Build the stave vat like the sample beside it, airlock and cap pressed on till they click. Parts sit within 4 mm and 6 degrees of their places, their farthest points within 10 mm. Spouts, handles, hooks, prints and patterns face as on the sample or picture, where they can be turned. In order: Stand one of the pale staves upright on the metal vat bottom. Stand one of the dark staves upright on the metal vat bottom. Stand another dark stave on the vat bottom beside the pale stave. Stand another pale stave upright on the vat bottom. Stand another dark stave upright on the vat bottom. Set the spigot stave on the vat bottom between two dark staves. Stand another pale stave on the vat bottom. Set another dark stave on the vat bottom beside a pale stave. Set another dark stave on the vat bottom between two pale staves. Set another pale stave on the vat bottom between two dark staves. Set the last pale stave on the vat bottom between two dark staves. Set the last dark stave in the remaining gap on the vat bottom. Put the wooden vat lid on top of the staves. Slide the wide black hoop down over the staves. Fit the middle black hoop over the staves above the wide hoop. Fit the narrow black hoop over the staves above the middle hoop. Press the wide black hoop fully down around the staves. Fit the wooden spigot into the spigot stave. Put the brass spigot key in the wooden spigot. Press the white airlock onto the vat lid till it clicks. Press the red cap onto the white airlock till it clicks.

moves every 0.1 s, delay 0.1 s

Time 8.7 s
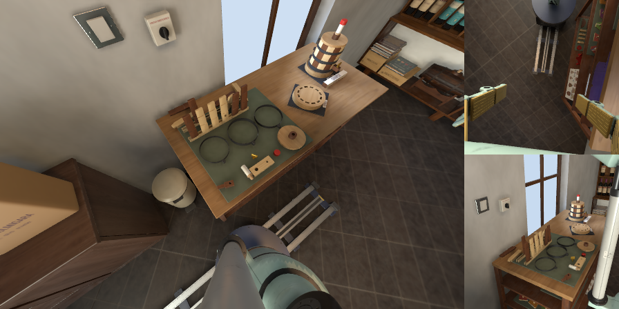C565 R709612309500600500441500581176e625468251 E554564

hold
B500500502
B500500509
B500500518
B500500528
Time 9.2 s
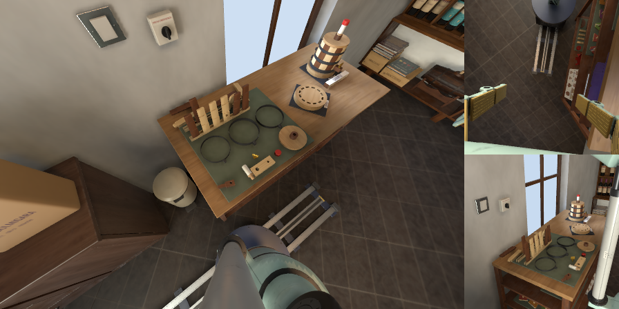C565 R709612309500600500441500581176e625468250 E554564

B500500537
B500500546
B500500554
B500500561
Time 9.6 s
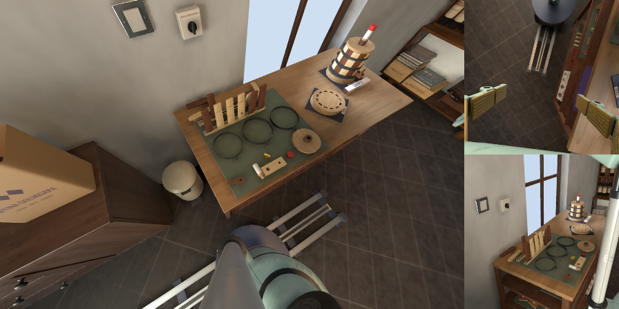C565 R709612309500600500441500581176e626468249 E554564

B500500567
B500500573
B500500577
B500500581
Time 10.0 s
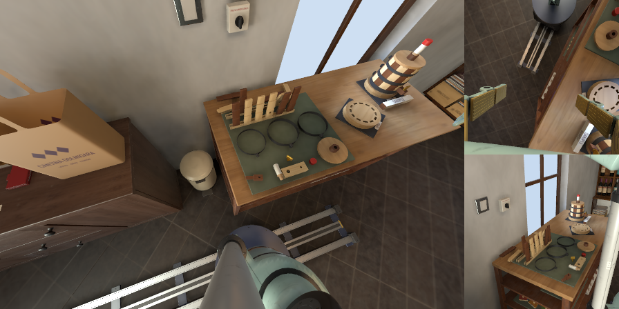C565 R709612309500600499441500581176e627468249 E554564

B500500584
B500500586
B500500586
B500500585
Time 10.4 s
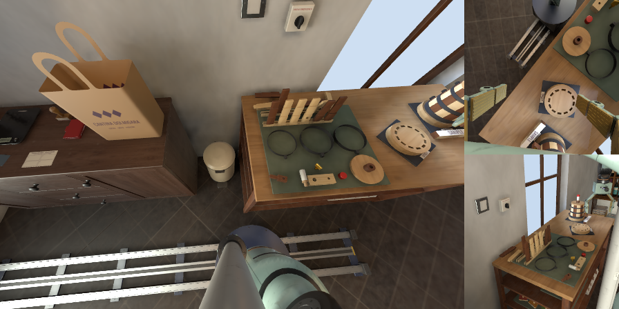C565 R709612309500600499441501581176e625468251 E554564

B500500584
B500500582
B500500578
B500500573
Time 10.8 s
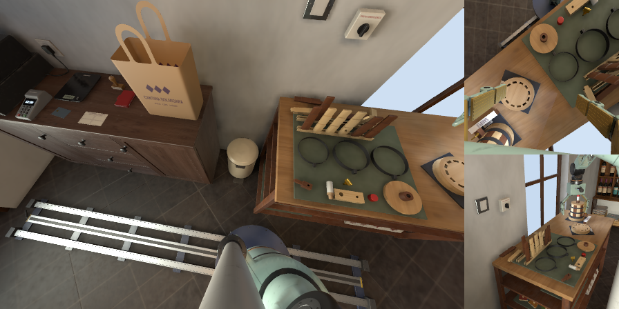C565 R709612309500600499441501581176e627468249 E554564

B500500567
B500500561
B500500553
B500500545
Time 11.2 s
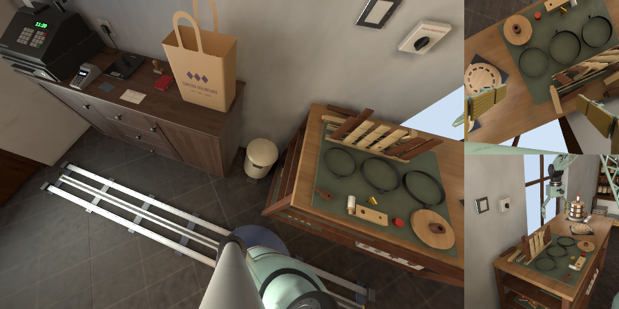C565 R709612309500600499441501581176e626468250 E554564

B500500537
B500500529
B500500519
B500500509
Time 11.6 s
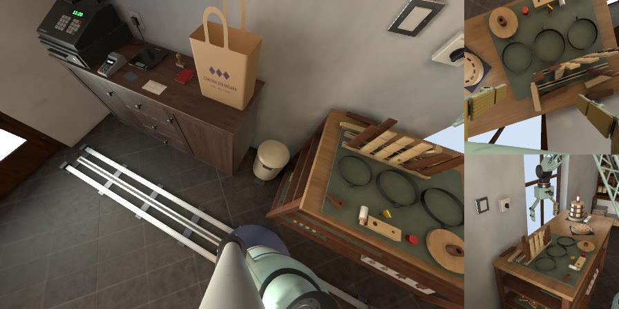C565 R709612309500600499441501581176e625468250 E554564

hold
hold
R500500500500500500500 E497499
E481494
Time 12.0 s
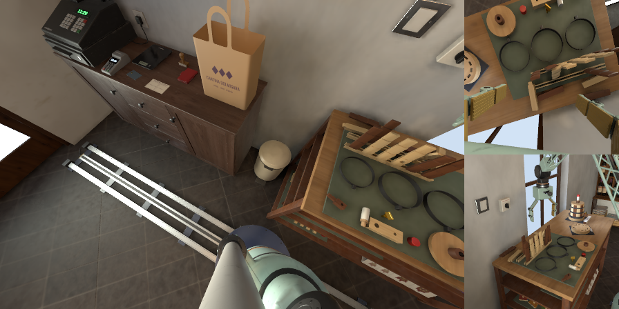C565 R709612309500600500441500581176e625468251 E554564

E455486
E422477
E390467
E364459
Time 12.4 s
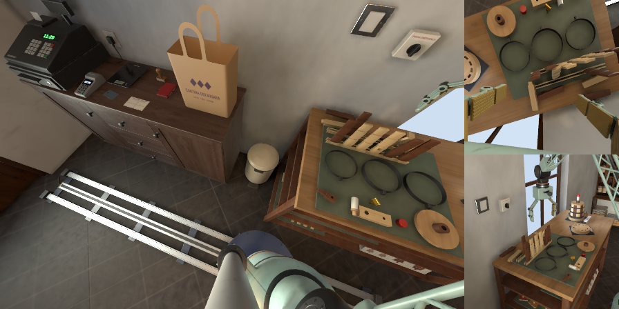C561 R689613347501600499426501568176e618469274 E543561

E347454
E339452
E342453
E354456
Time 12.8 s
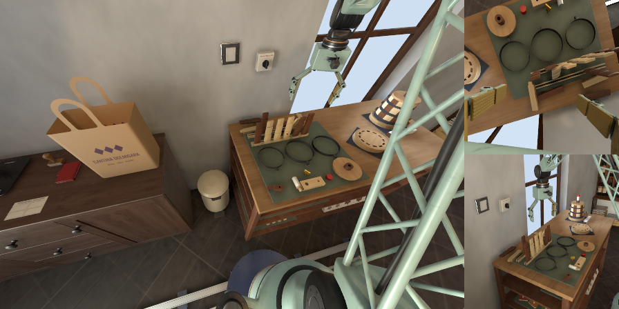C551 R585617432501600500401501511176e570474331 E507550

E377463
E407472
E443483
hold
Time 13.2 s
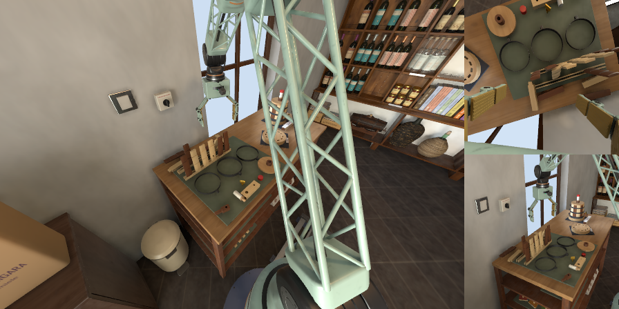C542 R475621445501600500408501462176e512477349 E478541

hold
hold
hold
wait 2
R499505506500498501460
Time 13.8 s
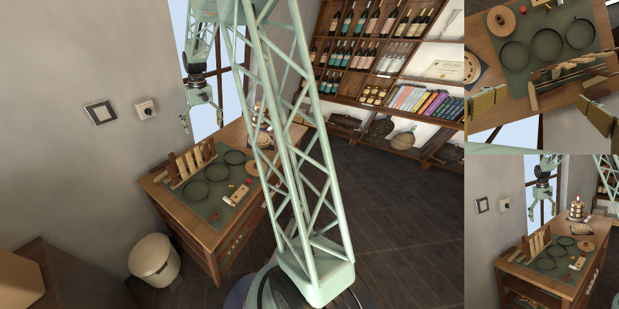C541 R461621442501600500410501456176e504478349 E474540

R497511513500497502460
R496521524499494505460
R494527532499492507460
R493533540500490508460
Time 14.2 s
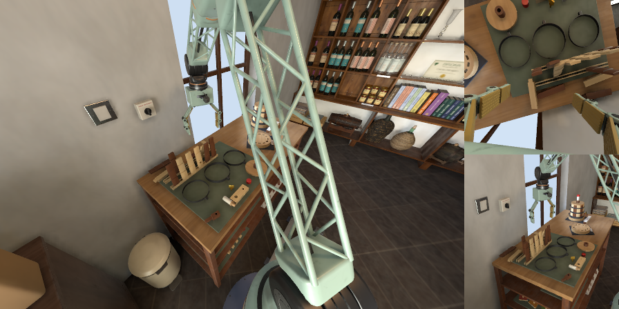C541 R460626447498600500412498452155e504481355 E474540

R492535543500490509460
R492536543501490510460
R493536542502490510460
R493535533502492508460
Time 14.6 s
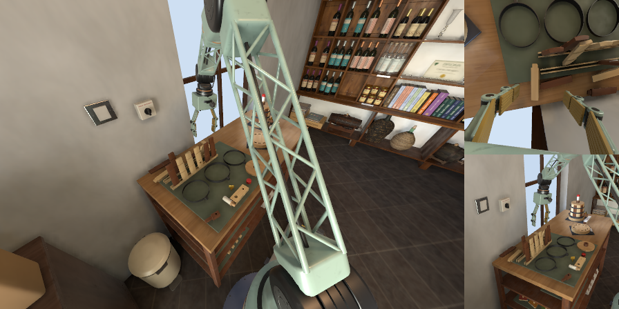C541 R457639464487599496421487440113e504496372 E474540

R495532523502495506460
R495527511503497504463
R495522504
R496513499502500501500
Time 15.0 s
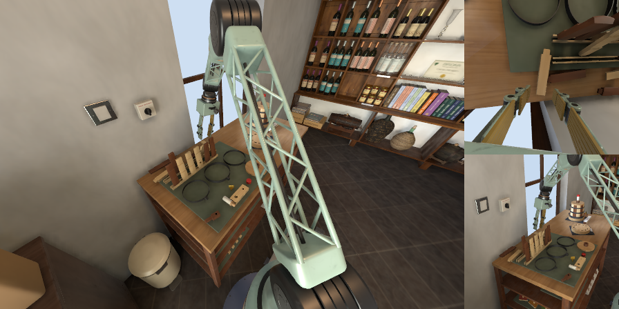C541 R455652474480598495428482433063e504509383 E474540

R498506500
hold
R500500500
hold
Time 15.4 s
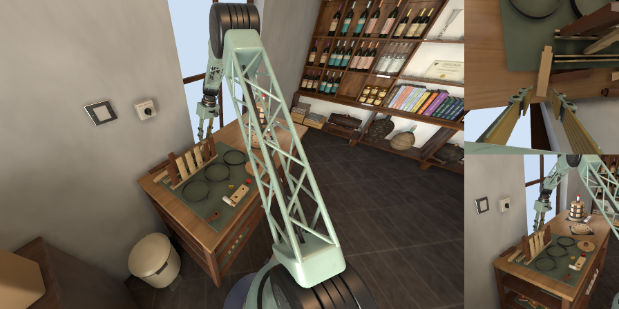C541 R454657474479598496429482432047e503510384 E474540

hold
hold
hold
R499500499
hold
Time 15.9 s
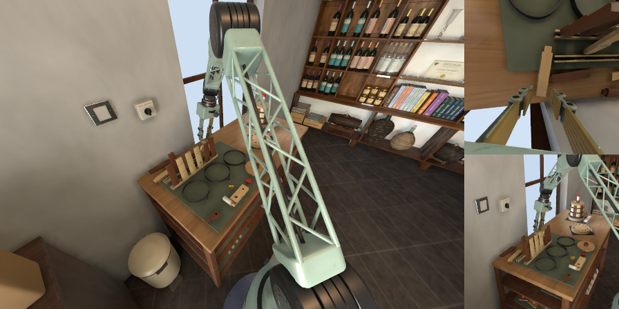C541 R454657474479598496429482432047e504509384 E474540

hold
hold
R498505500
R497511500
R497516499
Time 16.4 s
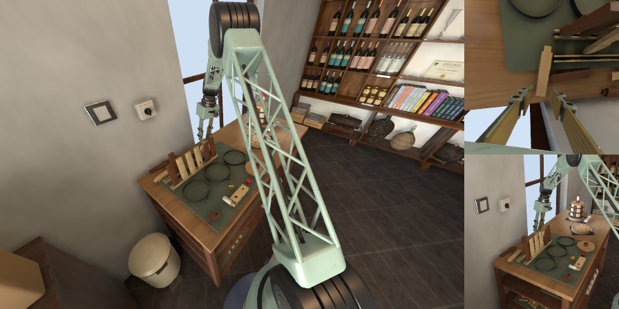C541 R454657474479598496428482432047e503510384 E474540

R497516499501500500500
R497515499
R497513500501501499500
R498507500
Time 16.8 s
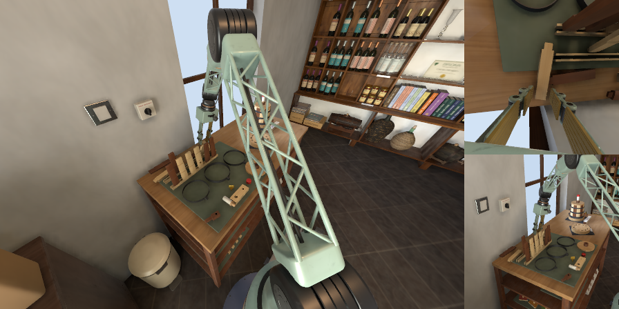C541 R452664474479598497429482432047e502513385 E474540

hold
hold
R501500500500500500474
hold
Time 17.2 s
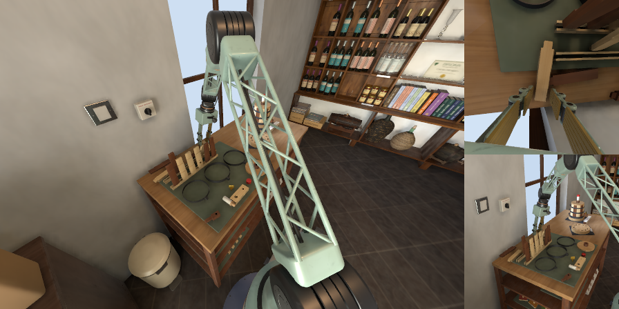C541 R452665474480598497428483433047e501513386 E474540

hold
hold
hold
hold
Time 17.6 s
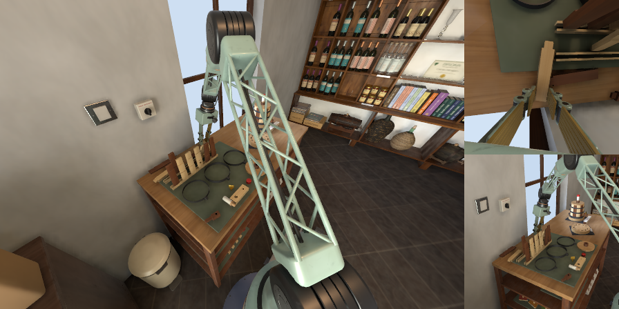C541 R452665474480598497428483433032e501513386 E474540

R500499500
R500494500
R500489500
R500483500
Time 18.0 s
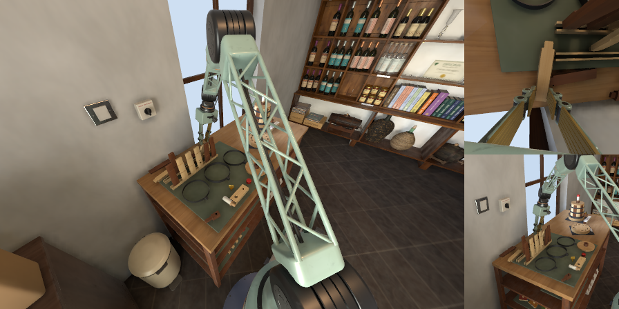C541 R452664474480598497428483433032e501513385 E474540

R500481500
R500482500
R500486500
R500492500
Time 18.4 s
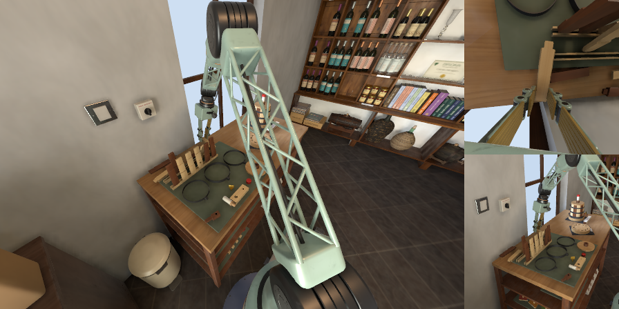C541 R452657474480598498428483433032e502509383 E474540

hold
hold
hold
R502494501502502501500
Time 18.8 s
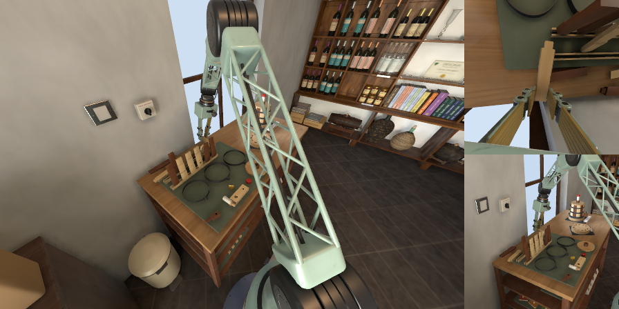C541 R452655474480598497428483433032e502508382 E474540

R505489501505504502500
R512481502508508503500
R518480503510511504500
R525479504511513504500
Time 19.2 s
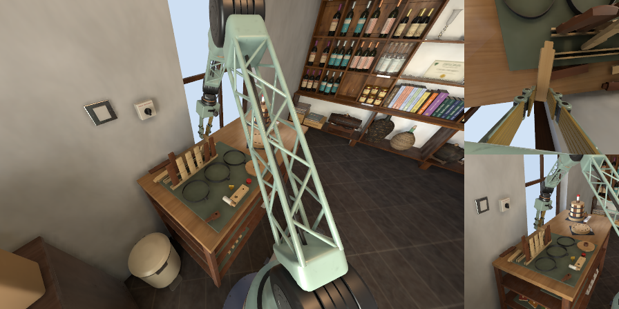C541 R455651474477597507423486438032e505502378 E474540

R530481505512515503500
R533484506512516502500
R535485506512516502500
R536487506512516501500
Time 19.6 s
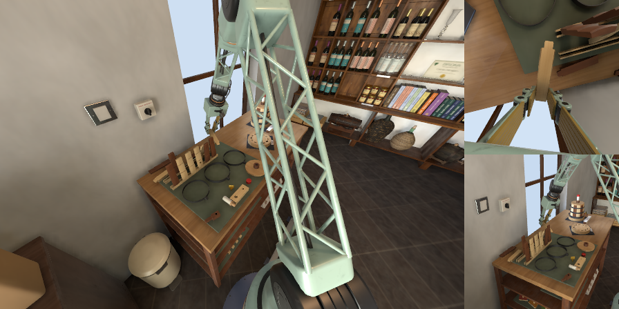C541 R467643477475592529412490453032e513489368 E474540

R537487505513515501500
R537488506513515500500
R537488506513516500500
R537489506513516500500
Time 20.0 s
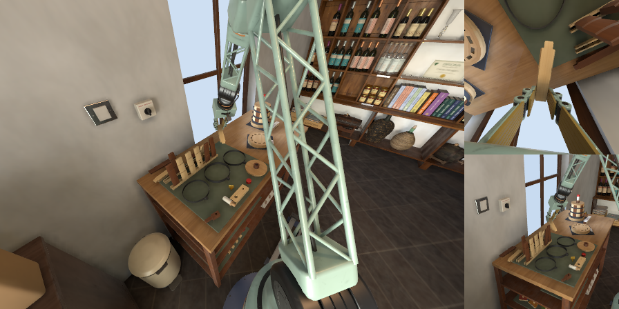C541 R483637480481584550404495472032e519481359 E474540

R540490505513515499500
R544492505514515498500
R543490506514515498500
R542489506515515497500
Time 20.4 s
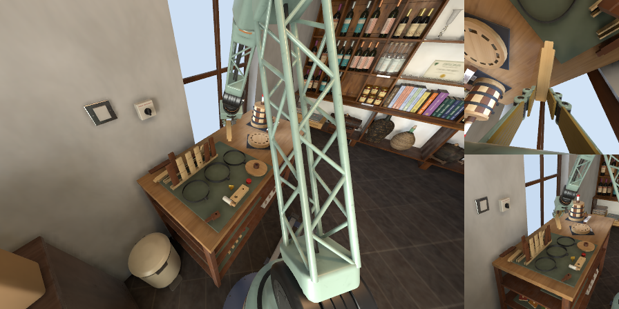C541 R499632482493573568400498493032e521477355 E474540

R540488506515515497500
R539489506515515496500
R539488507515515496500
R538488508515515495500
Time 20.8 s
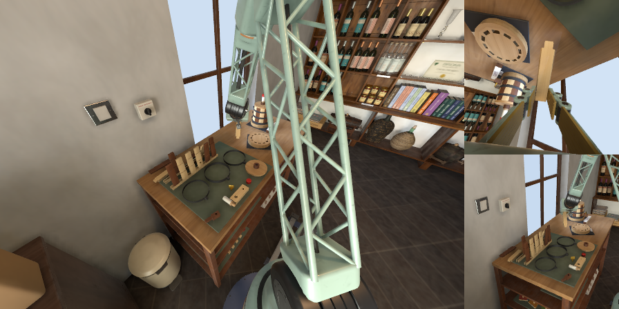C541 R516627484509558581401500512032e522477355 E474540

R538488508516515495500
R537488508516514494500
R537488507517514494500
R537489507517514493500
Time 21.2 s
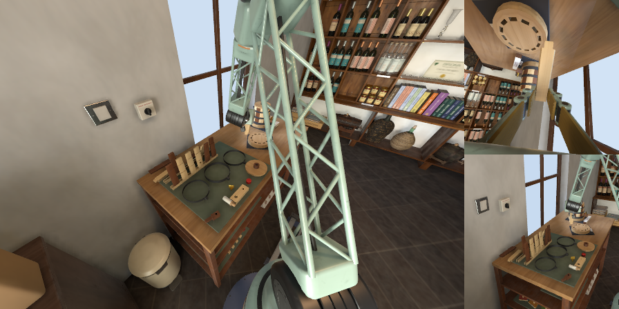C541 R532621487528539588405501530032e521482361 E474540

R536490508517513493500
R535492508517513492500
R533495507517513492500
R530500507517512491500
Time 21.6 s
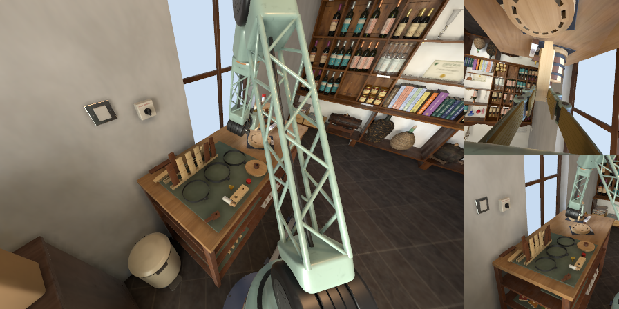C541 R548617490545517588411501546032e519491371 E474540

R528506506517512490500
R521516505515510491500
R514524504512508492500
R506527503507504494500
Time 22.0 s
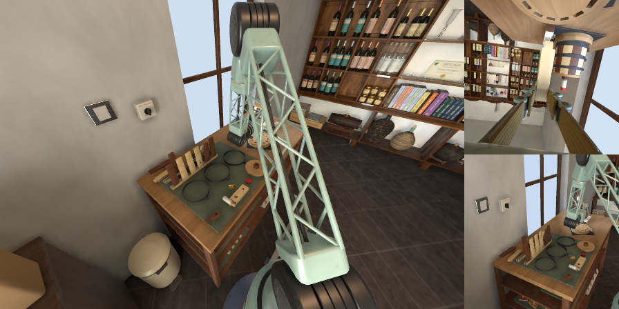C541 R559620491558494581419500558032e517509387 E474540

R501525502
R499517500501500500500
R499508501
R500503501
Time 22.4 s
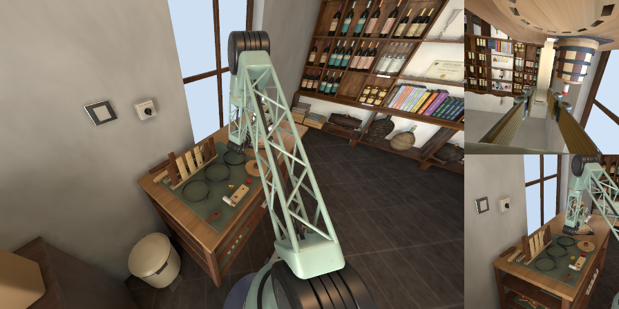C541 R560628491560487579420500561032e515524397 E474540

hold
hold
hold
hold
hold
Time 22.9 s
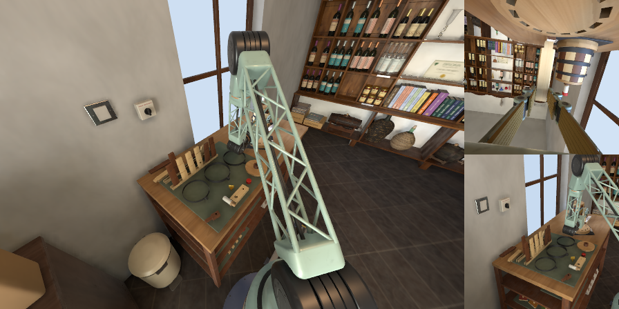C541 R560628492560488579420500561032e515524397 E474540

R500500501
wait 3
R500505500
R500509500500501500500
R500511500
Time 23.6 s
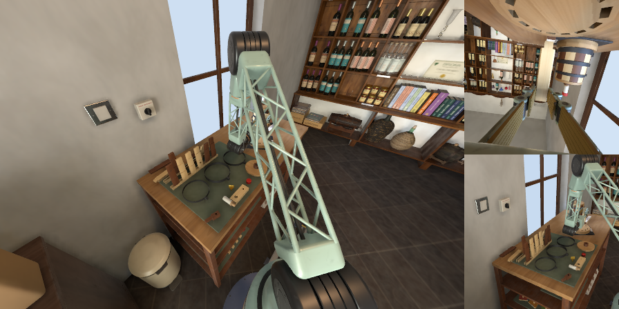C541 R560629492560488579420500561032e515524397 E474540

R500510500
R500511500
R500512500
R500513500
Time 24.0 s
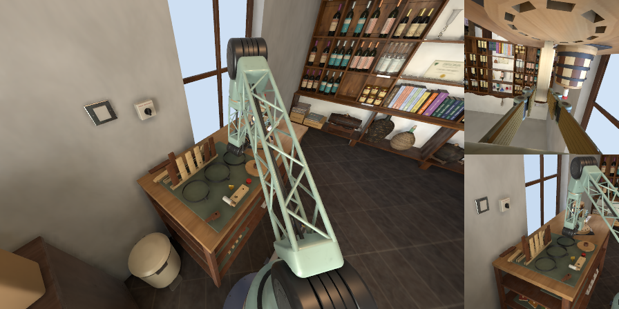C541 R560634492561488578421500561032e514529399 E474540

R500514500
R500511500
R500507500
hold
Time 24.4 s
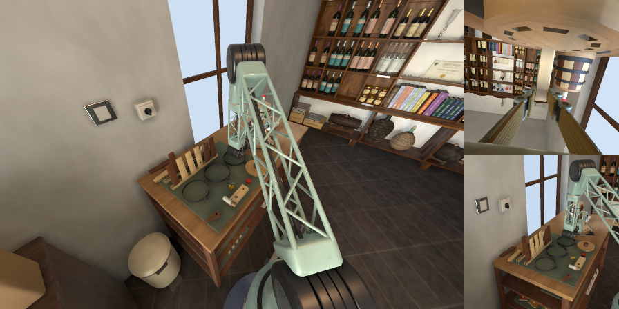C541 R560637492561487578421500561032e514532402 E474540

hold
R500504500
R499501500499500500511
R499500500
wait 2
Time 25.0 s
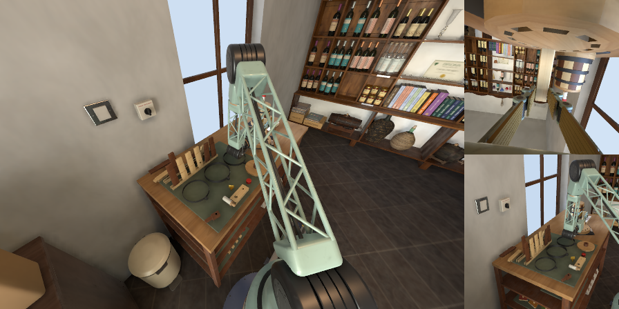C541 R559637492561487578421500561035e513532401 E474540

R500500499
R495501493
R489501487500500501500
R483497483498498502500
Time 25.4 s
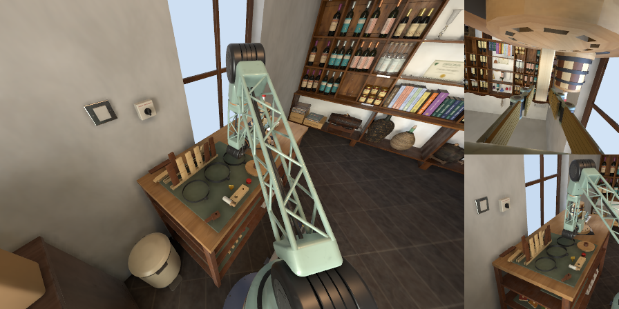C541 R559637491561488579421500561043e513532401 E474540

R481492483494496504540
R479488486490494506540
R476489491486492508540
R472493492484490509540
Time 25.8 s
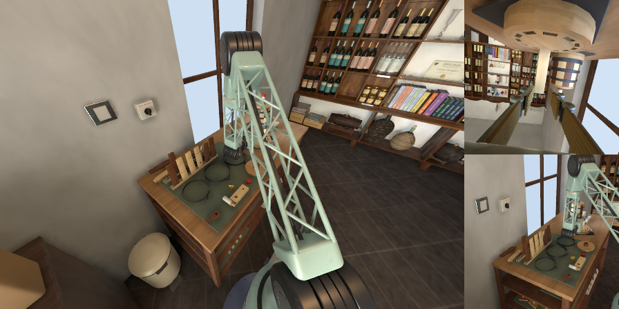C541 R552635485557494582418500558044e509522394 E474540

R470496491483489508540
R467501491483488508540
R465503490483488507540
R463504489483487507540
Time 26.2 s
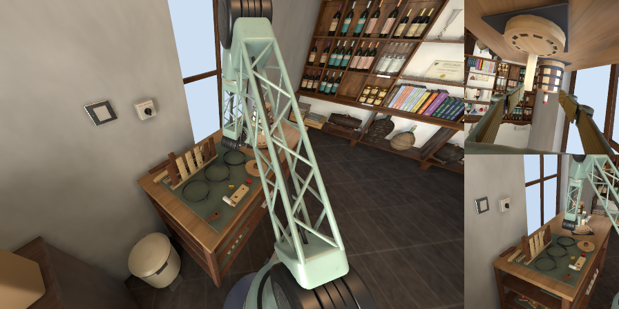C541 R539633481543520588410502544105e510502379 E474540

R462505489483487506540
R462504489483486506534
R460505489483485505500
R461504488483485504500
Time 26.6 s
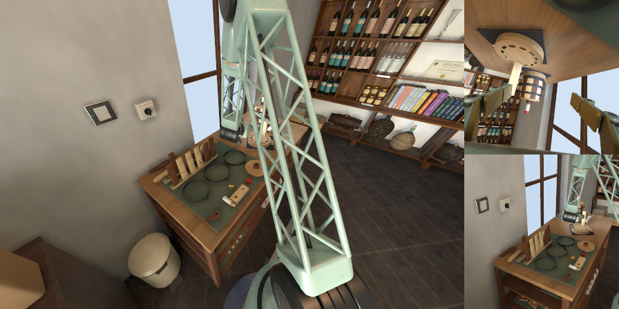C541 R523635476526541587404504527162e512488366 E474540

R460505488483484504500
R461505488484484503500
R461505488484484502500
R460505489484483501500
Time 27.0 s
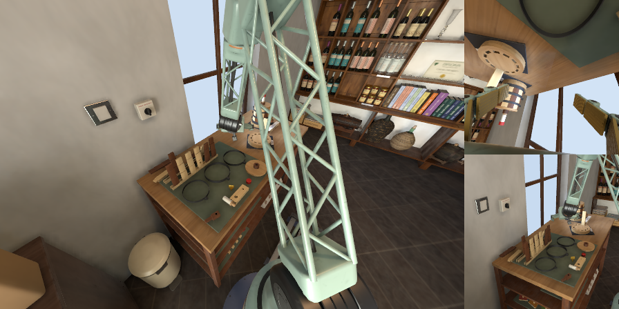C541 R507637471508560580400504507167e515479356 E474540

R461504489484483501500
R461504489485483500500
R462504490486484499500
R464504490487484499500
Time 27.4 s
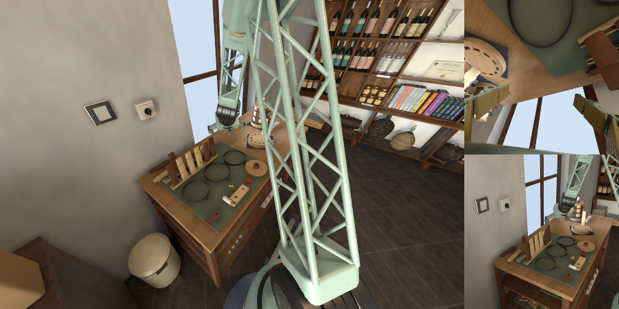C541 R491639466493575566401505484167e516475351 E474540

R465504491488484499500
R465503491488484497500
R463501492488485496500
R461501491488485495500
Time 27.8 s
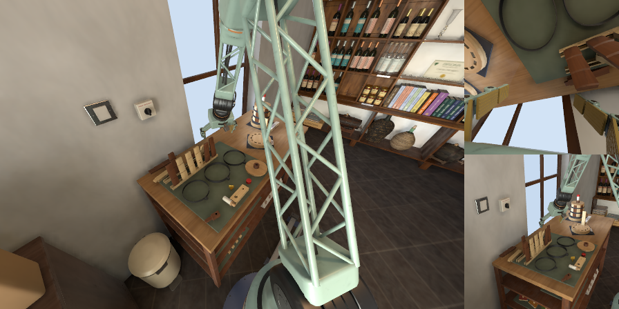C541 R478642461483585550407504462167e514476351 E474540

R461503490489484494500
R464504490489483494500
R465506490489484494500
R467508491489484494500
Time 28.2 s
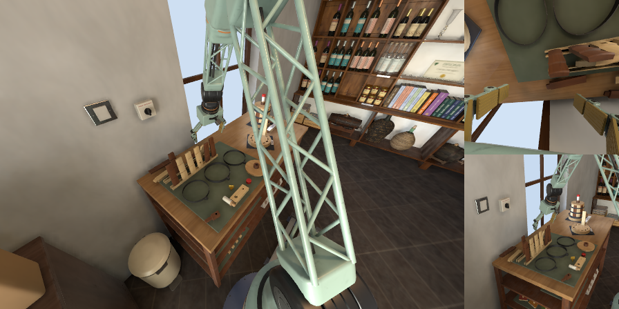C541 R462643457483593532419505442167e508479353 E474540

R468510491489484493500
R472513492489485492500
R474517492489486491500
R480522494490488491500
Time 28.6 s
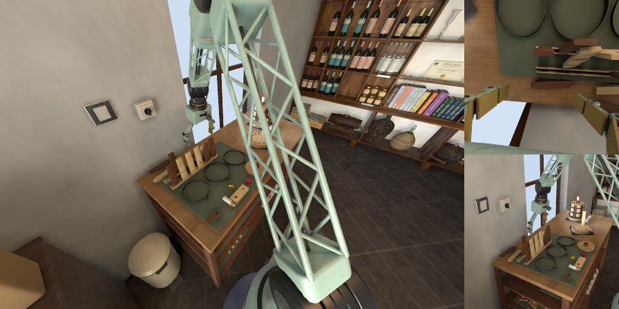C541 R449646453489598513434503425167e498487360 E474540

R486526496491490492500
R493527497494494495500
R497526499
R499518499
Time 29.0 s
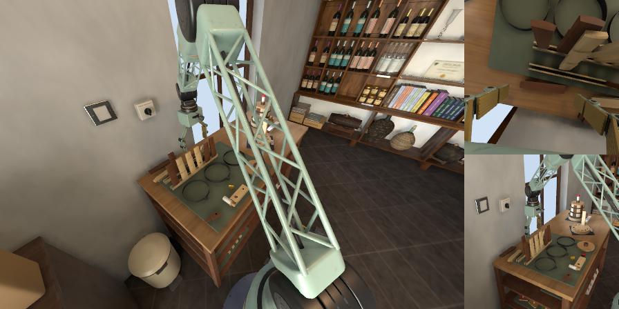C541 R443656450500600500446500416167e488500368 E474540

R500510500
hold
hold
hold
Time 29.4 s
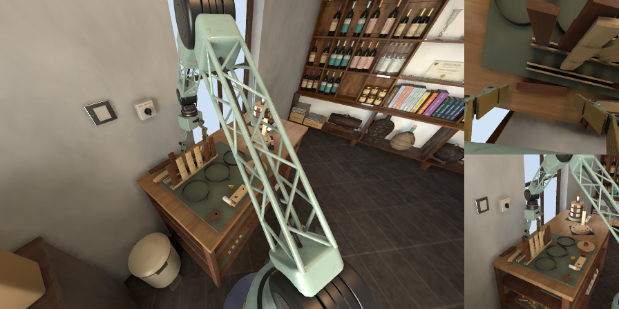C541 R443661450500600500446500416167e486502370 E474540

hold
R500501500500499500500
R500505500
R500511500
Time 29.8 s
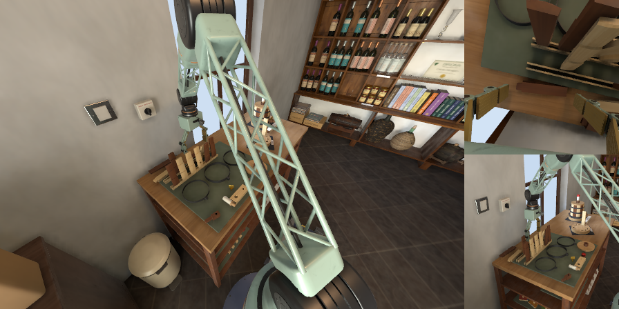C541 R443662450500600500447500415167e486502370 E474540

R500515500500500499500
R500516500
R500514500501499499500
R500512500
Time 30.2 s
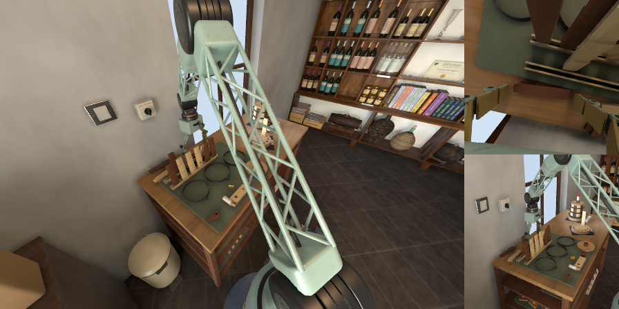C541 R443668450501600500447500415167e485505372 E474540

R500507500
hold
hold
R500500500500500500472
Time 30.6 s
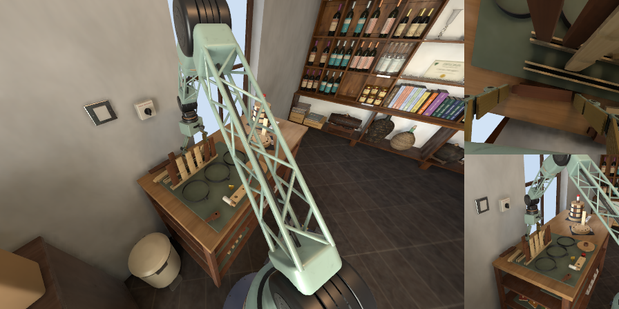C541 R443670450501600500448501415167e484507373 E474540

hold
hold
hold
hold
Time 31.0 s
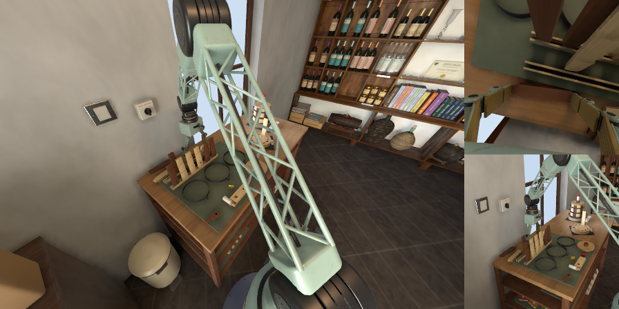C541 R443670450501600500448501415153e484507373 E474540

hold
R500499500
R500495500
R500489500
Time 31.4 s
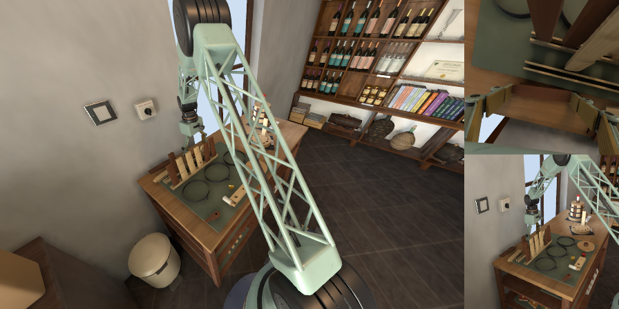C541 R443670450501600500448501415149e484507373 E474540

R500483500
R500481500
R500482500
R500485500
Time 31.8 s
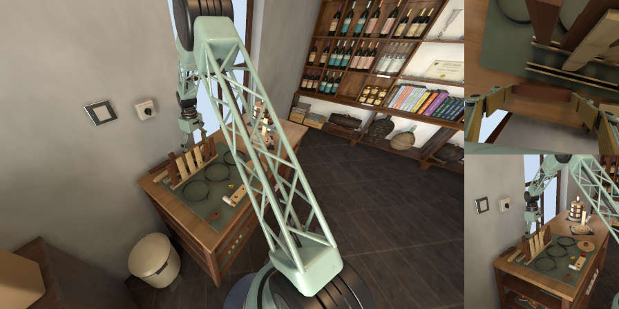C541 R443663450501600501448501415149e485503370 E474540

R500492500
hold
hold
hold
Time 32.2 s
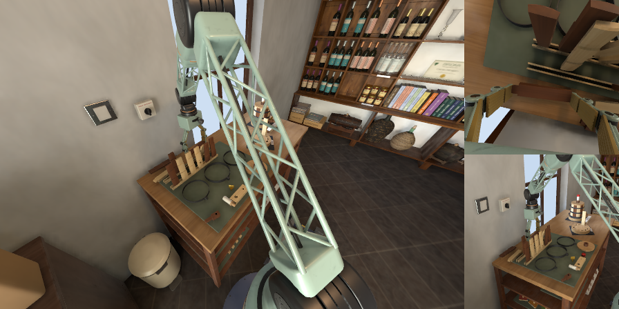C541 R443660450501600500448501415149e486502369 E474540

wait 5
R501494498500503500500
R501488496500506500500
R502477494500511501500
R503470493500515501500
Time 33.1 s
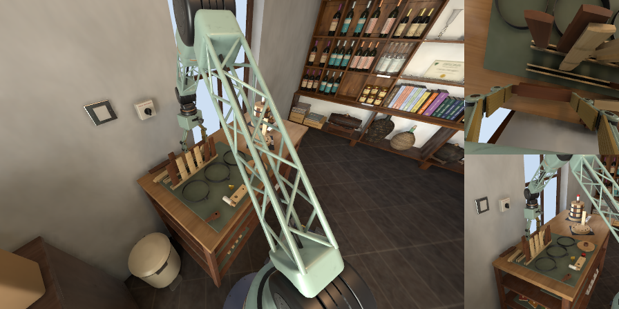C541 R443658449501600500444501417149e486500368 E474540

R504465492499518500500
R504464491499518500500
R504463491499519500500
R504461490499519500500
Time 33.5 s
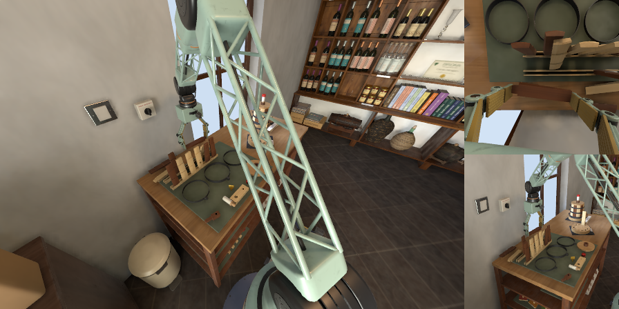C541 R445645446500600501426501433149e491492361 E474540

R503462491499520500500
R503464491498519500500
R503463491499519500500
R504463491499519500500
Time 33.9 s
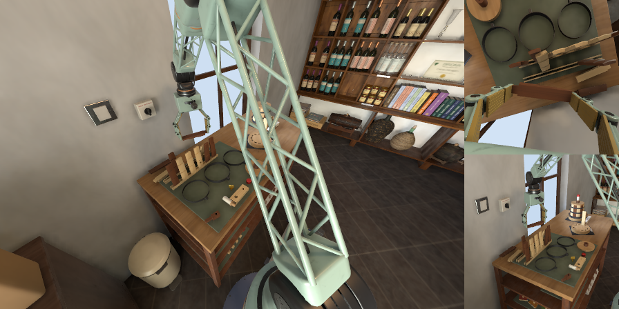C541 R446629442499600501410500457149e495483353 E474540

R504462490499519500500
R504462491499519501500
R503463490499519501500
R503463491499520500500
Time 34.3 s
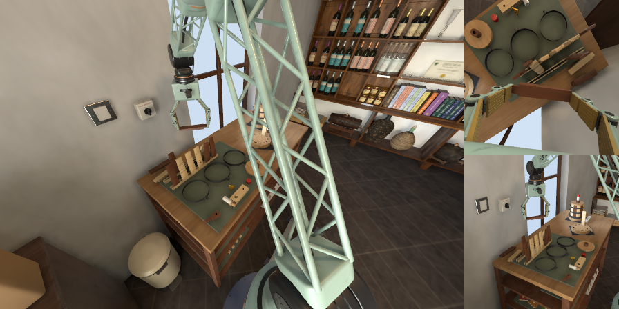C541 R448613439499600501401499484149e499476345 E474540

R503463491499520500500
R504462491499519500500
R504464492499519500500
R504466493499519500500
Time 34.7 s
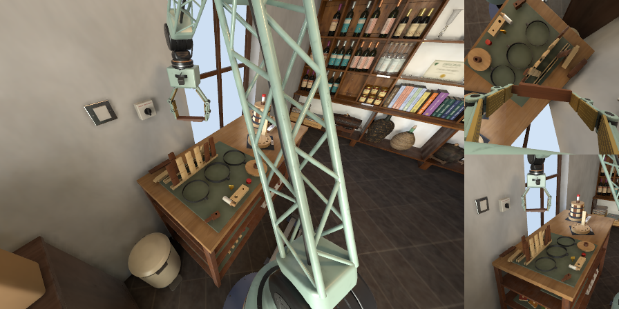C541 R449597435498600501401498513149e503470337 E474540

R505471494499519500500
R506475496499519500500
R507482499499519501500
R508488502499519501500
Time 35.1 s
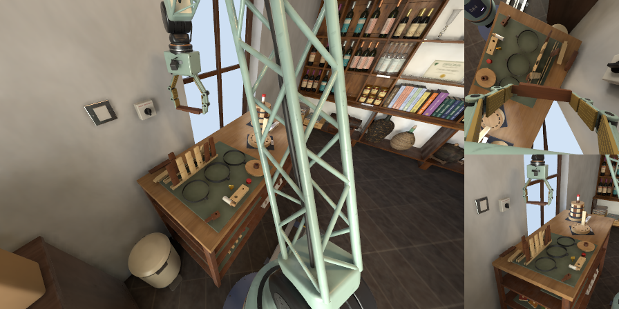C541 R451584432498600502409497540149e507466331 E474540

R510493504499519501500
R510499507500519500500
R512508511500519500500
R513514513500520500500
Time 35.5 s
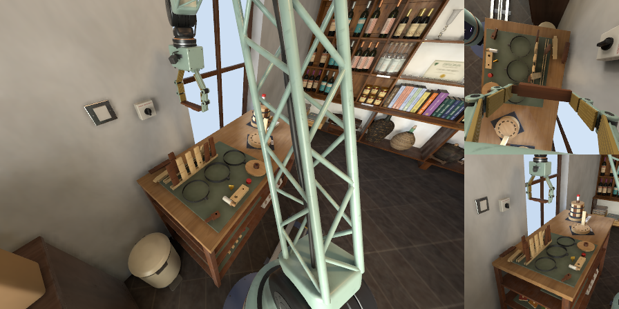C541 R455581434497600501424497564149e509465331 E474540

R514518515500519501500
R514518515500519501500
R514519515500519501500
R514519515500519500500
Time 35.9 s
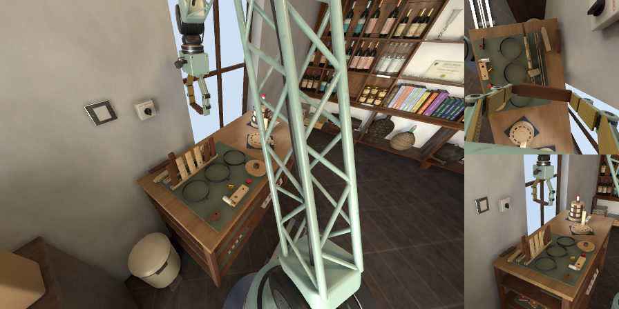C541 R461588439496600501445497583149e510468336 E474540

R514519515500519500500
R514519515500520500500
R514519515500520501500
R514518515500519501500
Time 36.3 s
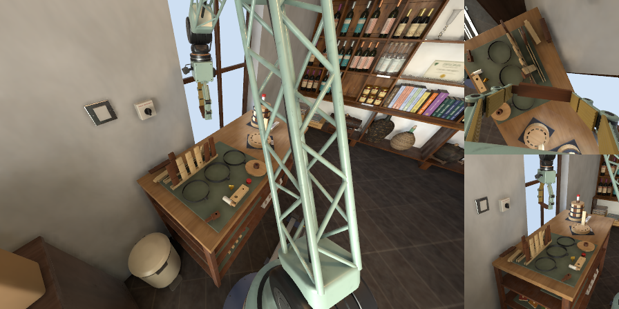C541 R467596446496600501471498596149e512471342 E474540

R515518515500519501500
R514519515500519500500
R514519515500519500500
R514519515501519500500
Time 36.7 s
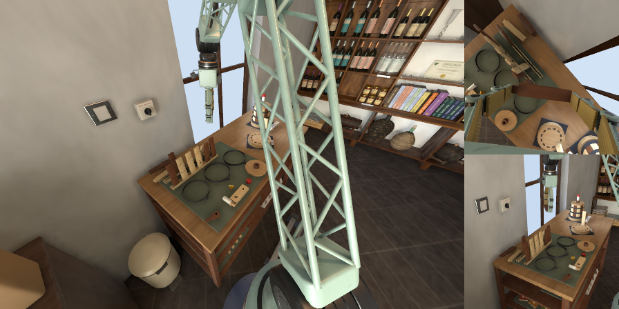C541 R472604452495600501499499600149e513474348 E474540

R515519516500519501500
R514519515500519501500
R514520515500520501500
R514523515500520500500
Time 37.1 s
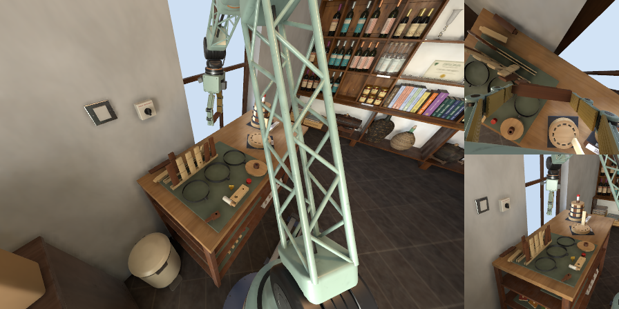C541 R478612458495600501527500596149e515478355 E474540

R513532515500518500500
R512542514500517500500
R510552511501513501500
R507555507501509501500
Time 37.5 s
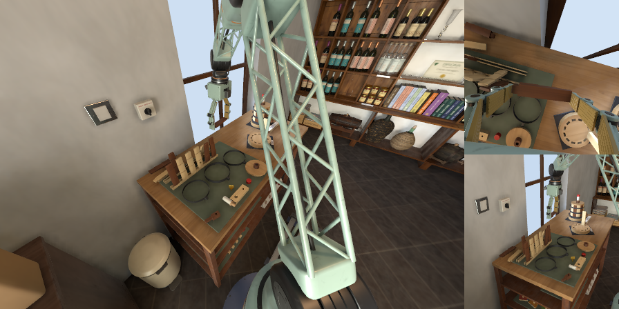C541 R484625465495600501552502585149e516485363 E474540

R504556504501505500500
R502554502501503500500
R501547501
R500539500
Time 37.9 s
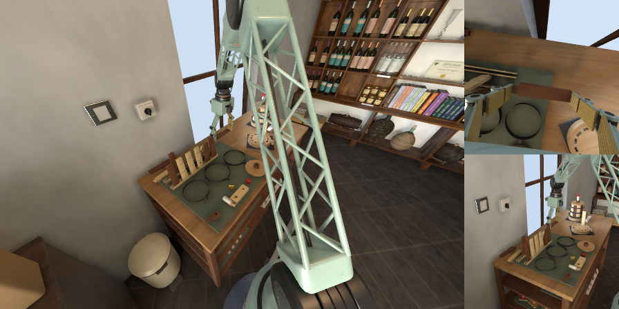C541 R486648467494600501560502580149e515494373 E474540

R500530499501500500500
R500523500
R500513500
R500507500
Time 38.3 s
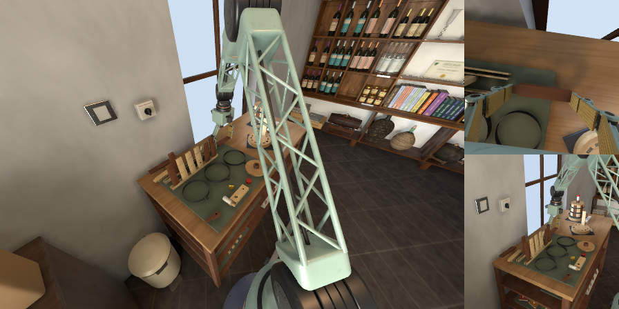C541 R486662467494600502561502579149e514500379 E474540

hold
hold
hold
R500504500
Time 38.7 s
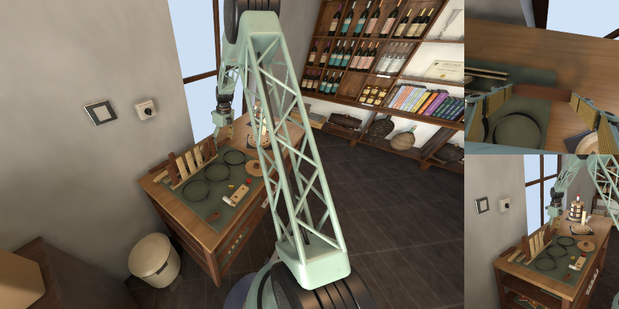C541 R486663467494600503561502580149e514501379 E474540

R500509500
R500512500
R500511500501500501500
R500508500
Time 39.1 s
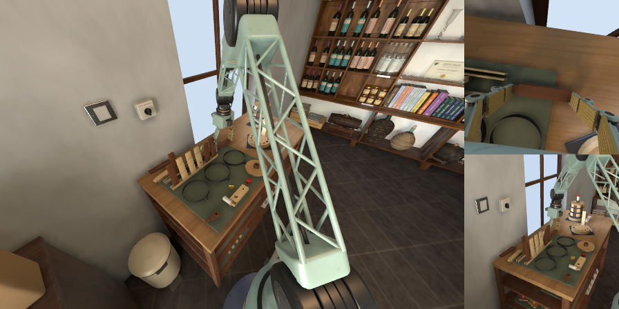C541 R486667467494600503561502580149e513502380 E474540

hold
hold
hold
R500500501500501500517
hold
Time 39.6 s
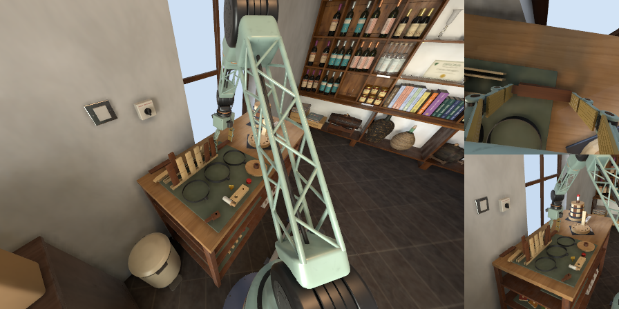C541 R486668467493600503561501580149e514503381 E474540

R500501500500500500500
hold
R500500500
hold
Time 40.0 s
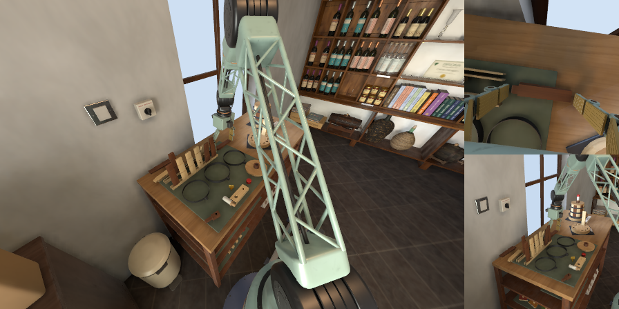C541 R486669467493600503561502579167e513503381 E474540

hold
hold
R500492500
R501483500500499500500
R503478502499494501500
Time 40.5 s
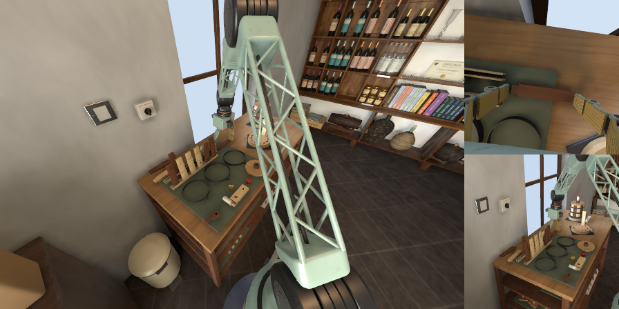C541 R486668467493600503561502579167e514502381 E474540

R505480506497489503500
R507483509495485504500
R508485511495483505460
R507486511495481505460
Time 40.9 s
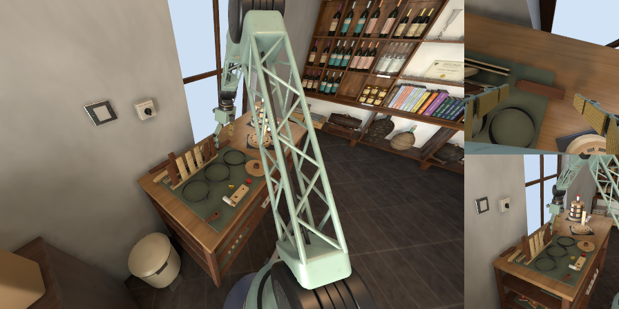C541 R488659469490599499549506587167e517501380 E474540

R508486511495481506460
R507486511496481507500
R507487512496482507460
R508486511497482507460
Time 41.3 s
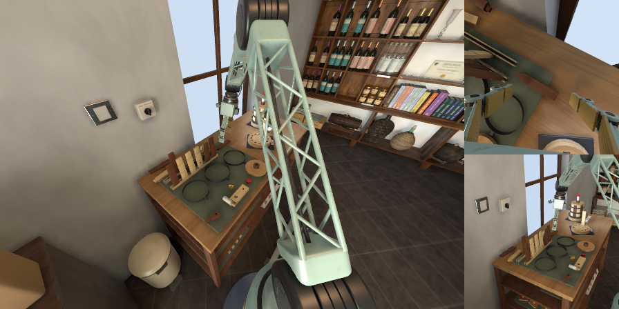C541 R491653474484598489523514596144e522505385 E474540

R507487511497482508460
R508486511497482508460
R508487511497482509460
R507487511497482509461
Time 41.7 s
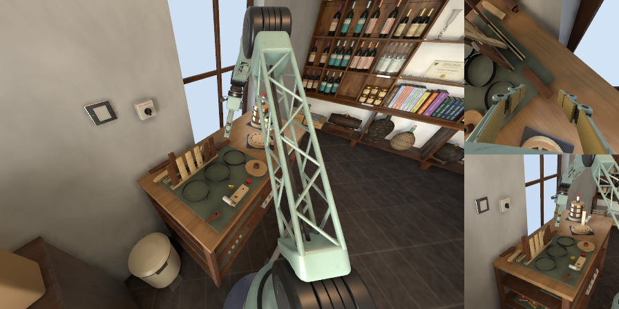C541 R494647478478596480495519598086e527512391 E474540

R507486511497482510500
R507487511498483510500
R508489511498483510500
R506493509498483511500
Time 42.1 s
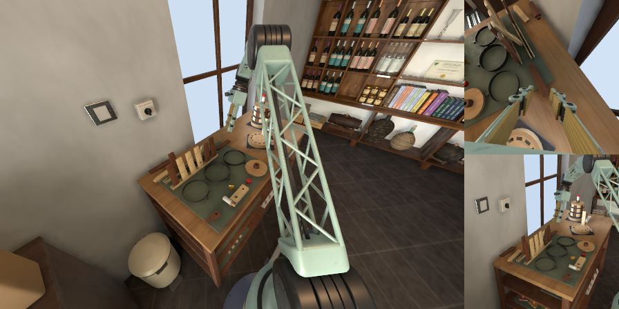C541 R497641482473592472471520593047e531521398 E474540

R505500508498483512500
R504508506498484512500
R503516505499484512500
R502525503499484512500
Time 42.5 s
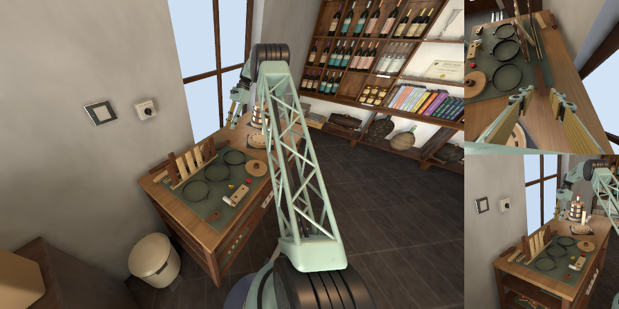C541 R500639487467586462443514581047e535534405 E474540

R501529502499485513500
R499533500499487511500
R498533497499489509500
R495527493500493506500
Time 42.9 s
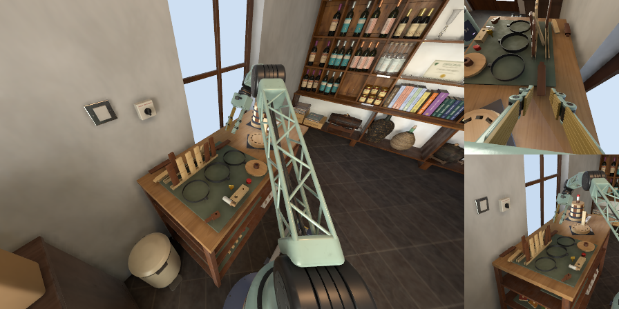C541 R500650487463580453425504567047e537551413 E474540

R494521492500497503500
R495511493
R497507497
hold
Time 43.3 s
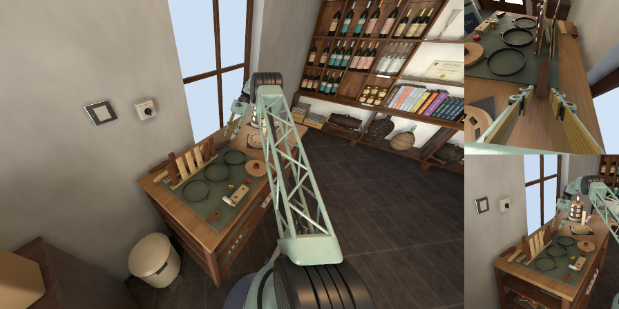C541 R498659485461578450421500561047e537556415 E474540

hold
hold
R498504498
R496509495
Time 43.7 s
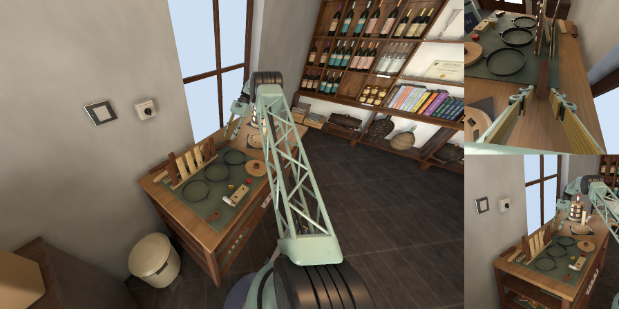C541 R498659484461578451421500562047e537555414 E474540

R494512493
R494512492
R495511493
R495509494500500500500
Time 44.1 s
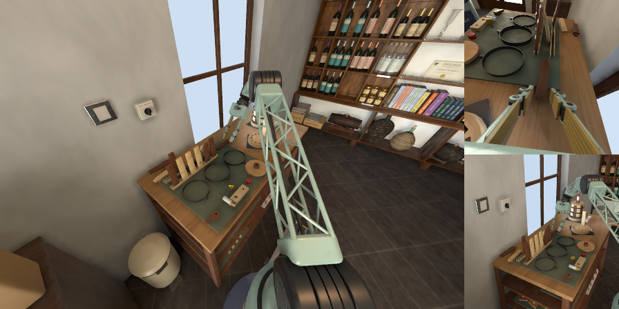C541 R496664482461578450421500562047e535554414 E474540

R497505496
hold
hold
R500500501500500500474
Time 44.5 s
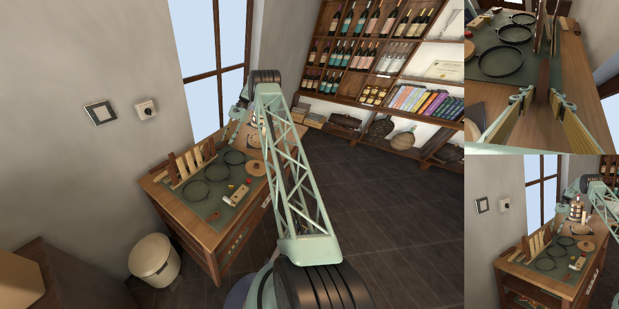C541 R494666480461578450421500562047e535554414 E474540

hold
hold
hold
hold
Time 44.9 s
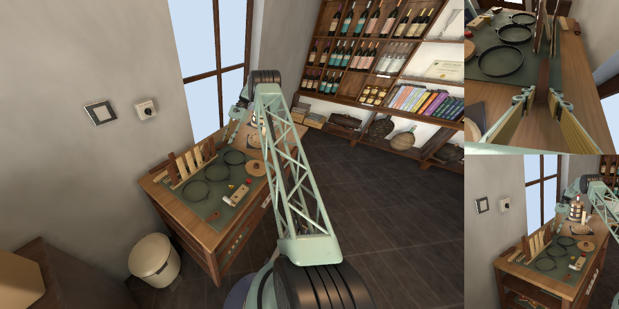C541 R494666480461578450421500562033e535554414 E474540

hold
R500499500
R500494500
R500489500
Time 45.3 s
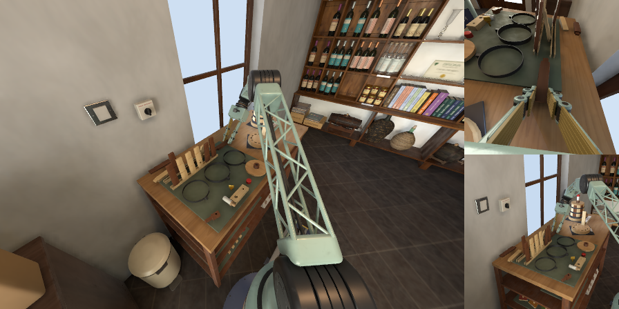C541 R494666480461578450421500562032e535554414 E474540

R500483500
R500481500
R500482499
R500486499
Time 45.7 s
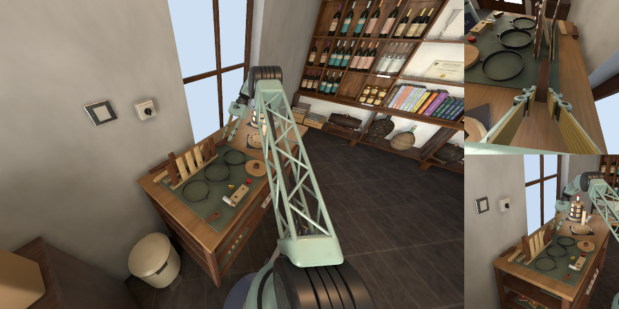C541 R495659480461578451421500562032e535550413 E474540

R500492500
hold
R500500500
hold
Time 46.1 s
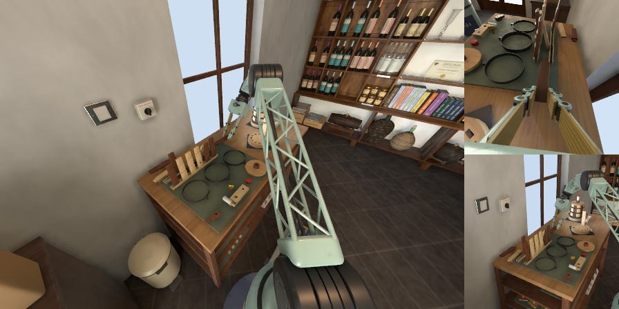C541 R495656480461578450421500562032e535548412 E474540

R500499500500501500500
R500495500499502497500
R502489500498503494500
R506483500498504490500
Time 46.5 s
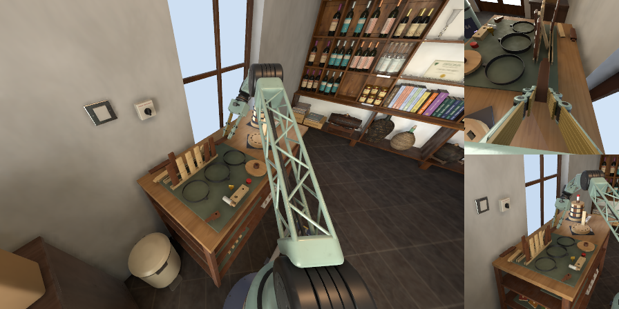C541 R495655480462578450423503563032e535548412 E474540

R510480499497506487500
R514480498497508484500
R518481498496509482500
R521482498496509482500
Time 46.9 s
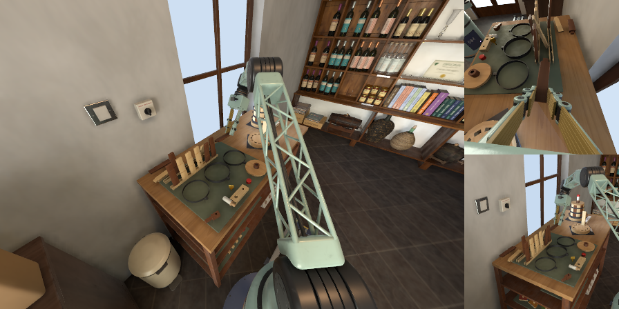C541 R498648480471582451430517569032e533543409 E474540

R523485499496508482500
R524486498497508482500
R525486499497508481500
R526486498498509481500
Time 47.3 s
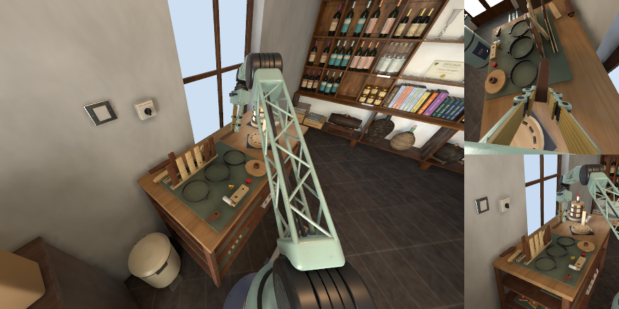C541 R509641479487586450449537577032e531539407 E474540

R525487498498509481500
R525486497498509482500
R525486499499509481500
R525486498500508481500
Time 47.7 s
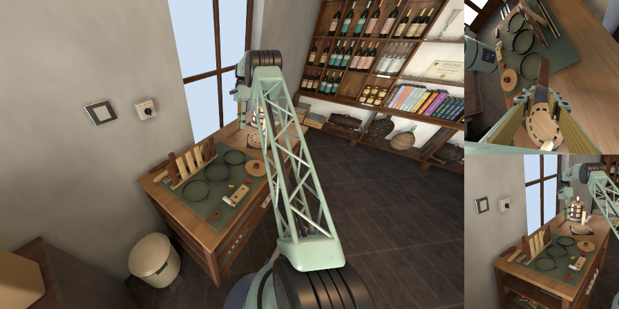C541 R518635478500586450468548582032e530537406 E474540

R524487498500508481500
R525487498500508481500
R525487498501509481500
R524486498502509481500
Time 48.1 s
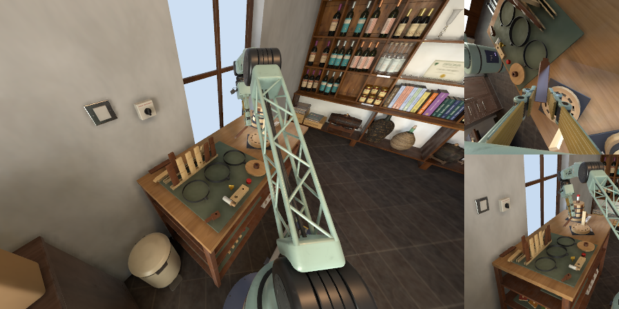C541 R528630478515585449493552585032e529536405 E474540

R524486498502508481500
R525486498502508481500
R526486498503508481500
R525485498504508481500
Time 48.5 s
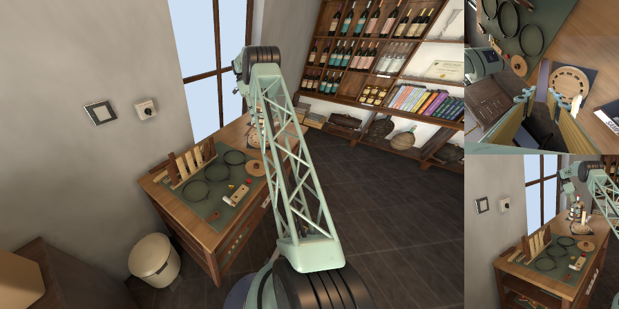C541 R540623477531580449520547586032e528534405 E474540

R525486498504507482500
R525487498504507482500
R525487498504507481500
R524489498505507481500
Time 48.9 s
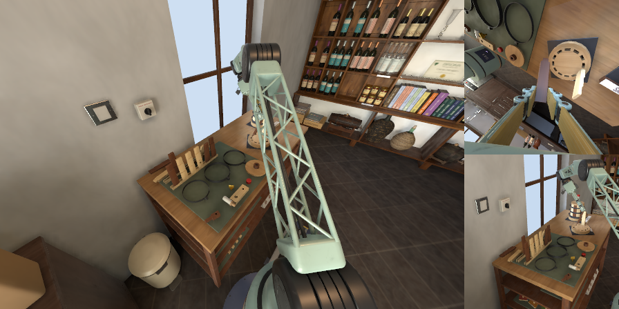C541 R550617476545574450541533585032e527532403 E474540

R522493499505507481500
R520499499505507481500
R517506499505506481500
R512516498505505484500
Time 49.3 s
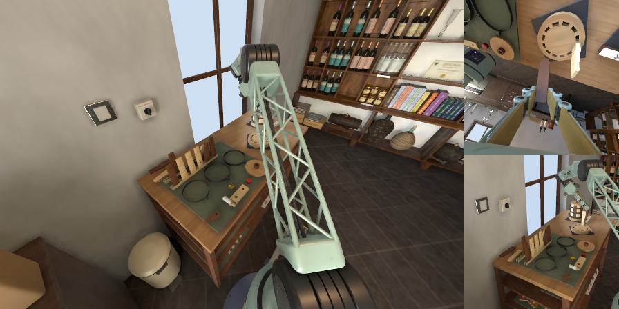C541 R558614476556566450555516582032e526533404 E474540

R506524499504504487500
R502526500503502493500
R500523501501500497500
R500515500
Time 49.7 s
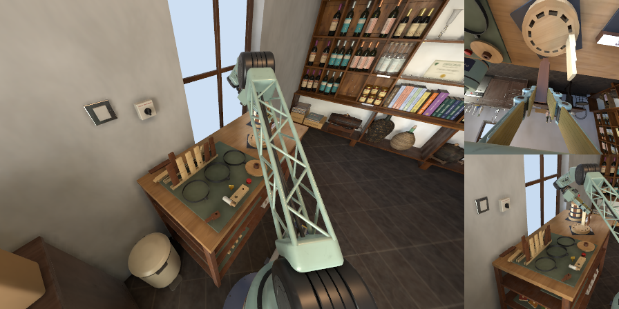C541 R562623475564558450561501579032e524538406 E474540

R500508500
hold
hold
hold
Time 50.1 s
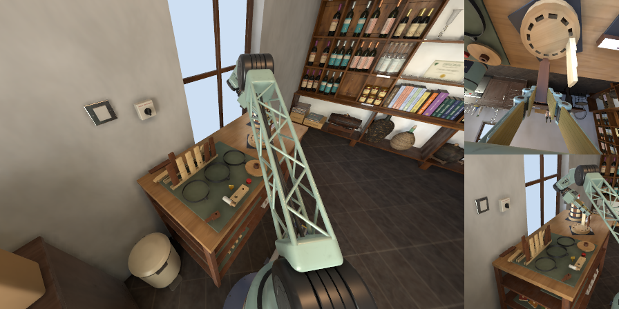C541 R562627475565558450561500579032e523540407 E474540

hold
hold
R500500501
hold
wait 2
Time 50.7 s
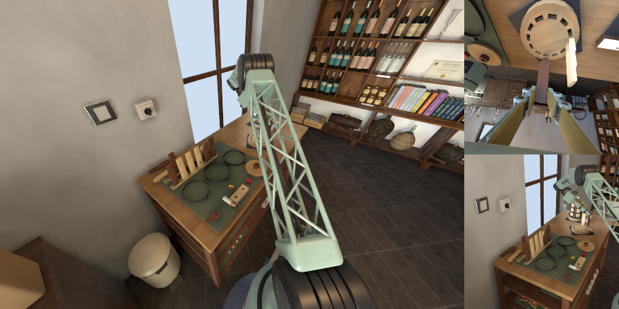C541 R562627476564558450561500579032e523540407 E474540

R500504500
R499508500
R499511501
R500511501
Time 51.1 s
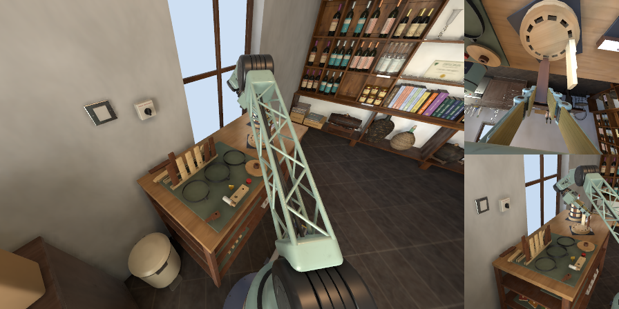C541 R561629476564558450561500579032e523540407 E474540

R500511500
R500511499
R500512500
R500513500
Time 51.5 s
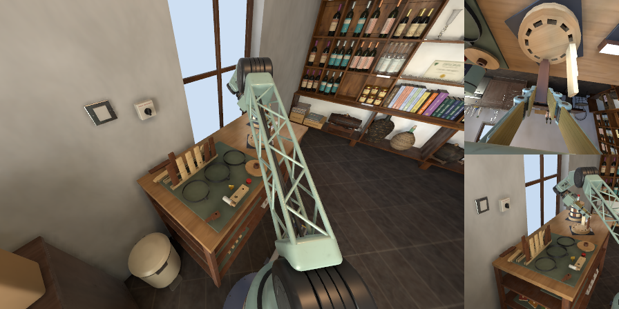C541 R561633476565558450561500579032e523543408 E474540

R500512500
hold
R500506500
hold
hold
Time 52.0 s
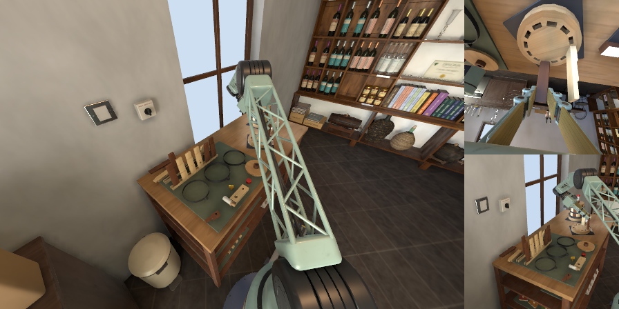C541 R561635476565557450561500579032e523545409 E474540

R500503500
R500500500501501501511
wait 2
R500499499
R499498500
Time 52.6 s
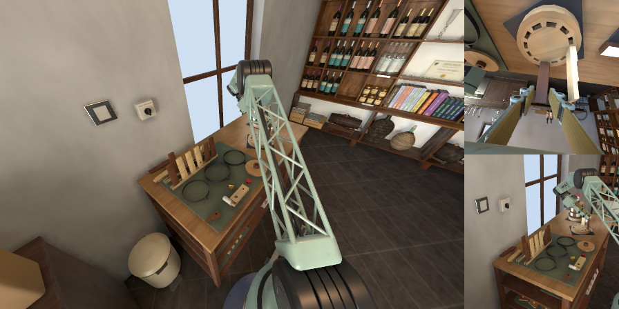C541 R561635476565557450561500579043e523545409 E474540

R494495504
R489490508500499501500
R484481509499498502500
R479473505499496505495
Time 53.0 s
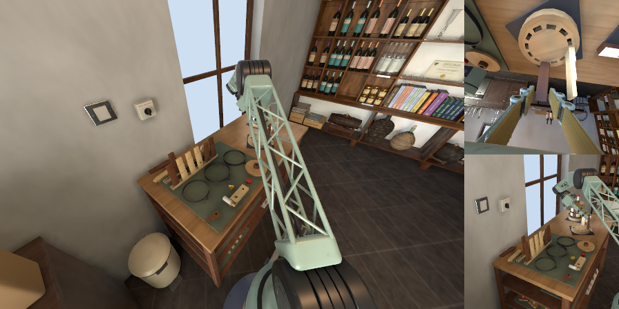C541 R559633477564558450561500579043e522545409 E474540

R470473493498493509500
R461477481497490513500
R455484474497489515500
R453488472497489515500
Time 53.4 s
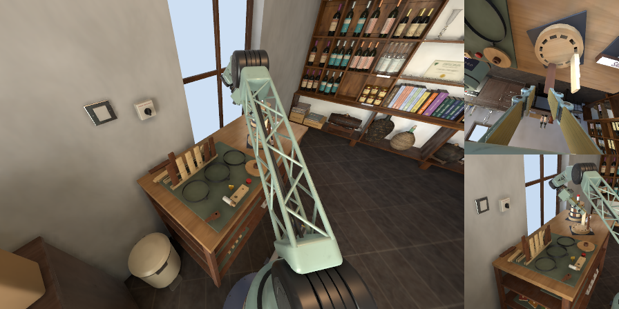C541 R547623475562564454553510584038e517534403 E474540

R452491471497490515500
R451493471497490515500
R452494471497490515500
R451494471498490515500
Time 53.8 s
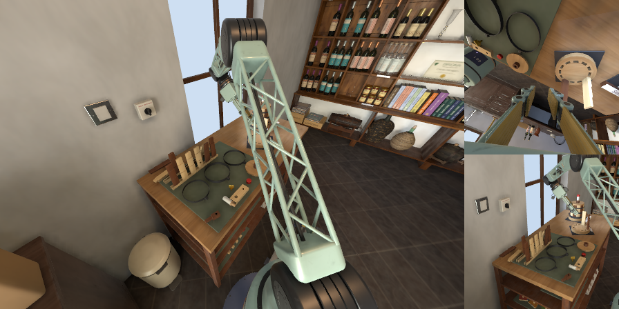C541 R528619463556573461534522591038e510515389 E474540

R451494471498490515500
R451493470498489515500
R451494471498488515500
R452494471499488515500
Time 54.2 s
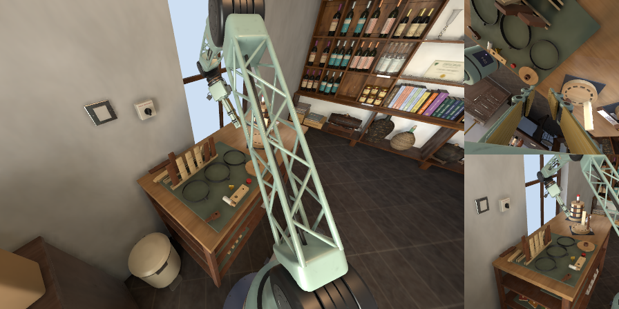C541 R508617451548582468514529595038e504500376 E474540

R452494471499488514500
R451494471499488514500
R450494471499488513500
R452494471500487513500
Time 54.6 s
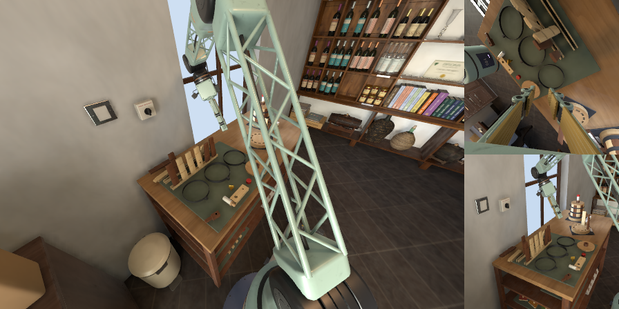C541 R488614439538589475490531595038e499489362 E474540

R452494471500487513500
R451493471501487512500
R451494472501487512500
R451494471501486512500
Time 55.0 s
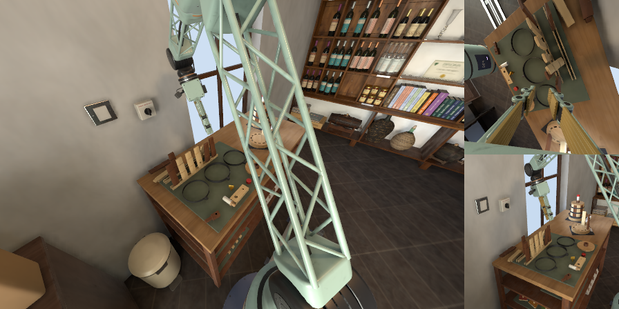C541 R468612426528594483467526591038e496480348 E474540

R452494472501486512500
R450494472502485511500
R451495471503485511500
R451497471503485511500
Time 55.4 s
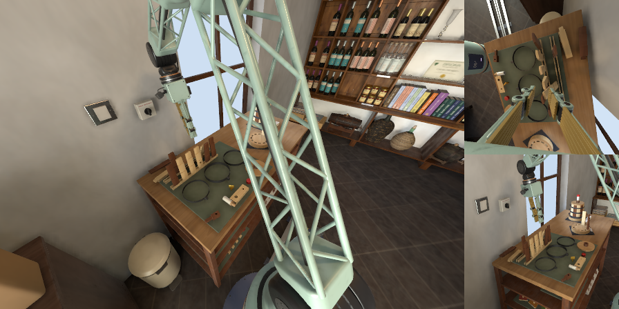C541 R448609414518598490446518582038e493473336 E474540

R453503472503485511500
R456510474503485511500
R469520482502487509500
R483527490502491507500
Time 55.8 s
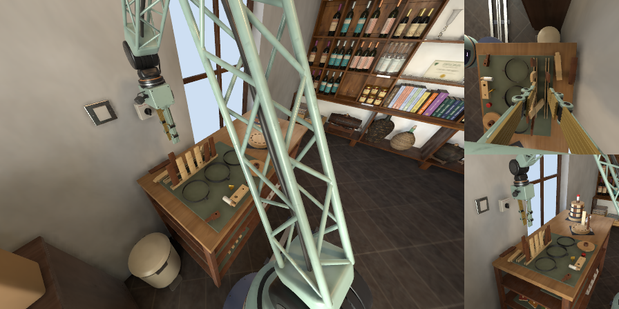C541 R428610403507600498427506568038e490469325 E474540

R493529497501495505500
R498523499
R500515501
R501508501
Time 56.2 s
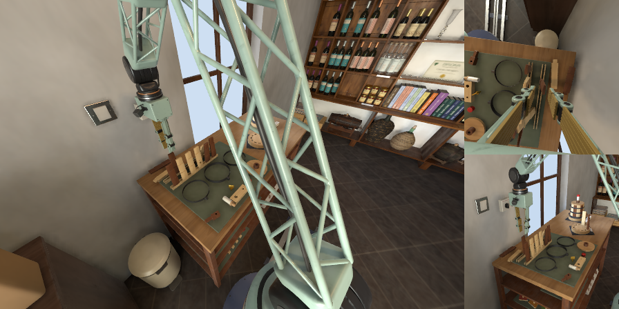C541 R424620400501600501421500561038e488470326 E474540

hold
hold
hold
hold
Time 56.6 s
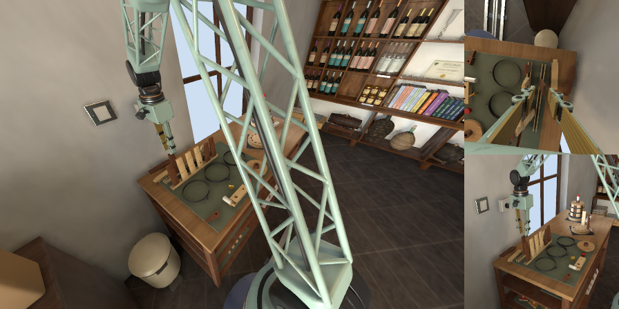C541 R424622400500600500421500561038e487470327 E474540

hold
R500506500
R500512500
R500517500499500500500
R500517500
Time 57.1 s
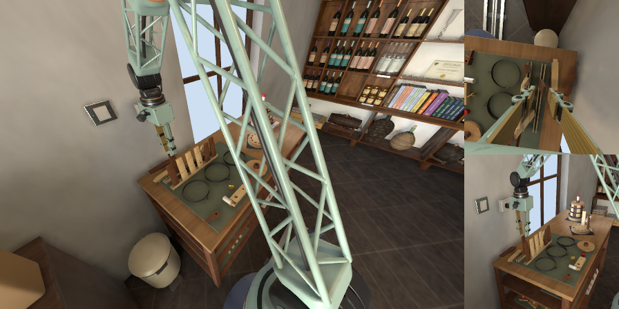C541 R424626400500600500421500561038e487471327 E474540

R500517500
R500515500
R501508500
R501503500
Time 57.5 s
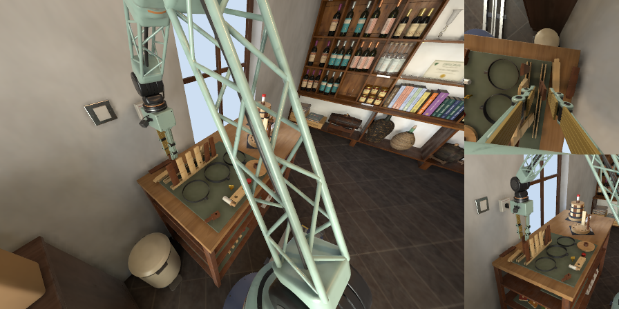C541 R424632400500600499421501561038e484474331 E474540

hold
R499500500500500501462
hold
R500499500500500500500
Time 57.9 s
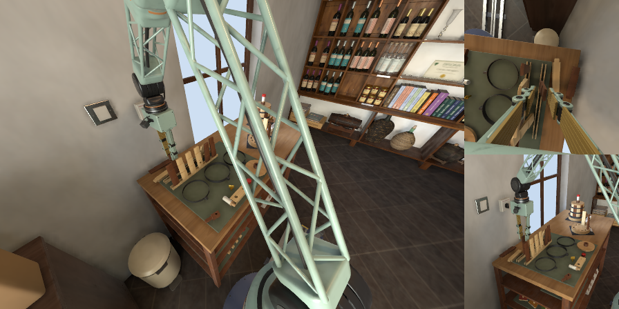C541 R424632400499600499421500562032e484474331 E474540

R500500500
hold
hold
R500499500
R500493500
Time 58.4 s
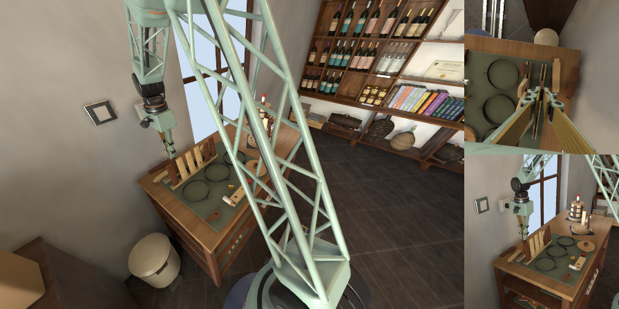C541 R424632400500600499421500561008e484474331 E474540

R500487500
R500483500
R500484500
R500490500
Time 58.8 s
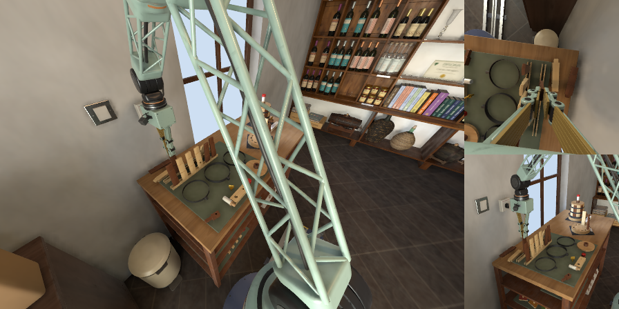C541 R424628400500600500421500561008e486472329 E474540

hold
hold
hold
hold
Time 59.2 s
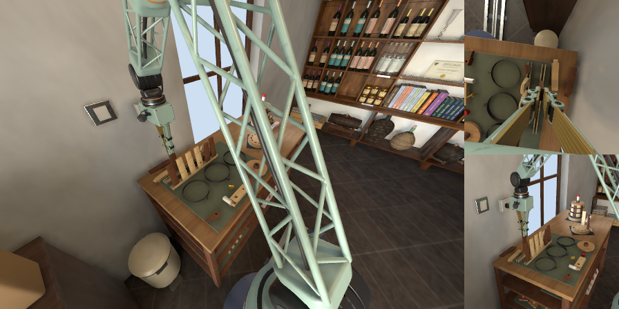C541 R424625400500600499421500561008e487471328 E474540

hold
hold
R501500499
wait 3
R500491500500499500500
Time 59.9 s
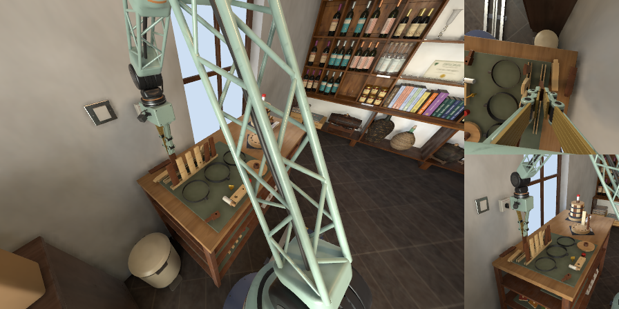C541 R424625400500600500421500561008e487471328 E474540

R500481500500498500500
R502466501500496500500
R505458504500495500500
R512451507500494500500
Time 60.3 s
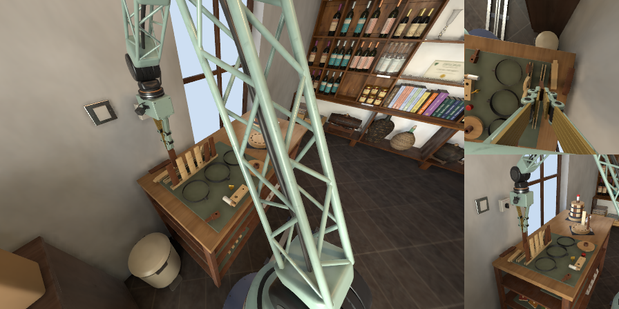C541 R425618400499600500419500559008e490469325 E474540

R518451511500493500500
R527455516499492499500
R534461521499491499500
R540471525499491499500
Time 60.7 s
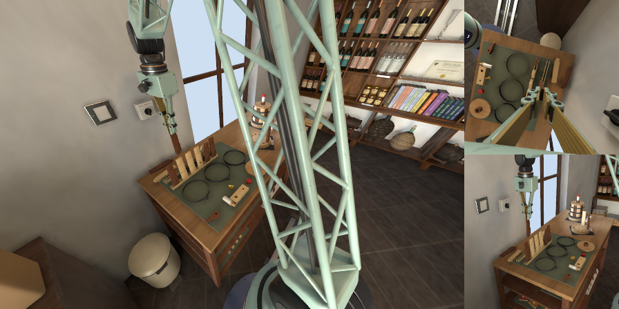C541 R433596405499600500413499549008e498463320 E474540

R544479527500492499500
R547487530501492499500
R549490530501492498500
R549491530501492498500
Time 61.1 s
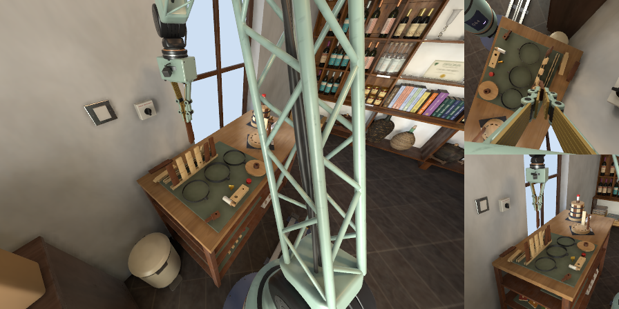C541 R452588417498600499408499538008e508461322 E474540

R548492530500493498500
R549492530500493498500
R549492530501492499500
R549492529501492499500
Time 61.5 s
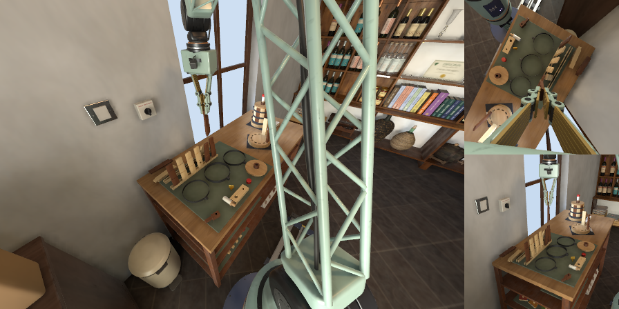C541 R472584429499600498404499528008e516462326 E474540

R549492530501493498500
R548493530501493498500
R548492530501492498500
R549491530501492499500
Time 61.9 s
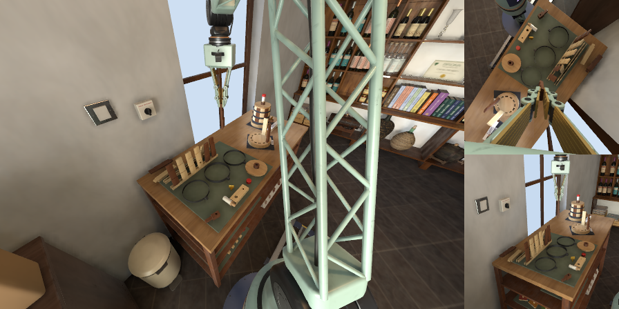C541 R492580441499600498401499517008e523463332 E474540

R548492530501493499500
R548493530501493498500
R548492529501492498500
R549492529501492498500
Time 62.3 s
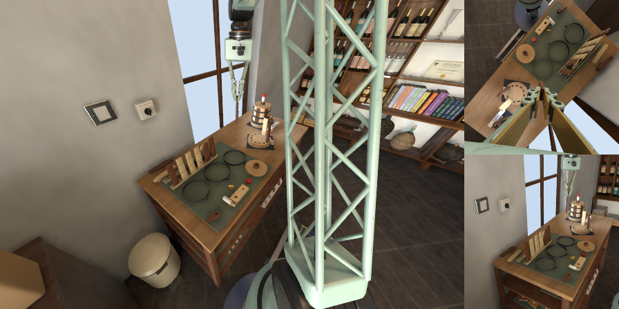C541 R512576453499600499400499506008e531466340 E474540

R549492530501493499500
R549492530501493499500
R549492530501492499500
R548493530501492499500
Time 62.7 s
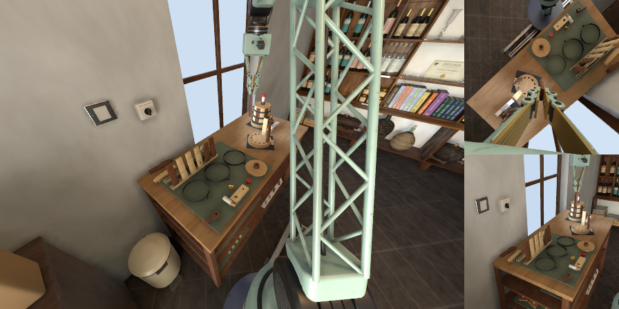C541 R532573466499600499400499494008e539471349 E474540

R548493530501493499500
R548496530501493498500
R548500530501492498500
R546512529501491499500
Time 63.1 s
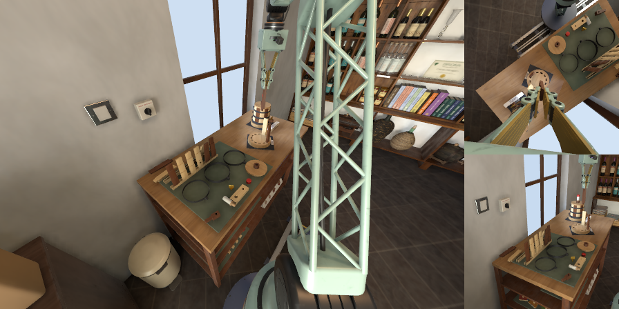C541 R552570478499600499401499483008e547479360 E474540

R543524527501491499500
R534538522501492499500
R524547516501492499500
R514554509502493498500
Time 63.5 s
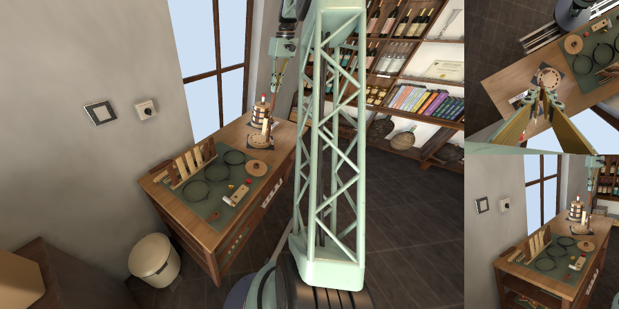C541 R566578487498600498404498473008e556489371 E474540

R507556504502494499500
R501557501502495499500
R499556501501496499500
R498548500501497500500
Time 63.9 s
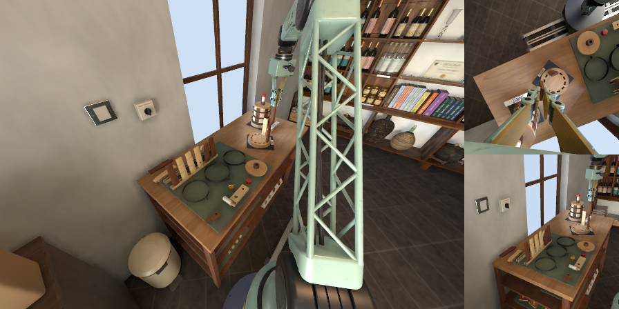C541 R571604490500600499407499463008e558493376 E474540

R499539500501498500500
R499529499
R499523500
R499514499
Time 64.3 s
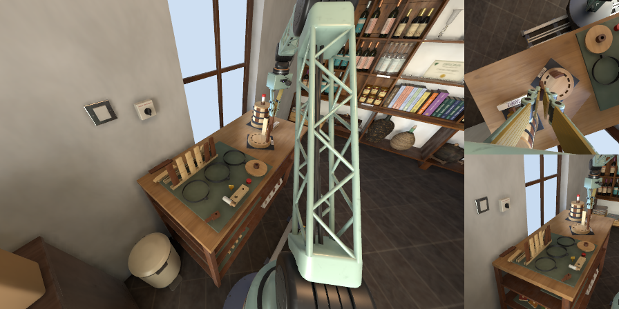C541 R571619490500600499408499461008e558497379 E474540

R500506500
hold
R500500500
hold
hold
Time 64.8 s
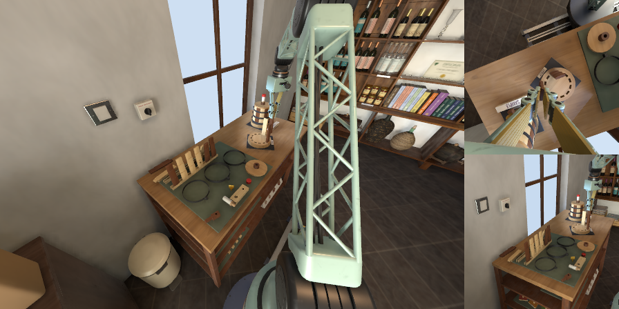C541 R571622490500600500408500461008e558497379 E474540

hold
hold
hold
R500500501
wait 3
R495501498
R490503496500499499500
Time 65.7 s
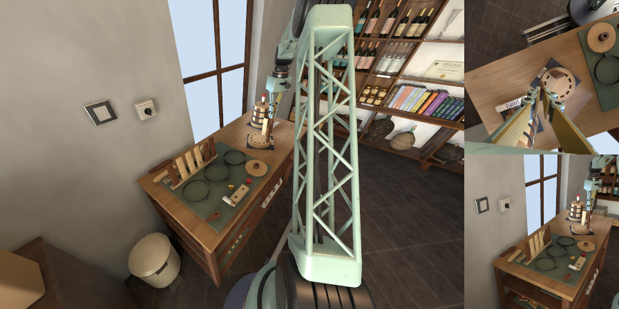C541 R571622490500600500408500461008e558498380 E474540

R488505495
R490507496
R495508498
R499509499
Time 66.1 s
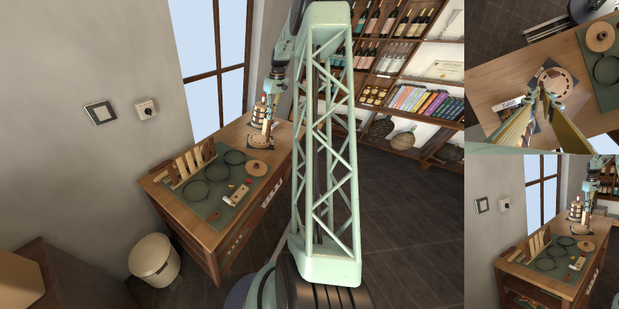C541 R566624488501600500408501460008e556496379 E474540

R500510499
R500511500
R500512500
R501514501
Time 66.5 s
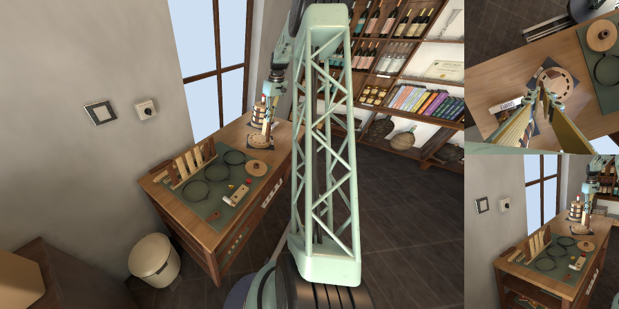C541 R566628488501600500408501460008e556497380 E474540

R501512501
R501509501
R500506500
hold
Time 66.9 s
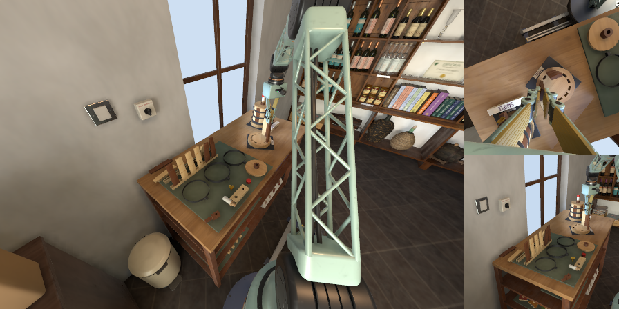C541 R566630488501600500408500460008e556499381 E474540

hold
R500503500
R499500500500500500517
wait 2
R500499500
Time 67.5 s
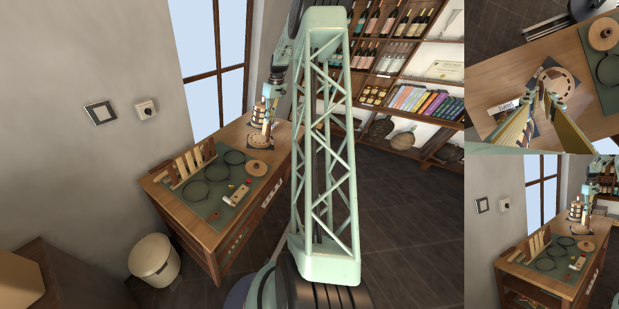C541 R566630488501600500408500460022e556498381 E474540

R501498500
R500491500
R499482499
R495470497500499501500
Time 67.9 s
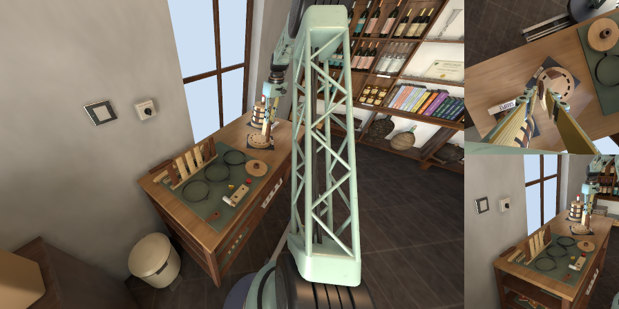C541 R566628488501600500408500460026e556498380 E474540

R488465494500498501540
R472472485500496501540
R457484477500495502540
R449493472500495502540
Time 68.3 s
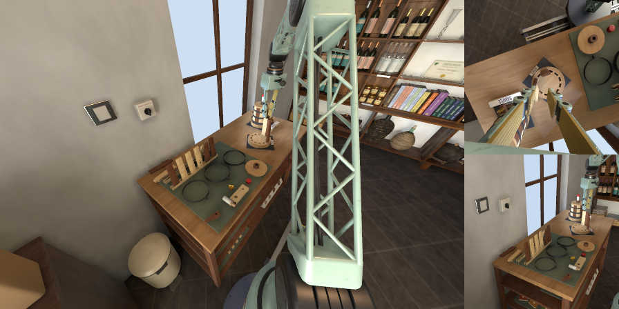C541 R558616484499600501410499457040e553492374 E474540

R449496472500495502540
R448500471500494502540
R448501471500494502540
R448501472499495503540
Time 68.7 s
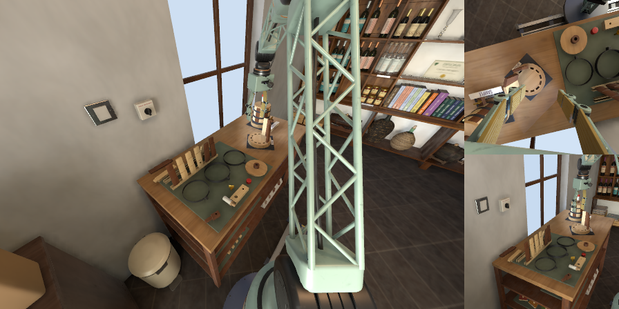C541 R537615472497600502414499449097e543482364 E474540

R448502472499495503540
R449502472499495503540
R448502471500495503534
R449501472500495503500
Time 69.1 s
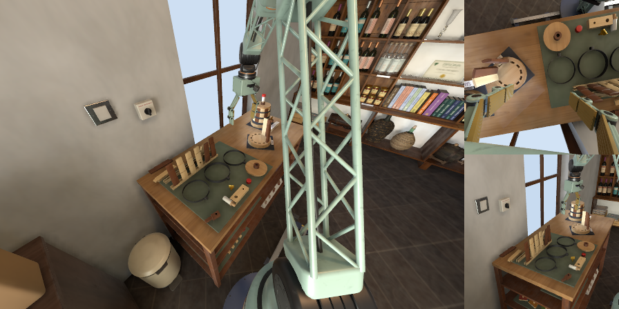C541 R515616460495600502418497443155e534476356 E474540

R449501471500495503500
R448502472500495503500
R448502472500495503500
R449502472500495503500
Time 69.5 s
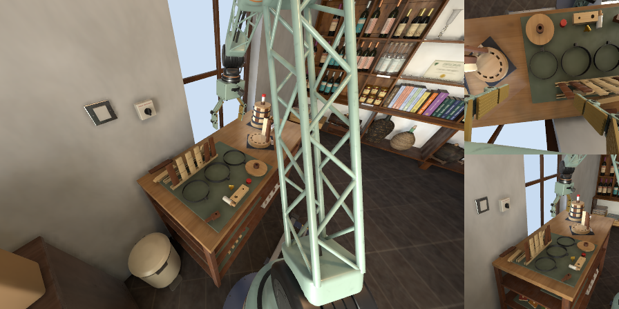C541 R494616448493600504422497438167e525472348 E474540

R449502472499494503500
R448501472500494504500
R447502472500495504500
R448502471500495503500
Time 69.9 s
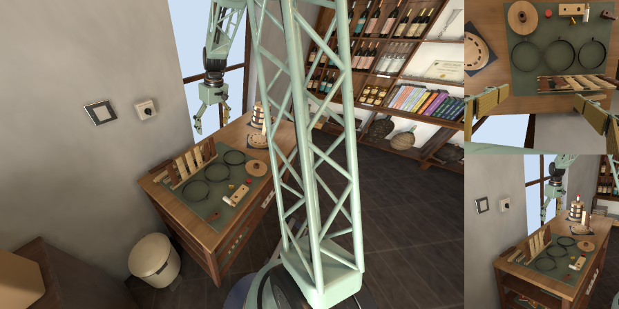C541 R473617436490599504427495432167e517469341 E474540

R448502472500495503500
R448502472500495503500
R448501472500494503500
R447502472500494503500
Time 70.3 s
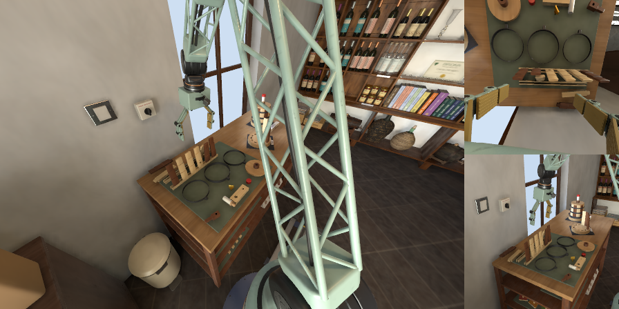C541 R451618424488599504432495427167e508468335 E474540

R448502472500495503500
R448503472501495504500
R449507473501494504500
R451515473501494504500
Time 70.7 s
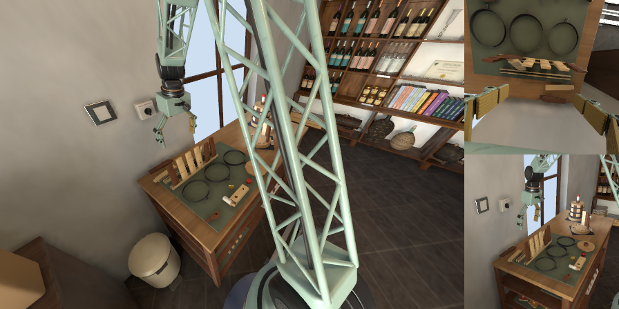C541 R430619413485599505438495422167e499468329 E474540

R454524476501494503500
R461535479500495503500
R468544483500495503500
R479552489501495504500
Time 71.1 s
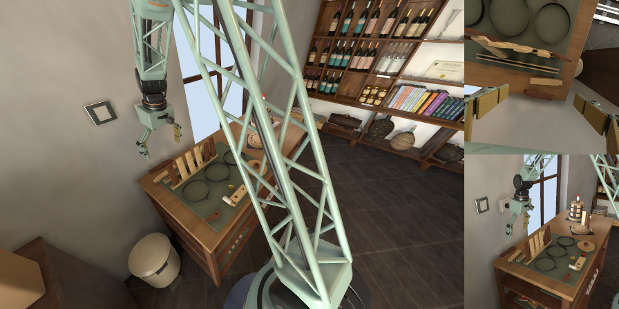C541 R414628404484598506444495417167e488471329 E474540

R487554494501496504500
R494551498501497503500
R496543501
R498533501
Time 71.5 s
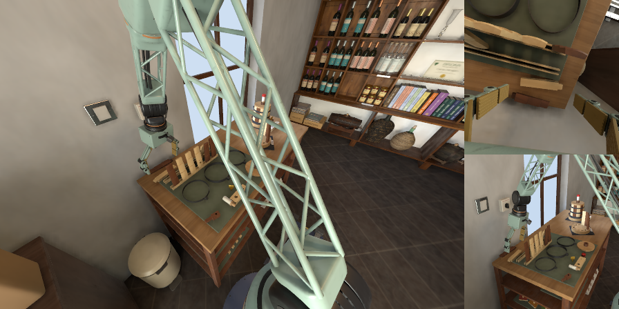C541 R407651400480598505449495414167e478480336 E474540

R498525501500500501500
R498514501
R499506501
hold
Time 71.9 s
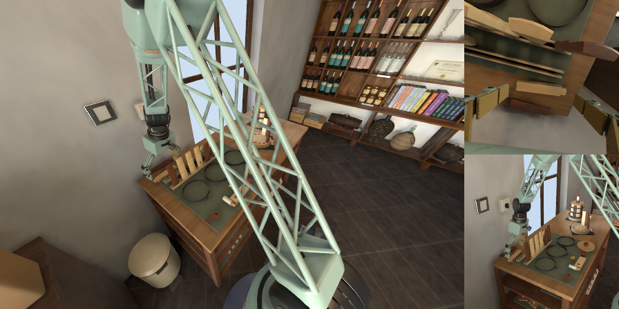C541 R406660400480598505450494414167e473485341 E474540

R500501500
hold
hold
hold
hold
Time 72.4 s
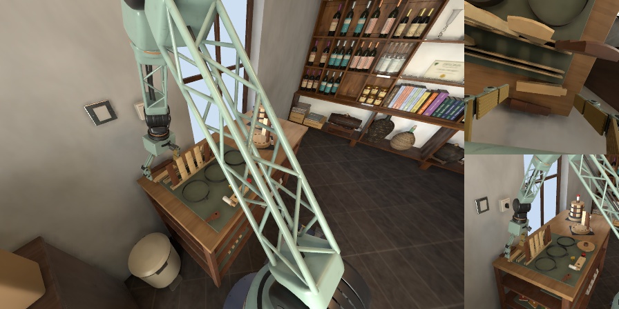C541 R406661401479598506450494414167e473486341 E474540

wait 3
R499505500500499500500
R498510500
R498514500
R498514500499500500500
R497514501
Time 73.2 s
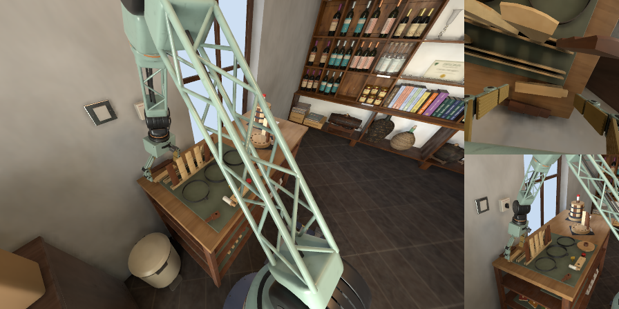C541 R406664401479598505450494413167e471488342 E474540

R497513501
R499507500
hold
hold
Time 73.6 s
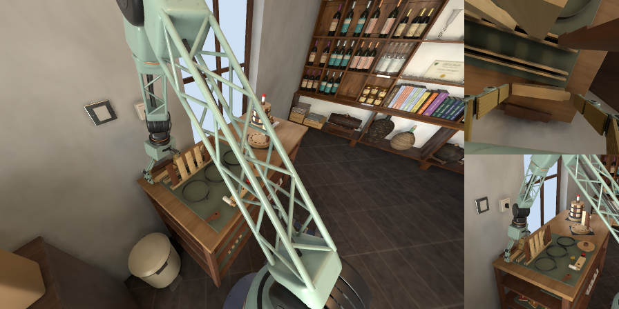C541 R405669401479598504450493413167e469491345 E474540

R500500500500499500472
hold
hold
hold
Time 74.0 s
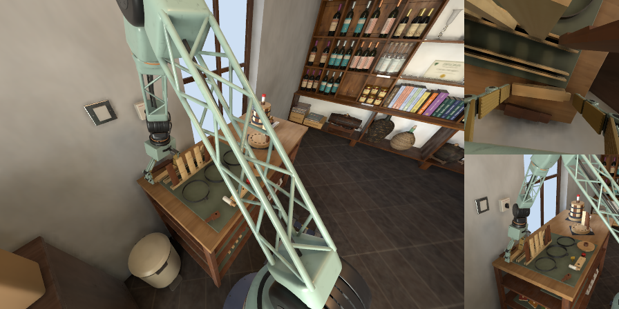C541 R405669401479598504451493413157e469491345 E474540

hold
hold
R500499500
R500494500
R500489500
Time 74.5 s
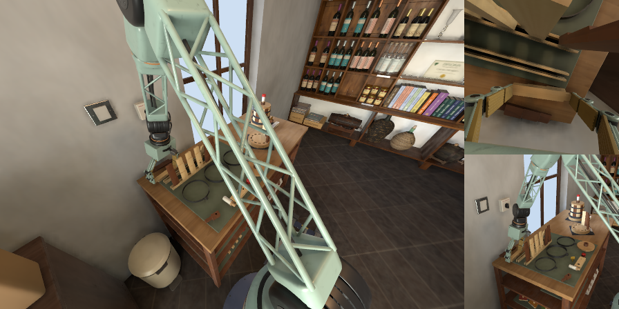C541 R405669401479598504451493413150e469491345 E474540

R500483500
R499481501
R500481500
R500486500
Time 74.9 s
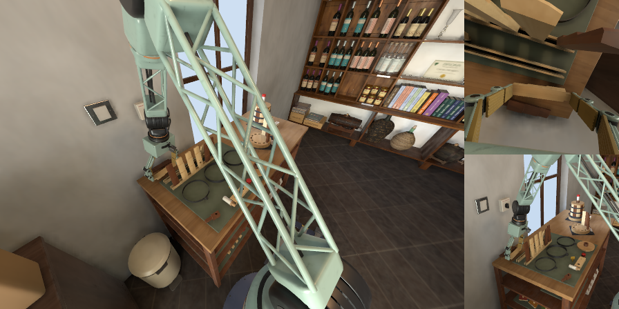C541 R405663401479598505451494413150e471488342 E474540

R500492500
R500497500
hold
hold
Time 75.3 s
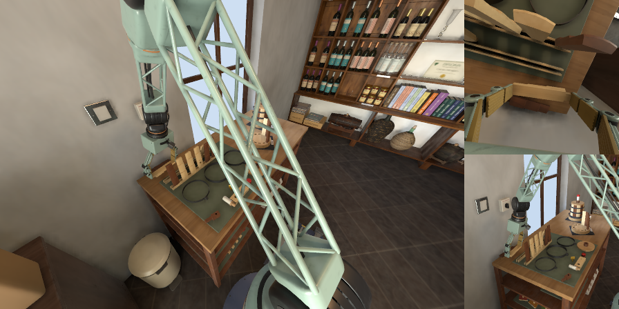C541 R405659401479598504451493413150e473486341 E474540

R502493502500501500500
R505485504
R515476512499501500500
R525475521
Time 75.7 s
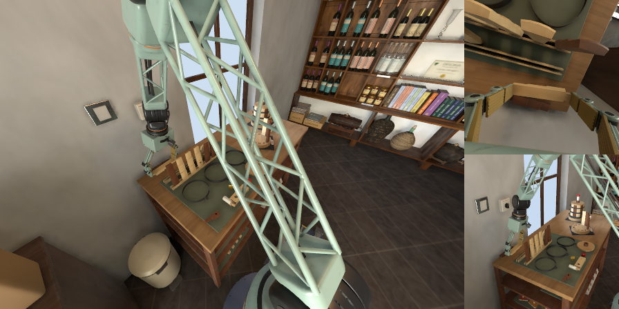C541 R406655402479598505450494413150e475484340 E474540

R534476529499501500500
R539479533
R541483534500502499500
R542484535500502499500
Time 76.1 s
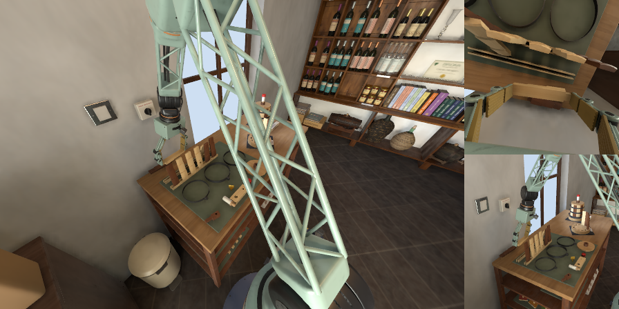C541 R421645414479598504449492414150e486480342 E474540

R541485535500502498500
R541485535500502498500
R541485535
R541484535501502499500
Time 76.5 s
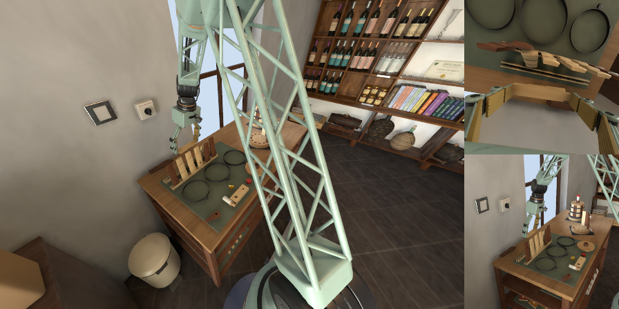C541 R436640427479598503447491415150e497479347 E474540

R541485535
R541485535501502499500
R541485535
R542484534500502498500
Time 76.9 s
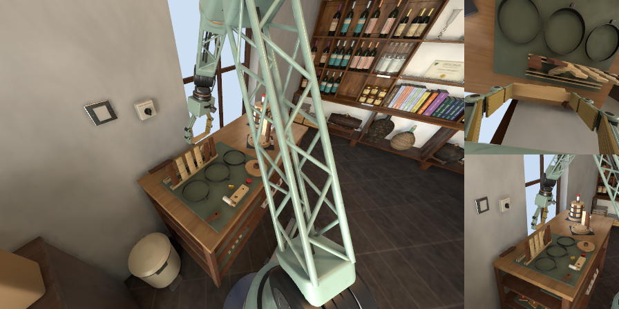C541 R455632443479598504445491417150e507478352 E474540

R542484535
R541487535500502499500
R540496534501502499500
R538509533501502499500
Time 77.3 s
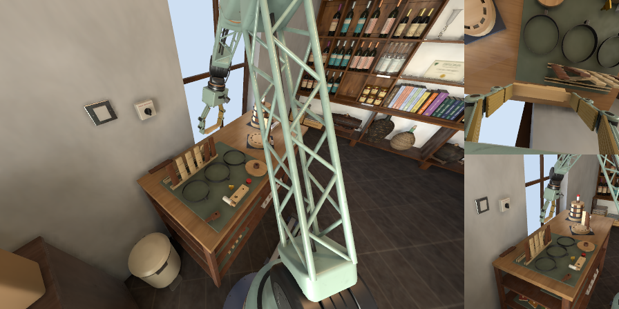C541 R472626458480598503443491418150e516480358 E474540

R530528526501502499500
R521543519501502499500
R511553510
R506554505
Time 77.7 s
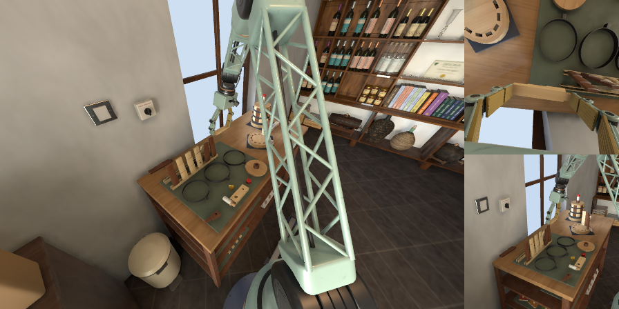C541 R484638468480598503442491419150e521488368 E474540

R502548501502501499500
R500539499501501499500
R499529498
R499523499
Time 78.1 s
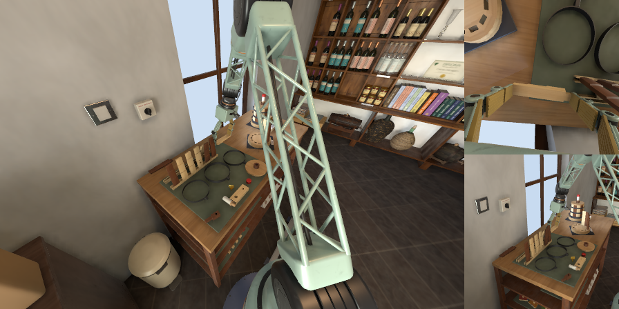C541 R485657469481598504441492420150e520497377 E474540

R500513500
R500506500
hold
hold
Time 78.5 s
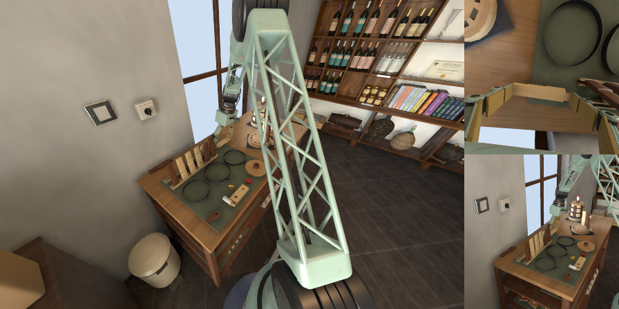C541 R485662468482598504441492420150e519500379 E474540

hold
R500504500
R500509500500501500500
R500512500501501499500
R499511500
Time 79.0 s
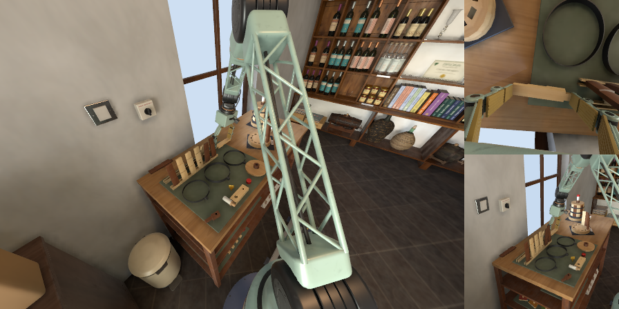C541 R485664468482598504440492420150e519501380 E474540

R499507500
R500504500
hold
hold
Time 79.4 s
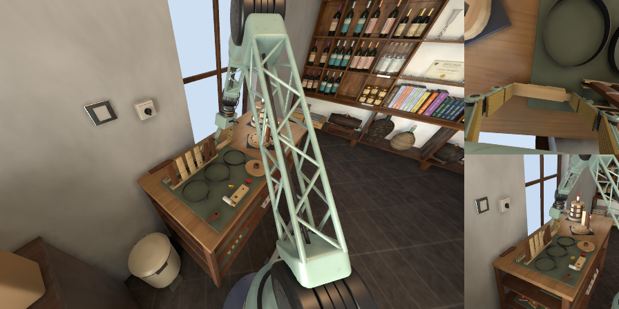C541 R484667468483598505440493420150e518502381 E474540

hold
R500501500500500500517
hold
hold
R500500500
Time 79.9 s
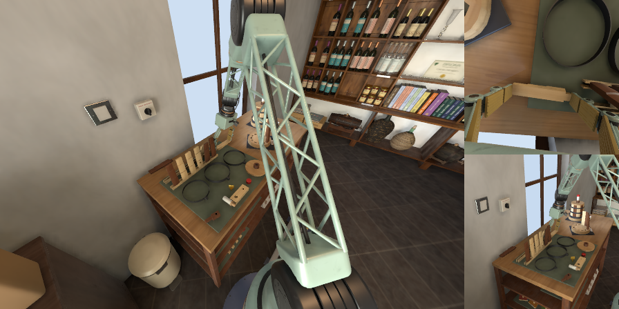C541 R484667468482598505440493420157e518502381 E474540

hold
hold
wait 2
R501492499
R503483499499501500500
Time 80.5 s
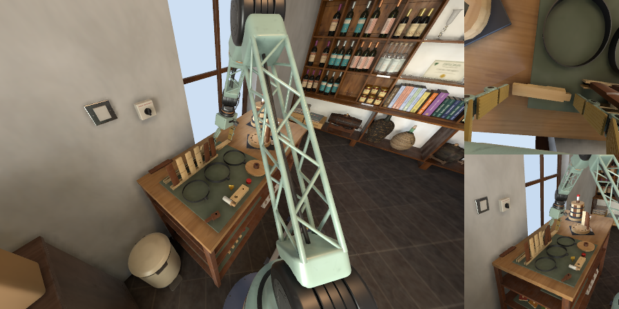C541 R484667468482598505440493420167e518502381 E474540

R503472499497505501500
R503467500494510501460
R502464501492513502460
R502466502490515502460
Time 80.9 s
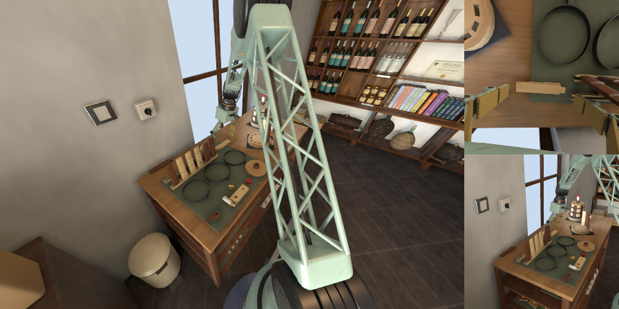C541 R486655468482598502433489427165e520498378 E474540

R502469504489516502460
R503471506489516502460
R506475509489516502460
R509479511489517502460
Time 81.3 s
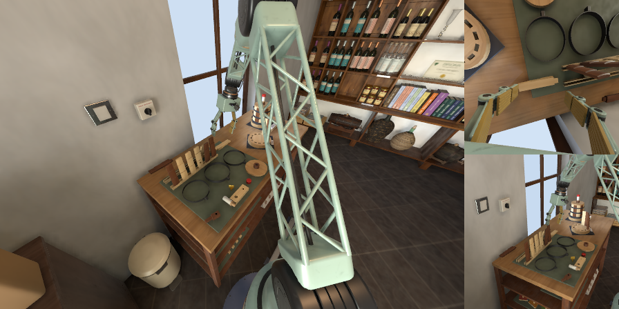C541 R487642470479597493418478447122e523497377 E474540

R510482513488517502460
R509483514488516501460
R510485515488516500461
R510485515488516500500
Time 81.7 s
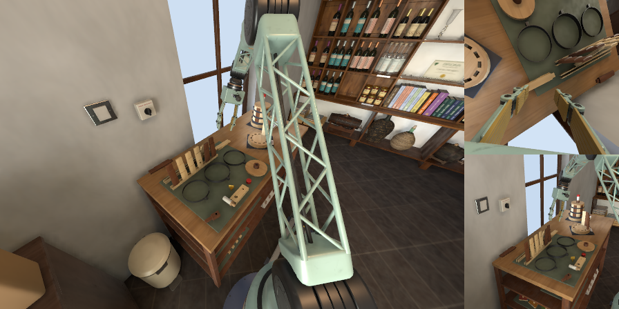C541 R491634475475595483409471472065e527502383 E474540

R511484514488516500500
R510484514488515499500
R510484514488515499500
R509486515488515499500
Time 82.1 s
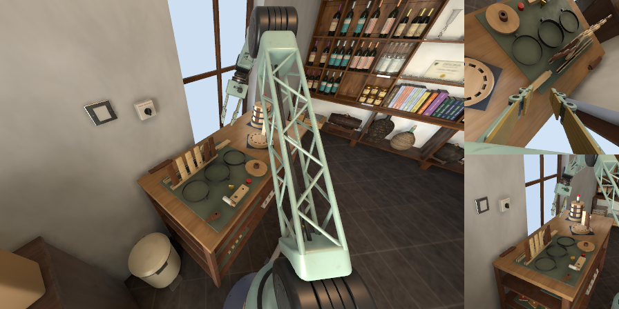C541 R495627481472592474405470498048e531511391 E474540

R509492513488515498500
R508501511487515498500
R506514508487515497500
R504525506487515497500
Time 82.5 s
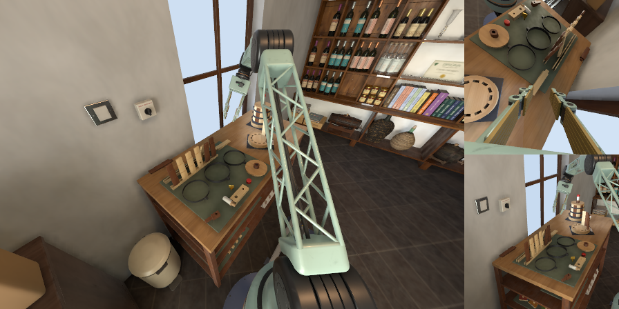C541 R499624486468588465406476524048e534523399 E474540

R501534503487515497500
R502540503487514496500
R501545502487514496500
R500547500487514496500
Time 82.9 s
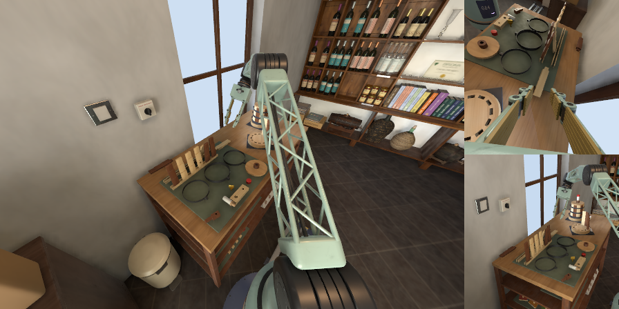C541 R500638488466583456412488546048e536540408 E474540

R499543498489512497500
R497536496492509498500
R495527493496505499500
R494521492
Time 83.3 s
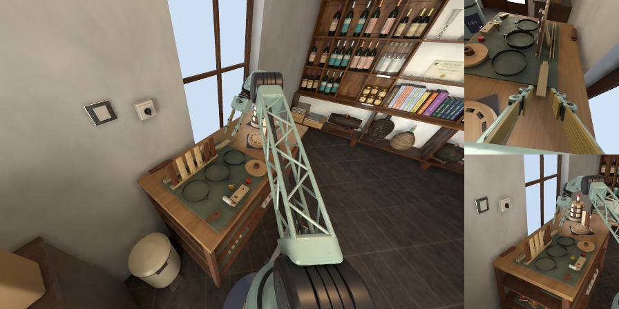C541 R500653487462578451420499560048e537556415 E474540

R495511494
R497505498
hold
hold
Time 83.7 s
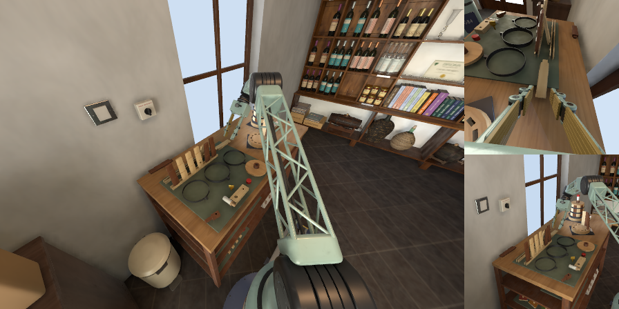C541 R498659485462578450421500561048e536556415 E474540

hold
R499504497
R496508495499500499500
R494511493
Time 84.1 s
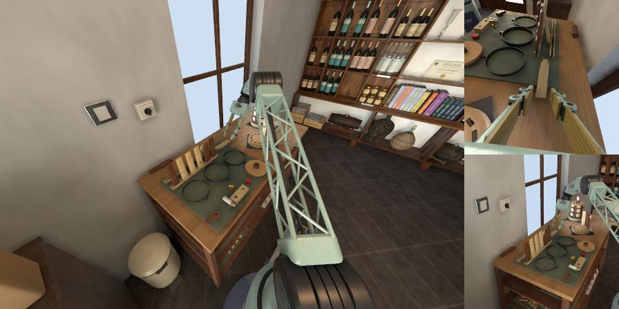C541 R497660484462578450421500561048e536556414 E474540

R494513493
R495511492
R495510494
R497505497
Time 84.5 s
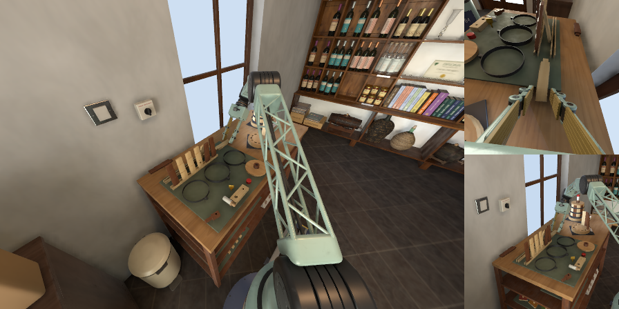C541 R495665481462578450421501561048e535555414 E474540

R499502499
hold
R500500500500500500474
hold
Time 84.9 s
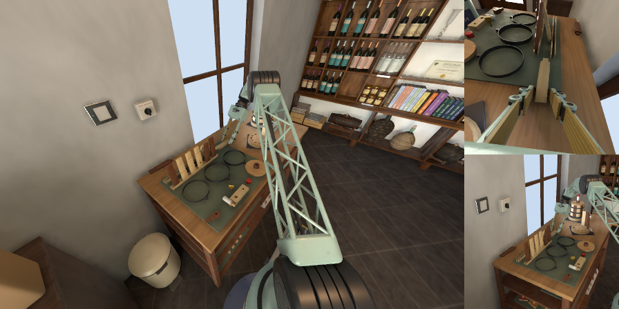C541 R494666480462578450421501561048e534555414 E474540

hold
hold
hold
hold
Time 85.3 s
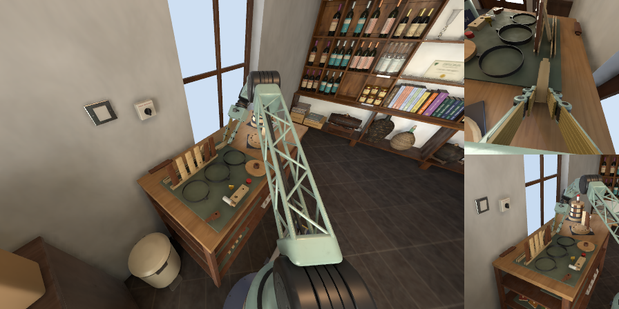C541 R494666480462578450421501561032e534555414 E474540

R500499500
R500494500
R500489500
R500483500
R500481500
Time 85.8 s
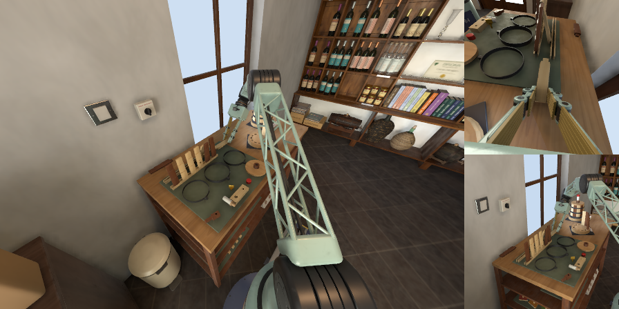C541 R494663480462578450421501561032e534554414 E474540

R500481500
R500486500
R500492500
hold
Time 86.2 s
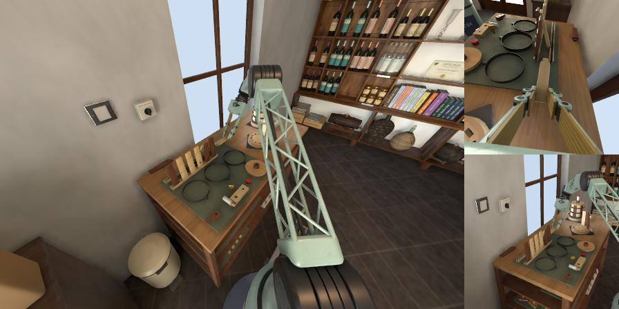C541 R494657480462578450421501561032e534549412 E474540

hold
hold
hold
R500496500502499502500
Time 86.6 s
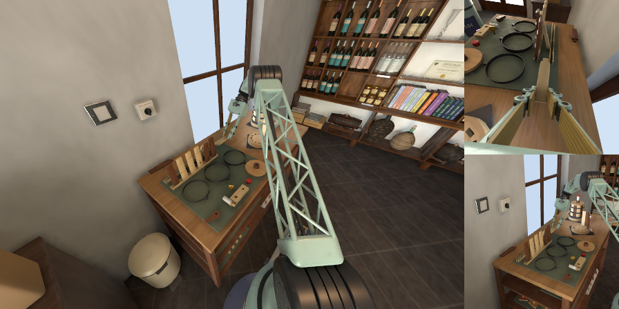C541 R494656480462578450421501561032e534550412 E474540

R501492500504497504500
R503485500507494507500
R505482501510491509500
R508481501512490510500
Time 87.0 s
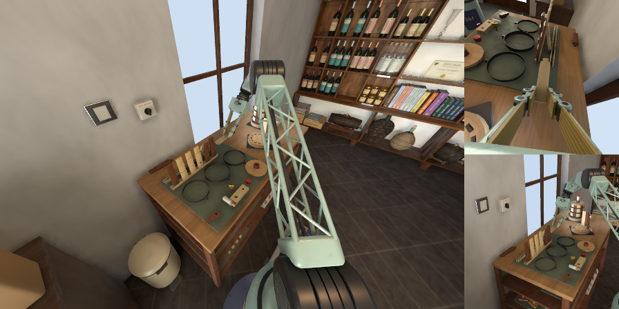C541 R495652480460578453417491555032e535545410 E474540

R510482501513490510500
R513483501513489510500
R514484501513488510500
R515486501513489510500
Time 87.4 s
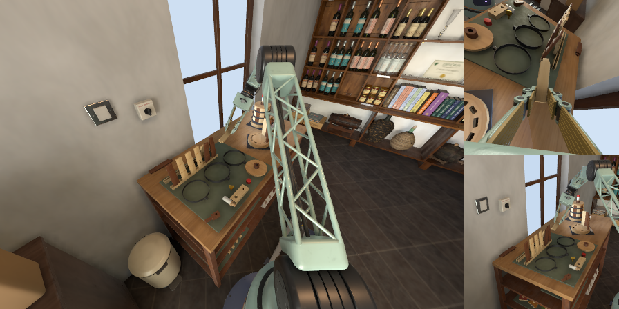C541 R499645481454580461413469538032e540534405 E474540

R515487500513489510500
R515486501513489509500
R516487501514489509500
R516487501514489509500
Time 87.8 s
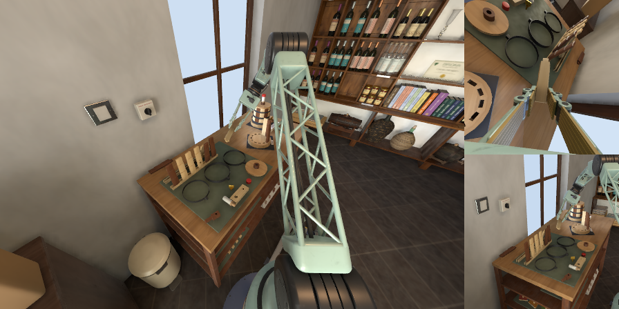C541 R506639481449580468414451516032e547525400 E474540

R516487501514489509500
R516487501514489508500
R516487501514489507500
R516487501514489507500
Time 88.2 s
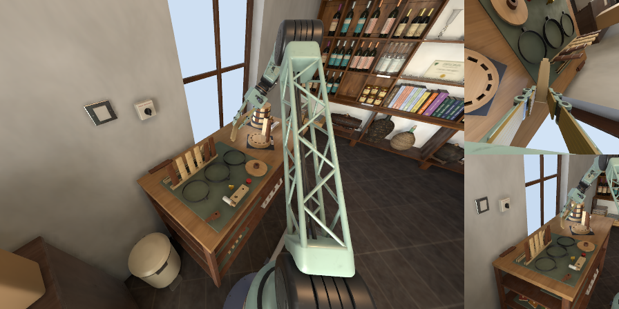C541 R512634481443579476421440491032e553517396 E474540

R516487501515489507500
R516487501515489507500
R516487501515490507500
R517487501515490507500
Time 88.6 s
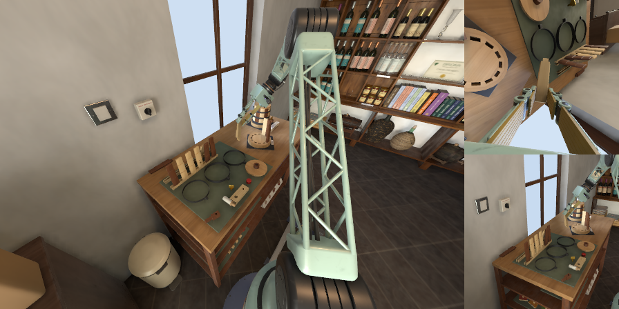C541 R519629482438577484431437465032e559511391 E474540

R515488501515490507500
R516487501516489506500
R516487501516489505500
R516487501516490505500
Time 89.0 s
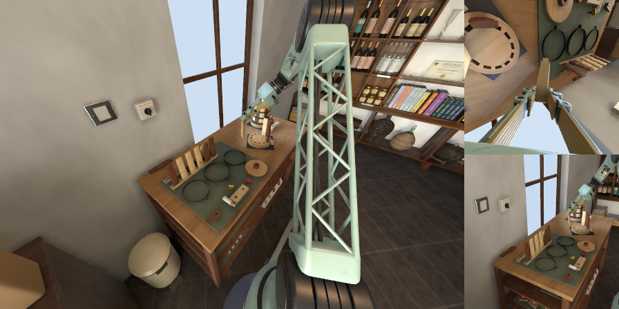C541 R525623482433574491444442441032e565507387 E474540

R516488501516491505500
R515487500517491505500
R516486501517490505500
R516488501517490504500
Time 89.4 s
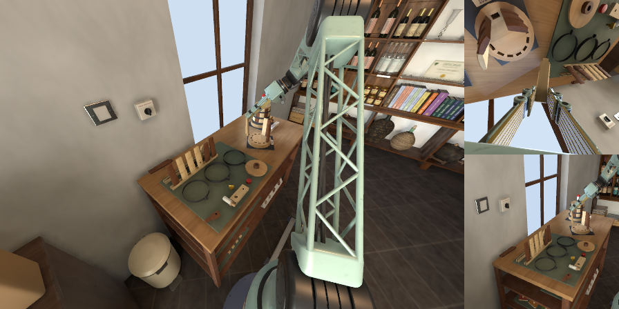C541 R532618483428570499457455422032e570503383 E474540

R515490502516490504500
R514493500517491505500
R513496500517491505500
R512501500517491504500
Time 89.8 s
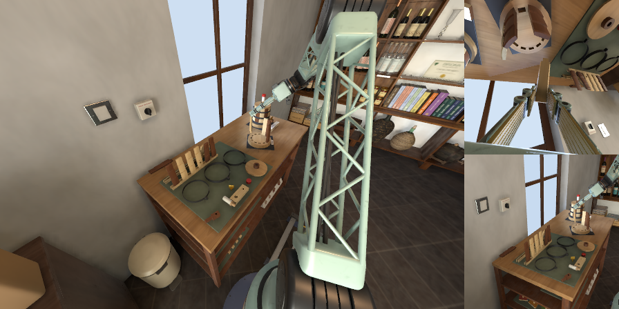C541 R538614483424564506471474408032e576501380 E474540

R510507501517492503500
R505516501515493503500
R503522500513495503500
R502525500508497501500
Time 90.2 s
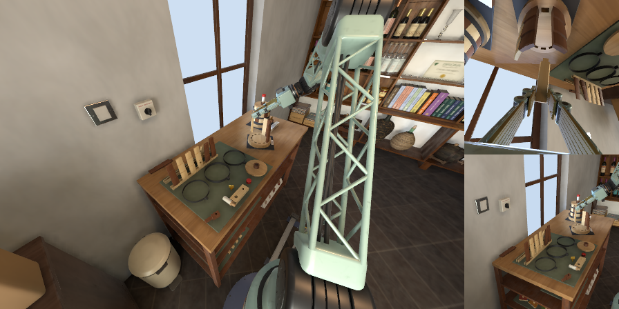C541 R541618483420559511483496402032e580503380 E474540

R501522500503498500500
R500514500
R499507500
hold
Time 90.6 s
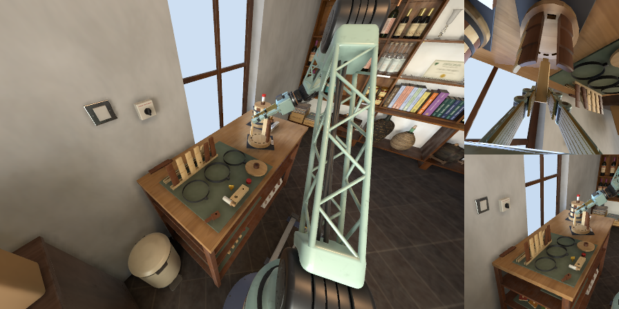C541 R542626483419557512486500401032e583507383 E474540

hold
R500500500
hold
hold
hold
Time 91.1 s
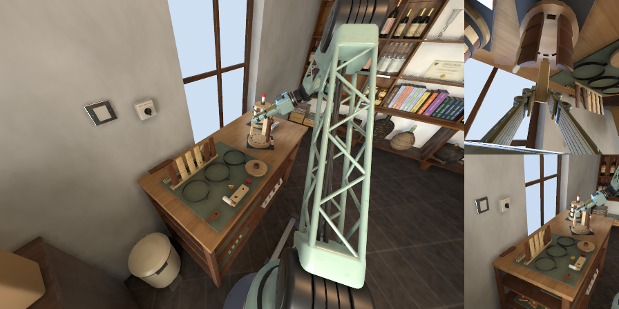C541 R542626483419558512486500401032e582507383 E474540

hold
R500500501501500500500
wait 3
R500505500
R500510500500501500500
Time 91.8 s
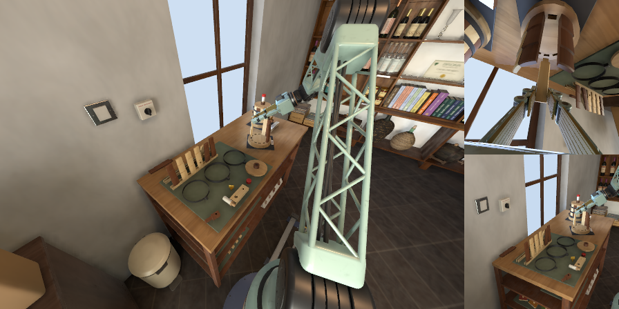C541 R542626484419558512486501401032e582507383 E474540

R499512500
R500510499
R500510500
R500510500
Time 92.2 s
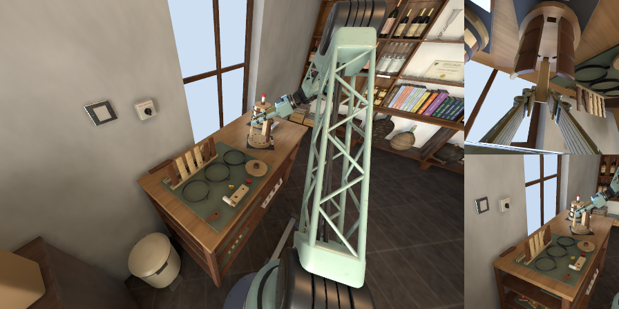C541 R541631484419557513485501401032e583509384 E474540

R500512500
R500514500
R500512501
R499508501
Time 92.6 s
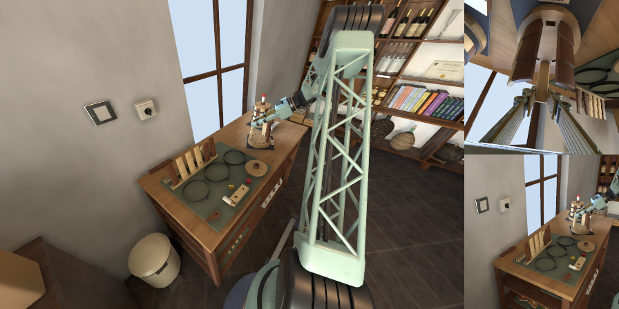C541 R542635484419557513485501401032e583511386 E474540

hold
hold
R500503500
R500500500500500499511
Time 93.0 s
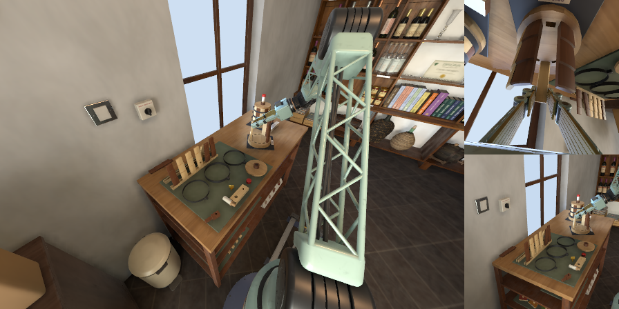C541 R541635484419557513485501401032e584512386 E474540

hold
R500499500
R500499500
R501499500500500499500
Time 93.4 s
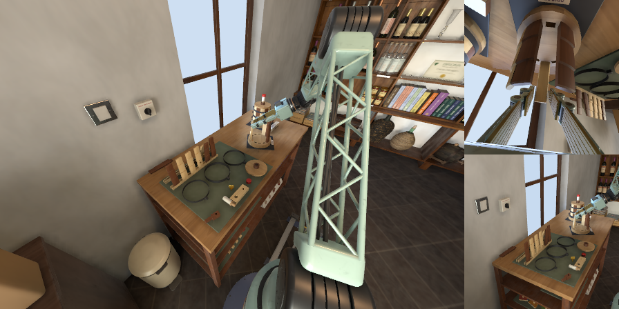C541 R542635483419557513485501401043e584511386 E474540

R507495499
R513488498
R517477496499500499500
R512467495498501498540
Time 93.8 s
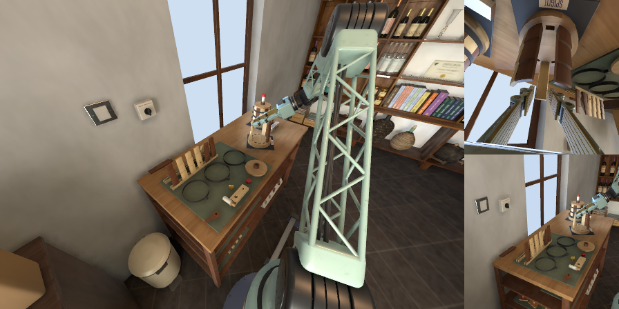C541 R544633483419558513485501401043e584510384 E474540

R495460489497503496540
R475462482497504494540
R459472475496504494540
R453483471496504494540
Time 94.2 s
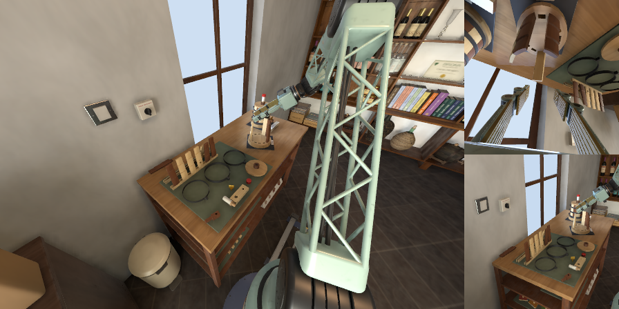C541 R541617478423563515480498402077e580497375 E474540

R451494470496504494540
R449499469496503494540
R450502470496503495540
R450503469496503495540
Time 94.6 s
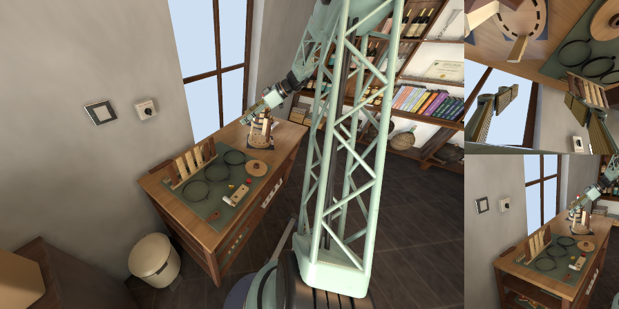C541 R520614465430569517473496404135e565482362 E474540

R450502469496503495500
R449502469496503495500
R450503470497503495500
R450503470497503495500
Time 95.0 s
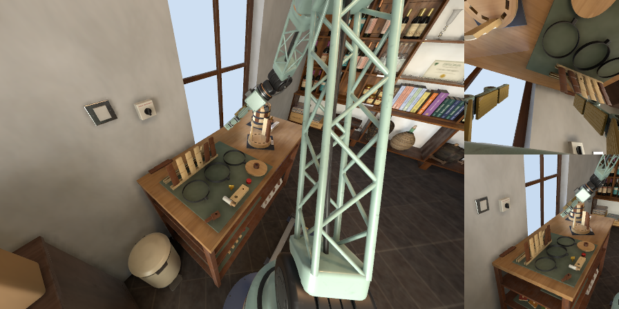C541 R499616452436574517467493406167e551473352 E474540

R450502469497503495500
R450502469497504495500
R451502469497504495500
R450503469497504495500
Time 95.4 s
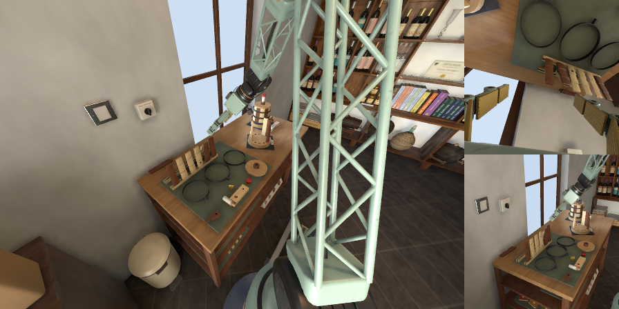C541 R478617439442580519460493408167e538467342 E474540

R450503470497503495500
R450502470497503496500
R450502470497504496500
R451502469498504496500
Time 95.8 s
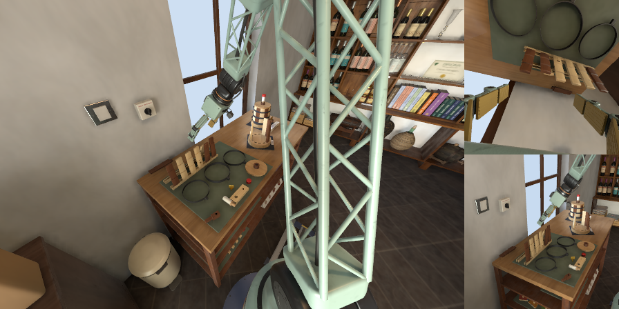C541 R458618427450584519454493411167e525463332 E474540

R450503469498504496500
R451503470498504496500
R450503470498504496500
R450503470498504496500
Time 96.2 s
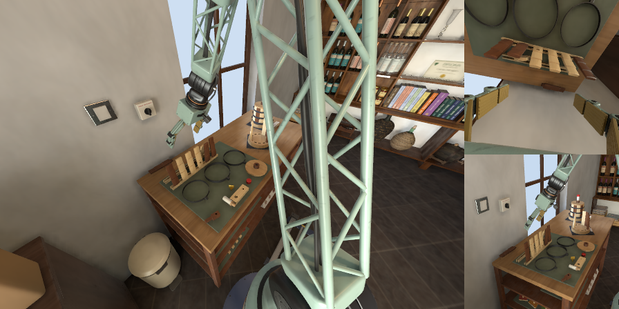C541 R437619414457588521448494415167e514461324 E474540

R451506473498505497500
R453509477498505497500
R454518484498505496500
R454528491498505496500
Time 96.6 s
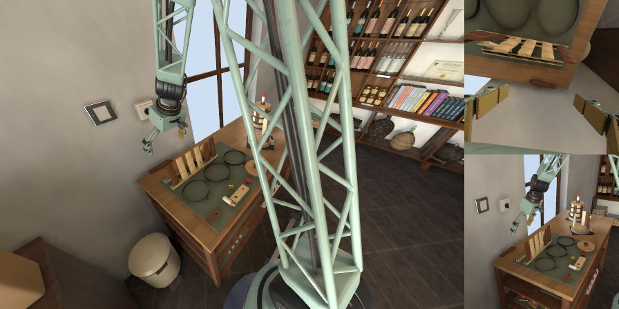C541 R417622403465591522441496419167e501462319 E474540

R459538502498505496500
R467544512498504497500
R476548521499504498500
R483550526500504499500
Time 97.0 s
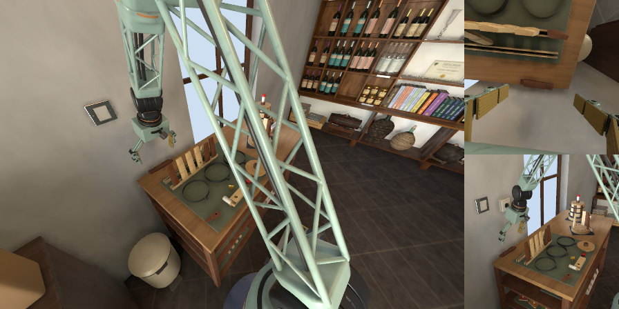C541 R401638405473594521436499424167e483472326 E474540

R489544524500503499500
R492539521
R494530515501501500500
R496524510
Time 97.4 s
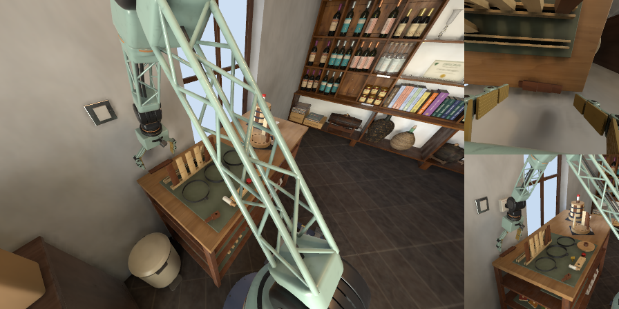C541 R396654413477595521433500426167e471486339 E474540

R497515506
R500507503
R500502501
hold
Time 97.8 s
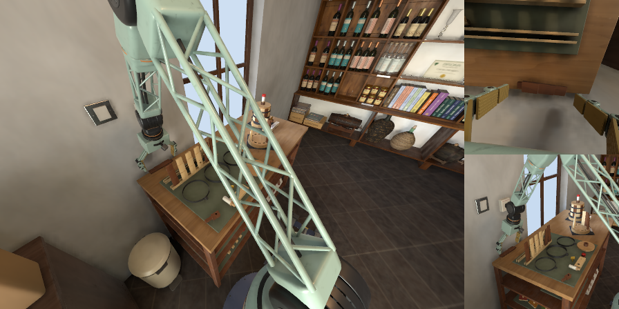C541 R395662416476595522433500426167e467491343 E474540

hold
hold
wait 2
R499505501
R498510502
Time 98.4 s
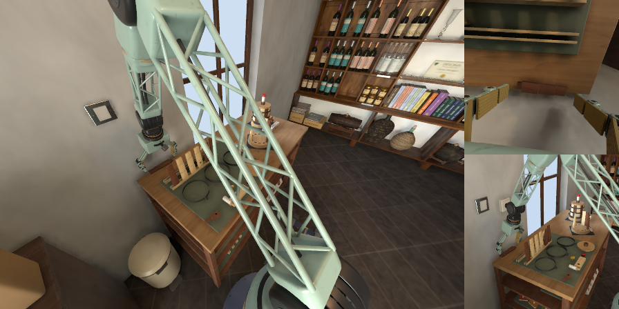C541 R395662416476595522433500426167e467491343 E474540

R497515503
R497515503500501500500
R497514503
R498513502
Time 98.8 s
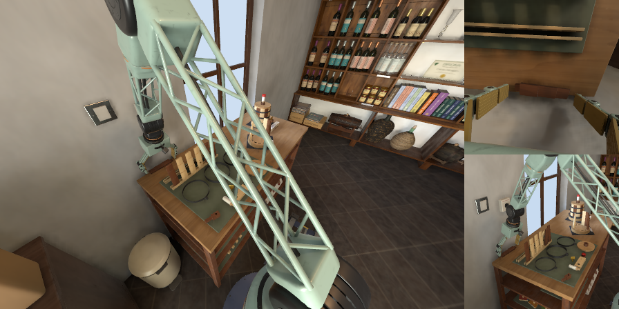C541 R394668417477595522432500427167e464494345 E474540

R499508501
hold
hold
R500499500500500500472
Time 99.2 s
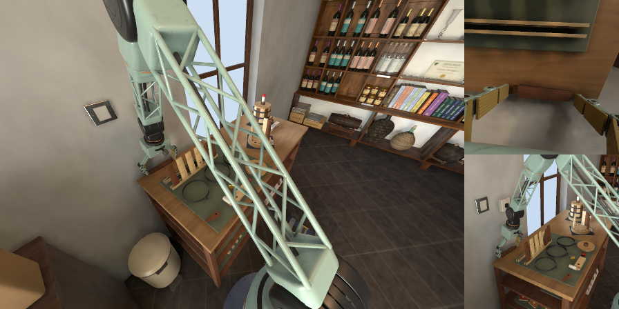C541 R393670418477595522432500427167e463497347 E474540

R500500500
hold
hold
hold
hold
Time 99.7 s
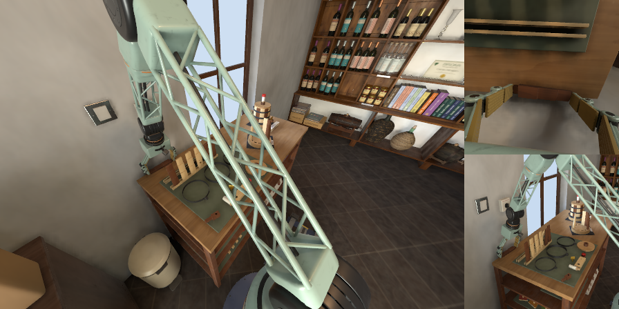C541 R393670418477595522432500427150e463497347 E474540

R500500500
R501495499
R503489498
R504483496
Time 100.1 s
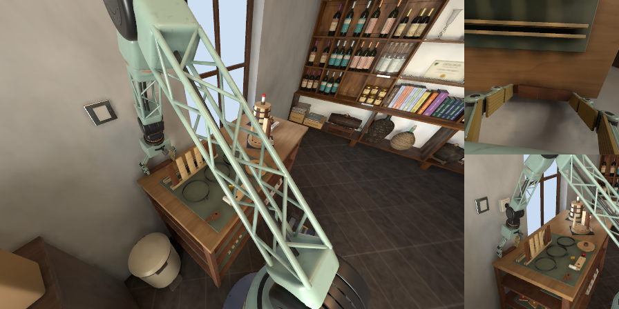C541 R394669417477595522432500427150e463496346 E474540

R505481495
R504482496
R504485497
R502493499
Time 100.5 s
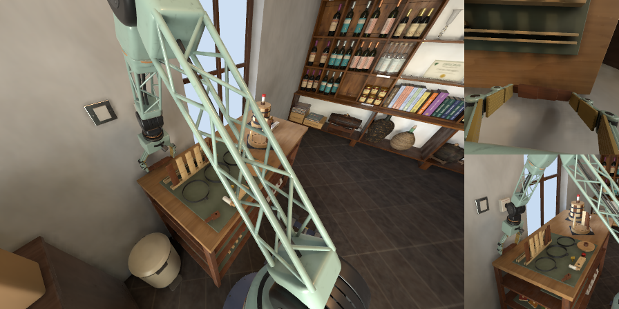C541 R395661416476595522432500427150e467491343 E474540

hold
hold
R500500500
hold
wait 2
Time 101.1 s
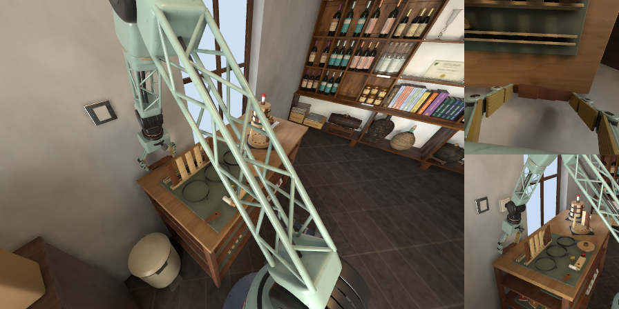C541 R396660416477595522432500427150e468490342 E474540

R500499499
hold
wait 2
R503495494
R508488487
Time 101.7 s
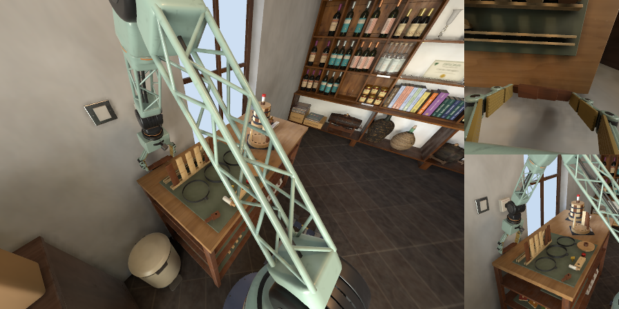C541 R396660415477595522432500427150e468490342 E474540

R516476479499502500500
R522469475498504500500
R529461476497507499500
R534459483495511499500
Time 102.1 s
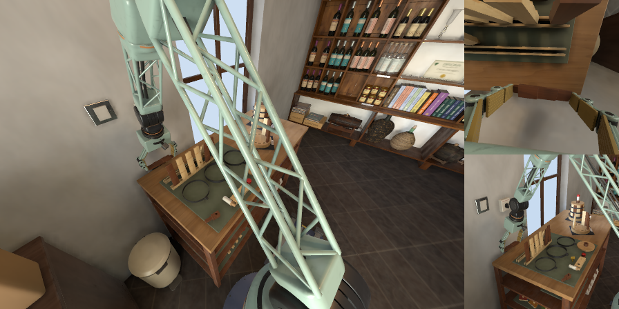C541 R402652408476594523430499429150e474481334 E474540

R536460495493515498500
R536463507493518498500
R533469516493519498500
R531472522493520499500
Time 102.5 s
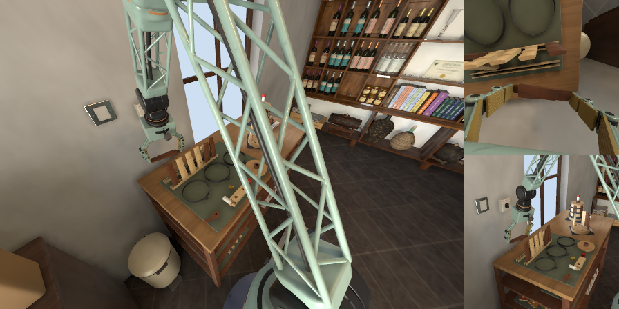C541 R414637404479596521419496441150e487470326 E474540

R529475525494520498500
R529476526495520498500
R529475525495520498500
R529476526496520498500
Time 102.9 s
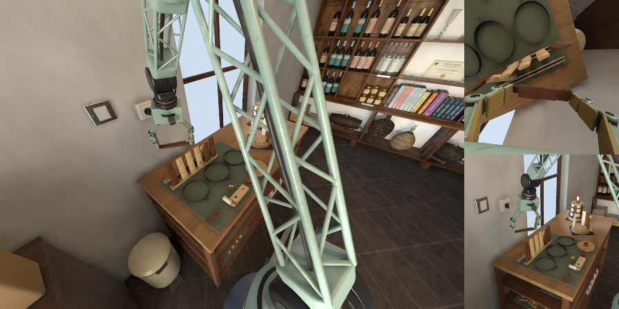C541 R428624414487598516405492470150e495468327 E474540

R529476525496520498500
R528476525496520498500
R529476526496520498500
R528476525497520497500
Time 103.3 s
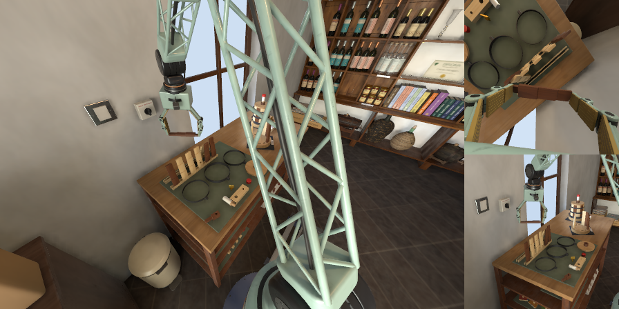C541 R440614424492599513400492499150e501467330 E474540

R528477525497520497500
R528476525498520497500
R529477526498520497500
R529476525498520497500
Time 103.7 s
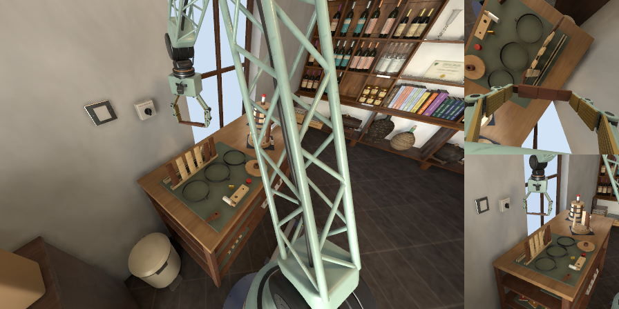C541 R452604434498600509404495528150e505468334 E474540

R528476525498520496500
R528476525498520496500
R528477525499520496500
R529477524499520496500
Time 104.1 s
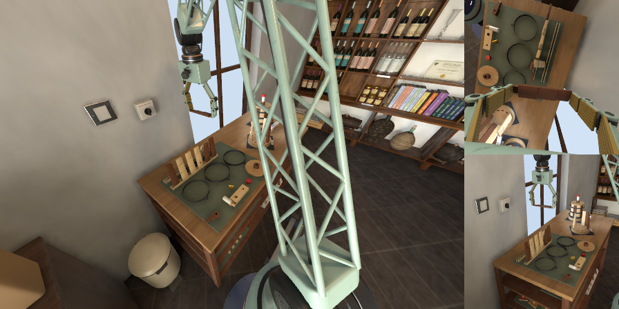C541 R463594444503600505416500554150e508470339 E474540

R528476524499520496500
R528477525500520495500
R527482524500520495500
R525487523500520495500
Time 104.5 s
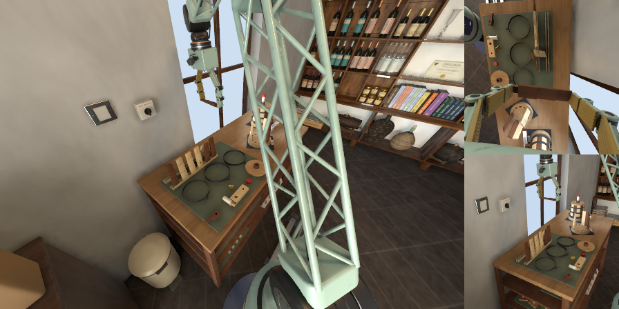C541 R475584454509600501436505576150e511474346 E474540

R523497520500519495500
R520507518500519495500
R517519515501519494500
R514530513502519494500
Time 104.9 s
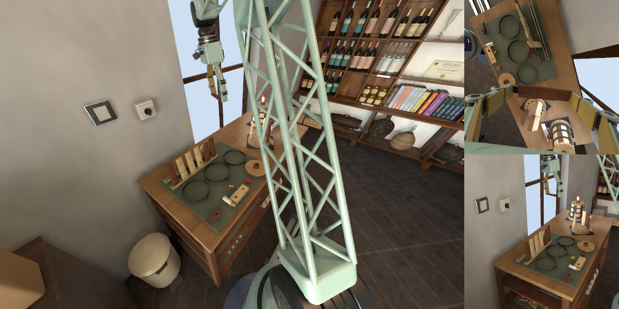C541 R485581463514599497460508591150e512479355 E474540

R510542508502519494500
R506551505502518495500
R502557503502516495500
R500559501503515495500
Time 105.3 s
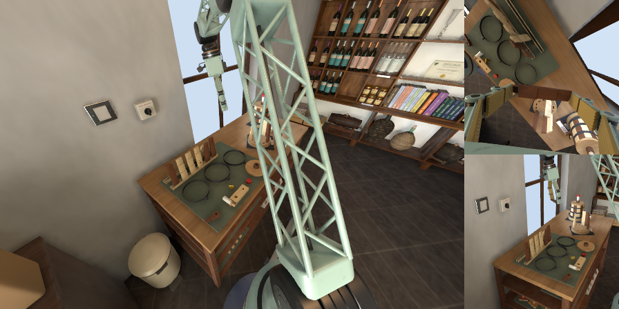C541 R489594466520598494485509598150e509487363 E474540

R500559499503514496500
R500559500503514496500
R500558500502514497500
R500558500502514497500
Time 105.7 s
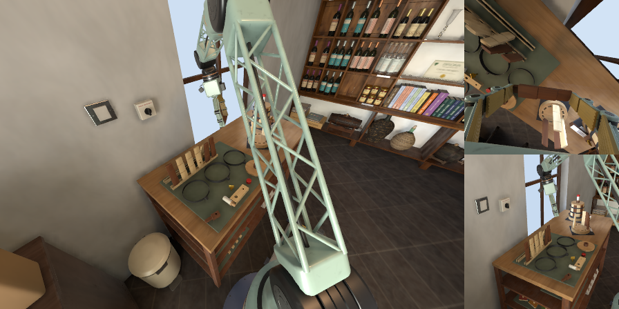C541 R490622467526596492511506599150e505495371 E474540

R501558500503514497500
R500557500503514497500
R499550500502511497500
R499542500501508498500
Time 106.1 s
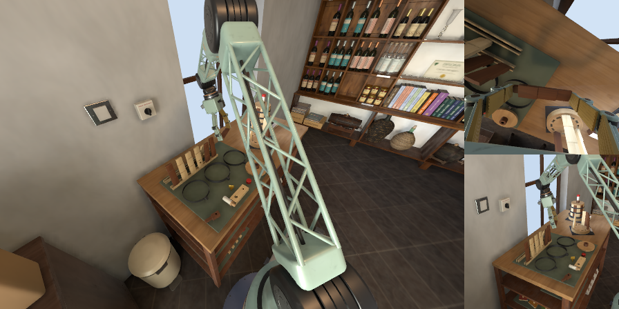C541 R490646467529595488532502595150e501507381 E474540

R500532500502504499500
R500524500502502500500
R500514499
R500507500
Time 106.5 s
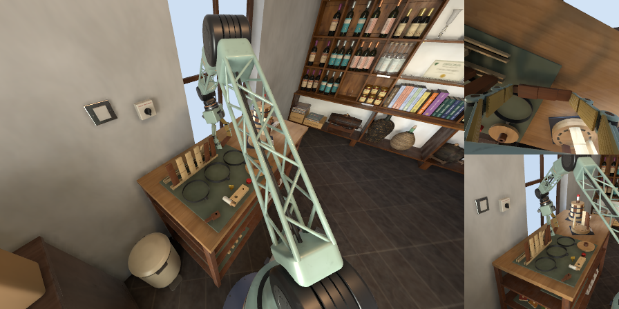C541 R490661467531594487539500592150e498515386 E474540

hold
hold
hold
hold
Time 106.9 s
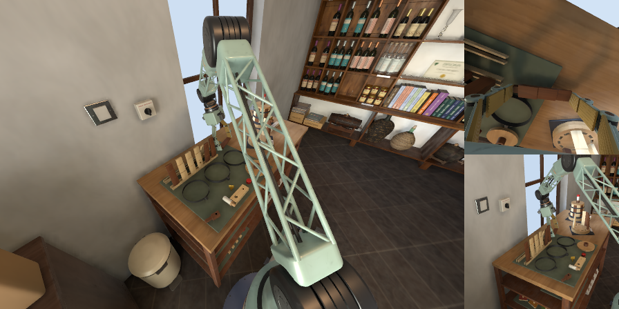C541 R490663467530594487539500592150e498516386 E474540

R500504500
R499509500
R499512500500500501500
R499511501
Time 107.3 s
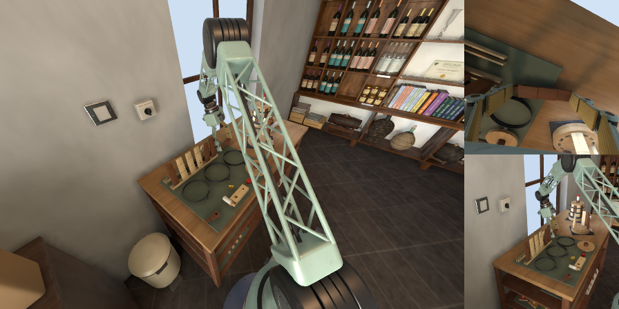C541 R490665467530594487539500592150e498517387 E474540

R500507501
R500504500
hold
hold
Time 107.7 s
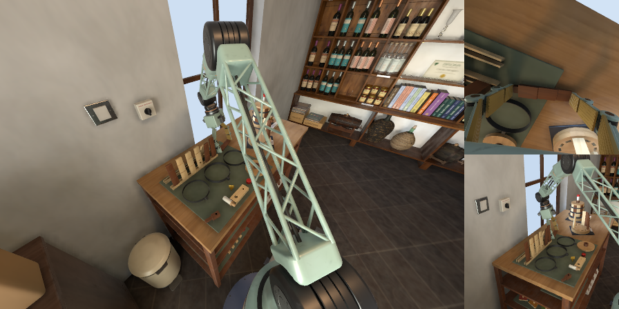C541 R489668467530595487539500592150e498518388 E474540

R500500500
hold
R500500500500500500517
hold
R500500500
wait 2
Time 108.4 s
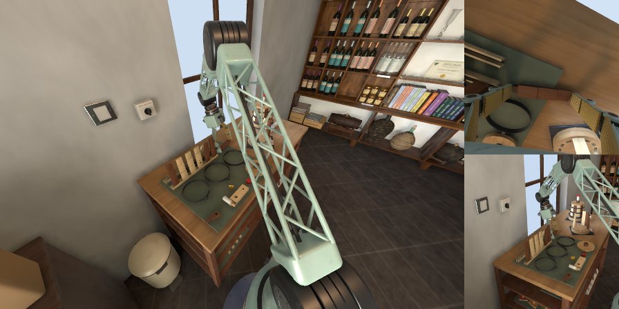C541 R489668467529595487539500592162e498518388 E474540

hold
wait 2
R498492501
R496484502499499500500
R496479505497496503500
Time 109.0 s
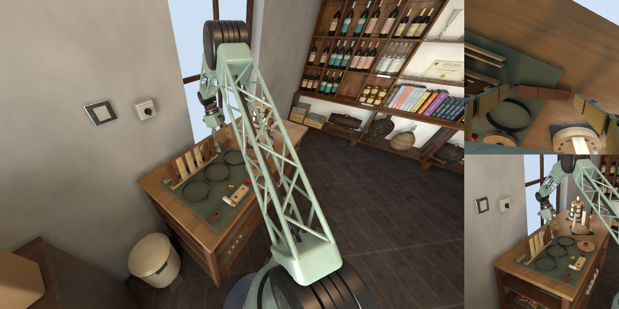C541 R489666467529595487539500592167e498518388 E474540

R499482508495491505500
R503484510493488508500
R505485511492486509500
R507486511491485509500
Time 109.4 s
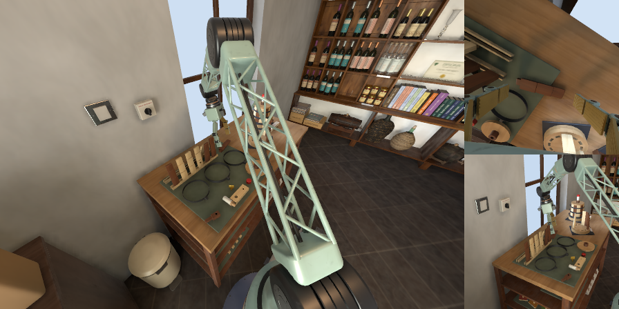C541 R489658470524596484526510596167e501517388 E474540

R505487510492484509460
R505487510492485510460
R506487510492485510460
R506488511493485510460
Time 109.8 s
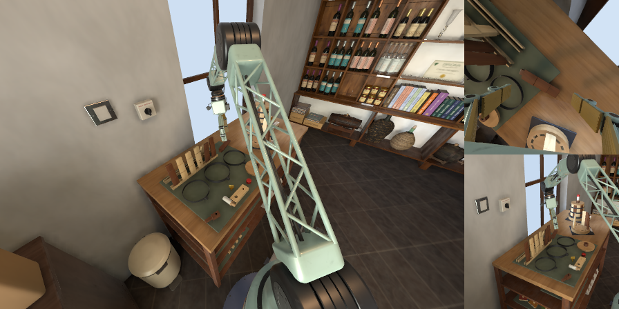C541 R491652475515596477501523597151e506519392 E474540

R506487511493485511460
R505486511494485511460
R506487511494485511460
R506487510494485511460
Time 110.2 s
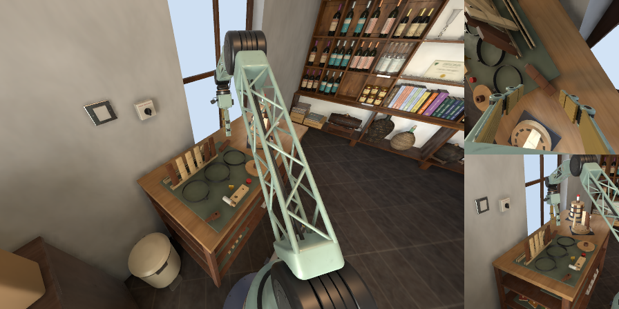C541 R493647479507595471475530592094e512524396 E474540

R506487511494485512461
R506487511494485512500
R506488511495485512500
R505488510495486513500
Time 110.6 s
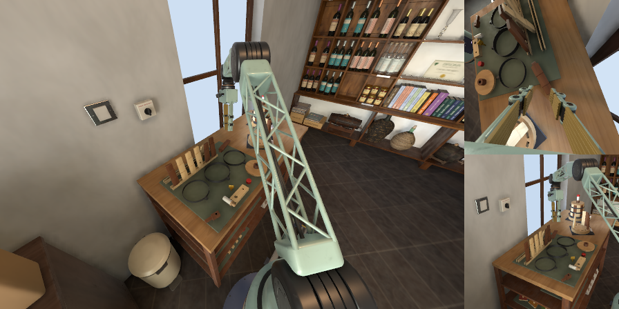C541 R496641484499593464450531581047e517531401 E474540

R505490509496486513500
R505496509496486513500
R503503507496486513500
R503512506496486514500
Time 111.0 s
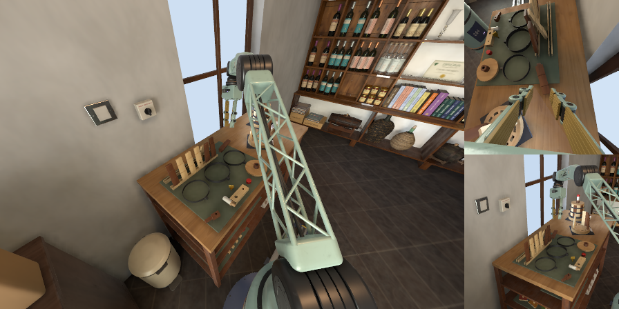C541 R497637488490590458430523567047e523540407 E474540

R502518504496486514500
R501524502497486514500
R501529501497487514500
R501530499498489512500
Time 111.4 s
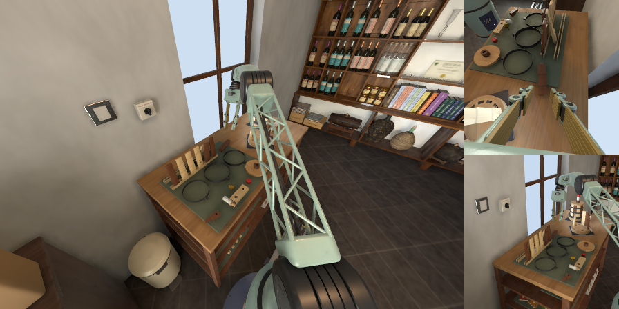C541 R498645489482586451414510549047e526555413 E474540

R499531497498491510500
R496525492499494506500
R496521492499497503500
R497511493
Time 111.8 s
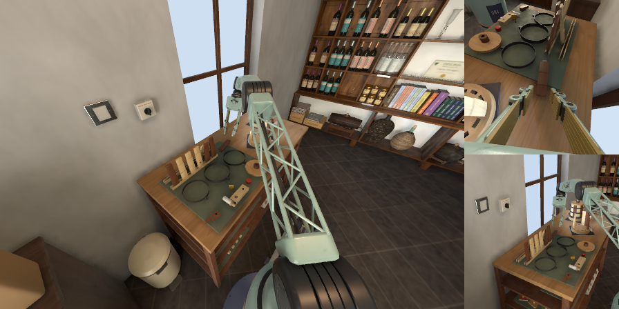C541 R498656487478582447408501539047e529565417 E474540

R499507498
hold
hold
R499500500
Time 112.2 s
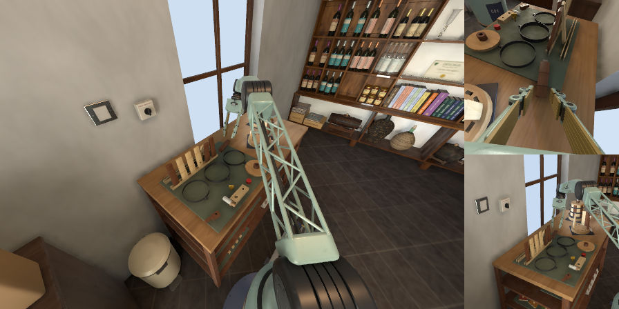C541 R497659486478582447408500539047e528565416 E474540

hold
R500500500
hold
hold
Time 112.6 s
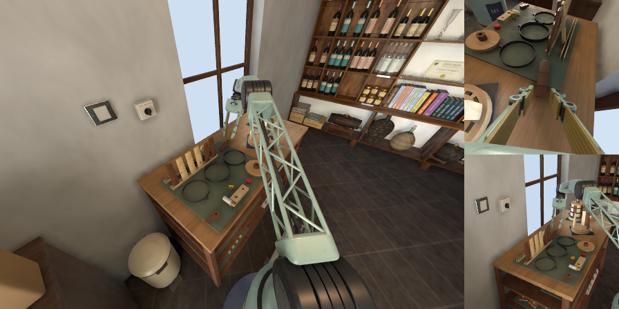C541 R497658486478582447408500539047e528564416 E474540

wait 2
R499504498
R498509495
R497512492
R497512491
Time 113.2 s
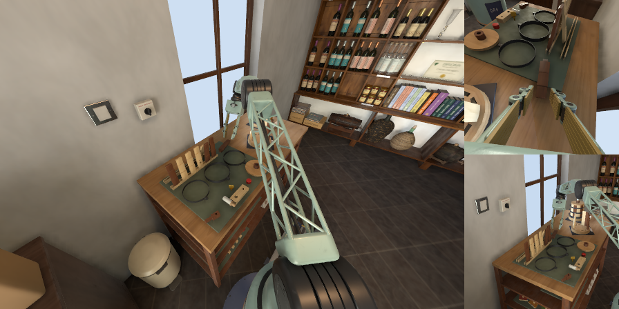C541 R497660485478582447408500539047e528563416 E474540

R497512492
R497511494500501500500
R498506496
hold
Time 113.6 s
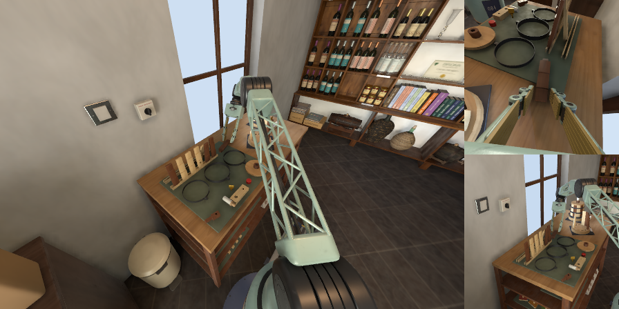C541 R495666482477581446408500539047e527561415 E474540

hold
R501500501501500500474
hold
hold
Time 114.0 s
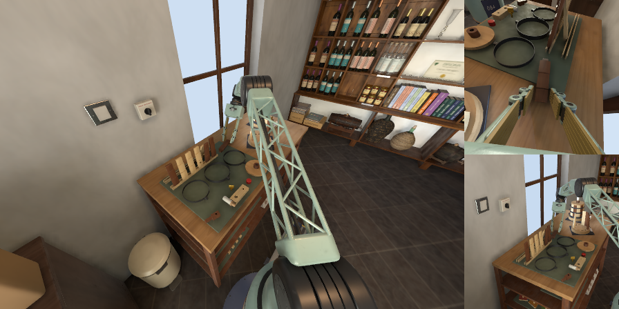C541 R495666482477582447408500540045e527560415 E474540

hold
hold
hold
hold
R500495500
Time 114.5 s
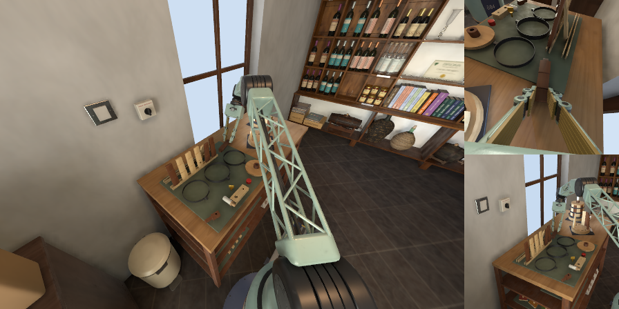C541 R495666482477582447408500540032e527559415 E474540

R500489500
R500483500
R500480500
R500482500
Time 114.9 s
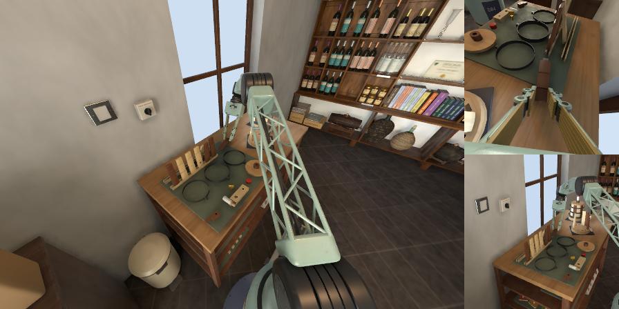C541 R495661482477582448408500540032e527557414 E474540

R500486500
R500492500
hold
hold
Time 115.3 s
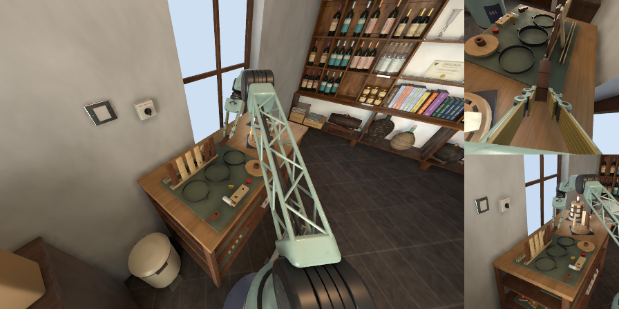C541 R495656482477582448408500539032e527554413 E474540

R500501500499500500500
hold
hold
hold
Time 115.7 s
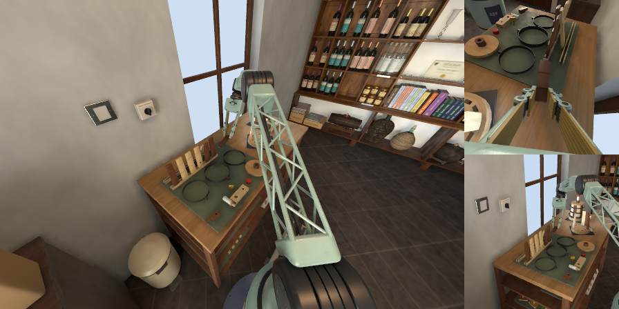C541 R495656482477582447408500539032e527555413 E474540

hold
R499500500
hold
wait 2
R501495499503500501500
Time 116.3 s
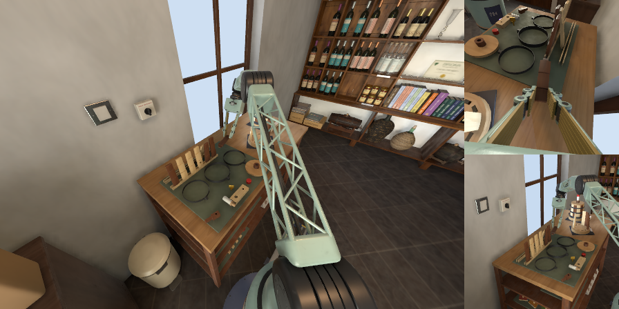C541 R495656482477582447408500539032e527555414 E474540

R503489499506500501500
R507481498510501500500
R509479498513502500500
R513477495516502499500
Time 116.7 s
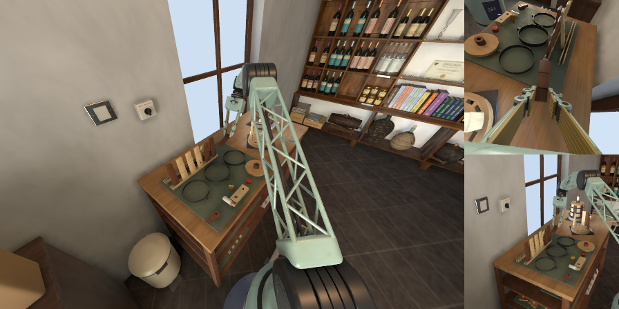C541 R496653481476584451408497539032e529544410 E474540

R516479495517501499500
R519479493517501498500
R521481493517501498500
R523481492518501497500
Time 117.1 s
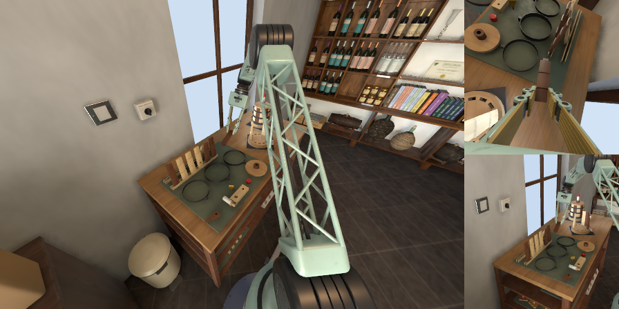C541 R502644479475593473409487540032e533517395 E474540

R524482492519501496500
R524481491519500495500
R524481491519500495500
R525481492518499494500
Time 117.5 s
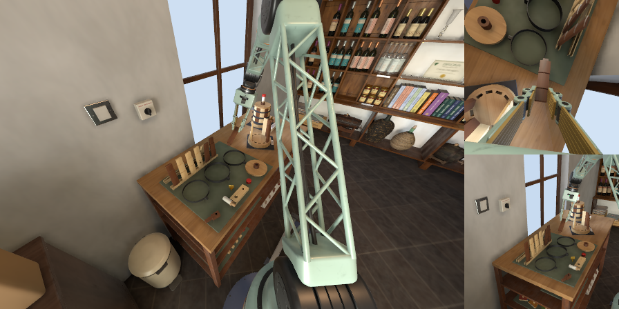C541 R512637476478598499409480537032e537493376 E474540

R525482492518499494500
R524482492518499493500
R524483492518499493500
R524482492518499492500
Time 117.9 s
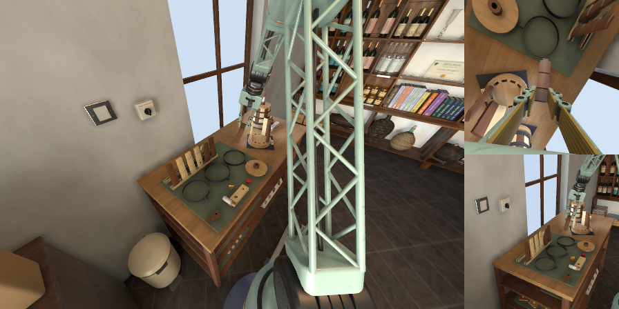C541 R522630472484595525407477530032e540477357 E474540

R524483492517499492500
R524482491517499492500
R525483492517499491500
R524483492517498491500
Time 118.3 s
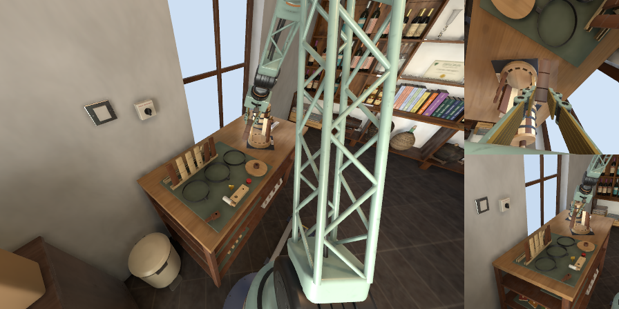C541 R531623469492588547405479523032e542467342 E474540

R524485492516498491500
R528489492516499490500
R527494492516499490500
R523501493515499488500
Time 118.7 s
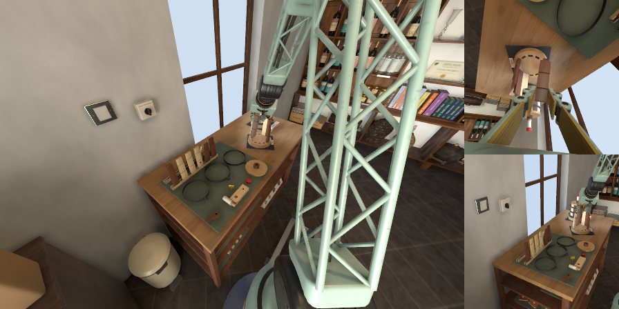C541 R542616465501573569402487515032e543462333 E474540

R518514495512499489500
R511524498508499491500
R505526500505500495500
R501522501
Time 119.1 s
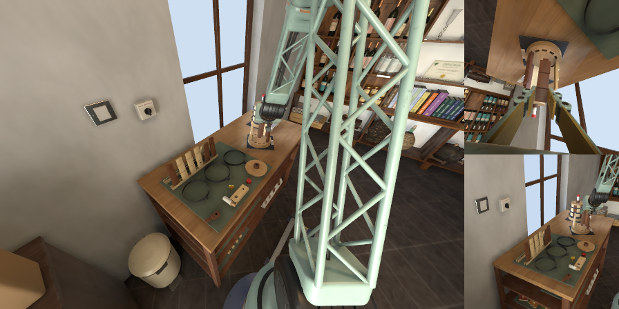C541 R550620462508559581401499511032e544465340 E474540

R500514500
R500507500499500500500
hold
hold
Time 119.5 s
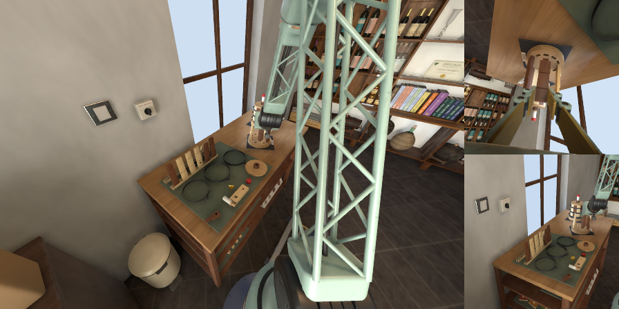C541 R550626462509557582401500511032e543470347 E474540

hold
hold
hold
R500504501500500499500
R500509501
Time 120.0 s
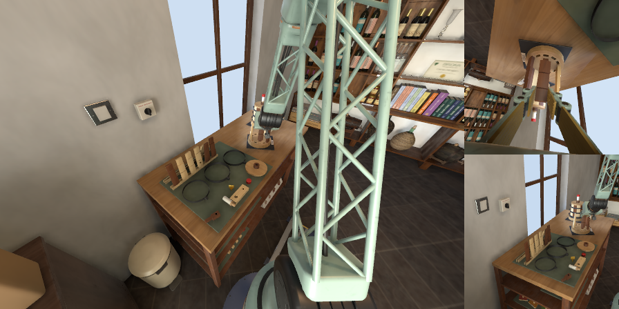C541 R550626462509557581401500511032e543470347 E474540

R500511500
R500510499
R500510500
R501512501
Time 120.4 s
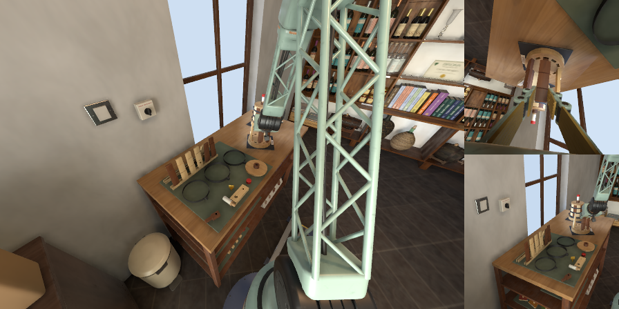C541 R550630462510557582401501511032e543472350 E474540

R501513500
R500513500
R500512500
R500508500
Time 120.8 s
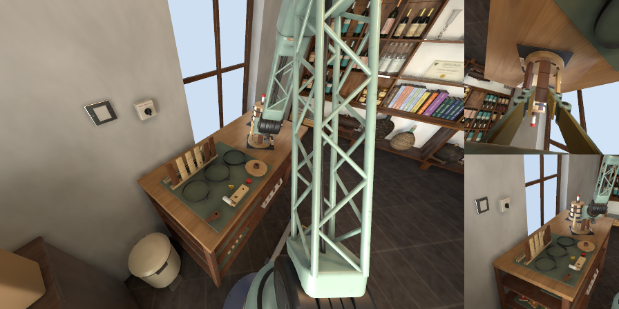C541 R550634463510557582401501511032e543475355 E474540

hold
hold
R500503500
R500501499498500500511
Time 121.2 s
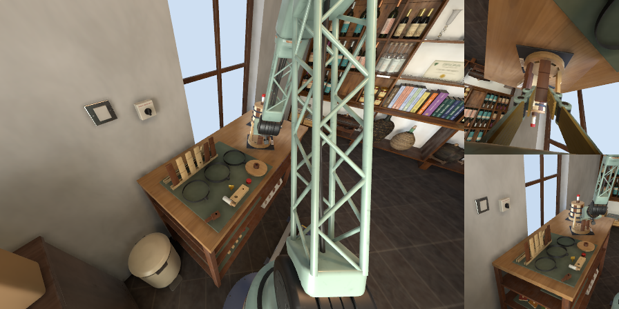C541 R550635463510556582401501511032e543475356 E474540

R500500499
hold
hold
R499499499
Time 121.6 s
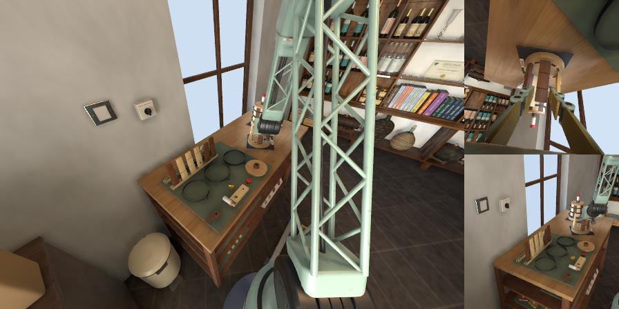C541 R550635462510557581401501511043e543475355 E474540

R499495494
R498490487
R494481481500501501500
R487474479500501503495
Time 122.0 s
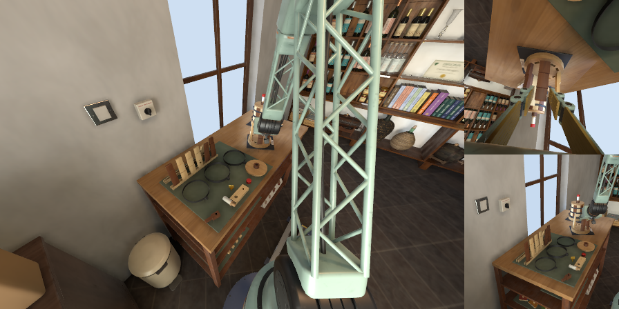C541 R550633460510557581401501511043e542473352 E474540

R474471479497501508500
R462474479493501513500
R453480480490501515500
R450486479488501515500
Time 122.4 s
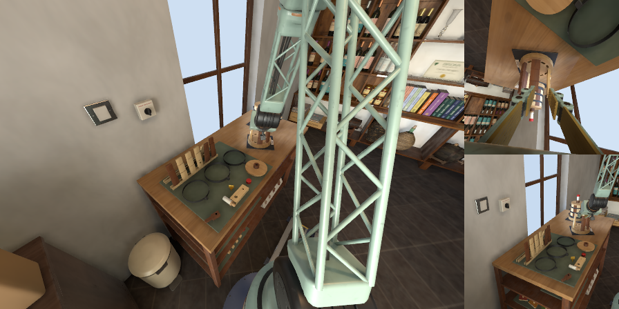C541 R540622451505561579401491513038e539463335 E474540

R448491478486501515500
R448491477485502514500
R448491478485502513500
R449491480485502511500
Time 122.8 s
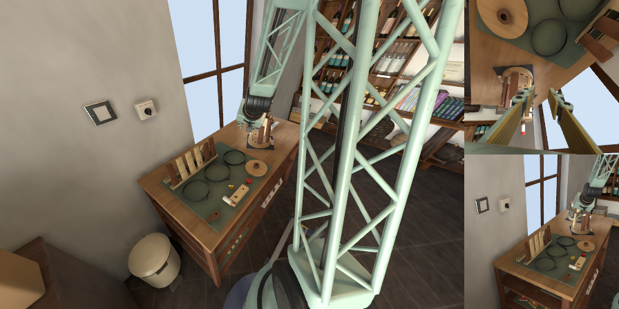C541 R520617442495574567405475520038e535457320 E474540

R461493485488501508500
R473495490492500505500
R479494494495500503500
R481494494496501502500
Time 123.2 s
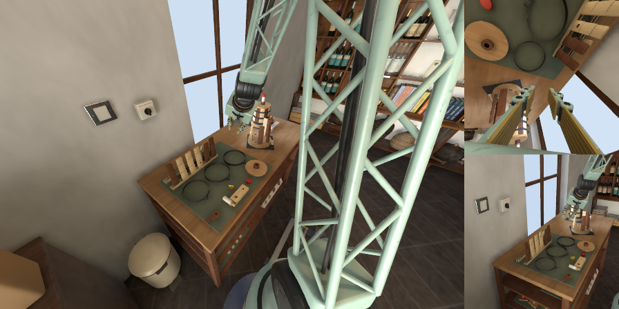C541 R506616435488582555409468527038e533455315 E474540

R482495495496501501500
R483497495496501501500
R484498494496501501500
R483498493495501502500
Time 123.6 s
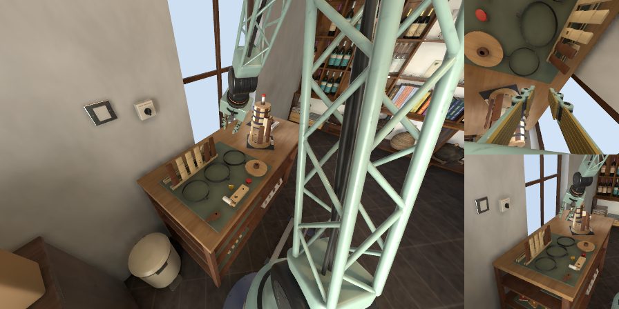C541 R499613433487585551410468530038e531454313 E474540

R470495488491502503500
R457493481487504504500
R449492478484505503500
R448493477483505501500
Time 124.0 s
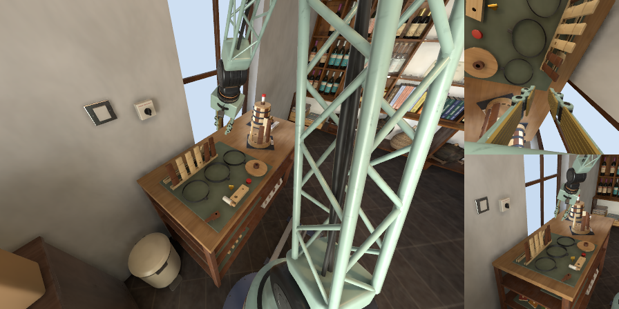C541 R488612428486590541413469537038e527454312 E474540

R448495477483505499500
R449497477483505498500
R455504480483506497500
R463513484483507495500
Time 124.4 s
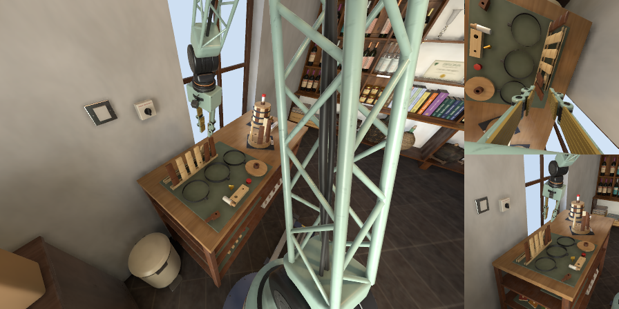C541 R467609418491597521416481551038e517457315 E474540

R475521489485506495500
R484526493489504496500
R494526497494502499500
R498522499497501500500
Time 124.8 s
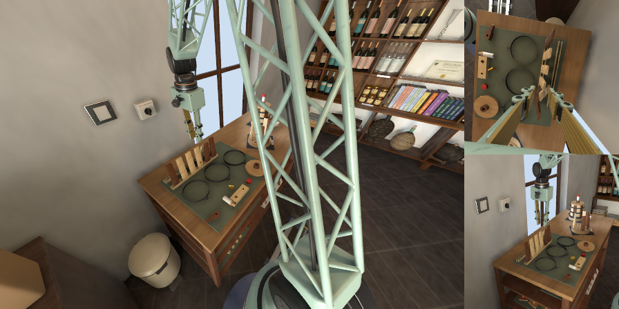C541 R456614413499600504420497560038e505465327 E474540

R501513500
R500506500500500501500
hold
hold
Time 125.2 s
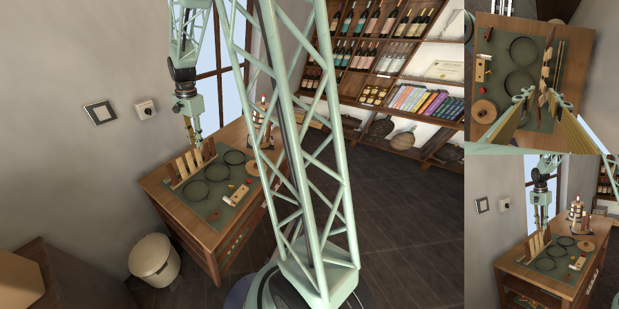C541 R455622413501600500421501561038e503467332 E474540

hold
R500506500
R500513500
R500518501
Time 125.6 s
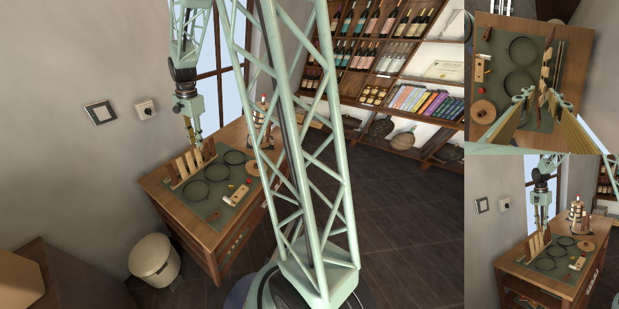C541 R455623413500600500421500561038e503467332 E474540

R500518500500501500500
R500517500
R499515500
R500508500
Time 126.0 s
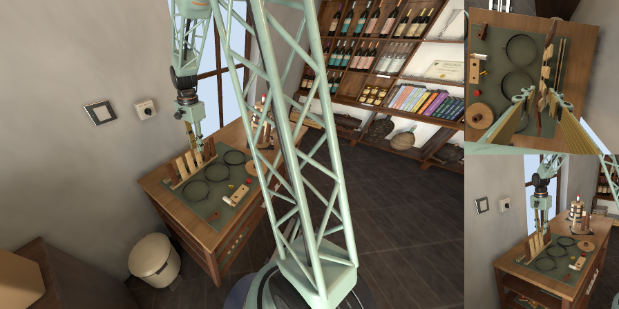C541 R455630413500600500421500561038e501470335 E474540

R500502500
hold
R500500500500500500462
R500500500
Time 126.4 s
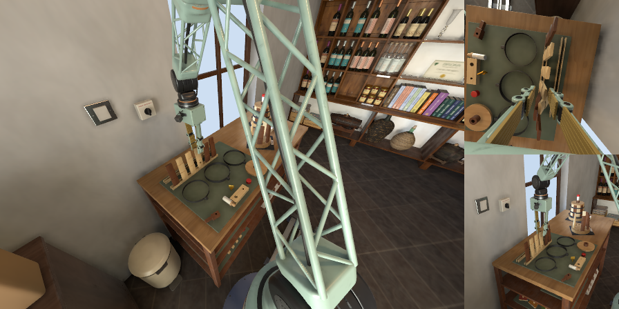C541 R455632413500600500421500561038e500471336 E474540

hold
hold
hold
hold
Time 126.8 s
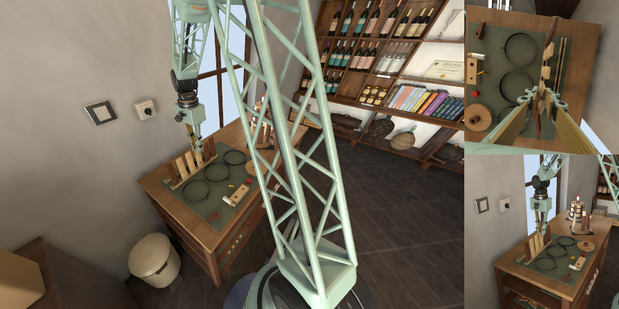C541 R455632413500600500421500561014e500471336 E474540

hold
hold
R500499500
R500493500
R500487500
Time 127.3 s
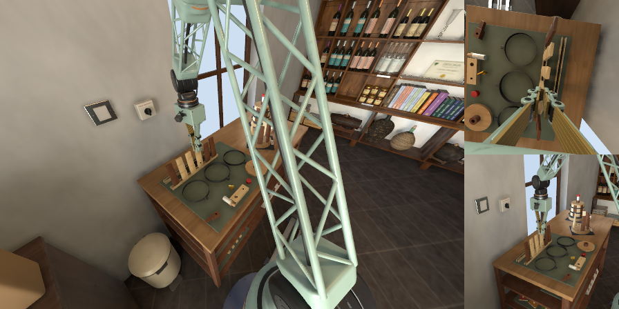C541 R455632413500600500421500561008e500471336 E474540

R500483500
R500484500
R500490500500500500500
hold
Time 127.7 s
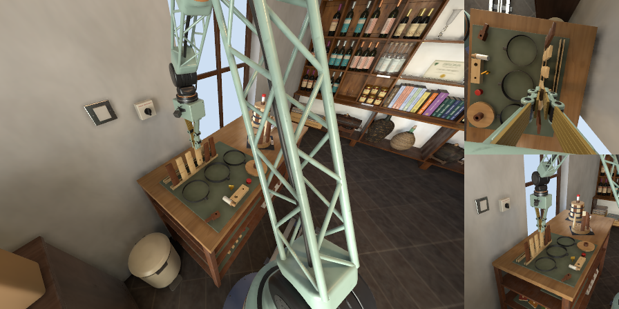C541 R455626413500600500421500561008e502469333 E474540

hold
hold
R500491500
R500481500500499500500
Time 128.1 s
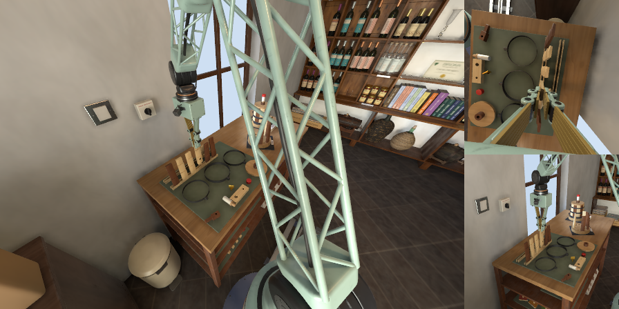C541 R455625413500600500421500561008e502468333 E474540

R500466499500498500500
R500457500500497500500
R502448501500497500500
R504446502499496500500
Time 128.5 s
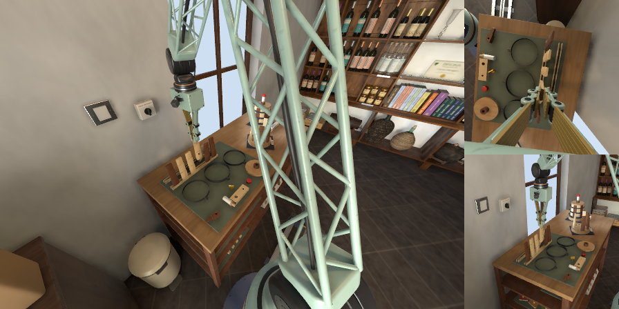C541 R455613413500600500420500559008e506464327 E474540

R511446504499496500500
R520450507499495499500
R533460511499495499500
R543473514499494499500
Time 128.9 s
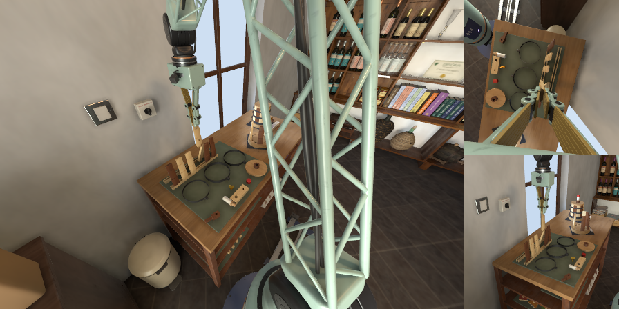C541 R459591414500600500416499554008e512459319 E474540

R551488517500494500500
R554499518500495499500
R554508518500496498500
R553512517500496498500
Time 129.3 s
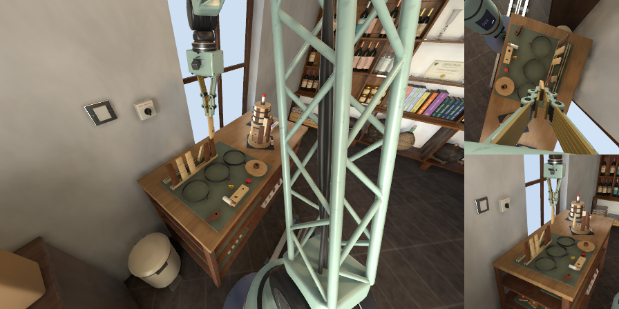C541 R479584421498600500412498547008e521457319 E474540

R554513517501495498500
R554513517501495498500
R553513517501496498500
R553513518501496498500
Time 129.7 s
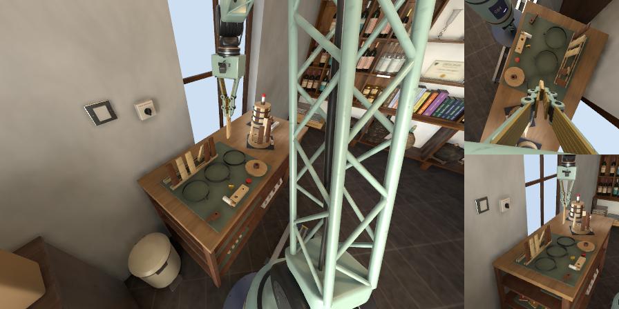C541 R501588428498600499409499541008e529458323 E474540

R554513518501496498500
R554513517501496498500
R554514517501496498500
R554513517501495498500
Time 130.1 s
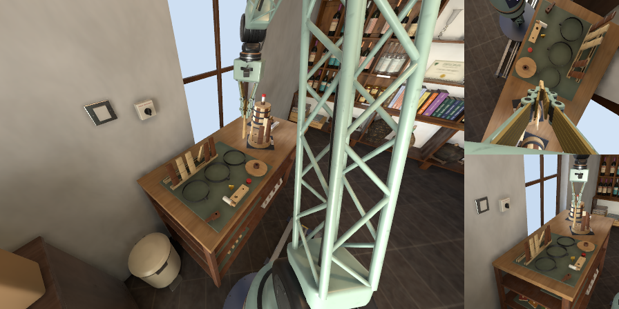C541 R523594435498600499407499536008e537460329 E474540

R554513518501495498500
R553513518501496498500
R553514518501496498500
R554513519501496498500
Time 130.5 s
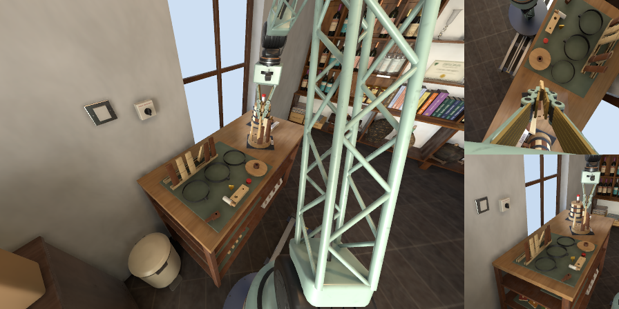C541 R542598441498600499405498530008e546464336 E474540

R553512520501496498500
R552511522501496498500
R551510525501495498500
R549509529501495498500
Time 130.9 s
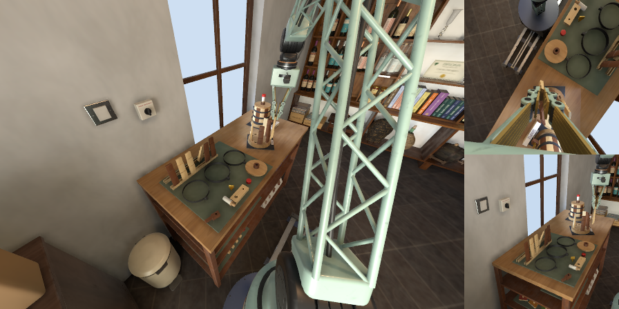C541 R567603450498600499403498524008e555469345 E474540

R539510536501495498500
R525511543501495498500
R501517545501496497500
R481522542502496498500
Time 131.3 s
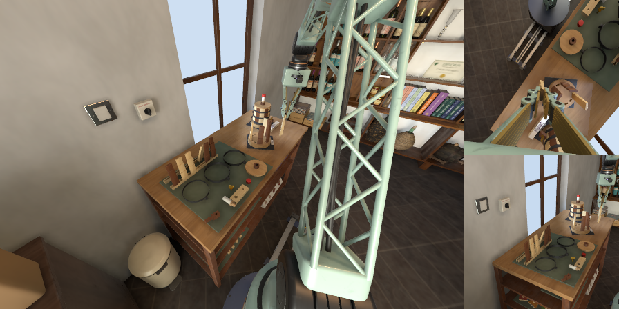C541 R583607464498600499401498516008e563479358 E474540

R471524534502497498500
R473523525502498499500
R482523515
R491521506
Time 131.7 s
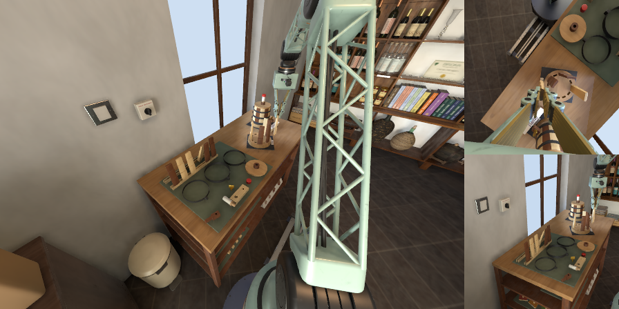C541 R574616478501600498401501512008e559489371 E474540

R497514501
R499507500
hold
hold
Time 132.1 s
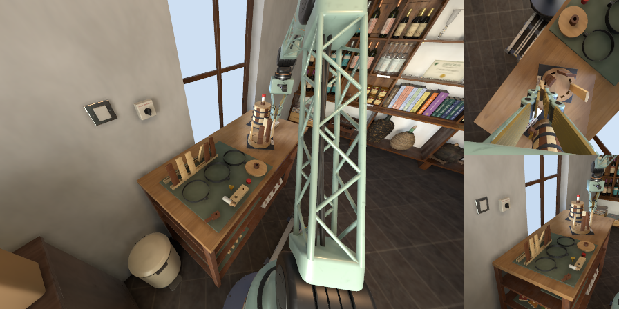C541 R572622480500600499401500512008e559491373 E474540

hold
hold
R494502501500500499500
R489504501
R486506501500500498500
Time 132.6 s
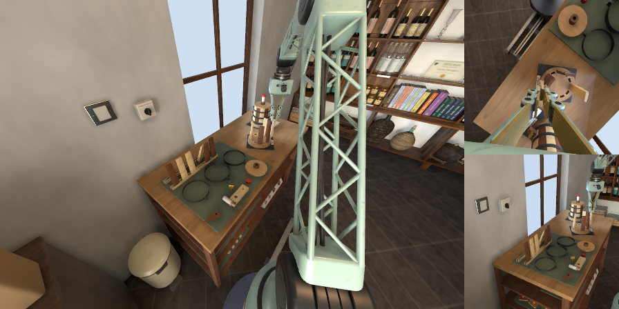C541 R571622480500600500401500512008e558491373 E474540

R488506501500499498500
R492507501
R497509500500500500500
R500511500
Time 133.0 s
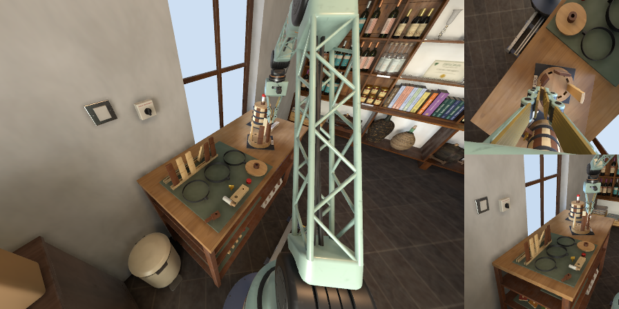C541 R567625481503600500401503511008e555491374 E474540

R501512500
R501512500500500501500
R502513500501500502500
R502512500
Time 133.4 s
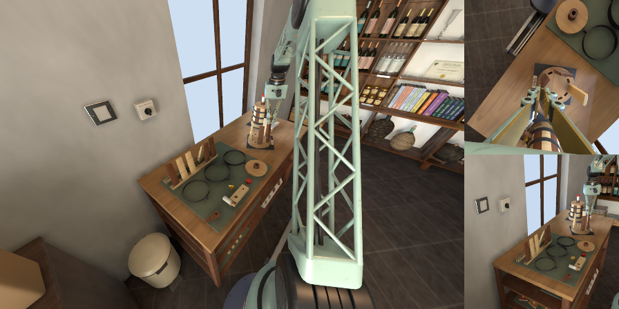C541 R567629481502600500401502512008e555493375 E474540

R501508500
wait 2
R500503500
R500501500500500500517
R500500500
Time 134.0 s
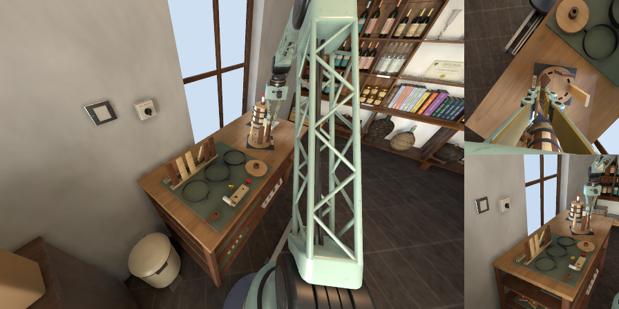C541 R567630481501600500401501512008e556493376 E474540

hold
hold
R500498500
R500492500
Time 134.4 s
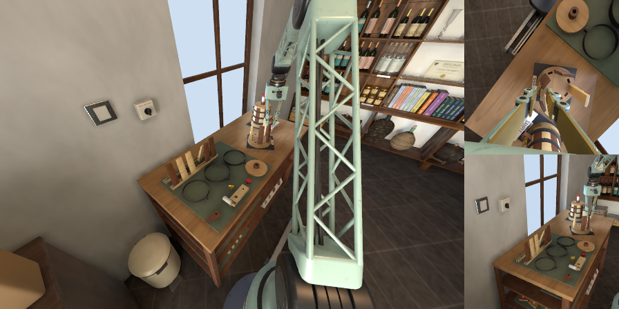C541 R567631481501600500401501512026e556493375 E474540

R499483500
R497471498500498501500
R492464495500495501522
R478468487501490502500
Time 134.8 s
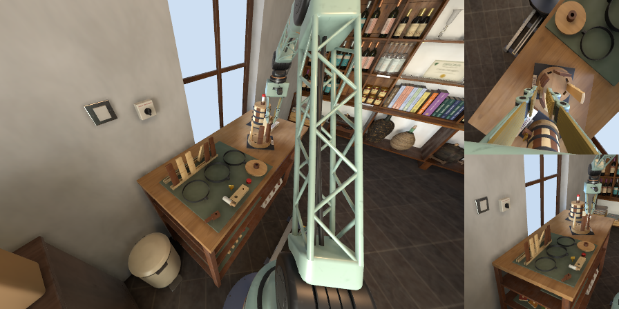C541 R566624480500600500401500511026e556490373 E474540

R462478479502486503500
R453488473503485503500
R451493472503485503500
R450496472502485504500
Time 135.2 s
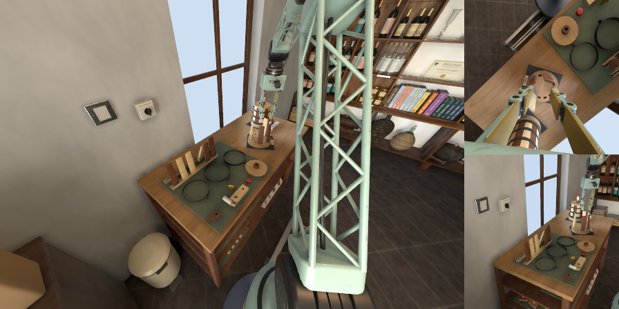C541 R553614473497600504400497493048e550481362 E474540

R451498472502486504500
R451498472502486504500
R450497471502486504500
R450498472502486504500
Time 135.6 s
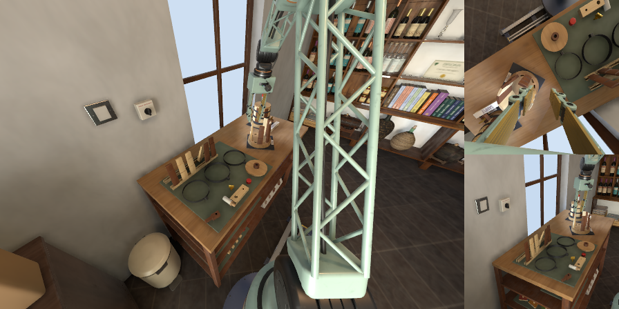C541 R533613461493599507404495473048e542472351 E474540

R451498472502486504500
R451498472503485504500
R450497472503485504500
R450497471503486503500
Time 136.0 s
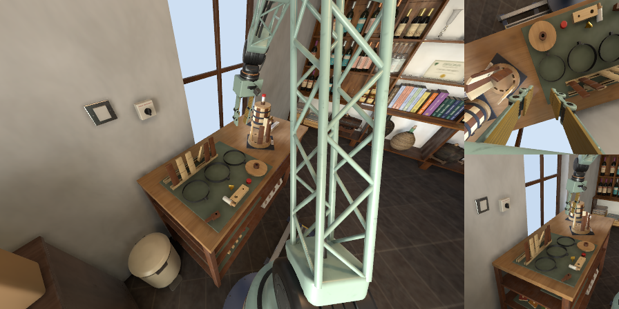C541 R513612449488599510412494453048e535466341 E474540

R450498472503486503500
R450498472503486504500
R451498472503486504500
R451498472504486503500
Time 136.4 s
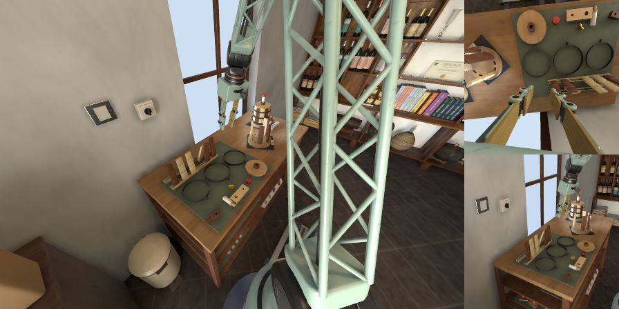C541 R492611437483598513423495436048e529462331 E474540

R450500472504485503500
R451505472505485503500
R455514475504485503500
R467523482503488503500
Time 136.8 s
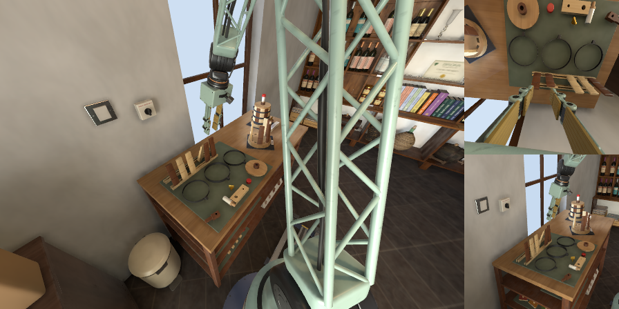C541 R472611426478596516438499422048e523459323 E474540

R481530492502492503500
R491529499
R494523502500498502500
R497513502
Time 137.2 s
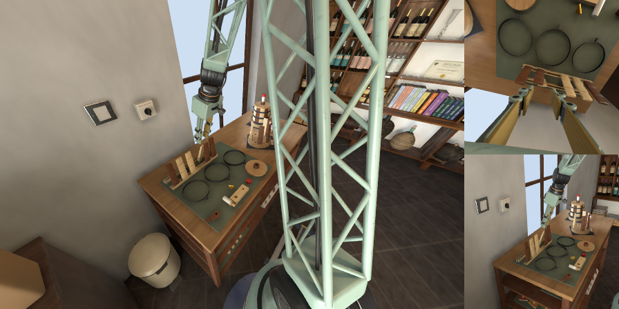C541 R462621421474595517448501415048e518461326 E474540

R499507502
R499502501
hold
hold
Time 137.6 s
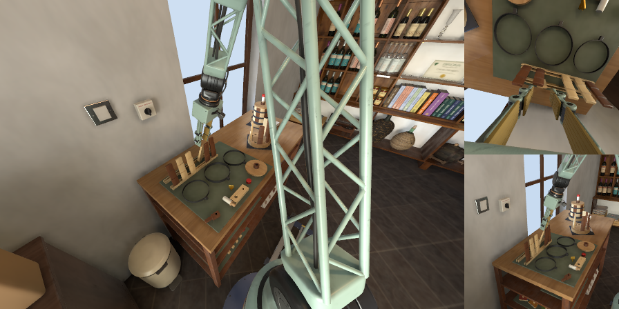C541 R461625422473595517449500414048e517463329 E474540

hold
R499505501
R497509502
R495514503
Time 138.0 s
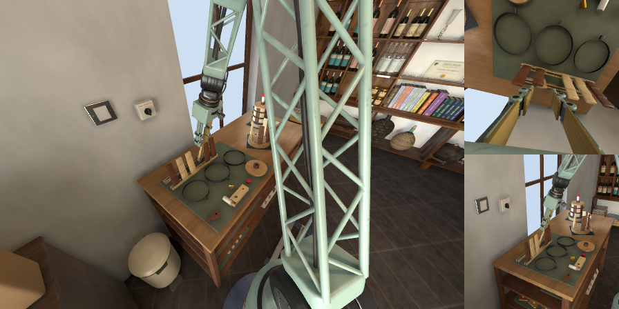C541 R461626422473595517449500414048e516463330 E474540

R495514503499500500500
R495514503
R496512503
R498507501
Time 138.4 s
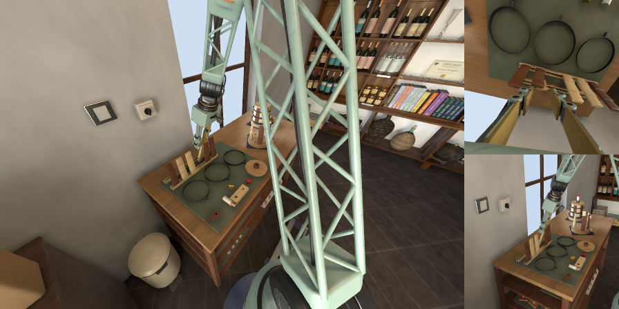C541 R459632423473595515449499414048e514466334 E474540

hold
hold
R500499500500500499474
R500500500
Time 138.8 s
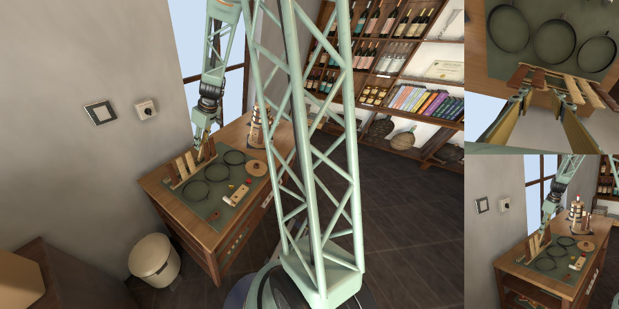C541 R459633423473595516449500414048e513467336 E474540

hold
hold
hold
hold
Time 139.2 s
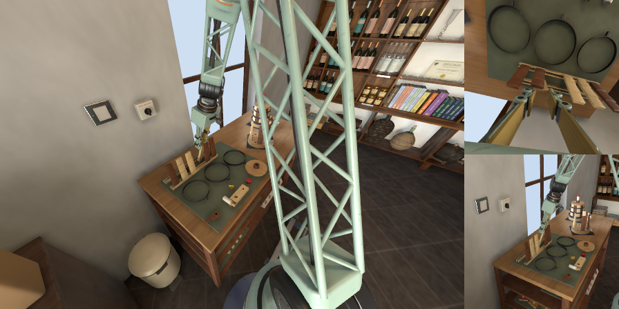C541 R459633423474595516449500414032e513467336 E474540

R500499500
R500493500
R500487500
R500483500
R500484500
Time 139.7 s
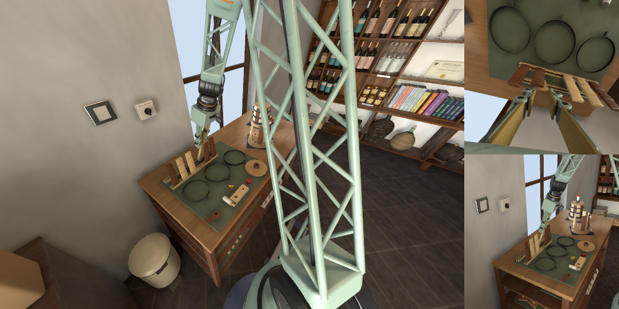C541 R459631423474595516449500414032e513466334 E474540

R500489500
hold
hold
hold
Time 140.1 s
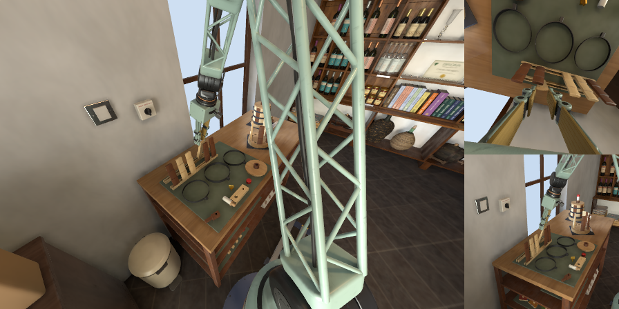C541 R459626423474595516449500414032e515464331 E474540

R500492500500501500500
R500482500
R501466499499502499500
R500456500498504499500
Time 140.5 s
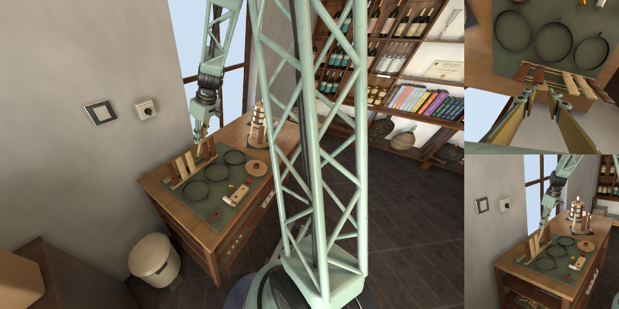C541 R459623423474595516448500415032e515463329 E474540

R501448500497505499500
R502445503497505499500
R506445506497505498500
R511447512496506498500
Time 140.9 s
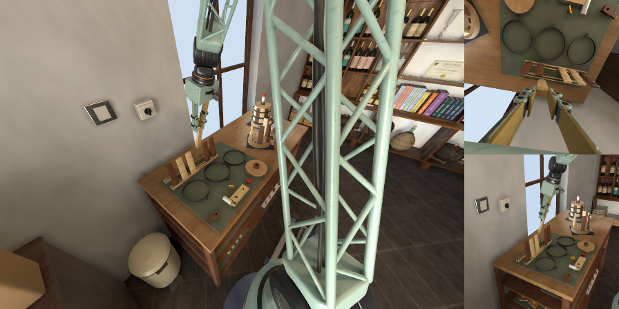C541 R459603424476596515443498418032e519458320 E474540

R520457521496507498500
R529469530496507498500
R534487537497507498500
R538503540497507498500
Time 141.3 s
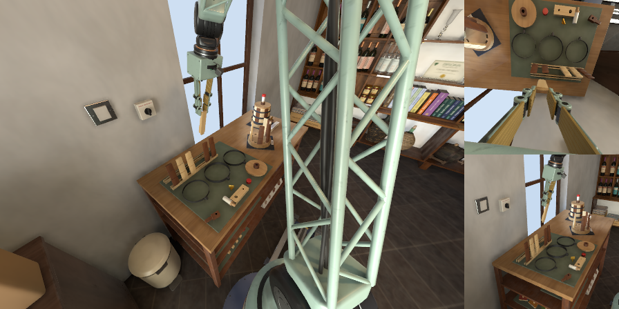C541 R467584431480597512435496424032e523457319 E474540

R539513542498507497500
R540514541498506497500
R539514540499506497500
R540514541499507497500
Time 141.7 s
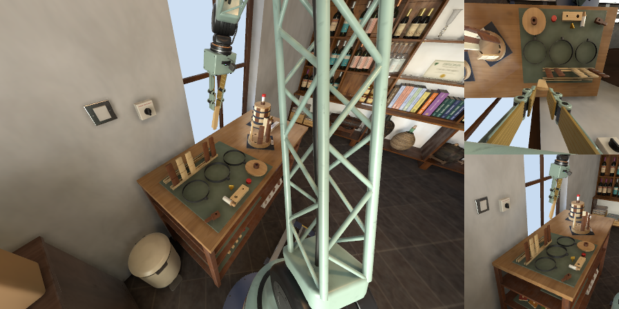C541 R483586448484598508428494430032e525464334 E474540

R540514540499507497500
R540514541499506496500
R539514540499506496500
R539515540499506497500
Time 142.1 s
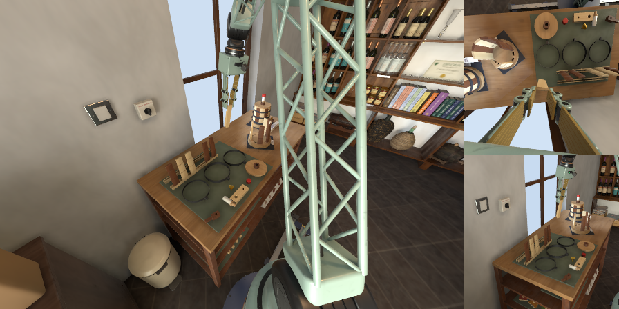C541 R497591462487599506423493437032e529472349 E474540

R539515541499507497500
R539514541500506497500
R539514541500506497500
R539514540500506497500
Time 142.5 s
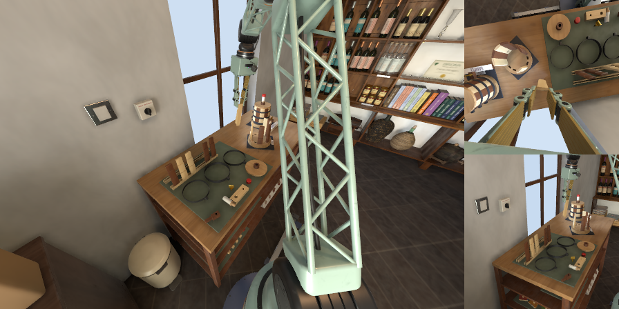C541 R515597481491600503417494445032e534483365 E474540

R540516540499507496500
R540518538499507496500
R540524531500507496500
R540529522500506497500
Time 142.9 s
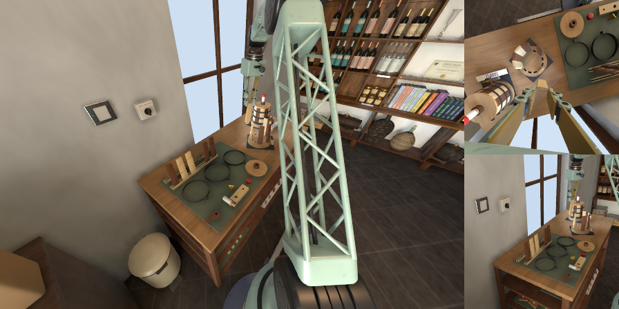C541 R532603497495600500412496453032e540498380 E474540

R530533506500505497500
R519533494500504498500
R507528491501502498500
R503522495
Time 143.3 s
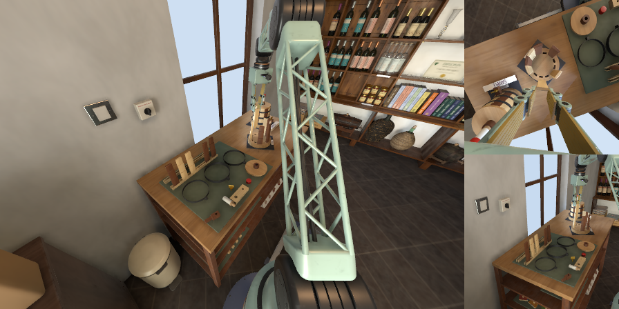C541 R544616501498600499408498460032e546505387 E474540

R500514499
R500507500
hold
hold
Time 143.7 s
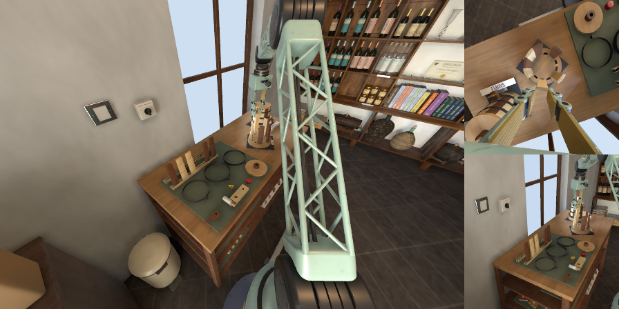C541 R545622500499600499408499460032e545505387 E474540

R500505500
R500510500
R500512500
R500510499
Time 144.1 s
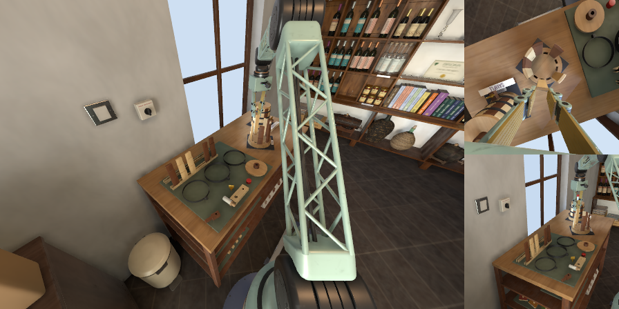C541 R545625500499600499408499460032e545505387 E474540

R500510499
R500512500
R500513500
R500514500500500500500
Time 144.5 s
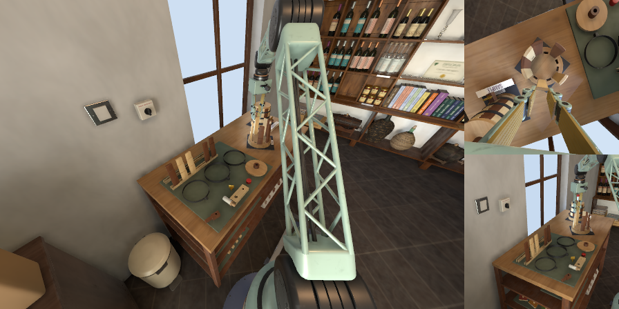C541 R545628500499600499408499460032e545506388 E474540

R500512500
R500509500
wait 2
R500504500
R500501500500500500516
R500500500
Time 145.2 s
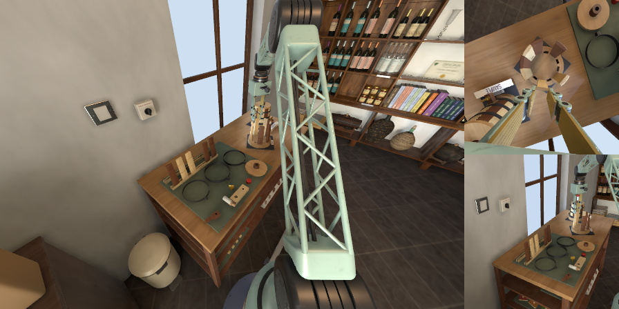C541 R545630500500600499408499460032e545507389 E474540

hold
hold
hold
hold
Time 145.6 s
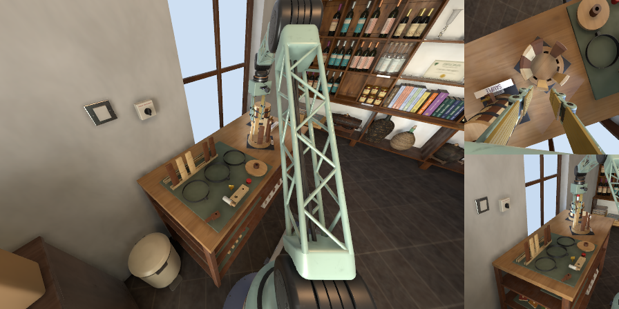C541 R545630500500600499408499460048e545507389 E474540

R500499500
R500492500
R499483499
R497470498500502500500
R493464494500506500490
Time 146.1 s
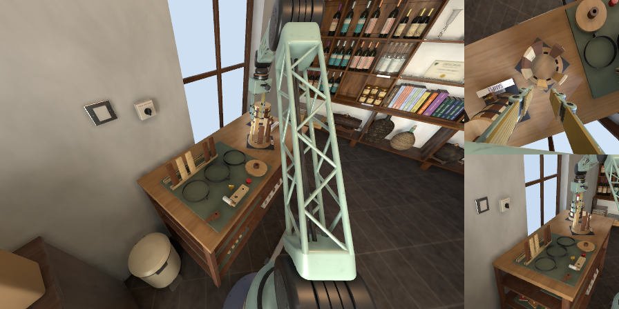C541 R545626499500600499408499460048e545506388 E474540

R481466484500511500500
R468476472500515500500
R459486465500517500500
R458491462499517500500
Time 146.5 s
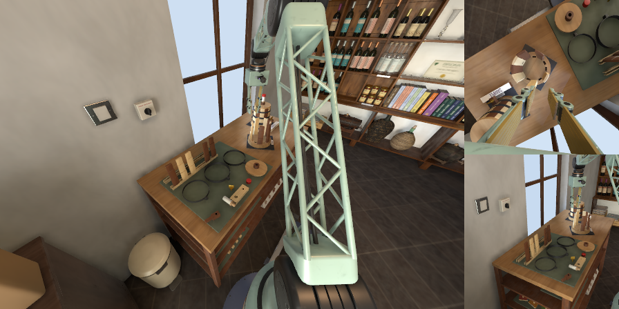C541 R535614491499600501403500477038e542497380 E474540

R458494462499516500500
R457495463498516500500
R457495463498516501500
R457495463498516501500
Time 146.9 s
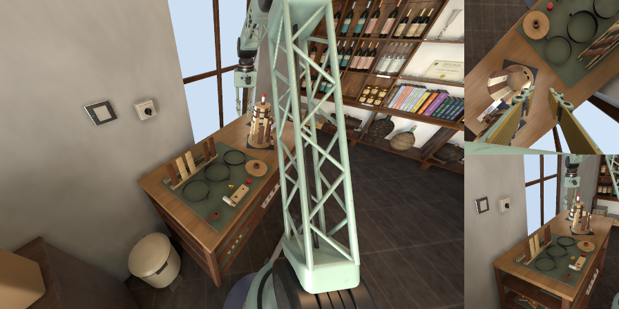C541 R518611476500600501400500501038e533485367 E474540

R457495462499516501500
R457495463499515501500
R458495463498515501500
R457495463498516501500
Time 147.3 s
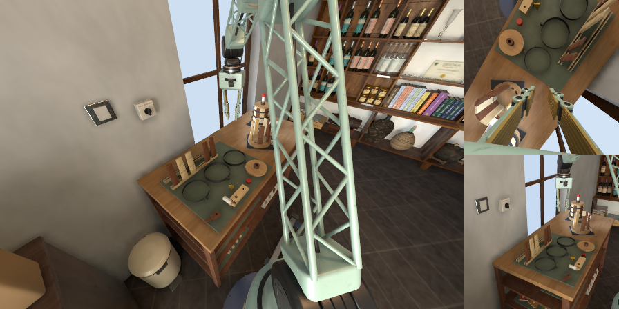C541 R502609462500600502402500521038e525477355 E474540

R457495463498516501500
R457497463499516501500
R458503464499516501500
R461510466498516501500
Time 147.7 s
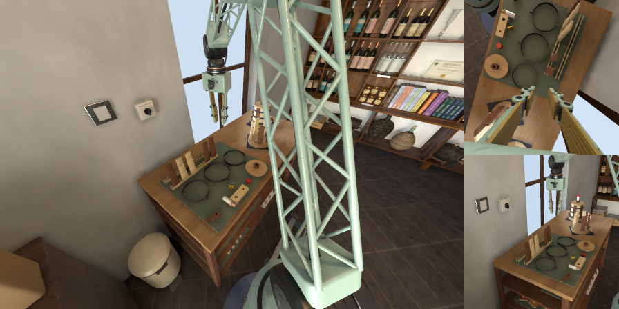C541 R483608445501600502411500546038e517471345 E474540

R473521477498514501500
R486530488498510501500
R495531496
R498524499499501502500
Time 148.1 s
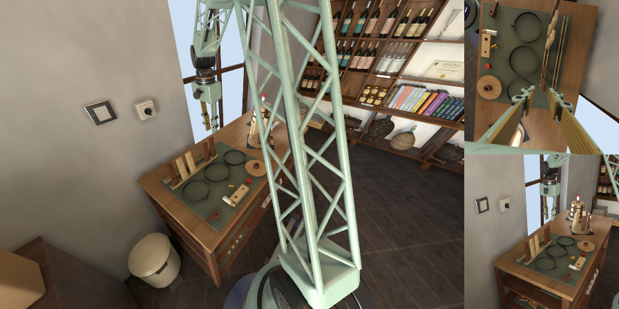C541 R473617436501600500421501561038e511471342 E474540

R501513500
R501507501
hold
hold
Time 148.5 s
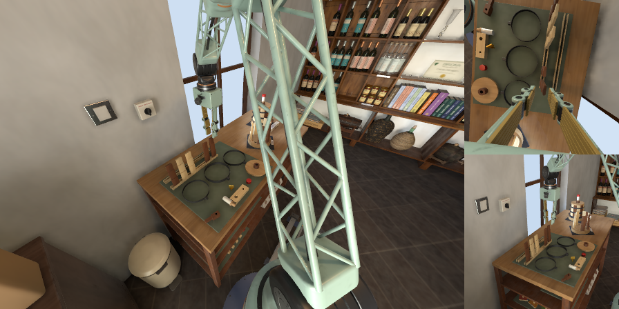C541 R473623436500600500421500561038e510473345 E474540

hold
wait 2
R500506500
R500512499
R500517500
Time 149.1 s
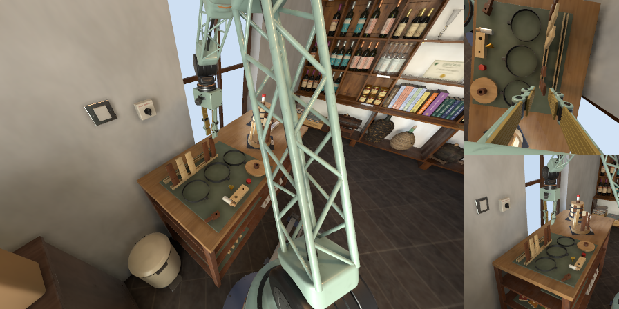C541 R473624436500600500421500561038e510473345 E474540

R500517499
R499517500
R499515500
R500509500
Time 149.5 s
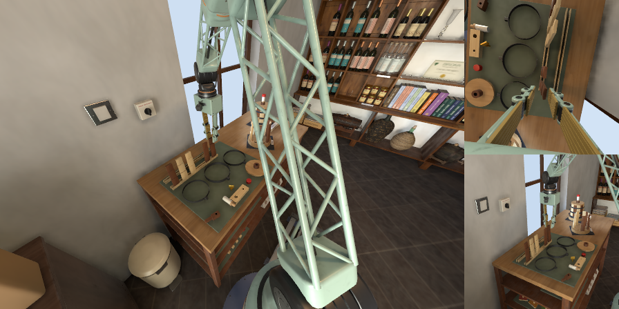C541 R472631436500600500421500561038e509475348 E474540

hold
R500499500501501500500
R500499500500501500462
R500500499500500500500
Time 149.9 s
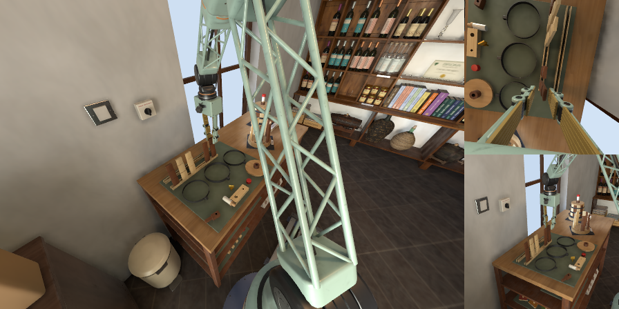C541 R473632436500600500421500561038e508476349 E474540

hold
R500500500
hold
hold
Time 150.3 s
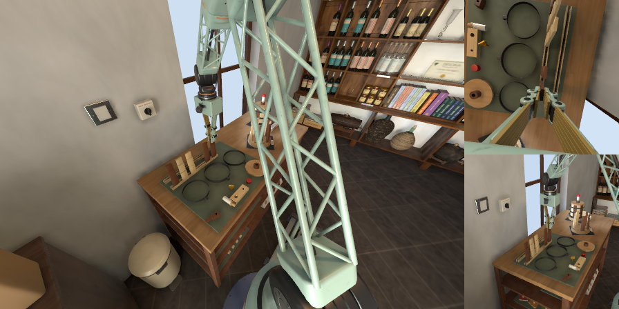C541 R473632436500600500421500561011e509476349 E474540

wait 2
R500499500
R500493500
R500486500
R500482500
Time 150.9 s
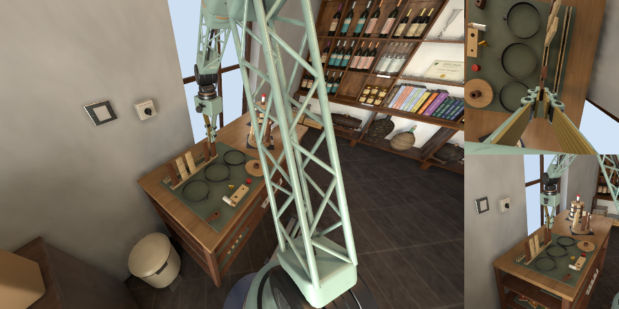C541 R473632436500600500421500561008e509476349 E474540

R500484500
R500491500
hold
hold
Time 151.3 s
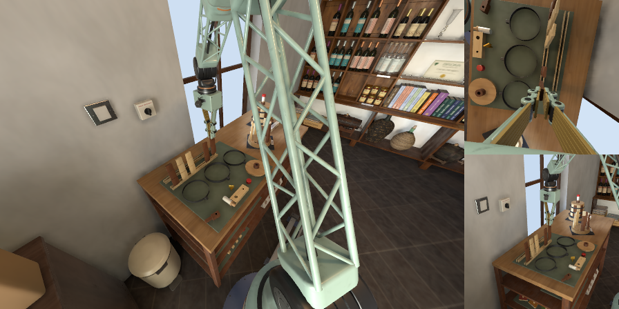C541 R473626436500600500421500561008e510474346 E474540

R500500500
R500498500
R500495500500503500500
R502491501500506500500
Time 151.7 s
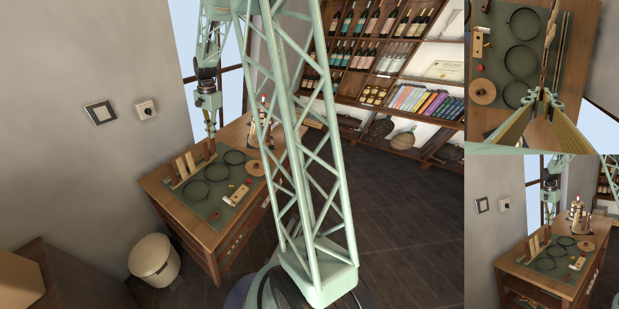C541 R473625436500600500421500561008e510474346 E474540

R505486503500511500500
R509484505500515500500
R514485508500517500500
R517488511499518500500
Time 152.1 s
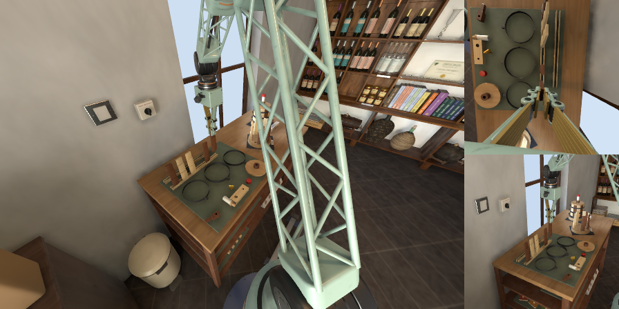C541 R474621437500600500429500570008e512472344 E474540

R520491513499519500500
R521494514500520499500
R523495514501520499500
R523495515501519499500
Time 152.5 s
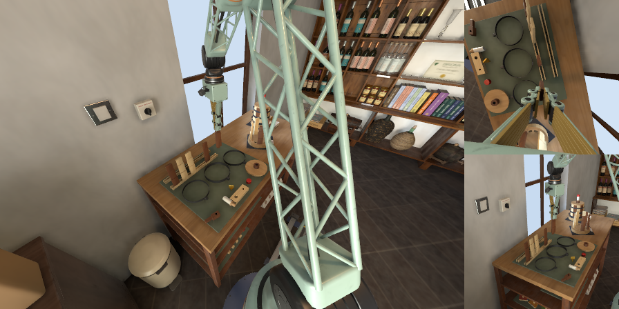C541 R482616442499600499453500588008e516472346 E474540

R523496514500519500500
R523496515500519500500
R523496514500519499500
R523495514501519499500
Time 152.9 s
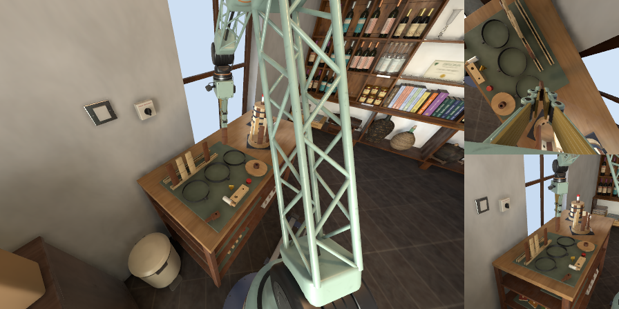C541 R492614448499600499479500598008e520473349 E474540

R523496515501519499500
R524495515501519499500
R523496514500519499500
R523496514500519499500
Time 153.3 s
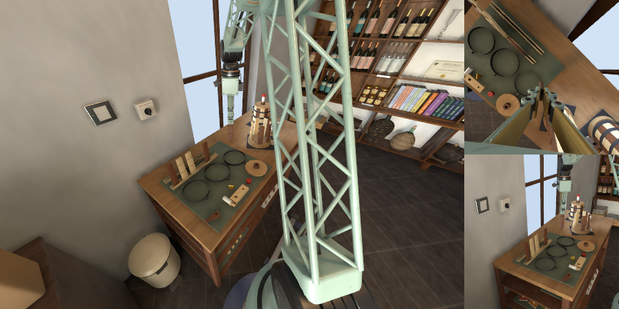C541 R500612453499600500504500600008e525474352 E474540

R523495515500519500500
R523496514500519500500
R523496514501519499500
R523496514501519499500
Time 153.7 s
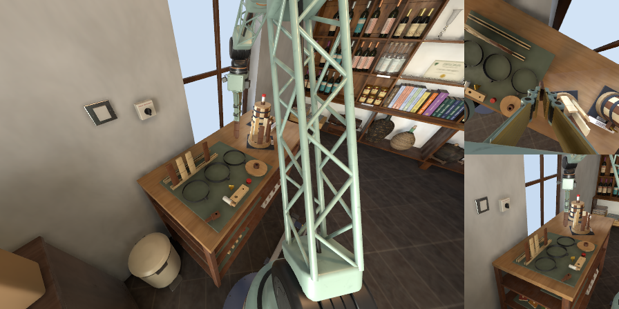C541 R511610460499600499535501594008e529476355 E474540

R523495515501520499500
R523495515500519500500
R523496514500519499500
R523497514500519499500
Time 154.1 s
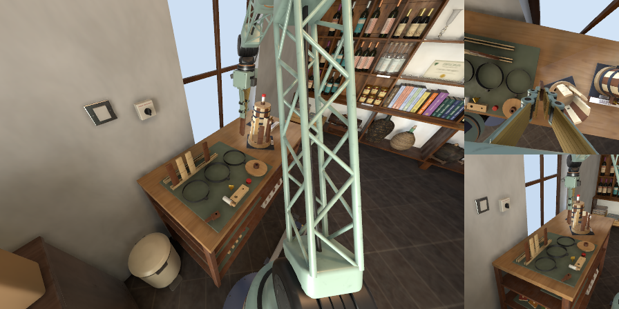C541 R521608466499600500559501580008e534478358 E474540

R521499514501519499500
R521502513501519499500
R518508511501519500500
R515513510501519500500
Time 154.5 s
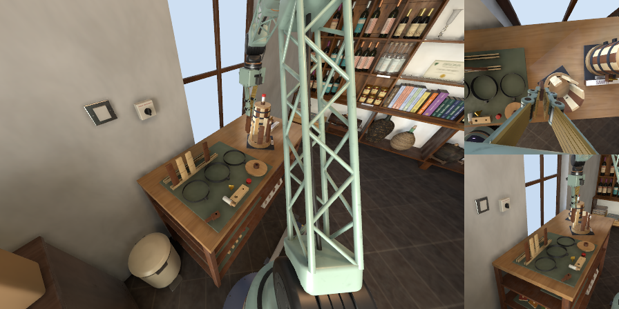C541 R530608472500600499579501561008e538481362 E474540

R510521507500516499500
R505525503500512499500
R501526500501506499500
R500522500501502500500
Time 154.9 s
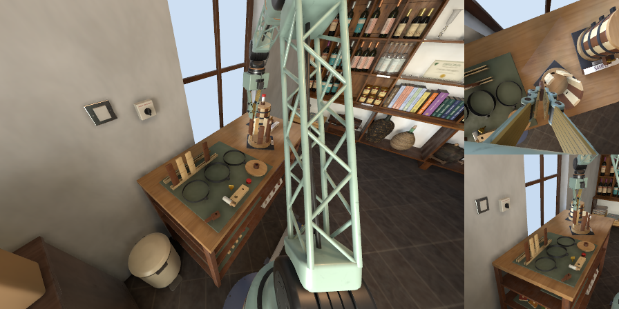C541 R534616475500600499591501541008e540485367 E474540

R500513500
R500506500
hold
hold
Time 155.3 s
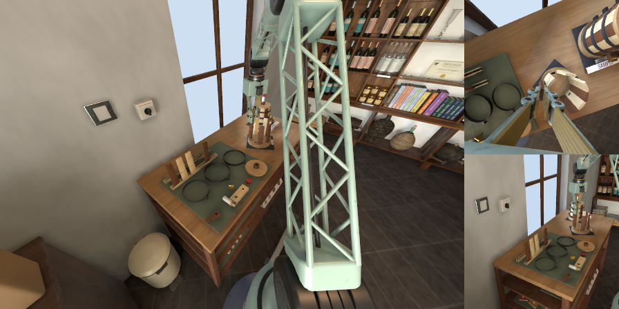C541 R534622475500600500592500539008e540486369 E474540

R505501502
R509503504
R511506505500500501500
R510507504
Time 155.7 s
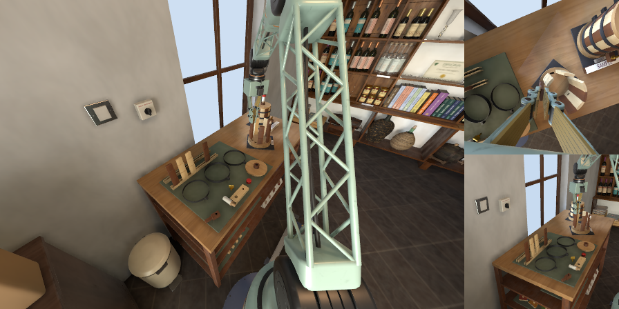C541 R536623476500600500592500539008e541487369 E474540

R507508502
R503509501
R500510500
R499511500
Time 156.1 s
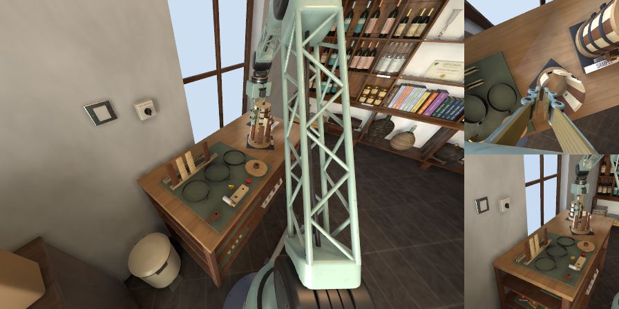C541 R539626477499600500592501539008e542489371 E474540

R499512500
R499513500500500499500
R499512500
hold
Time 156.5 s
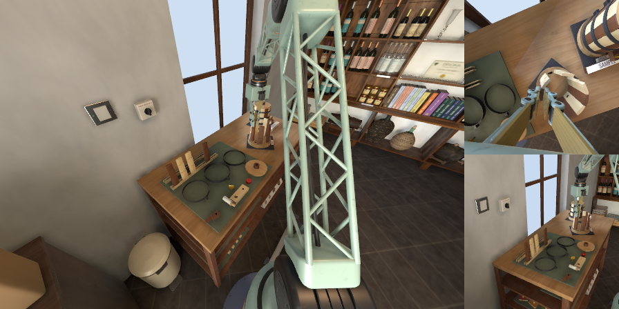C541 R539630477499600500592501539008e542490373 E474540

R500506500
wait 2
R500503500
R500501500500500500517
R500500500
hold
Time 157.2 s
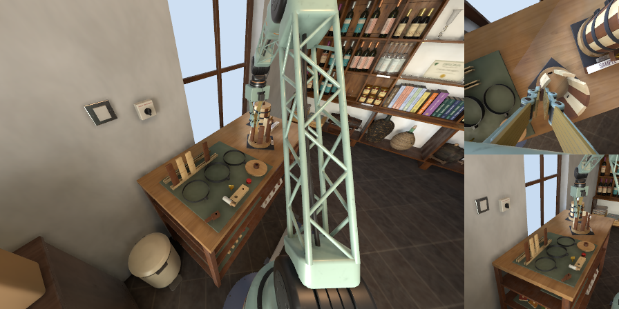C541 R538631477500600500592500539008e542490373 E474540

hold
R500498500
R500491500
R500482500500499500500
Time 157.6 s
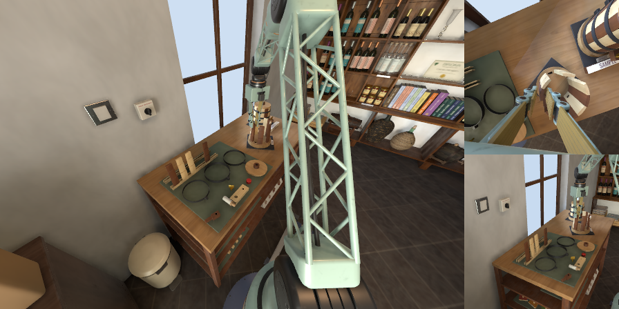C541 R538631476500600500592500539026e542490373 E474540

R498471499500496500500
R496467497500492500512
R490471493500486500500
R484480489500482500500
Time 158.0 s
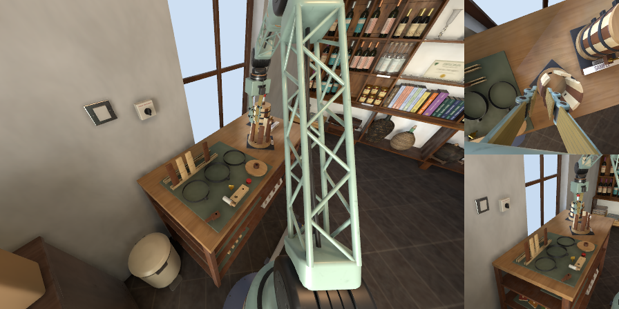C541 R538620476500600500590500544026e541486369 E474540

R477488485499480500500
R475492482499480500500
R473494482499479500500
R472495481500479500500
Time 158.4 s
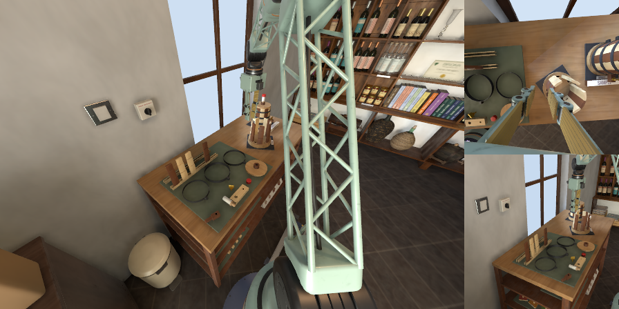C541 R530614470500600500574500567038e538481362 E474540

R471497481499480500500
R472496479499480500500
R472497481499480501500
R472497480499480501500
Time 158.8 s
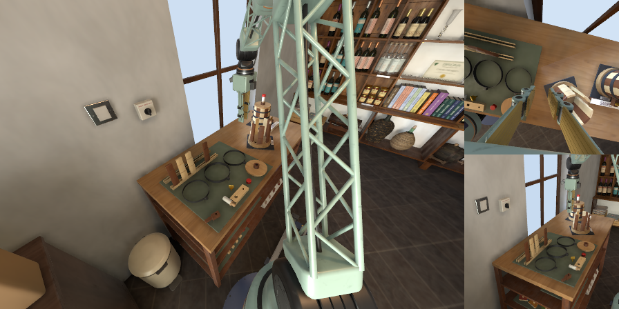C541 R518612462501600501551499586038e532476356 E474540

R472496481499480501500
R471497480499480501500
R472496480499480501500
R471497480499480500500
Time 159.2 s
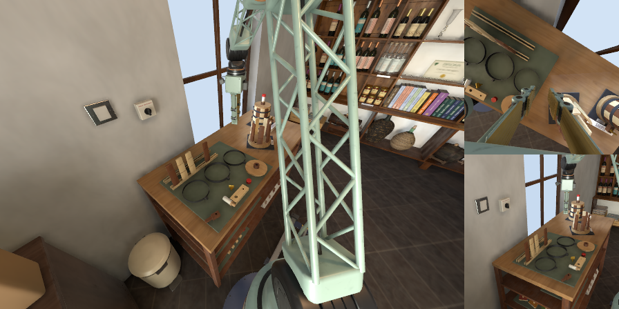C541 R506611454500600501524499597038e527473350 E474540

R471498480499480500500
R471497480499480501500
R473496480499480501500
R472496481499480501500
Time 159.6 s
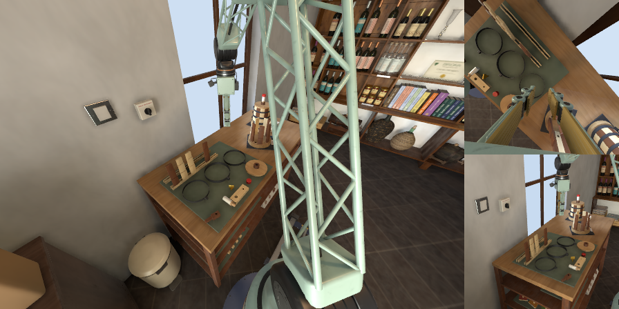C541 R494610445501600501494499600038e522470344 E474540

R471497481499480501500
R471497480499480501500
R472497480499480501500
R472497481500480500500
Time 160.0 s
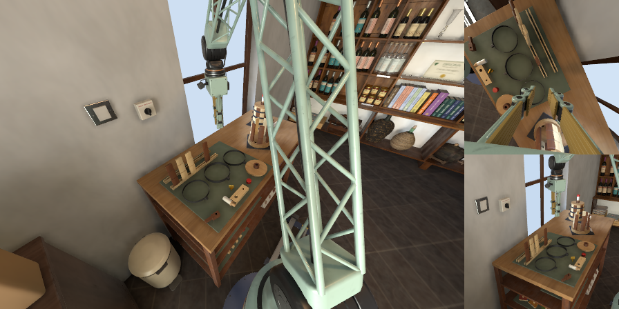C541 R482608437500600501465500594038e517468339 E474540

R472499481499479500500
R473501481499480501500
R476506483499480501500
R479511485499480501500
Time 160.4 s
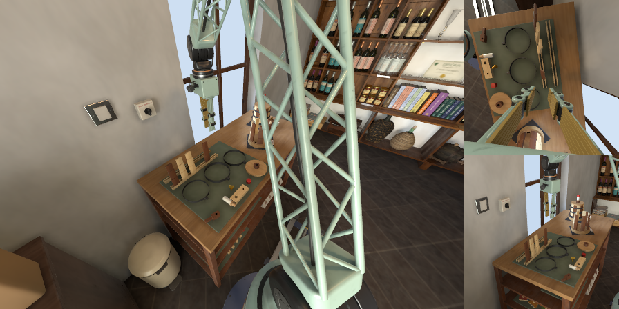C541 R471608429501600501439500580038e512466334 E474540

R484521490499483501500
R491528494499487501500
R496528497500492501500
R499523499
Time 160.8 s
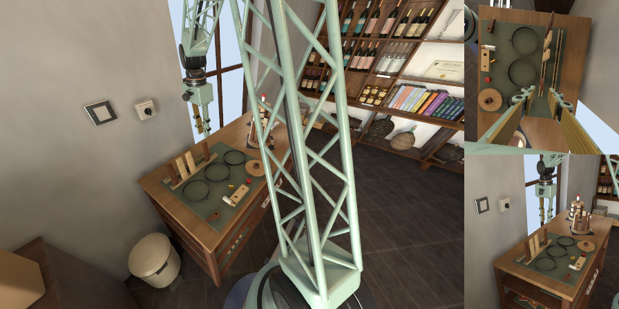C541 R464615425501600500422500562038e508468335 E474540

R501514500
R501507501
R500502500
R500500500500500500500
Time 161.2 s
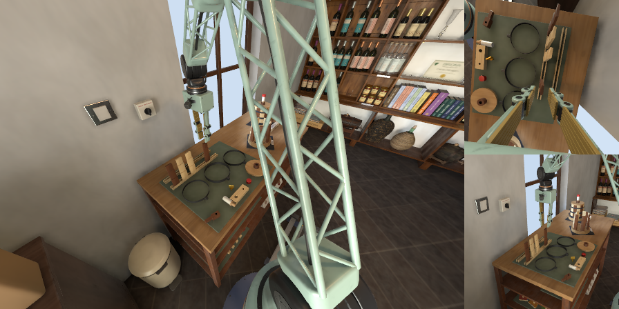C541 R464622424500600500420500560038e507469338 E474540

hold
R500500500
R500501500
R500506500
R500512500
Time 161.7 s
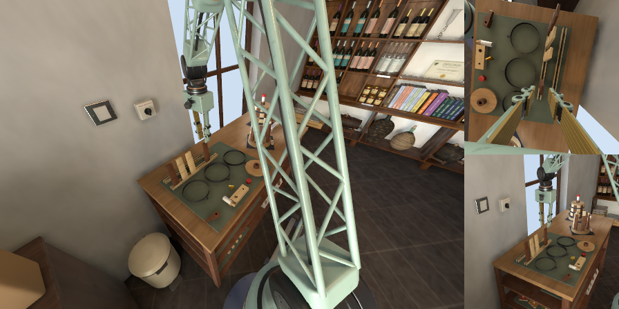C541 R464623424500600500420500560038e507470338 E474540

R500517500
R500517499
R500516500
R500514500
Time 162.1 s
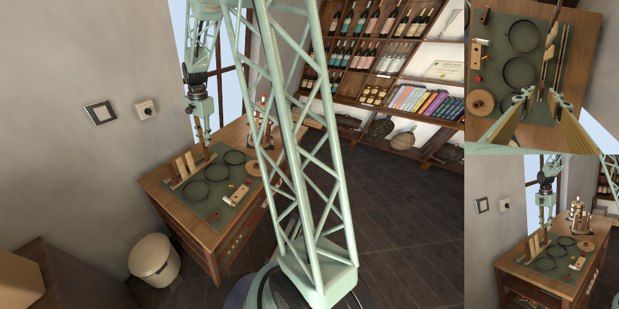C541 R464629424500600500420500560038e505471340 E474540

R500509500
hold
hold
R500500500500500500462
R500500500
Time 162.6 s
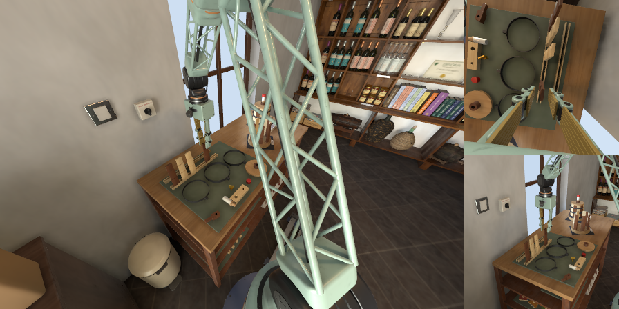C541 R464632424500600500420500560038e504473342 E474540

hold
hold
hold
hold
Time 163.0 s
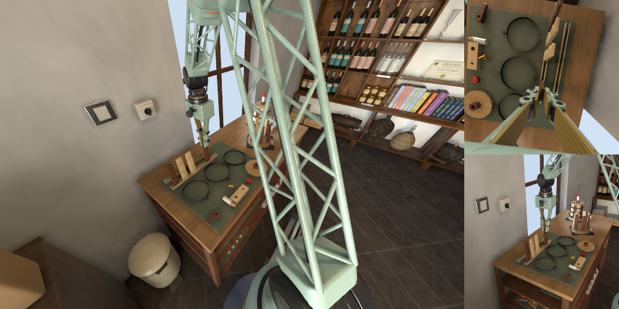C541 R464632424500600500420500560009e504473342 E474540

R500499500
R500493500
R500487500
R500483500
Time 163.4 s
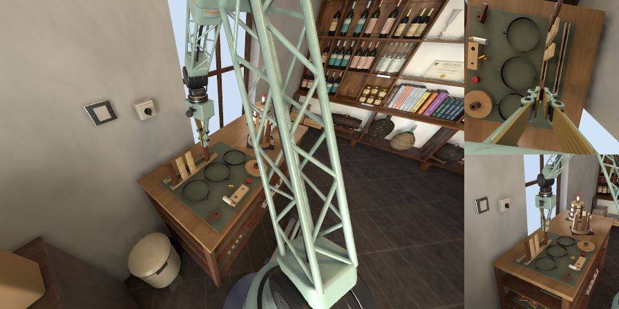C541 R464631424500600500420500560008e505472342 E474540

R500484500
R500490500499500500500
hold
hold
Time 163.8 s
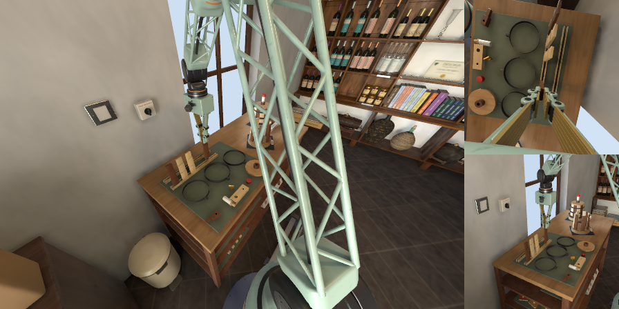C541 R464625424500600500420500560008e506470339 E474540

R500500500
R500499500
hold
R501496501500498500500
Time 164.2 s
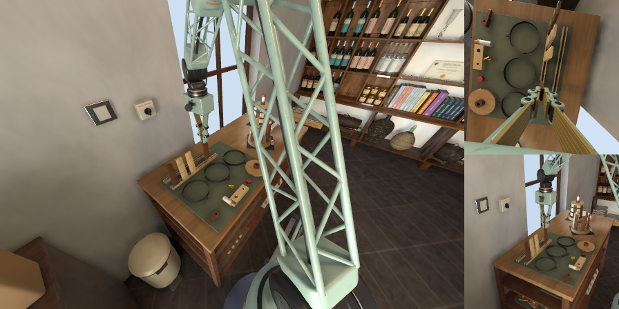C541 R464625424500600500420500560008e506471339 E474540

R502491503500496500500
R507485509500492500500
R514483518500487500500
R521484527500483500500
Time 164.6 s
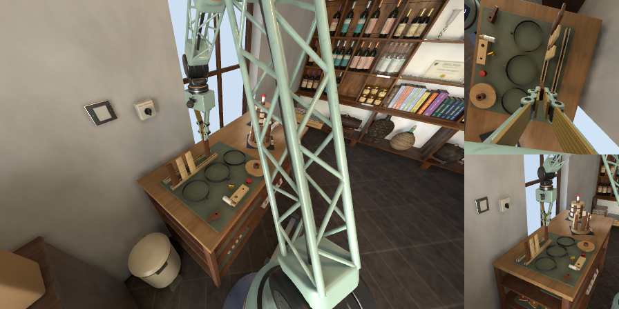C541 R465622426500600500416500555008e507470339 E474540

R525487533500481500500
R528490536500481500500
R529492538501481500500
R530494540502480500500
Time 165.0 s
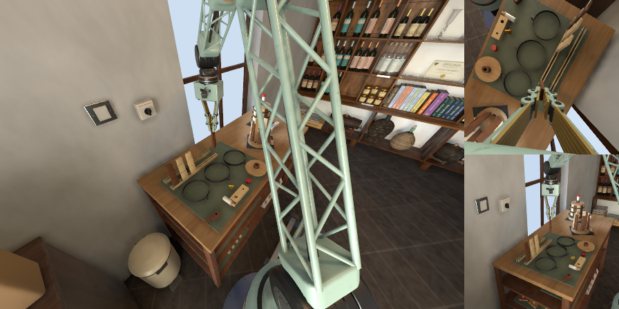C541 R476615440499600499404499528008e512472344 E474540

R531495540502480499500
R531495540502481499500
R531496540501481499500
R530495540501480499500
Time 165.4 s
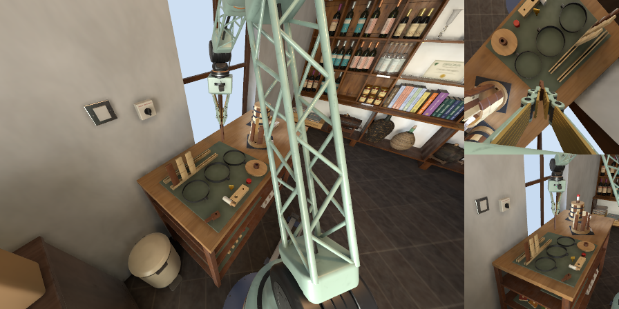C541 R489613457499600499400499500008e518477354 E474540

R530496540502480499500
R531495540502481499500
R531495540502481500500
R531495540502481500500
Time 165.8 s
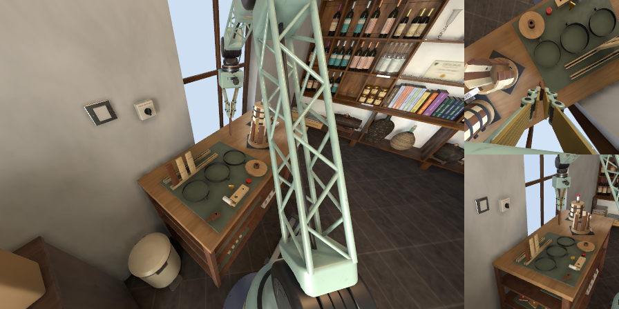C541 R501611474499600499404499471008e523484365 E474540

R530495540502480499500
R530495540502480499500
R530496540501481499500
R531496540501481500500
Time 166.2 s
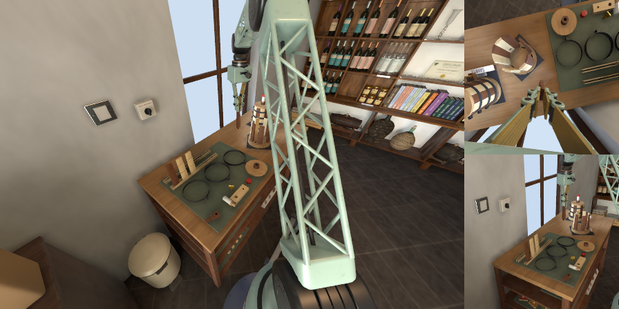C541 R514608490499600499417499445008e529494376 E474540

R531496539502481500500
R531496538502480500500
R532497537502480499500
R533498536502481499500
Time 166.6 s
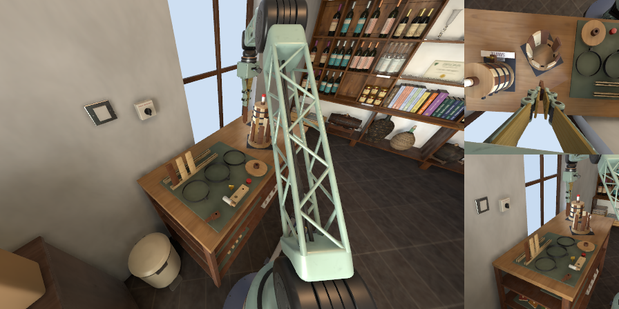C541 R527606506499600499436498423008e535507388 E474540

R534498534502481499500
R535501525501481500500
R535506511501480500500
R533511494501481500500
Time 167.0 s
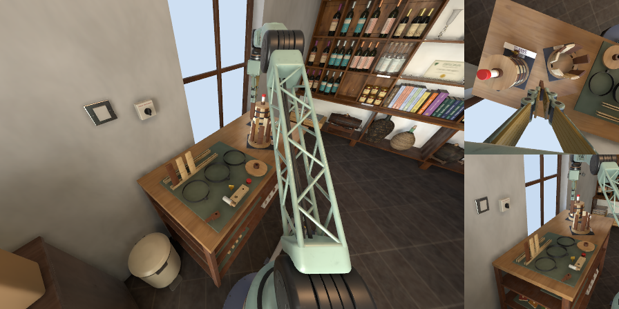C541 R542606518499600499460499409008e543523400 E474540

R527514477502484499500
R522518467501486499500
R516518465501489499500
R511519470500492499500
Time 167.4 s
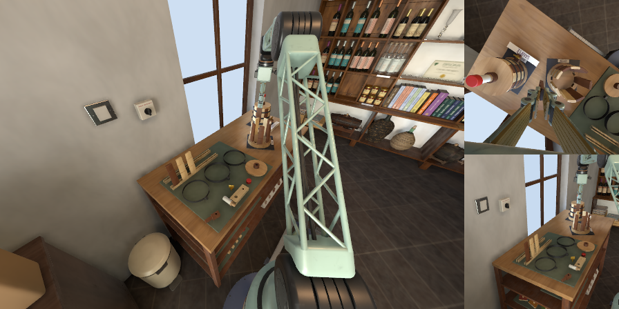C541 R552612511499600500480500402008e549513393 E474540

R506520481499495499500
R502519491
R500514499
R500506500
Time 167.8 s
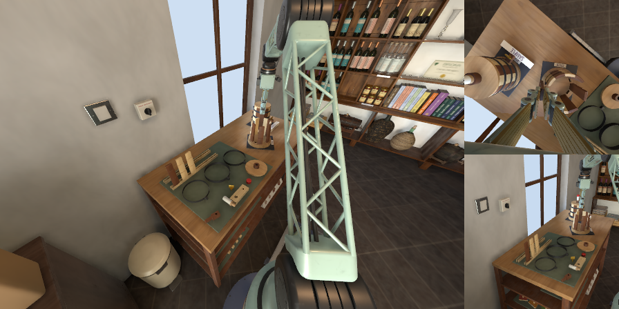C541 R555620502500600501488501401008e550505387 E474540

R500501500
hold
hold
hold
R499502495
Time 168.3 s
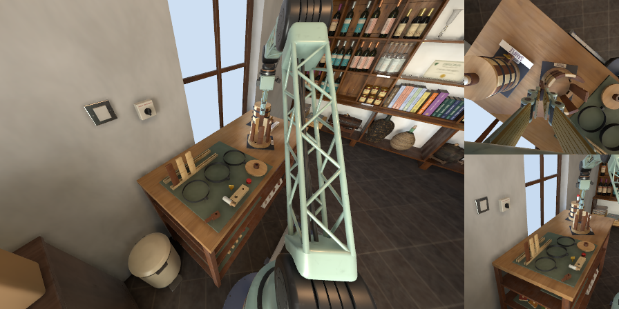C541 R555622502500600500488500401008e550506388 E474540

R498504490501500500500
R498505487502500500500
R498504488502500500500
R499507492
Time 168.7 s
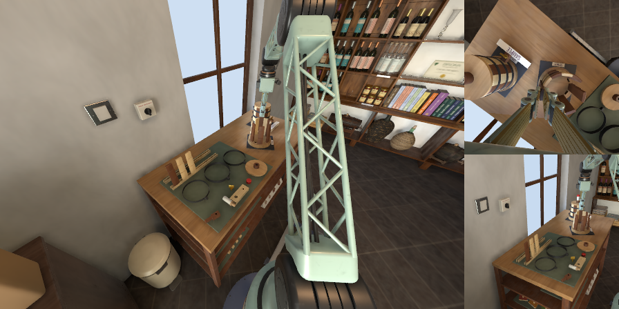C541 R554624498500600502488502401008e550503385 E474540

R500510497
R500511500
R500511500
R500512501
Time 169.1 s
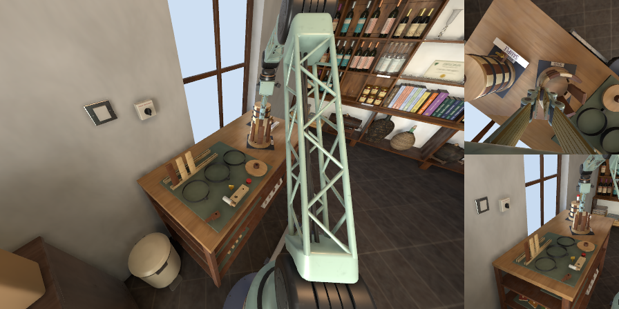C541 R554627497500600502488502401008e550501384 E474540

R500514502499500500500
R500513502
R500509501
hold
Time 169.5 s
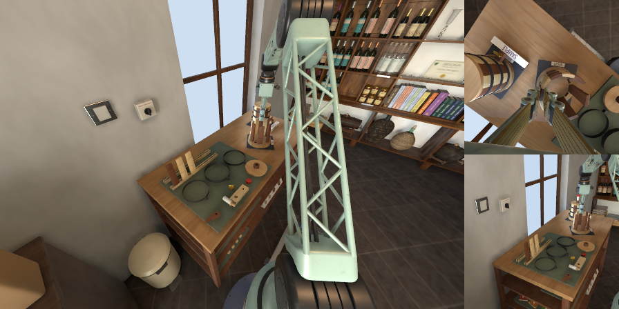C541 R554630497500600501488501401008e550504386 E474540

hold
R500503500
R500501500499500500517
R500500500
hold
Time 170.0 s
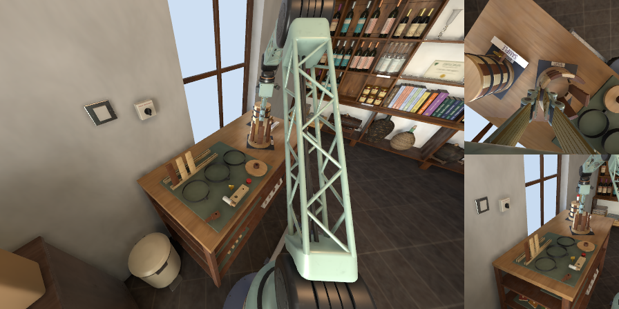C541 R554630497500600501488501401008e550504386 E474540

hold
R500498500
R500492500
R500483499501499500500
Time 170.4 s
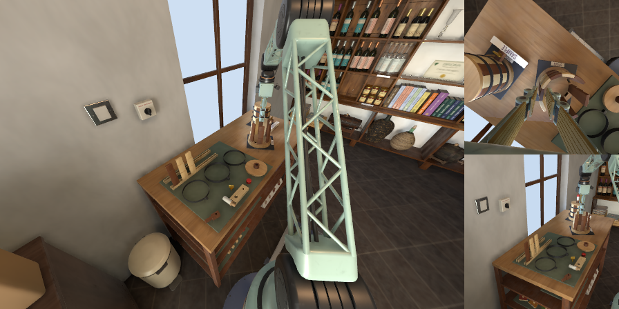C541 R554630497500600500488500401026e550504386 E474540

R497471497500498500500
R492464493500496500512
R479469483500492500500
R467477471499489500500
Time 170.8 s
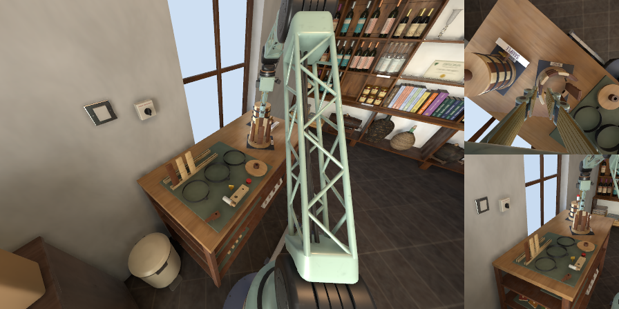C541 R553620496500600501491501400026e549500382 E474540

R459487464499489500500
R458492463499489500500
R457495462499489500500
R457496462499489500500
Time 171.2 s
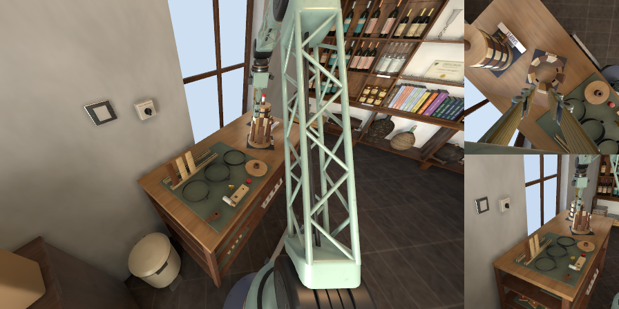C541 R538613483500600502506502400038e541488370 E474540

R457496462498489500500
R458496462498489501500
R457497463498489501500
R457497463498489501500
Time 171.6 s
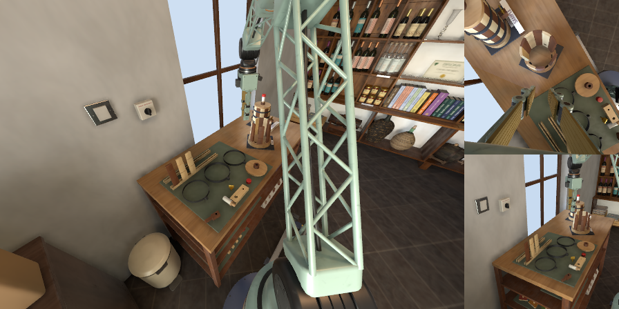C541 R520611467501600502522502402038e533478358 E474540

R456497464498489501500
R457497463498489501500
R458497462499490501500
R458497462499489501500
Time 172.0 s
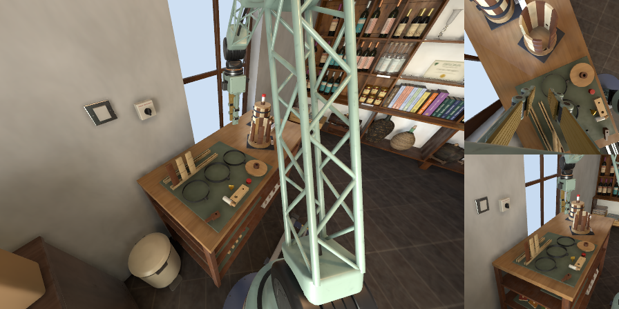C541 R502610451501600502537501407038e525471348 E474540

R457496463498489501500
R456497463498489501500
R457497463498489501500
R457497463498489501500
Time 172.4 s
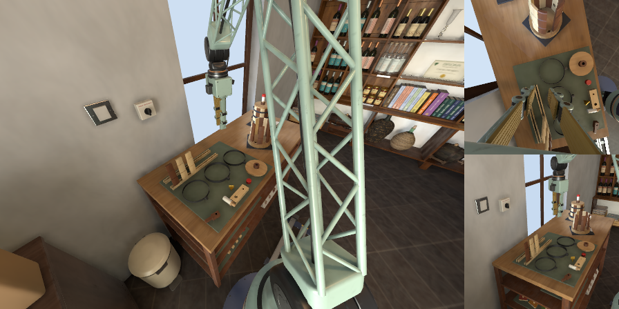C541 R485609436501600502551501414038e518466337 E474540

R457497463498490501500
R457497463498489501500
R457498463498489501500
R457500463498489501500
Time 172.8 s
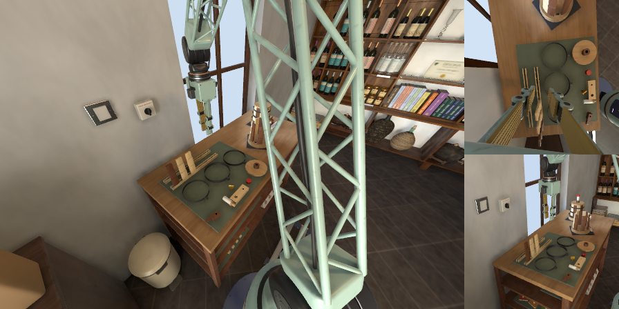C541 R470608422501600501562500422038e512463328 E474540

R458505463498489501500
R460511466499488502500
R471522476499490502500
R484530486498494501500
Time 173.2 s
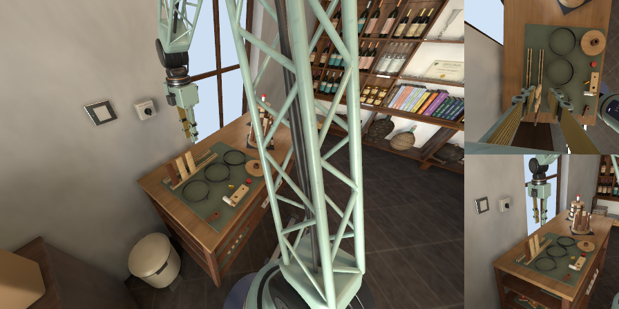C541 R450609405501600501576500435038e505462321 E474540

R494530496498497501500
R498524499
R500513500
R500507501
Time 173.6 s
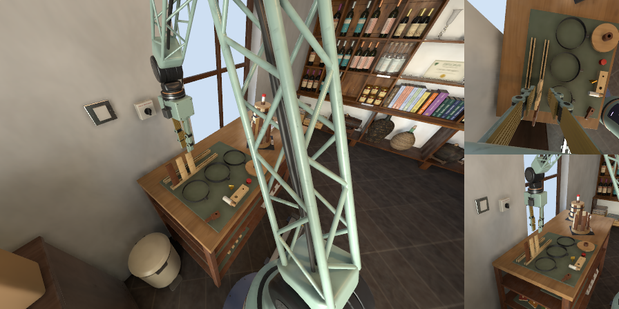C541 R446620401501600500580499439038e500465324 E474540

R500502500500500501500
hold
hold
R500506500
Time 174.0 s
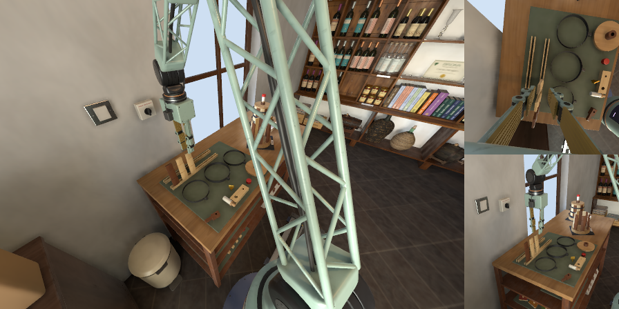C541 R446622401500600500579500439038e500465325 E474540

R500512500
R499517501
R499517501
R500517501
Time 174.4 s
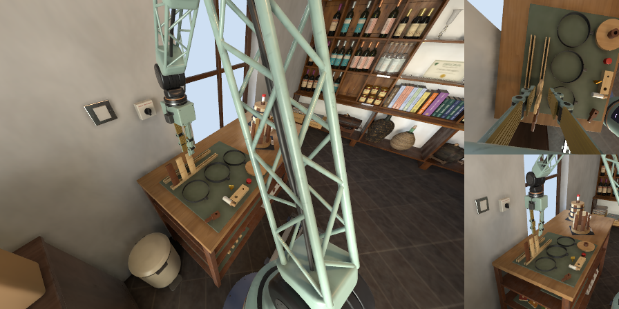C541 R446626401500600500579500439038e498467327 E474540

R500515500
R500508500
hold
hold
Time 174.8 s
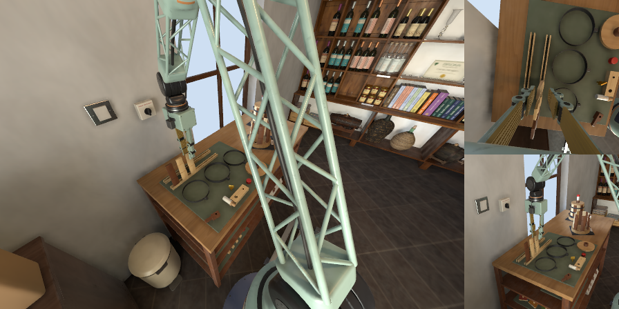C541 R446632402500600500579500439038e496469330 E474540

R500500500500501500462
hold
hold
hold
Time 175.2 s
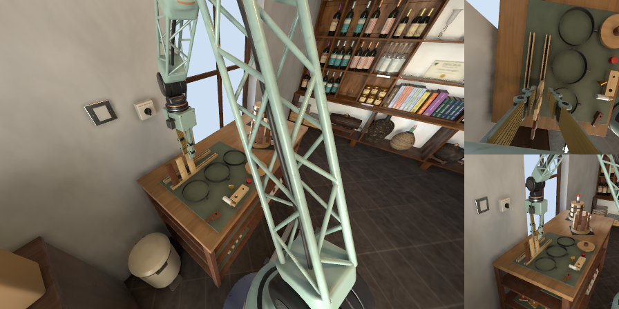C541 R446632402500600500579500439026e496469330 E474540

hold
hold
R500499500
R500493500
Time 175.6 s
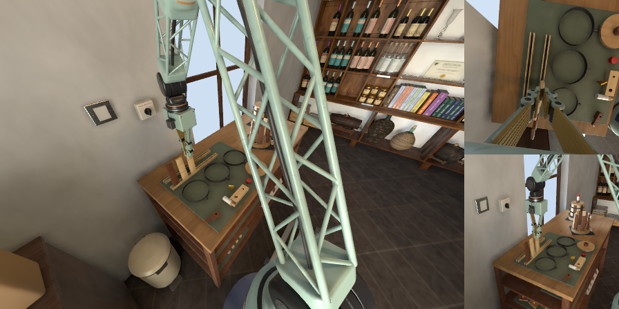C541 R446632402500600500579500439008e496469330 E474540

R500487500
R500483500
R500484500
R500489500
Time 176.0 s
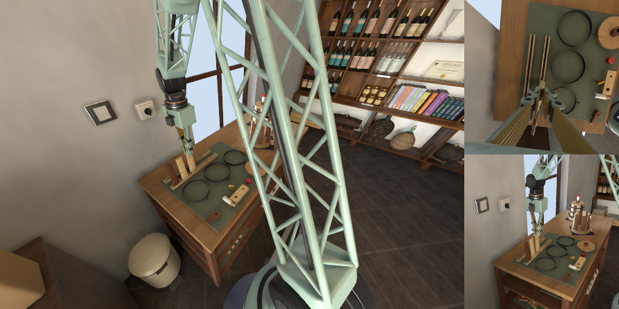C541 R446628401500600500579500439008e498467328 E474540

hold
hold
hold
R501491501
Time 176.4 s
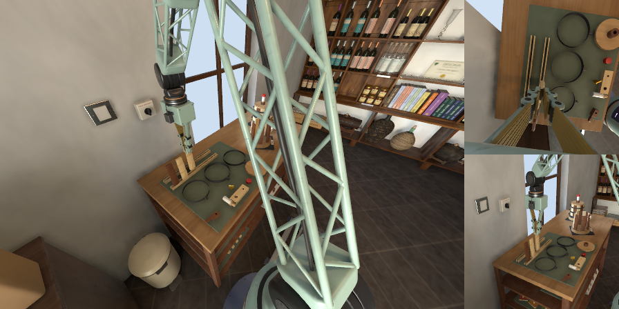C541 R446625401500600500579500439008e499466326 E474540

R503481502500501501500
R510468505500503500500
R520463510500505500500
R533467518499507500500
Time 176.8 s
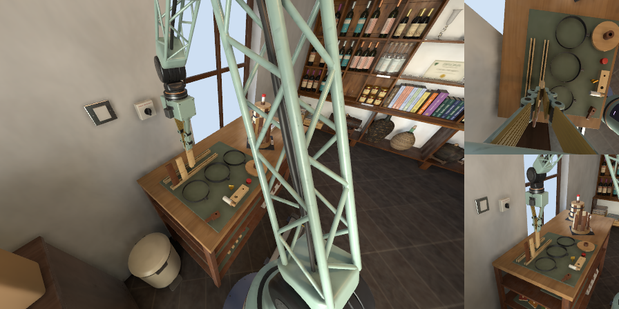C541 R448618402499600500578501437008e502464323 E474540

R543477524499507500500
R549489528499507499500
R552495528500506498500
R553499529501506498500
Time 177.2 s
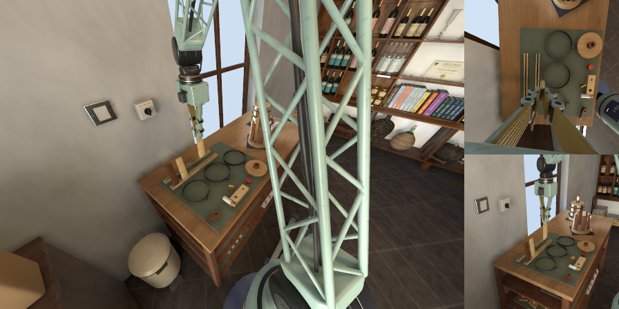C541 R464607411498600499572500430008e512461323 E474540

R553500528501506498500
R553500528501506498500
R552500528501506498500
R552500529501506498500
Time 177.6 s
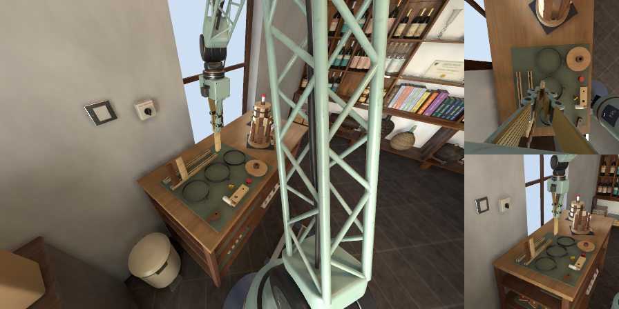C541 R483607422498600499566500425008e521462328 E474540

R553500529501506498500
R553501529501506498500
R552500529501506498500
R553500529501506498500
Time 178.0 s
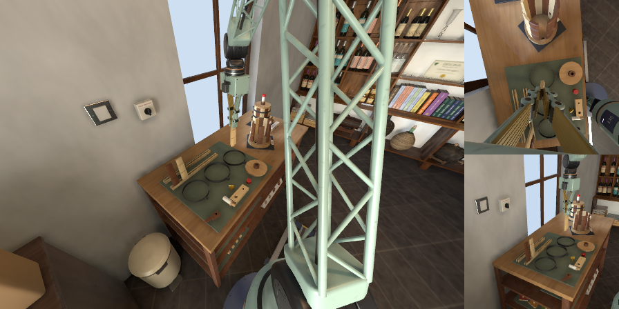C541 R507606435498600499558500419008e529464335 E474540

R553500529501506498500
R553501528501506498500
R553501528501506498500
R553501529501506498500
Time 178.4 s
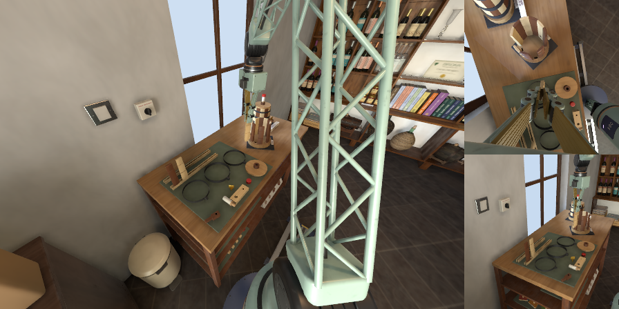C541 R528606447498600499551500414008e538467343 E474540

R552501529501506498500
R552507529501506498500
R549514527501506498500
R537525520501504498500
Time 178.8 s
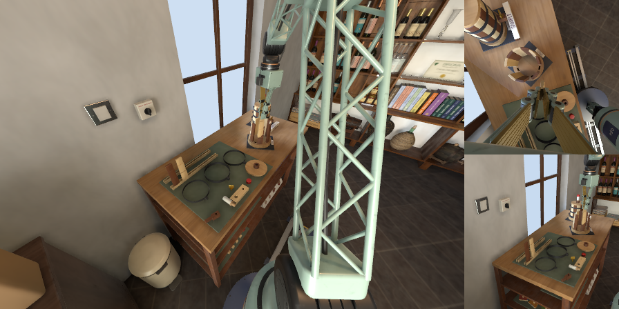C541 R549606458498600499544500410008e548473352 E474540

R522532512501503498500
R510532506
R503526502
R500516500
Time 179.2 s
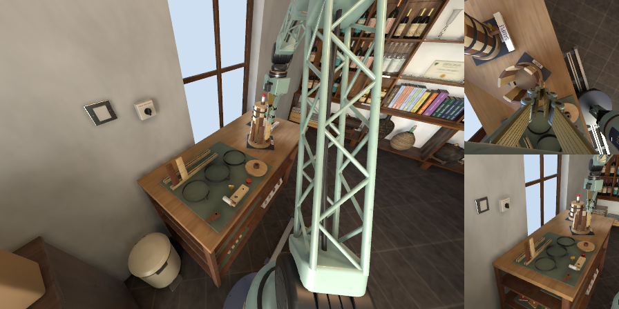C541 R560618464499600499539499408008e553479360 E474540

R499508499
hold
hold
R500500500
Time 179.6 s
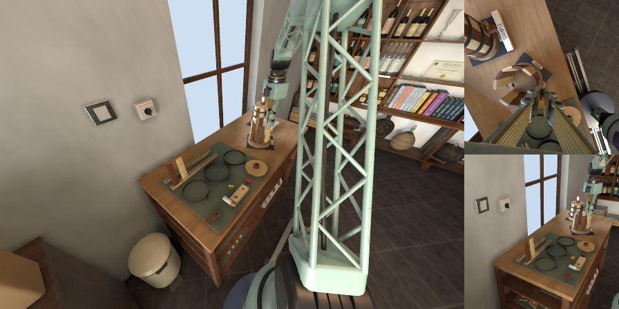C541 R560622464500600500539500408008e552480361 E474540

hold
R500500501
R498502505
R496504509499500500500
R495506512
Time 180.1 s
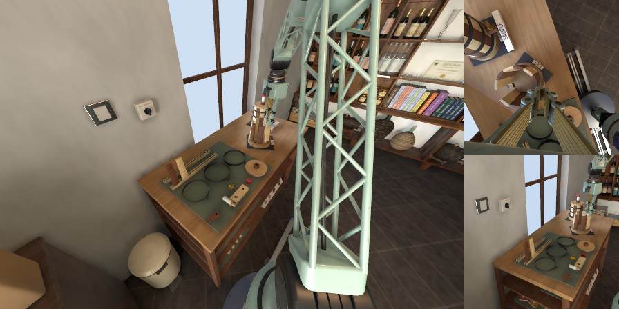C541 R560622466500600499539500408008e552481362 E474540

R495506512499500499500
R497507507
R499509503
R500511500
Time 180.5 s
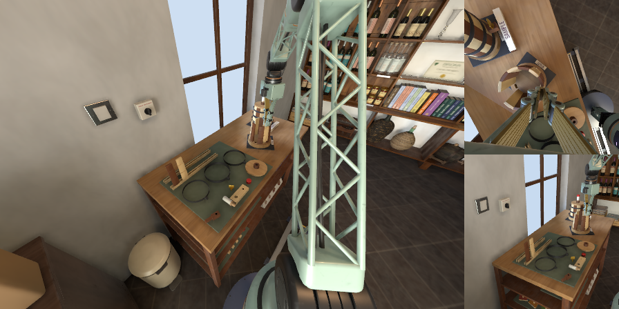C541 R558625469501600497539497408008e551485367 E474540

R500511500
R501512499501500501500
R501514499
R501512498
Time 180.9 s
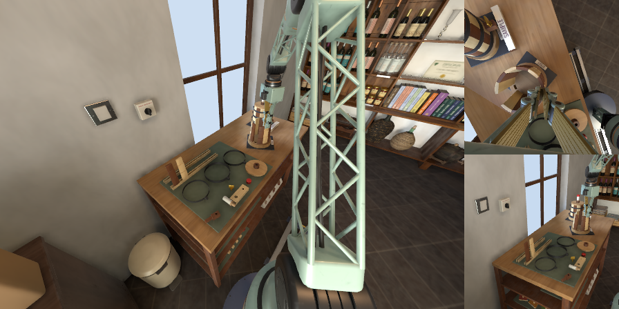C541 R558629469500600498539498408008e551486368 E474540

R500508499501500500500
hold
hold
R500503500
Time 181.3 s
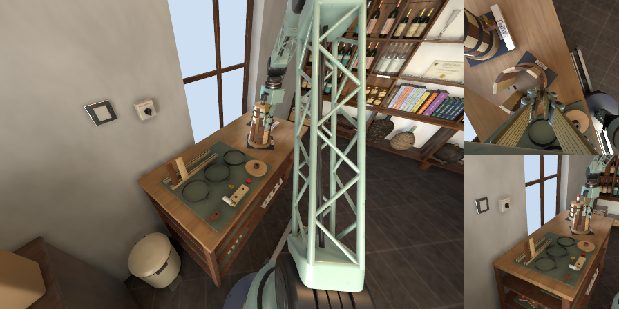C541 R558630469500600499539500408008e552486368 E474540

R500501500500500500517
R500500500
hold
hold
hold
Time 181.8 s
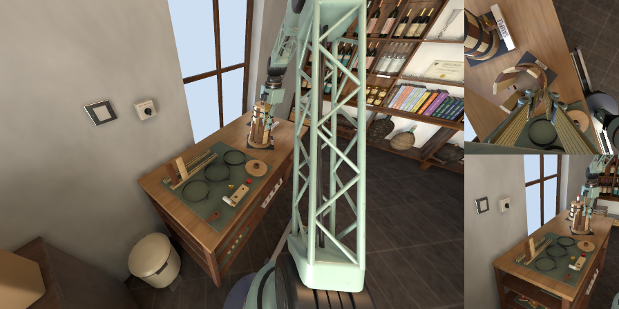C541 R558630469500600499539499408024e552485368 E474540

hold
R500498500
R500492500
R499483500
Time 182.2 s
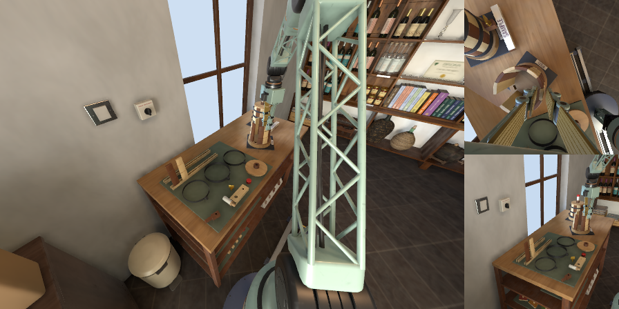C541 R558630469500600499539499408026e552485368 E474540

R497472498500499500500
R491465494500498500512
R477468485500496500500
R463477477500495500500
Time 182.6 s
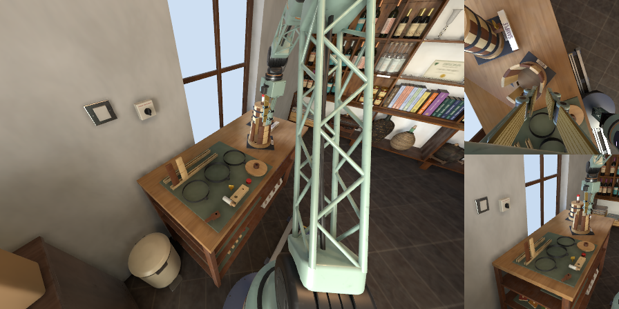C541 R556618467500600500541500409026e551481363 E474540

R454487471499494500500
R453492469499494500500
R452495469499494500500
R452497470499495501500
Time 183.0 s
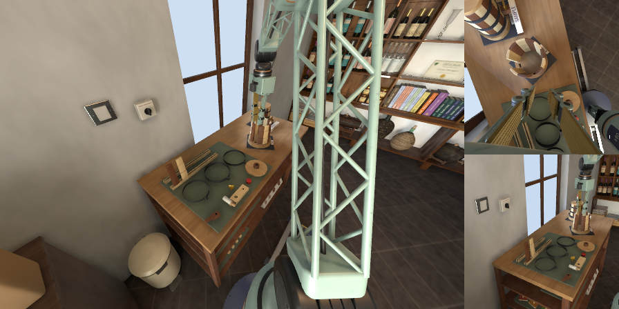C541 R537613455501600501549500413038e542473352 E474540

R452497469498495501500
R452497469498495501500
R452497469499494501500
R453497469499494502500
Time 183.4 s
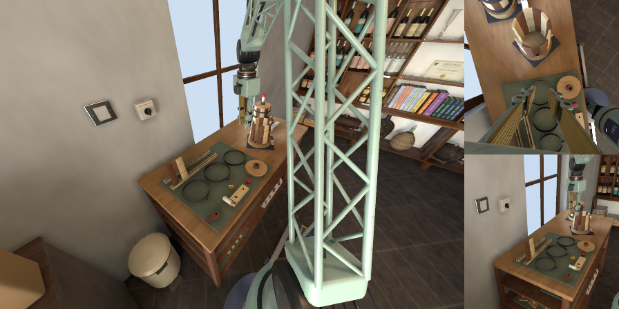C541 R518611442501600501555500416038e533467342 E474540

R453497469499495502500
R452497470498495502500
R452497469498495501500
R452498470499494501500
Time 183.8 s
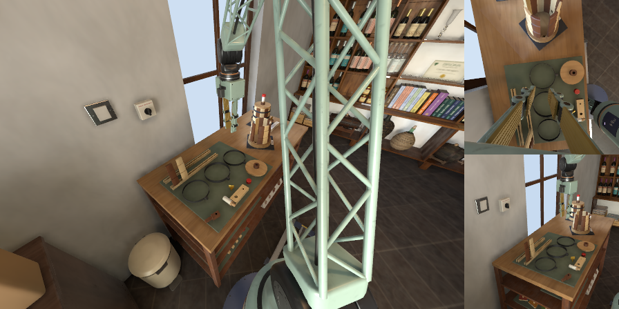C541 R498610430501600501561500421038e526463333 E474540

R452497469499494501500
R452497469499495502500
R452497470498495502500
R452497469498495502500
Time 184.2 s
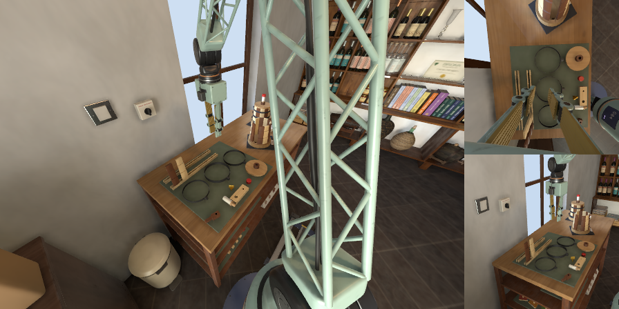C541 R478609417501600501567500426038e518461325 E474540

R452497469499494502500
R452497469499494502500
R452498469499494501500
R452501470498495501500
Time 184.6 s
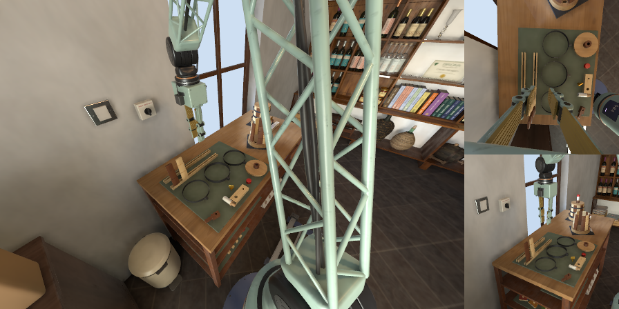C541 R459607404501600501573500432038e511459318 E474540

R452506470498495502500
R456512473498495502500
R468522480499495502500
R482530489499496502500
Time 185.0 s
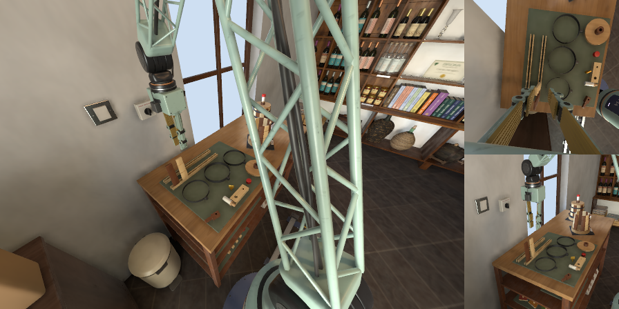C541 R440610392502600501578499437038e502460315 E474540

R493529496
R498524499
R500514500
R500507501
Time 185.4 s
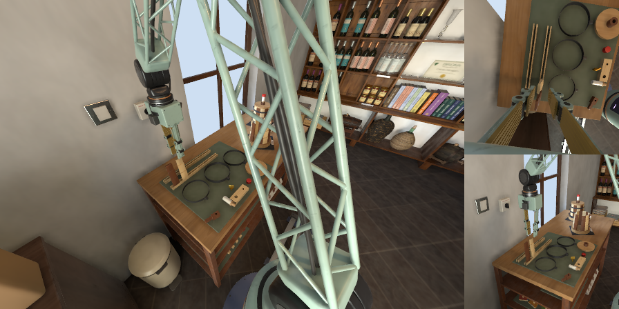C541 R437621390501600500580500439038e496463318 E474540

hold
hold
hold
R501506500
R501512500
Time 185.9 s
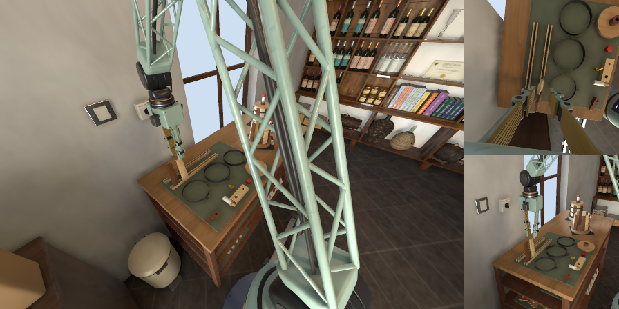C541 R437622390500600500580500439038e496464319 E474540

R500517500
R499517500
R499516501
R500514501500501500500
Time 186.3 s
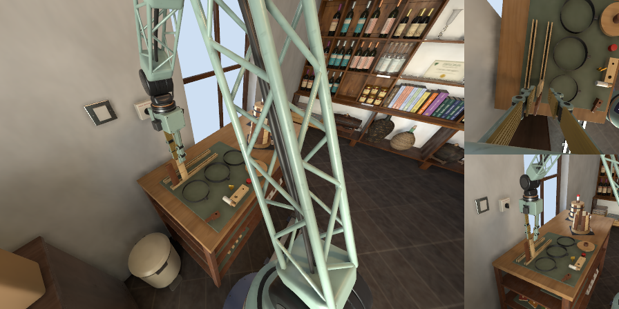C541 R437628390500600500580500439038e494466322 E474540

R501509500
hold
hold
R500500500500500500462
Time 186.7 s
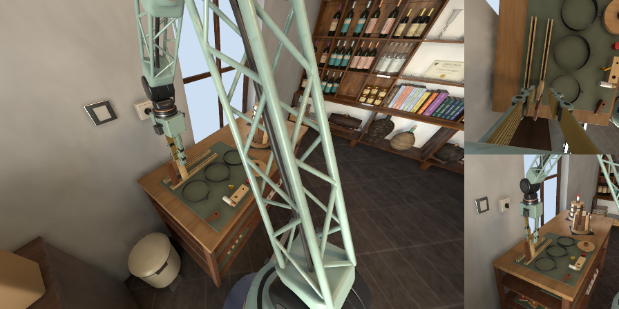C541 R437632390500600499579500439038e492467324 E474540

hold
R500500500
hold
hold
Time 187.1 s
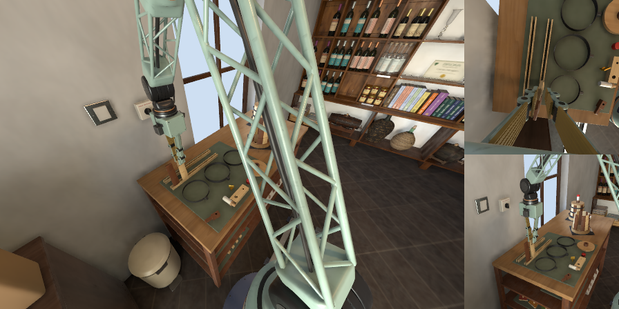C541 R437632390500600499579500439013e492467324 E474540

hold
R500499500
R500493500
R500487500
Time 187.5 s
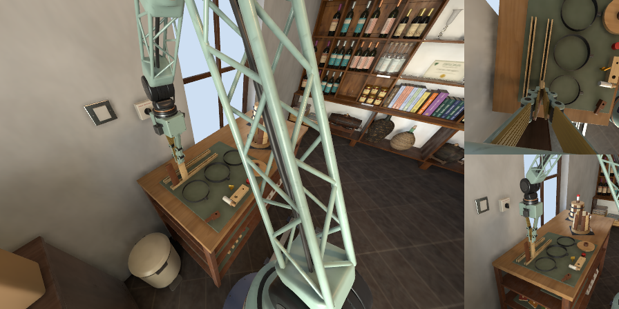C541 R437632390500600499579500439008e492467324 E474540

R500483500
R500484500
R500489500
hold
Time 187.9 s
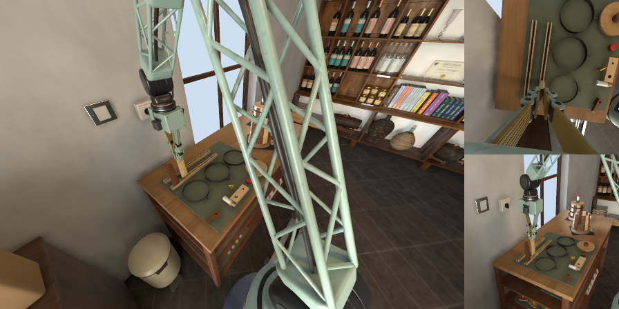C541 R437626390500600500579500439008e495465321 E474540

hold
hold
R502493502500502500500
R507486505501506500500
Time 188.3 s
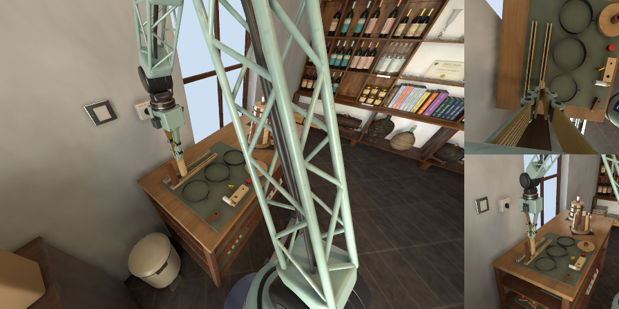C541 R437625390500600499579500439008e495465321 E474540

R518480512500511500500
R528482520500515500500
R537485528499517500500
R542489532500518500500
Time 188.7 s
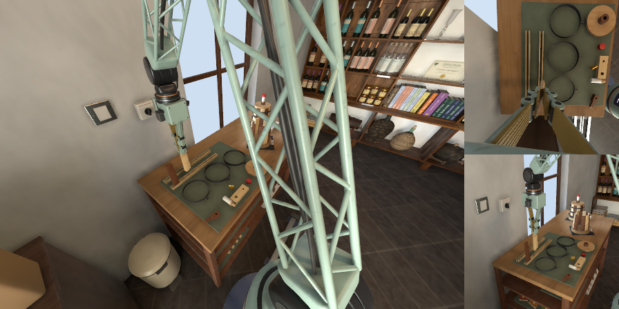C541 R444619395499600500569500428008e501463320 E474540

R545493534501518499500
R546495533501518498500
R546495533501518498500
R546495533501518498500
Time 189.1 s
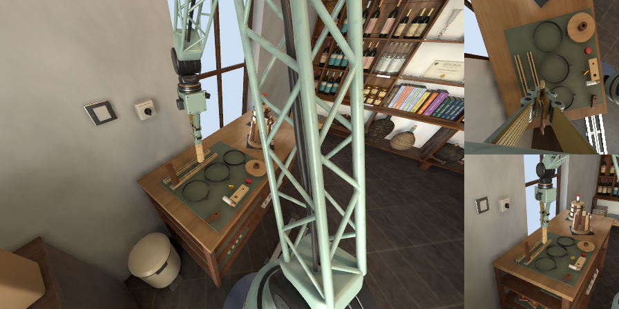C541 R462615408498600499549500413008e510462325 E474540

R546495534501517498500
R545496534501518498500
R545496534501518498500
R545495533501518498500
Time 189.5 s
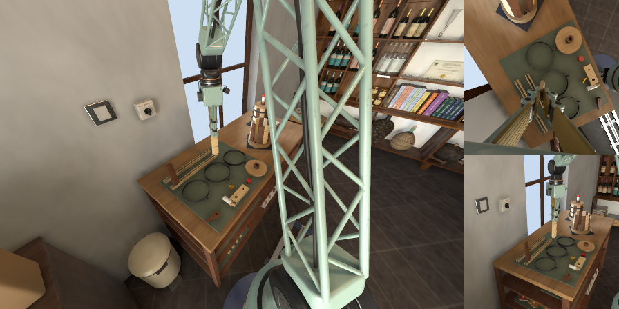C541 R481613422498600499525499403008e518463331 E474540

R546495534501518498500
R546495534501518498500
R546496534501518498500
R545496533501518499500
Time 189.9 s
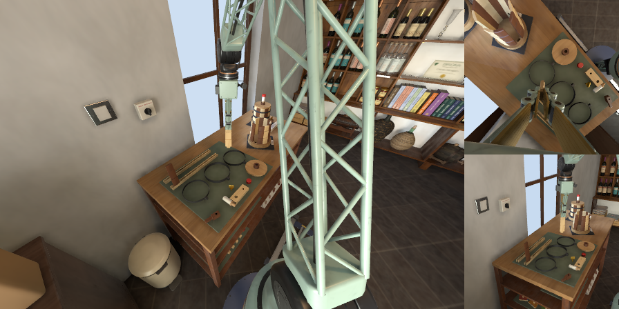C541 R500610436498600499499499400008e526466338 E474540

R545496534501517499500
R545495534501517498500
R545496534501518498500
R545499534501519498500
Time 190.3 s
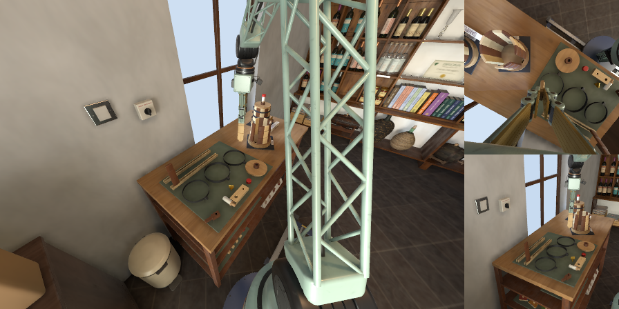C541 R516608449498600499477498403008e534470347 E474540

R544503533501519499500
R540511530502518499500
R528522521502514498500
R515529512502510498500
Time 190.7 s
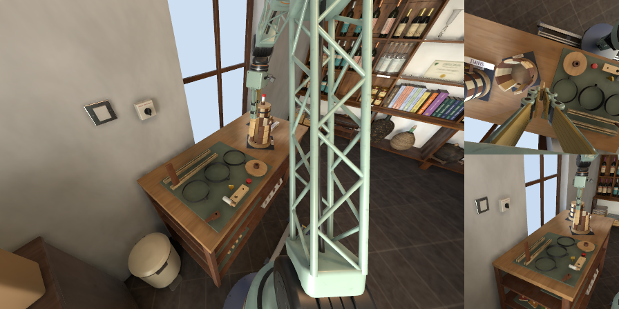C541 R537609463498600498448498414008e542477357 E474540

R505530505501506498500
R501524501
R499514500
R499506499
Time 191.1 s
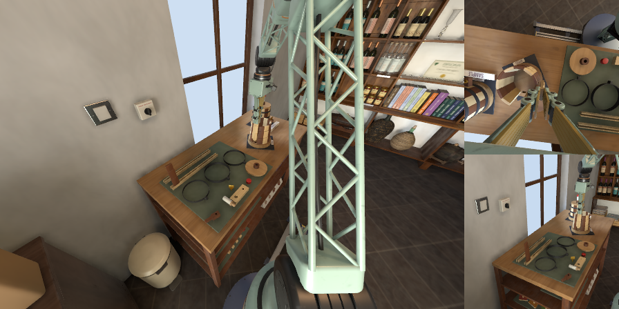C541 R541620467499600499440499420008e543481363 E474540

hold
hold
hold
R503502504
R506505509499500501500
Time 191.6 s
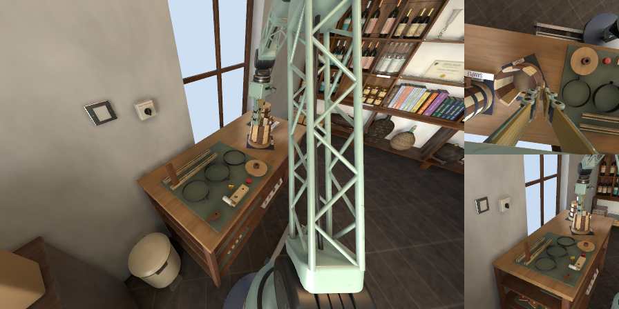C541 R541622467499600500440500420008e543481363 E474540

R507507511
R507507510499500501500
R504507505
R502509503
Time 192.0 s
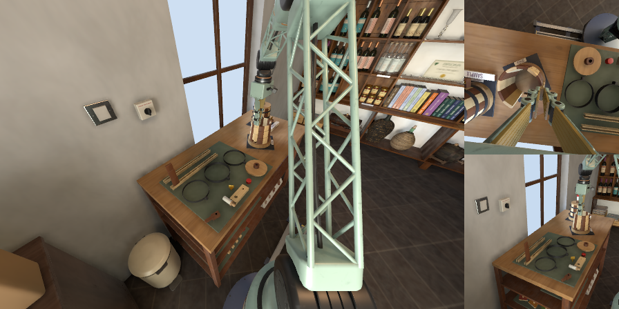C541 R543624470498600498440497420008e545485367 E474540

R500510501
R500511500
R499513499501500500500
R499514498
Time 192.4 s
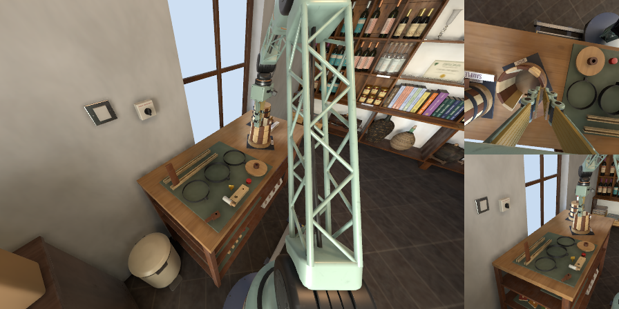C541 R544628471498600498440498420008e545486369 E474540

R499512498502500500500
R499508499
R499507500
hold
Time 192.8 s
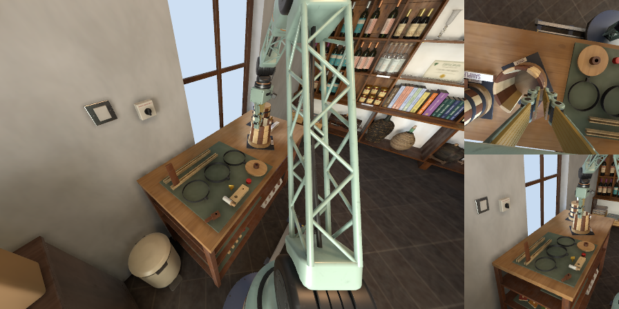C541 R543631471499600500440499420008e545486369 E474540

R500507500500500500500
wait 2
R500504500
R500501500500500500517
R500500500
hold
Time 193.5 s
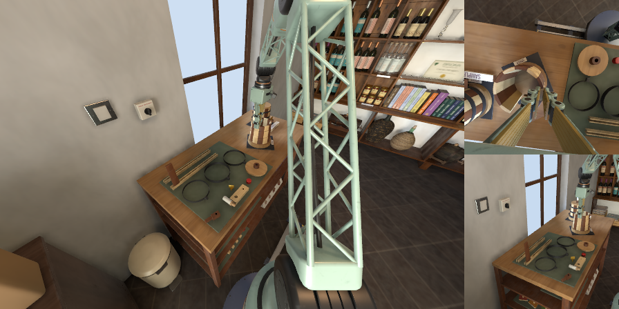C541 R543630471499600500440499420008e545486369 E474540

hold
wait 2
R500499500
R500492500
R499483500
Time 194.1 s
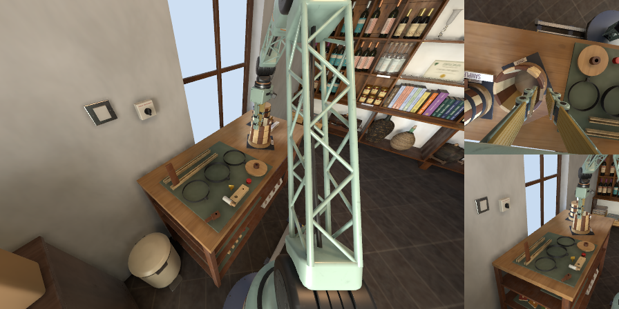C541 R543630471499600500440499420026e545486369 E474540

R497470497500497500500
R492464493500493500512
R478468483500488500500
R464478473499485500500
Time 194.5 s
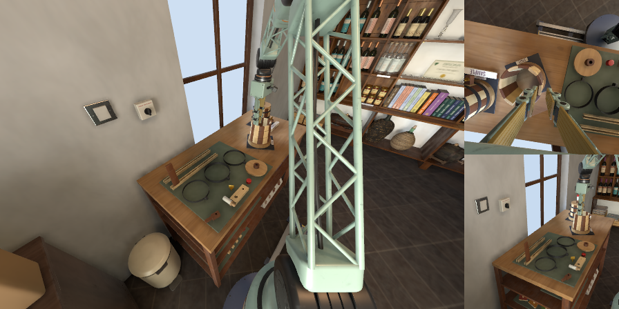C541 R542620469499600500444500417026e544482364 E474540

R456488466499483499500
R455493464499483500500
R455495464499483500500
R455497464499484501500
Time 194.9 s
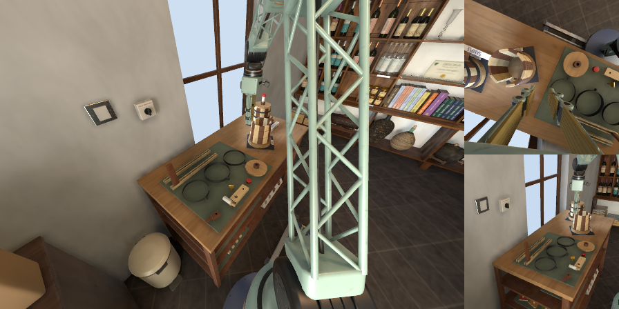C541 R526613457500600501464501407038e536473352 E474540

R454497463498484501500
R455497464498484501500
R454497465498484501500
R454496464499484501500
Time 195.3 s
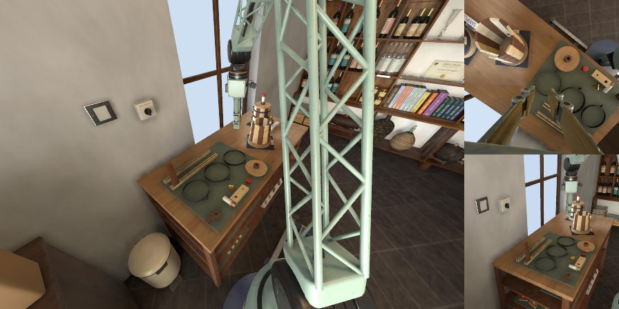C541 R507612442500600501487501401038e528467341 E474540

R454497465499484502500
R455498464498484502500
R455497464498484501500
R454497464498484501500
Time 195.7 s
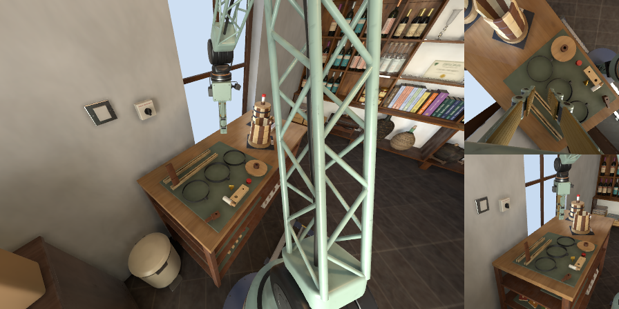C541 R489610427500600501510501401038e521463331 E474540

R454497464498484501500
R455498465498484502500
R454497464499484502500
R455496464499484502500
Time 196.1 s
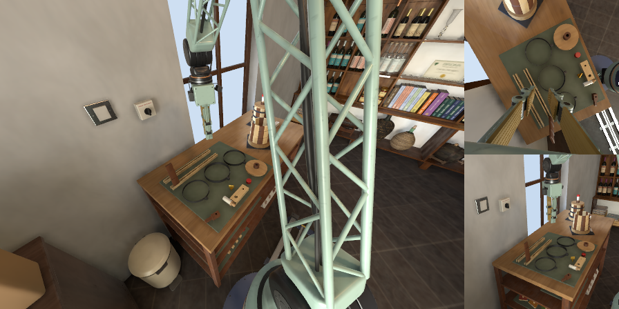C541 R472609414501600501530500405038e514460323 E474540

R454497465498484501500
R455498465498484501500
R454498465498484502500
R455499464499483502500
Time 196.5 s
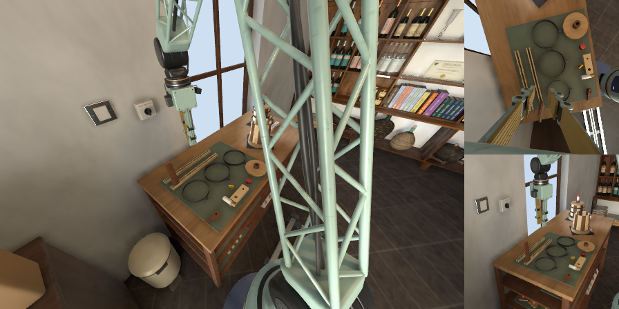C541 R451608397501600501554500416038e507459315 E474540

R455505465499483502500
R457512466498483501500
R469522476498486501500
R481530487498490502500
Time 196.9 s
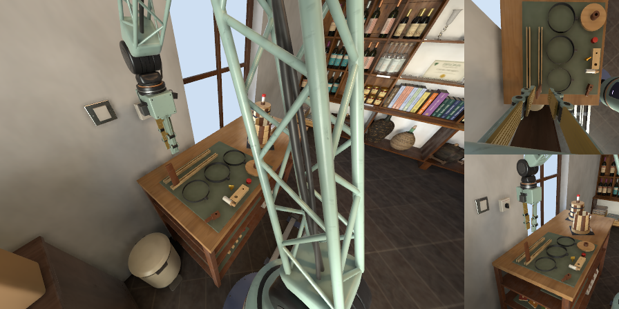C541 R433609382501600501573500431038e499459310 E474540

R493530495498495502500
R497524499499498502500
R500515500
R500507500
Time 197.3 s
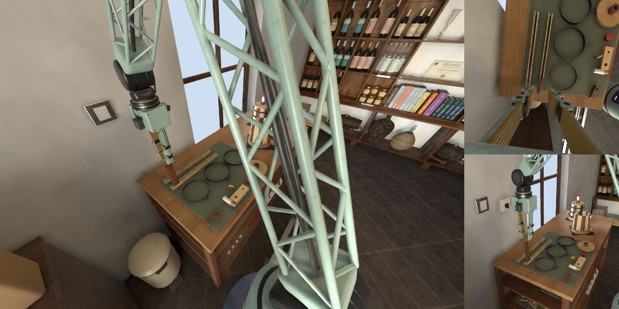C541 R428620379501600500579499439038e493463313 E474540

hold
hold
hold
R500506501
R500512501
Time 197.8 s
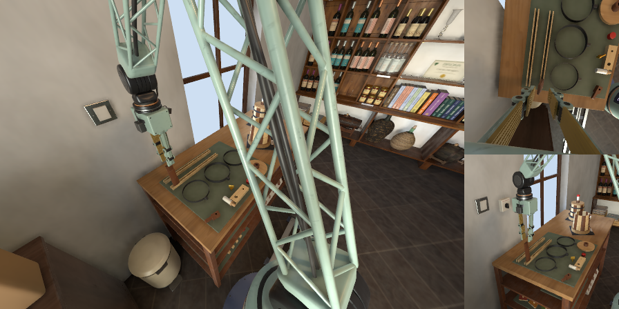C541 R428622379500600499579500439038e493463314 E474540

R500517500
R500518499
R500517500
R500515500
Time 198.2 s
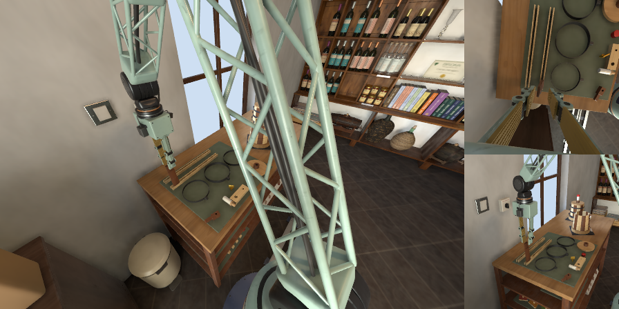C541 R428628379500600499579500439038e490465316 E474540

R500508500
hold
hold
R500499500500500500462
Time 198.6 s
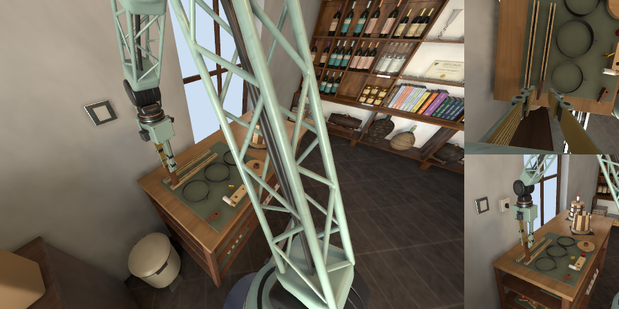C541 R428632379500600499579500439038e488466318 E474540

R500500500
hold
hold
hold
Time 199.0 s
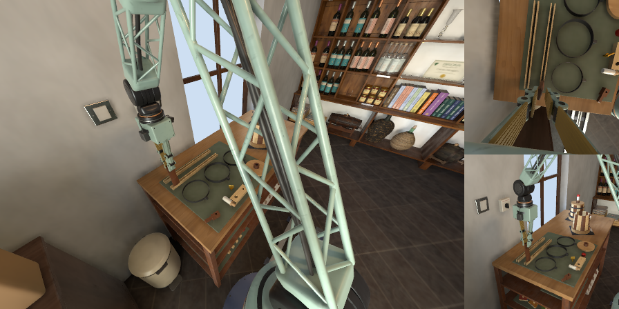C541 R428632379500600499579500439013e488466318 E474540

hold
R500499500
R500493500
R500487500
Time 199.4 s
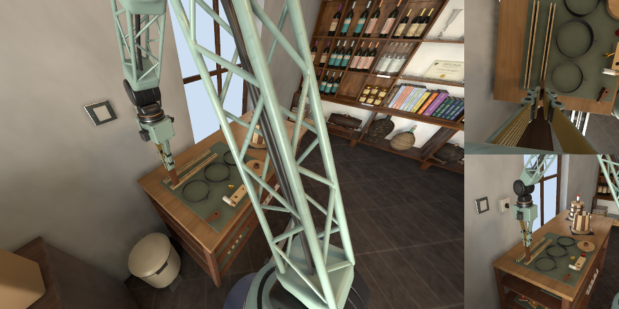C541 R428632379500600499579500439008e489466318 E474540

R500483500
R500484501
R500489500
hold
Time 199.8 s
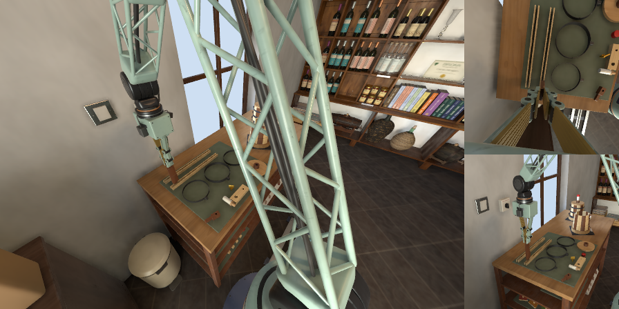C541 R428626379500600500579500439008e491464315 E474540

hold
hold
R500493500500503500500
R500483500500507500500
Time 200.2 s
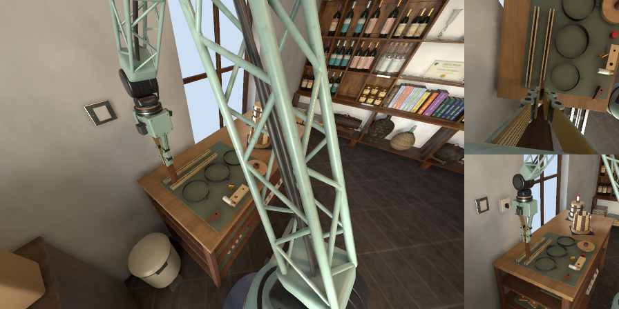C541 R428625379500600499579500439008e491464315 E474540

R501470501500512500500
R502462502500515500500
R504459504500518500500
R506461507499519500500
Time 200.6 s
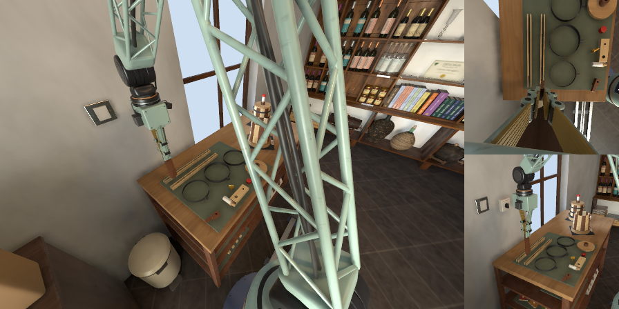C541 R429614379499600500569500427008e496461311 E474540

R509466510499520499500
R512472513499520499500
R516478516500520499500
R519483520500520499500
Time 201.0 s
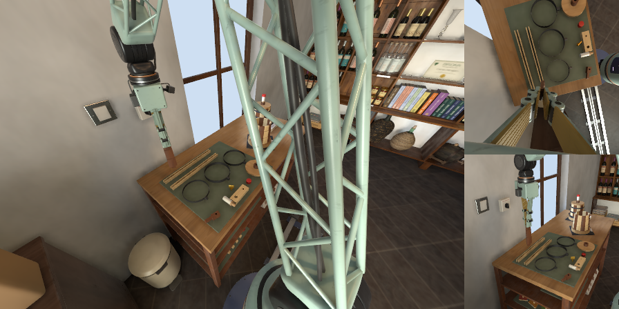C541 R432600383499600499546500411008e502458307 E474540

R521489523500520499500
R523495525500520499500
R525499527501519499500
R527502529501519499500
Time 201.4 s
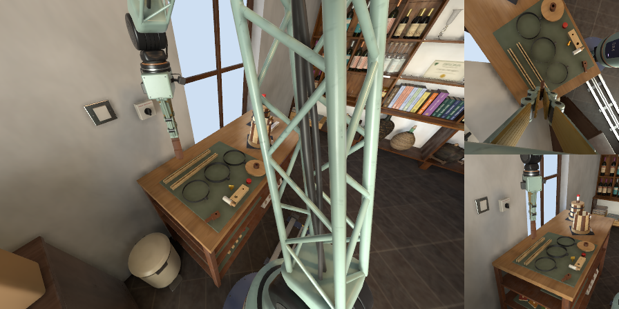C541 R441594392499600499518499402008e506457310 E474540

R528503530501520499500
R528504530501520499500
R528503529501520499500
R528503529501520499500
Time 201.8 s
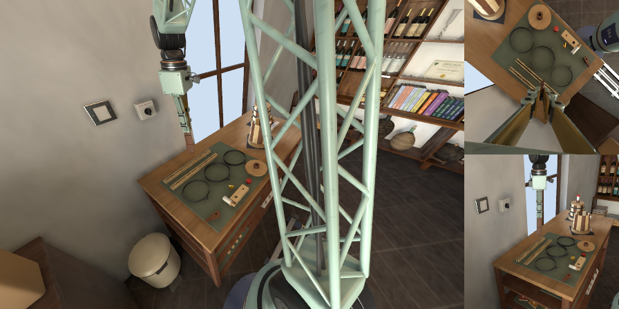C541 R452595404499600498489498401008e510459316 E474540

R528504529501520499500
R528504530501519498500
R528503530501519498500
R528503530502520499500
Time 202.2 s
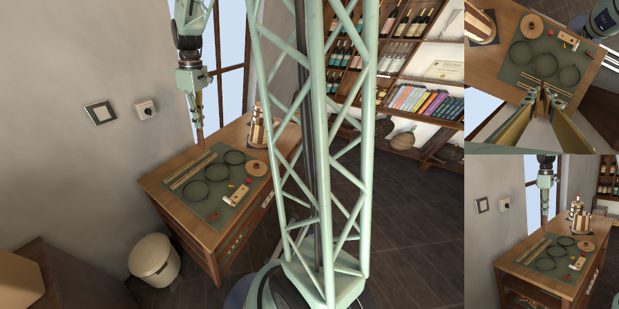C541 R462597415499600498464498407008e513461323 E474540

R528504529502520499500
R528503529501520499500
R527503530501519499500
R528503530501520499500
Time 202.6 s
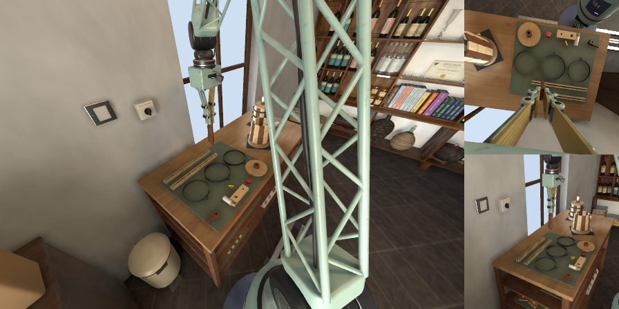C541 R475598429499600499436499423008e516464331 E474540

R528504530501520499500
R528504529501520499500
R528504529501519499500
R528504530502519499500
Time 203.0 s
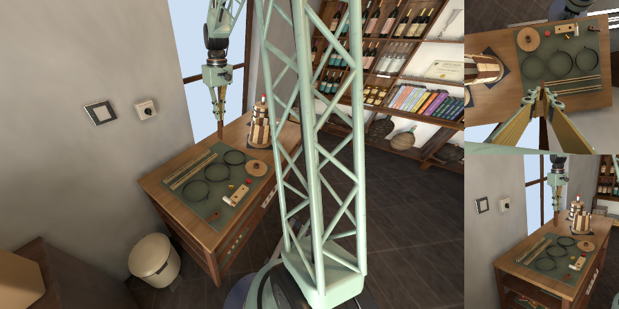C541 R487600441499600499417499444008e520467339 E474540

R528503530502520499500
R528503530501520499500
R527504530501520499500
R527504529501520499500
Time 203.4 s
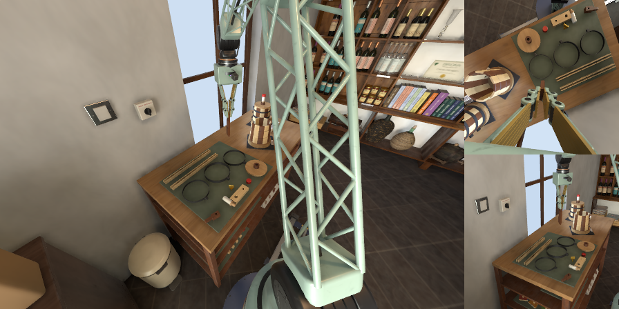C541 R499601454500600499405499470008e524472348 E474540

R528504529502520499500
R528503529502519499500
R528504530501519499500
R528503530501520499500
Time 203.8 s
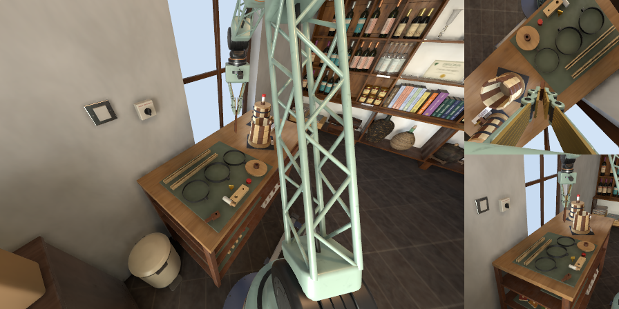C541 R510602466500600499400500499008e529478357 E474540

R528504530501520499500
R528504529501520500500
R528505530502520500500
R528507529501519499500
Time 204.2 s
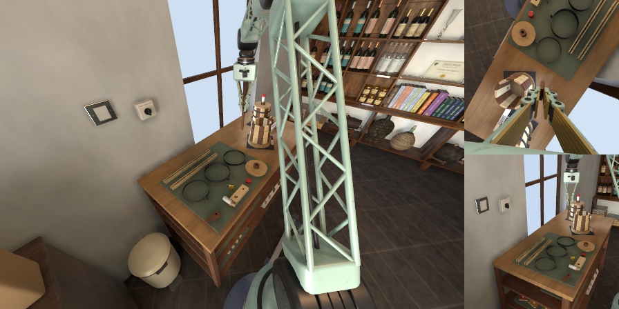C541 R522604479500600499404500528008e534485367 E474540

R528511529502519499500
R526517529501519499500
R520525522501515499500
R512532514502509499500
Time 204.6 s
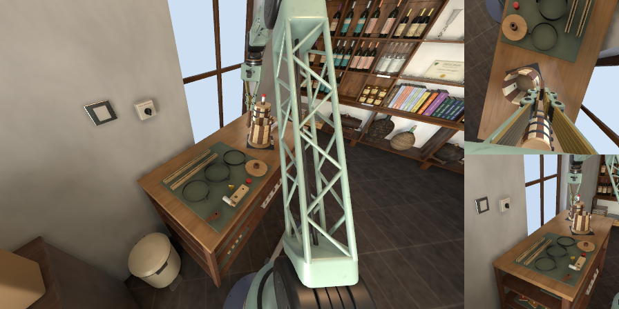C541 R533608491500600499415501553008e539494377 E474540

R505532505
R501524501
R499514499
R499507499500500500500
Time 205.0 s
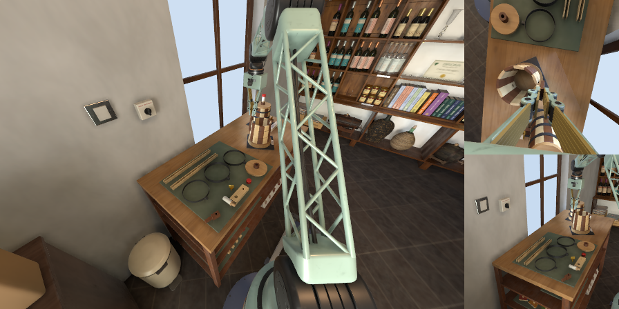C541 R537620495501600500420500560008e540499382 E474540

hold
hold
hold
hold
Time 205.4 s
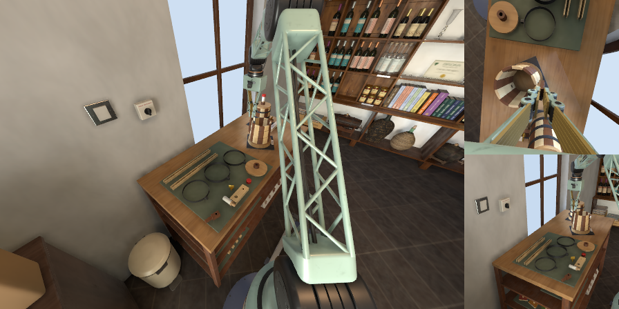C541 R536622494501600500420500560008e540500382 E474540

hold
R505501497
R509503493501500501500
R511504491
R510505492501500502500
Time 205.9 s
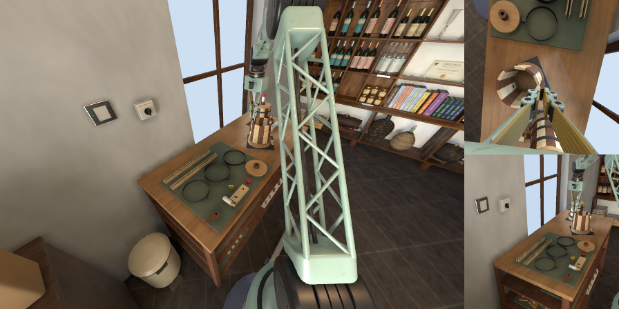C541 R539623493500600501420499560008e541498381 E474540

R506507495
R503509498
R500511500
R499512500
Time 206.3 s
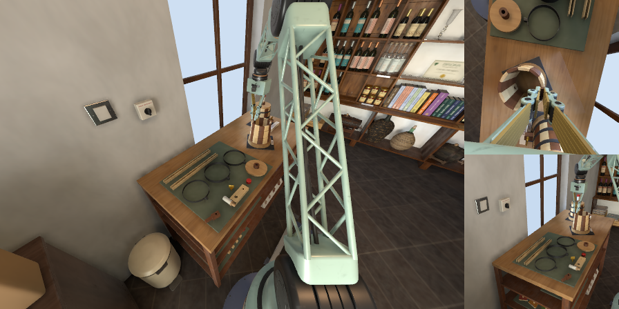C541 R541626491498600502420498560008e544497380 E474540

R499512501500500499500
R498513501
R498513501499500499500
R499509501
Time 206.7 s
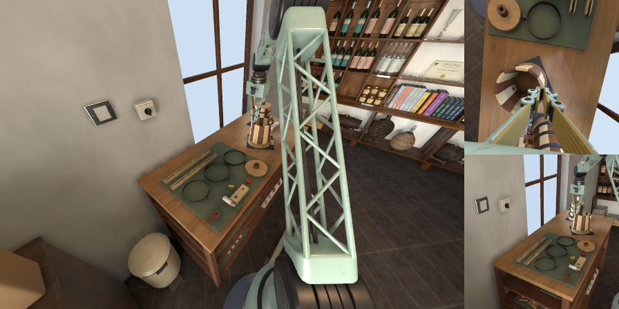C541 R540630491499600501420499560008e543499381 E474540

hold
R500506500
hold
hold
R500503500
R500500500500500500517
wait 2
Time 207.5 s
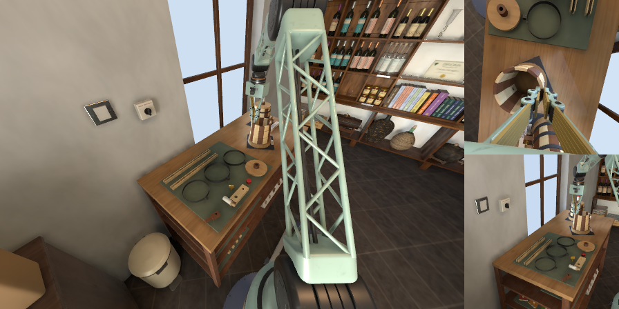C541 R540630491500600501420500560008e542499382 E474540

hold
hold
hold
hold
hold
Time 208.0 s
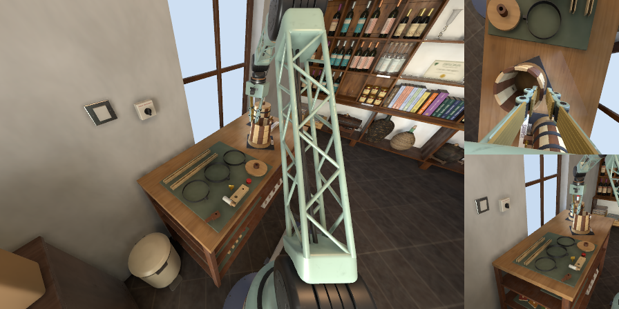C541 R540630491500600501420499560026e543499382 E474540

R500491500
R500481499
R500468495
R499464488500500500524
R499472470
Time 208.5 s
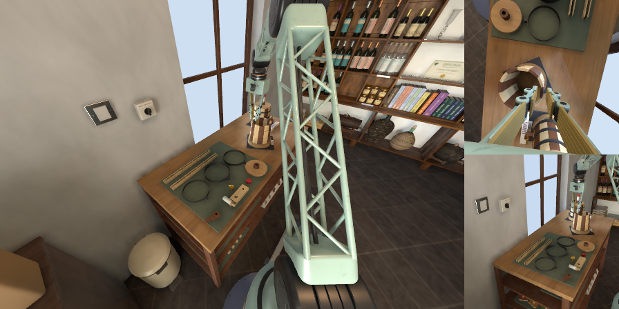C541 R540623490500600501420499560026e543496379 E474540

R499488452
R499501442
R498505440
R498507441
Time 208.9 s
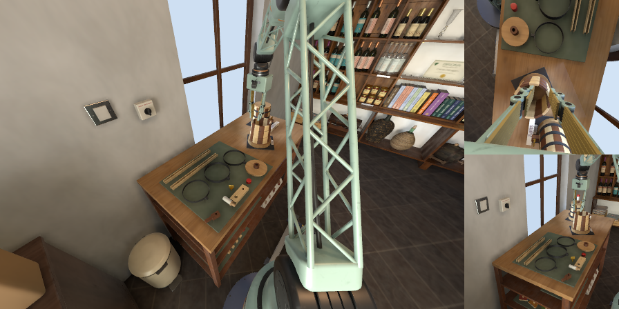C541 R540617474500600502420499560049e542482365 E474540

R499508441
R499508441
R499508441
R498508441497501500500
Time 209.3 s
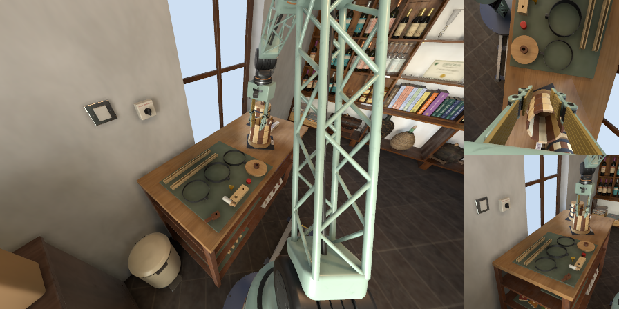C541 R539620449500600503420498560050e542470348 E474540

R499508441
R499512443
R499518446
R498531456
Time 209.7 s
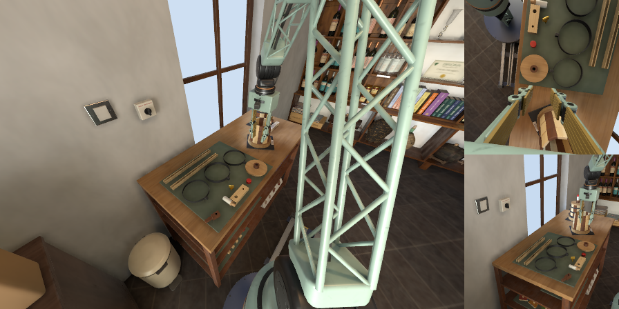C541 R539624425500600503421498561050e542462333 E474540

R499543469497500500500
R499548484
R500544493
R500534499
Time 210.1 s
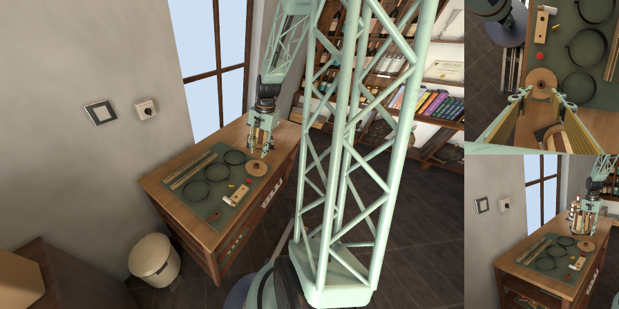C541 R538639411500600501421499561050e542463335 E474540

R500526500
R500515500
R500507500
hold
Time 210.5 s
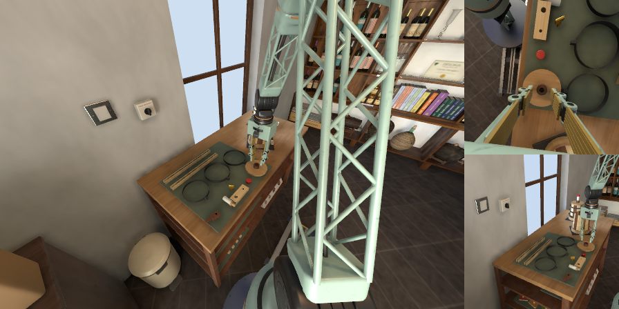C541 R538651410500600500421500561050e541468345 E474540

hold
hold
R500505500
R500511500
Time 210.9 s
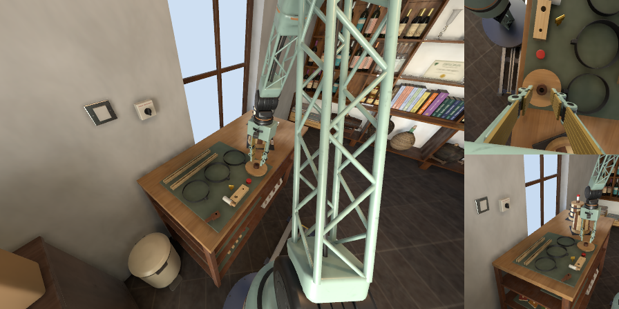C541 R538651411500600500421500561050e541468345 E474540

R499516500
R499516499
R500514499
R500512500
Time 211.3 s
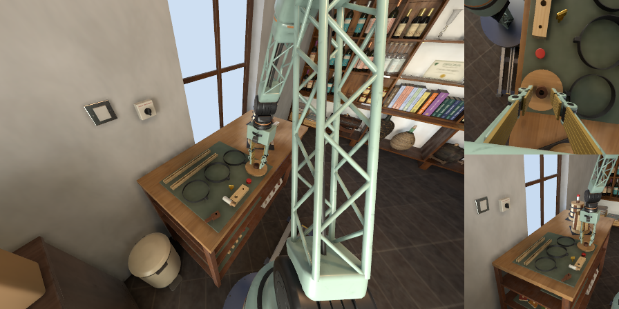C541 R538658410500600500421500561050e541471349 E474540

R500507500
hold
R500499500
R500500501500500500472
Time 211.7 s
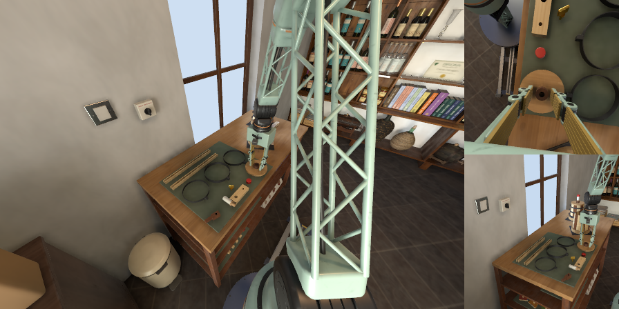C541 R538660410500600500421500561050e541473352 E474540

hold
hold
hold
hold
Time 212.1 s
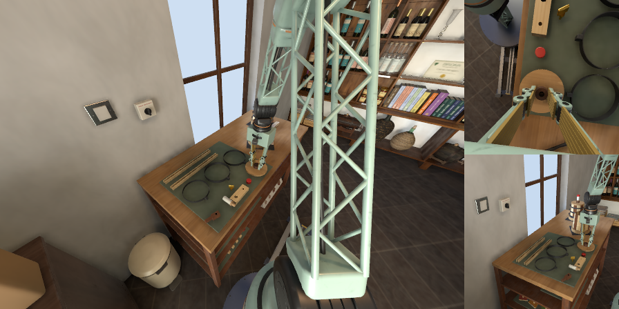C541 R538660410500600500421500561033e541473352 E474540

hold
R500499500
R500493500
R500486500
R500482500
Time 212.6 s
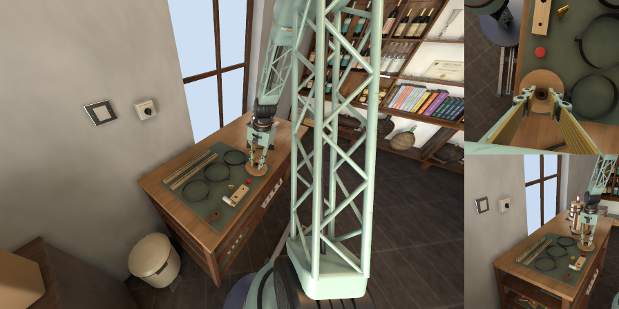C541 R538658410500600500421500561033e541473351 E474540

R500484500
R500490500
hold
R500500500
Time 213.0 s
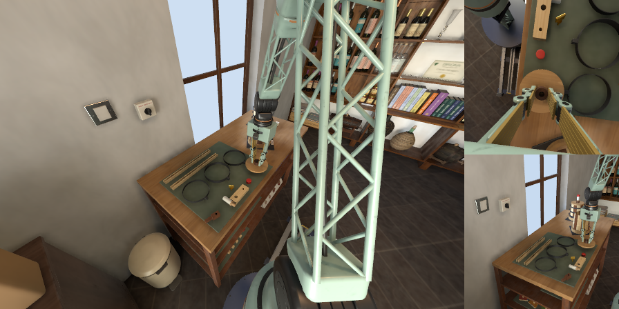C541 R538653410500600500421500561033e541469346 E474540

hold
hold
hold
R500491500
R500480500500498500500
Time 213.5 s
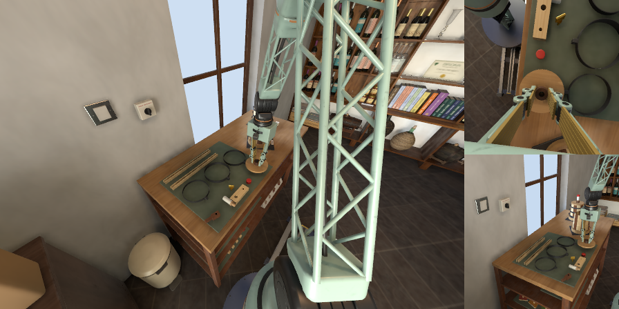C541 R538653410500600500421500561033e541469346 E474540

R500465501500496500500
R500455503500495500500
R501447507500494500500
R503445513500493500500
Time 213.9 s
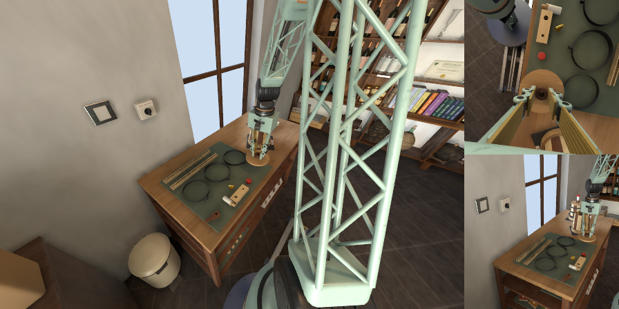C541 R538638411500600501417500556033e542464337 E474540

R505449524500492500500
R507457534499491500500
R509470546499491500500
R511480554500491500500
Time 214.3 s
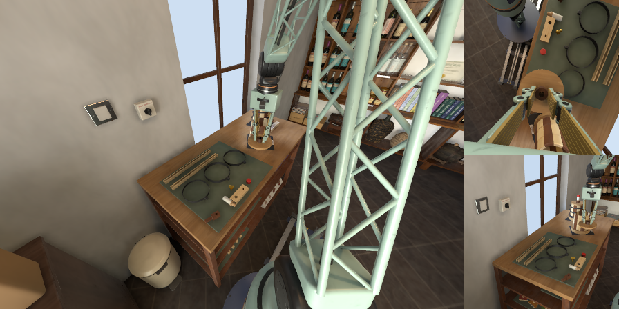C541 R540618422500600500411500546033e543460328 E474540

R512485557501491500500
R512486557502491499500
R511486557502492499500
R511486558502492499500
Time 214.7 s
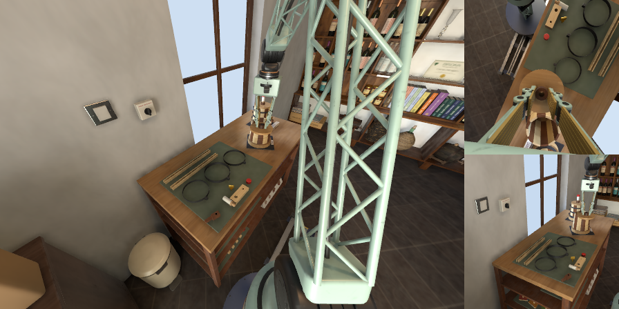C541 R544611442500600498406500535033e545466341 E474540

R512486557502492500500
R512486557503491500500
R512490557503491500500
R511497555502491500500
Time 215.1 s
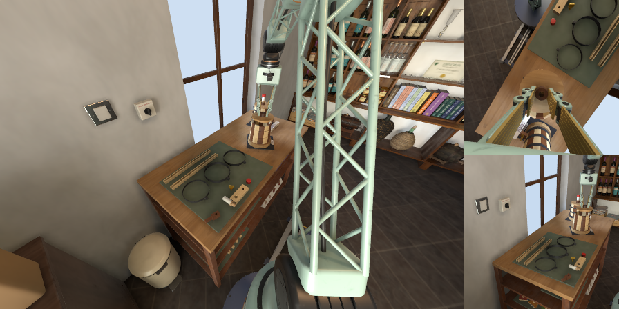C541 R549604467500600499402500522033e547476356 E474540

R508515542502493499500
R505530524502495499500
R502533510503497499500
R501525503
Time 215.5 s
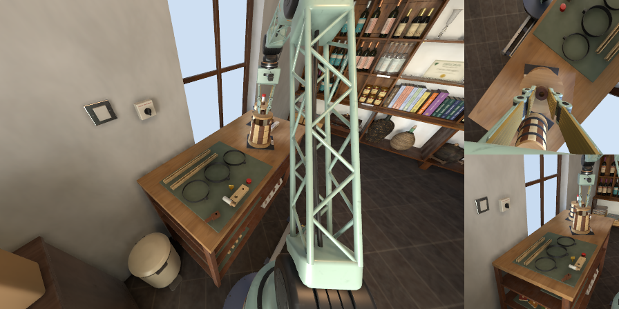C541 R552609481500600498401500513033e548488371 E474540

R500515500
R501508500
R501502500
hold
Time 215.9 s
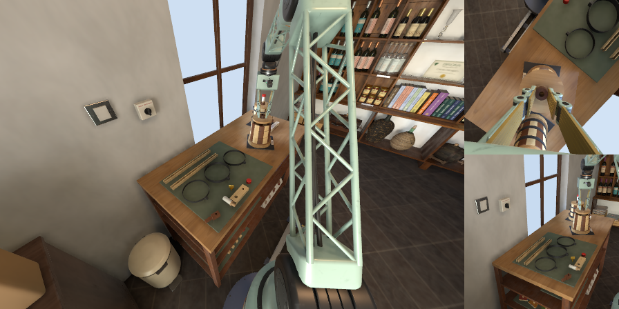C541 R552617483501600501401501512033e548489372 E474540

hold
hold
R499504500500499500500
R499507500499498500500
R500509500
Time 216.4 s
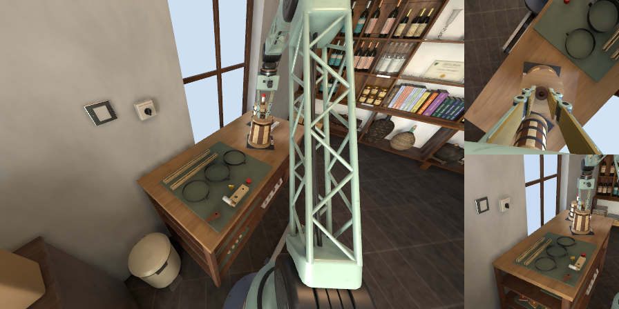C541 R552617482501600500401501512033e548489372 E474540

R500508500
R500508500
R500508500
R500506500
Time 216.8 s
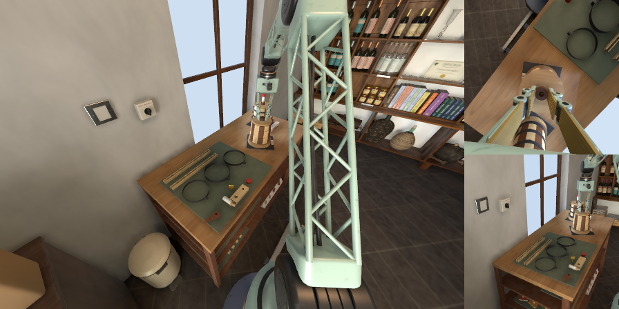C541 R552621482501600499401501510033e548491374 E474540

hold
hold
R500501500
R500500500500500500517
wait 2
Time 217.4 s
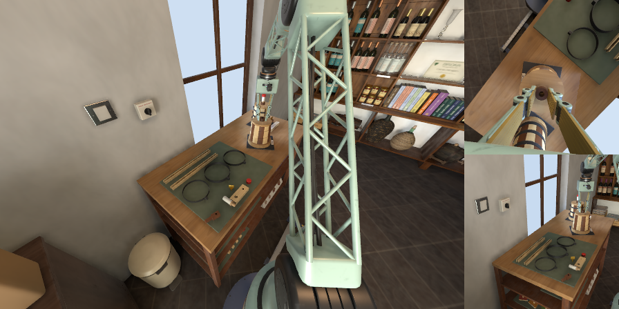C541 R552622482501600500401501510034e548491374 E474540

hold
R500498500
R500492500
R499483500
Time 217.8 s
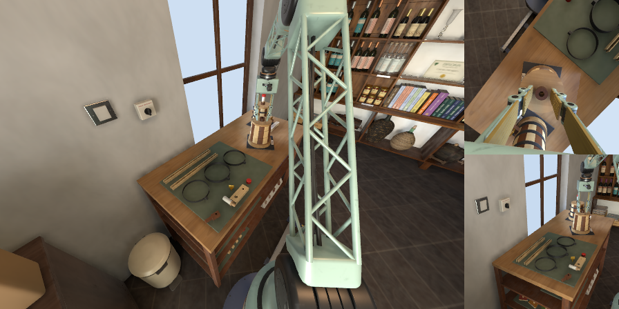C541 R552622482501600500401501510050e548491374 E474540

R497472497498499500500
R492467492495497499540
R479480481491495497540
R465499469487493496540
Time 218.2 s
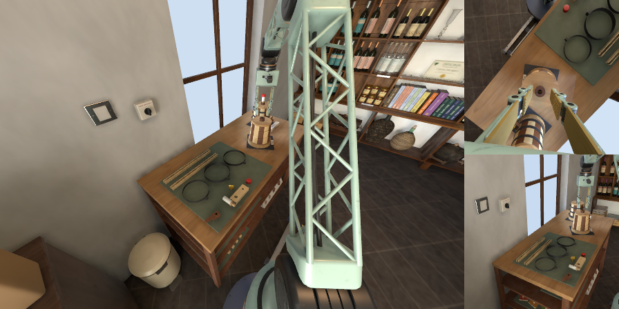C541 R550610480501600496400502508051e547489372 E474540

R459515464485493496540
R459520463485494497540
R460522464486494497540
R460523464486494498540
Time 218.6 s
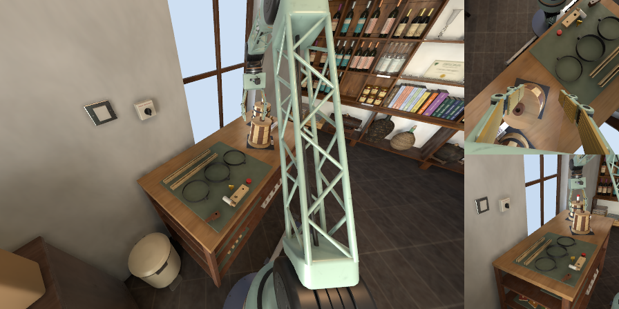C541 R534616466508597479400507498105e537491373 E474540

R460522463486495498540
R460523464486495498540
R459522463486495499500
R459523463485495499500
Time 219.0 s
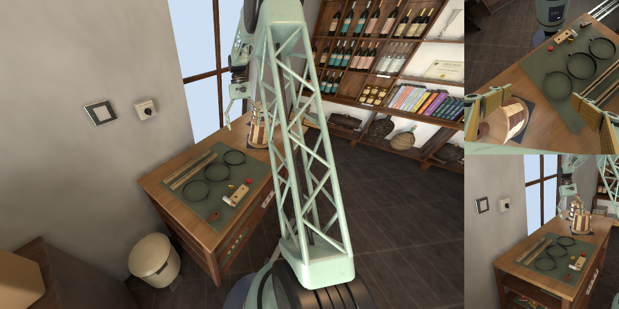C541 R518624451514592463401510488162e526495377 E474540

R460523464485495499500
R460523464485495500500
R460523464486495500500
R460522463486496500500
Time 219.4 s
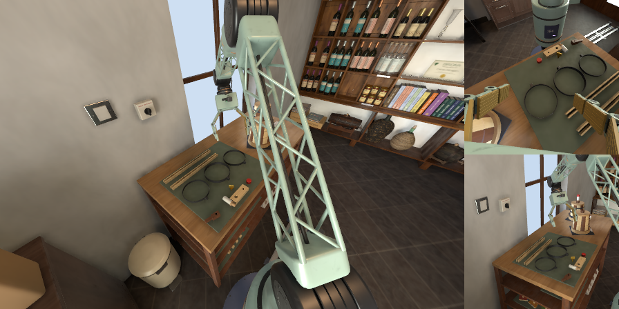C541 R502634436519583448403509479166e514503381 E474540

R459523463485496500500
R461524464485496501500
R463529467486497501500
R467533469486497500500
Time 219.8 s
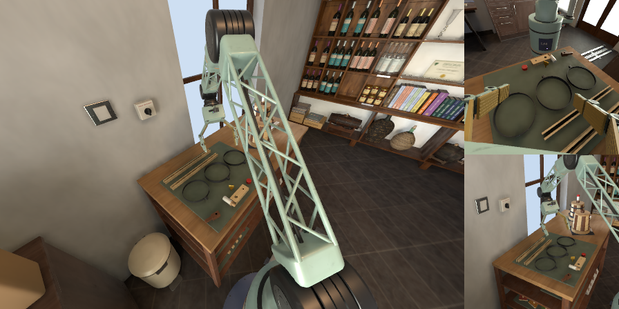C541 R485643421524572435405505470166e500513385 E474540

R477537477488498500500
R489536484491499501500
R499527486
R503519486
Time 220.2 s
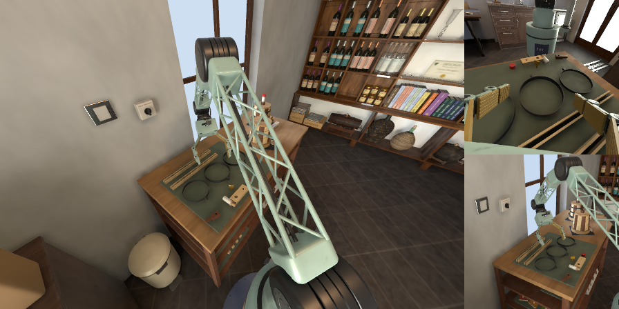C541 R478657412527562426406501466166e490528391 E474540

R503509490
R502504496
hold
hold
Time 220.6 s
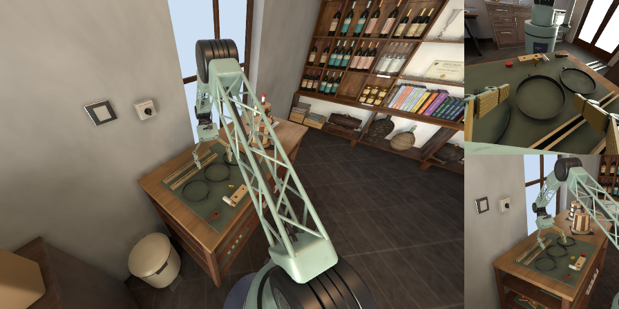C541 R479661409526562426406500467166e490529392 E474540

hold
R501504496
R503507492
R504509489
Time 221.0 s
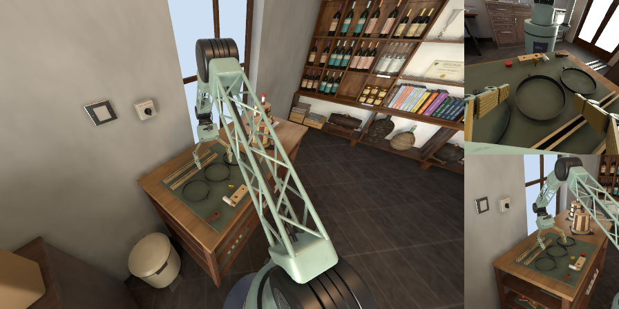C541 R479662408526562426405500467166e490528392 E474540

R504509489500500500500
R504509489
R503508491
R502505495
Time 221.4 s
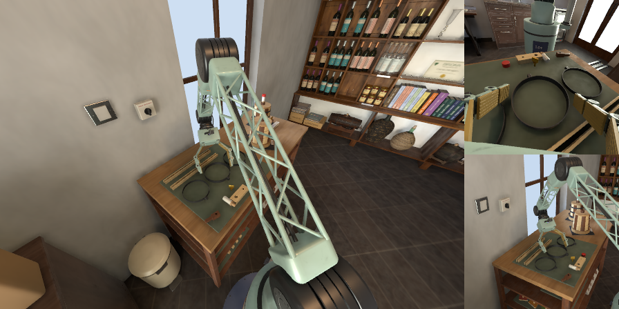C541 R481666403526561425405500467166e490528391 E474540

hold
hold
R500499500500500500470
hold
R500500500
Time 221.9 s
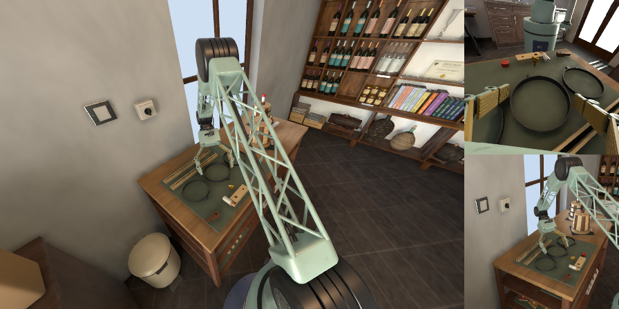C541 R481666402526562426405500467165e490528391 E474540

hold
hold
hold
R500497500
R500491500
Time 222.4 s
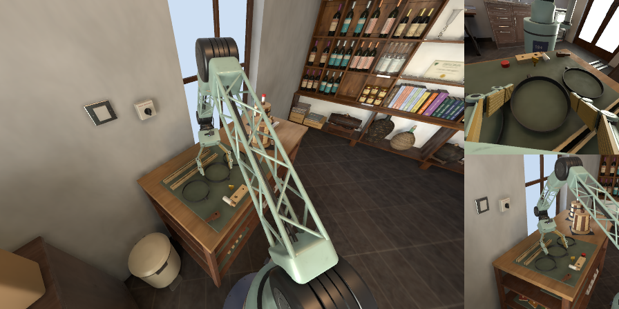C541 R481666402526562426405500467149e490528391 E474540

R500484500
R500482500
R500485500
hold
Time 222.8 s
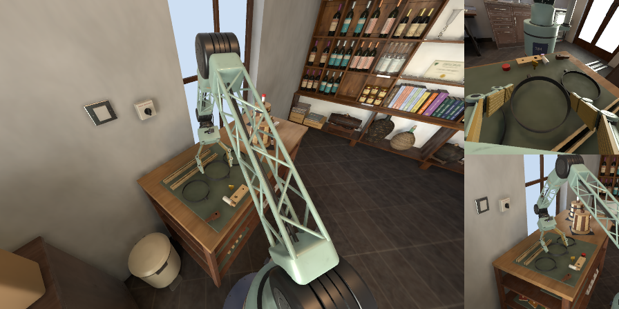C541 R481661402526562426405500467149e491524389 E474540

hold
hold
hold
R500493500502502499500
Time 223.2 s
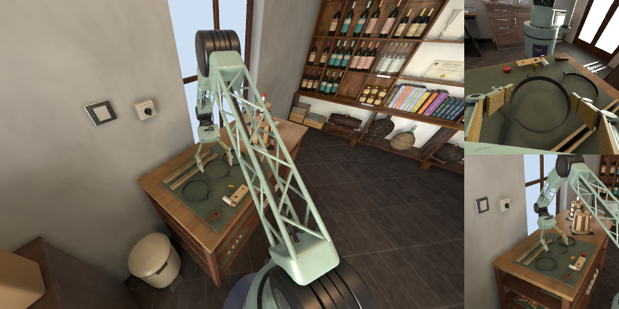C541 R481660402526562426405500467149e491523389 E474540

R500485500504505498500
R500474500508508497500
R500466501511511496500
R501460502512513496500
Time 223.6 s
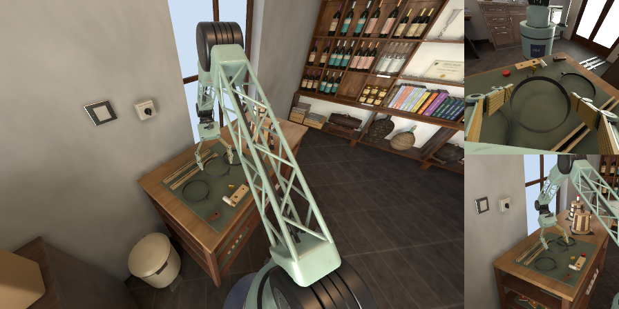C541 R481654402523565428404504474149e494517385 E474540

R502460504512515496500
R505463506511516495500
R507467508511516496500
R509471510511515496500
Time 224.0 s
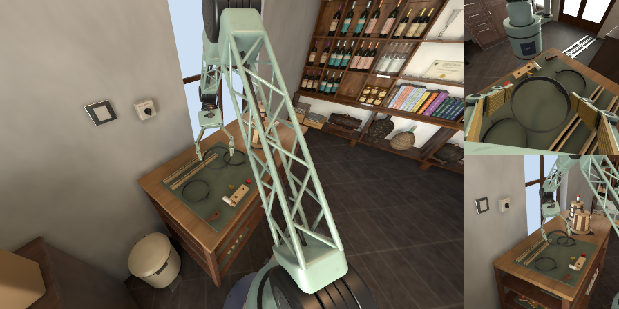C541 R482640403514575436401513493149e503498373 E474540

R512474513510515496500
R514479516510516497500
R516483518510517498500
R518486520510517498500
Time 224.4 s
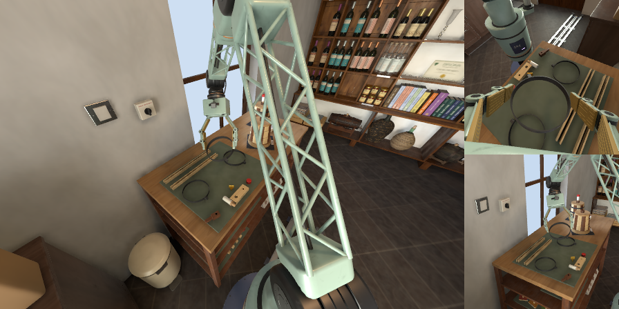C541 R487628409504585447404518521149e512486363 E474540

R520489522510517498500
R521492524509517499500
R522493524509517499500
R522493525509518500500
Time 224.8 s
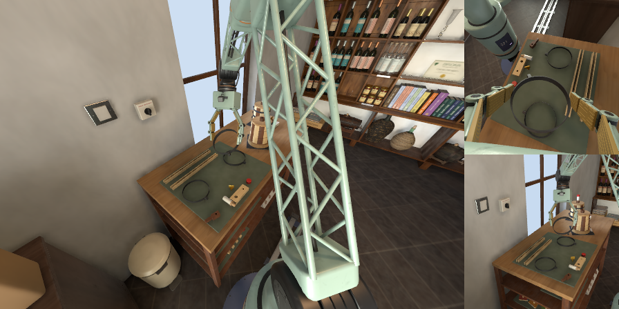C541 R494623418493591459413515547149e522479358 E474540

R523492524509518500500
R523492525509518501500
R522492524508518501500
R522493524507518502500
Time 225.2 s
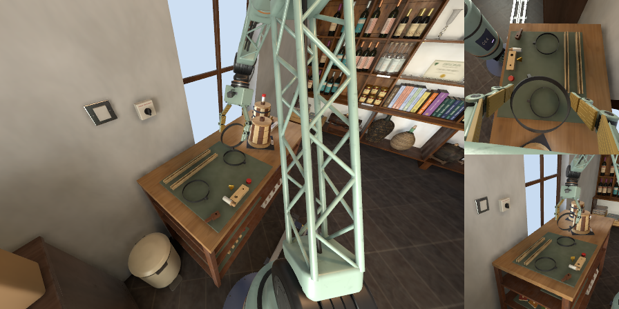C541 R504620428484595473428507569149e532475353 E474540

R522493525507518503500
R523492525506519504500
R522492524506519505500
R522493524505519505500
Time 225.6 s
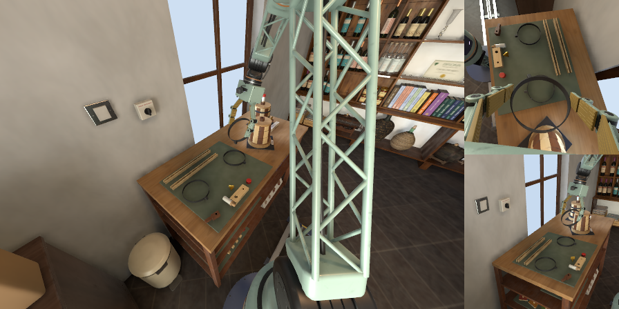C541 R513617439474596487450498586149e540472351 E474540

R522493524505518506500
R522493525505518506500
R523492524504518507500
R523492524504518507500
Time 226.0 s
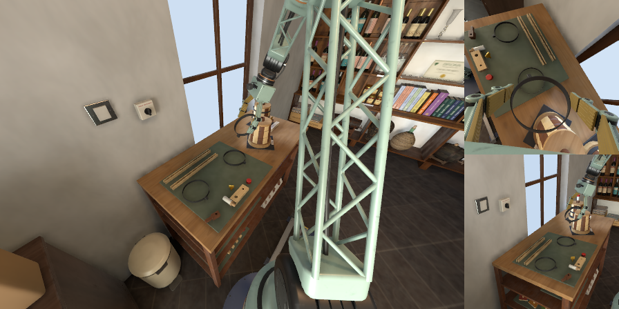C541 R521615448465594500472490595149e549471349 E474540

R523493525503518508500
R522493525503518509500
R522493525503517510500
R522492524503517511500
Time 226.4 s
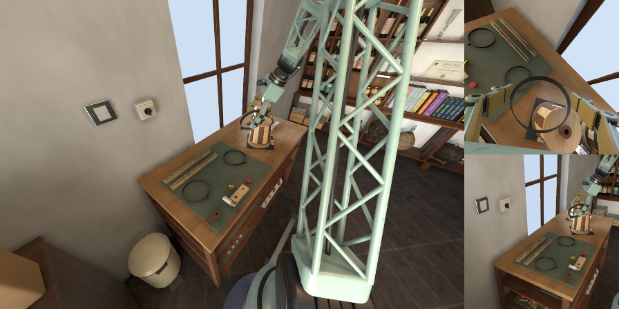C541 R531612459456588515502484599149e556471349 E474540

R522493524502517512500
R522493524501516512500
R522494524501516512500
R521495523501516513500
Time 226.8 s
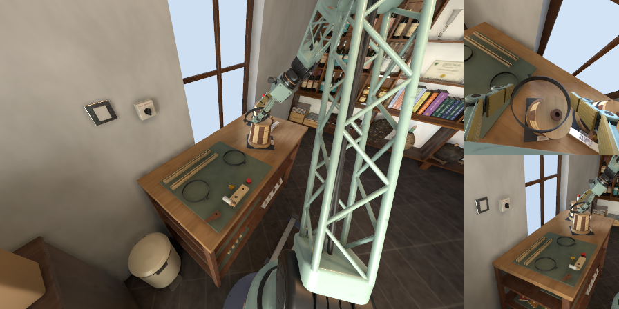C541 R540609468448581527525485595149e565474351 E474540

R520498522502516513500
R518504520501516513500
R515509518501515513500
R511518513501513511500
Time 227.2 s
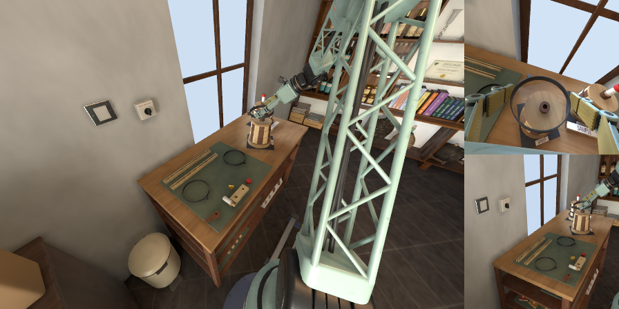C541 R549608479441570541551492586149e572477354 E474540

R507525507501510509500
R502527502500506506500
R500523500
R499515500
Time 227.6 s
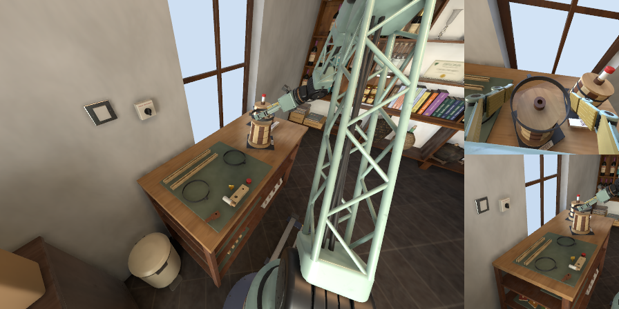C541 R552617482439561551564500577149e577483359 E474540

R500507499
R500502499
hold
hold
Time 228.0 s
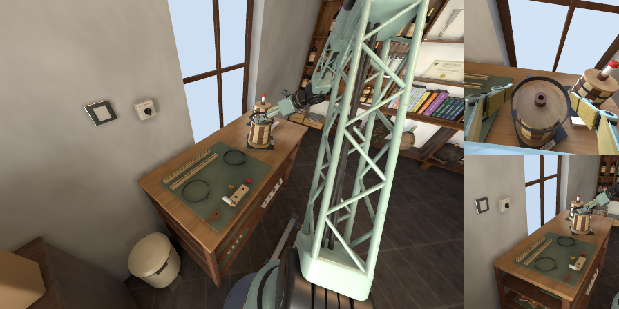C541 R552621482439561550564500577149e578484362 E474540

hold
R500506500
R500513500500501500500
R500522500
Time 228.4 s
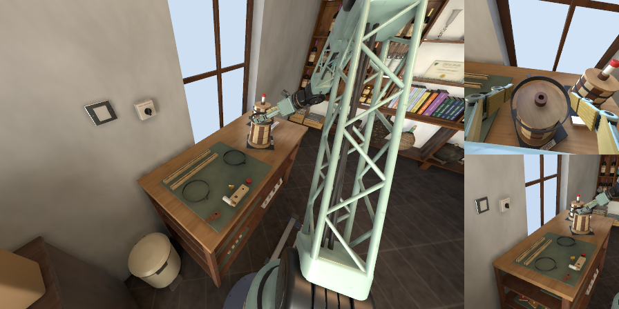C541 R552622482439562550564500577149e578485362 E474540

R500528499
R500535500
R500539500
R500537500
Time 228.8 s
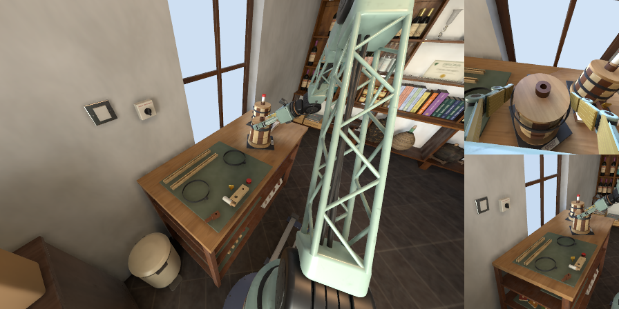C541 R552633482439561551564500577149e580490368 E474540

R501531500
R501524500
R500519500
R500517499
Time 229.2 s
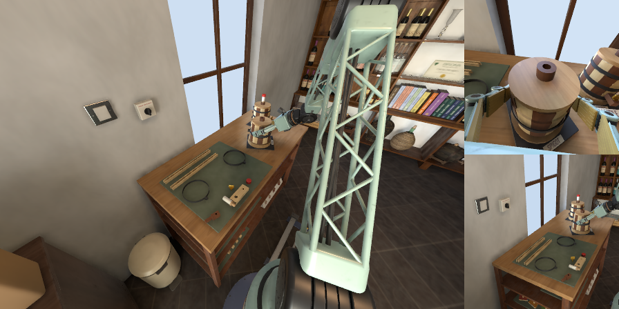C541 R552648483439561551564500577149e582498375 E474540

R500519499
R500520500
R500520500
R500518500
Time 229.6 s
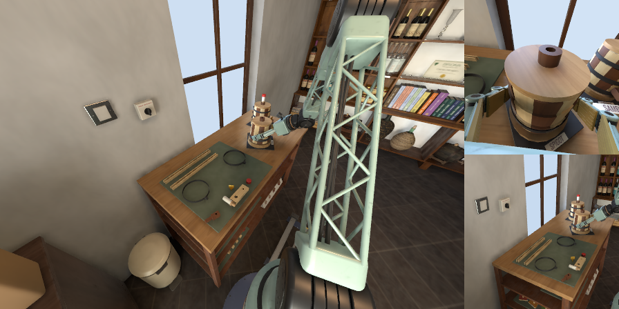C541 R552655483439561551564500577149e584503379 E474540

R500518500
R499516500
R499511500
R499506500501500499500
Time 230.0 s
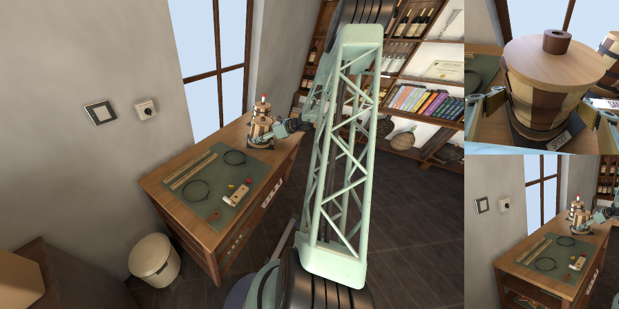C541 R552660483439561551564501577149e585507382 E474540

hold
hold
R500502500
R500500500500500499527
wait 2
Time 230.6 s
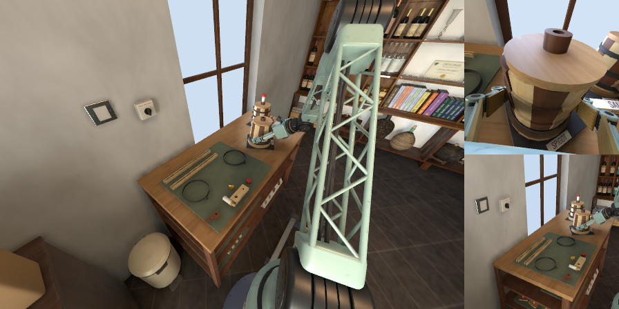C541 R552660483439561551564500577151e585507382 E474540

hold
hold
hold
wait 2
R505495496
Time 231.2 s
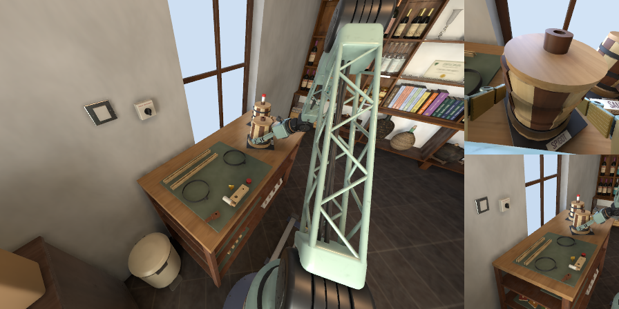C541 R552660483440561551564500577176e585507382 E474540

R510489491
R518481485
R520476483
R517466485
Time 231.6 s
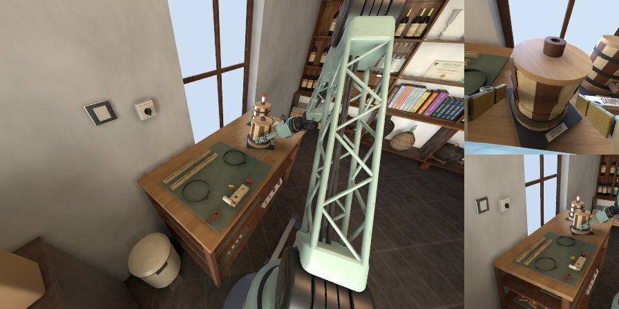C541 R558655478440561551565499576176e587503378 E474540

R510457490
R501449494500498498500
R495446496501496496500
R489447494502493493500
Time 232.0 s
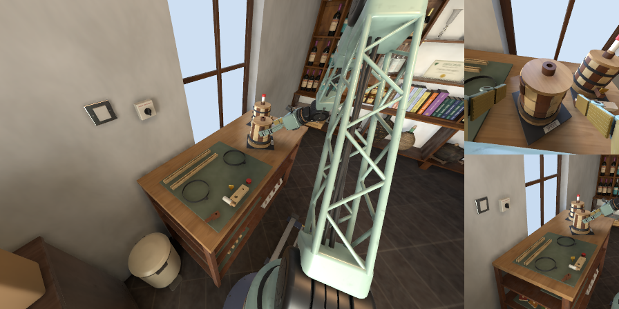C541 R561636474440562551564498577176e586491367 E474540

R485453491503490491485
R481466487504488488500
R481482486505487487500
R479493486505486487500
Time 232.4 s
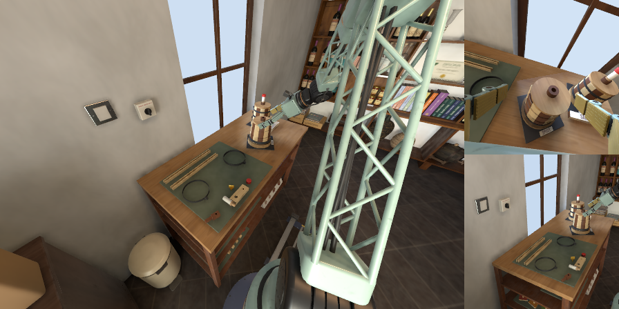C541 R555619470444568546551485584165e577478354 E474540

R480498486505486487500
R479499486504486487500
R479500486504486486500
R479500485504486487500
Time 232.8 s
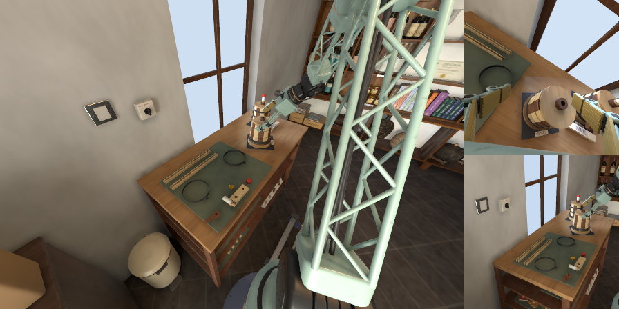C541 R546618464448575541530470591161e569473348 E474540

R479500485503486487500
R480500486503486487500
R479500486502485487500
R480500485502485488500
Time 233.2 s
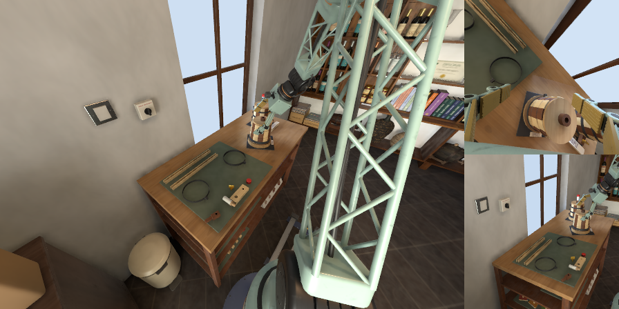C541 R539618459455581537507462592161e561468343 E474540

R479499485502484489500
R479500485501484489500
R480501486501484489500
R480500486501484489500
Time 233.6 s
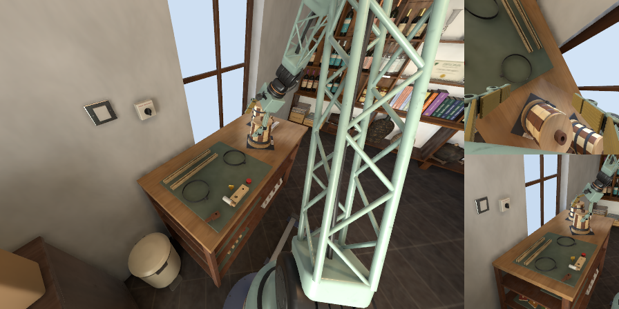C541 R529618452462588530477460589161e553465339 E474540

R480499485501484489500
R479500485500484490500
R479500485500483490500
R479500486500483490500
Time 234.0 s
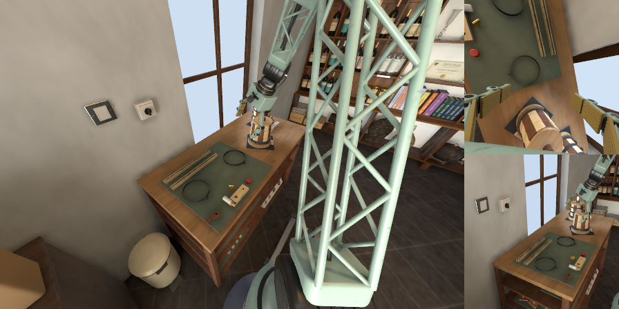C541 R521618446470592524451464579161e546463336 E474540

R480501486499483491500
R481503487499483491500
R483508488498482491500
R485513489498482492500
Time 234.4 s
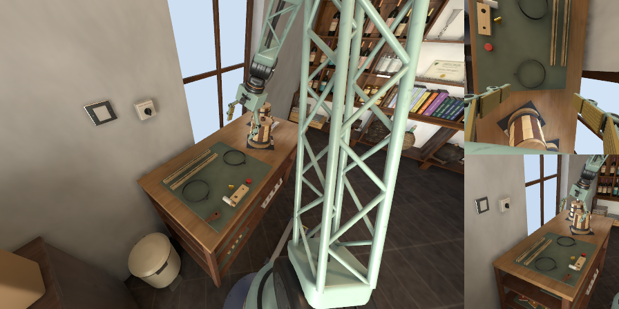C541 R512619440478596517428472564161e539463334 E474540

R488518491498482492500
R490523493498483493500
R491527494498483493500
R494533496497482493500
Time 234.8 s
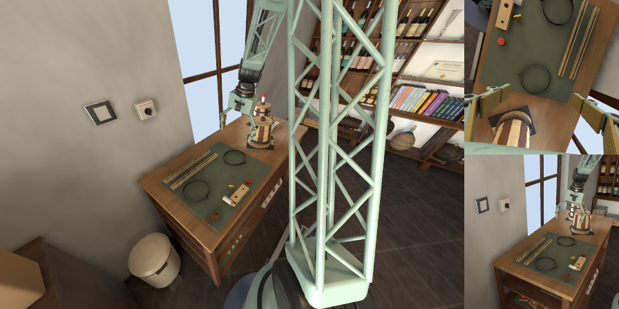C541 R508627436486599510412483544161e534465339 E474540

R496536497497482493500
R498541499497482493500
R499542498497483493500
R500541499498486494500
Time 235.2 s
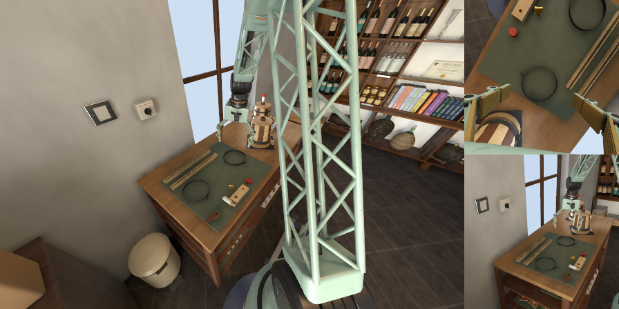C541 R506643435494600503402494519161e528473350 E474540

R500536500498490496500
R500528500499494497500
R500522500500497499500
R500513499
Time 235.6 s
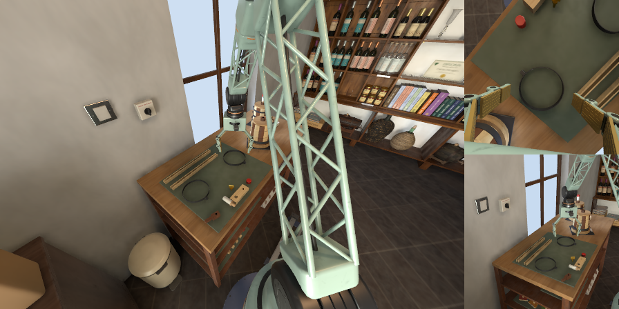C541 R506657435500600499400500505161e523481360 E474540

R501506500
R500502500
R500500500
hold
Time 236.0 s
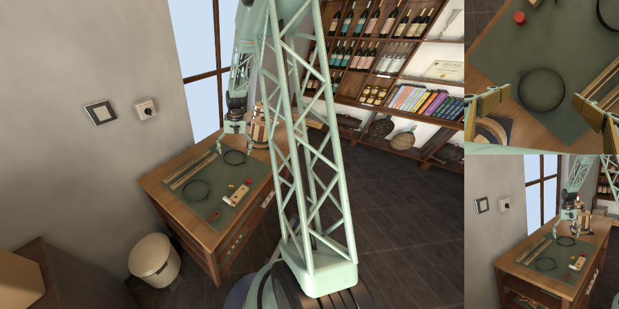C541 R506659435500600500400500505161e522483363 E474540

hold
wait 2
R500505500
R500510500
R500515500
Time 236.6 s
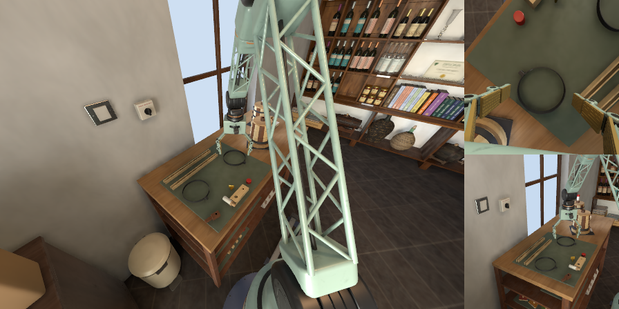C541 R506660435500600500400500505161e522483363 E474540

R500516500
R500515500
R500513500
hold
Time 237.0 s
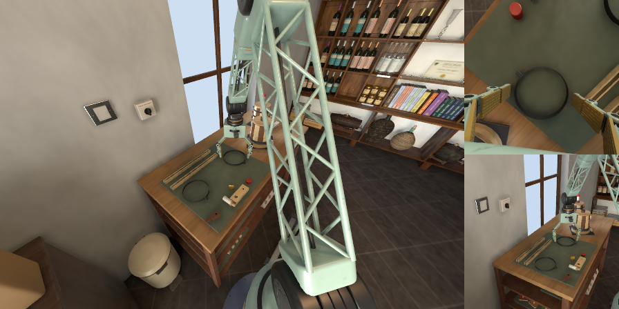C541 R506666435500600500400500505161e522487367 E474540

R500503500
hold
R500500500500500500470
hold
hold
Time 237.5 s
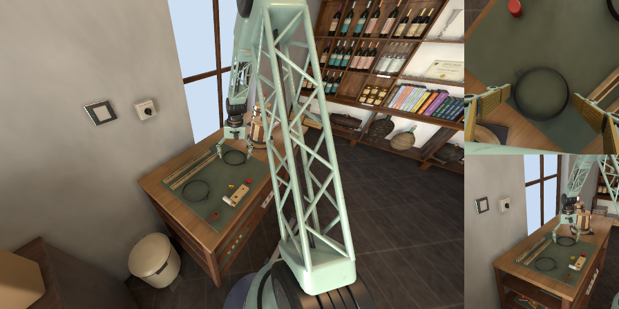C541 R506668435500600500400500505161e521487368 E474540

hold
hold
hold
R500497500
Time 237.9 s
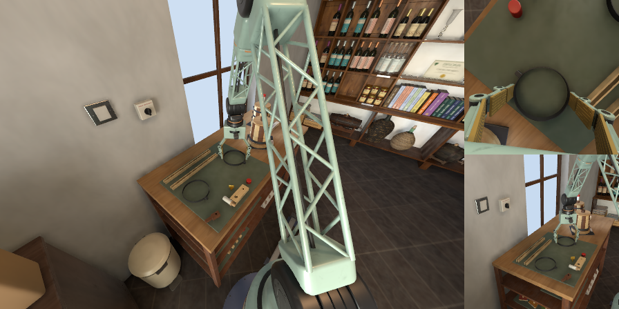C541 R506668435500600500400500505142e521487368 E474540

R500490500
R501484500
R500482500
R500486500
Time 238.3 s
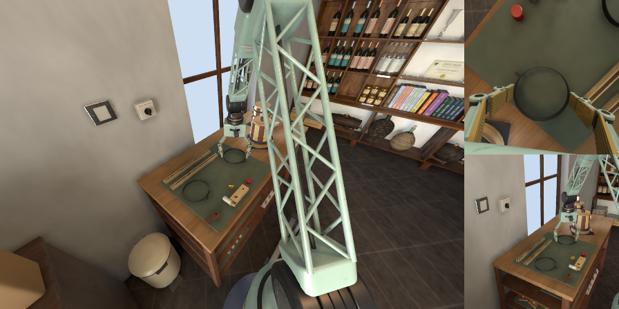C541 R506664435499600500400499505142e522485366 E474540

R500493500
hold
hold
hold
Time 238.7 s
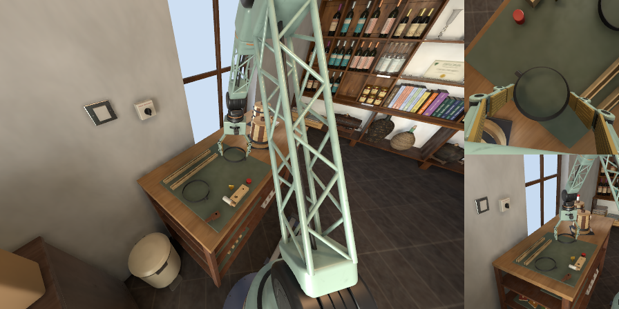C541 R506661435500600500400500505142e522484363 E474540

R500493500500503500500
R500486500500506499500
R500474500500511499500
R500467500500515500500
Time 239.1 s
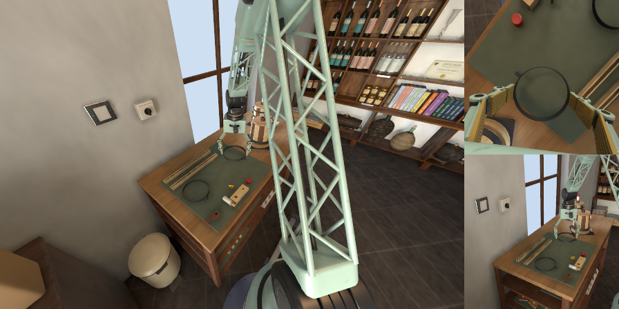C541 R506657435500600500401500511142e522482362 E474540

R500460499500518500500
R500459500500519500500
R500458500499520500500
R500458501499520500500
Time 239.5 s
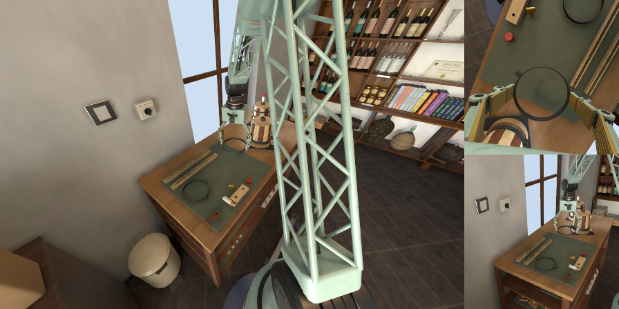C541 R506641435500600501407500537142e524475353 E474540

R501460501499520500500
R502462503499519500500
R505466505499519500500
R506469506500519500500
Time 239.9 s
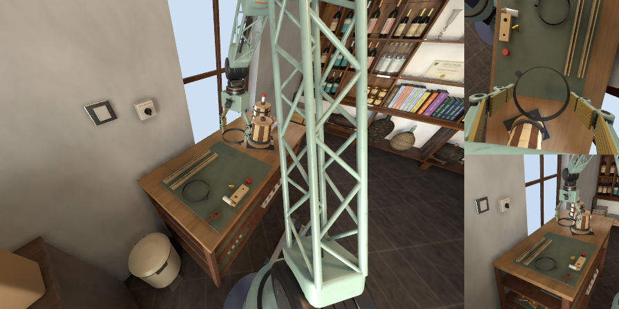C541 R507624436500600500422500562142e527469344 E474540

R509473509500520500500
R511475511500520500500
R514481514499520500500
R516486517500519500500
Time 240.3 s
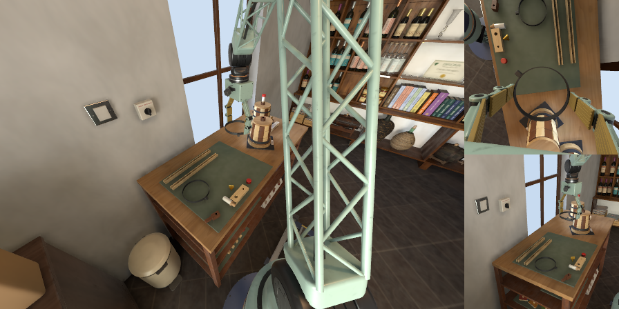C541 R510614439500600500440500580142e529467340 E474540

R518490520500519500500
R520492521500519500500
R521492521501520499500
R521492521501520499500
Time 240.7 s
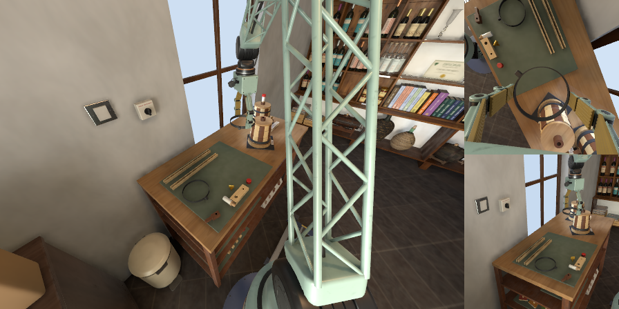C541 R519609448499600499469501595142e533469344 E474540

R520493520501520499500
R521493521501519500500
R521492521501519500500
R521492521501520500500
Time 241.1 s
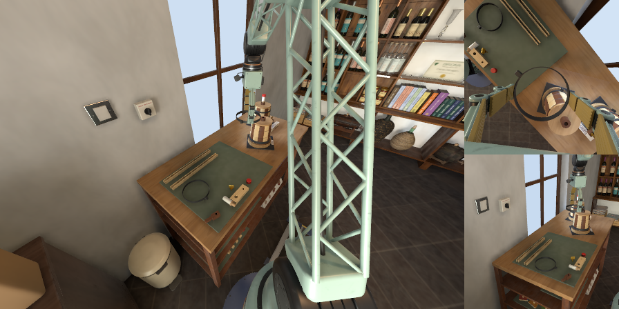C541 R527606456499600500498500600142e537471349 E474540

R520493521500520499500
R520493521500519499500
R521492522501519499500
R521492522501520500500
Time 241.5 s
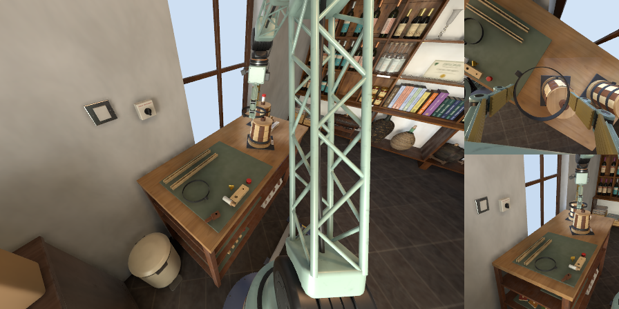C541 R536602465499600499526501596142e540475355 E474540

R520493521501520500500
R521493521501519499500
R520495520501519499500
R519498519501519499500
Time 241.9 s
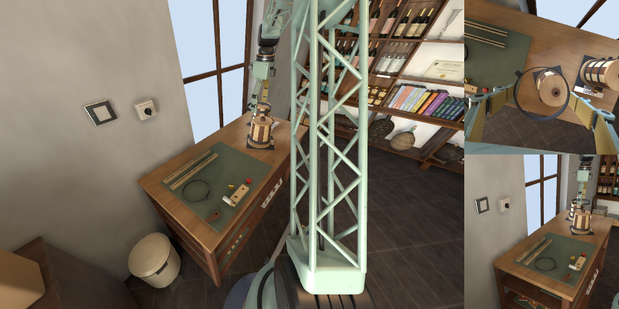C541 R544599474499600500553501585142e544479361 E474540

R517505517501520500500
R514513515501520500500
R510523511500519500500
R507530507501518499500
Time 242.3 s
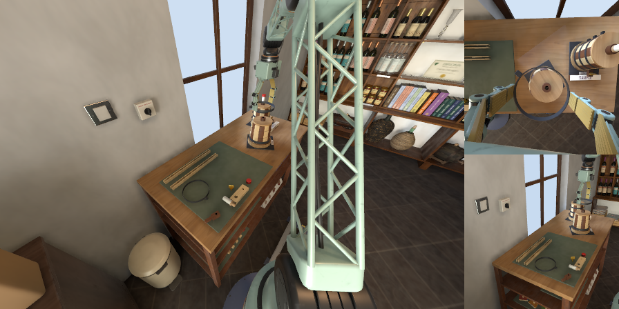C541 R550602480499600500573501568142e548484367 E474540

R504536504501516499500
R502535502501513500500
R501531501501507500500
R500524500
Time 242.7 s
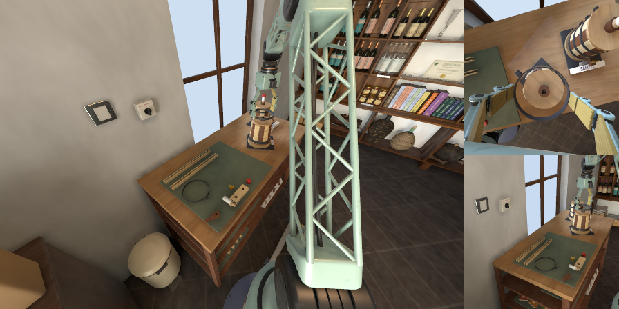C541 R552615482500600500587500549142e549489372 E474540

R499513499
R500506500500500500500
R500501500
hold
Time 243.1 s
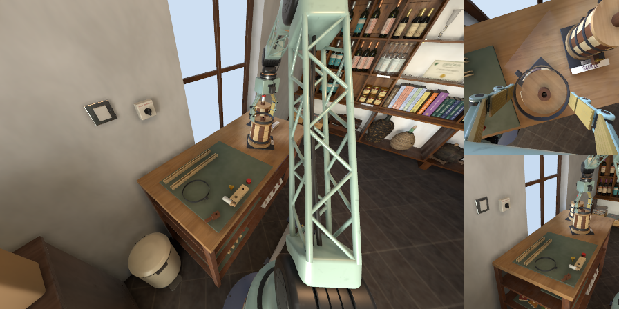C541 R552622482500600500588500547142e549491374 E474540

hold
hold
R502505501500501500500
R504511502
R503516501
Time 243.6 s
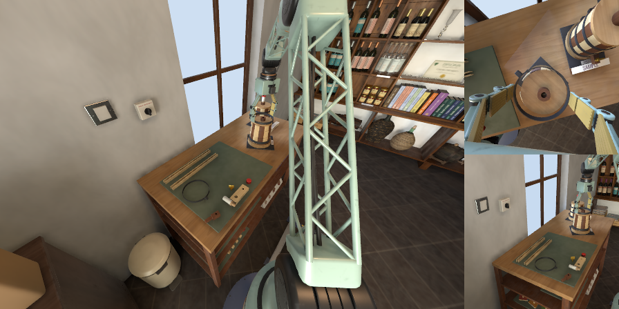C541 R553624483500600500588500547142e549491374 E474540

R500516499
R496514498501500499500
R495513498
R497513499
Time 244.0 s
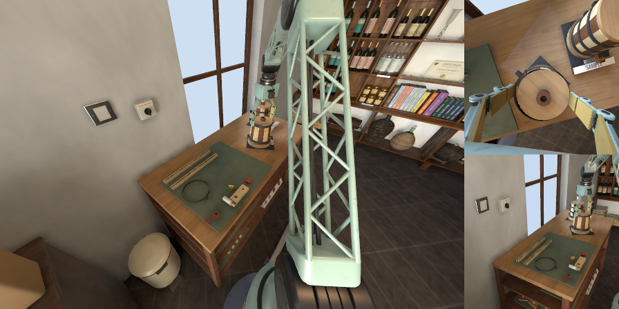C541 R552630482500600500588500547142e549493376 E474540

R501513500
R502514500
R502516501
R501519501
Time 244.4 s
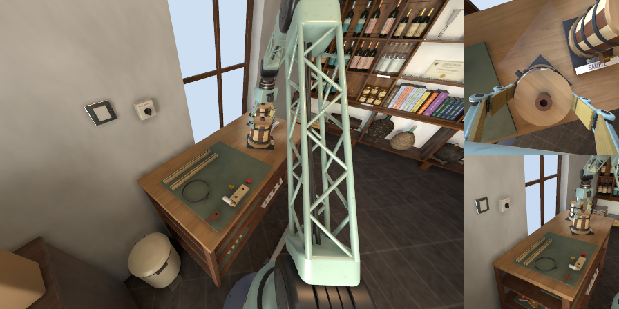C541 R552636482501600500588499547142e549495378 E474540

R500521500
R499522499
R499522500
R499521499
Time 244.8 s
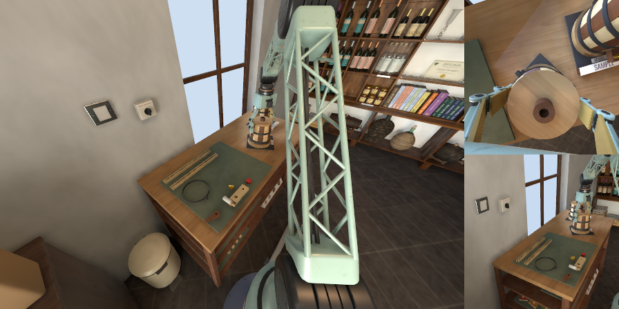C541 R553643482501600500588499547142e549498381 E474540

R497519498
R497516498
R498512498
R498508499
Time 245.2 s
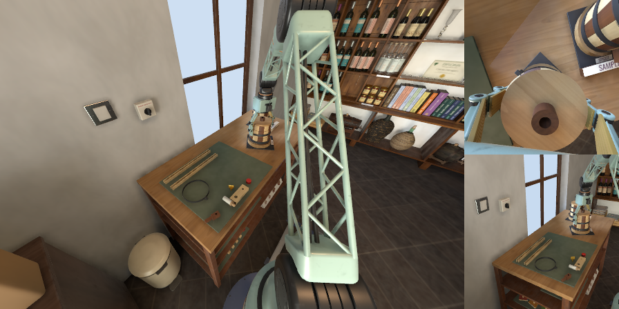C541 R552649482501600501588499547142e549500383 E474540

hold
hold
R499503499
R500501500500501500511
R500500500
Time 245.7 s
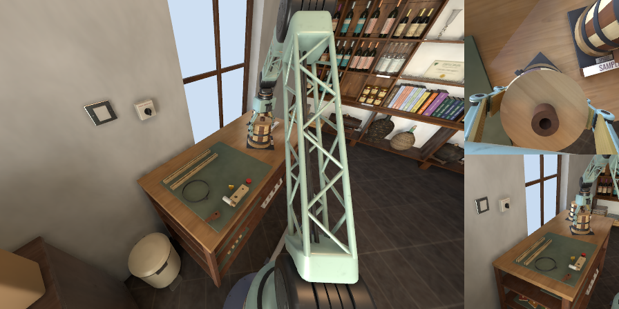C541 R552649482501600501588499547142e549500383 E474540

hold
hold
R500498500
R500492500
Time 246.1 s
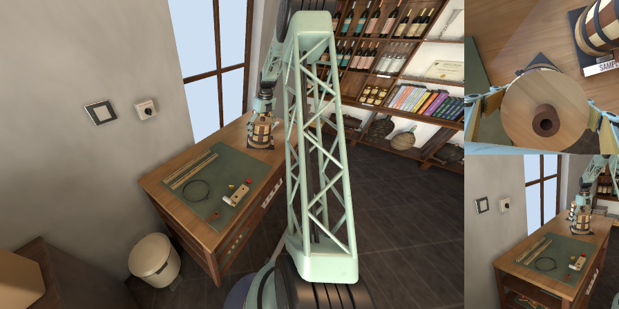C541 R552649482501600501588499547153e549500383 E474540

R500486501
R501482501
R501485500
R500491500
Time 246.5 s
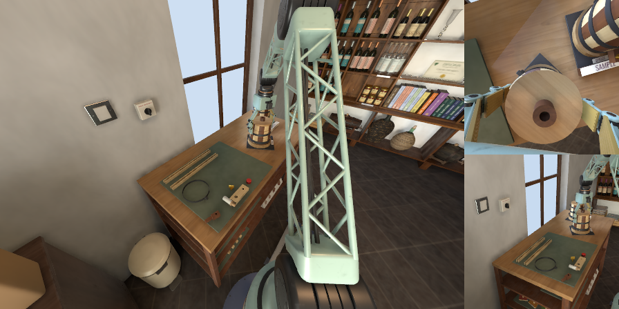C541 R552645483501600501588499547153e549498381 E474540

hold
R500500500
R501500500500500500484
hold
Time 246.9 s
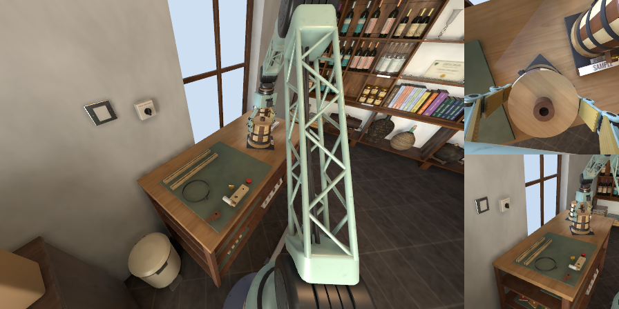C541 R552642483501600501588499547153e549498380 E474540

hold
hold
hold
hold
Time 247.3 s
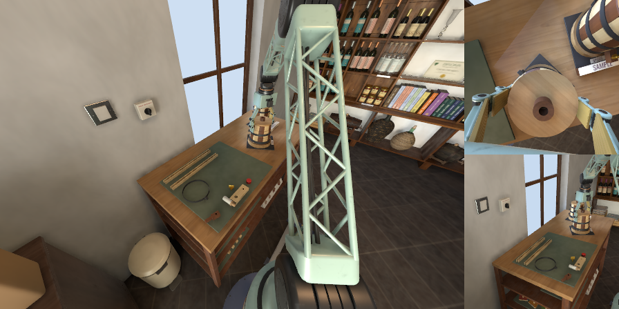C541 R553642483501600501588499547137e549498380 E474540

R500501500
R500504500
R500509500
R500512500
R500514500500500500496
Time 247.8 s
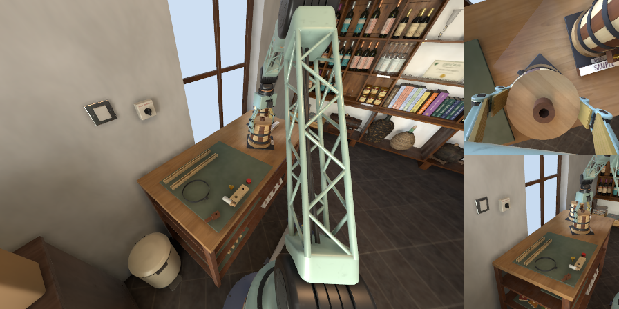C541 R553644483501600501588499547138e549498381 E474540

R500517500
R500520500
R500519500
hold
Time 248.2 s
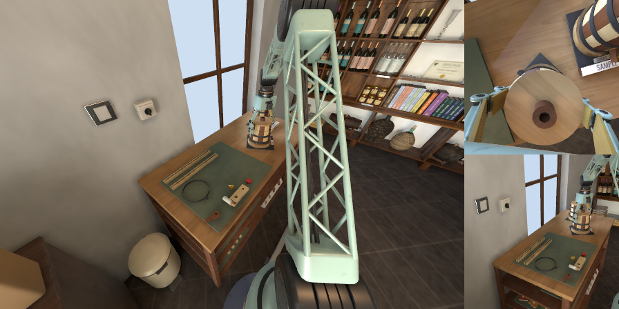C541 R553646483500600500588500547139e549500383 E474540

R500515500500500500493
R500514500500500500504
R500515500
hold
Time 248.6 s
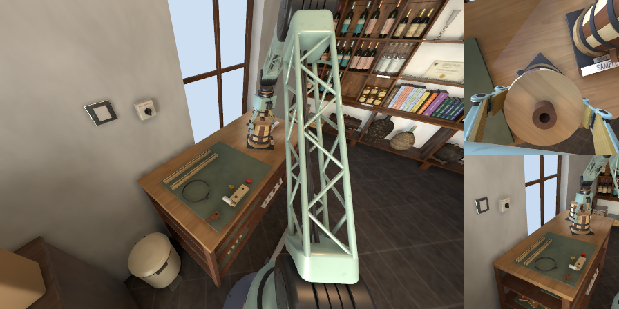C541 R553646483500600500588500547138e549500383 E474540

hold
hold
R500511500
R500507500
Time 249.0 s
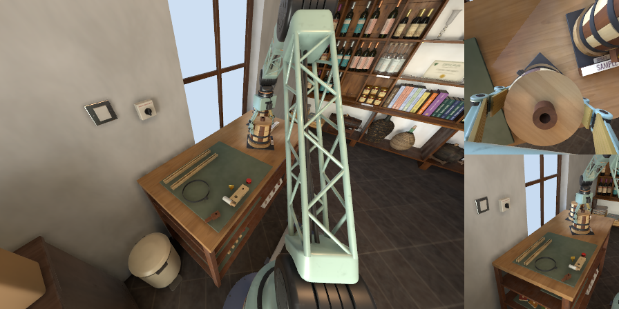C541 R553646483501600500588499547138e549500383 E474540

R500504500
R499502500501500500532
R499502499501500499500
hold
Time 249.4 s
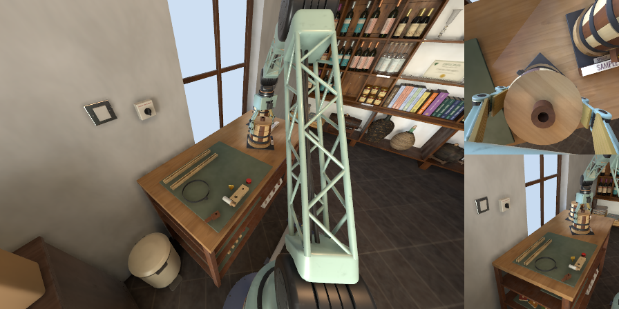C541 R552646483499600500588501547142e549500382 E474540

hold
hold
hold
R500500500
hold
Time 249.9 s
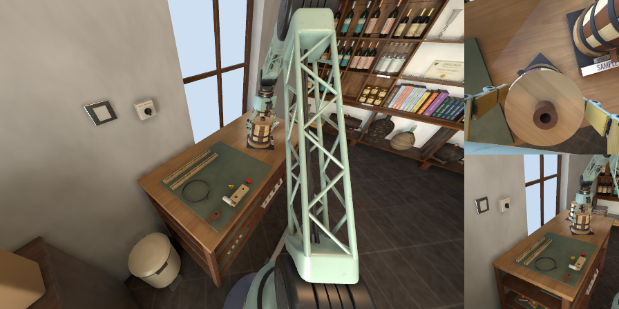C541 R552646482500600500588499547170e549499382 E474540

hold
R500492500
R500481500
R500467500500497500500
R499459500500492500500
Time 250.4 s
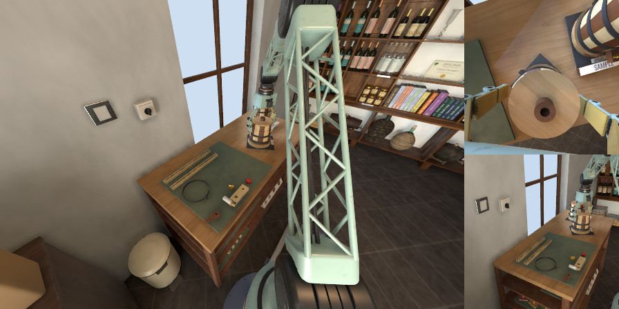C541 R552641482501600501588499547170e549498381 E474540

R498453498500487500500
R496452495499483500485
R493457492499480500500
R490464489499479500500
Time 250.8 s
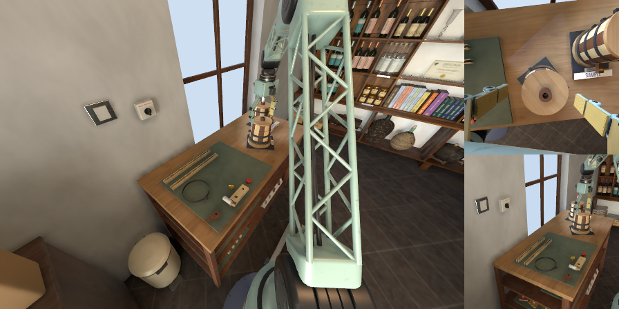C541 R551622481500600501577499564170e548490373 E474540

R486473485499480500500
R483480481499480500500
R480487478499480500500
R479493474499480500500
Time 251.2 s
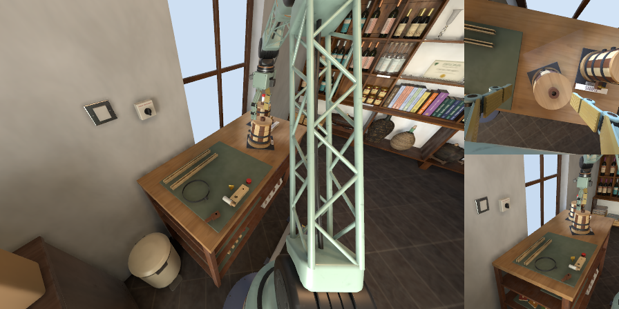C541 R546612475500600501557499582155e545483365 E474540

R476501471499481500500
R473506469499481500500
R471509467499480500500
R470510466498480500500
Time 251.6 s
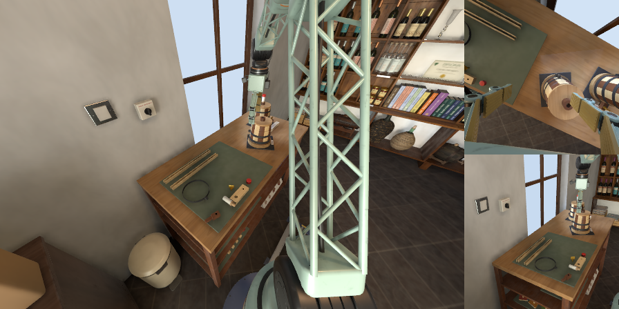C541 R535612462501600502528498596154e541476356 E474540

R470511465498480501500
R470512467498480501500
R471511466499480501500
R470511466499480501500
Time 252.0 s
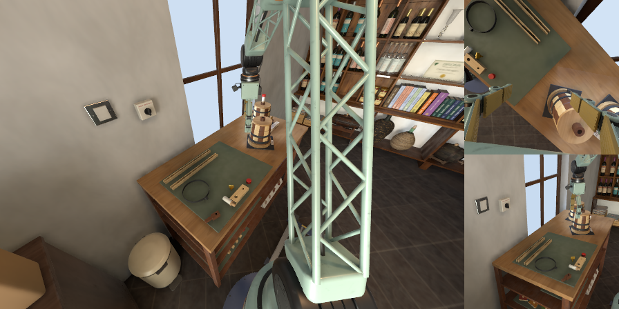C541 R523617448501600501499499600154e535471348 E474540

R471510466499481501500
R471511467498481501500
R471511466498480500500
R471512466499480500500
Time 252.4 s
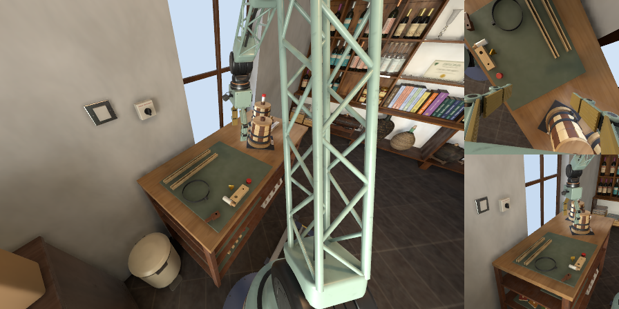C541 R510621434501600501470499595155e529467341 E474540

R470512466499480501500
R471511466498480501500
R471511466498481501500
R470511466498481501500
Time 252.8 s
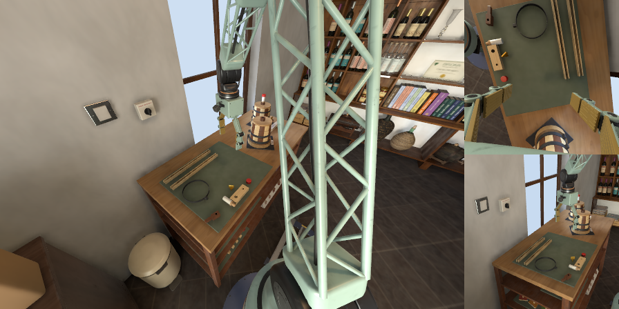C541 R500626421501600502446499584155e524464334 E474540

R471510466499480501500
R471511467499480501500
R471511466499480501500
R470511466498480501500
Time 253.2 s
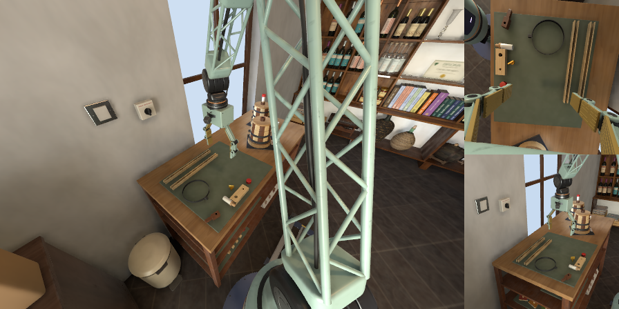C541 R486631405501600502422500563155e518462328 E474540

R470511466498480501500
R470512467498481501500
R471512466499481501500
R471512467499480502500
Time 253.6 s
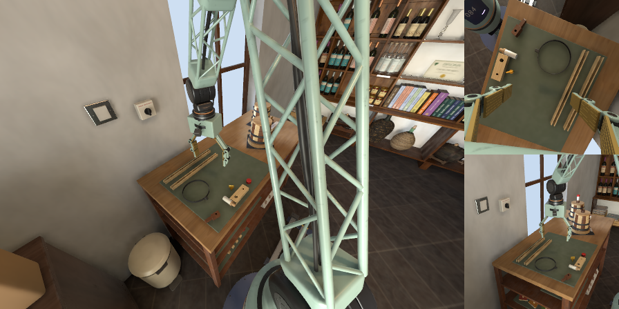C541 R474636391502600501407501538155e511461324 E474540

R471513467498480502500
R471515469498480501500
R473518470498480501500
R476522472499481501500
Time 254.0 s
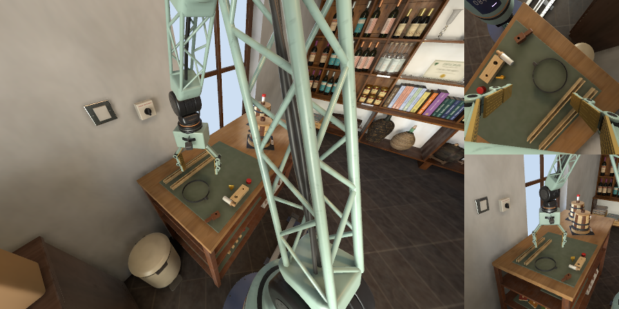C541 R462642378501600501400501509155e503462320 E474540

R483529480499484502500
R488532488499488502500
R496531496498493501500
R498524499
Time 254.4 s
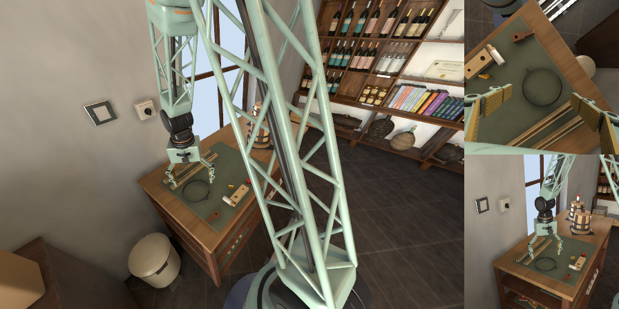C541 R456654370501600501401501487155e494466322 E474540

R500515501
R500506500
R501502500
hold
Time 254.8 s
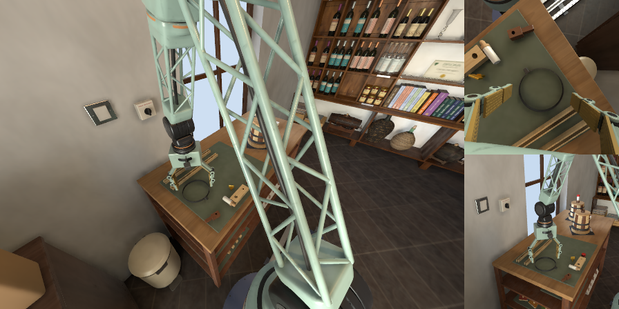C541 R456659370501600500401501486155e490470328 E474540

hold
hold
R500505500
R500510500
R500515500
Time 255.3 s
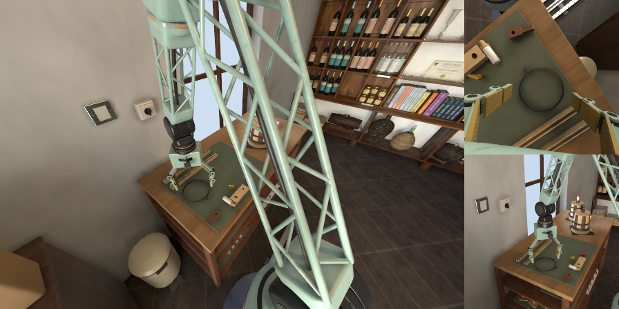C541 R456659370500600500401500486155e490470328 E474540

R500515500
R500515500
R500512500
R501507500501500501500
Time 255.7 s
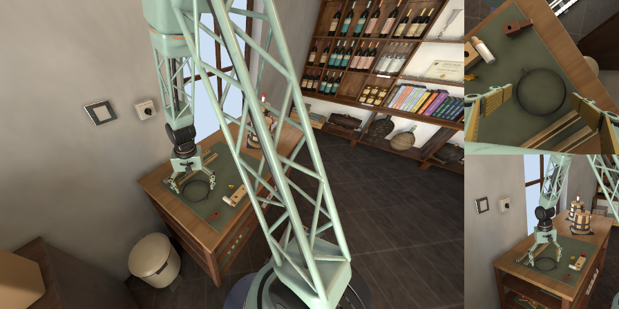C541 R456666370500600500401500486155e486474332 E474540

hold
hold
R499499500500499500470
R500500500
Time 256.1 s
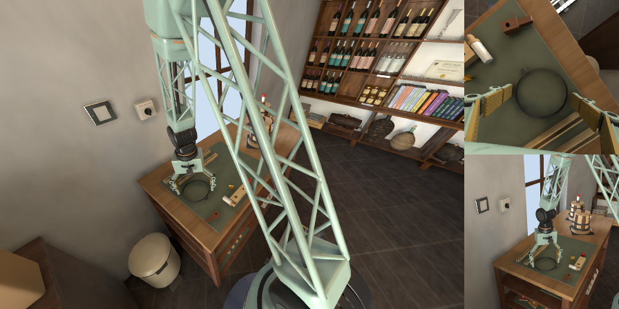C541 R456668370500600500401500486155e486475333 E474540

R500500500
hold
hold
hold
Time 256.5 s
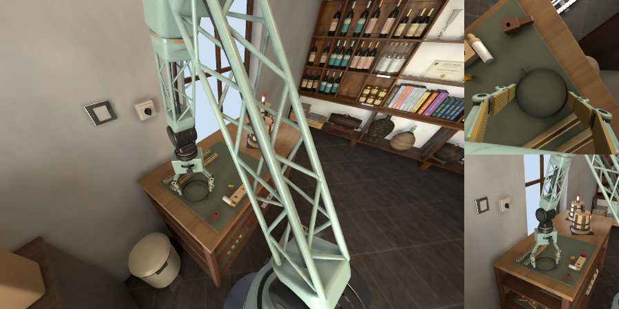C541 R456668370500600500401500485137e486475333 E474540

R500499500
R500493500
R500487500
R500483500
R500484500
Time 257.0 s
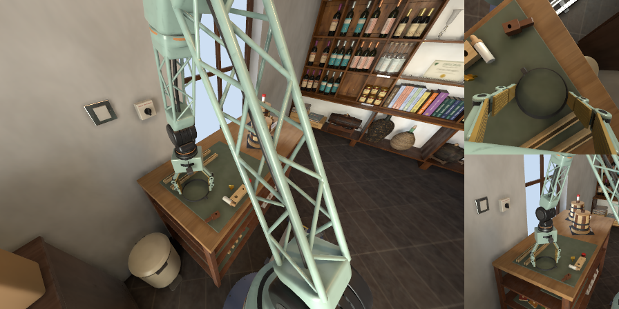C541 R456665370500600500401500486137e487473332 E474540

R500489500
hold
hold
hold
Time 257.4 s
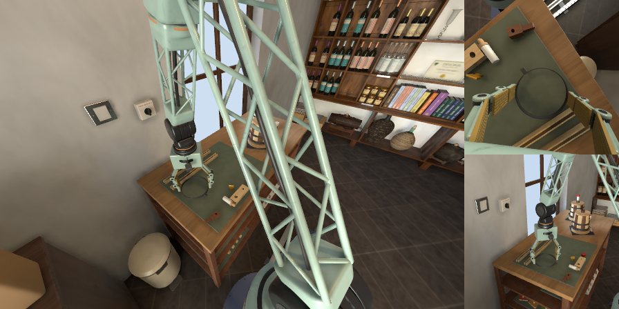C541 R456660370500600501401500485137e490470329 E474540

R502494501500503500500
R504487504500507500500
R510480510500512500500
R515479517500516500500
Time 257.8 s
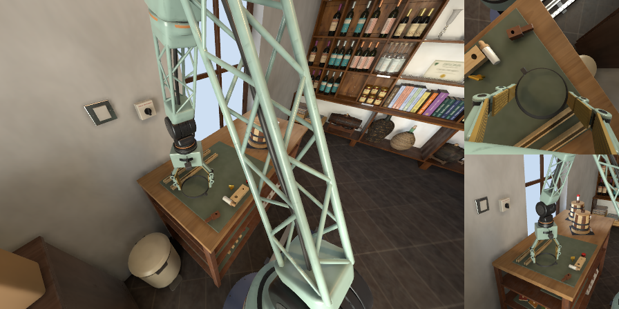C541 R457658371500600501400500490137e491469327 E474540

R520479524499518500500
R523480528500519499500
R526484530500520499500
R528485531501520499500
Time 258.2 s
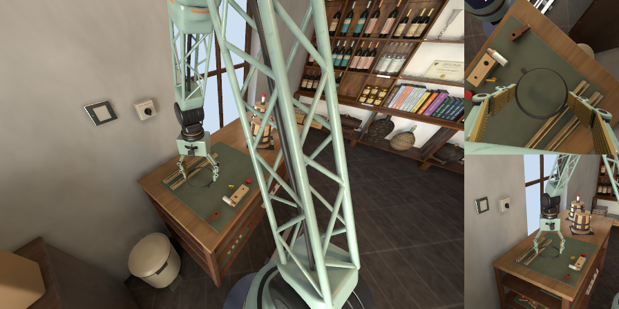C541 R464650380499600499401499515137e501466327 E474540

R528486532501520499500
R528486533501520498500
R528486533501520498500
R528487533501519499500
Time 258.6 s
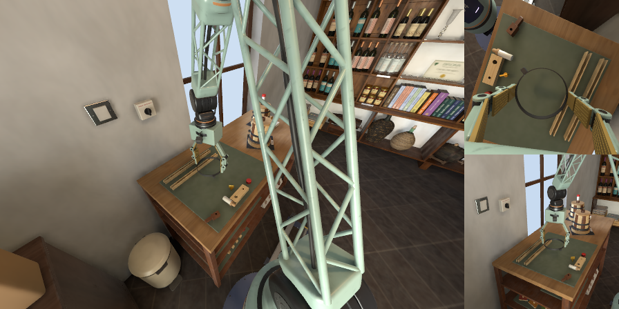C541 R476643393499600499410499544137e509465330 E474540

R528487532501519499500
R528487532501520499500
R528487533501520498500
R528486533501520498500
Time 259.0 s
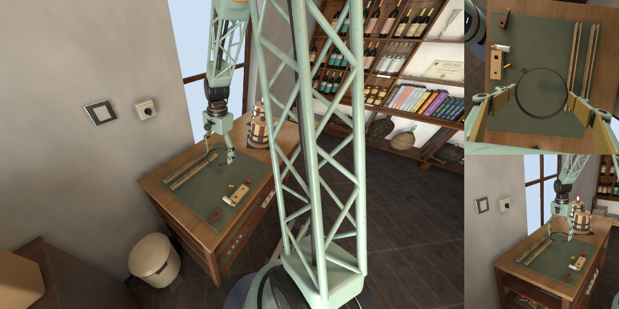C541 R487638406498600499426499567137e517465334 E474540

R528486533501520499500
R528486532501520499500
R528487533501520499500
R528487533501520499500
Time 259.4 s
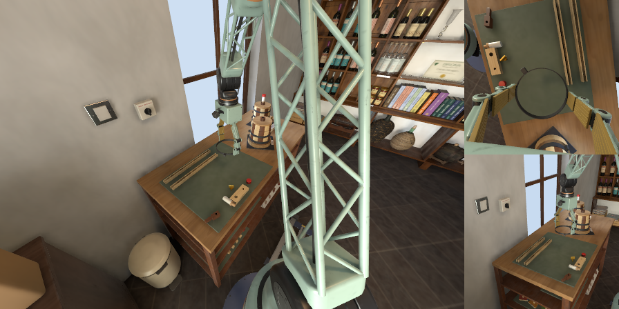C541 R499632420499600499449500586137e523466338 E474540

R528487532501519499500
R528487532501519499500
R528487532501520498500
R528486533501520499500
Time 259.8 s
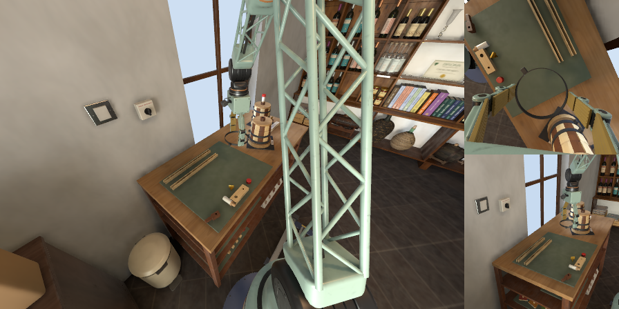C541 R510626433499600499475500597137e529468343 E474540

R528486533501520499500
R528487533501519499500
R527487532501519499500
R528487532501520499500
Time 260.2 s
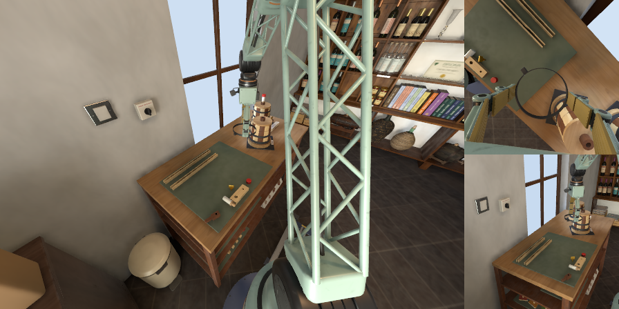C541 R521621445499600499501501600137e534472349 E474540

R528487532501520499500
R528487532501520499500
R528487532501519499500
R528488532502519499500
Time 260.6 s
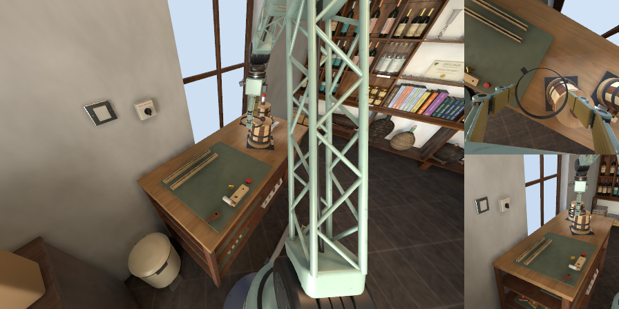C541 R534615461499600499533501594137e540476357 E474540

R527489532501520499500
R526492531501520499500
R524497529501520499500
R522503526502519499500
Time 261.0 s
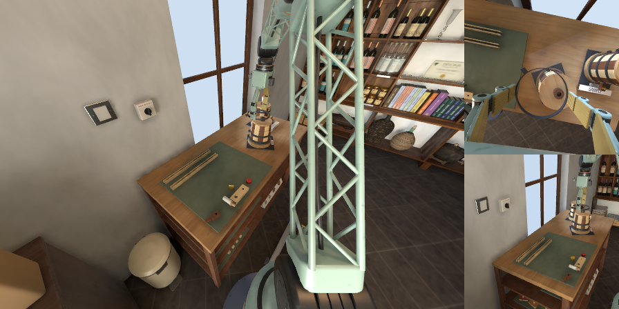C541 R545610474499600499559501581137e545483365 E474540

R516514519502516499500
R509524512501512500500
R504527505501507499500
R501523501
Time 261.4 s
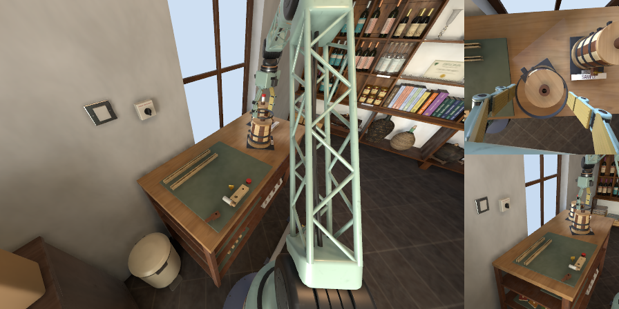C541 R552613482499600499575501566137e549489372 E474540

R499514499
R500507499501500500500
hold
hold
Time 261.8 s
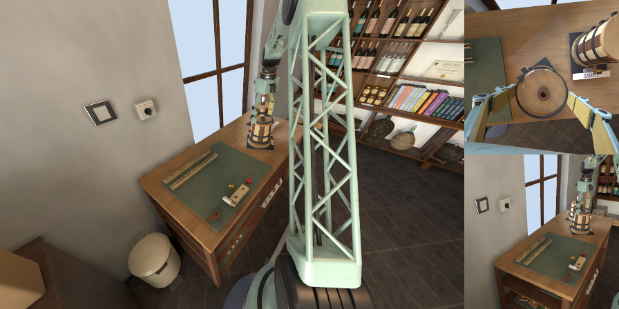C541 R552622482500600500578500563137e549491374 E474540

hold
R502505501499498500500
R503509502499497500500
R502512502
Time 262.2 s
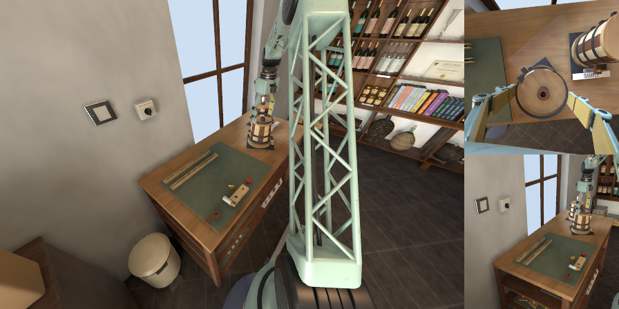C541 R553622483500600500578500563137e549491374 E474540

R500511500
R499511500
R499511499
R499514500
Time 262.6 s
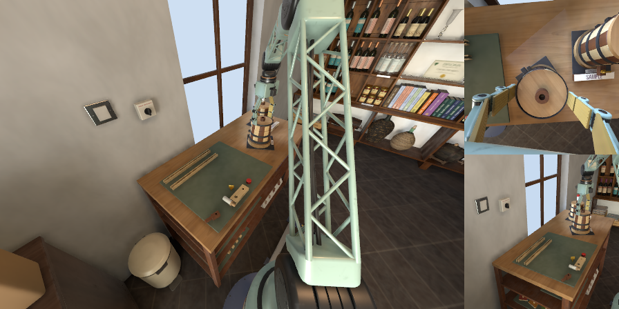C541 R553627483500600499576500564137e549493376 E474540

R499519500
R498522499
R498520498
R498514498
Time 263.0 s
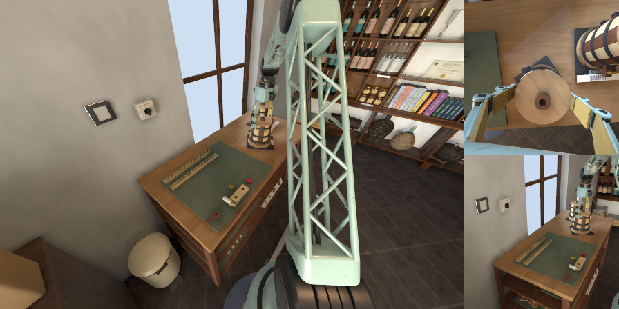C541 R553634483500600499576500565137e549495378 E474540

R499512499
hold
hold
hold
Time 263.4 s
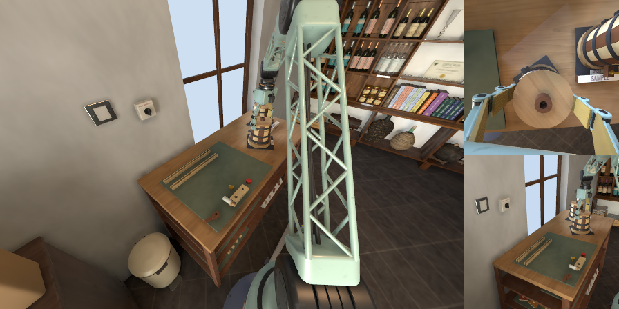C541 R553636483501600500576499565137e549496379 E474540

hold
R499503499
R500500500500500500510
R500499500
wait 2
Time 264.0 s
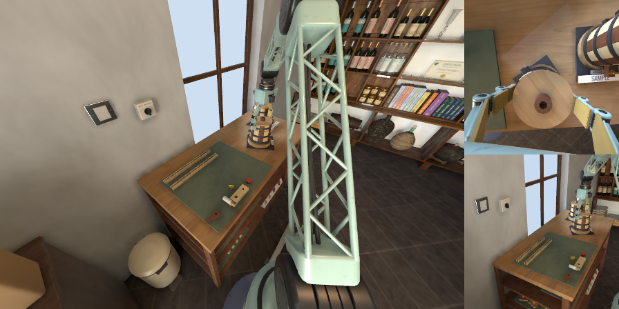C541 R553636483500600500576500565138e549496379 E474540

R500499500
R500494500
R501488500
R501485500
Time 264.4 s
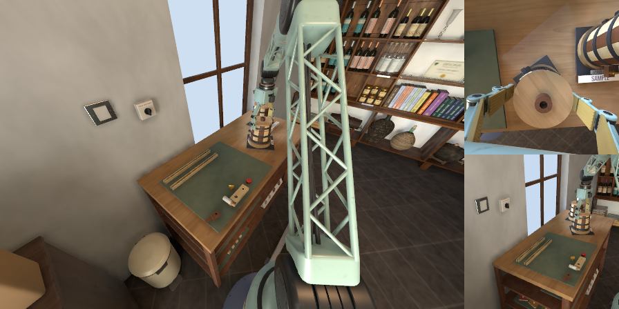C541 R553636483500600500576500565147e549495378 E474540

R501487501
R500492501
hold
R500500500
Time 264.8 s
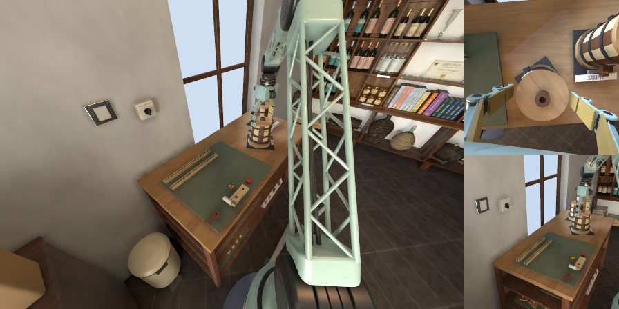C541 R553631483500600500576500565147e549494377 E474540

R500500500500500500485
hold
hold
hold
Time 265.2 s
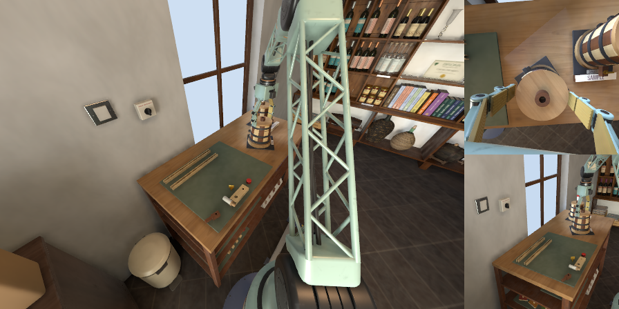C541 R553630483500600500576500565134e549494377 E474540

R500501500
R500505500
R500509500
R500512500
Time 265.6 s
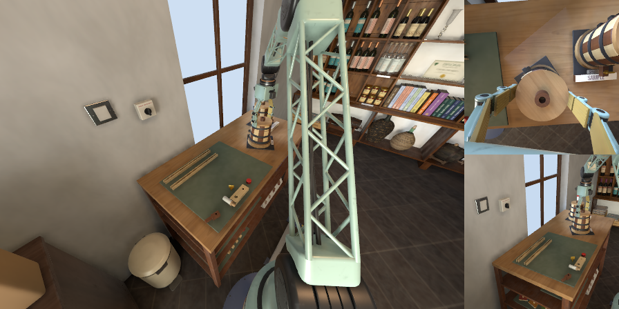C541 R553631483500600500576500565132e549494377 E474540

R500512500500500500496
R500516500
R500519500
R500515499
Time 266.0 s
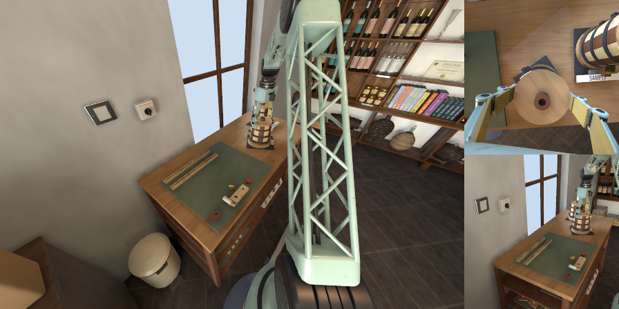C541 R553634483500600500576500565131e549495378 E474540

R500514500
R500514500499500500495
hold
hold
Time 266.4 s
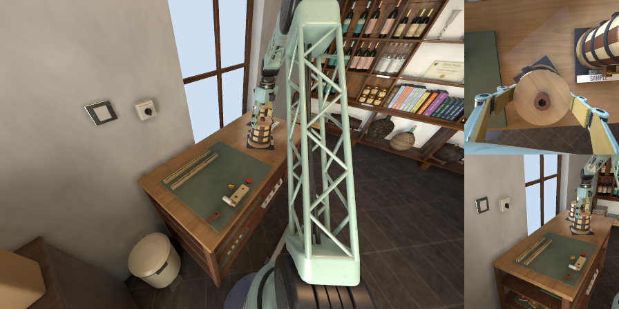C541 R553634483500600500576500565131e549496379 E474540

hold
R499510499
R498506498500500500500
R498505498
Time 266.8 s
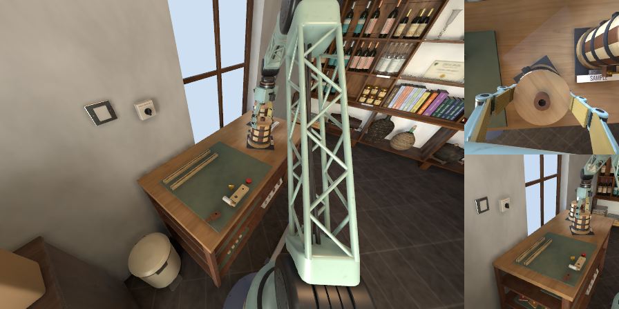C541 R553634483500600500576500565130e549496379 E474540

R499504499
R499504499
hold
hold
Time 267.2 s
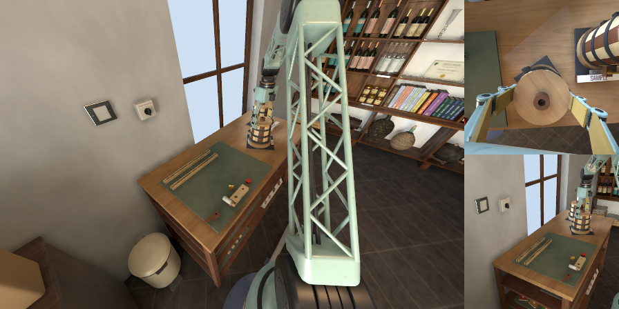C541 R553634483500600500576501565129e549495378 E474540

R499502499
R500500500500500500529
R500500500
hold
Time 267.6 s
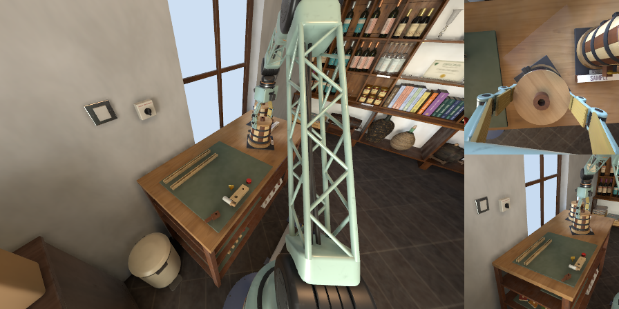C541 R553634483500600499576501565128e549495378 E474540

hold
hold
hold
hold
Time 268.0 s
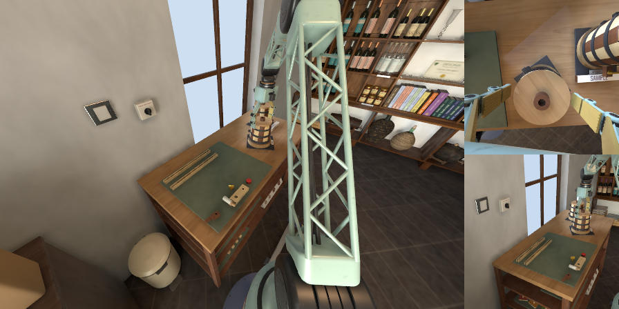C541 R553634483500600500576500565158e549495378 E474540

hold
R500491500
R500482500
R500468500502500501500
R500460500504500503508
R501449498508500507500
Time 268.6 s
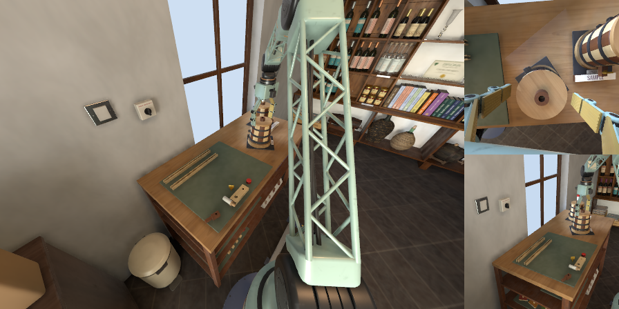C541 R553629483500600500576500565158e549492375 E474540

R502446496511500510500
R507450490514501512500
R511460485515501513500
R513477483515500514500
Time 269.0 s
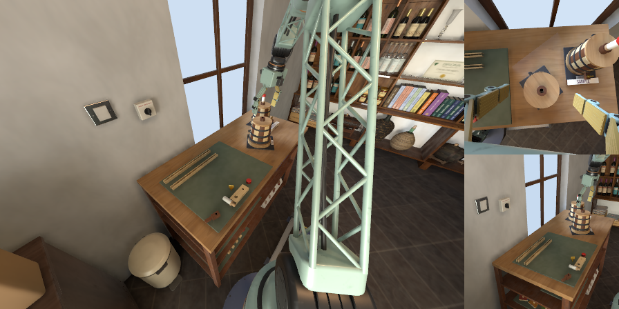C541 R554606481488598515577499564166e554479359 E474540

R511494485515500514500
R508521491513500512500
R504542495511500510500
R502554499509500508500
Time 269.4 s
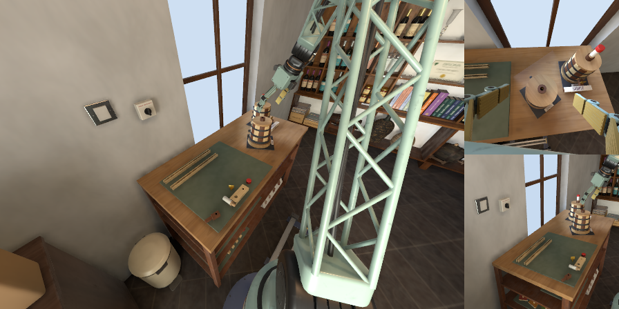C541 R558602475471589535577499564166e562469345 E474540

R501552499509501507500
R501549499508501507500
R500551500507500507500
R500549501507500506500
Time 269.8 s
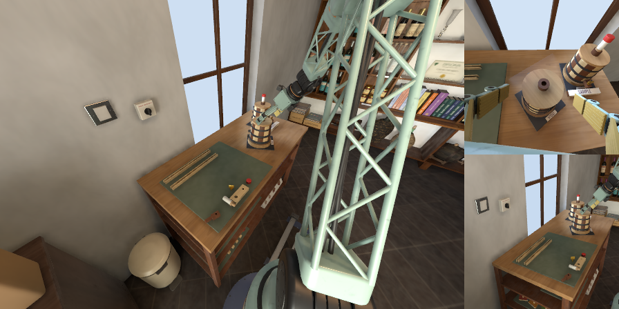C541 R558621475463581545577499564166e569475352 E474540

R500545501507500505500
R498538503505500504500
R495528506503500503500
R491521510
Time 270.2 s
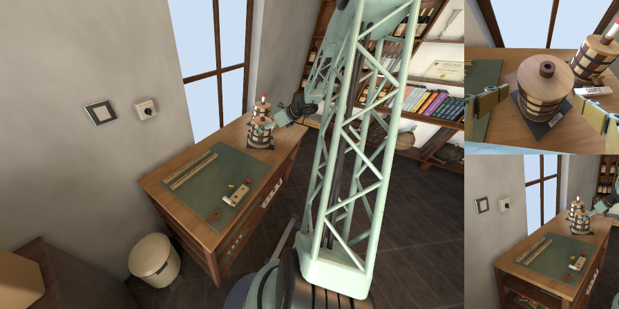C541 R558642475456573553577500564166e575485364 E474540

R489518512
R489518514
R489516514
R491513511
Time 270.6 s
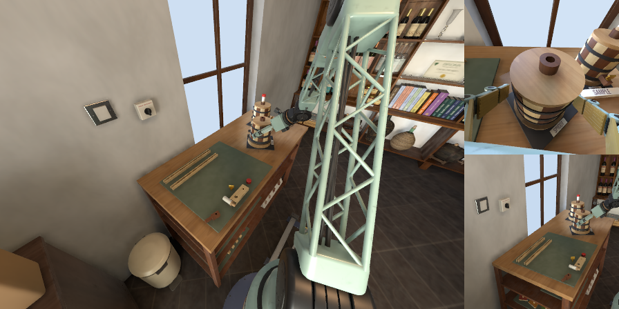C541 R554651480455572553577500564166e575492371 E474540

R496506505501501500500
hold
hold
R499500500500500500477
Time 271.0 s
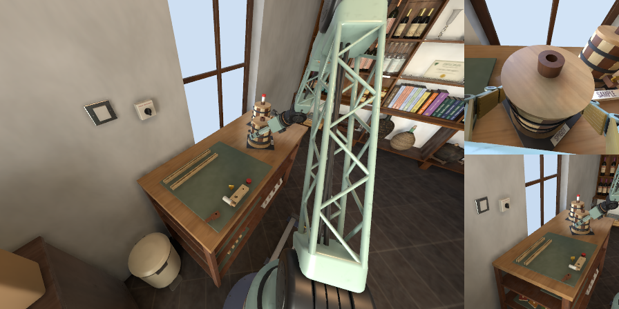C541 R552654483456572554577500564166e574495374 E474540

hold
R500500500
hold
hold
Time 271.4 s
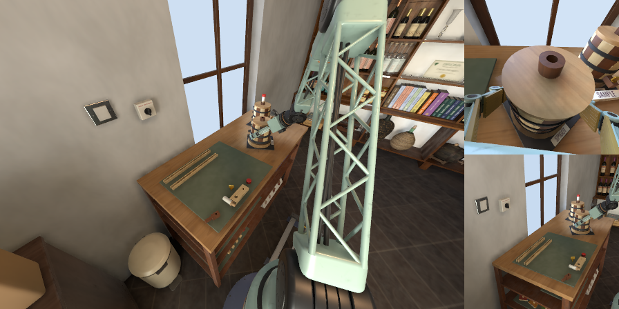C541 R552654483456572554577500563148e574495374 E474540

hold
R500502500
R500506500
R500510500500500500497
R500512500
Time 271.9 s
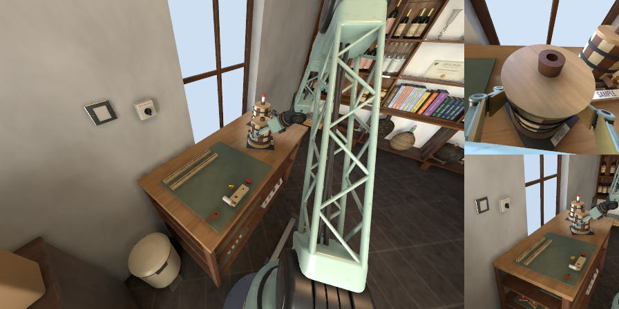C541 R552655483456572554577500563143e574495375 E474540

R500513500500500499505
R500513500
hold
hold
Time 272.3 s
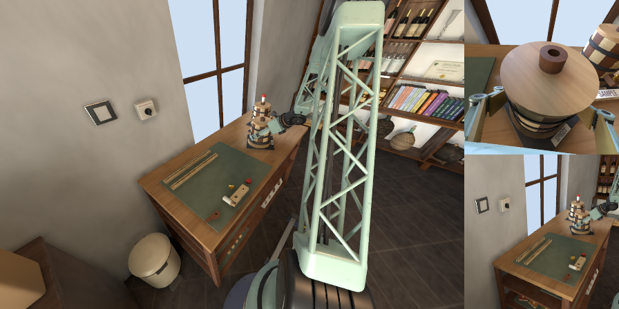C541 R552656483455571554577500564143e574497376 E474540

R499509500
R499506500
R499503500
R499500500500500500533
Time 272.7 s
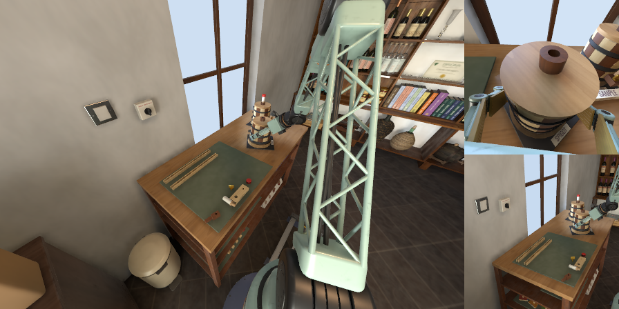C541 R552656483456572554577500564142e574496376 E474540

hold
hold
R500500500
hold
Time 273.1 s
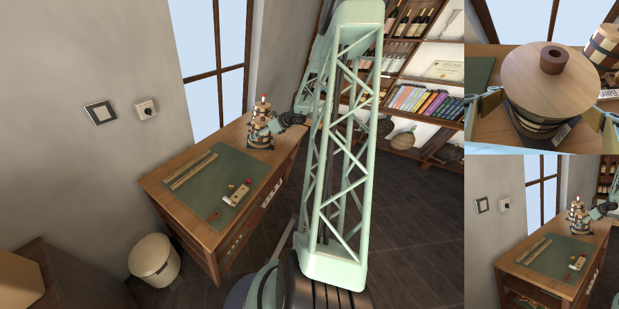C541 R552656483456572554577500564166e574496375 E474540

hold
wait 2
R504493495
R508486490
R514477483
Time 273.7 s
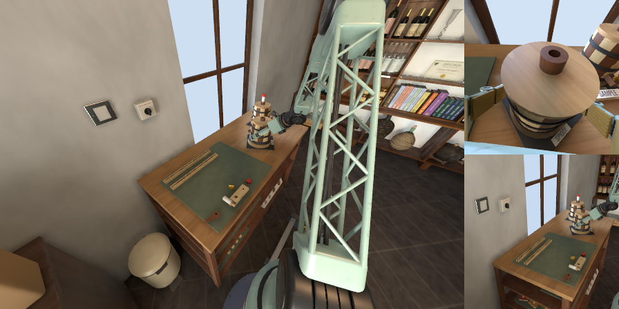C541 R552655482456572554577500564176e574495374 E474540

R516472481499499499500
R512461484499496497500
R506453490499493494500
R500447493498489491500
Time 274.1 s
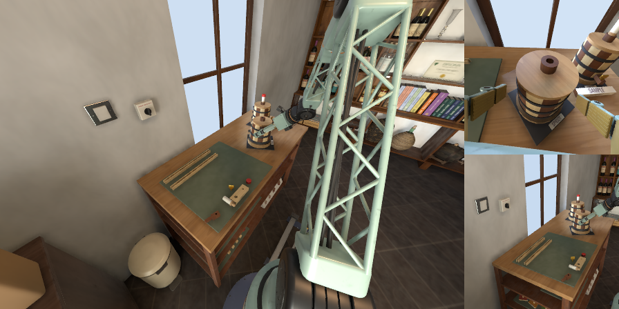C541 R558643475456572554576498565176e576486364 E474540

R496444490498486489500
R492449485498484488500
R488459477498483488460
R482476466497483489460
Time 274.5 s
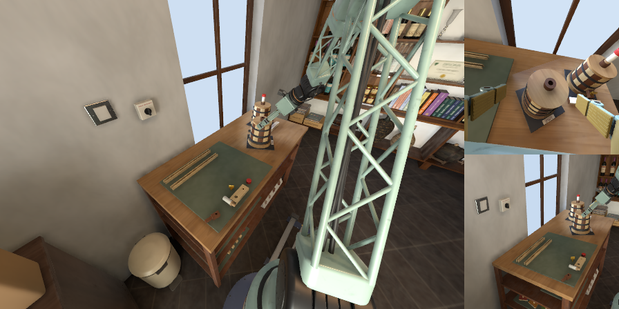C541 R557621471458579545563489577176e570474350 E474540

R478490456497483489460
R475500450497482490460
R473504447497482491460
R473507446496481491460
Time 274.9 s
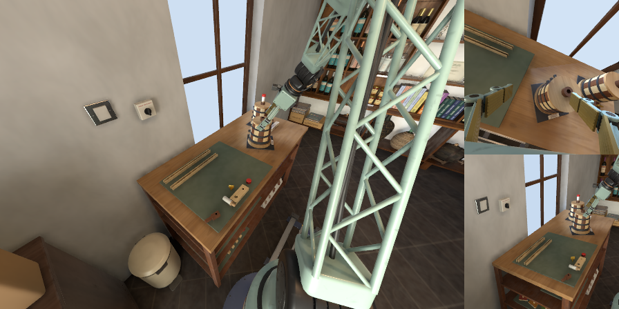C541 R550615457462585535543483589152e562465338 E474540

R472507445495481492460
R473507446495481492460
R473507446495480493460
R472506446494480494460
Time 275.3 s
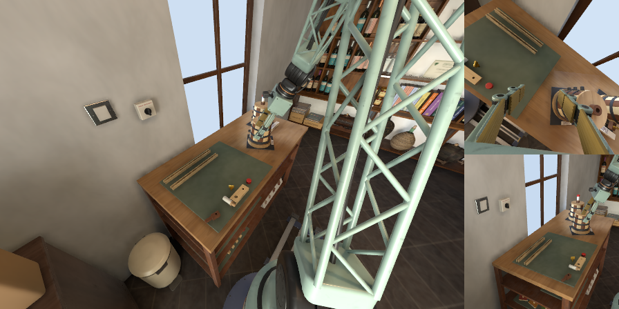C541 R538618432466591522514482597087e554460328 E474540

R473507446494480494465
R473508446494480495500
R474513449494480496500
R479525458494481496500
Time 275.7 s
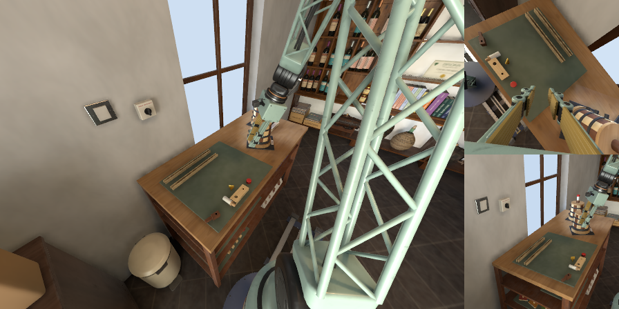C541 R527620410471595509486486598037e548456319 E474540

R482535466494483497500
R483530473495489499500
R483517476497495500500
R488505483
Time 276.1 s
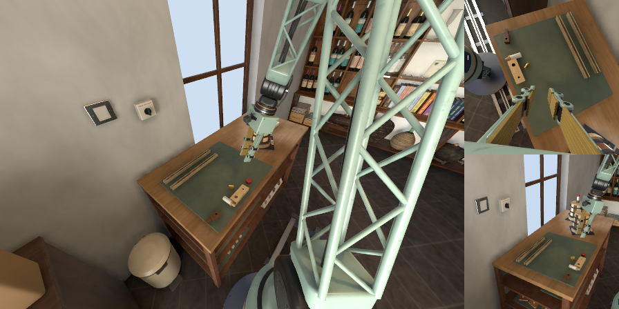C541 R520631396475597498465493593037e543457323 E474540

R494502493
hold
hold
hold
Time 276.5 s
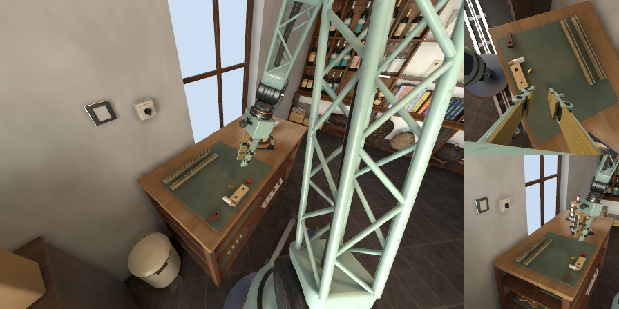C541 R516633390475597497463494593037e541457322 E474540

hold
B500501501
B496508501
B490521500
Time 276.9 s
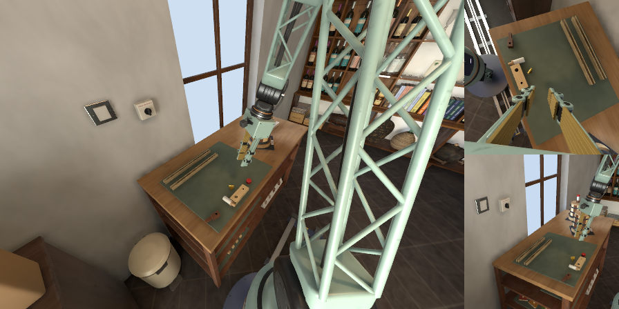C541 R516633391475597496463494593037e541457323 E474540

B483535500
B477546500
B475551500
B476551500
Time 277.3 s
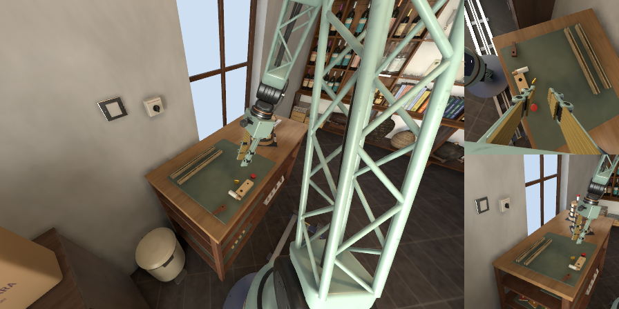C541 R516633390474597495463495593037e541457323 E474540

B478544500
B483533500
B491519500
hold
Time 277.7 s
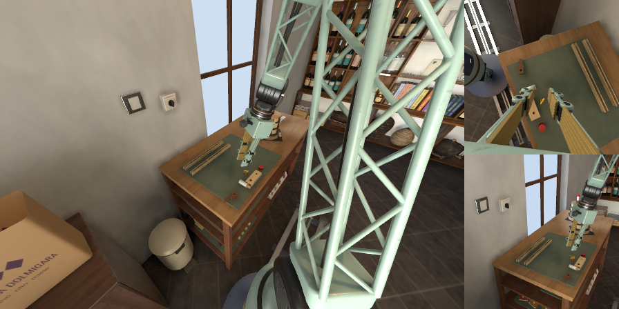C541 R516633391475597496463494593037e541457321 E474540

hold
hold
hold
hold
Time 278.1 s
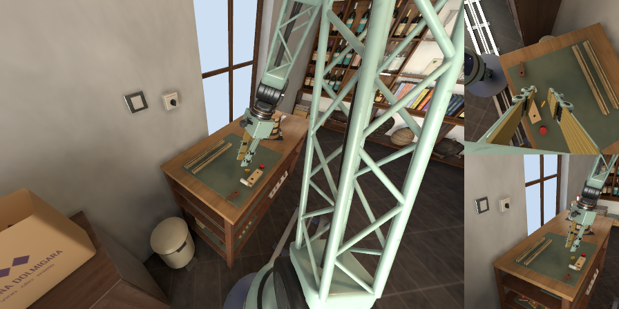C541 R516633391475597496463494593037e542457322 E474540

hold
R499504494500498499500
R497508486500497498500
R493515475500494497500
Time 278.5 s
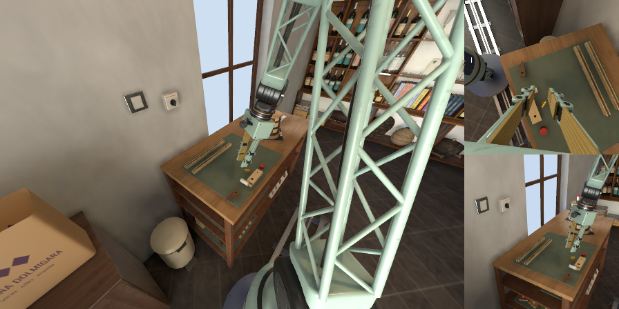C541 R516634389475597496461494592037e541457323 E474540

R491520466500492496500
R489525459499490495500
R490526457499489495500
R492527467498491496500
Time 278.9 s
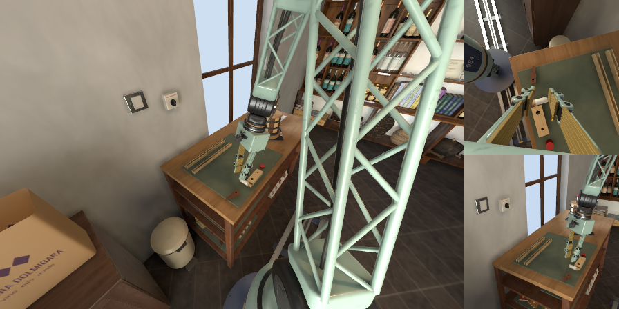C541 R512643375482598493451497587037e537457322 E474540

R494527478498494498500
R496525490498497499500
R497520495
R498512499
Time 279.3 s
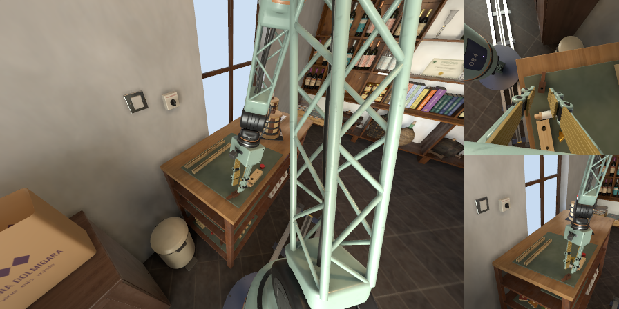C541 R510653366486599491444500583037e531461329 E474540

R499505500
hold
R500500500
hold
hold
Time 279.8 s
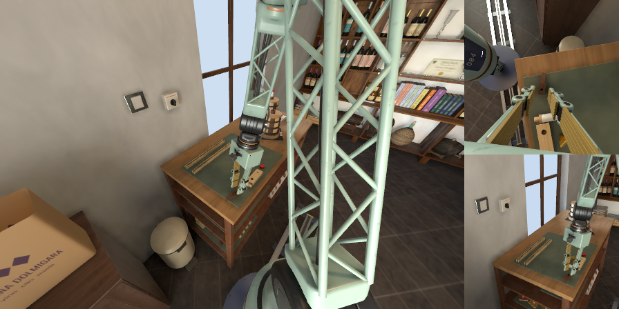C541 R510656366486598490444500583037e530463333 E474540

hold
hold
R501500501
hold
R501500501
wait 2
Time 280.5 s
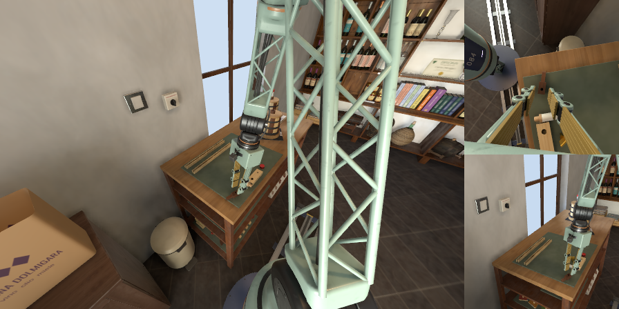C541 R510656366486598490444500583037e530463333 E474540

hold
R499505499
R499510498
R498514498
R498515499501500500500
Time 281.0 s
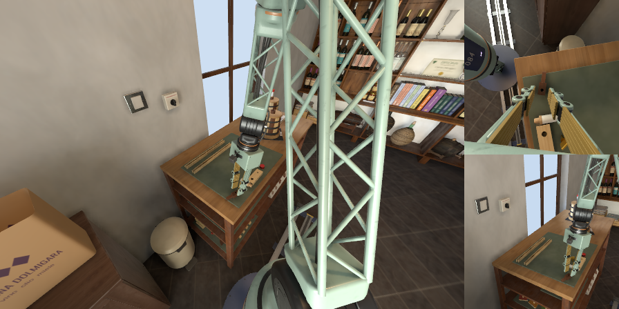C541 R510659366486598490444501583037e530464335 E474540

R497515499
R498512498
R499506498
hold
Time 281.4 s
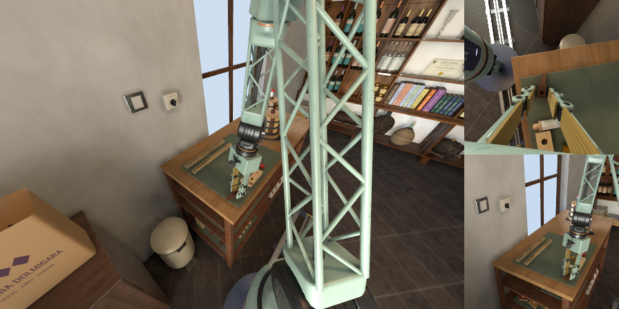C541 R509664365486599490444500583037e528467341 E474540

hold
R500500501500500500473
hold
hold
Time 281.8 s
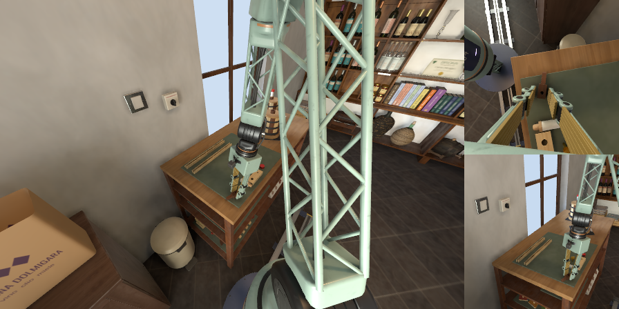C541 R509664365486599491444500583030e527467341 E474540

hold
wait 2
R500499499
R500495500
R500489500
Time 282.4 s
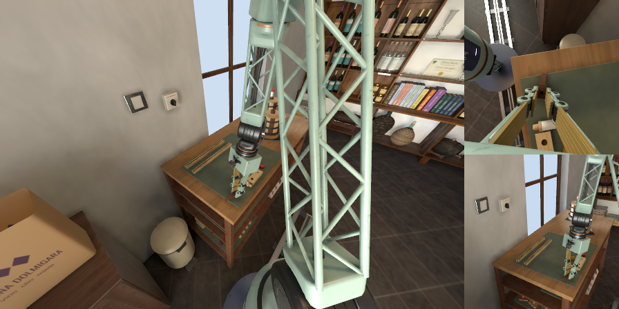C541 R509664365486599491444500583021e527467341 E474540

R500483500
R500481499
R500483500
R500486500
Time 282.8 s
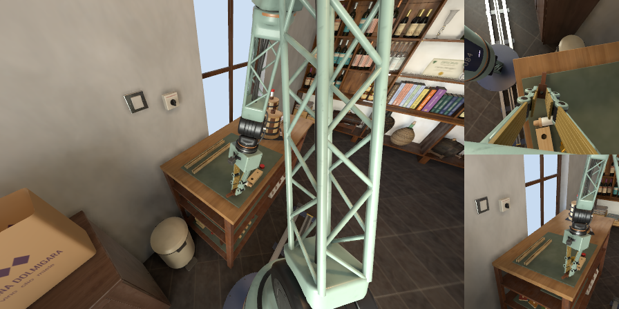C541 R509658365486599491444500583021e529463335 E474540

R500492500
hold
hold
hold
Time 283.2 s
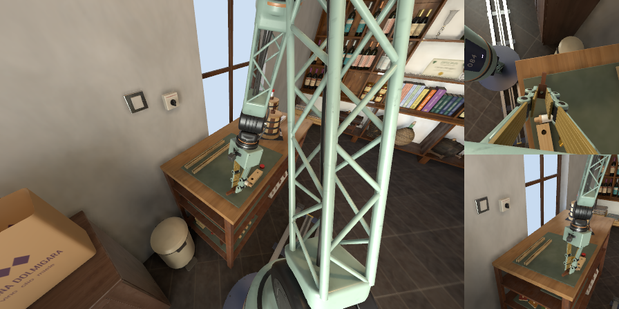C541 R509654365486599491444500583021e530461330 E474540

R502493504500501500500
R506486508500503500500
R515482519500504500500
R523484530500505500500
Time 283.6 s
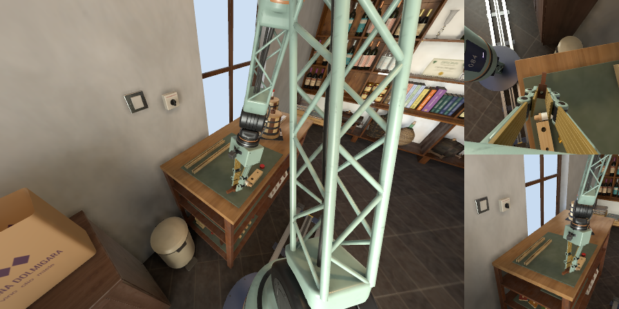C541 R510652367486599491446500584021e531460328 E474540

R531487539499506500500
R534491542500506499500
R536495544501506498500
R535496544501506498500
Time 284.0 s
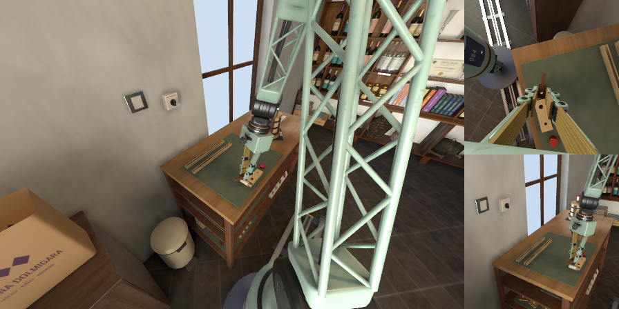C541 R521646381483598491452500588021e539460330 E474540

R536497545501506498500
R535498545502506498500
R535498545502506498500
R535497544502506498500
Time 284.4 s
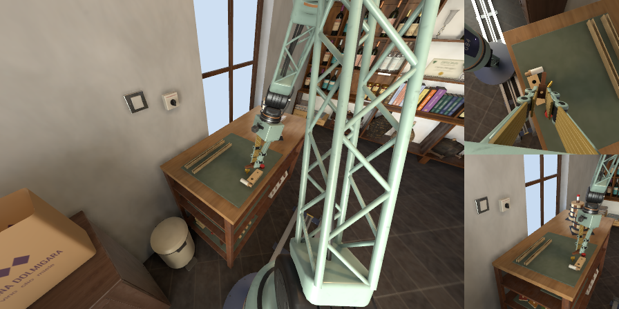C541 R536644400483598492460501592021e547465338 E474540

R535497545501506498500
R535497545502507498500
R535498545502507499500
R535498544502506499500
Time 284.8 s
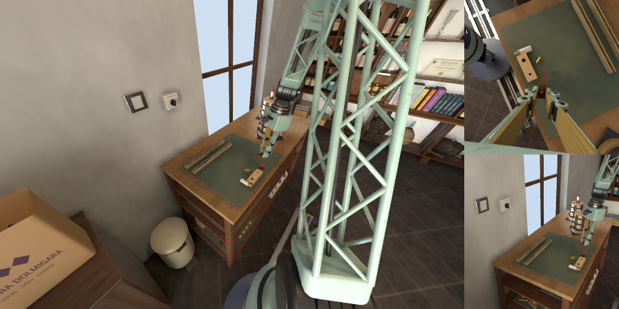C541 R550642418484598494468501595021e555470346 E474540

R536498545502506499500
R535497545501506499500
R535497545501506499500
R535498545502506499500
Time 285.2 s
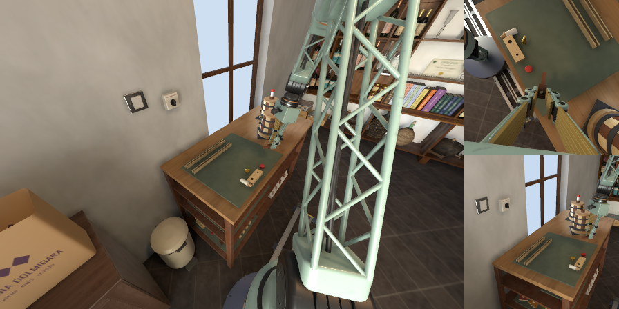C541 R565641436483598495477501597021e563477356 E474540

R535498545502506499500
R535498545502506499500
R535498546502506499500
R535498545502506499500
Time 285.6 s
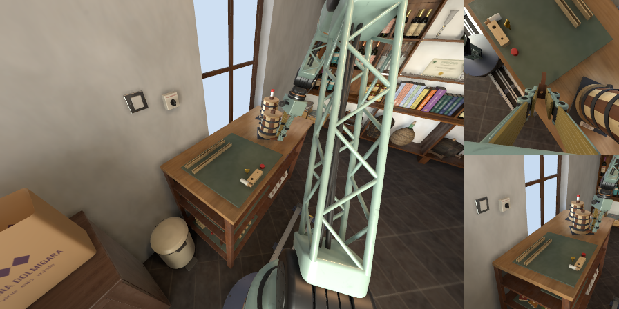C541 R580639455483598496485501599021e571486366 E474540

R535497545502507499500
R535498545502507499500
R534498546502506499500
R534499546502506499500
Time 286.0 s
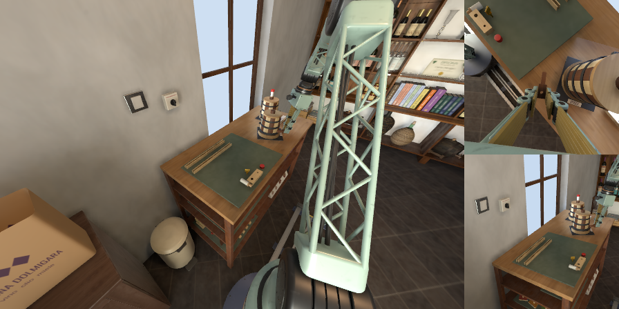C541 R594638473483598497494502600021e579498376 E474540

R534500546502506500500
R532502547502507500500
R528508548502507500500
R521515547502507499500
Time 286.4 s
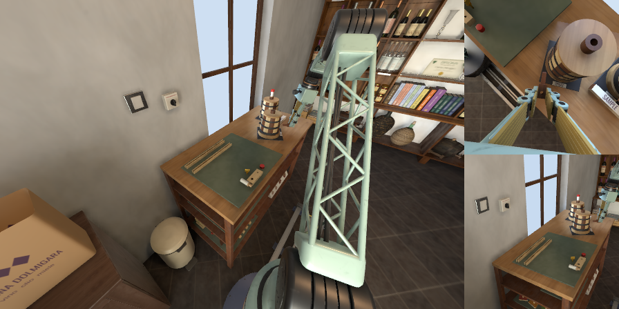C541 R607637489483598498501502600021e588515387 E474540

R506524535502506499500
R492530521503505499500
R489528509
R494524503
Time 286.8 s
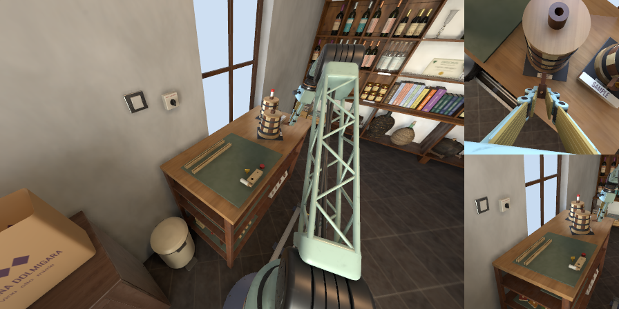C541 R612645506482598500511502599021e591532397 E474540

R498515500
R499507500
hold
hold
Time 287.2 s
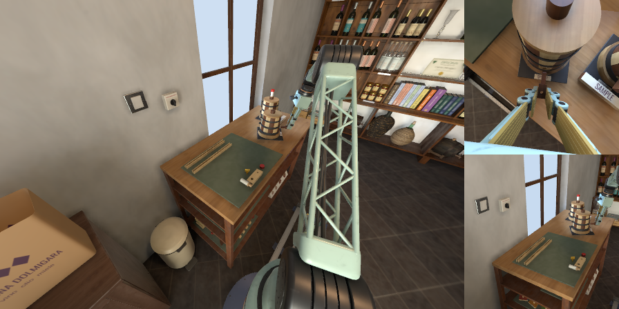C541 R611652507483599503512499599021e590533398 E474540

R496502500500500501500
R492503501
R491502501
R491500501
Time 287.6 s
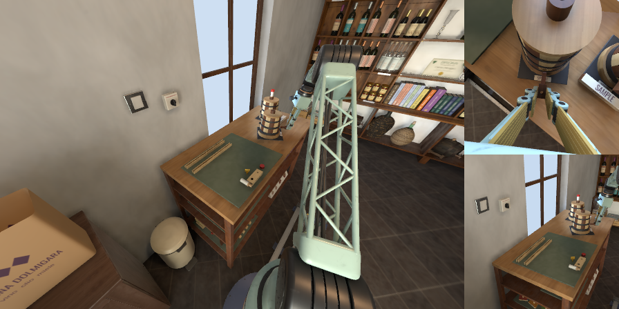C541 R610652507482598503512499599021e590533398 E474540

R491499501
R489500501
R487500502
R486500502
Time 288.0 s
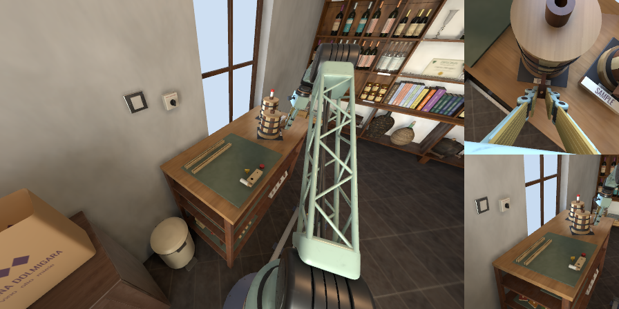C541 R606652507483598503512499599021e588532398 E474540

R485500502
R484501502
R483501502
R484501502500500502500
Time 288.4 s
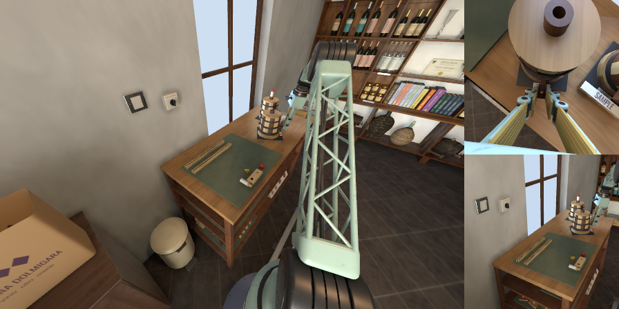C541 R602652508484599503512499599021e585531398 E474540

R486501502
hold
hold
R493501501
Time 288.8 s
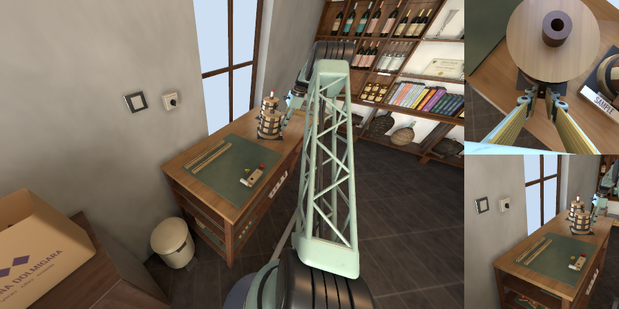C541 R599653508483599502512500599021e583530398 E474540

hold
hold
R497501500
R500500500500500502517
R501500500
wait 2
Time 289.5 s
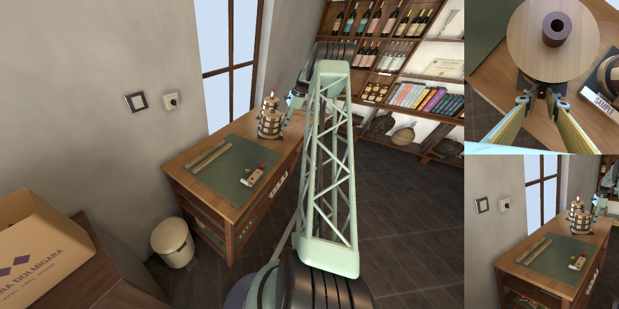C541 R600653508482598502512500599032e584531398 E474540

R500500500500500500500
hold
R500499500
R502492500
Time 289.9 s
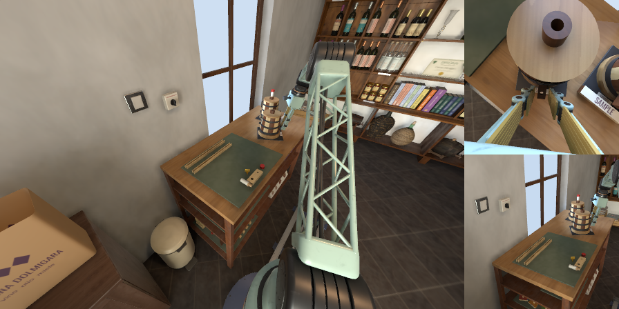C541 R600653508482598502512500599038e584531399 E474540

R503483500
R504469499500498500500
R504459499500496500506
R502450500501492499500
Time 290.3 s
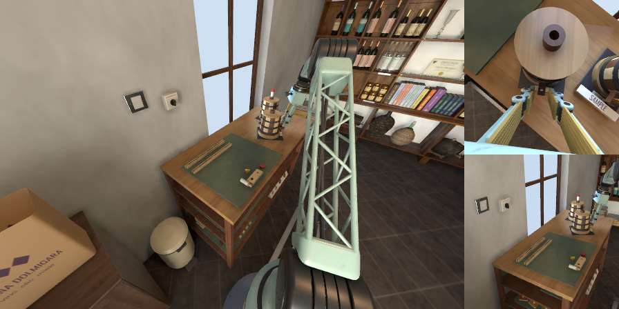C541 R601644508482598502510499599038e584528397 E474540

R501446500501490499500
R499443498501488498500
R498444495501487498500
R492447489502485498500
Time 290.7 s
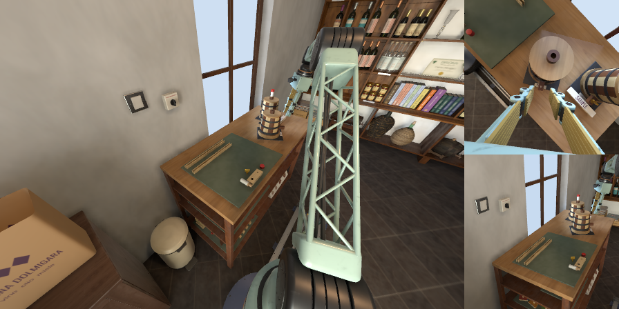C541 R601621507484599503496497600044e583522393 E474540

R486451482502483498500
R478464472501481498500
R473480464501481498500
R470496458501482498500
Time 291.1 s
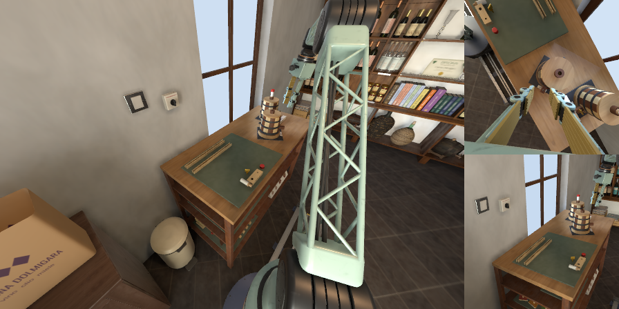C541 R594603499486599502471494595044e578508385 E474540

R469506455501483498500
R467514455500484498500
R467515454500485498500
R467514455500485498500
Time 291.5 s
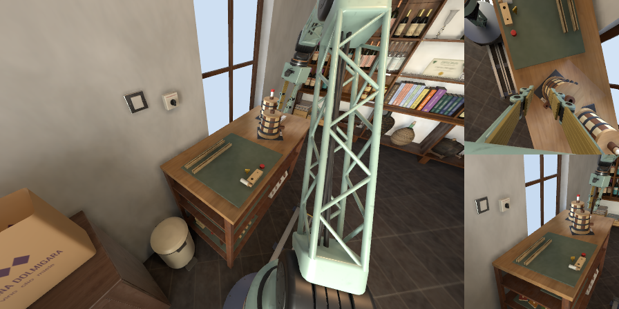C541 R582607480489599503449492585044e569489369 E474540

R467514455499485498500
R468515456499485499500
R468515455499485499500
R468515455499485499500
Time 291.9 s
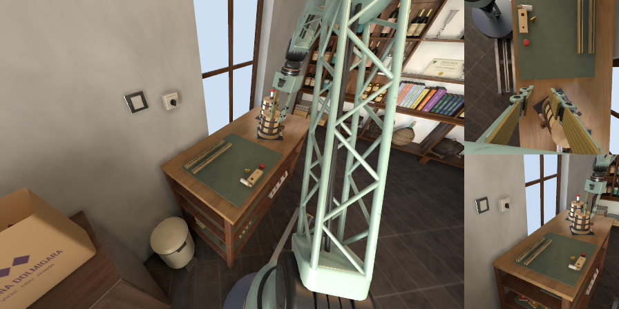C541 R568613461492600503431492572044e560477356 E474540

R467515455499485498500
R468515456499485498500
R467515455499485499500
R468516455498485499500
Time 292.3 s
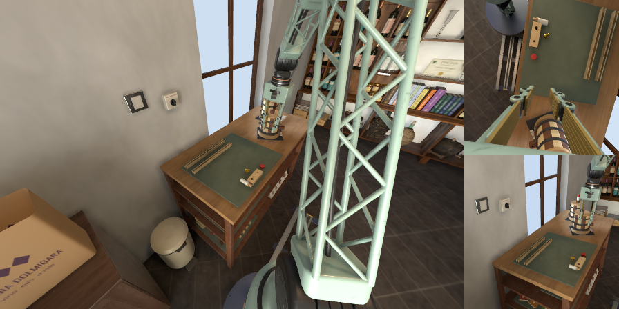C541 R555620443495600502417494555044e552469345 E474540

R468515456498485499500
R467515456499485499500
R468515455499485499500
R468516455498485499500
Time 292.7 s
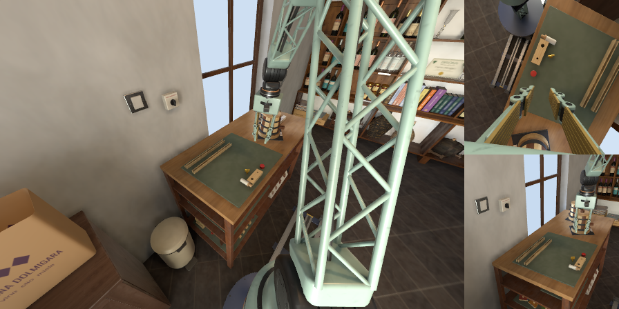C541 R541626424497600502407497536044e545463336 E474540

R468519457498485499500
R469523458498484500500
R472527462499485500500
R481532473499488500500
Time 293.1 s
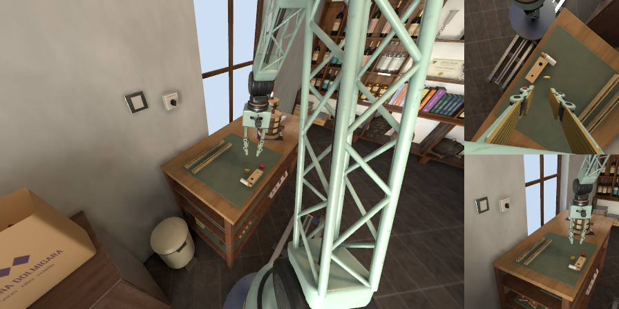C541 R528635406500600501401499514044e538460329 E474540

R489535485498492500500
R496532495498495501500
R499524499
R501513500
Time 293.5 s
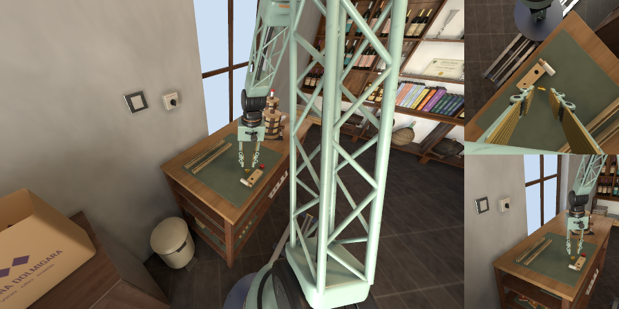C541 R524648400500600500400500503044e533464336 E474540

R500506500
R500501500
hold
hold
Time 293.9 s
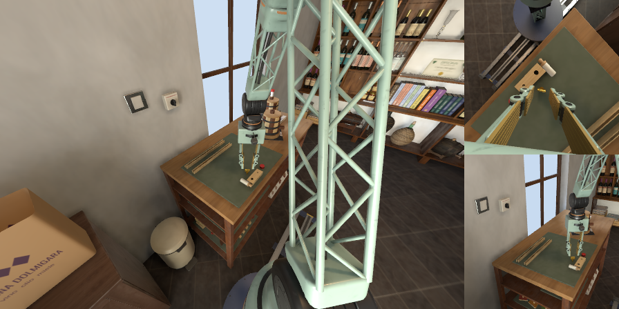C541 R524651400500600500400500503044e533465339 E474540

R500505500500501500500
R500511501
R500516501500502500500
R500516500500502500500
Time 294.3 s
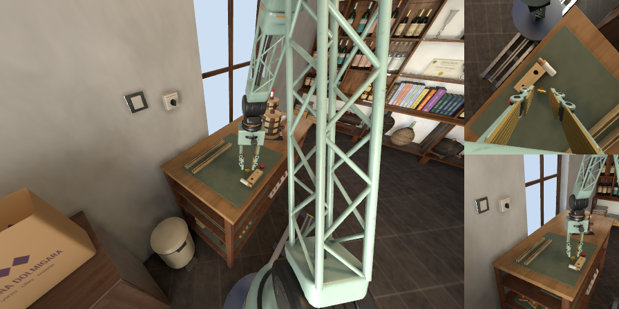C541 R524653400500600500400500504044e533467341 E474540

R499515500501502500500
R499512500501502500500
R500507499
hold
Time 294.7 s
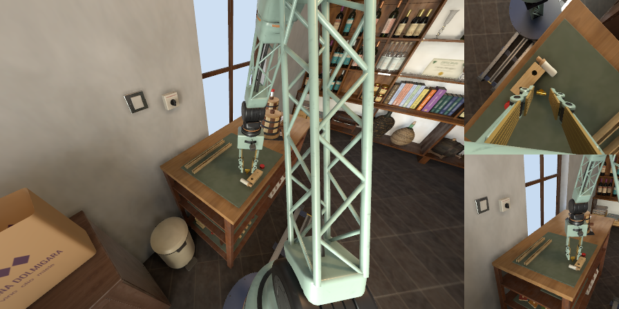C541 R524659400500600500400500507044e532470346 E474540

R500500500
R500500500500500500472
hold
hold
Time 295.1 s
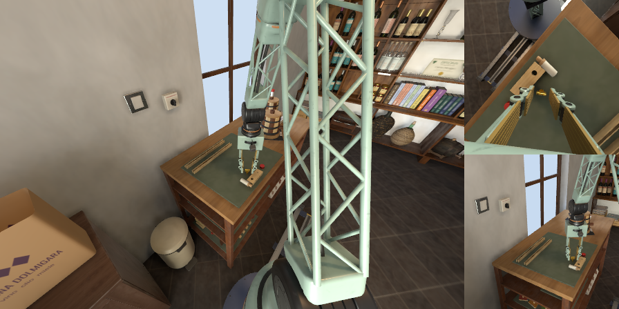C541 R524660400500600500400500507043e532470347 E474540

hold
hold
hold
R500499500
R500493500
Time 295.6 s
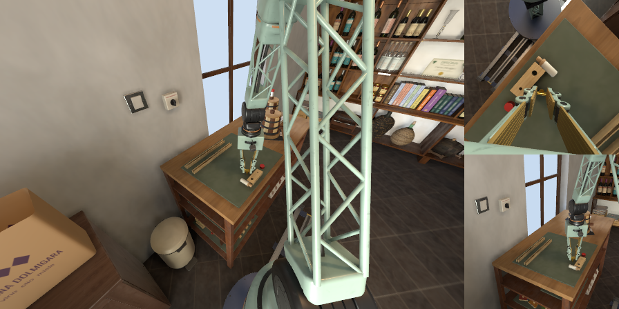C541 R524660400500600500400500507027e532470347 E474540

R500487500
R500483500
R500484500
R500489500
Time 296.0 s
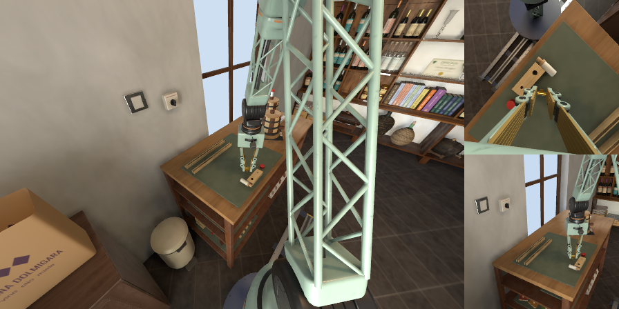C541 R524655400500600501400500507027e533468343 E474540

hold
hold
hold
R502492503500498500500
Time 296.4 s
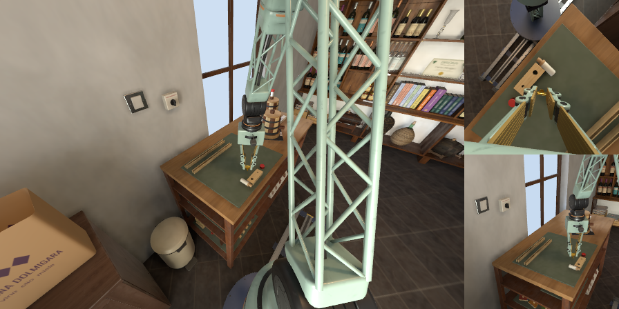C541 R524653400500600500400500507027e533466340 E474540

R505485507500495500500
R514478517500490500500
R522477529499486500500
R530478538499484499500
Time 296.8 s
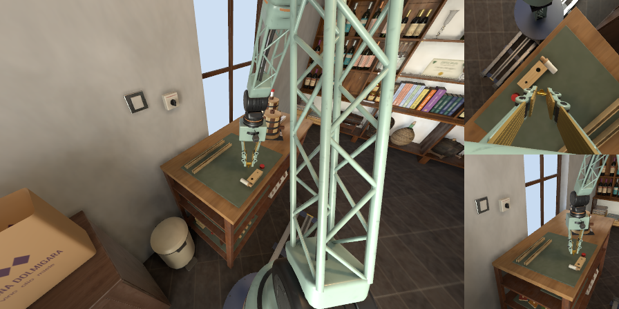C541 R527647403500600501400500500027e535465338 E474540

R533483543500484499500
R535486544501484499500
R536487545501484499500
R536488545501484499500
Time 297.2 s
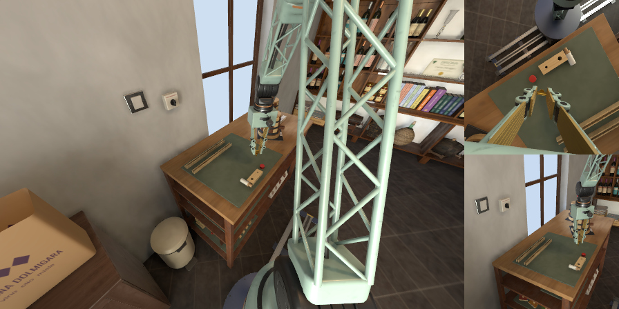C541 R538640418499600499402499480027e543467342 E474540

R535488545502484498500
R535488545502484498500
R535488545502484498500
R535488545501484499500
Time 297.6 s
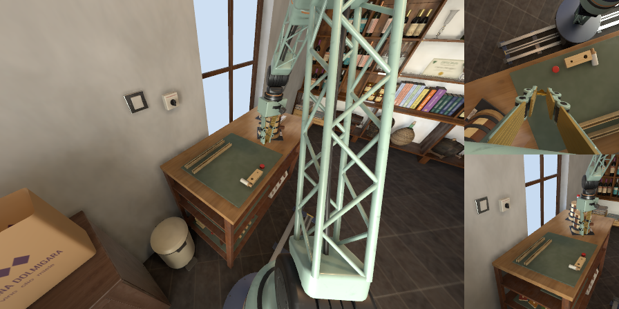C541 R554633439499600498411498455027e550472351 E474540

R535488545501484499500
R535488545502484499500
R535489546502484499500
R535488546502484499500
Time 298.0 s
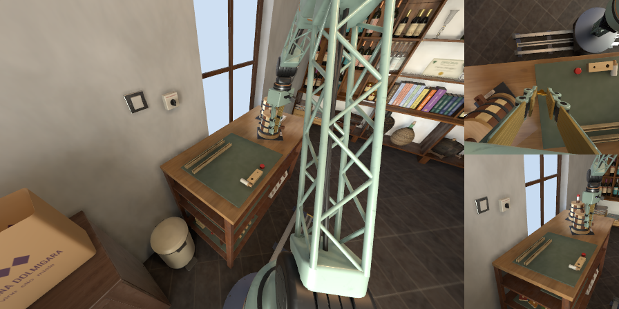C541 R568628457499600498424498435027e557480360 E474540

R535489546501484499500
R535488545502484499500
R535489545502484499500
R535489545502484499500
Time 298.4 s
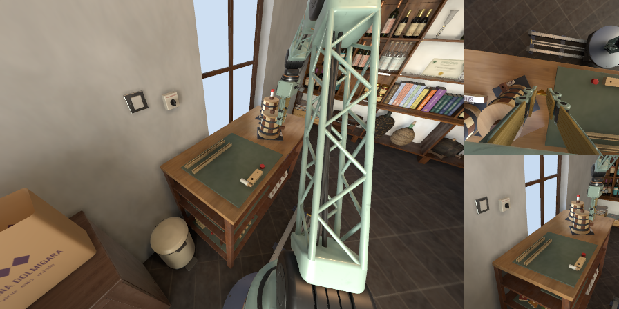C541 R583623476499600497441497419027e565490371 E474540

R534490546502484499500
R533495547501483499500
R529503547502482499500
R518520541502481499500
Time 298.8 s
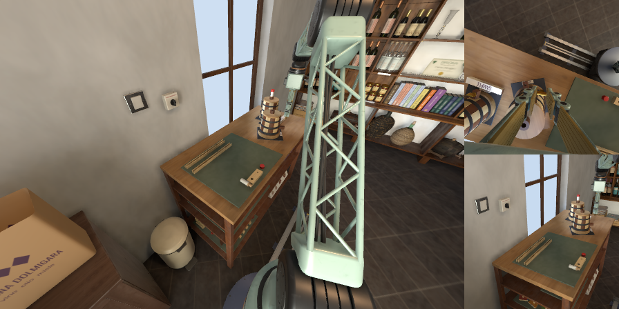C541 R597618494500600497462497408027e572506385 E474540

R506534533502482499500
R495541521502487499500
R490540510502492499500
R492532502502496499500
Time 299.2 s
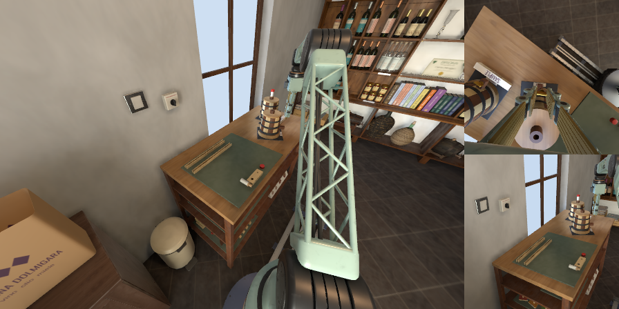C541 R601629507500600497485497401027e575524396 E474540

R495525501
R498515500
R499507500
hold
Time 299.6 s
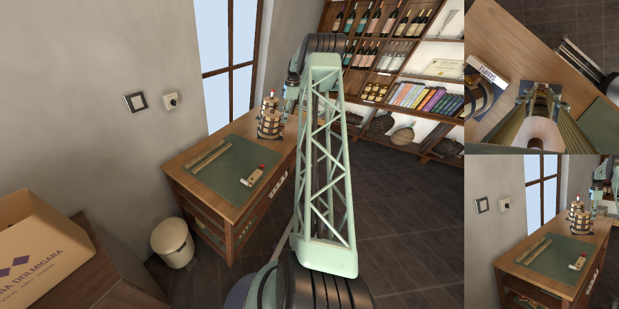C541 R599640508501600498489499401027e574525398 E474540

R500501500
hold
hold
R500504500
R500507500499499501500
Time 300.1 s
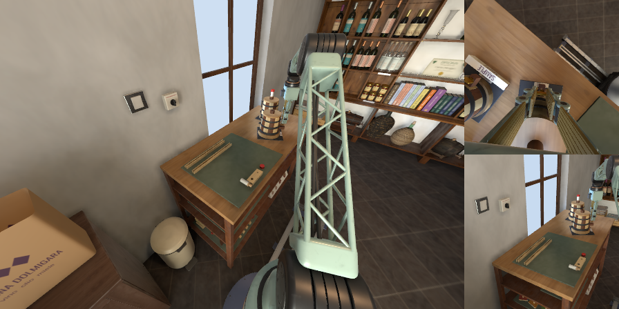C541 R599640508501600499488499401027e574525398 E474540

R500509500
R500508500
R500510500
R500512500
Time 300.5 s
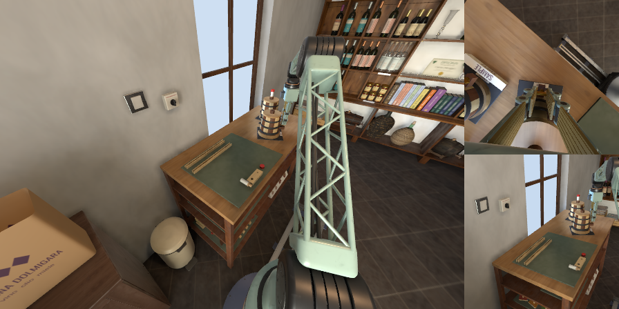C541 R599643508500600498489498401027e575527399 E474540

R500514500
R499514500
R499512500
R499507500
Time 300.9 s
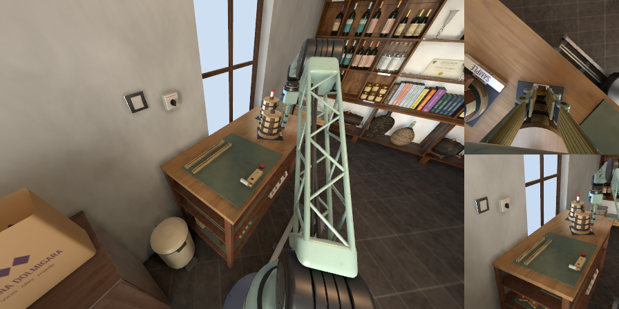C541 R599648508500600498489498401027e575529400 E474540

hold
hold
R499502500
R499498500500500500517
R498497500
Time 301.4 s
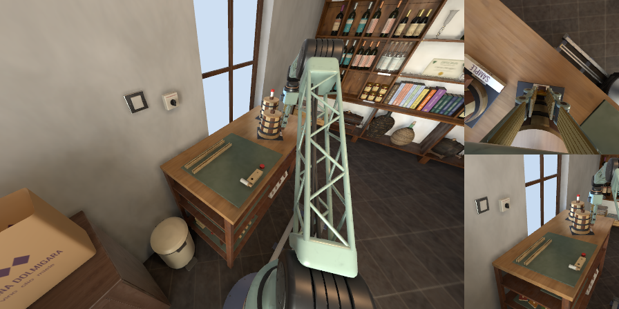C541 R599648508500600498489498401027e575529400 E474540

hold
hold
hold
hold
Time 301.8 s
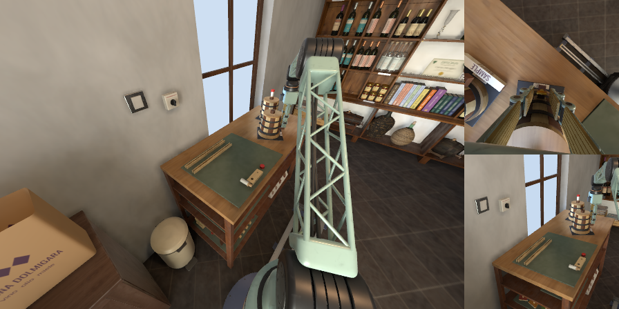C541 R598647508500600498489498401044e575528399 E474540

R501499500
R501492500
R500483500
R499469500499501499500
R499460500498501498494
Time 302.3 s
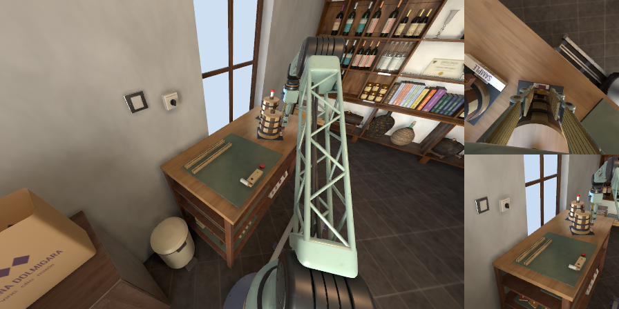C541 R599644508500600498489498401044e575527399 E474540

R498451498496503495500
R495448493495504493500
R487450485493506490500
R481457476492506488500
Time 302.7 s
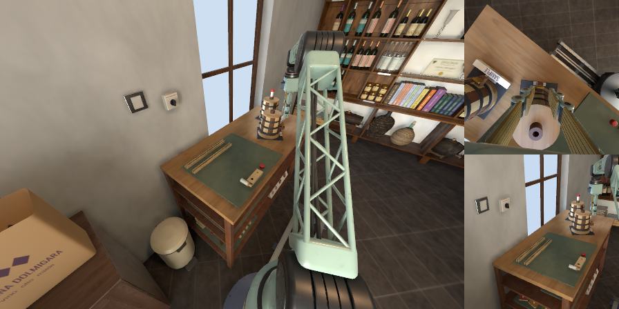C541 R598628508504600495486496401040e571523397 E474540

R471473467491506488500
R466488459491507488500
R464503457491506488500
R463511457492506489500
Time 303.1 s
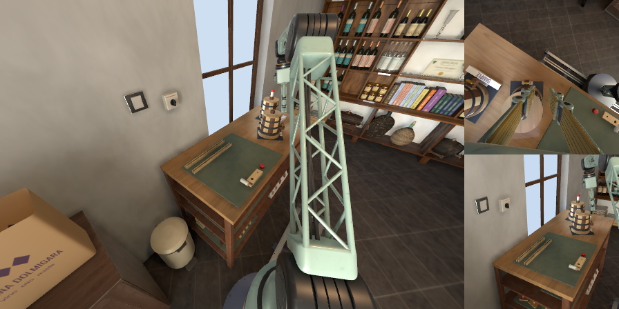C541 R587613495520597484475490404038e559513392 E474540

R464516458493505490500
R464516457493505491500
R464517457493505491500
R464517457493505491500
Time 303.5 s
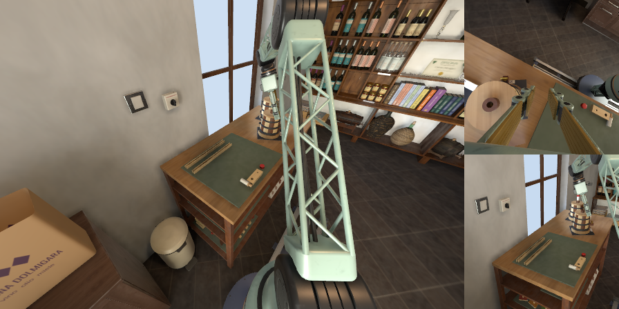C541 R573618477533591475467487407038e545504386 E474540

R463517458493505491500
R463517458493506491500
R464517457494506491500
R464517457494505491500
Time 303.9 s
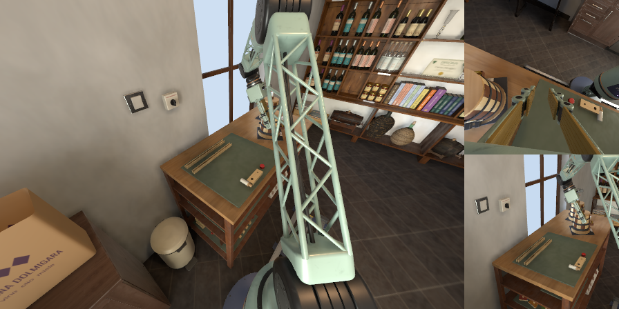C541 R558625460543584467458485410038e533501383 E474540

R464516457494505491500
R463517458494505491500
R464517457495505490500
R463517457495505490500
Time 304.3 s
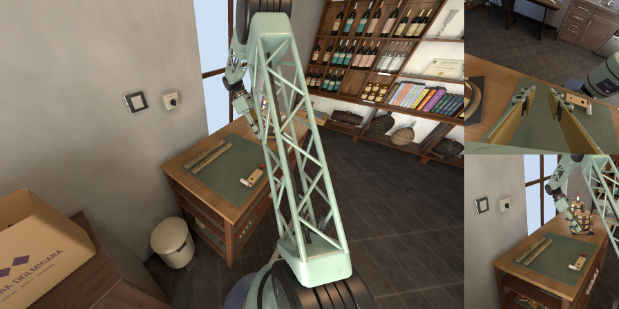C541 R544631443552575459451487414038e520502381 E474540

R464517457495505490500
R464517457495505491500
R464518457495505491500
R464517457495504490500
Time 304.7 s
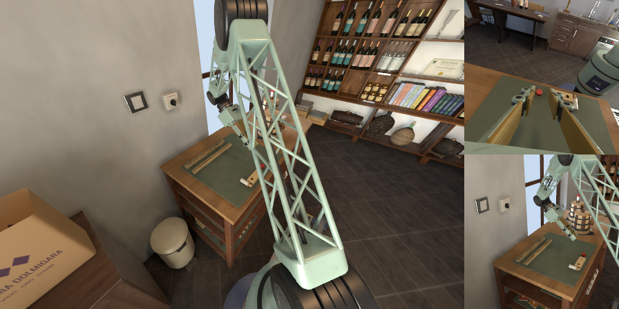C541 R529638425560565453445491417038e506505381 E474540

R464519458495504490500
R464520458495505490500
R466524460496505490500
R469529463496505490500
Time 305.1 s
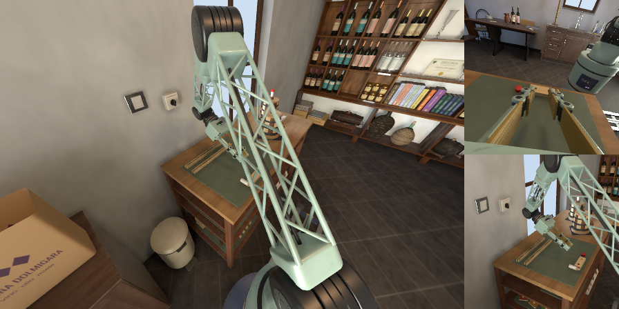C541 R514645408567553447441495420038e490513381 E474540

R479532471496504492500
R491533480497503494500
R503525485498503497500
R510516488
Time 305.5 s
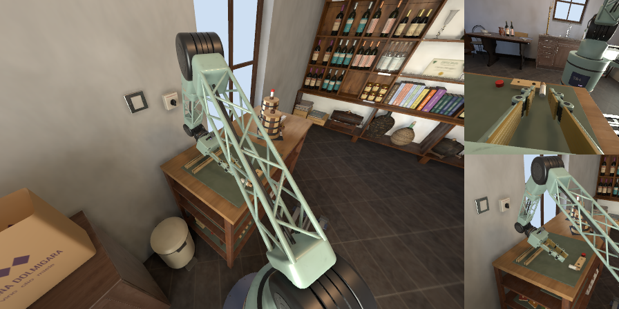C541 R505657396571541443438500422038e478526384 E474540

R510507492
R505503496
hold
R500500500
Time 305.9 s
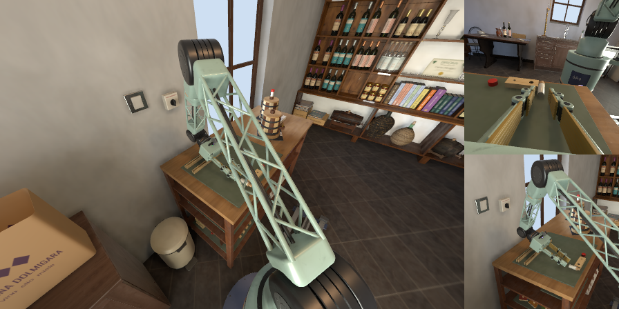C541 R509662392570540441436500423038e479528386 E474540

hold
hold
R504502497
R507504494
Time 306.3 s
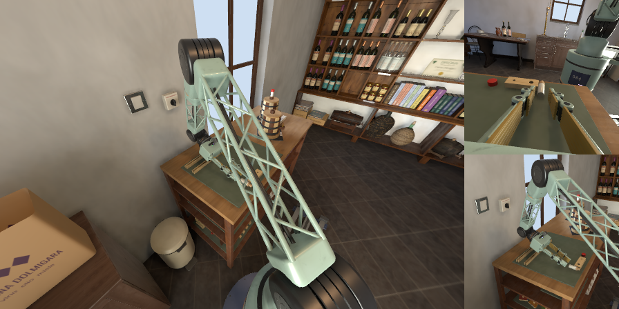C541 R509662392570541441436500423038e479528386 E474540

R510506491
R511507491
R511506491
R509505493
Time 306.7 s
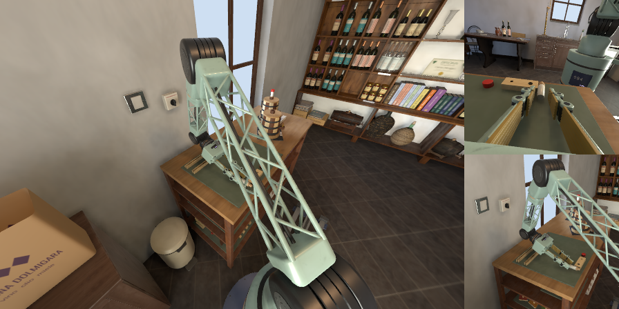C541 R513664389570540441436500423038e480528386 E474540

R505502496
hold
R500500500
R500500500500499500472
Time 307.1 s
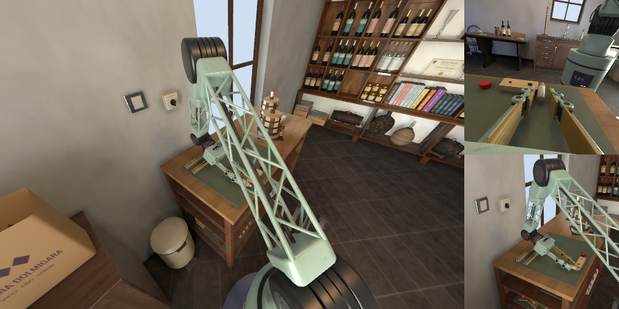C541 R515665387570540441436500423038e481527387 E474540

hold
hold
hold
hold
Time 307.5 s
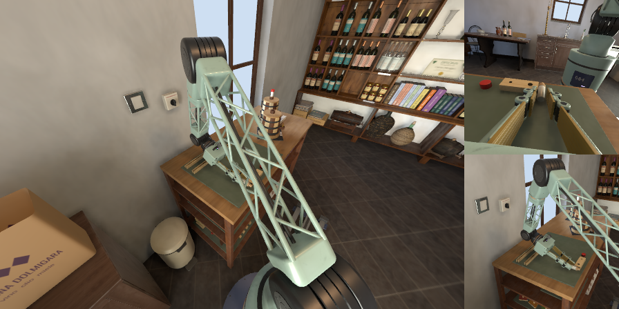C541 R515665387571540442437500423022e480527386 E474540

hold
R500497500
R500492500
R500486500
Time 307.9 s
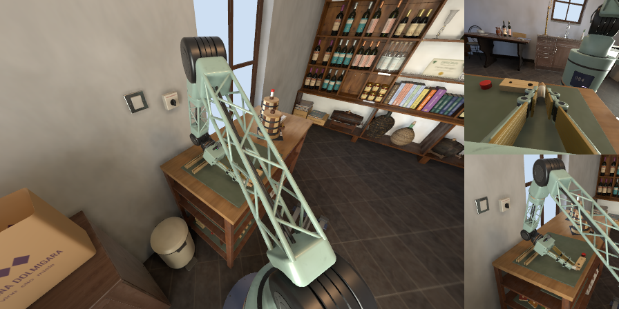C541 R515665387571540442437500423020e481527386 E474540

R500482500
R500481500
R500483500
R500489500
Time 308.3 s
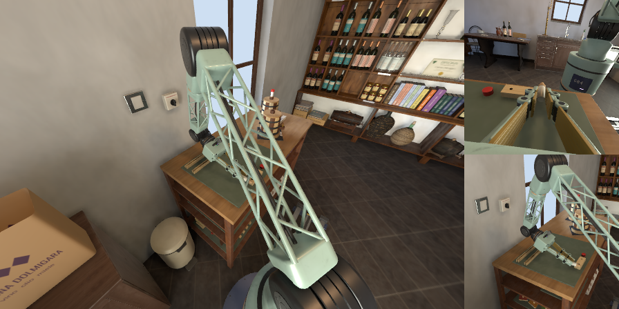C541 R515658387571541442437500423020e482521383 E474540

R500495500
hold
hold
R502492502502501501500
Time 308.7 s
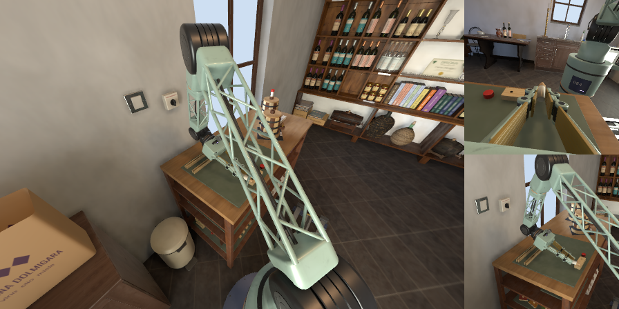C541 R515655387571540442437500423020e483520382 E474540

R504483507505501503500
R510474518509501506500
R515470530512501508500
R520470539514502509500
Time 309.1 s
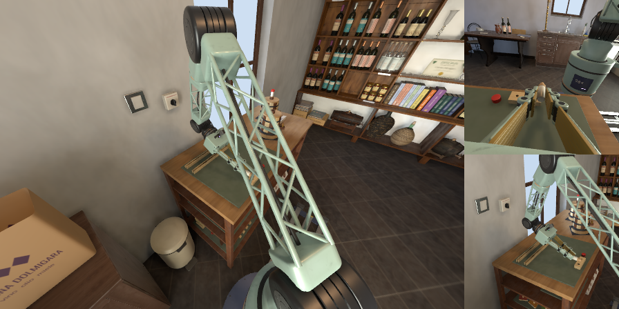C541 R518648392568549445436503424020e488512379 E474540

R523472544515502509500
R525474546515502509500
R525475547515501509500
R525477548515501509500
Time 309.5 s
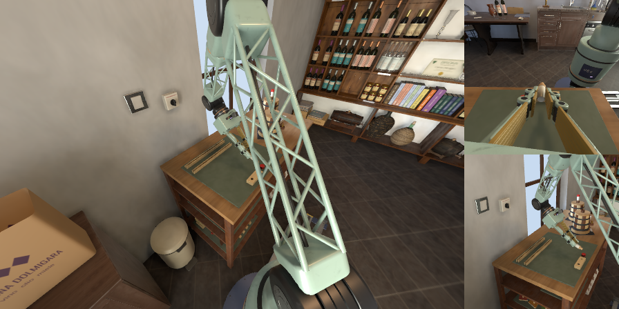C541 R527636410557568454431508428020e504496372 E474540

R525477548516501508500
R525477548516501508500
R525476548516501509500
R525476548515502510500
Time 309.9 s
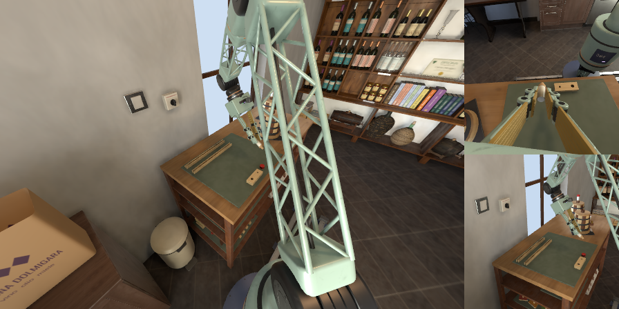C541 R537626430545583467427513433020e519487366 E474540

R525476548515503510500
R525477548515503510500
R525477548515502510500
R525477548516502510500
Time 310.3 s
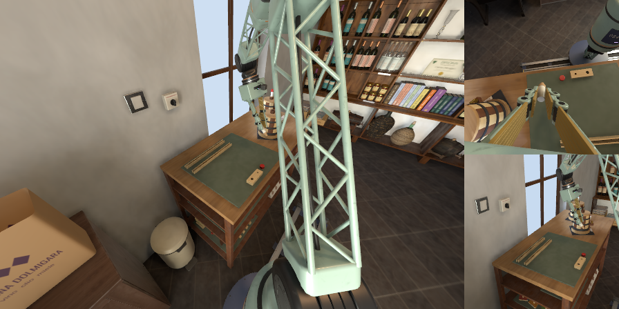C541 R547616450531593482422514439020e532481362 E474540

R524477549516503510500
R524476549515503511500
R525476549515503511500
R525477548514504511500
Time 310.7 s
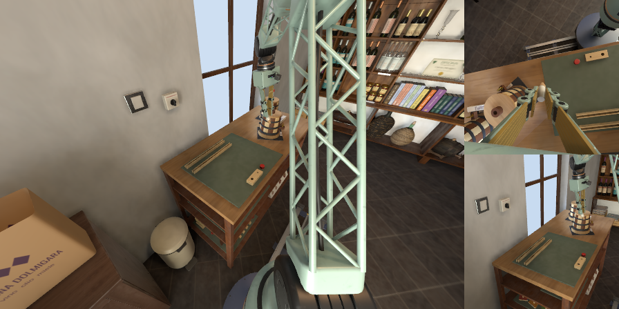C541 R558606470516599499417513446020e543479361 E474540

R524477549515504512500
R525478549515503512500
R525479549515503513500
R525483550515504513500
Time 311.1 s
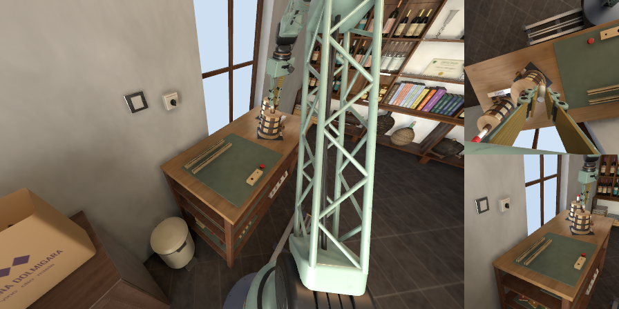C541 R568596490500599516413508452020e554481363 E474540

R524491548515504514500
R518506536514504512500
R511522523512503509500
R504528511508502505500
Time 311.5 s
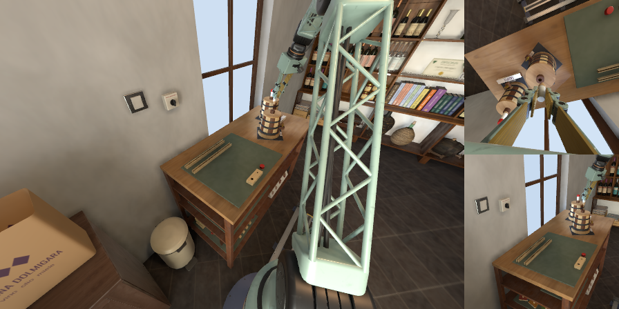C541 R576594506484593532409499458020e566486367 E474540

R500525503
R498517500
R499509500
hold
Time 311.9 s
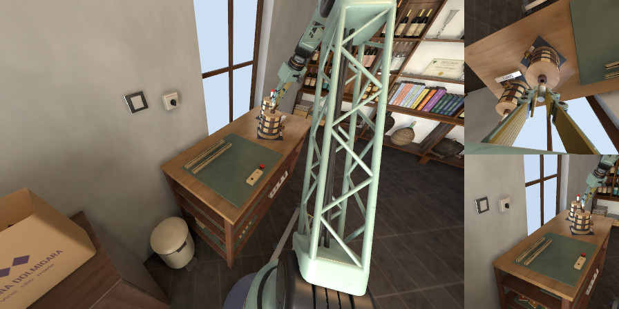C541 R577603508482591537409499459020e569487367 E474540

hold
hold
hold
R500505500
R500510500501500500500
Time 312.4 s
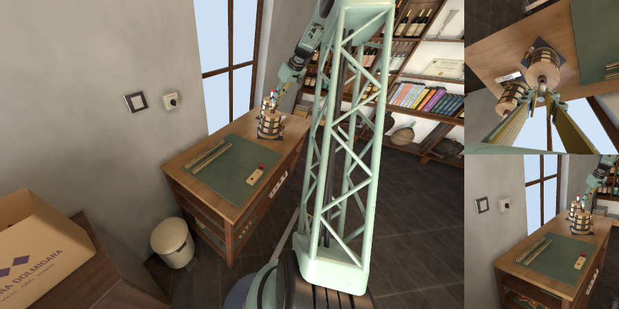C541 R577603508482591537409499459020e568488368 E474540

R500512500
R500510500
R500509500
R500511500
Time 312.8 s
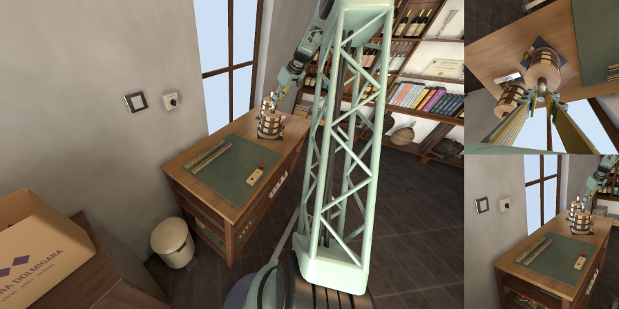C541 R577608508482591538409499459020e569488369 E474540

R500509500
hold
R500503500
hold
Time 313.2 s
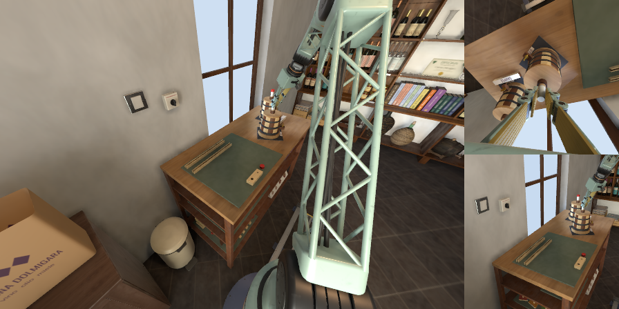C541 R577610508482591538409499459020e569489369 E474540

hold
R499506500
R499509500
R499512500
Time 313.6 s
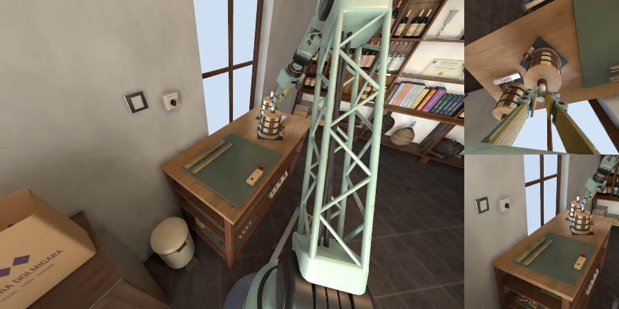C541 R577610508482591538409500459020e569489370 E474540

R500515500
R500516500
R499517500
R499517500
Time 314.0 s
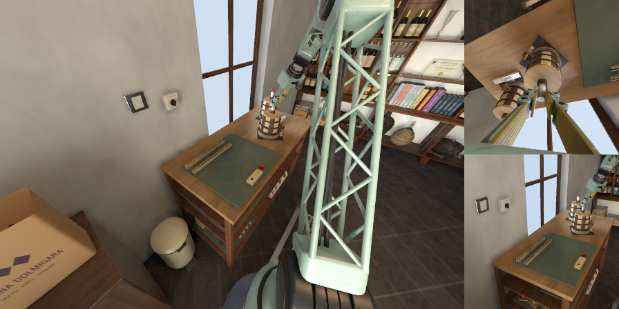C541 R577610509481590540409500459020e569489369 E474540

hold
hold
R499512500
R499507500
R499502500
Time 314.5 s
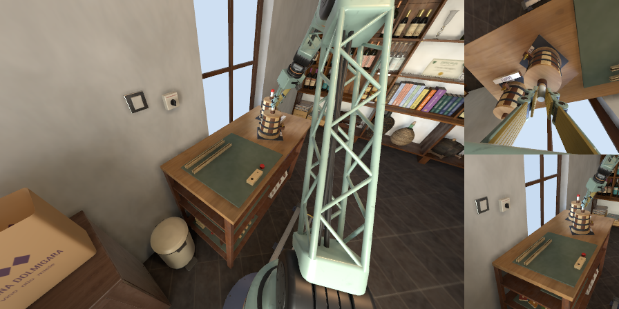C541 R577610508482590540409500459020e569488369 E474540

R500498500
R500497500
R500497500
hold
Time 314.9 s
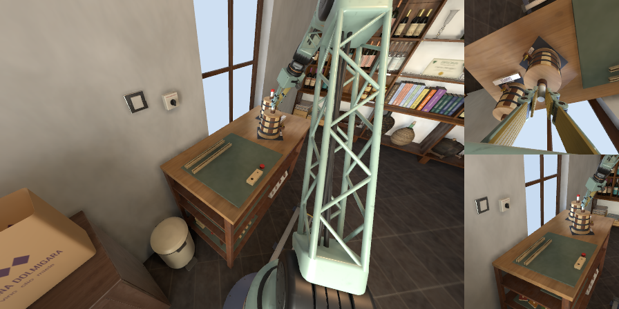C541 R577610508482591538409499459020e569489369 E474540

hold
R499500499501502500500
R498501499501504500500
R498503498501505500500
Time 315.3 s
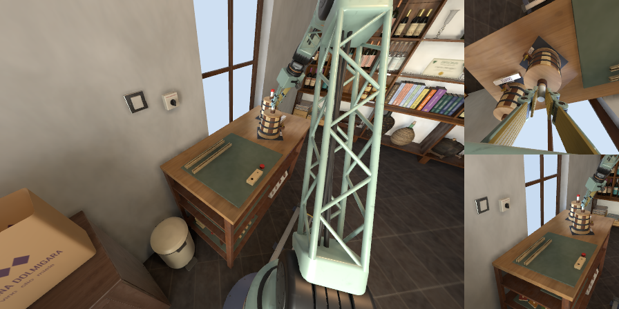C541 R577610508483591539408500460020e569488369 E474540

R498505498501505500517
hold
hold
hold
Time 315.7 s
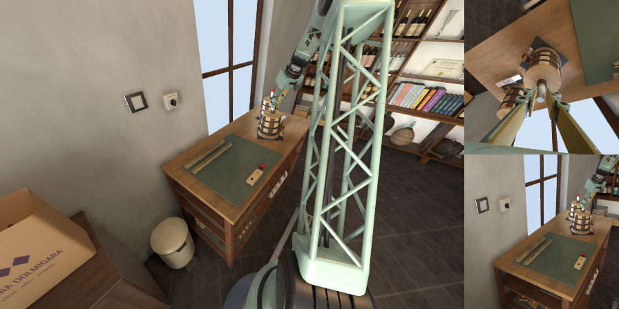C541 R577611508485590541406500465027e567487367 E474540

hold
hold
hold
R501494497
R502485494
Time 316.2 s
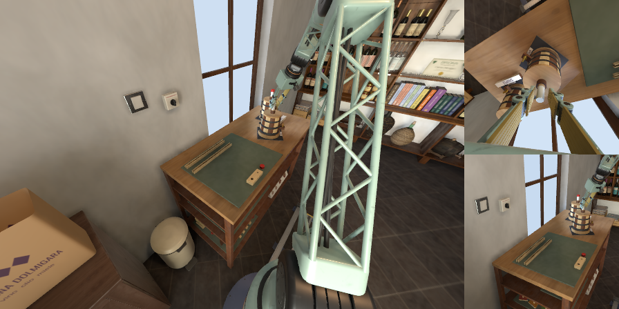C541 R576611508485590541406500465038e567487367 E474540

R502473488499501500500
R500469483497501499507
R493482469494502499500
R487501458492503499500
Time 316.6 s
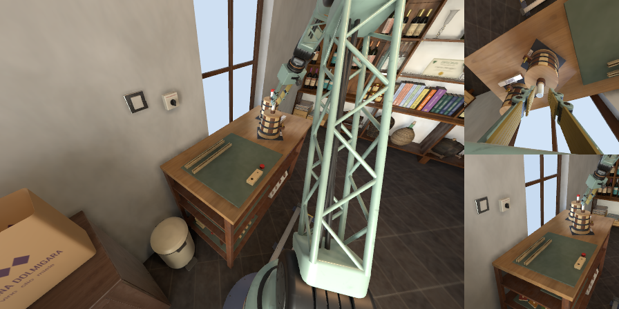C541 R577602503486591540406500466038e566482362 E474540

R483516452492504499500
R483521451493503499500
R484524451492503499500
R484524451492503499500
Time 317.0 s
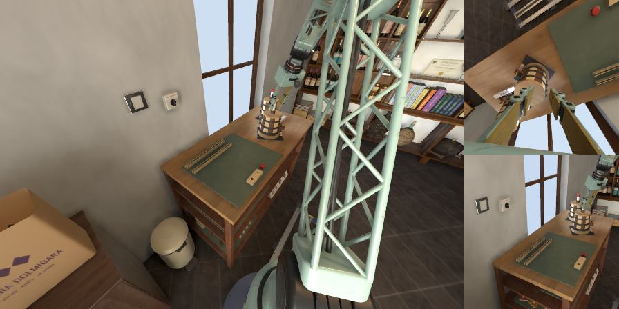C541 R571605485489594533404499471045e562474352 E474540

R483524452491502499500
R484524451491502499500
R484524453491503499500
R483524452492503498500
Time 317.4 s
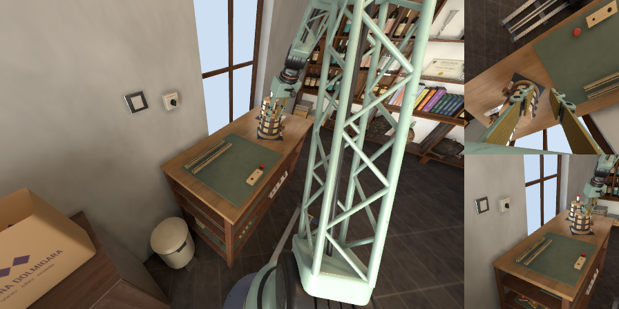C541 R565615465492596525403498475045e557469345 E474540

R483524452492503498500
R484524452492503499500
R484524453492503499500
R484524453492503499500
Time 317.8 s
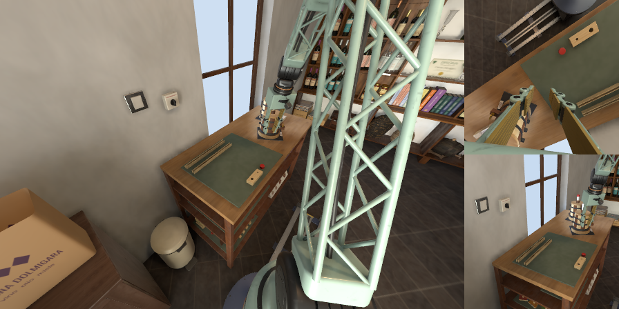C541 R558625445495598517402498480045e553466340 E474540

R484524453492503498500
R484526453492503498500
R485531457492503499500
R488535463492502499500
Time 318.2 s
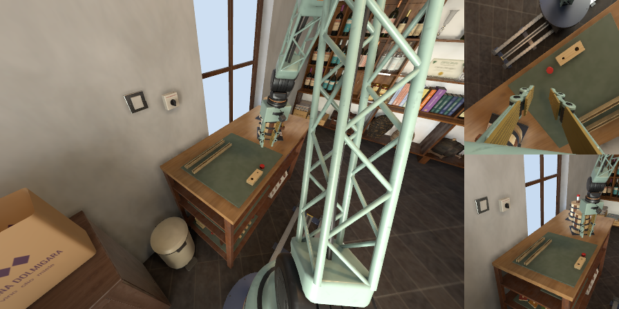C541 R551635425498600509401500485045e549464338 E474540

R492537477493502499500
R496535488
R499530496497501500500
R499523499
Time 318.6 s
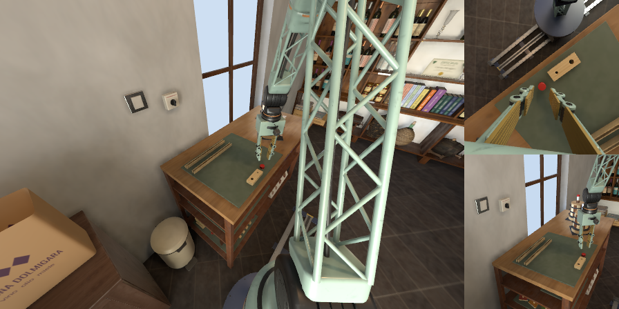C541 R548650414500600501401500487045e547469345 E474540

R499513501
R500505500
R500501500
hold
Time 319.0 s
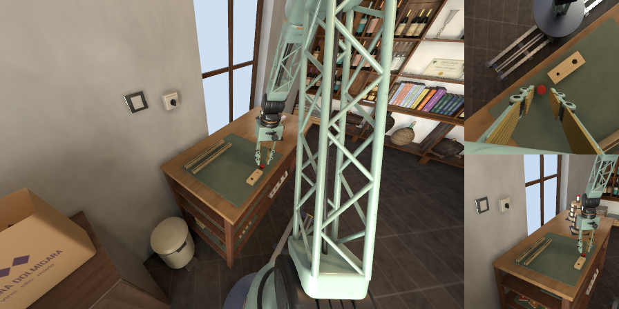C541 R548656414500600500401500488045e547472351 E474540

hold
hold
R500505500
R500510500
R501515500
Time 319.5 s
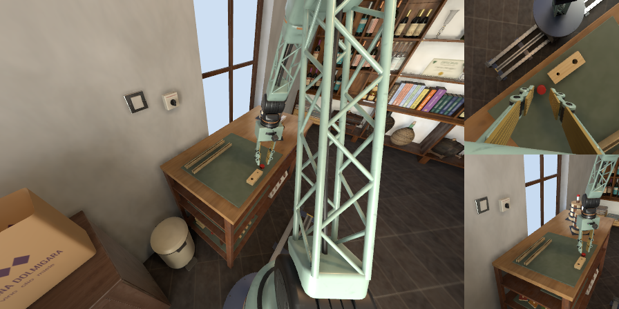C541 R548657414500600500401500488045e547473352 E474540

R501515500501500500500
R500515500
R500513499
R500508500
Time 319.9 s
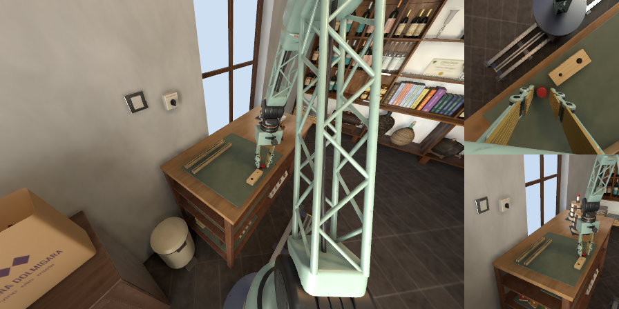C541 R548664414500600500401500488045e547476356 E474540

hold
hold
R500500500500499500472
hold
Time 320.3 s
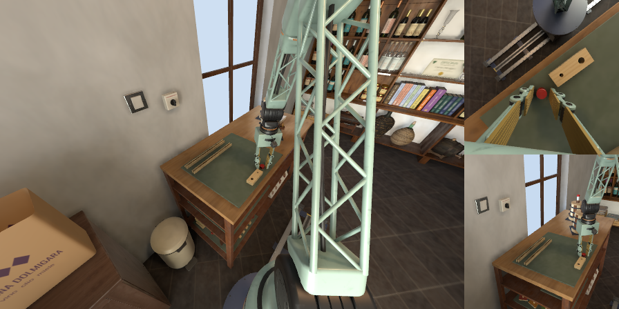C541 R548666414500600500401500488045e547477358 E474540

R500500500500500500500
hold
hold
hold
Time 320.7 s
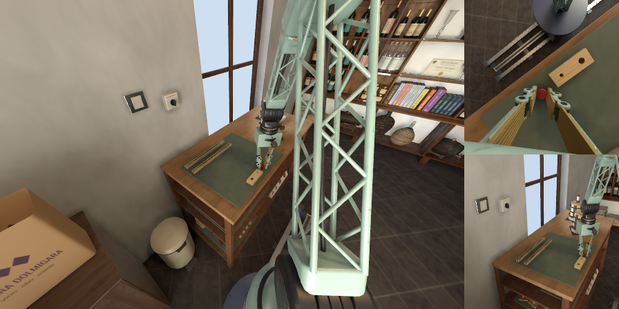C541 R548666414500600500401500487027e547477358 E474540

R500496500
R500490500
R500484500
R500483500
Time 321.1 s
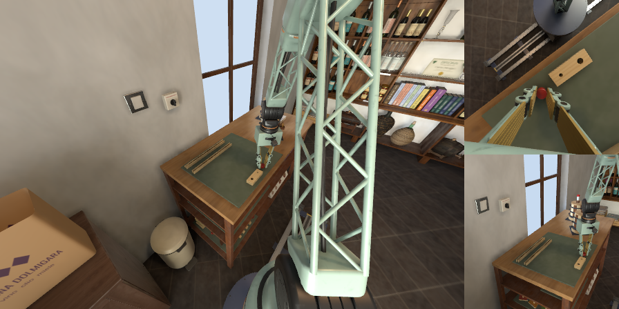C541 R548664414500600501401500487027e547476356 E474540

R500487500
R500494500
hold
hold
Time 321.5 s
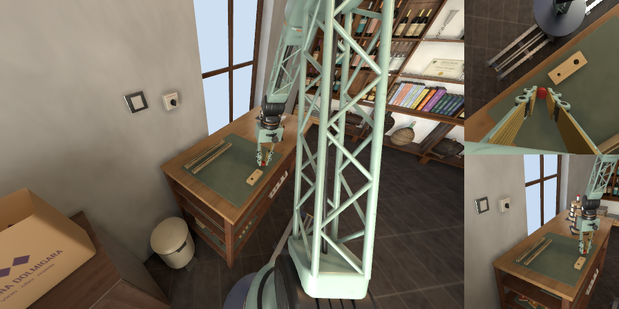C541 R548658414500600501401500487027e547473352 E474540

hold
R500492502500499500500
R502483506500498500500
R505472515500496500500
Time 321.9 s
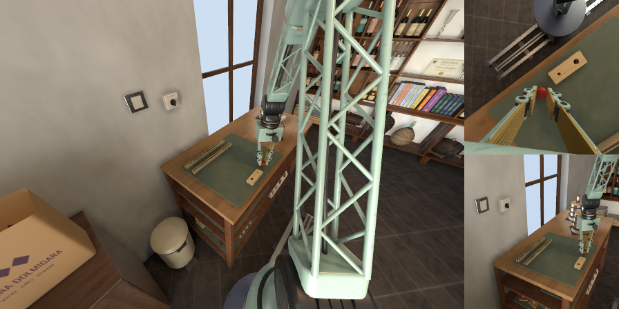C541 R548657415500600501401500487027e547473351 E474540

R508467526500495500500
R510464536499494500500
R512465542500494500500
R513467545500493500500
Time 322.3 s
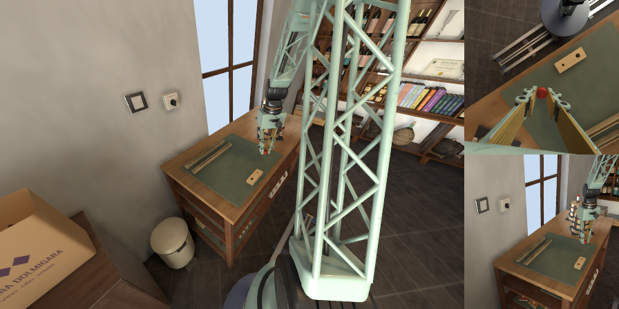C541 R551643426500600500402500479027e548470347 E474540

R514468546501493500500
R513469547501493500500
R514469546501493499500
R514469546501493499500
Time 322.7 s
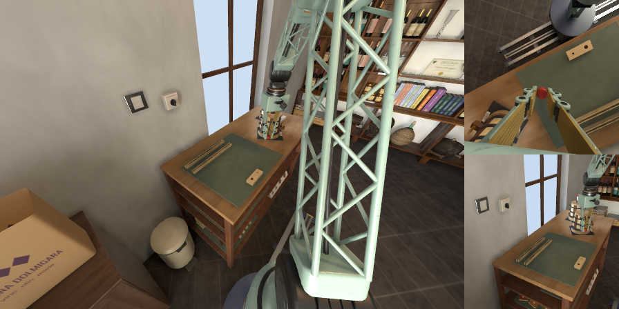C541 R556629445499600499405499469027e551472351 E474540

R514469547502494499500
R514469547502494500500
R513469547501493500500
R513469547501493500500
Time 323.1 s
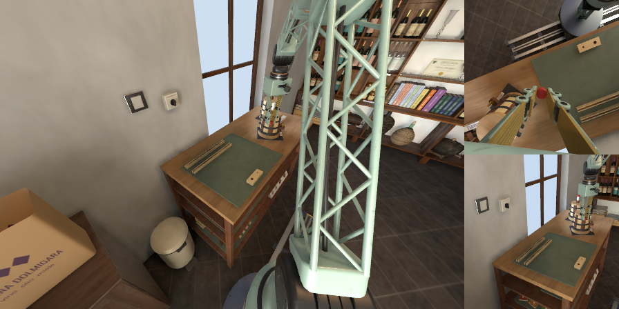C541 R561617461499600499408499462027e553477358 E474540

R513470547501493499500
R514470547502493499500
R514469547502493500500
R515470547501494500500
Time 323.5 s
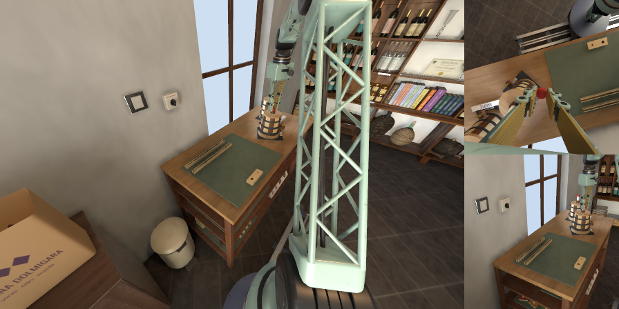C541 R567602483500600499413499451027e556486368 E474540

R514471546501494500500
R512477544501493500500
R511482541502493499500
R510493536501494499500
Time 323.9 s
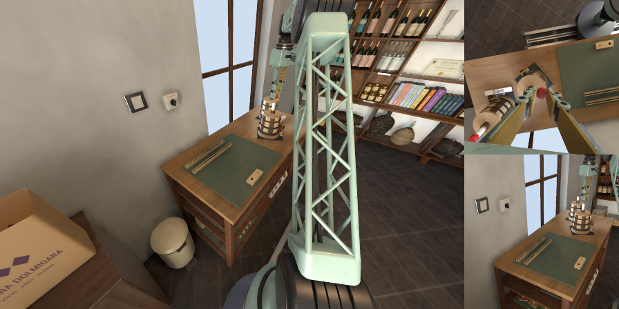C541 R572590501499600499418499443027e559501383 E474540

R508510527501495500500
R505525518501496500500
R503528508
R501522502
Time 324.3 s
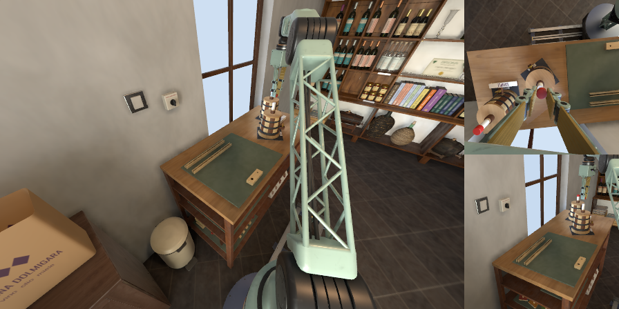C541 R575594511499600499422499437027e561516394 E474540

R501512500
R500504500
R500501500
hold
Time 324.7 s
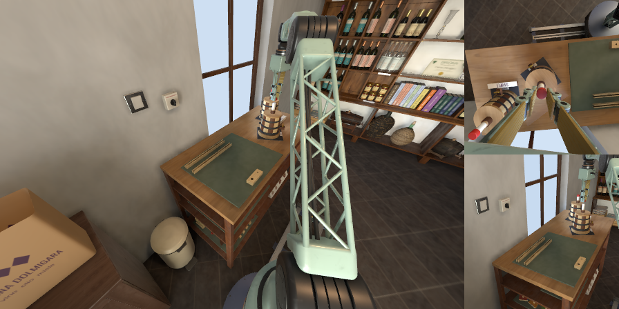C541 R575599511500600500422500438027e561515394 E474540

hold
hold
R500504500
R501508501
R501511501499500499500
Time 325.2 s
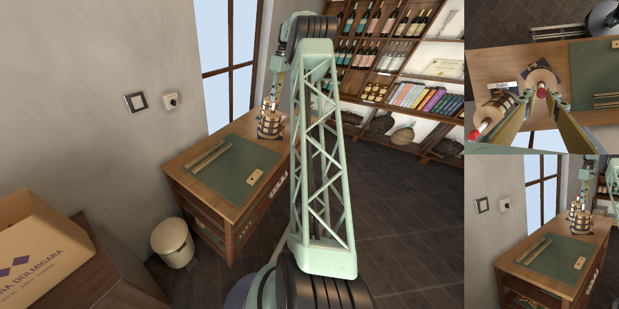C541 R575600511500600500422500438027e561515394 E474540

R501510500
R500508500
R500506500
R500507500
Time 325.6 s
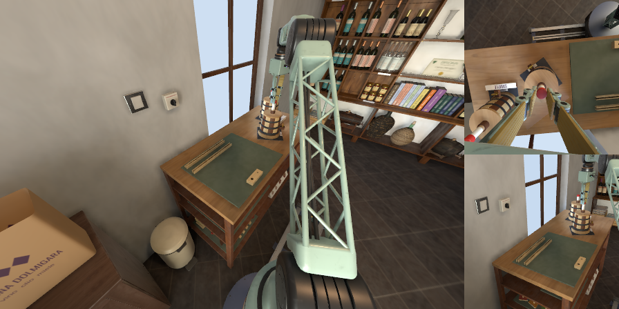C541 R576604511500600499422500438027e561517395 E474540

R500508500
R500506500
R500503500
hold
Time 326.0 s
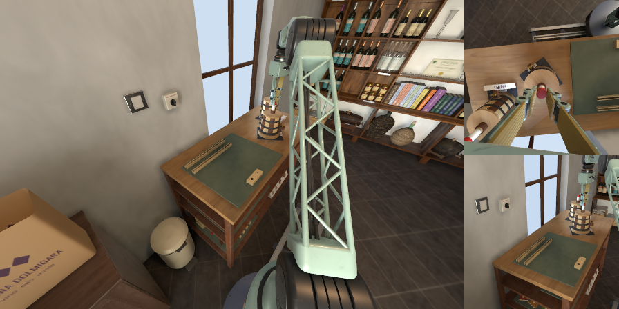C541 R576606511500600499422500438027e561517395 E474540

hold
R500505500
R500508500
R500512500
R500514500
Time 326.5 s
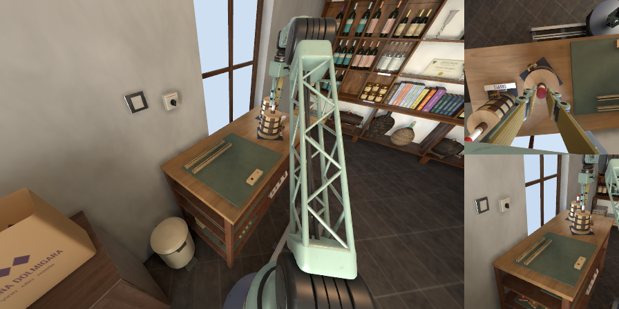C541 R576607511500600500422500438027e561516395 E474540

R500515500
hold
hold
R500510500
R500506500
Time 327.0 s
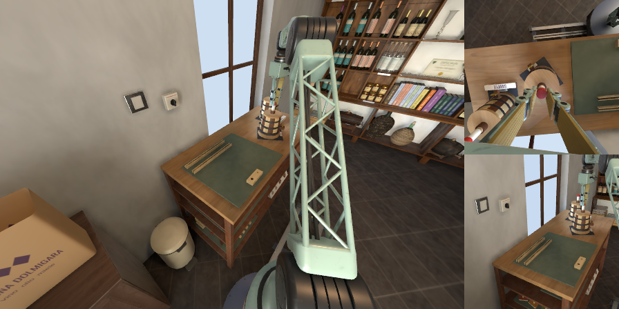C541 R576607512500600500422501438027e561516395 E474540

R500501500
R500497500
R500496500
R500496500
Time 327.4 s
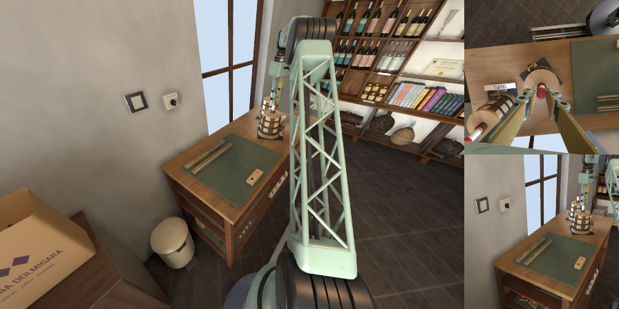C541 R576606511500600500422500438027e561516394 E474540

hold
hold
R499503499501501500500
R498506499501502500518
R498505499
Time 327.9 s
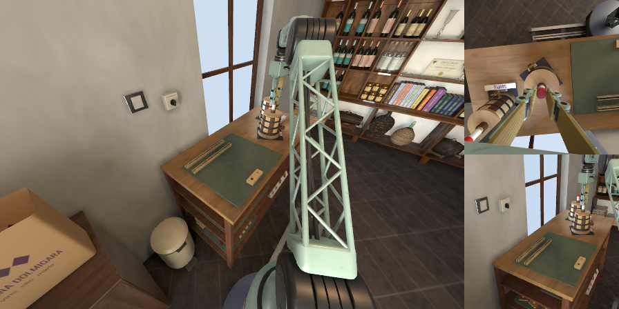C541 R576606511500600500422500438027e561516394 E474540

hold
hold
hold
hold
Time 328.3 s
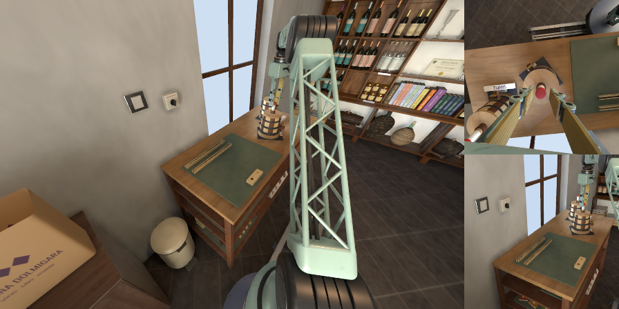C541 R575607511501600500421501439045e561515394 E474540

R500492501
R500483499
R499474491
R498470482500500500515
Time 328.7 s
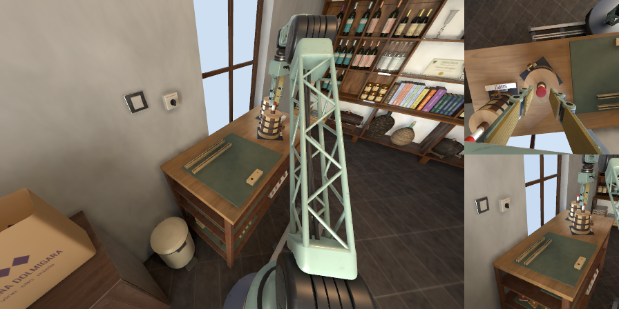C541 R575604511500600500421501439045e561515393 E474540

R497469468
R496472458
R495477455
R495482459
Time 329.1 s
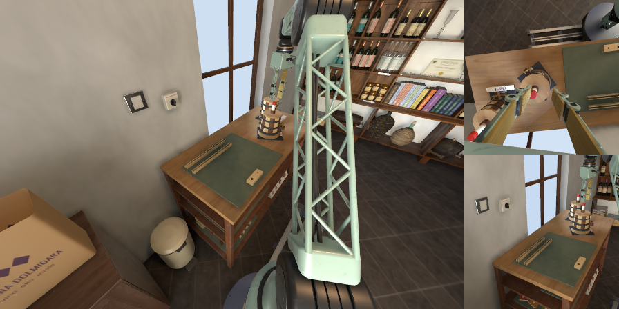C541 R574593499501600501421501439060e559500381 E474540

R496487468
R498489477
R499492488
R500496495
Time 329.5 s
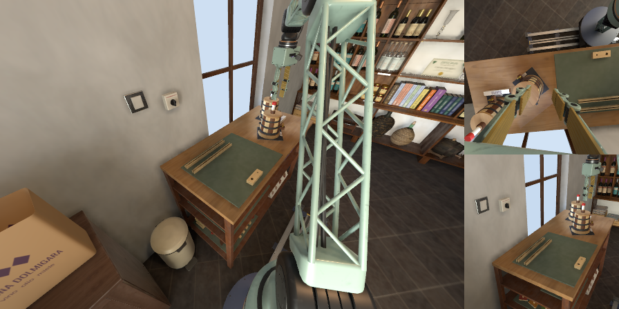C541 R572586485501600502421502439060e558486368 E474540

hold
R500501500
hold
hold
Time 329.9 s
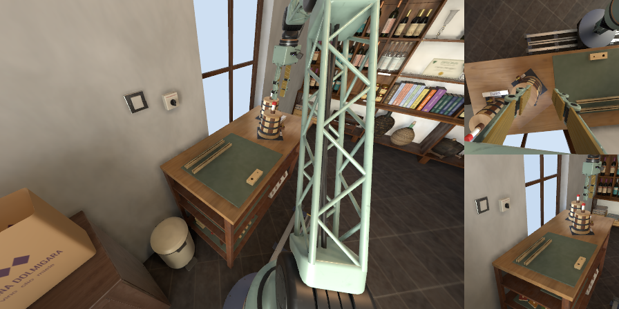C541 R572585484500600501421501439060e558485367 E474540

hold
hold
hold
hold
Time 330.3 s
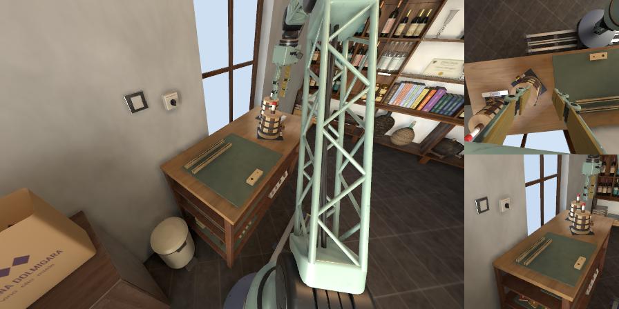C541 R572585484500600500421501439060e558485367 E474540

hold
hold
hold
hold
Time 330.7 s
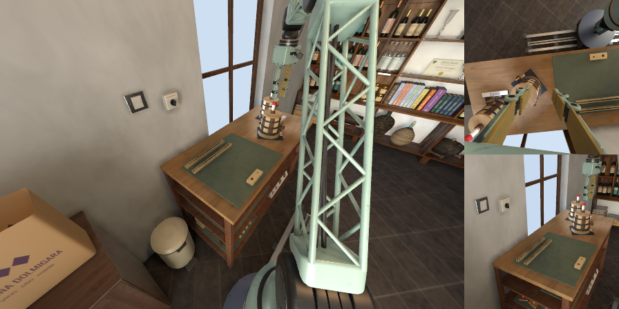C541 R572585484500600500421501439060e558485367 E474540

done
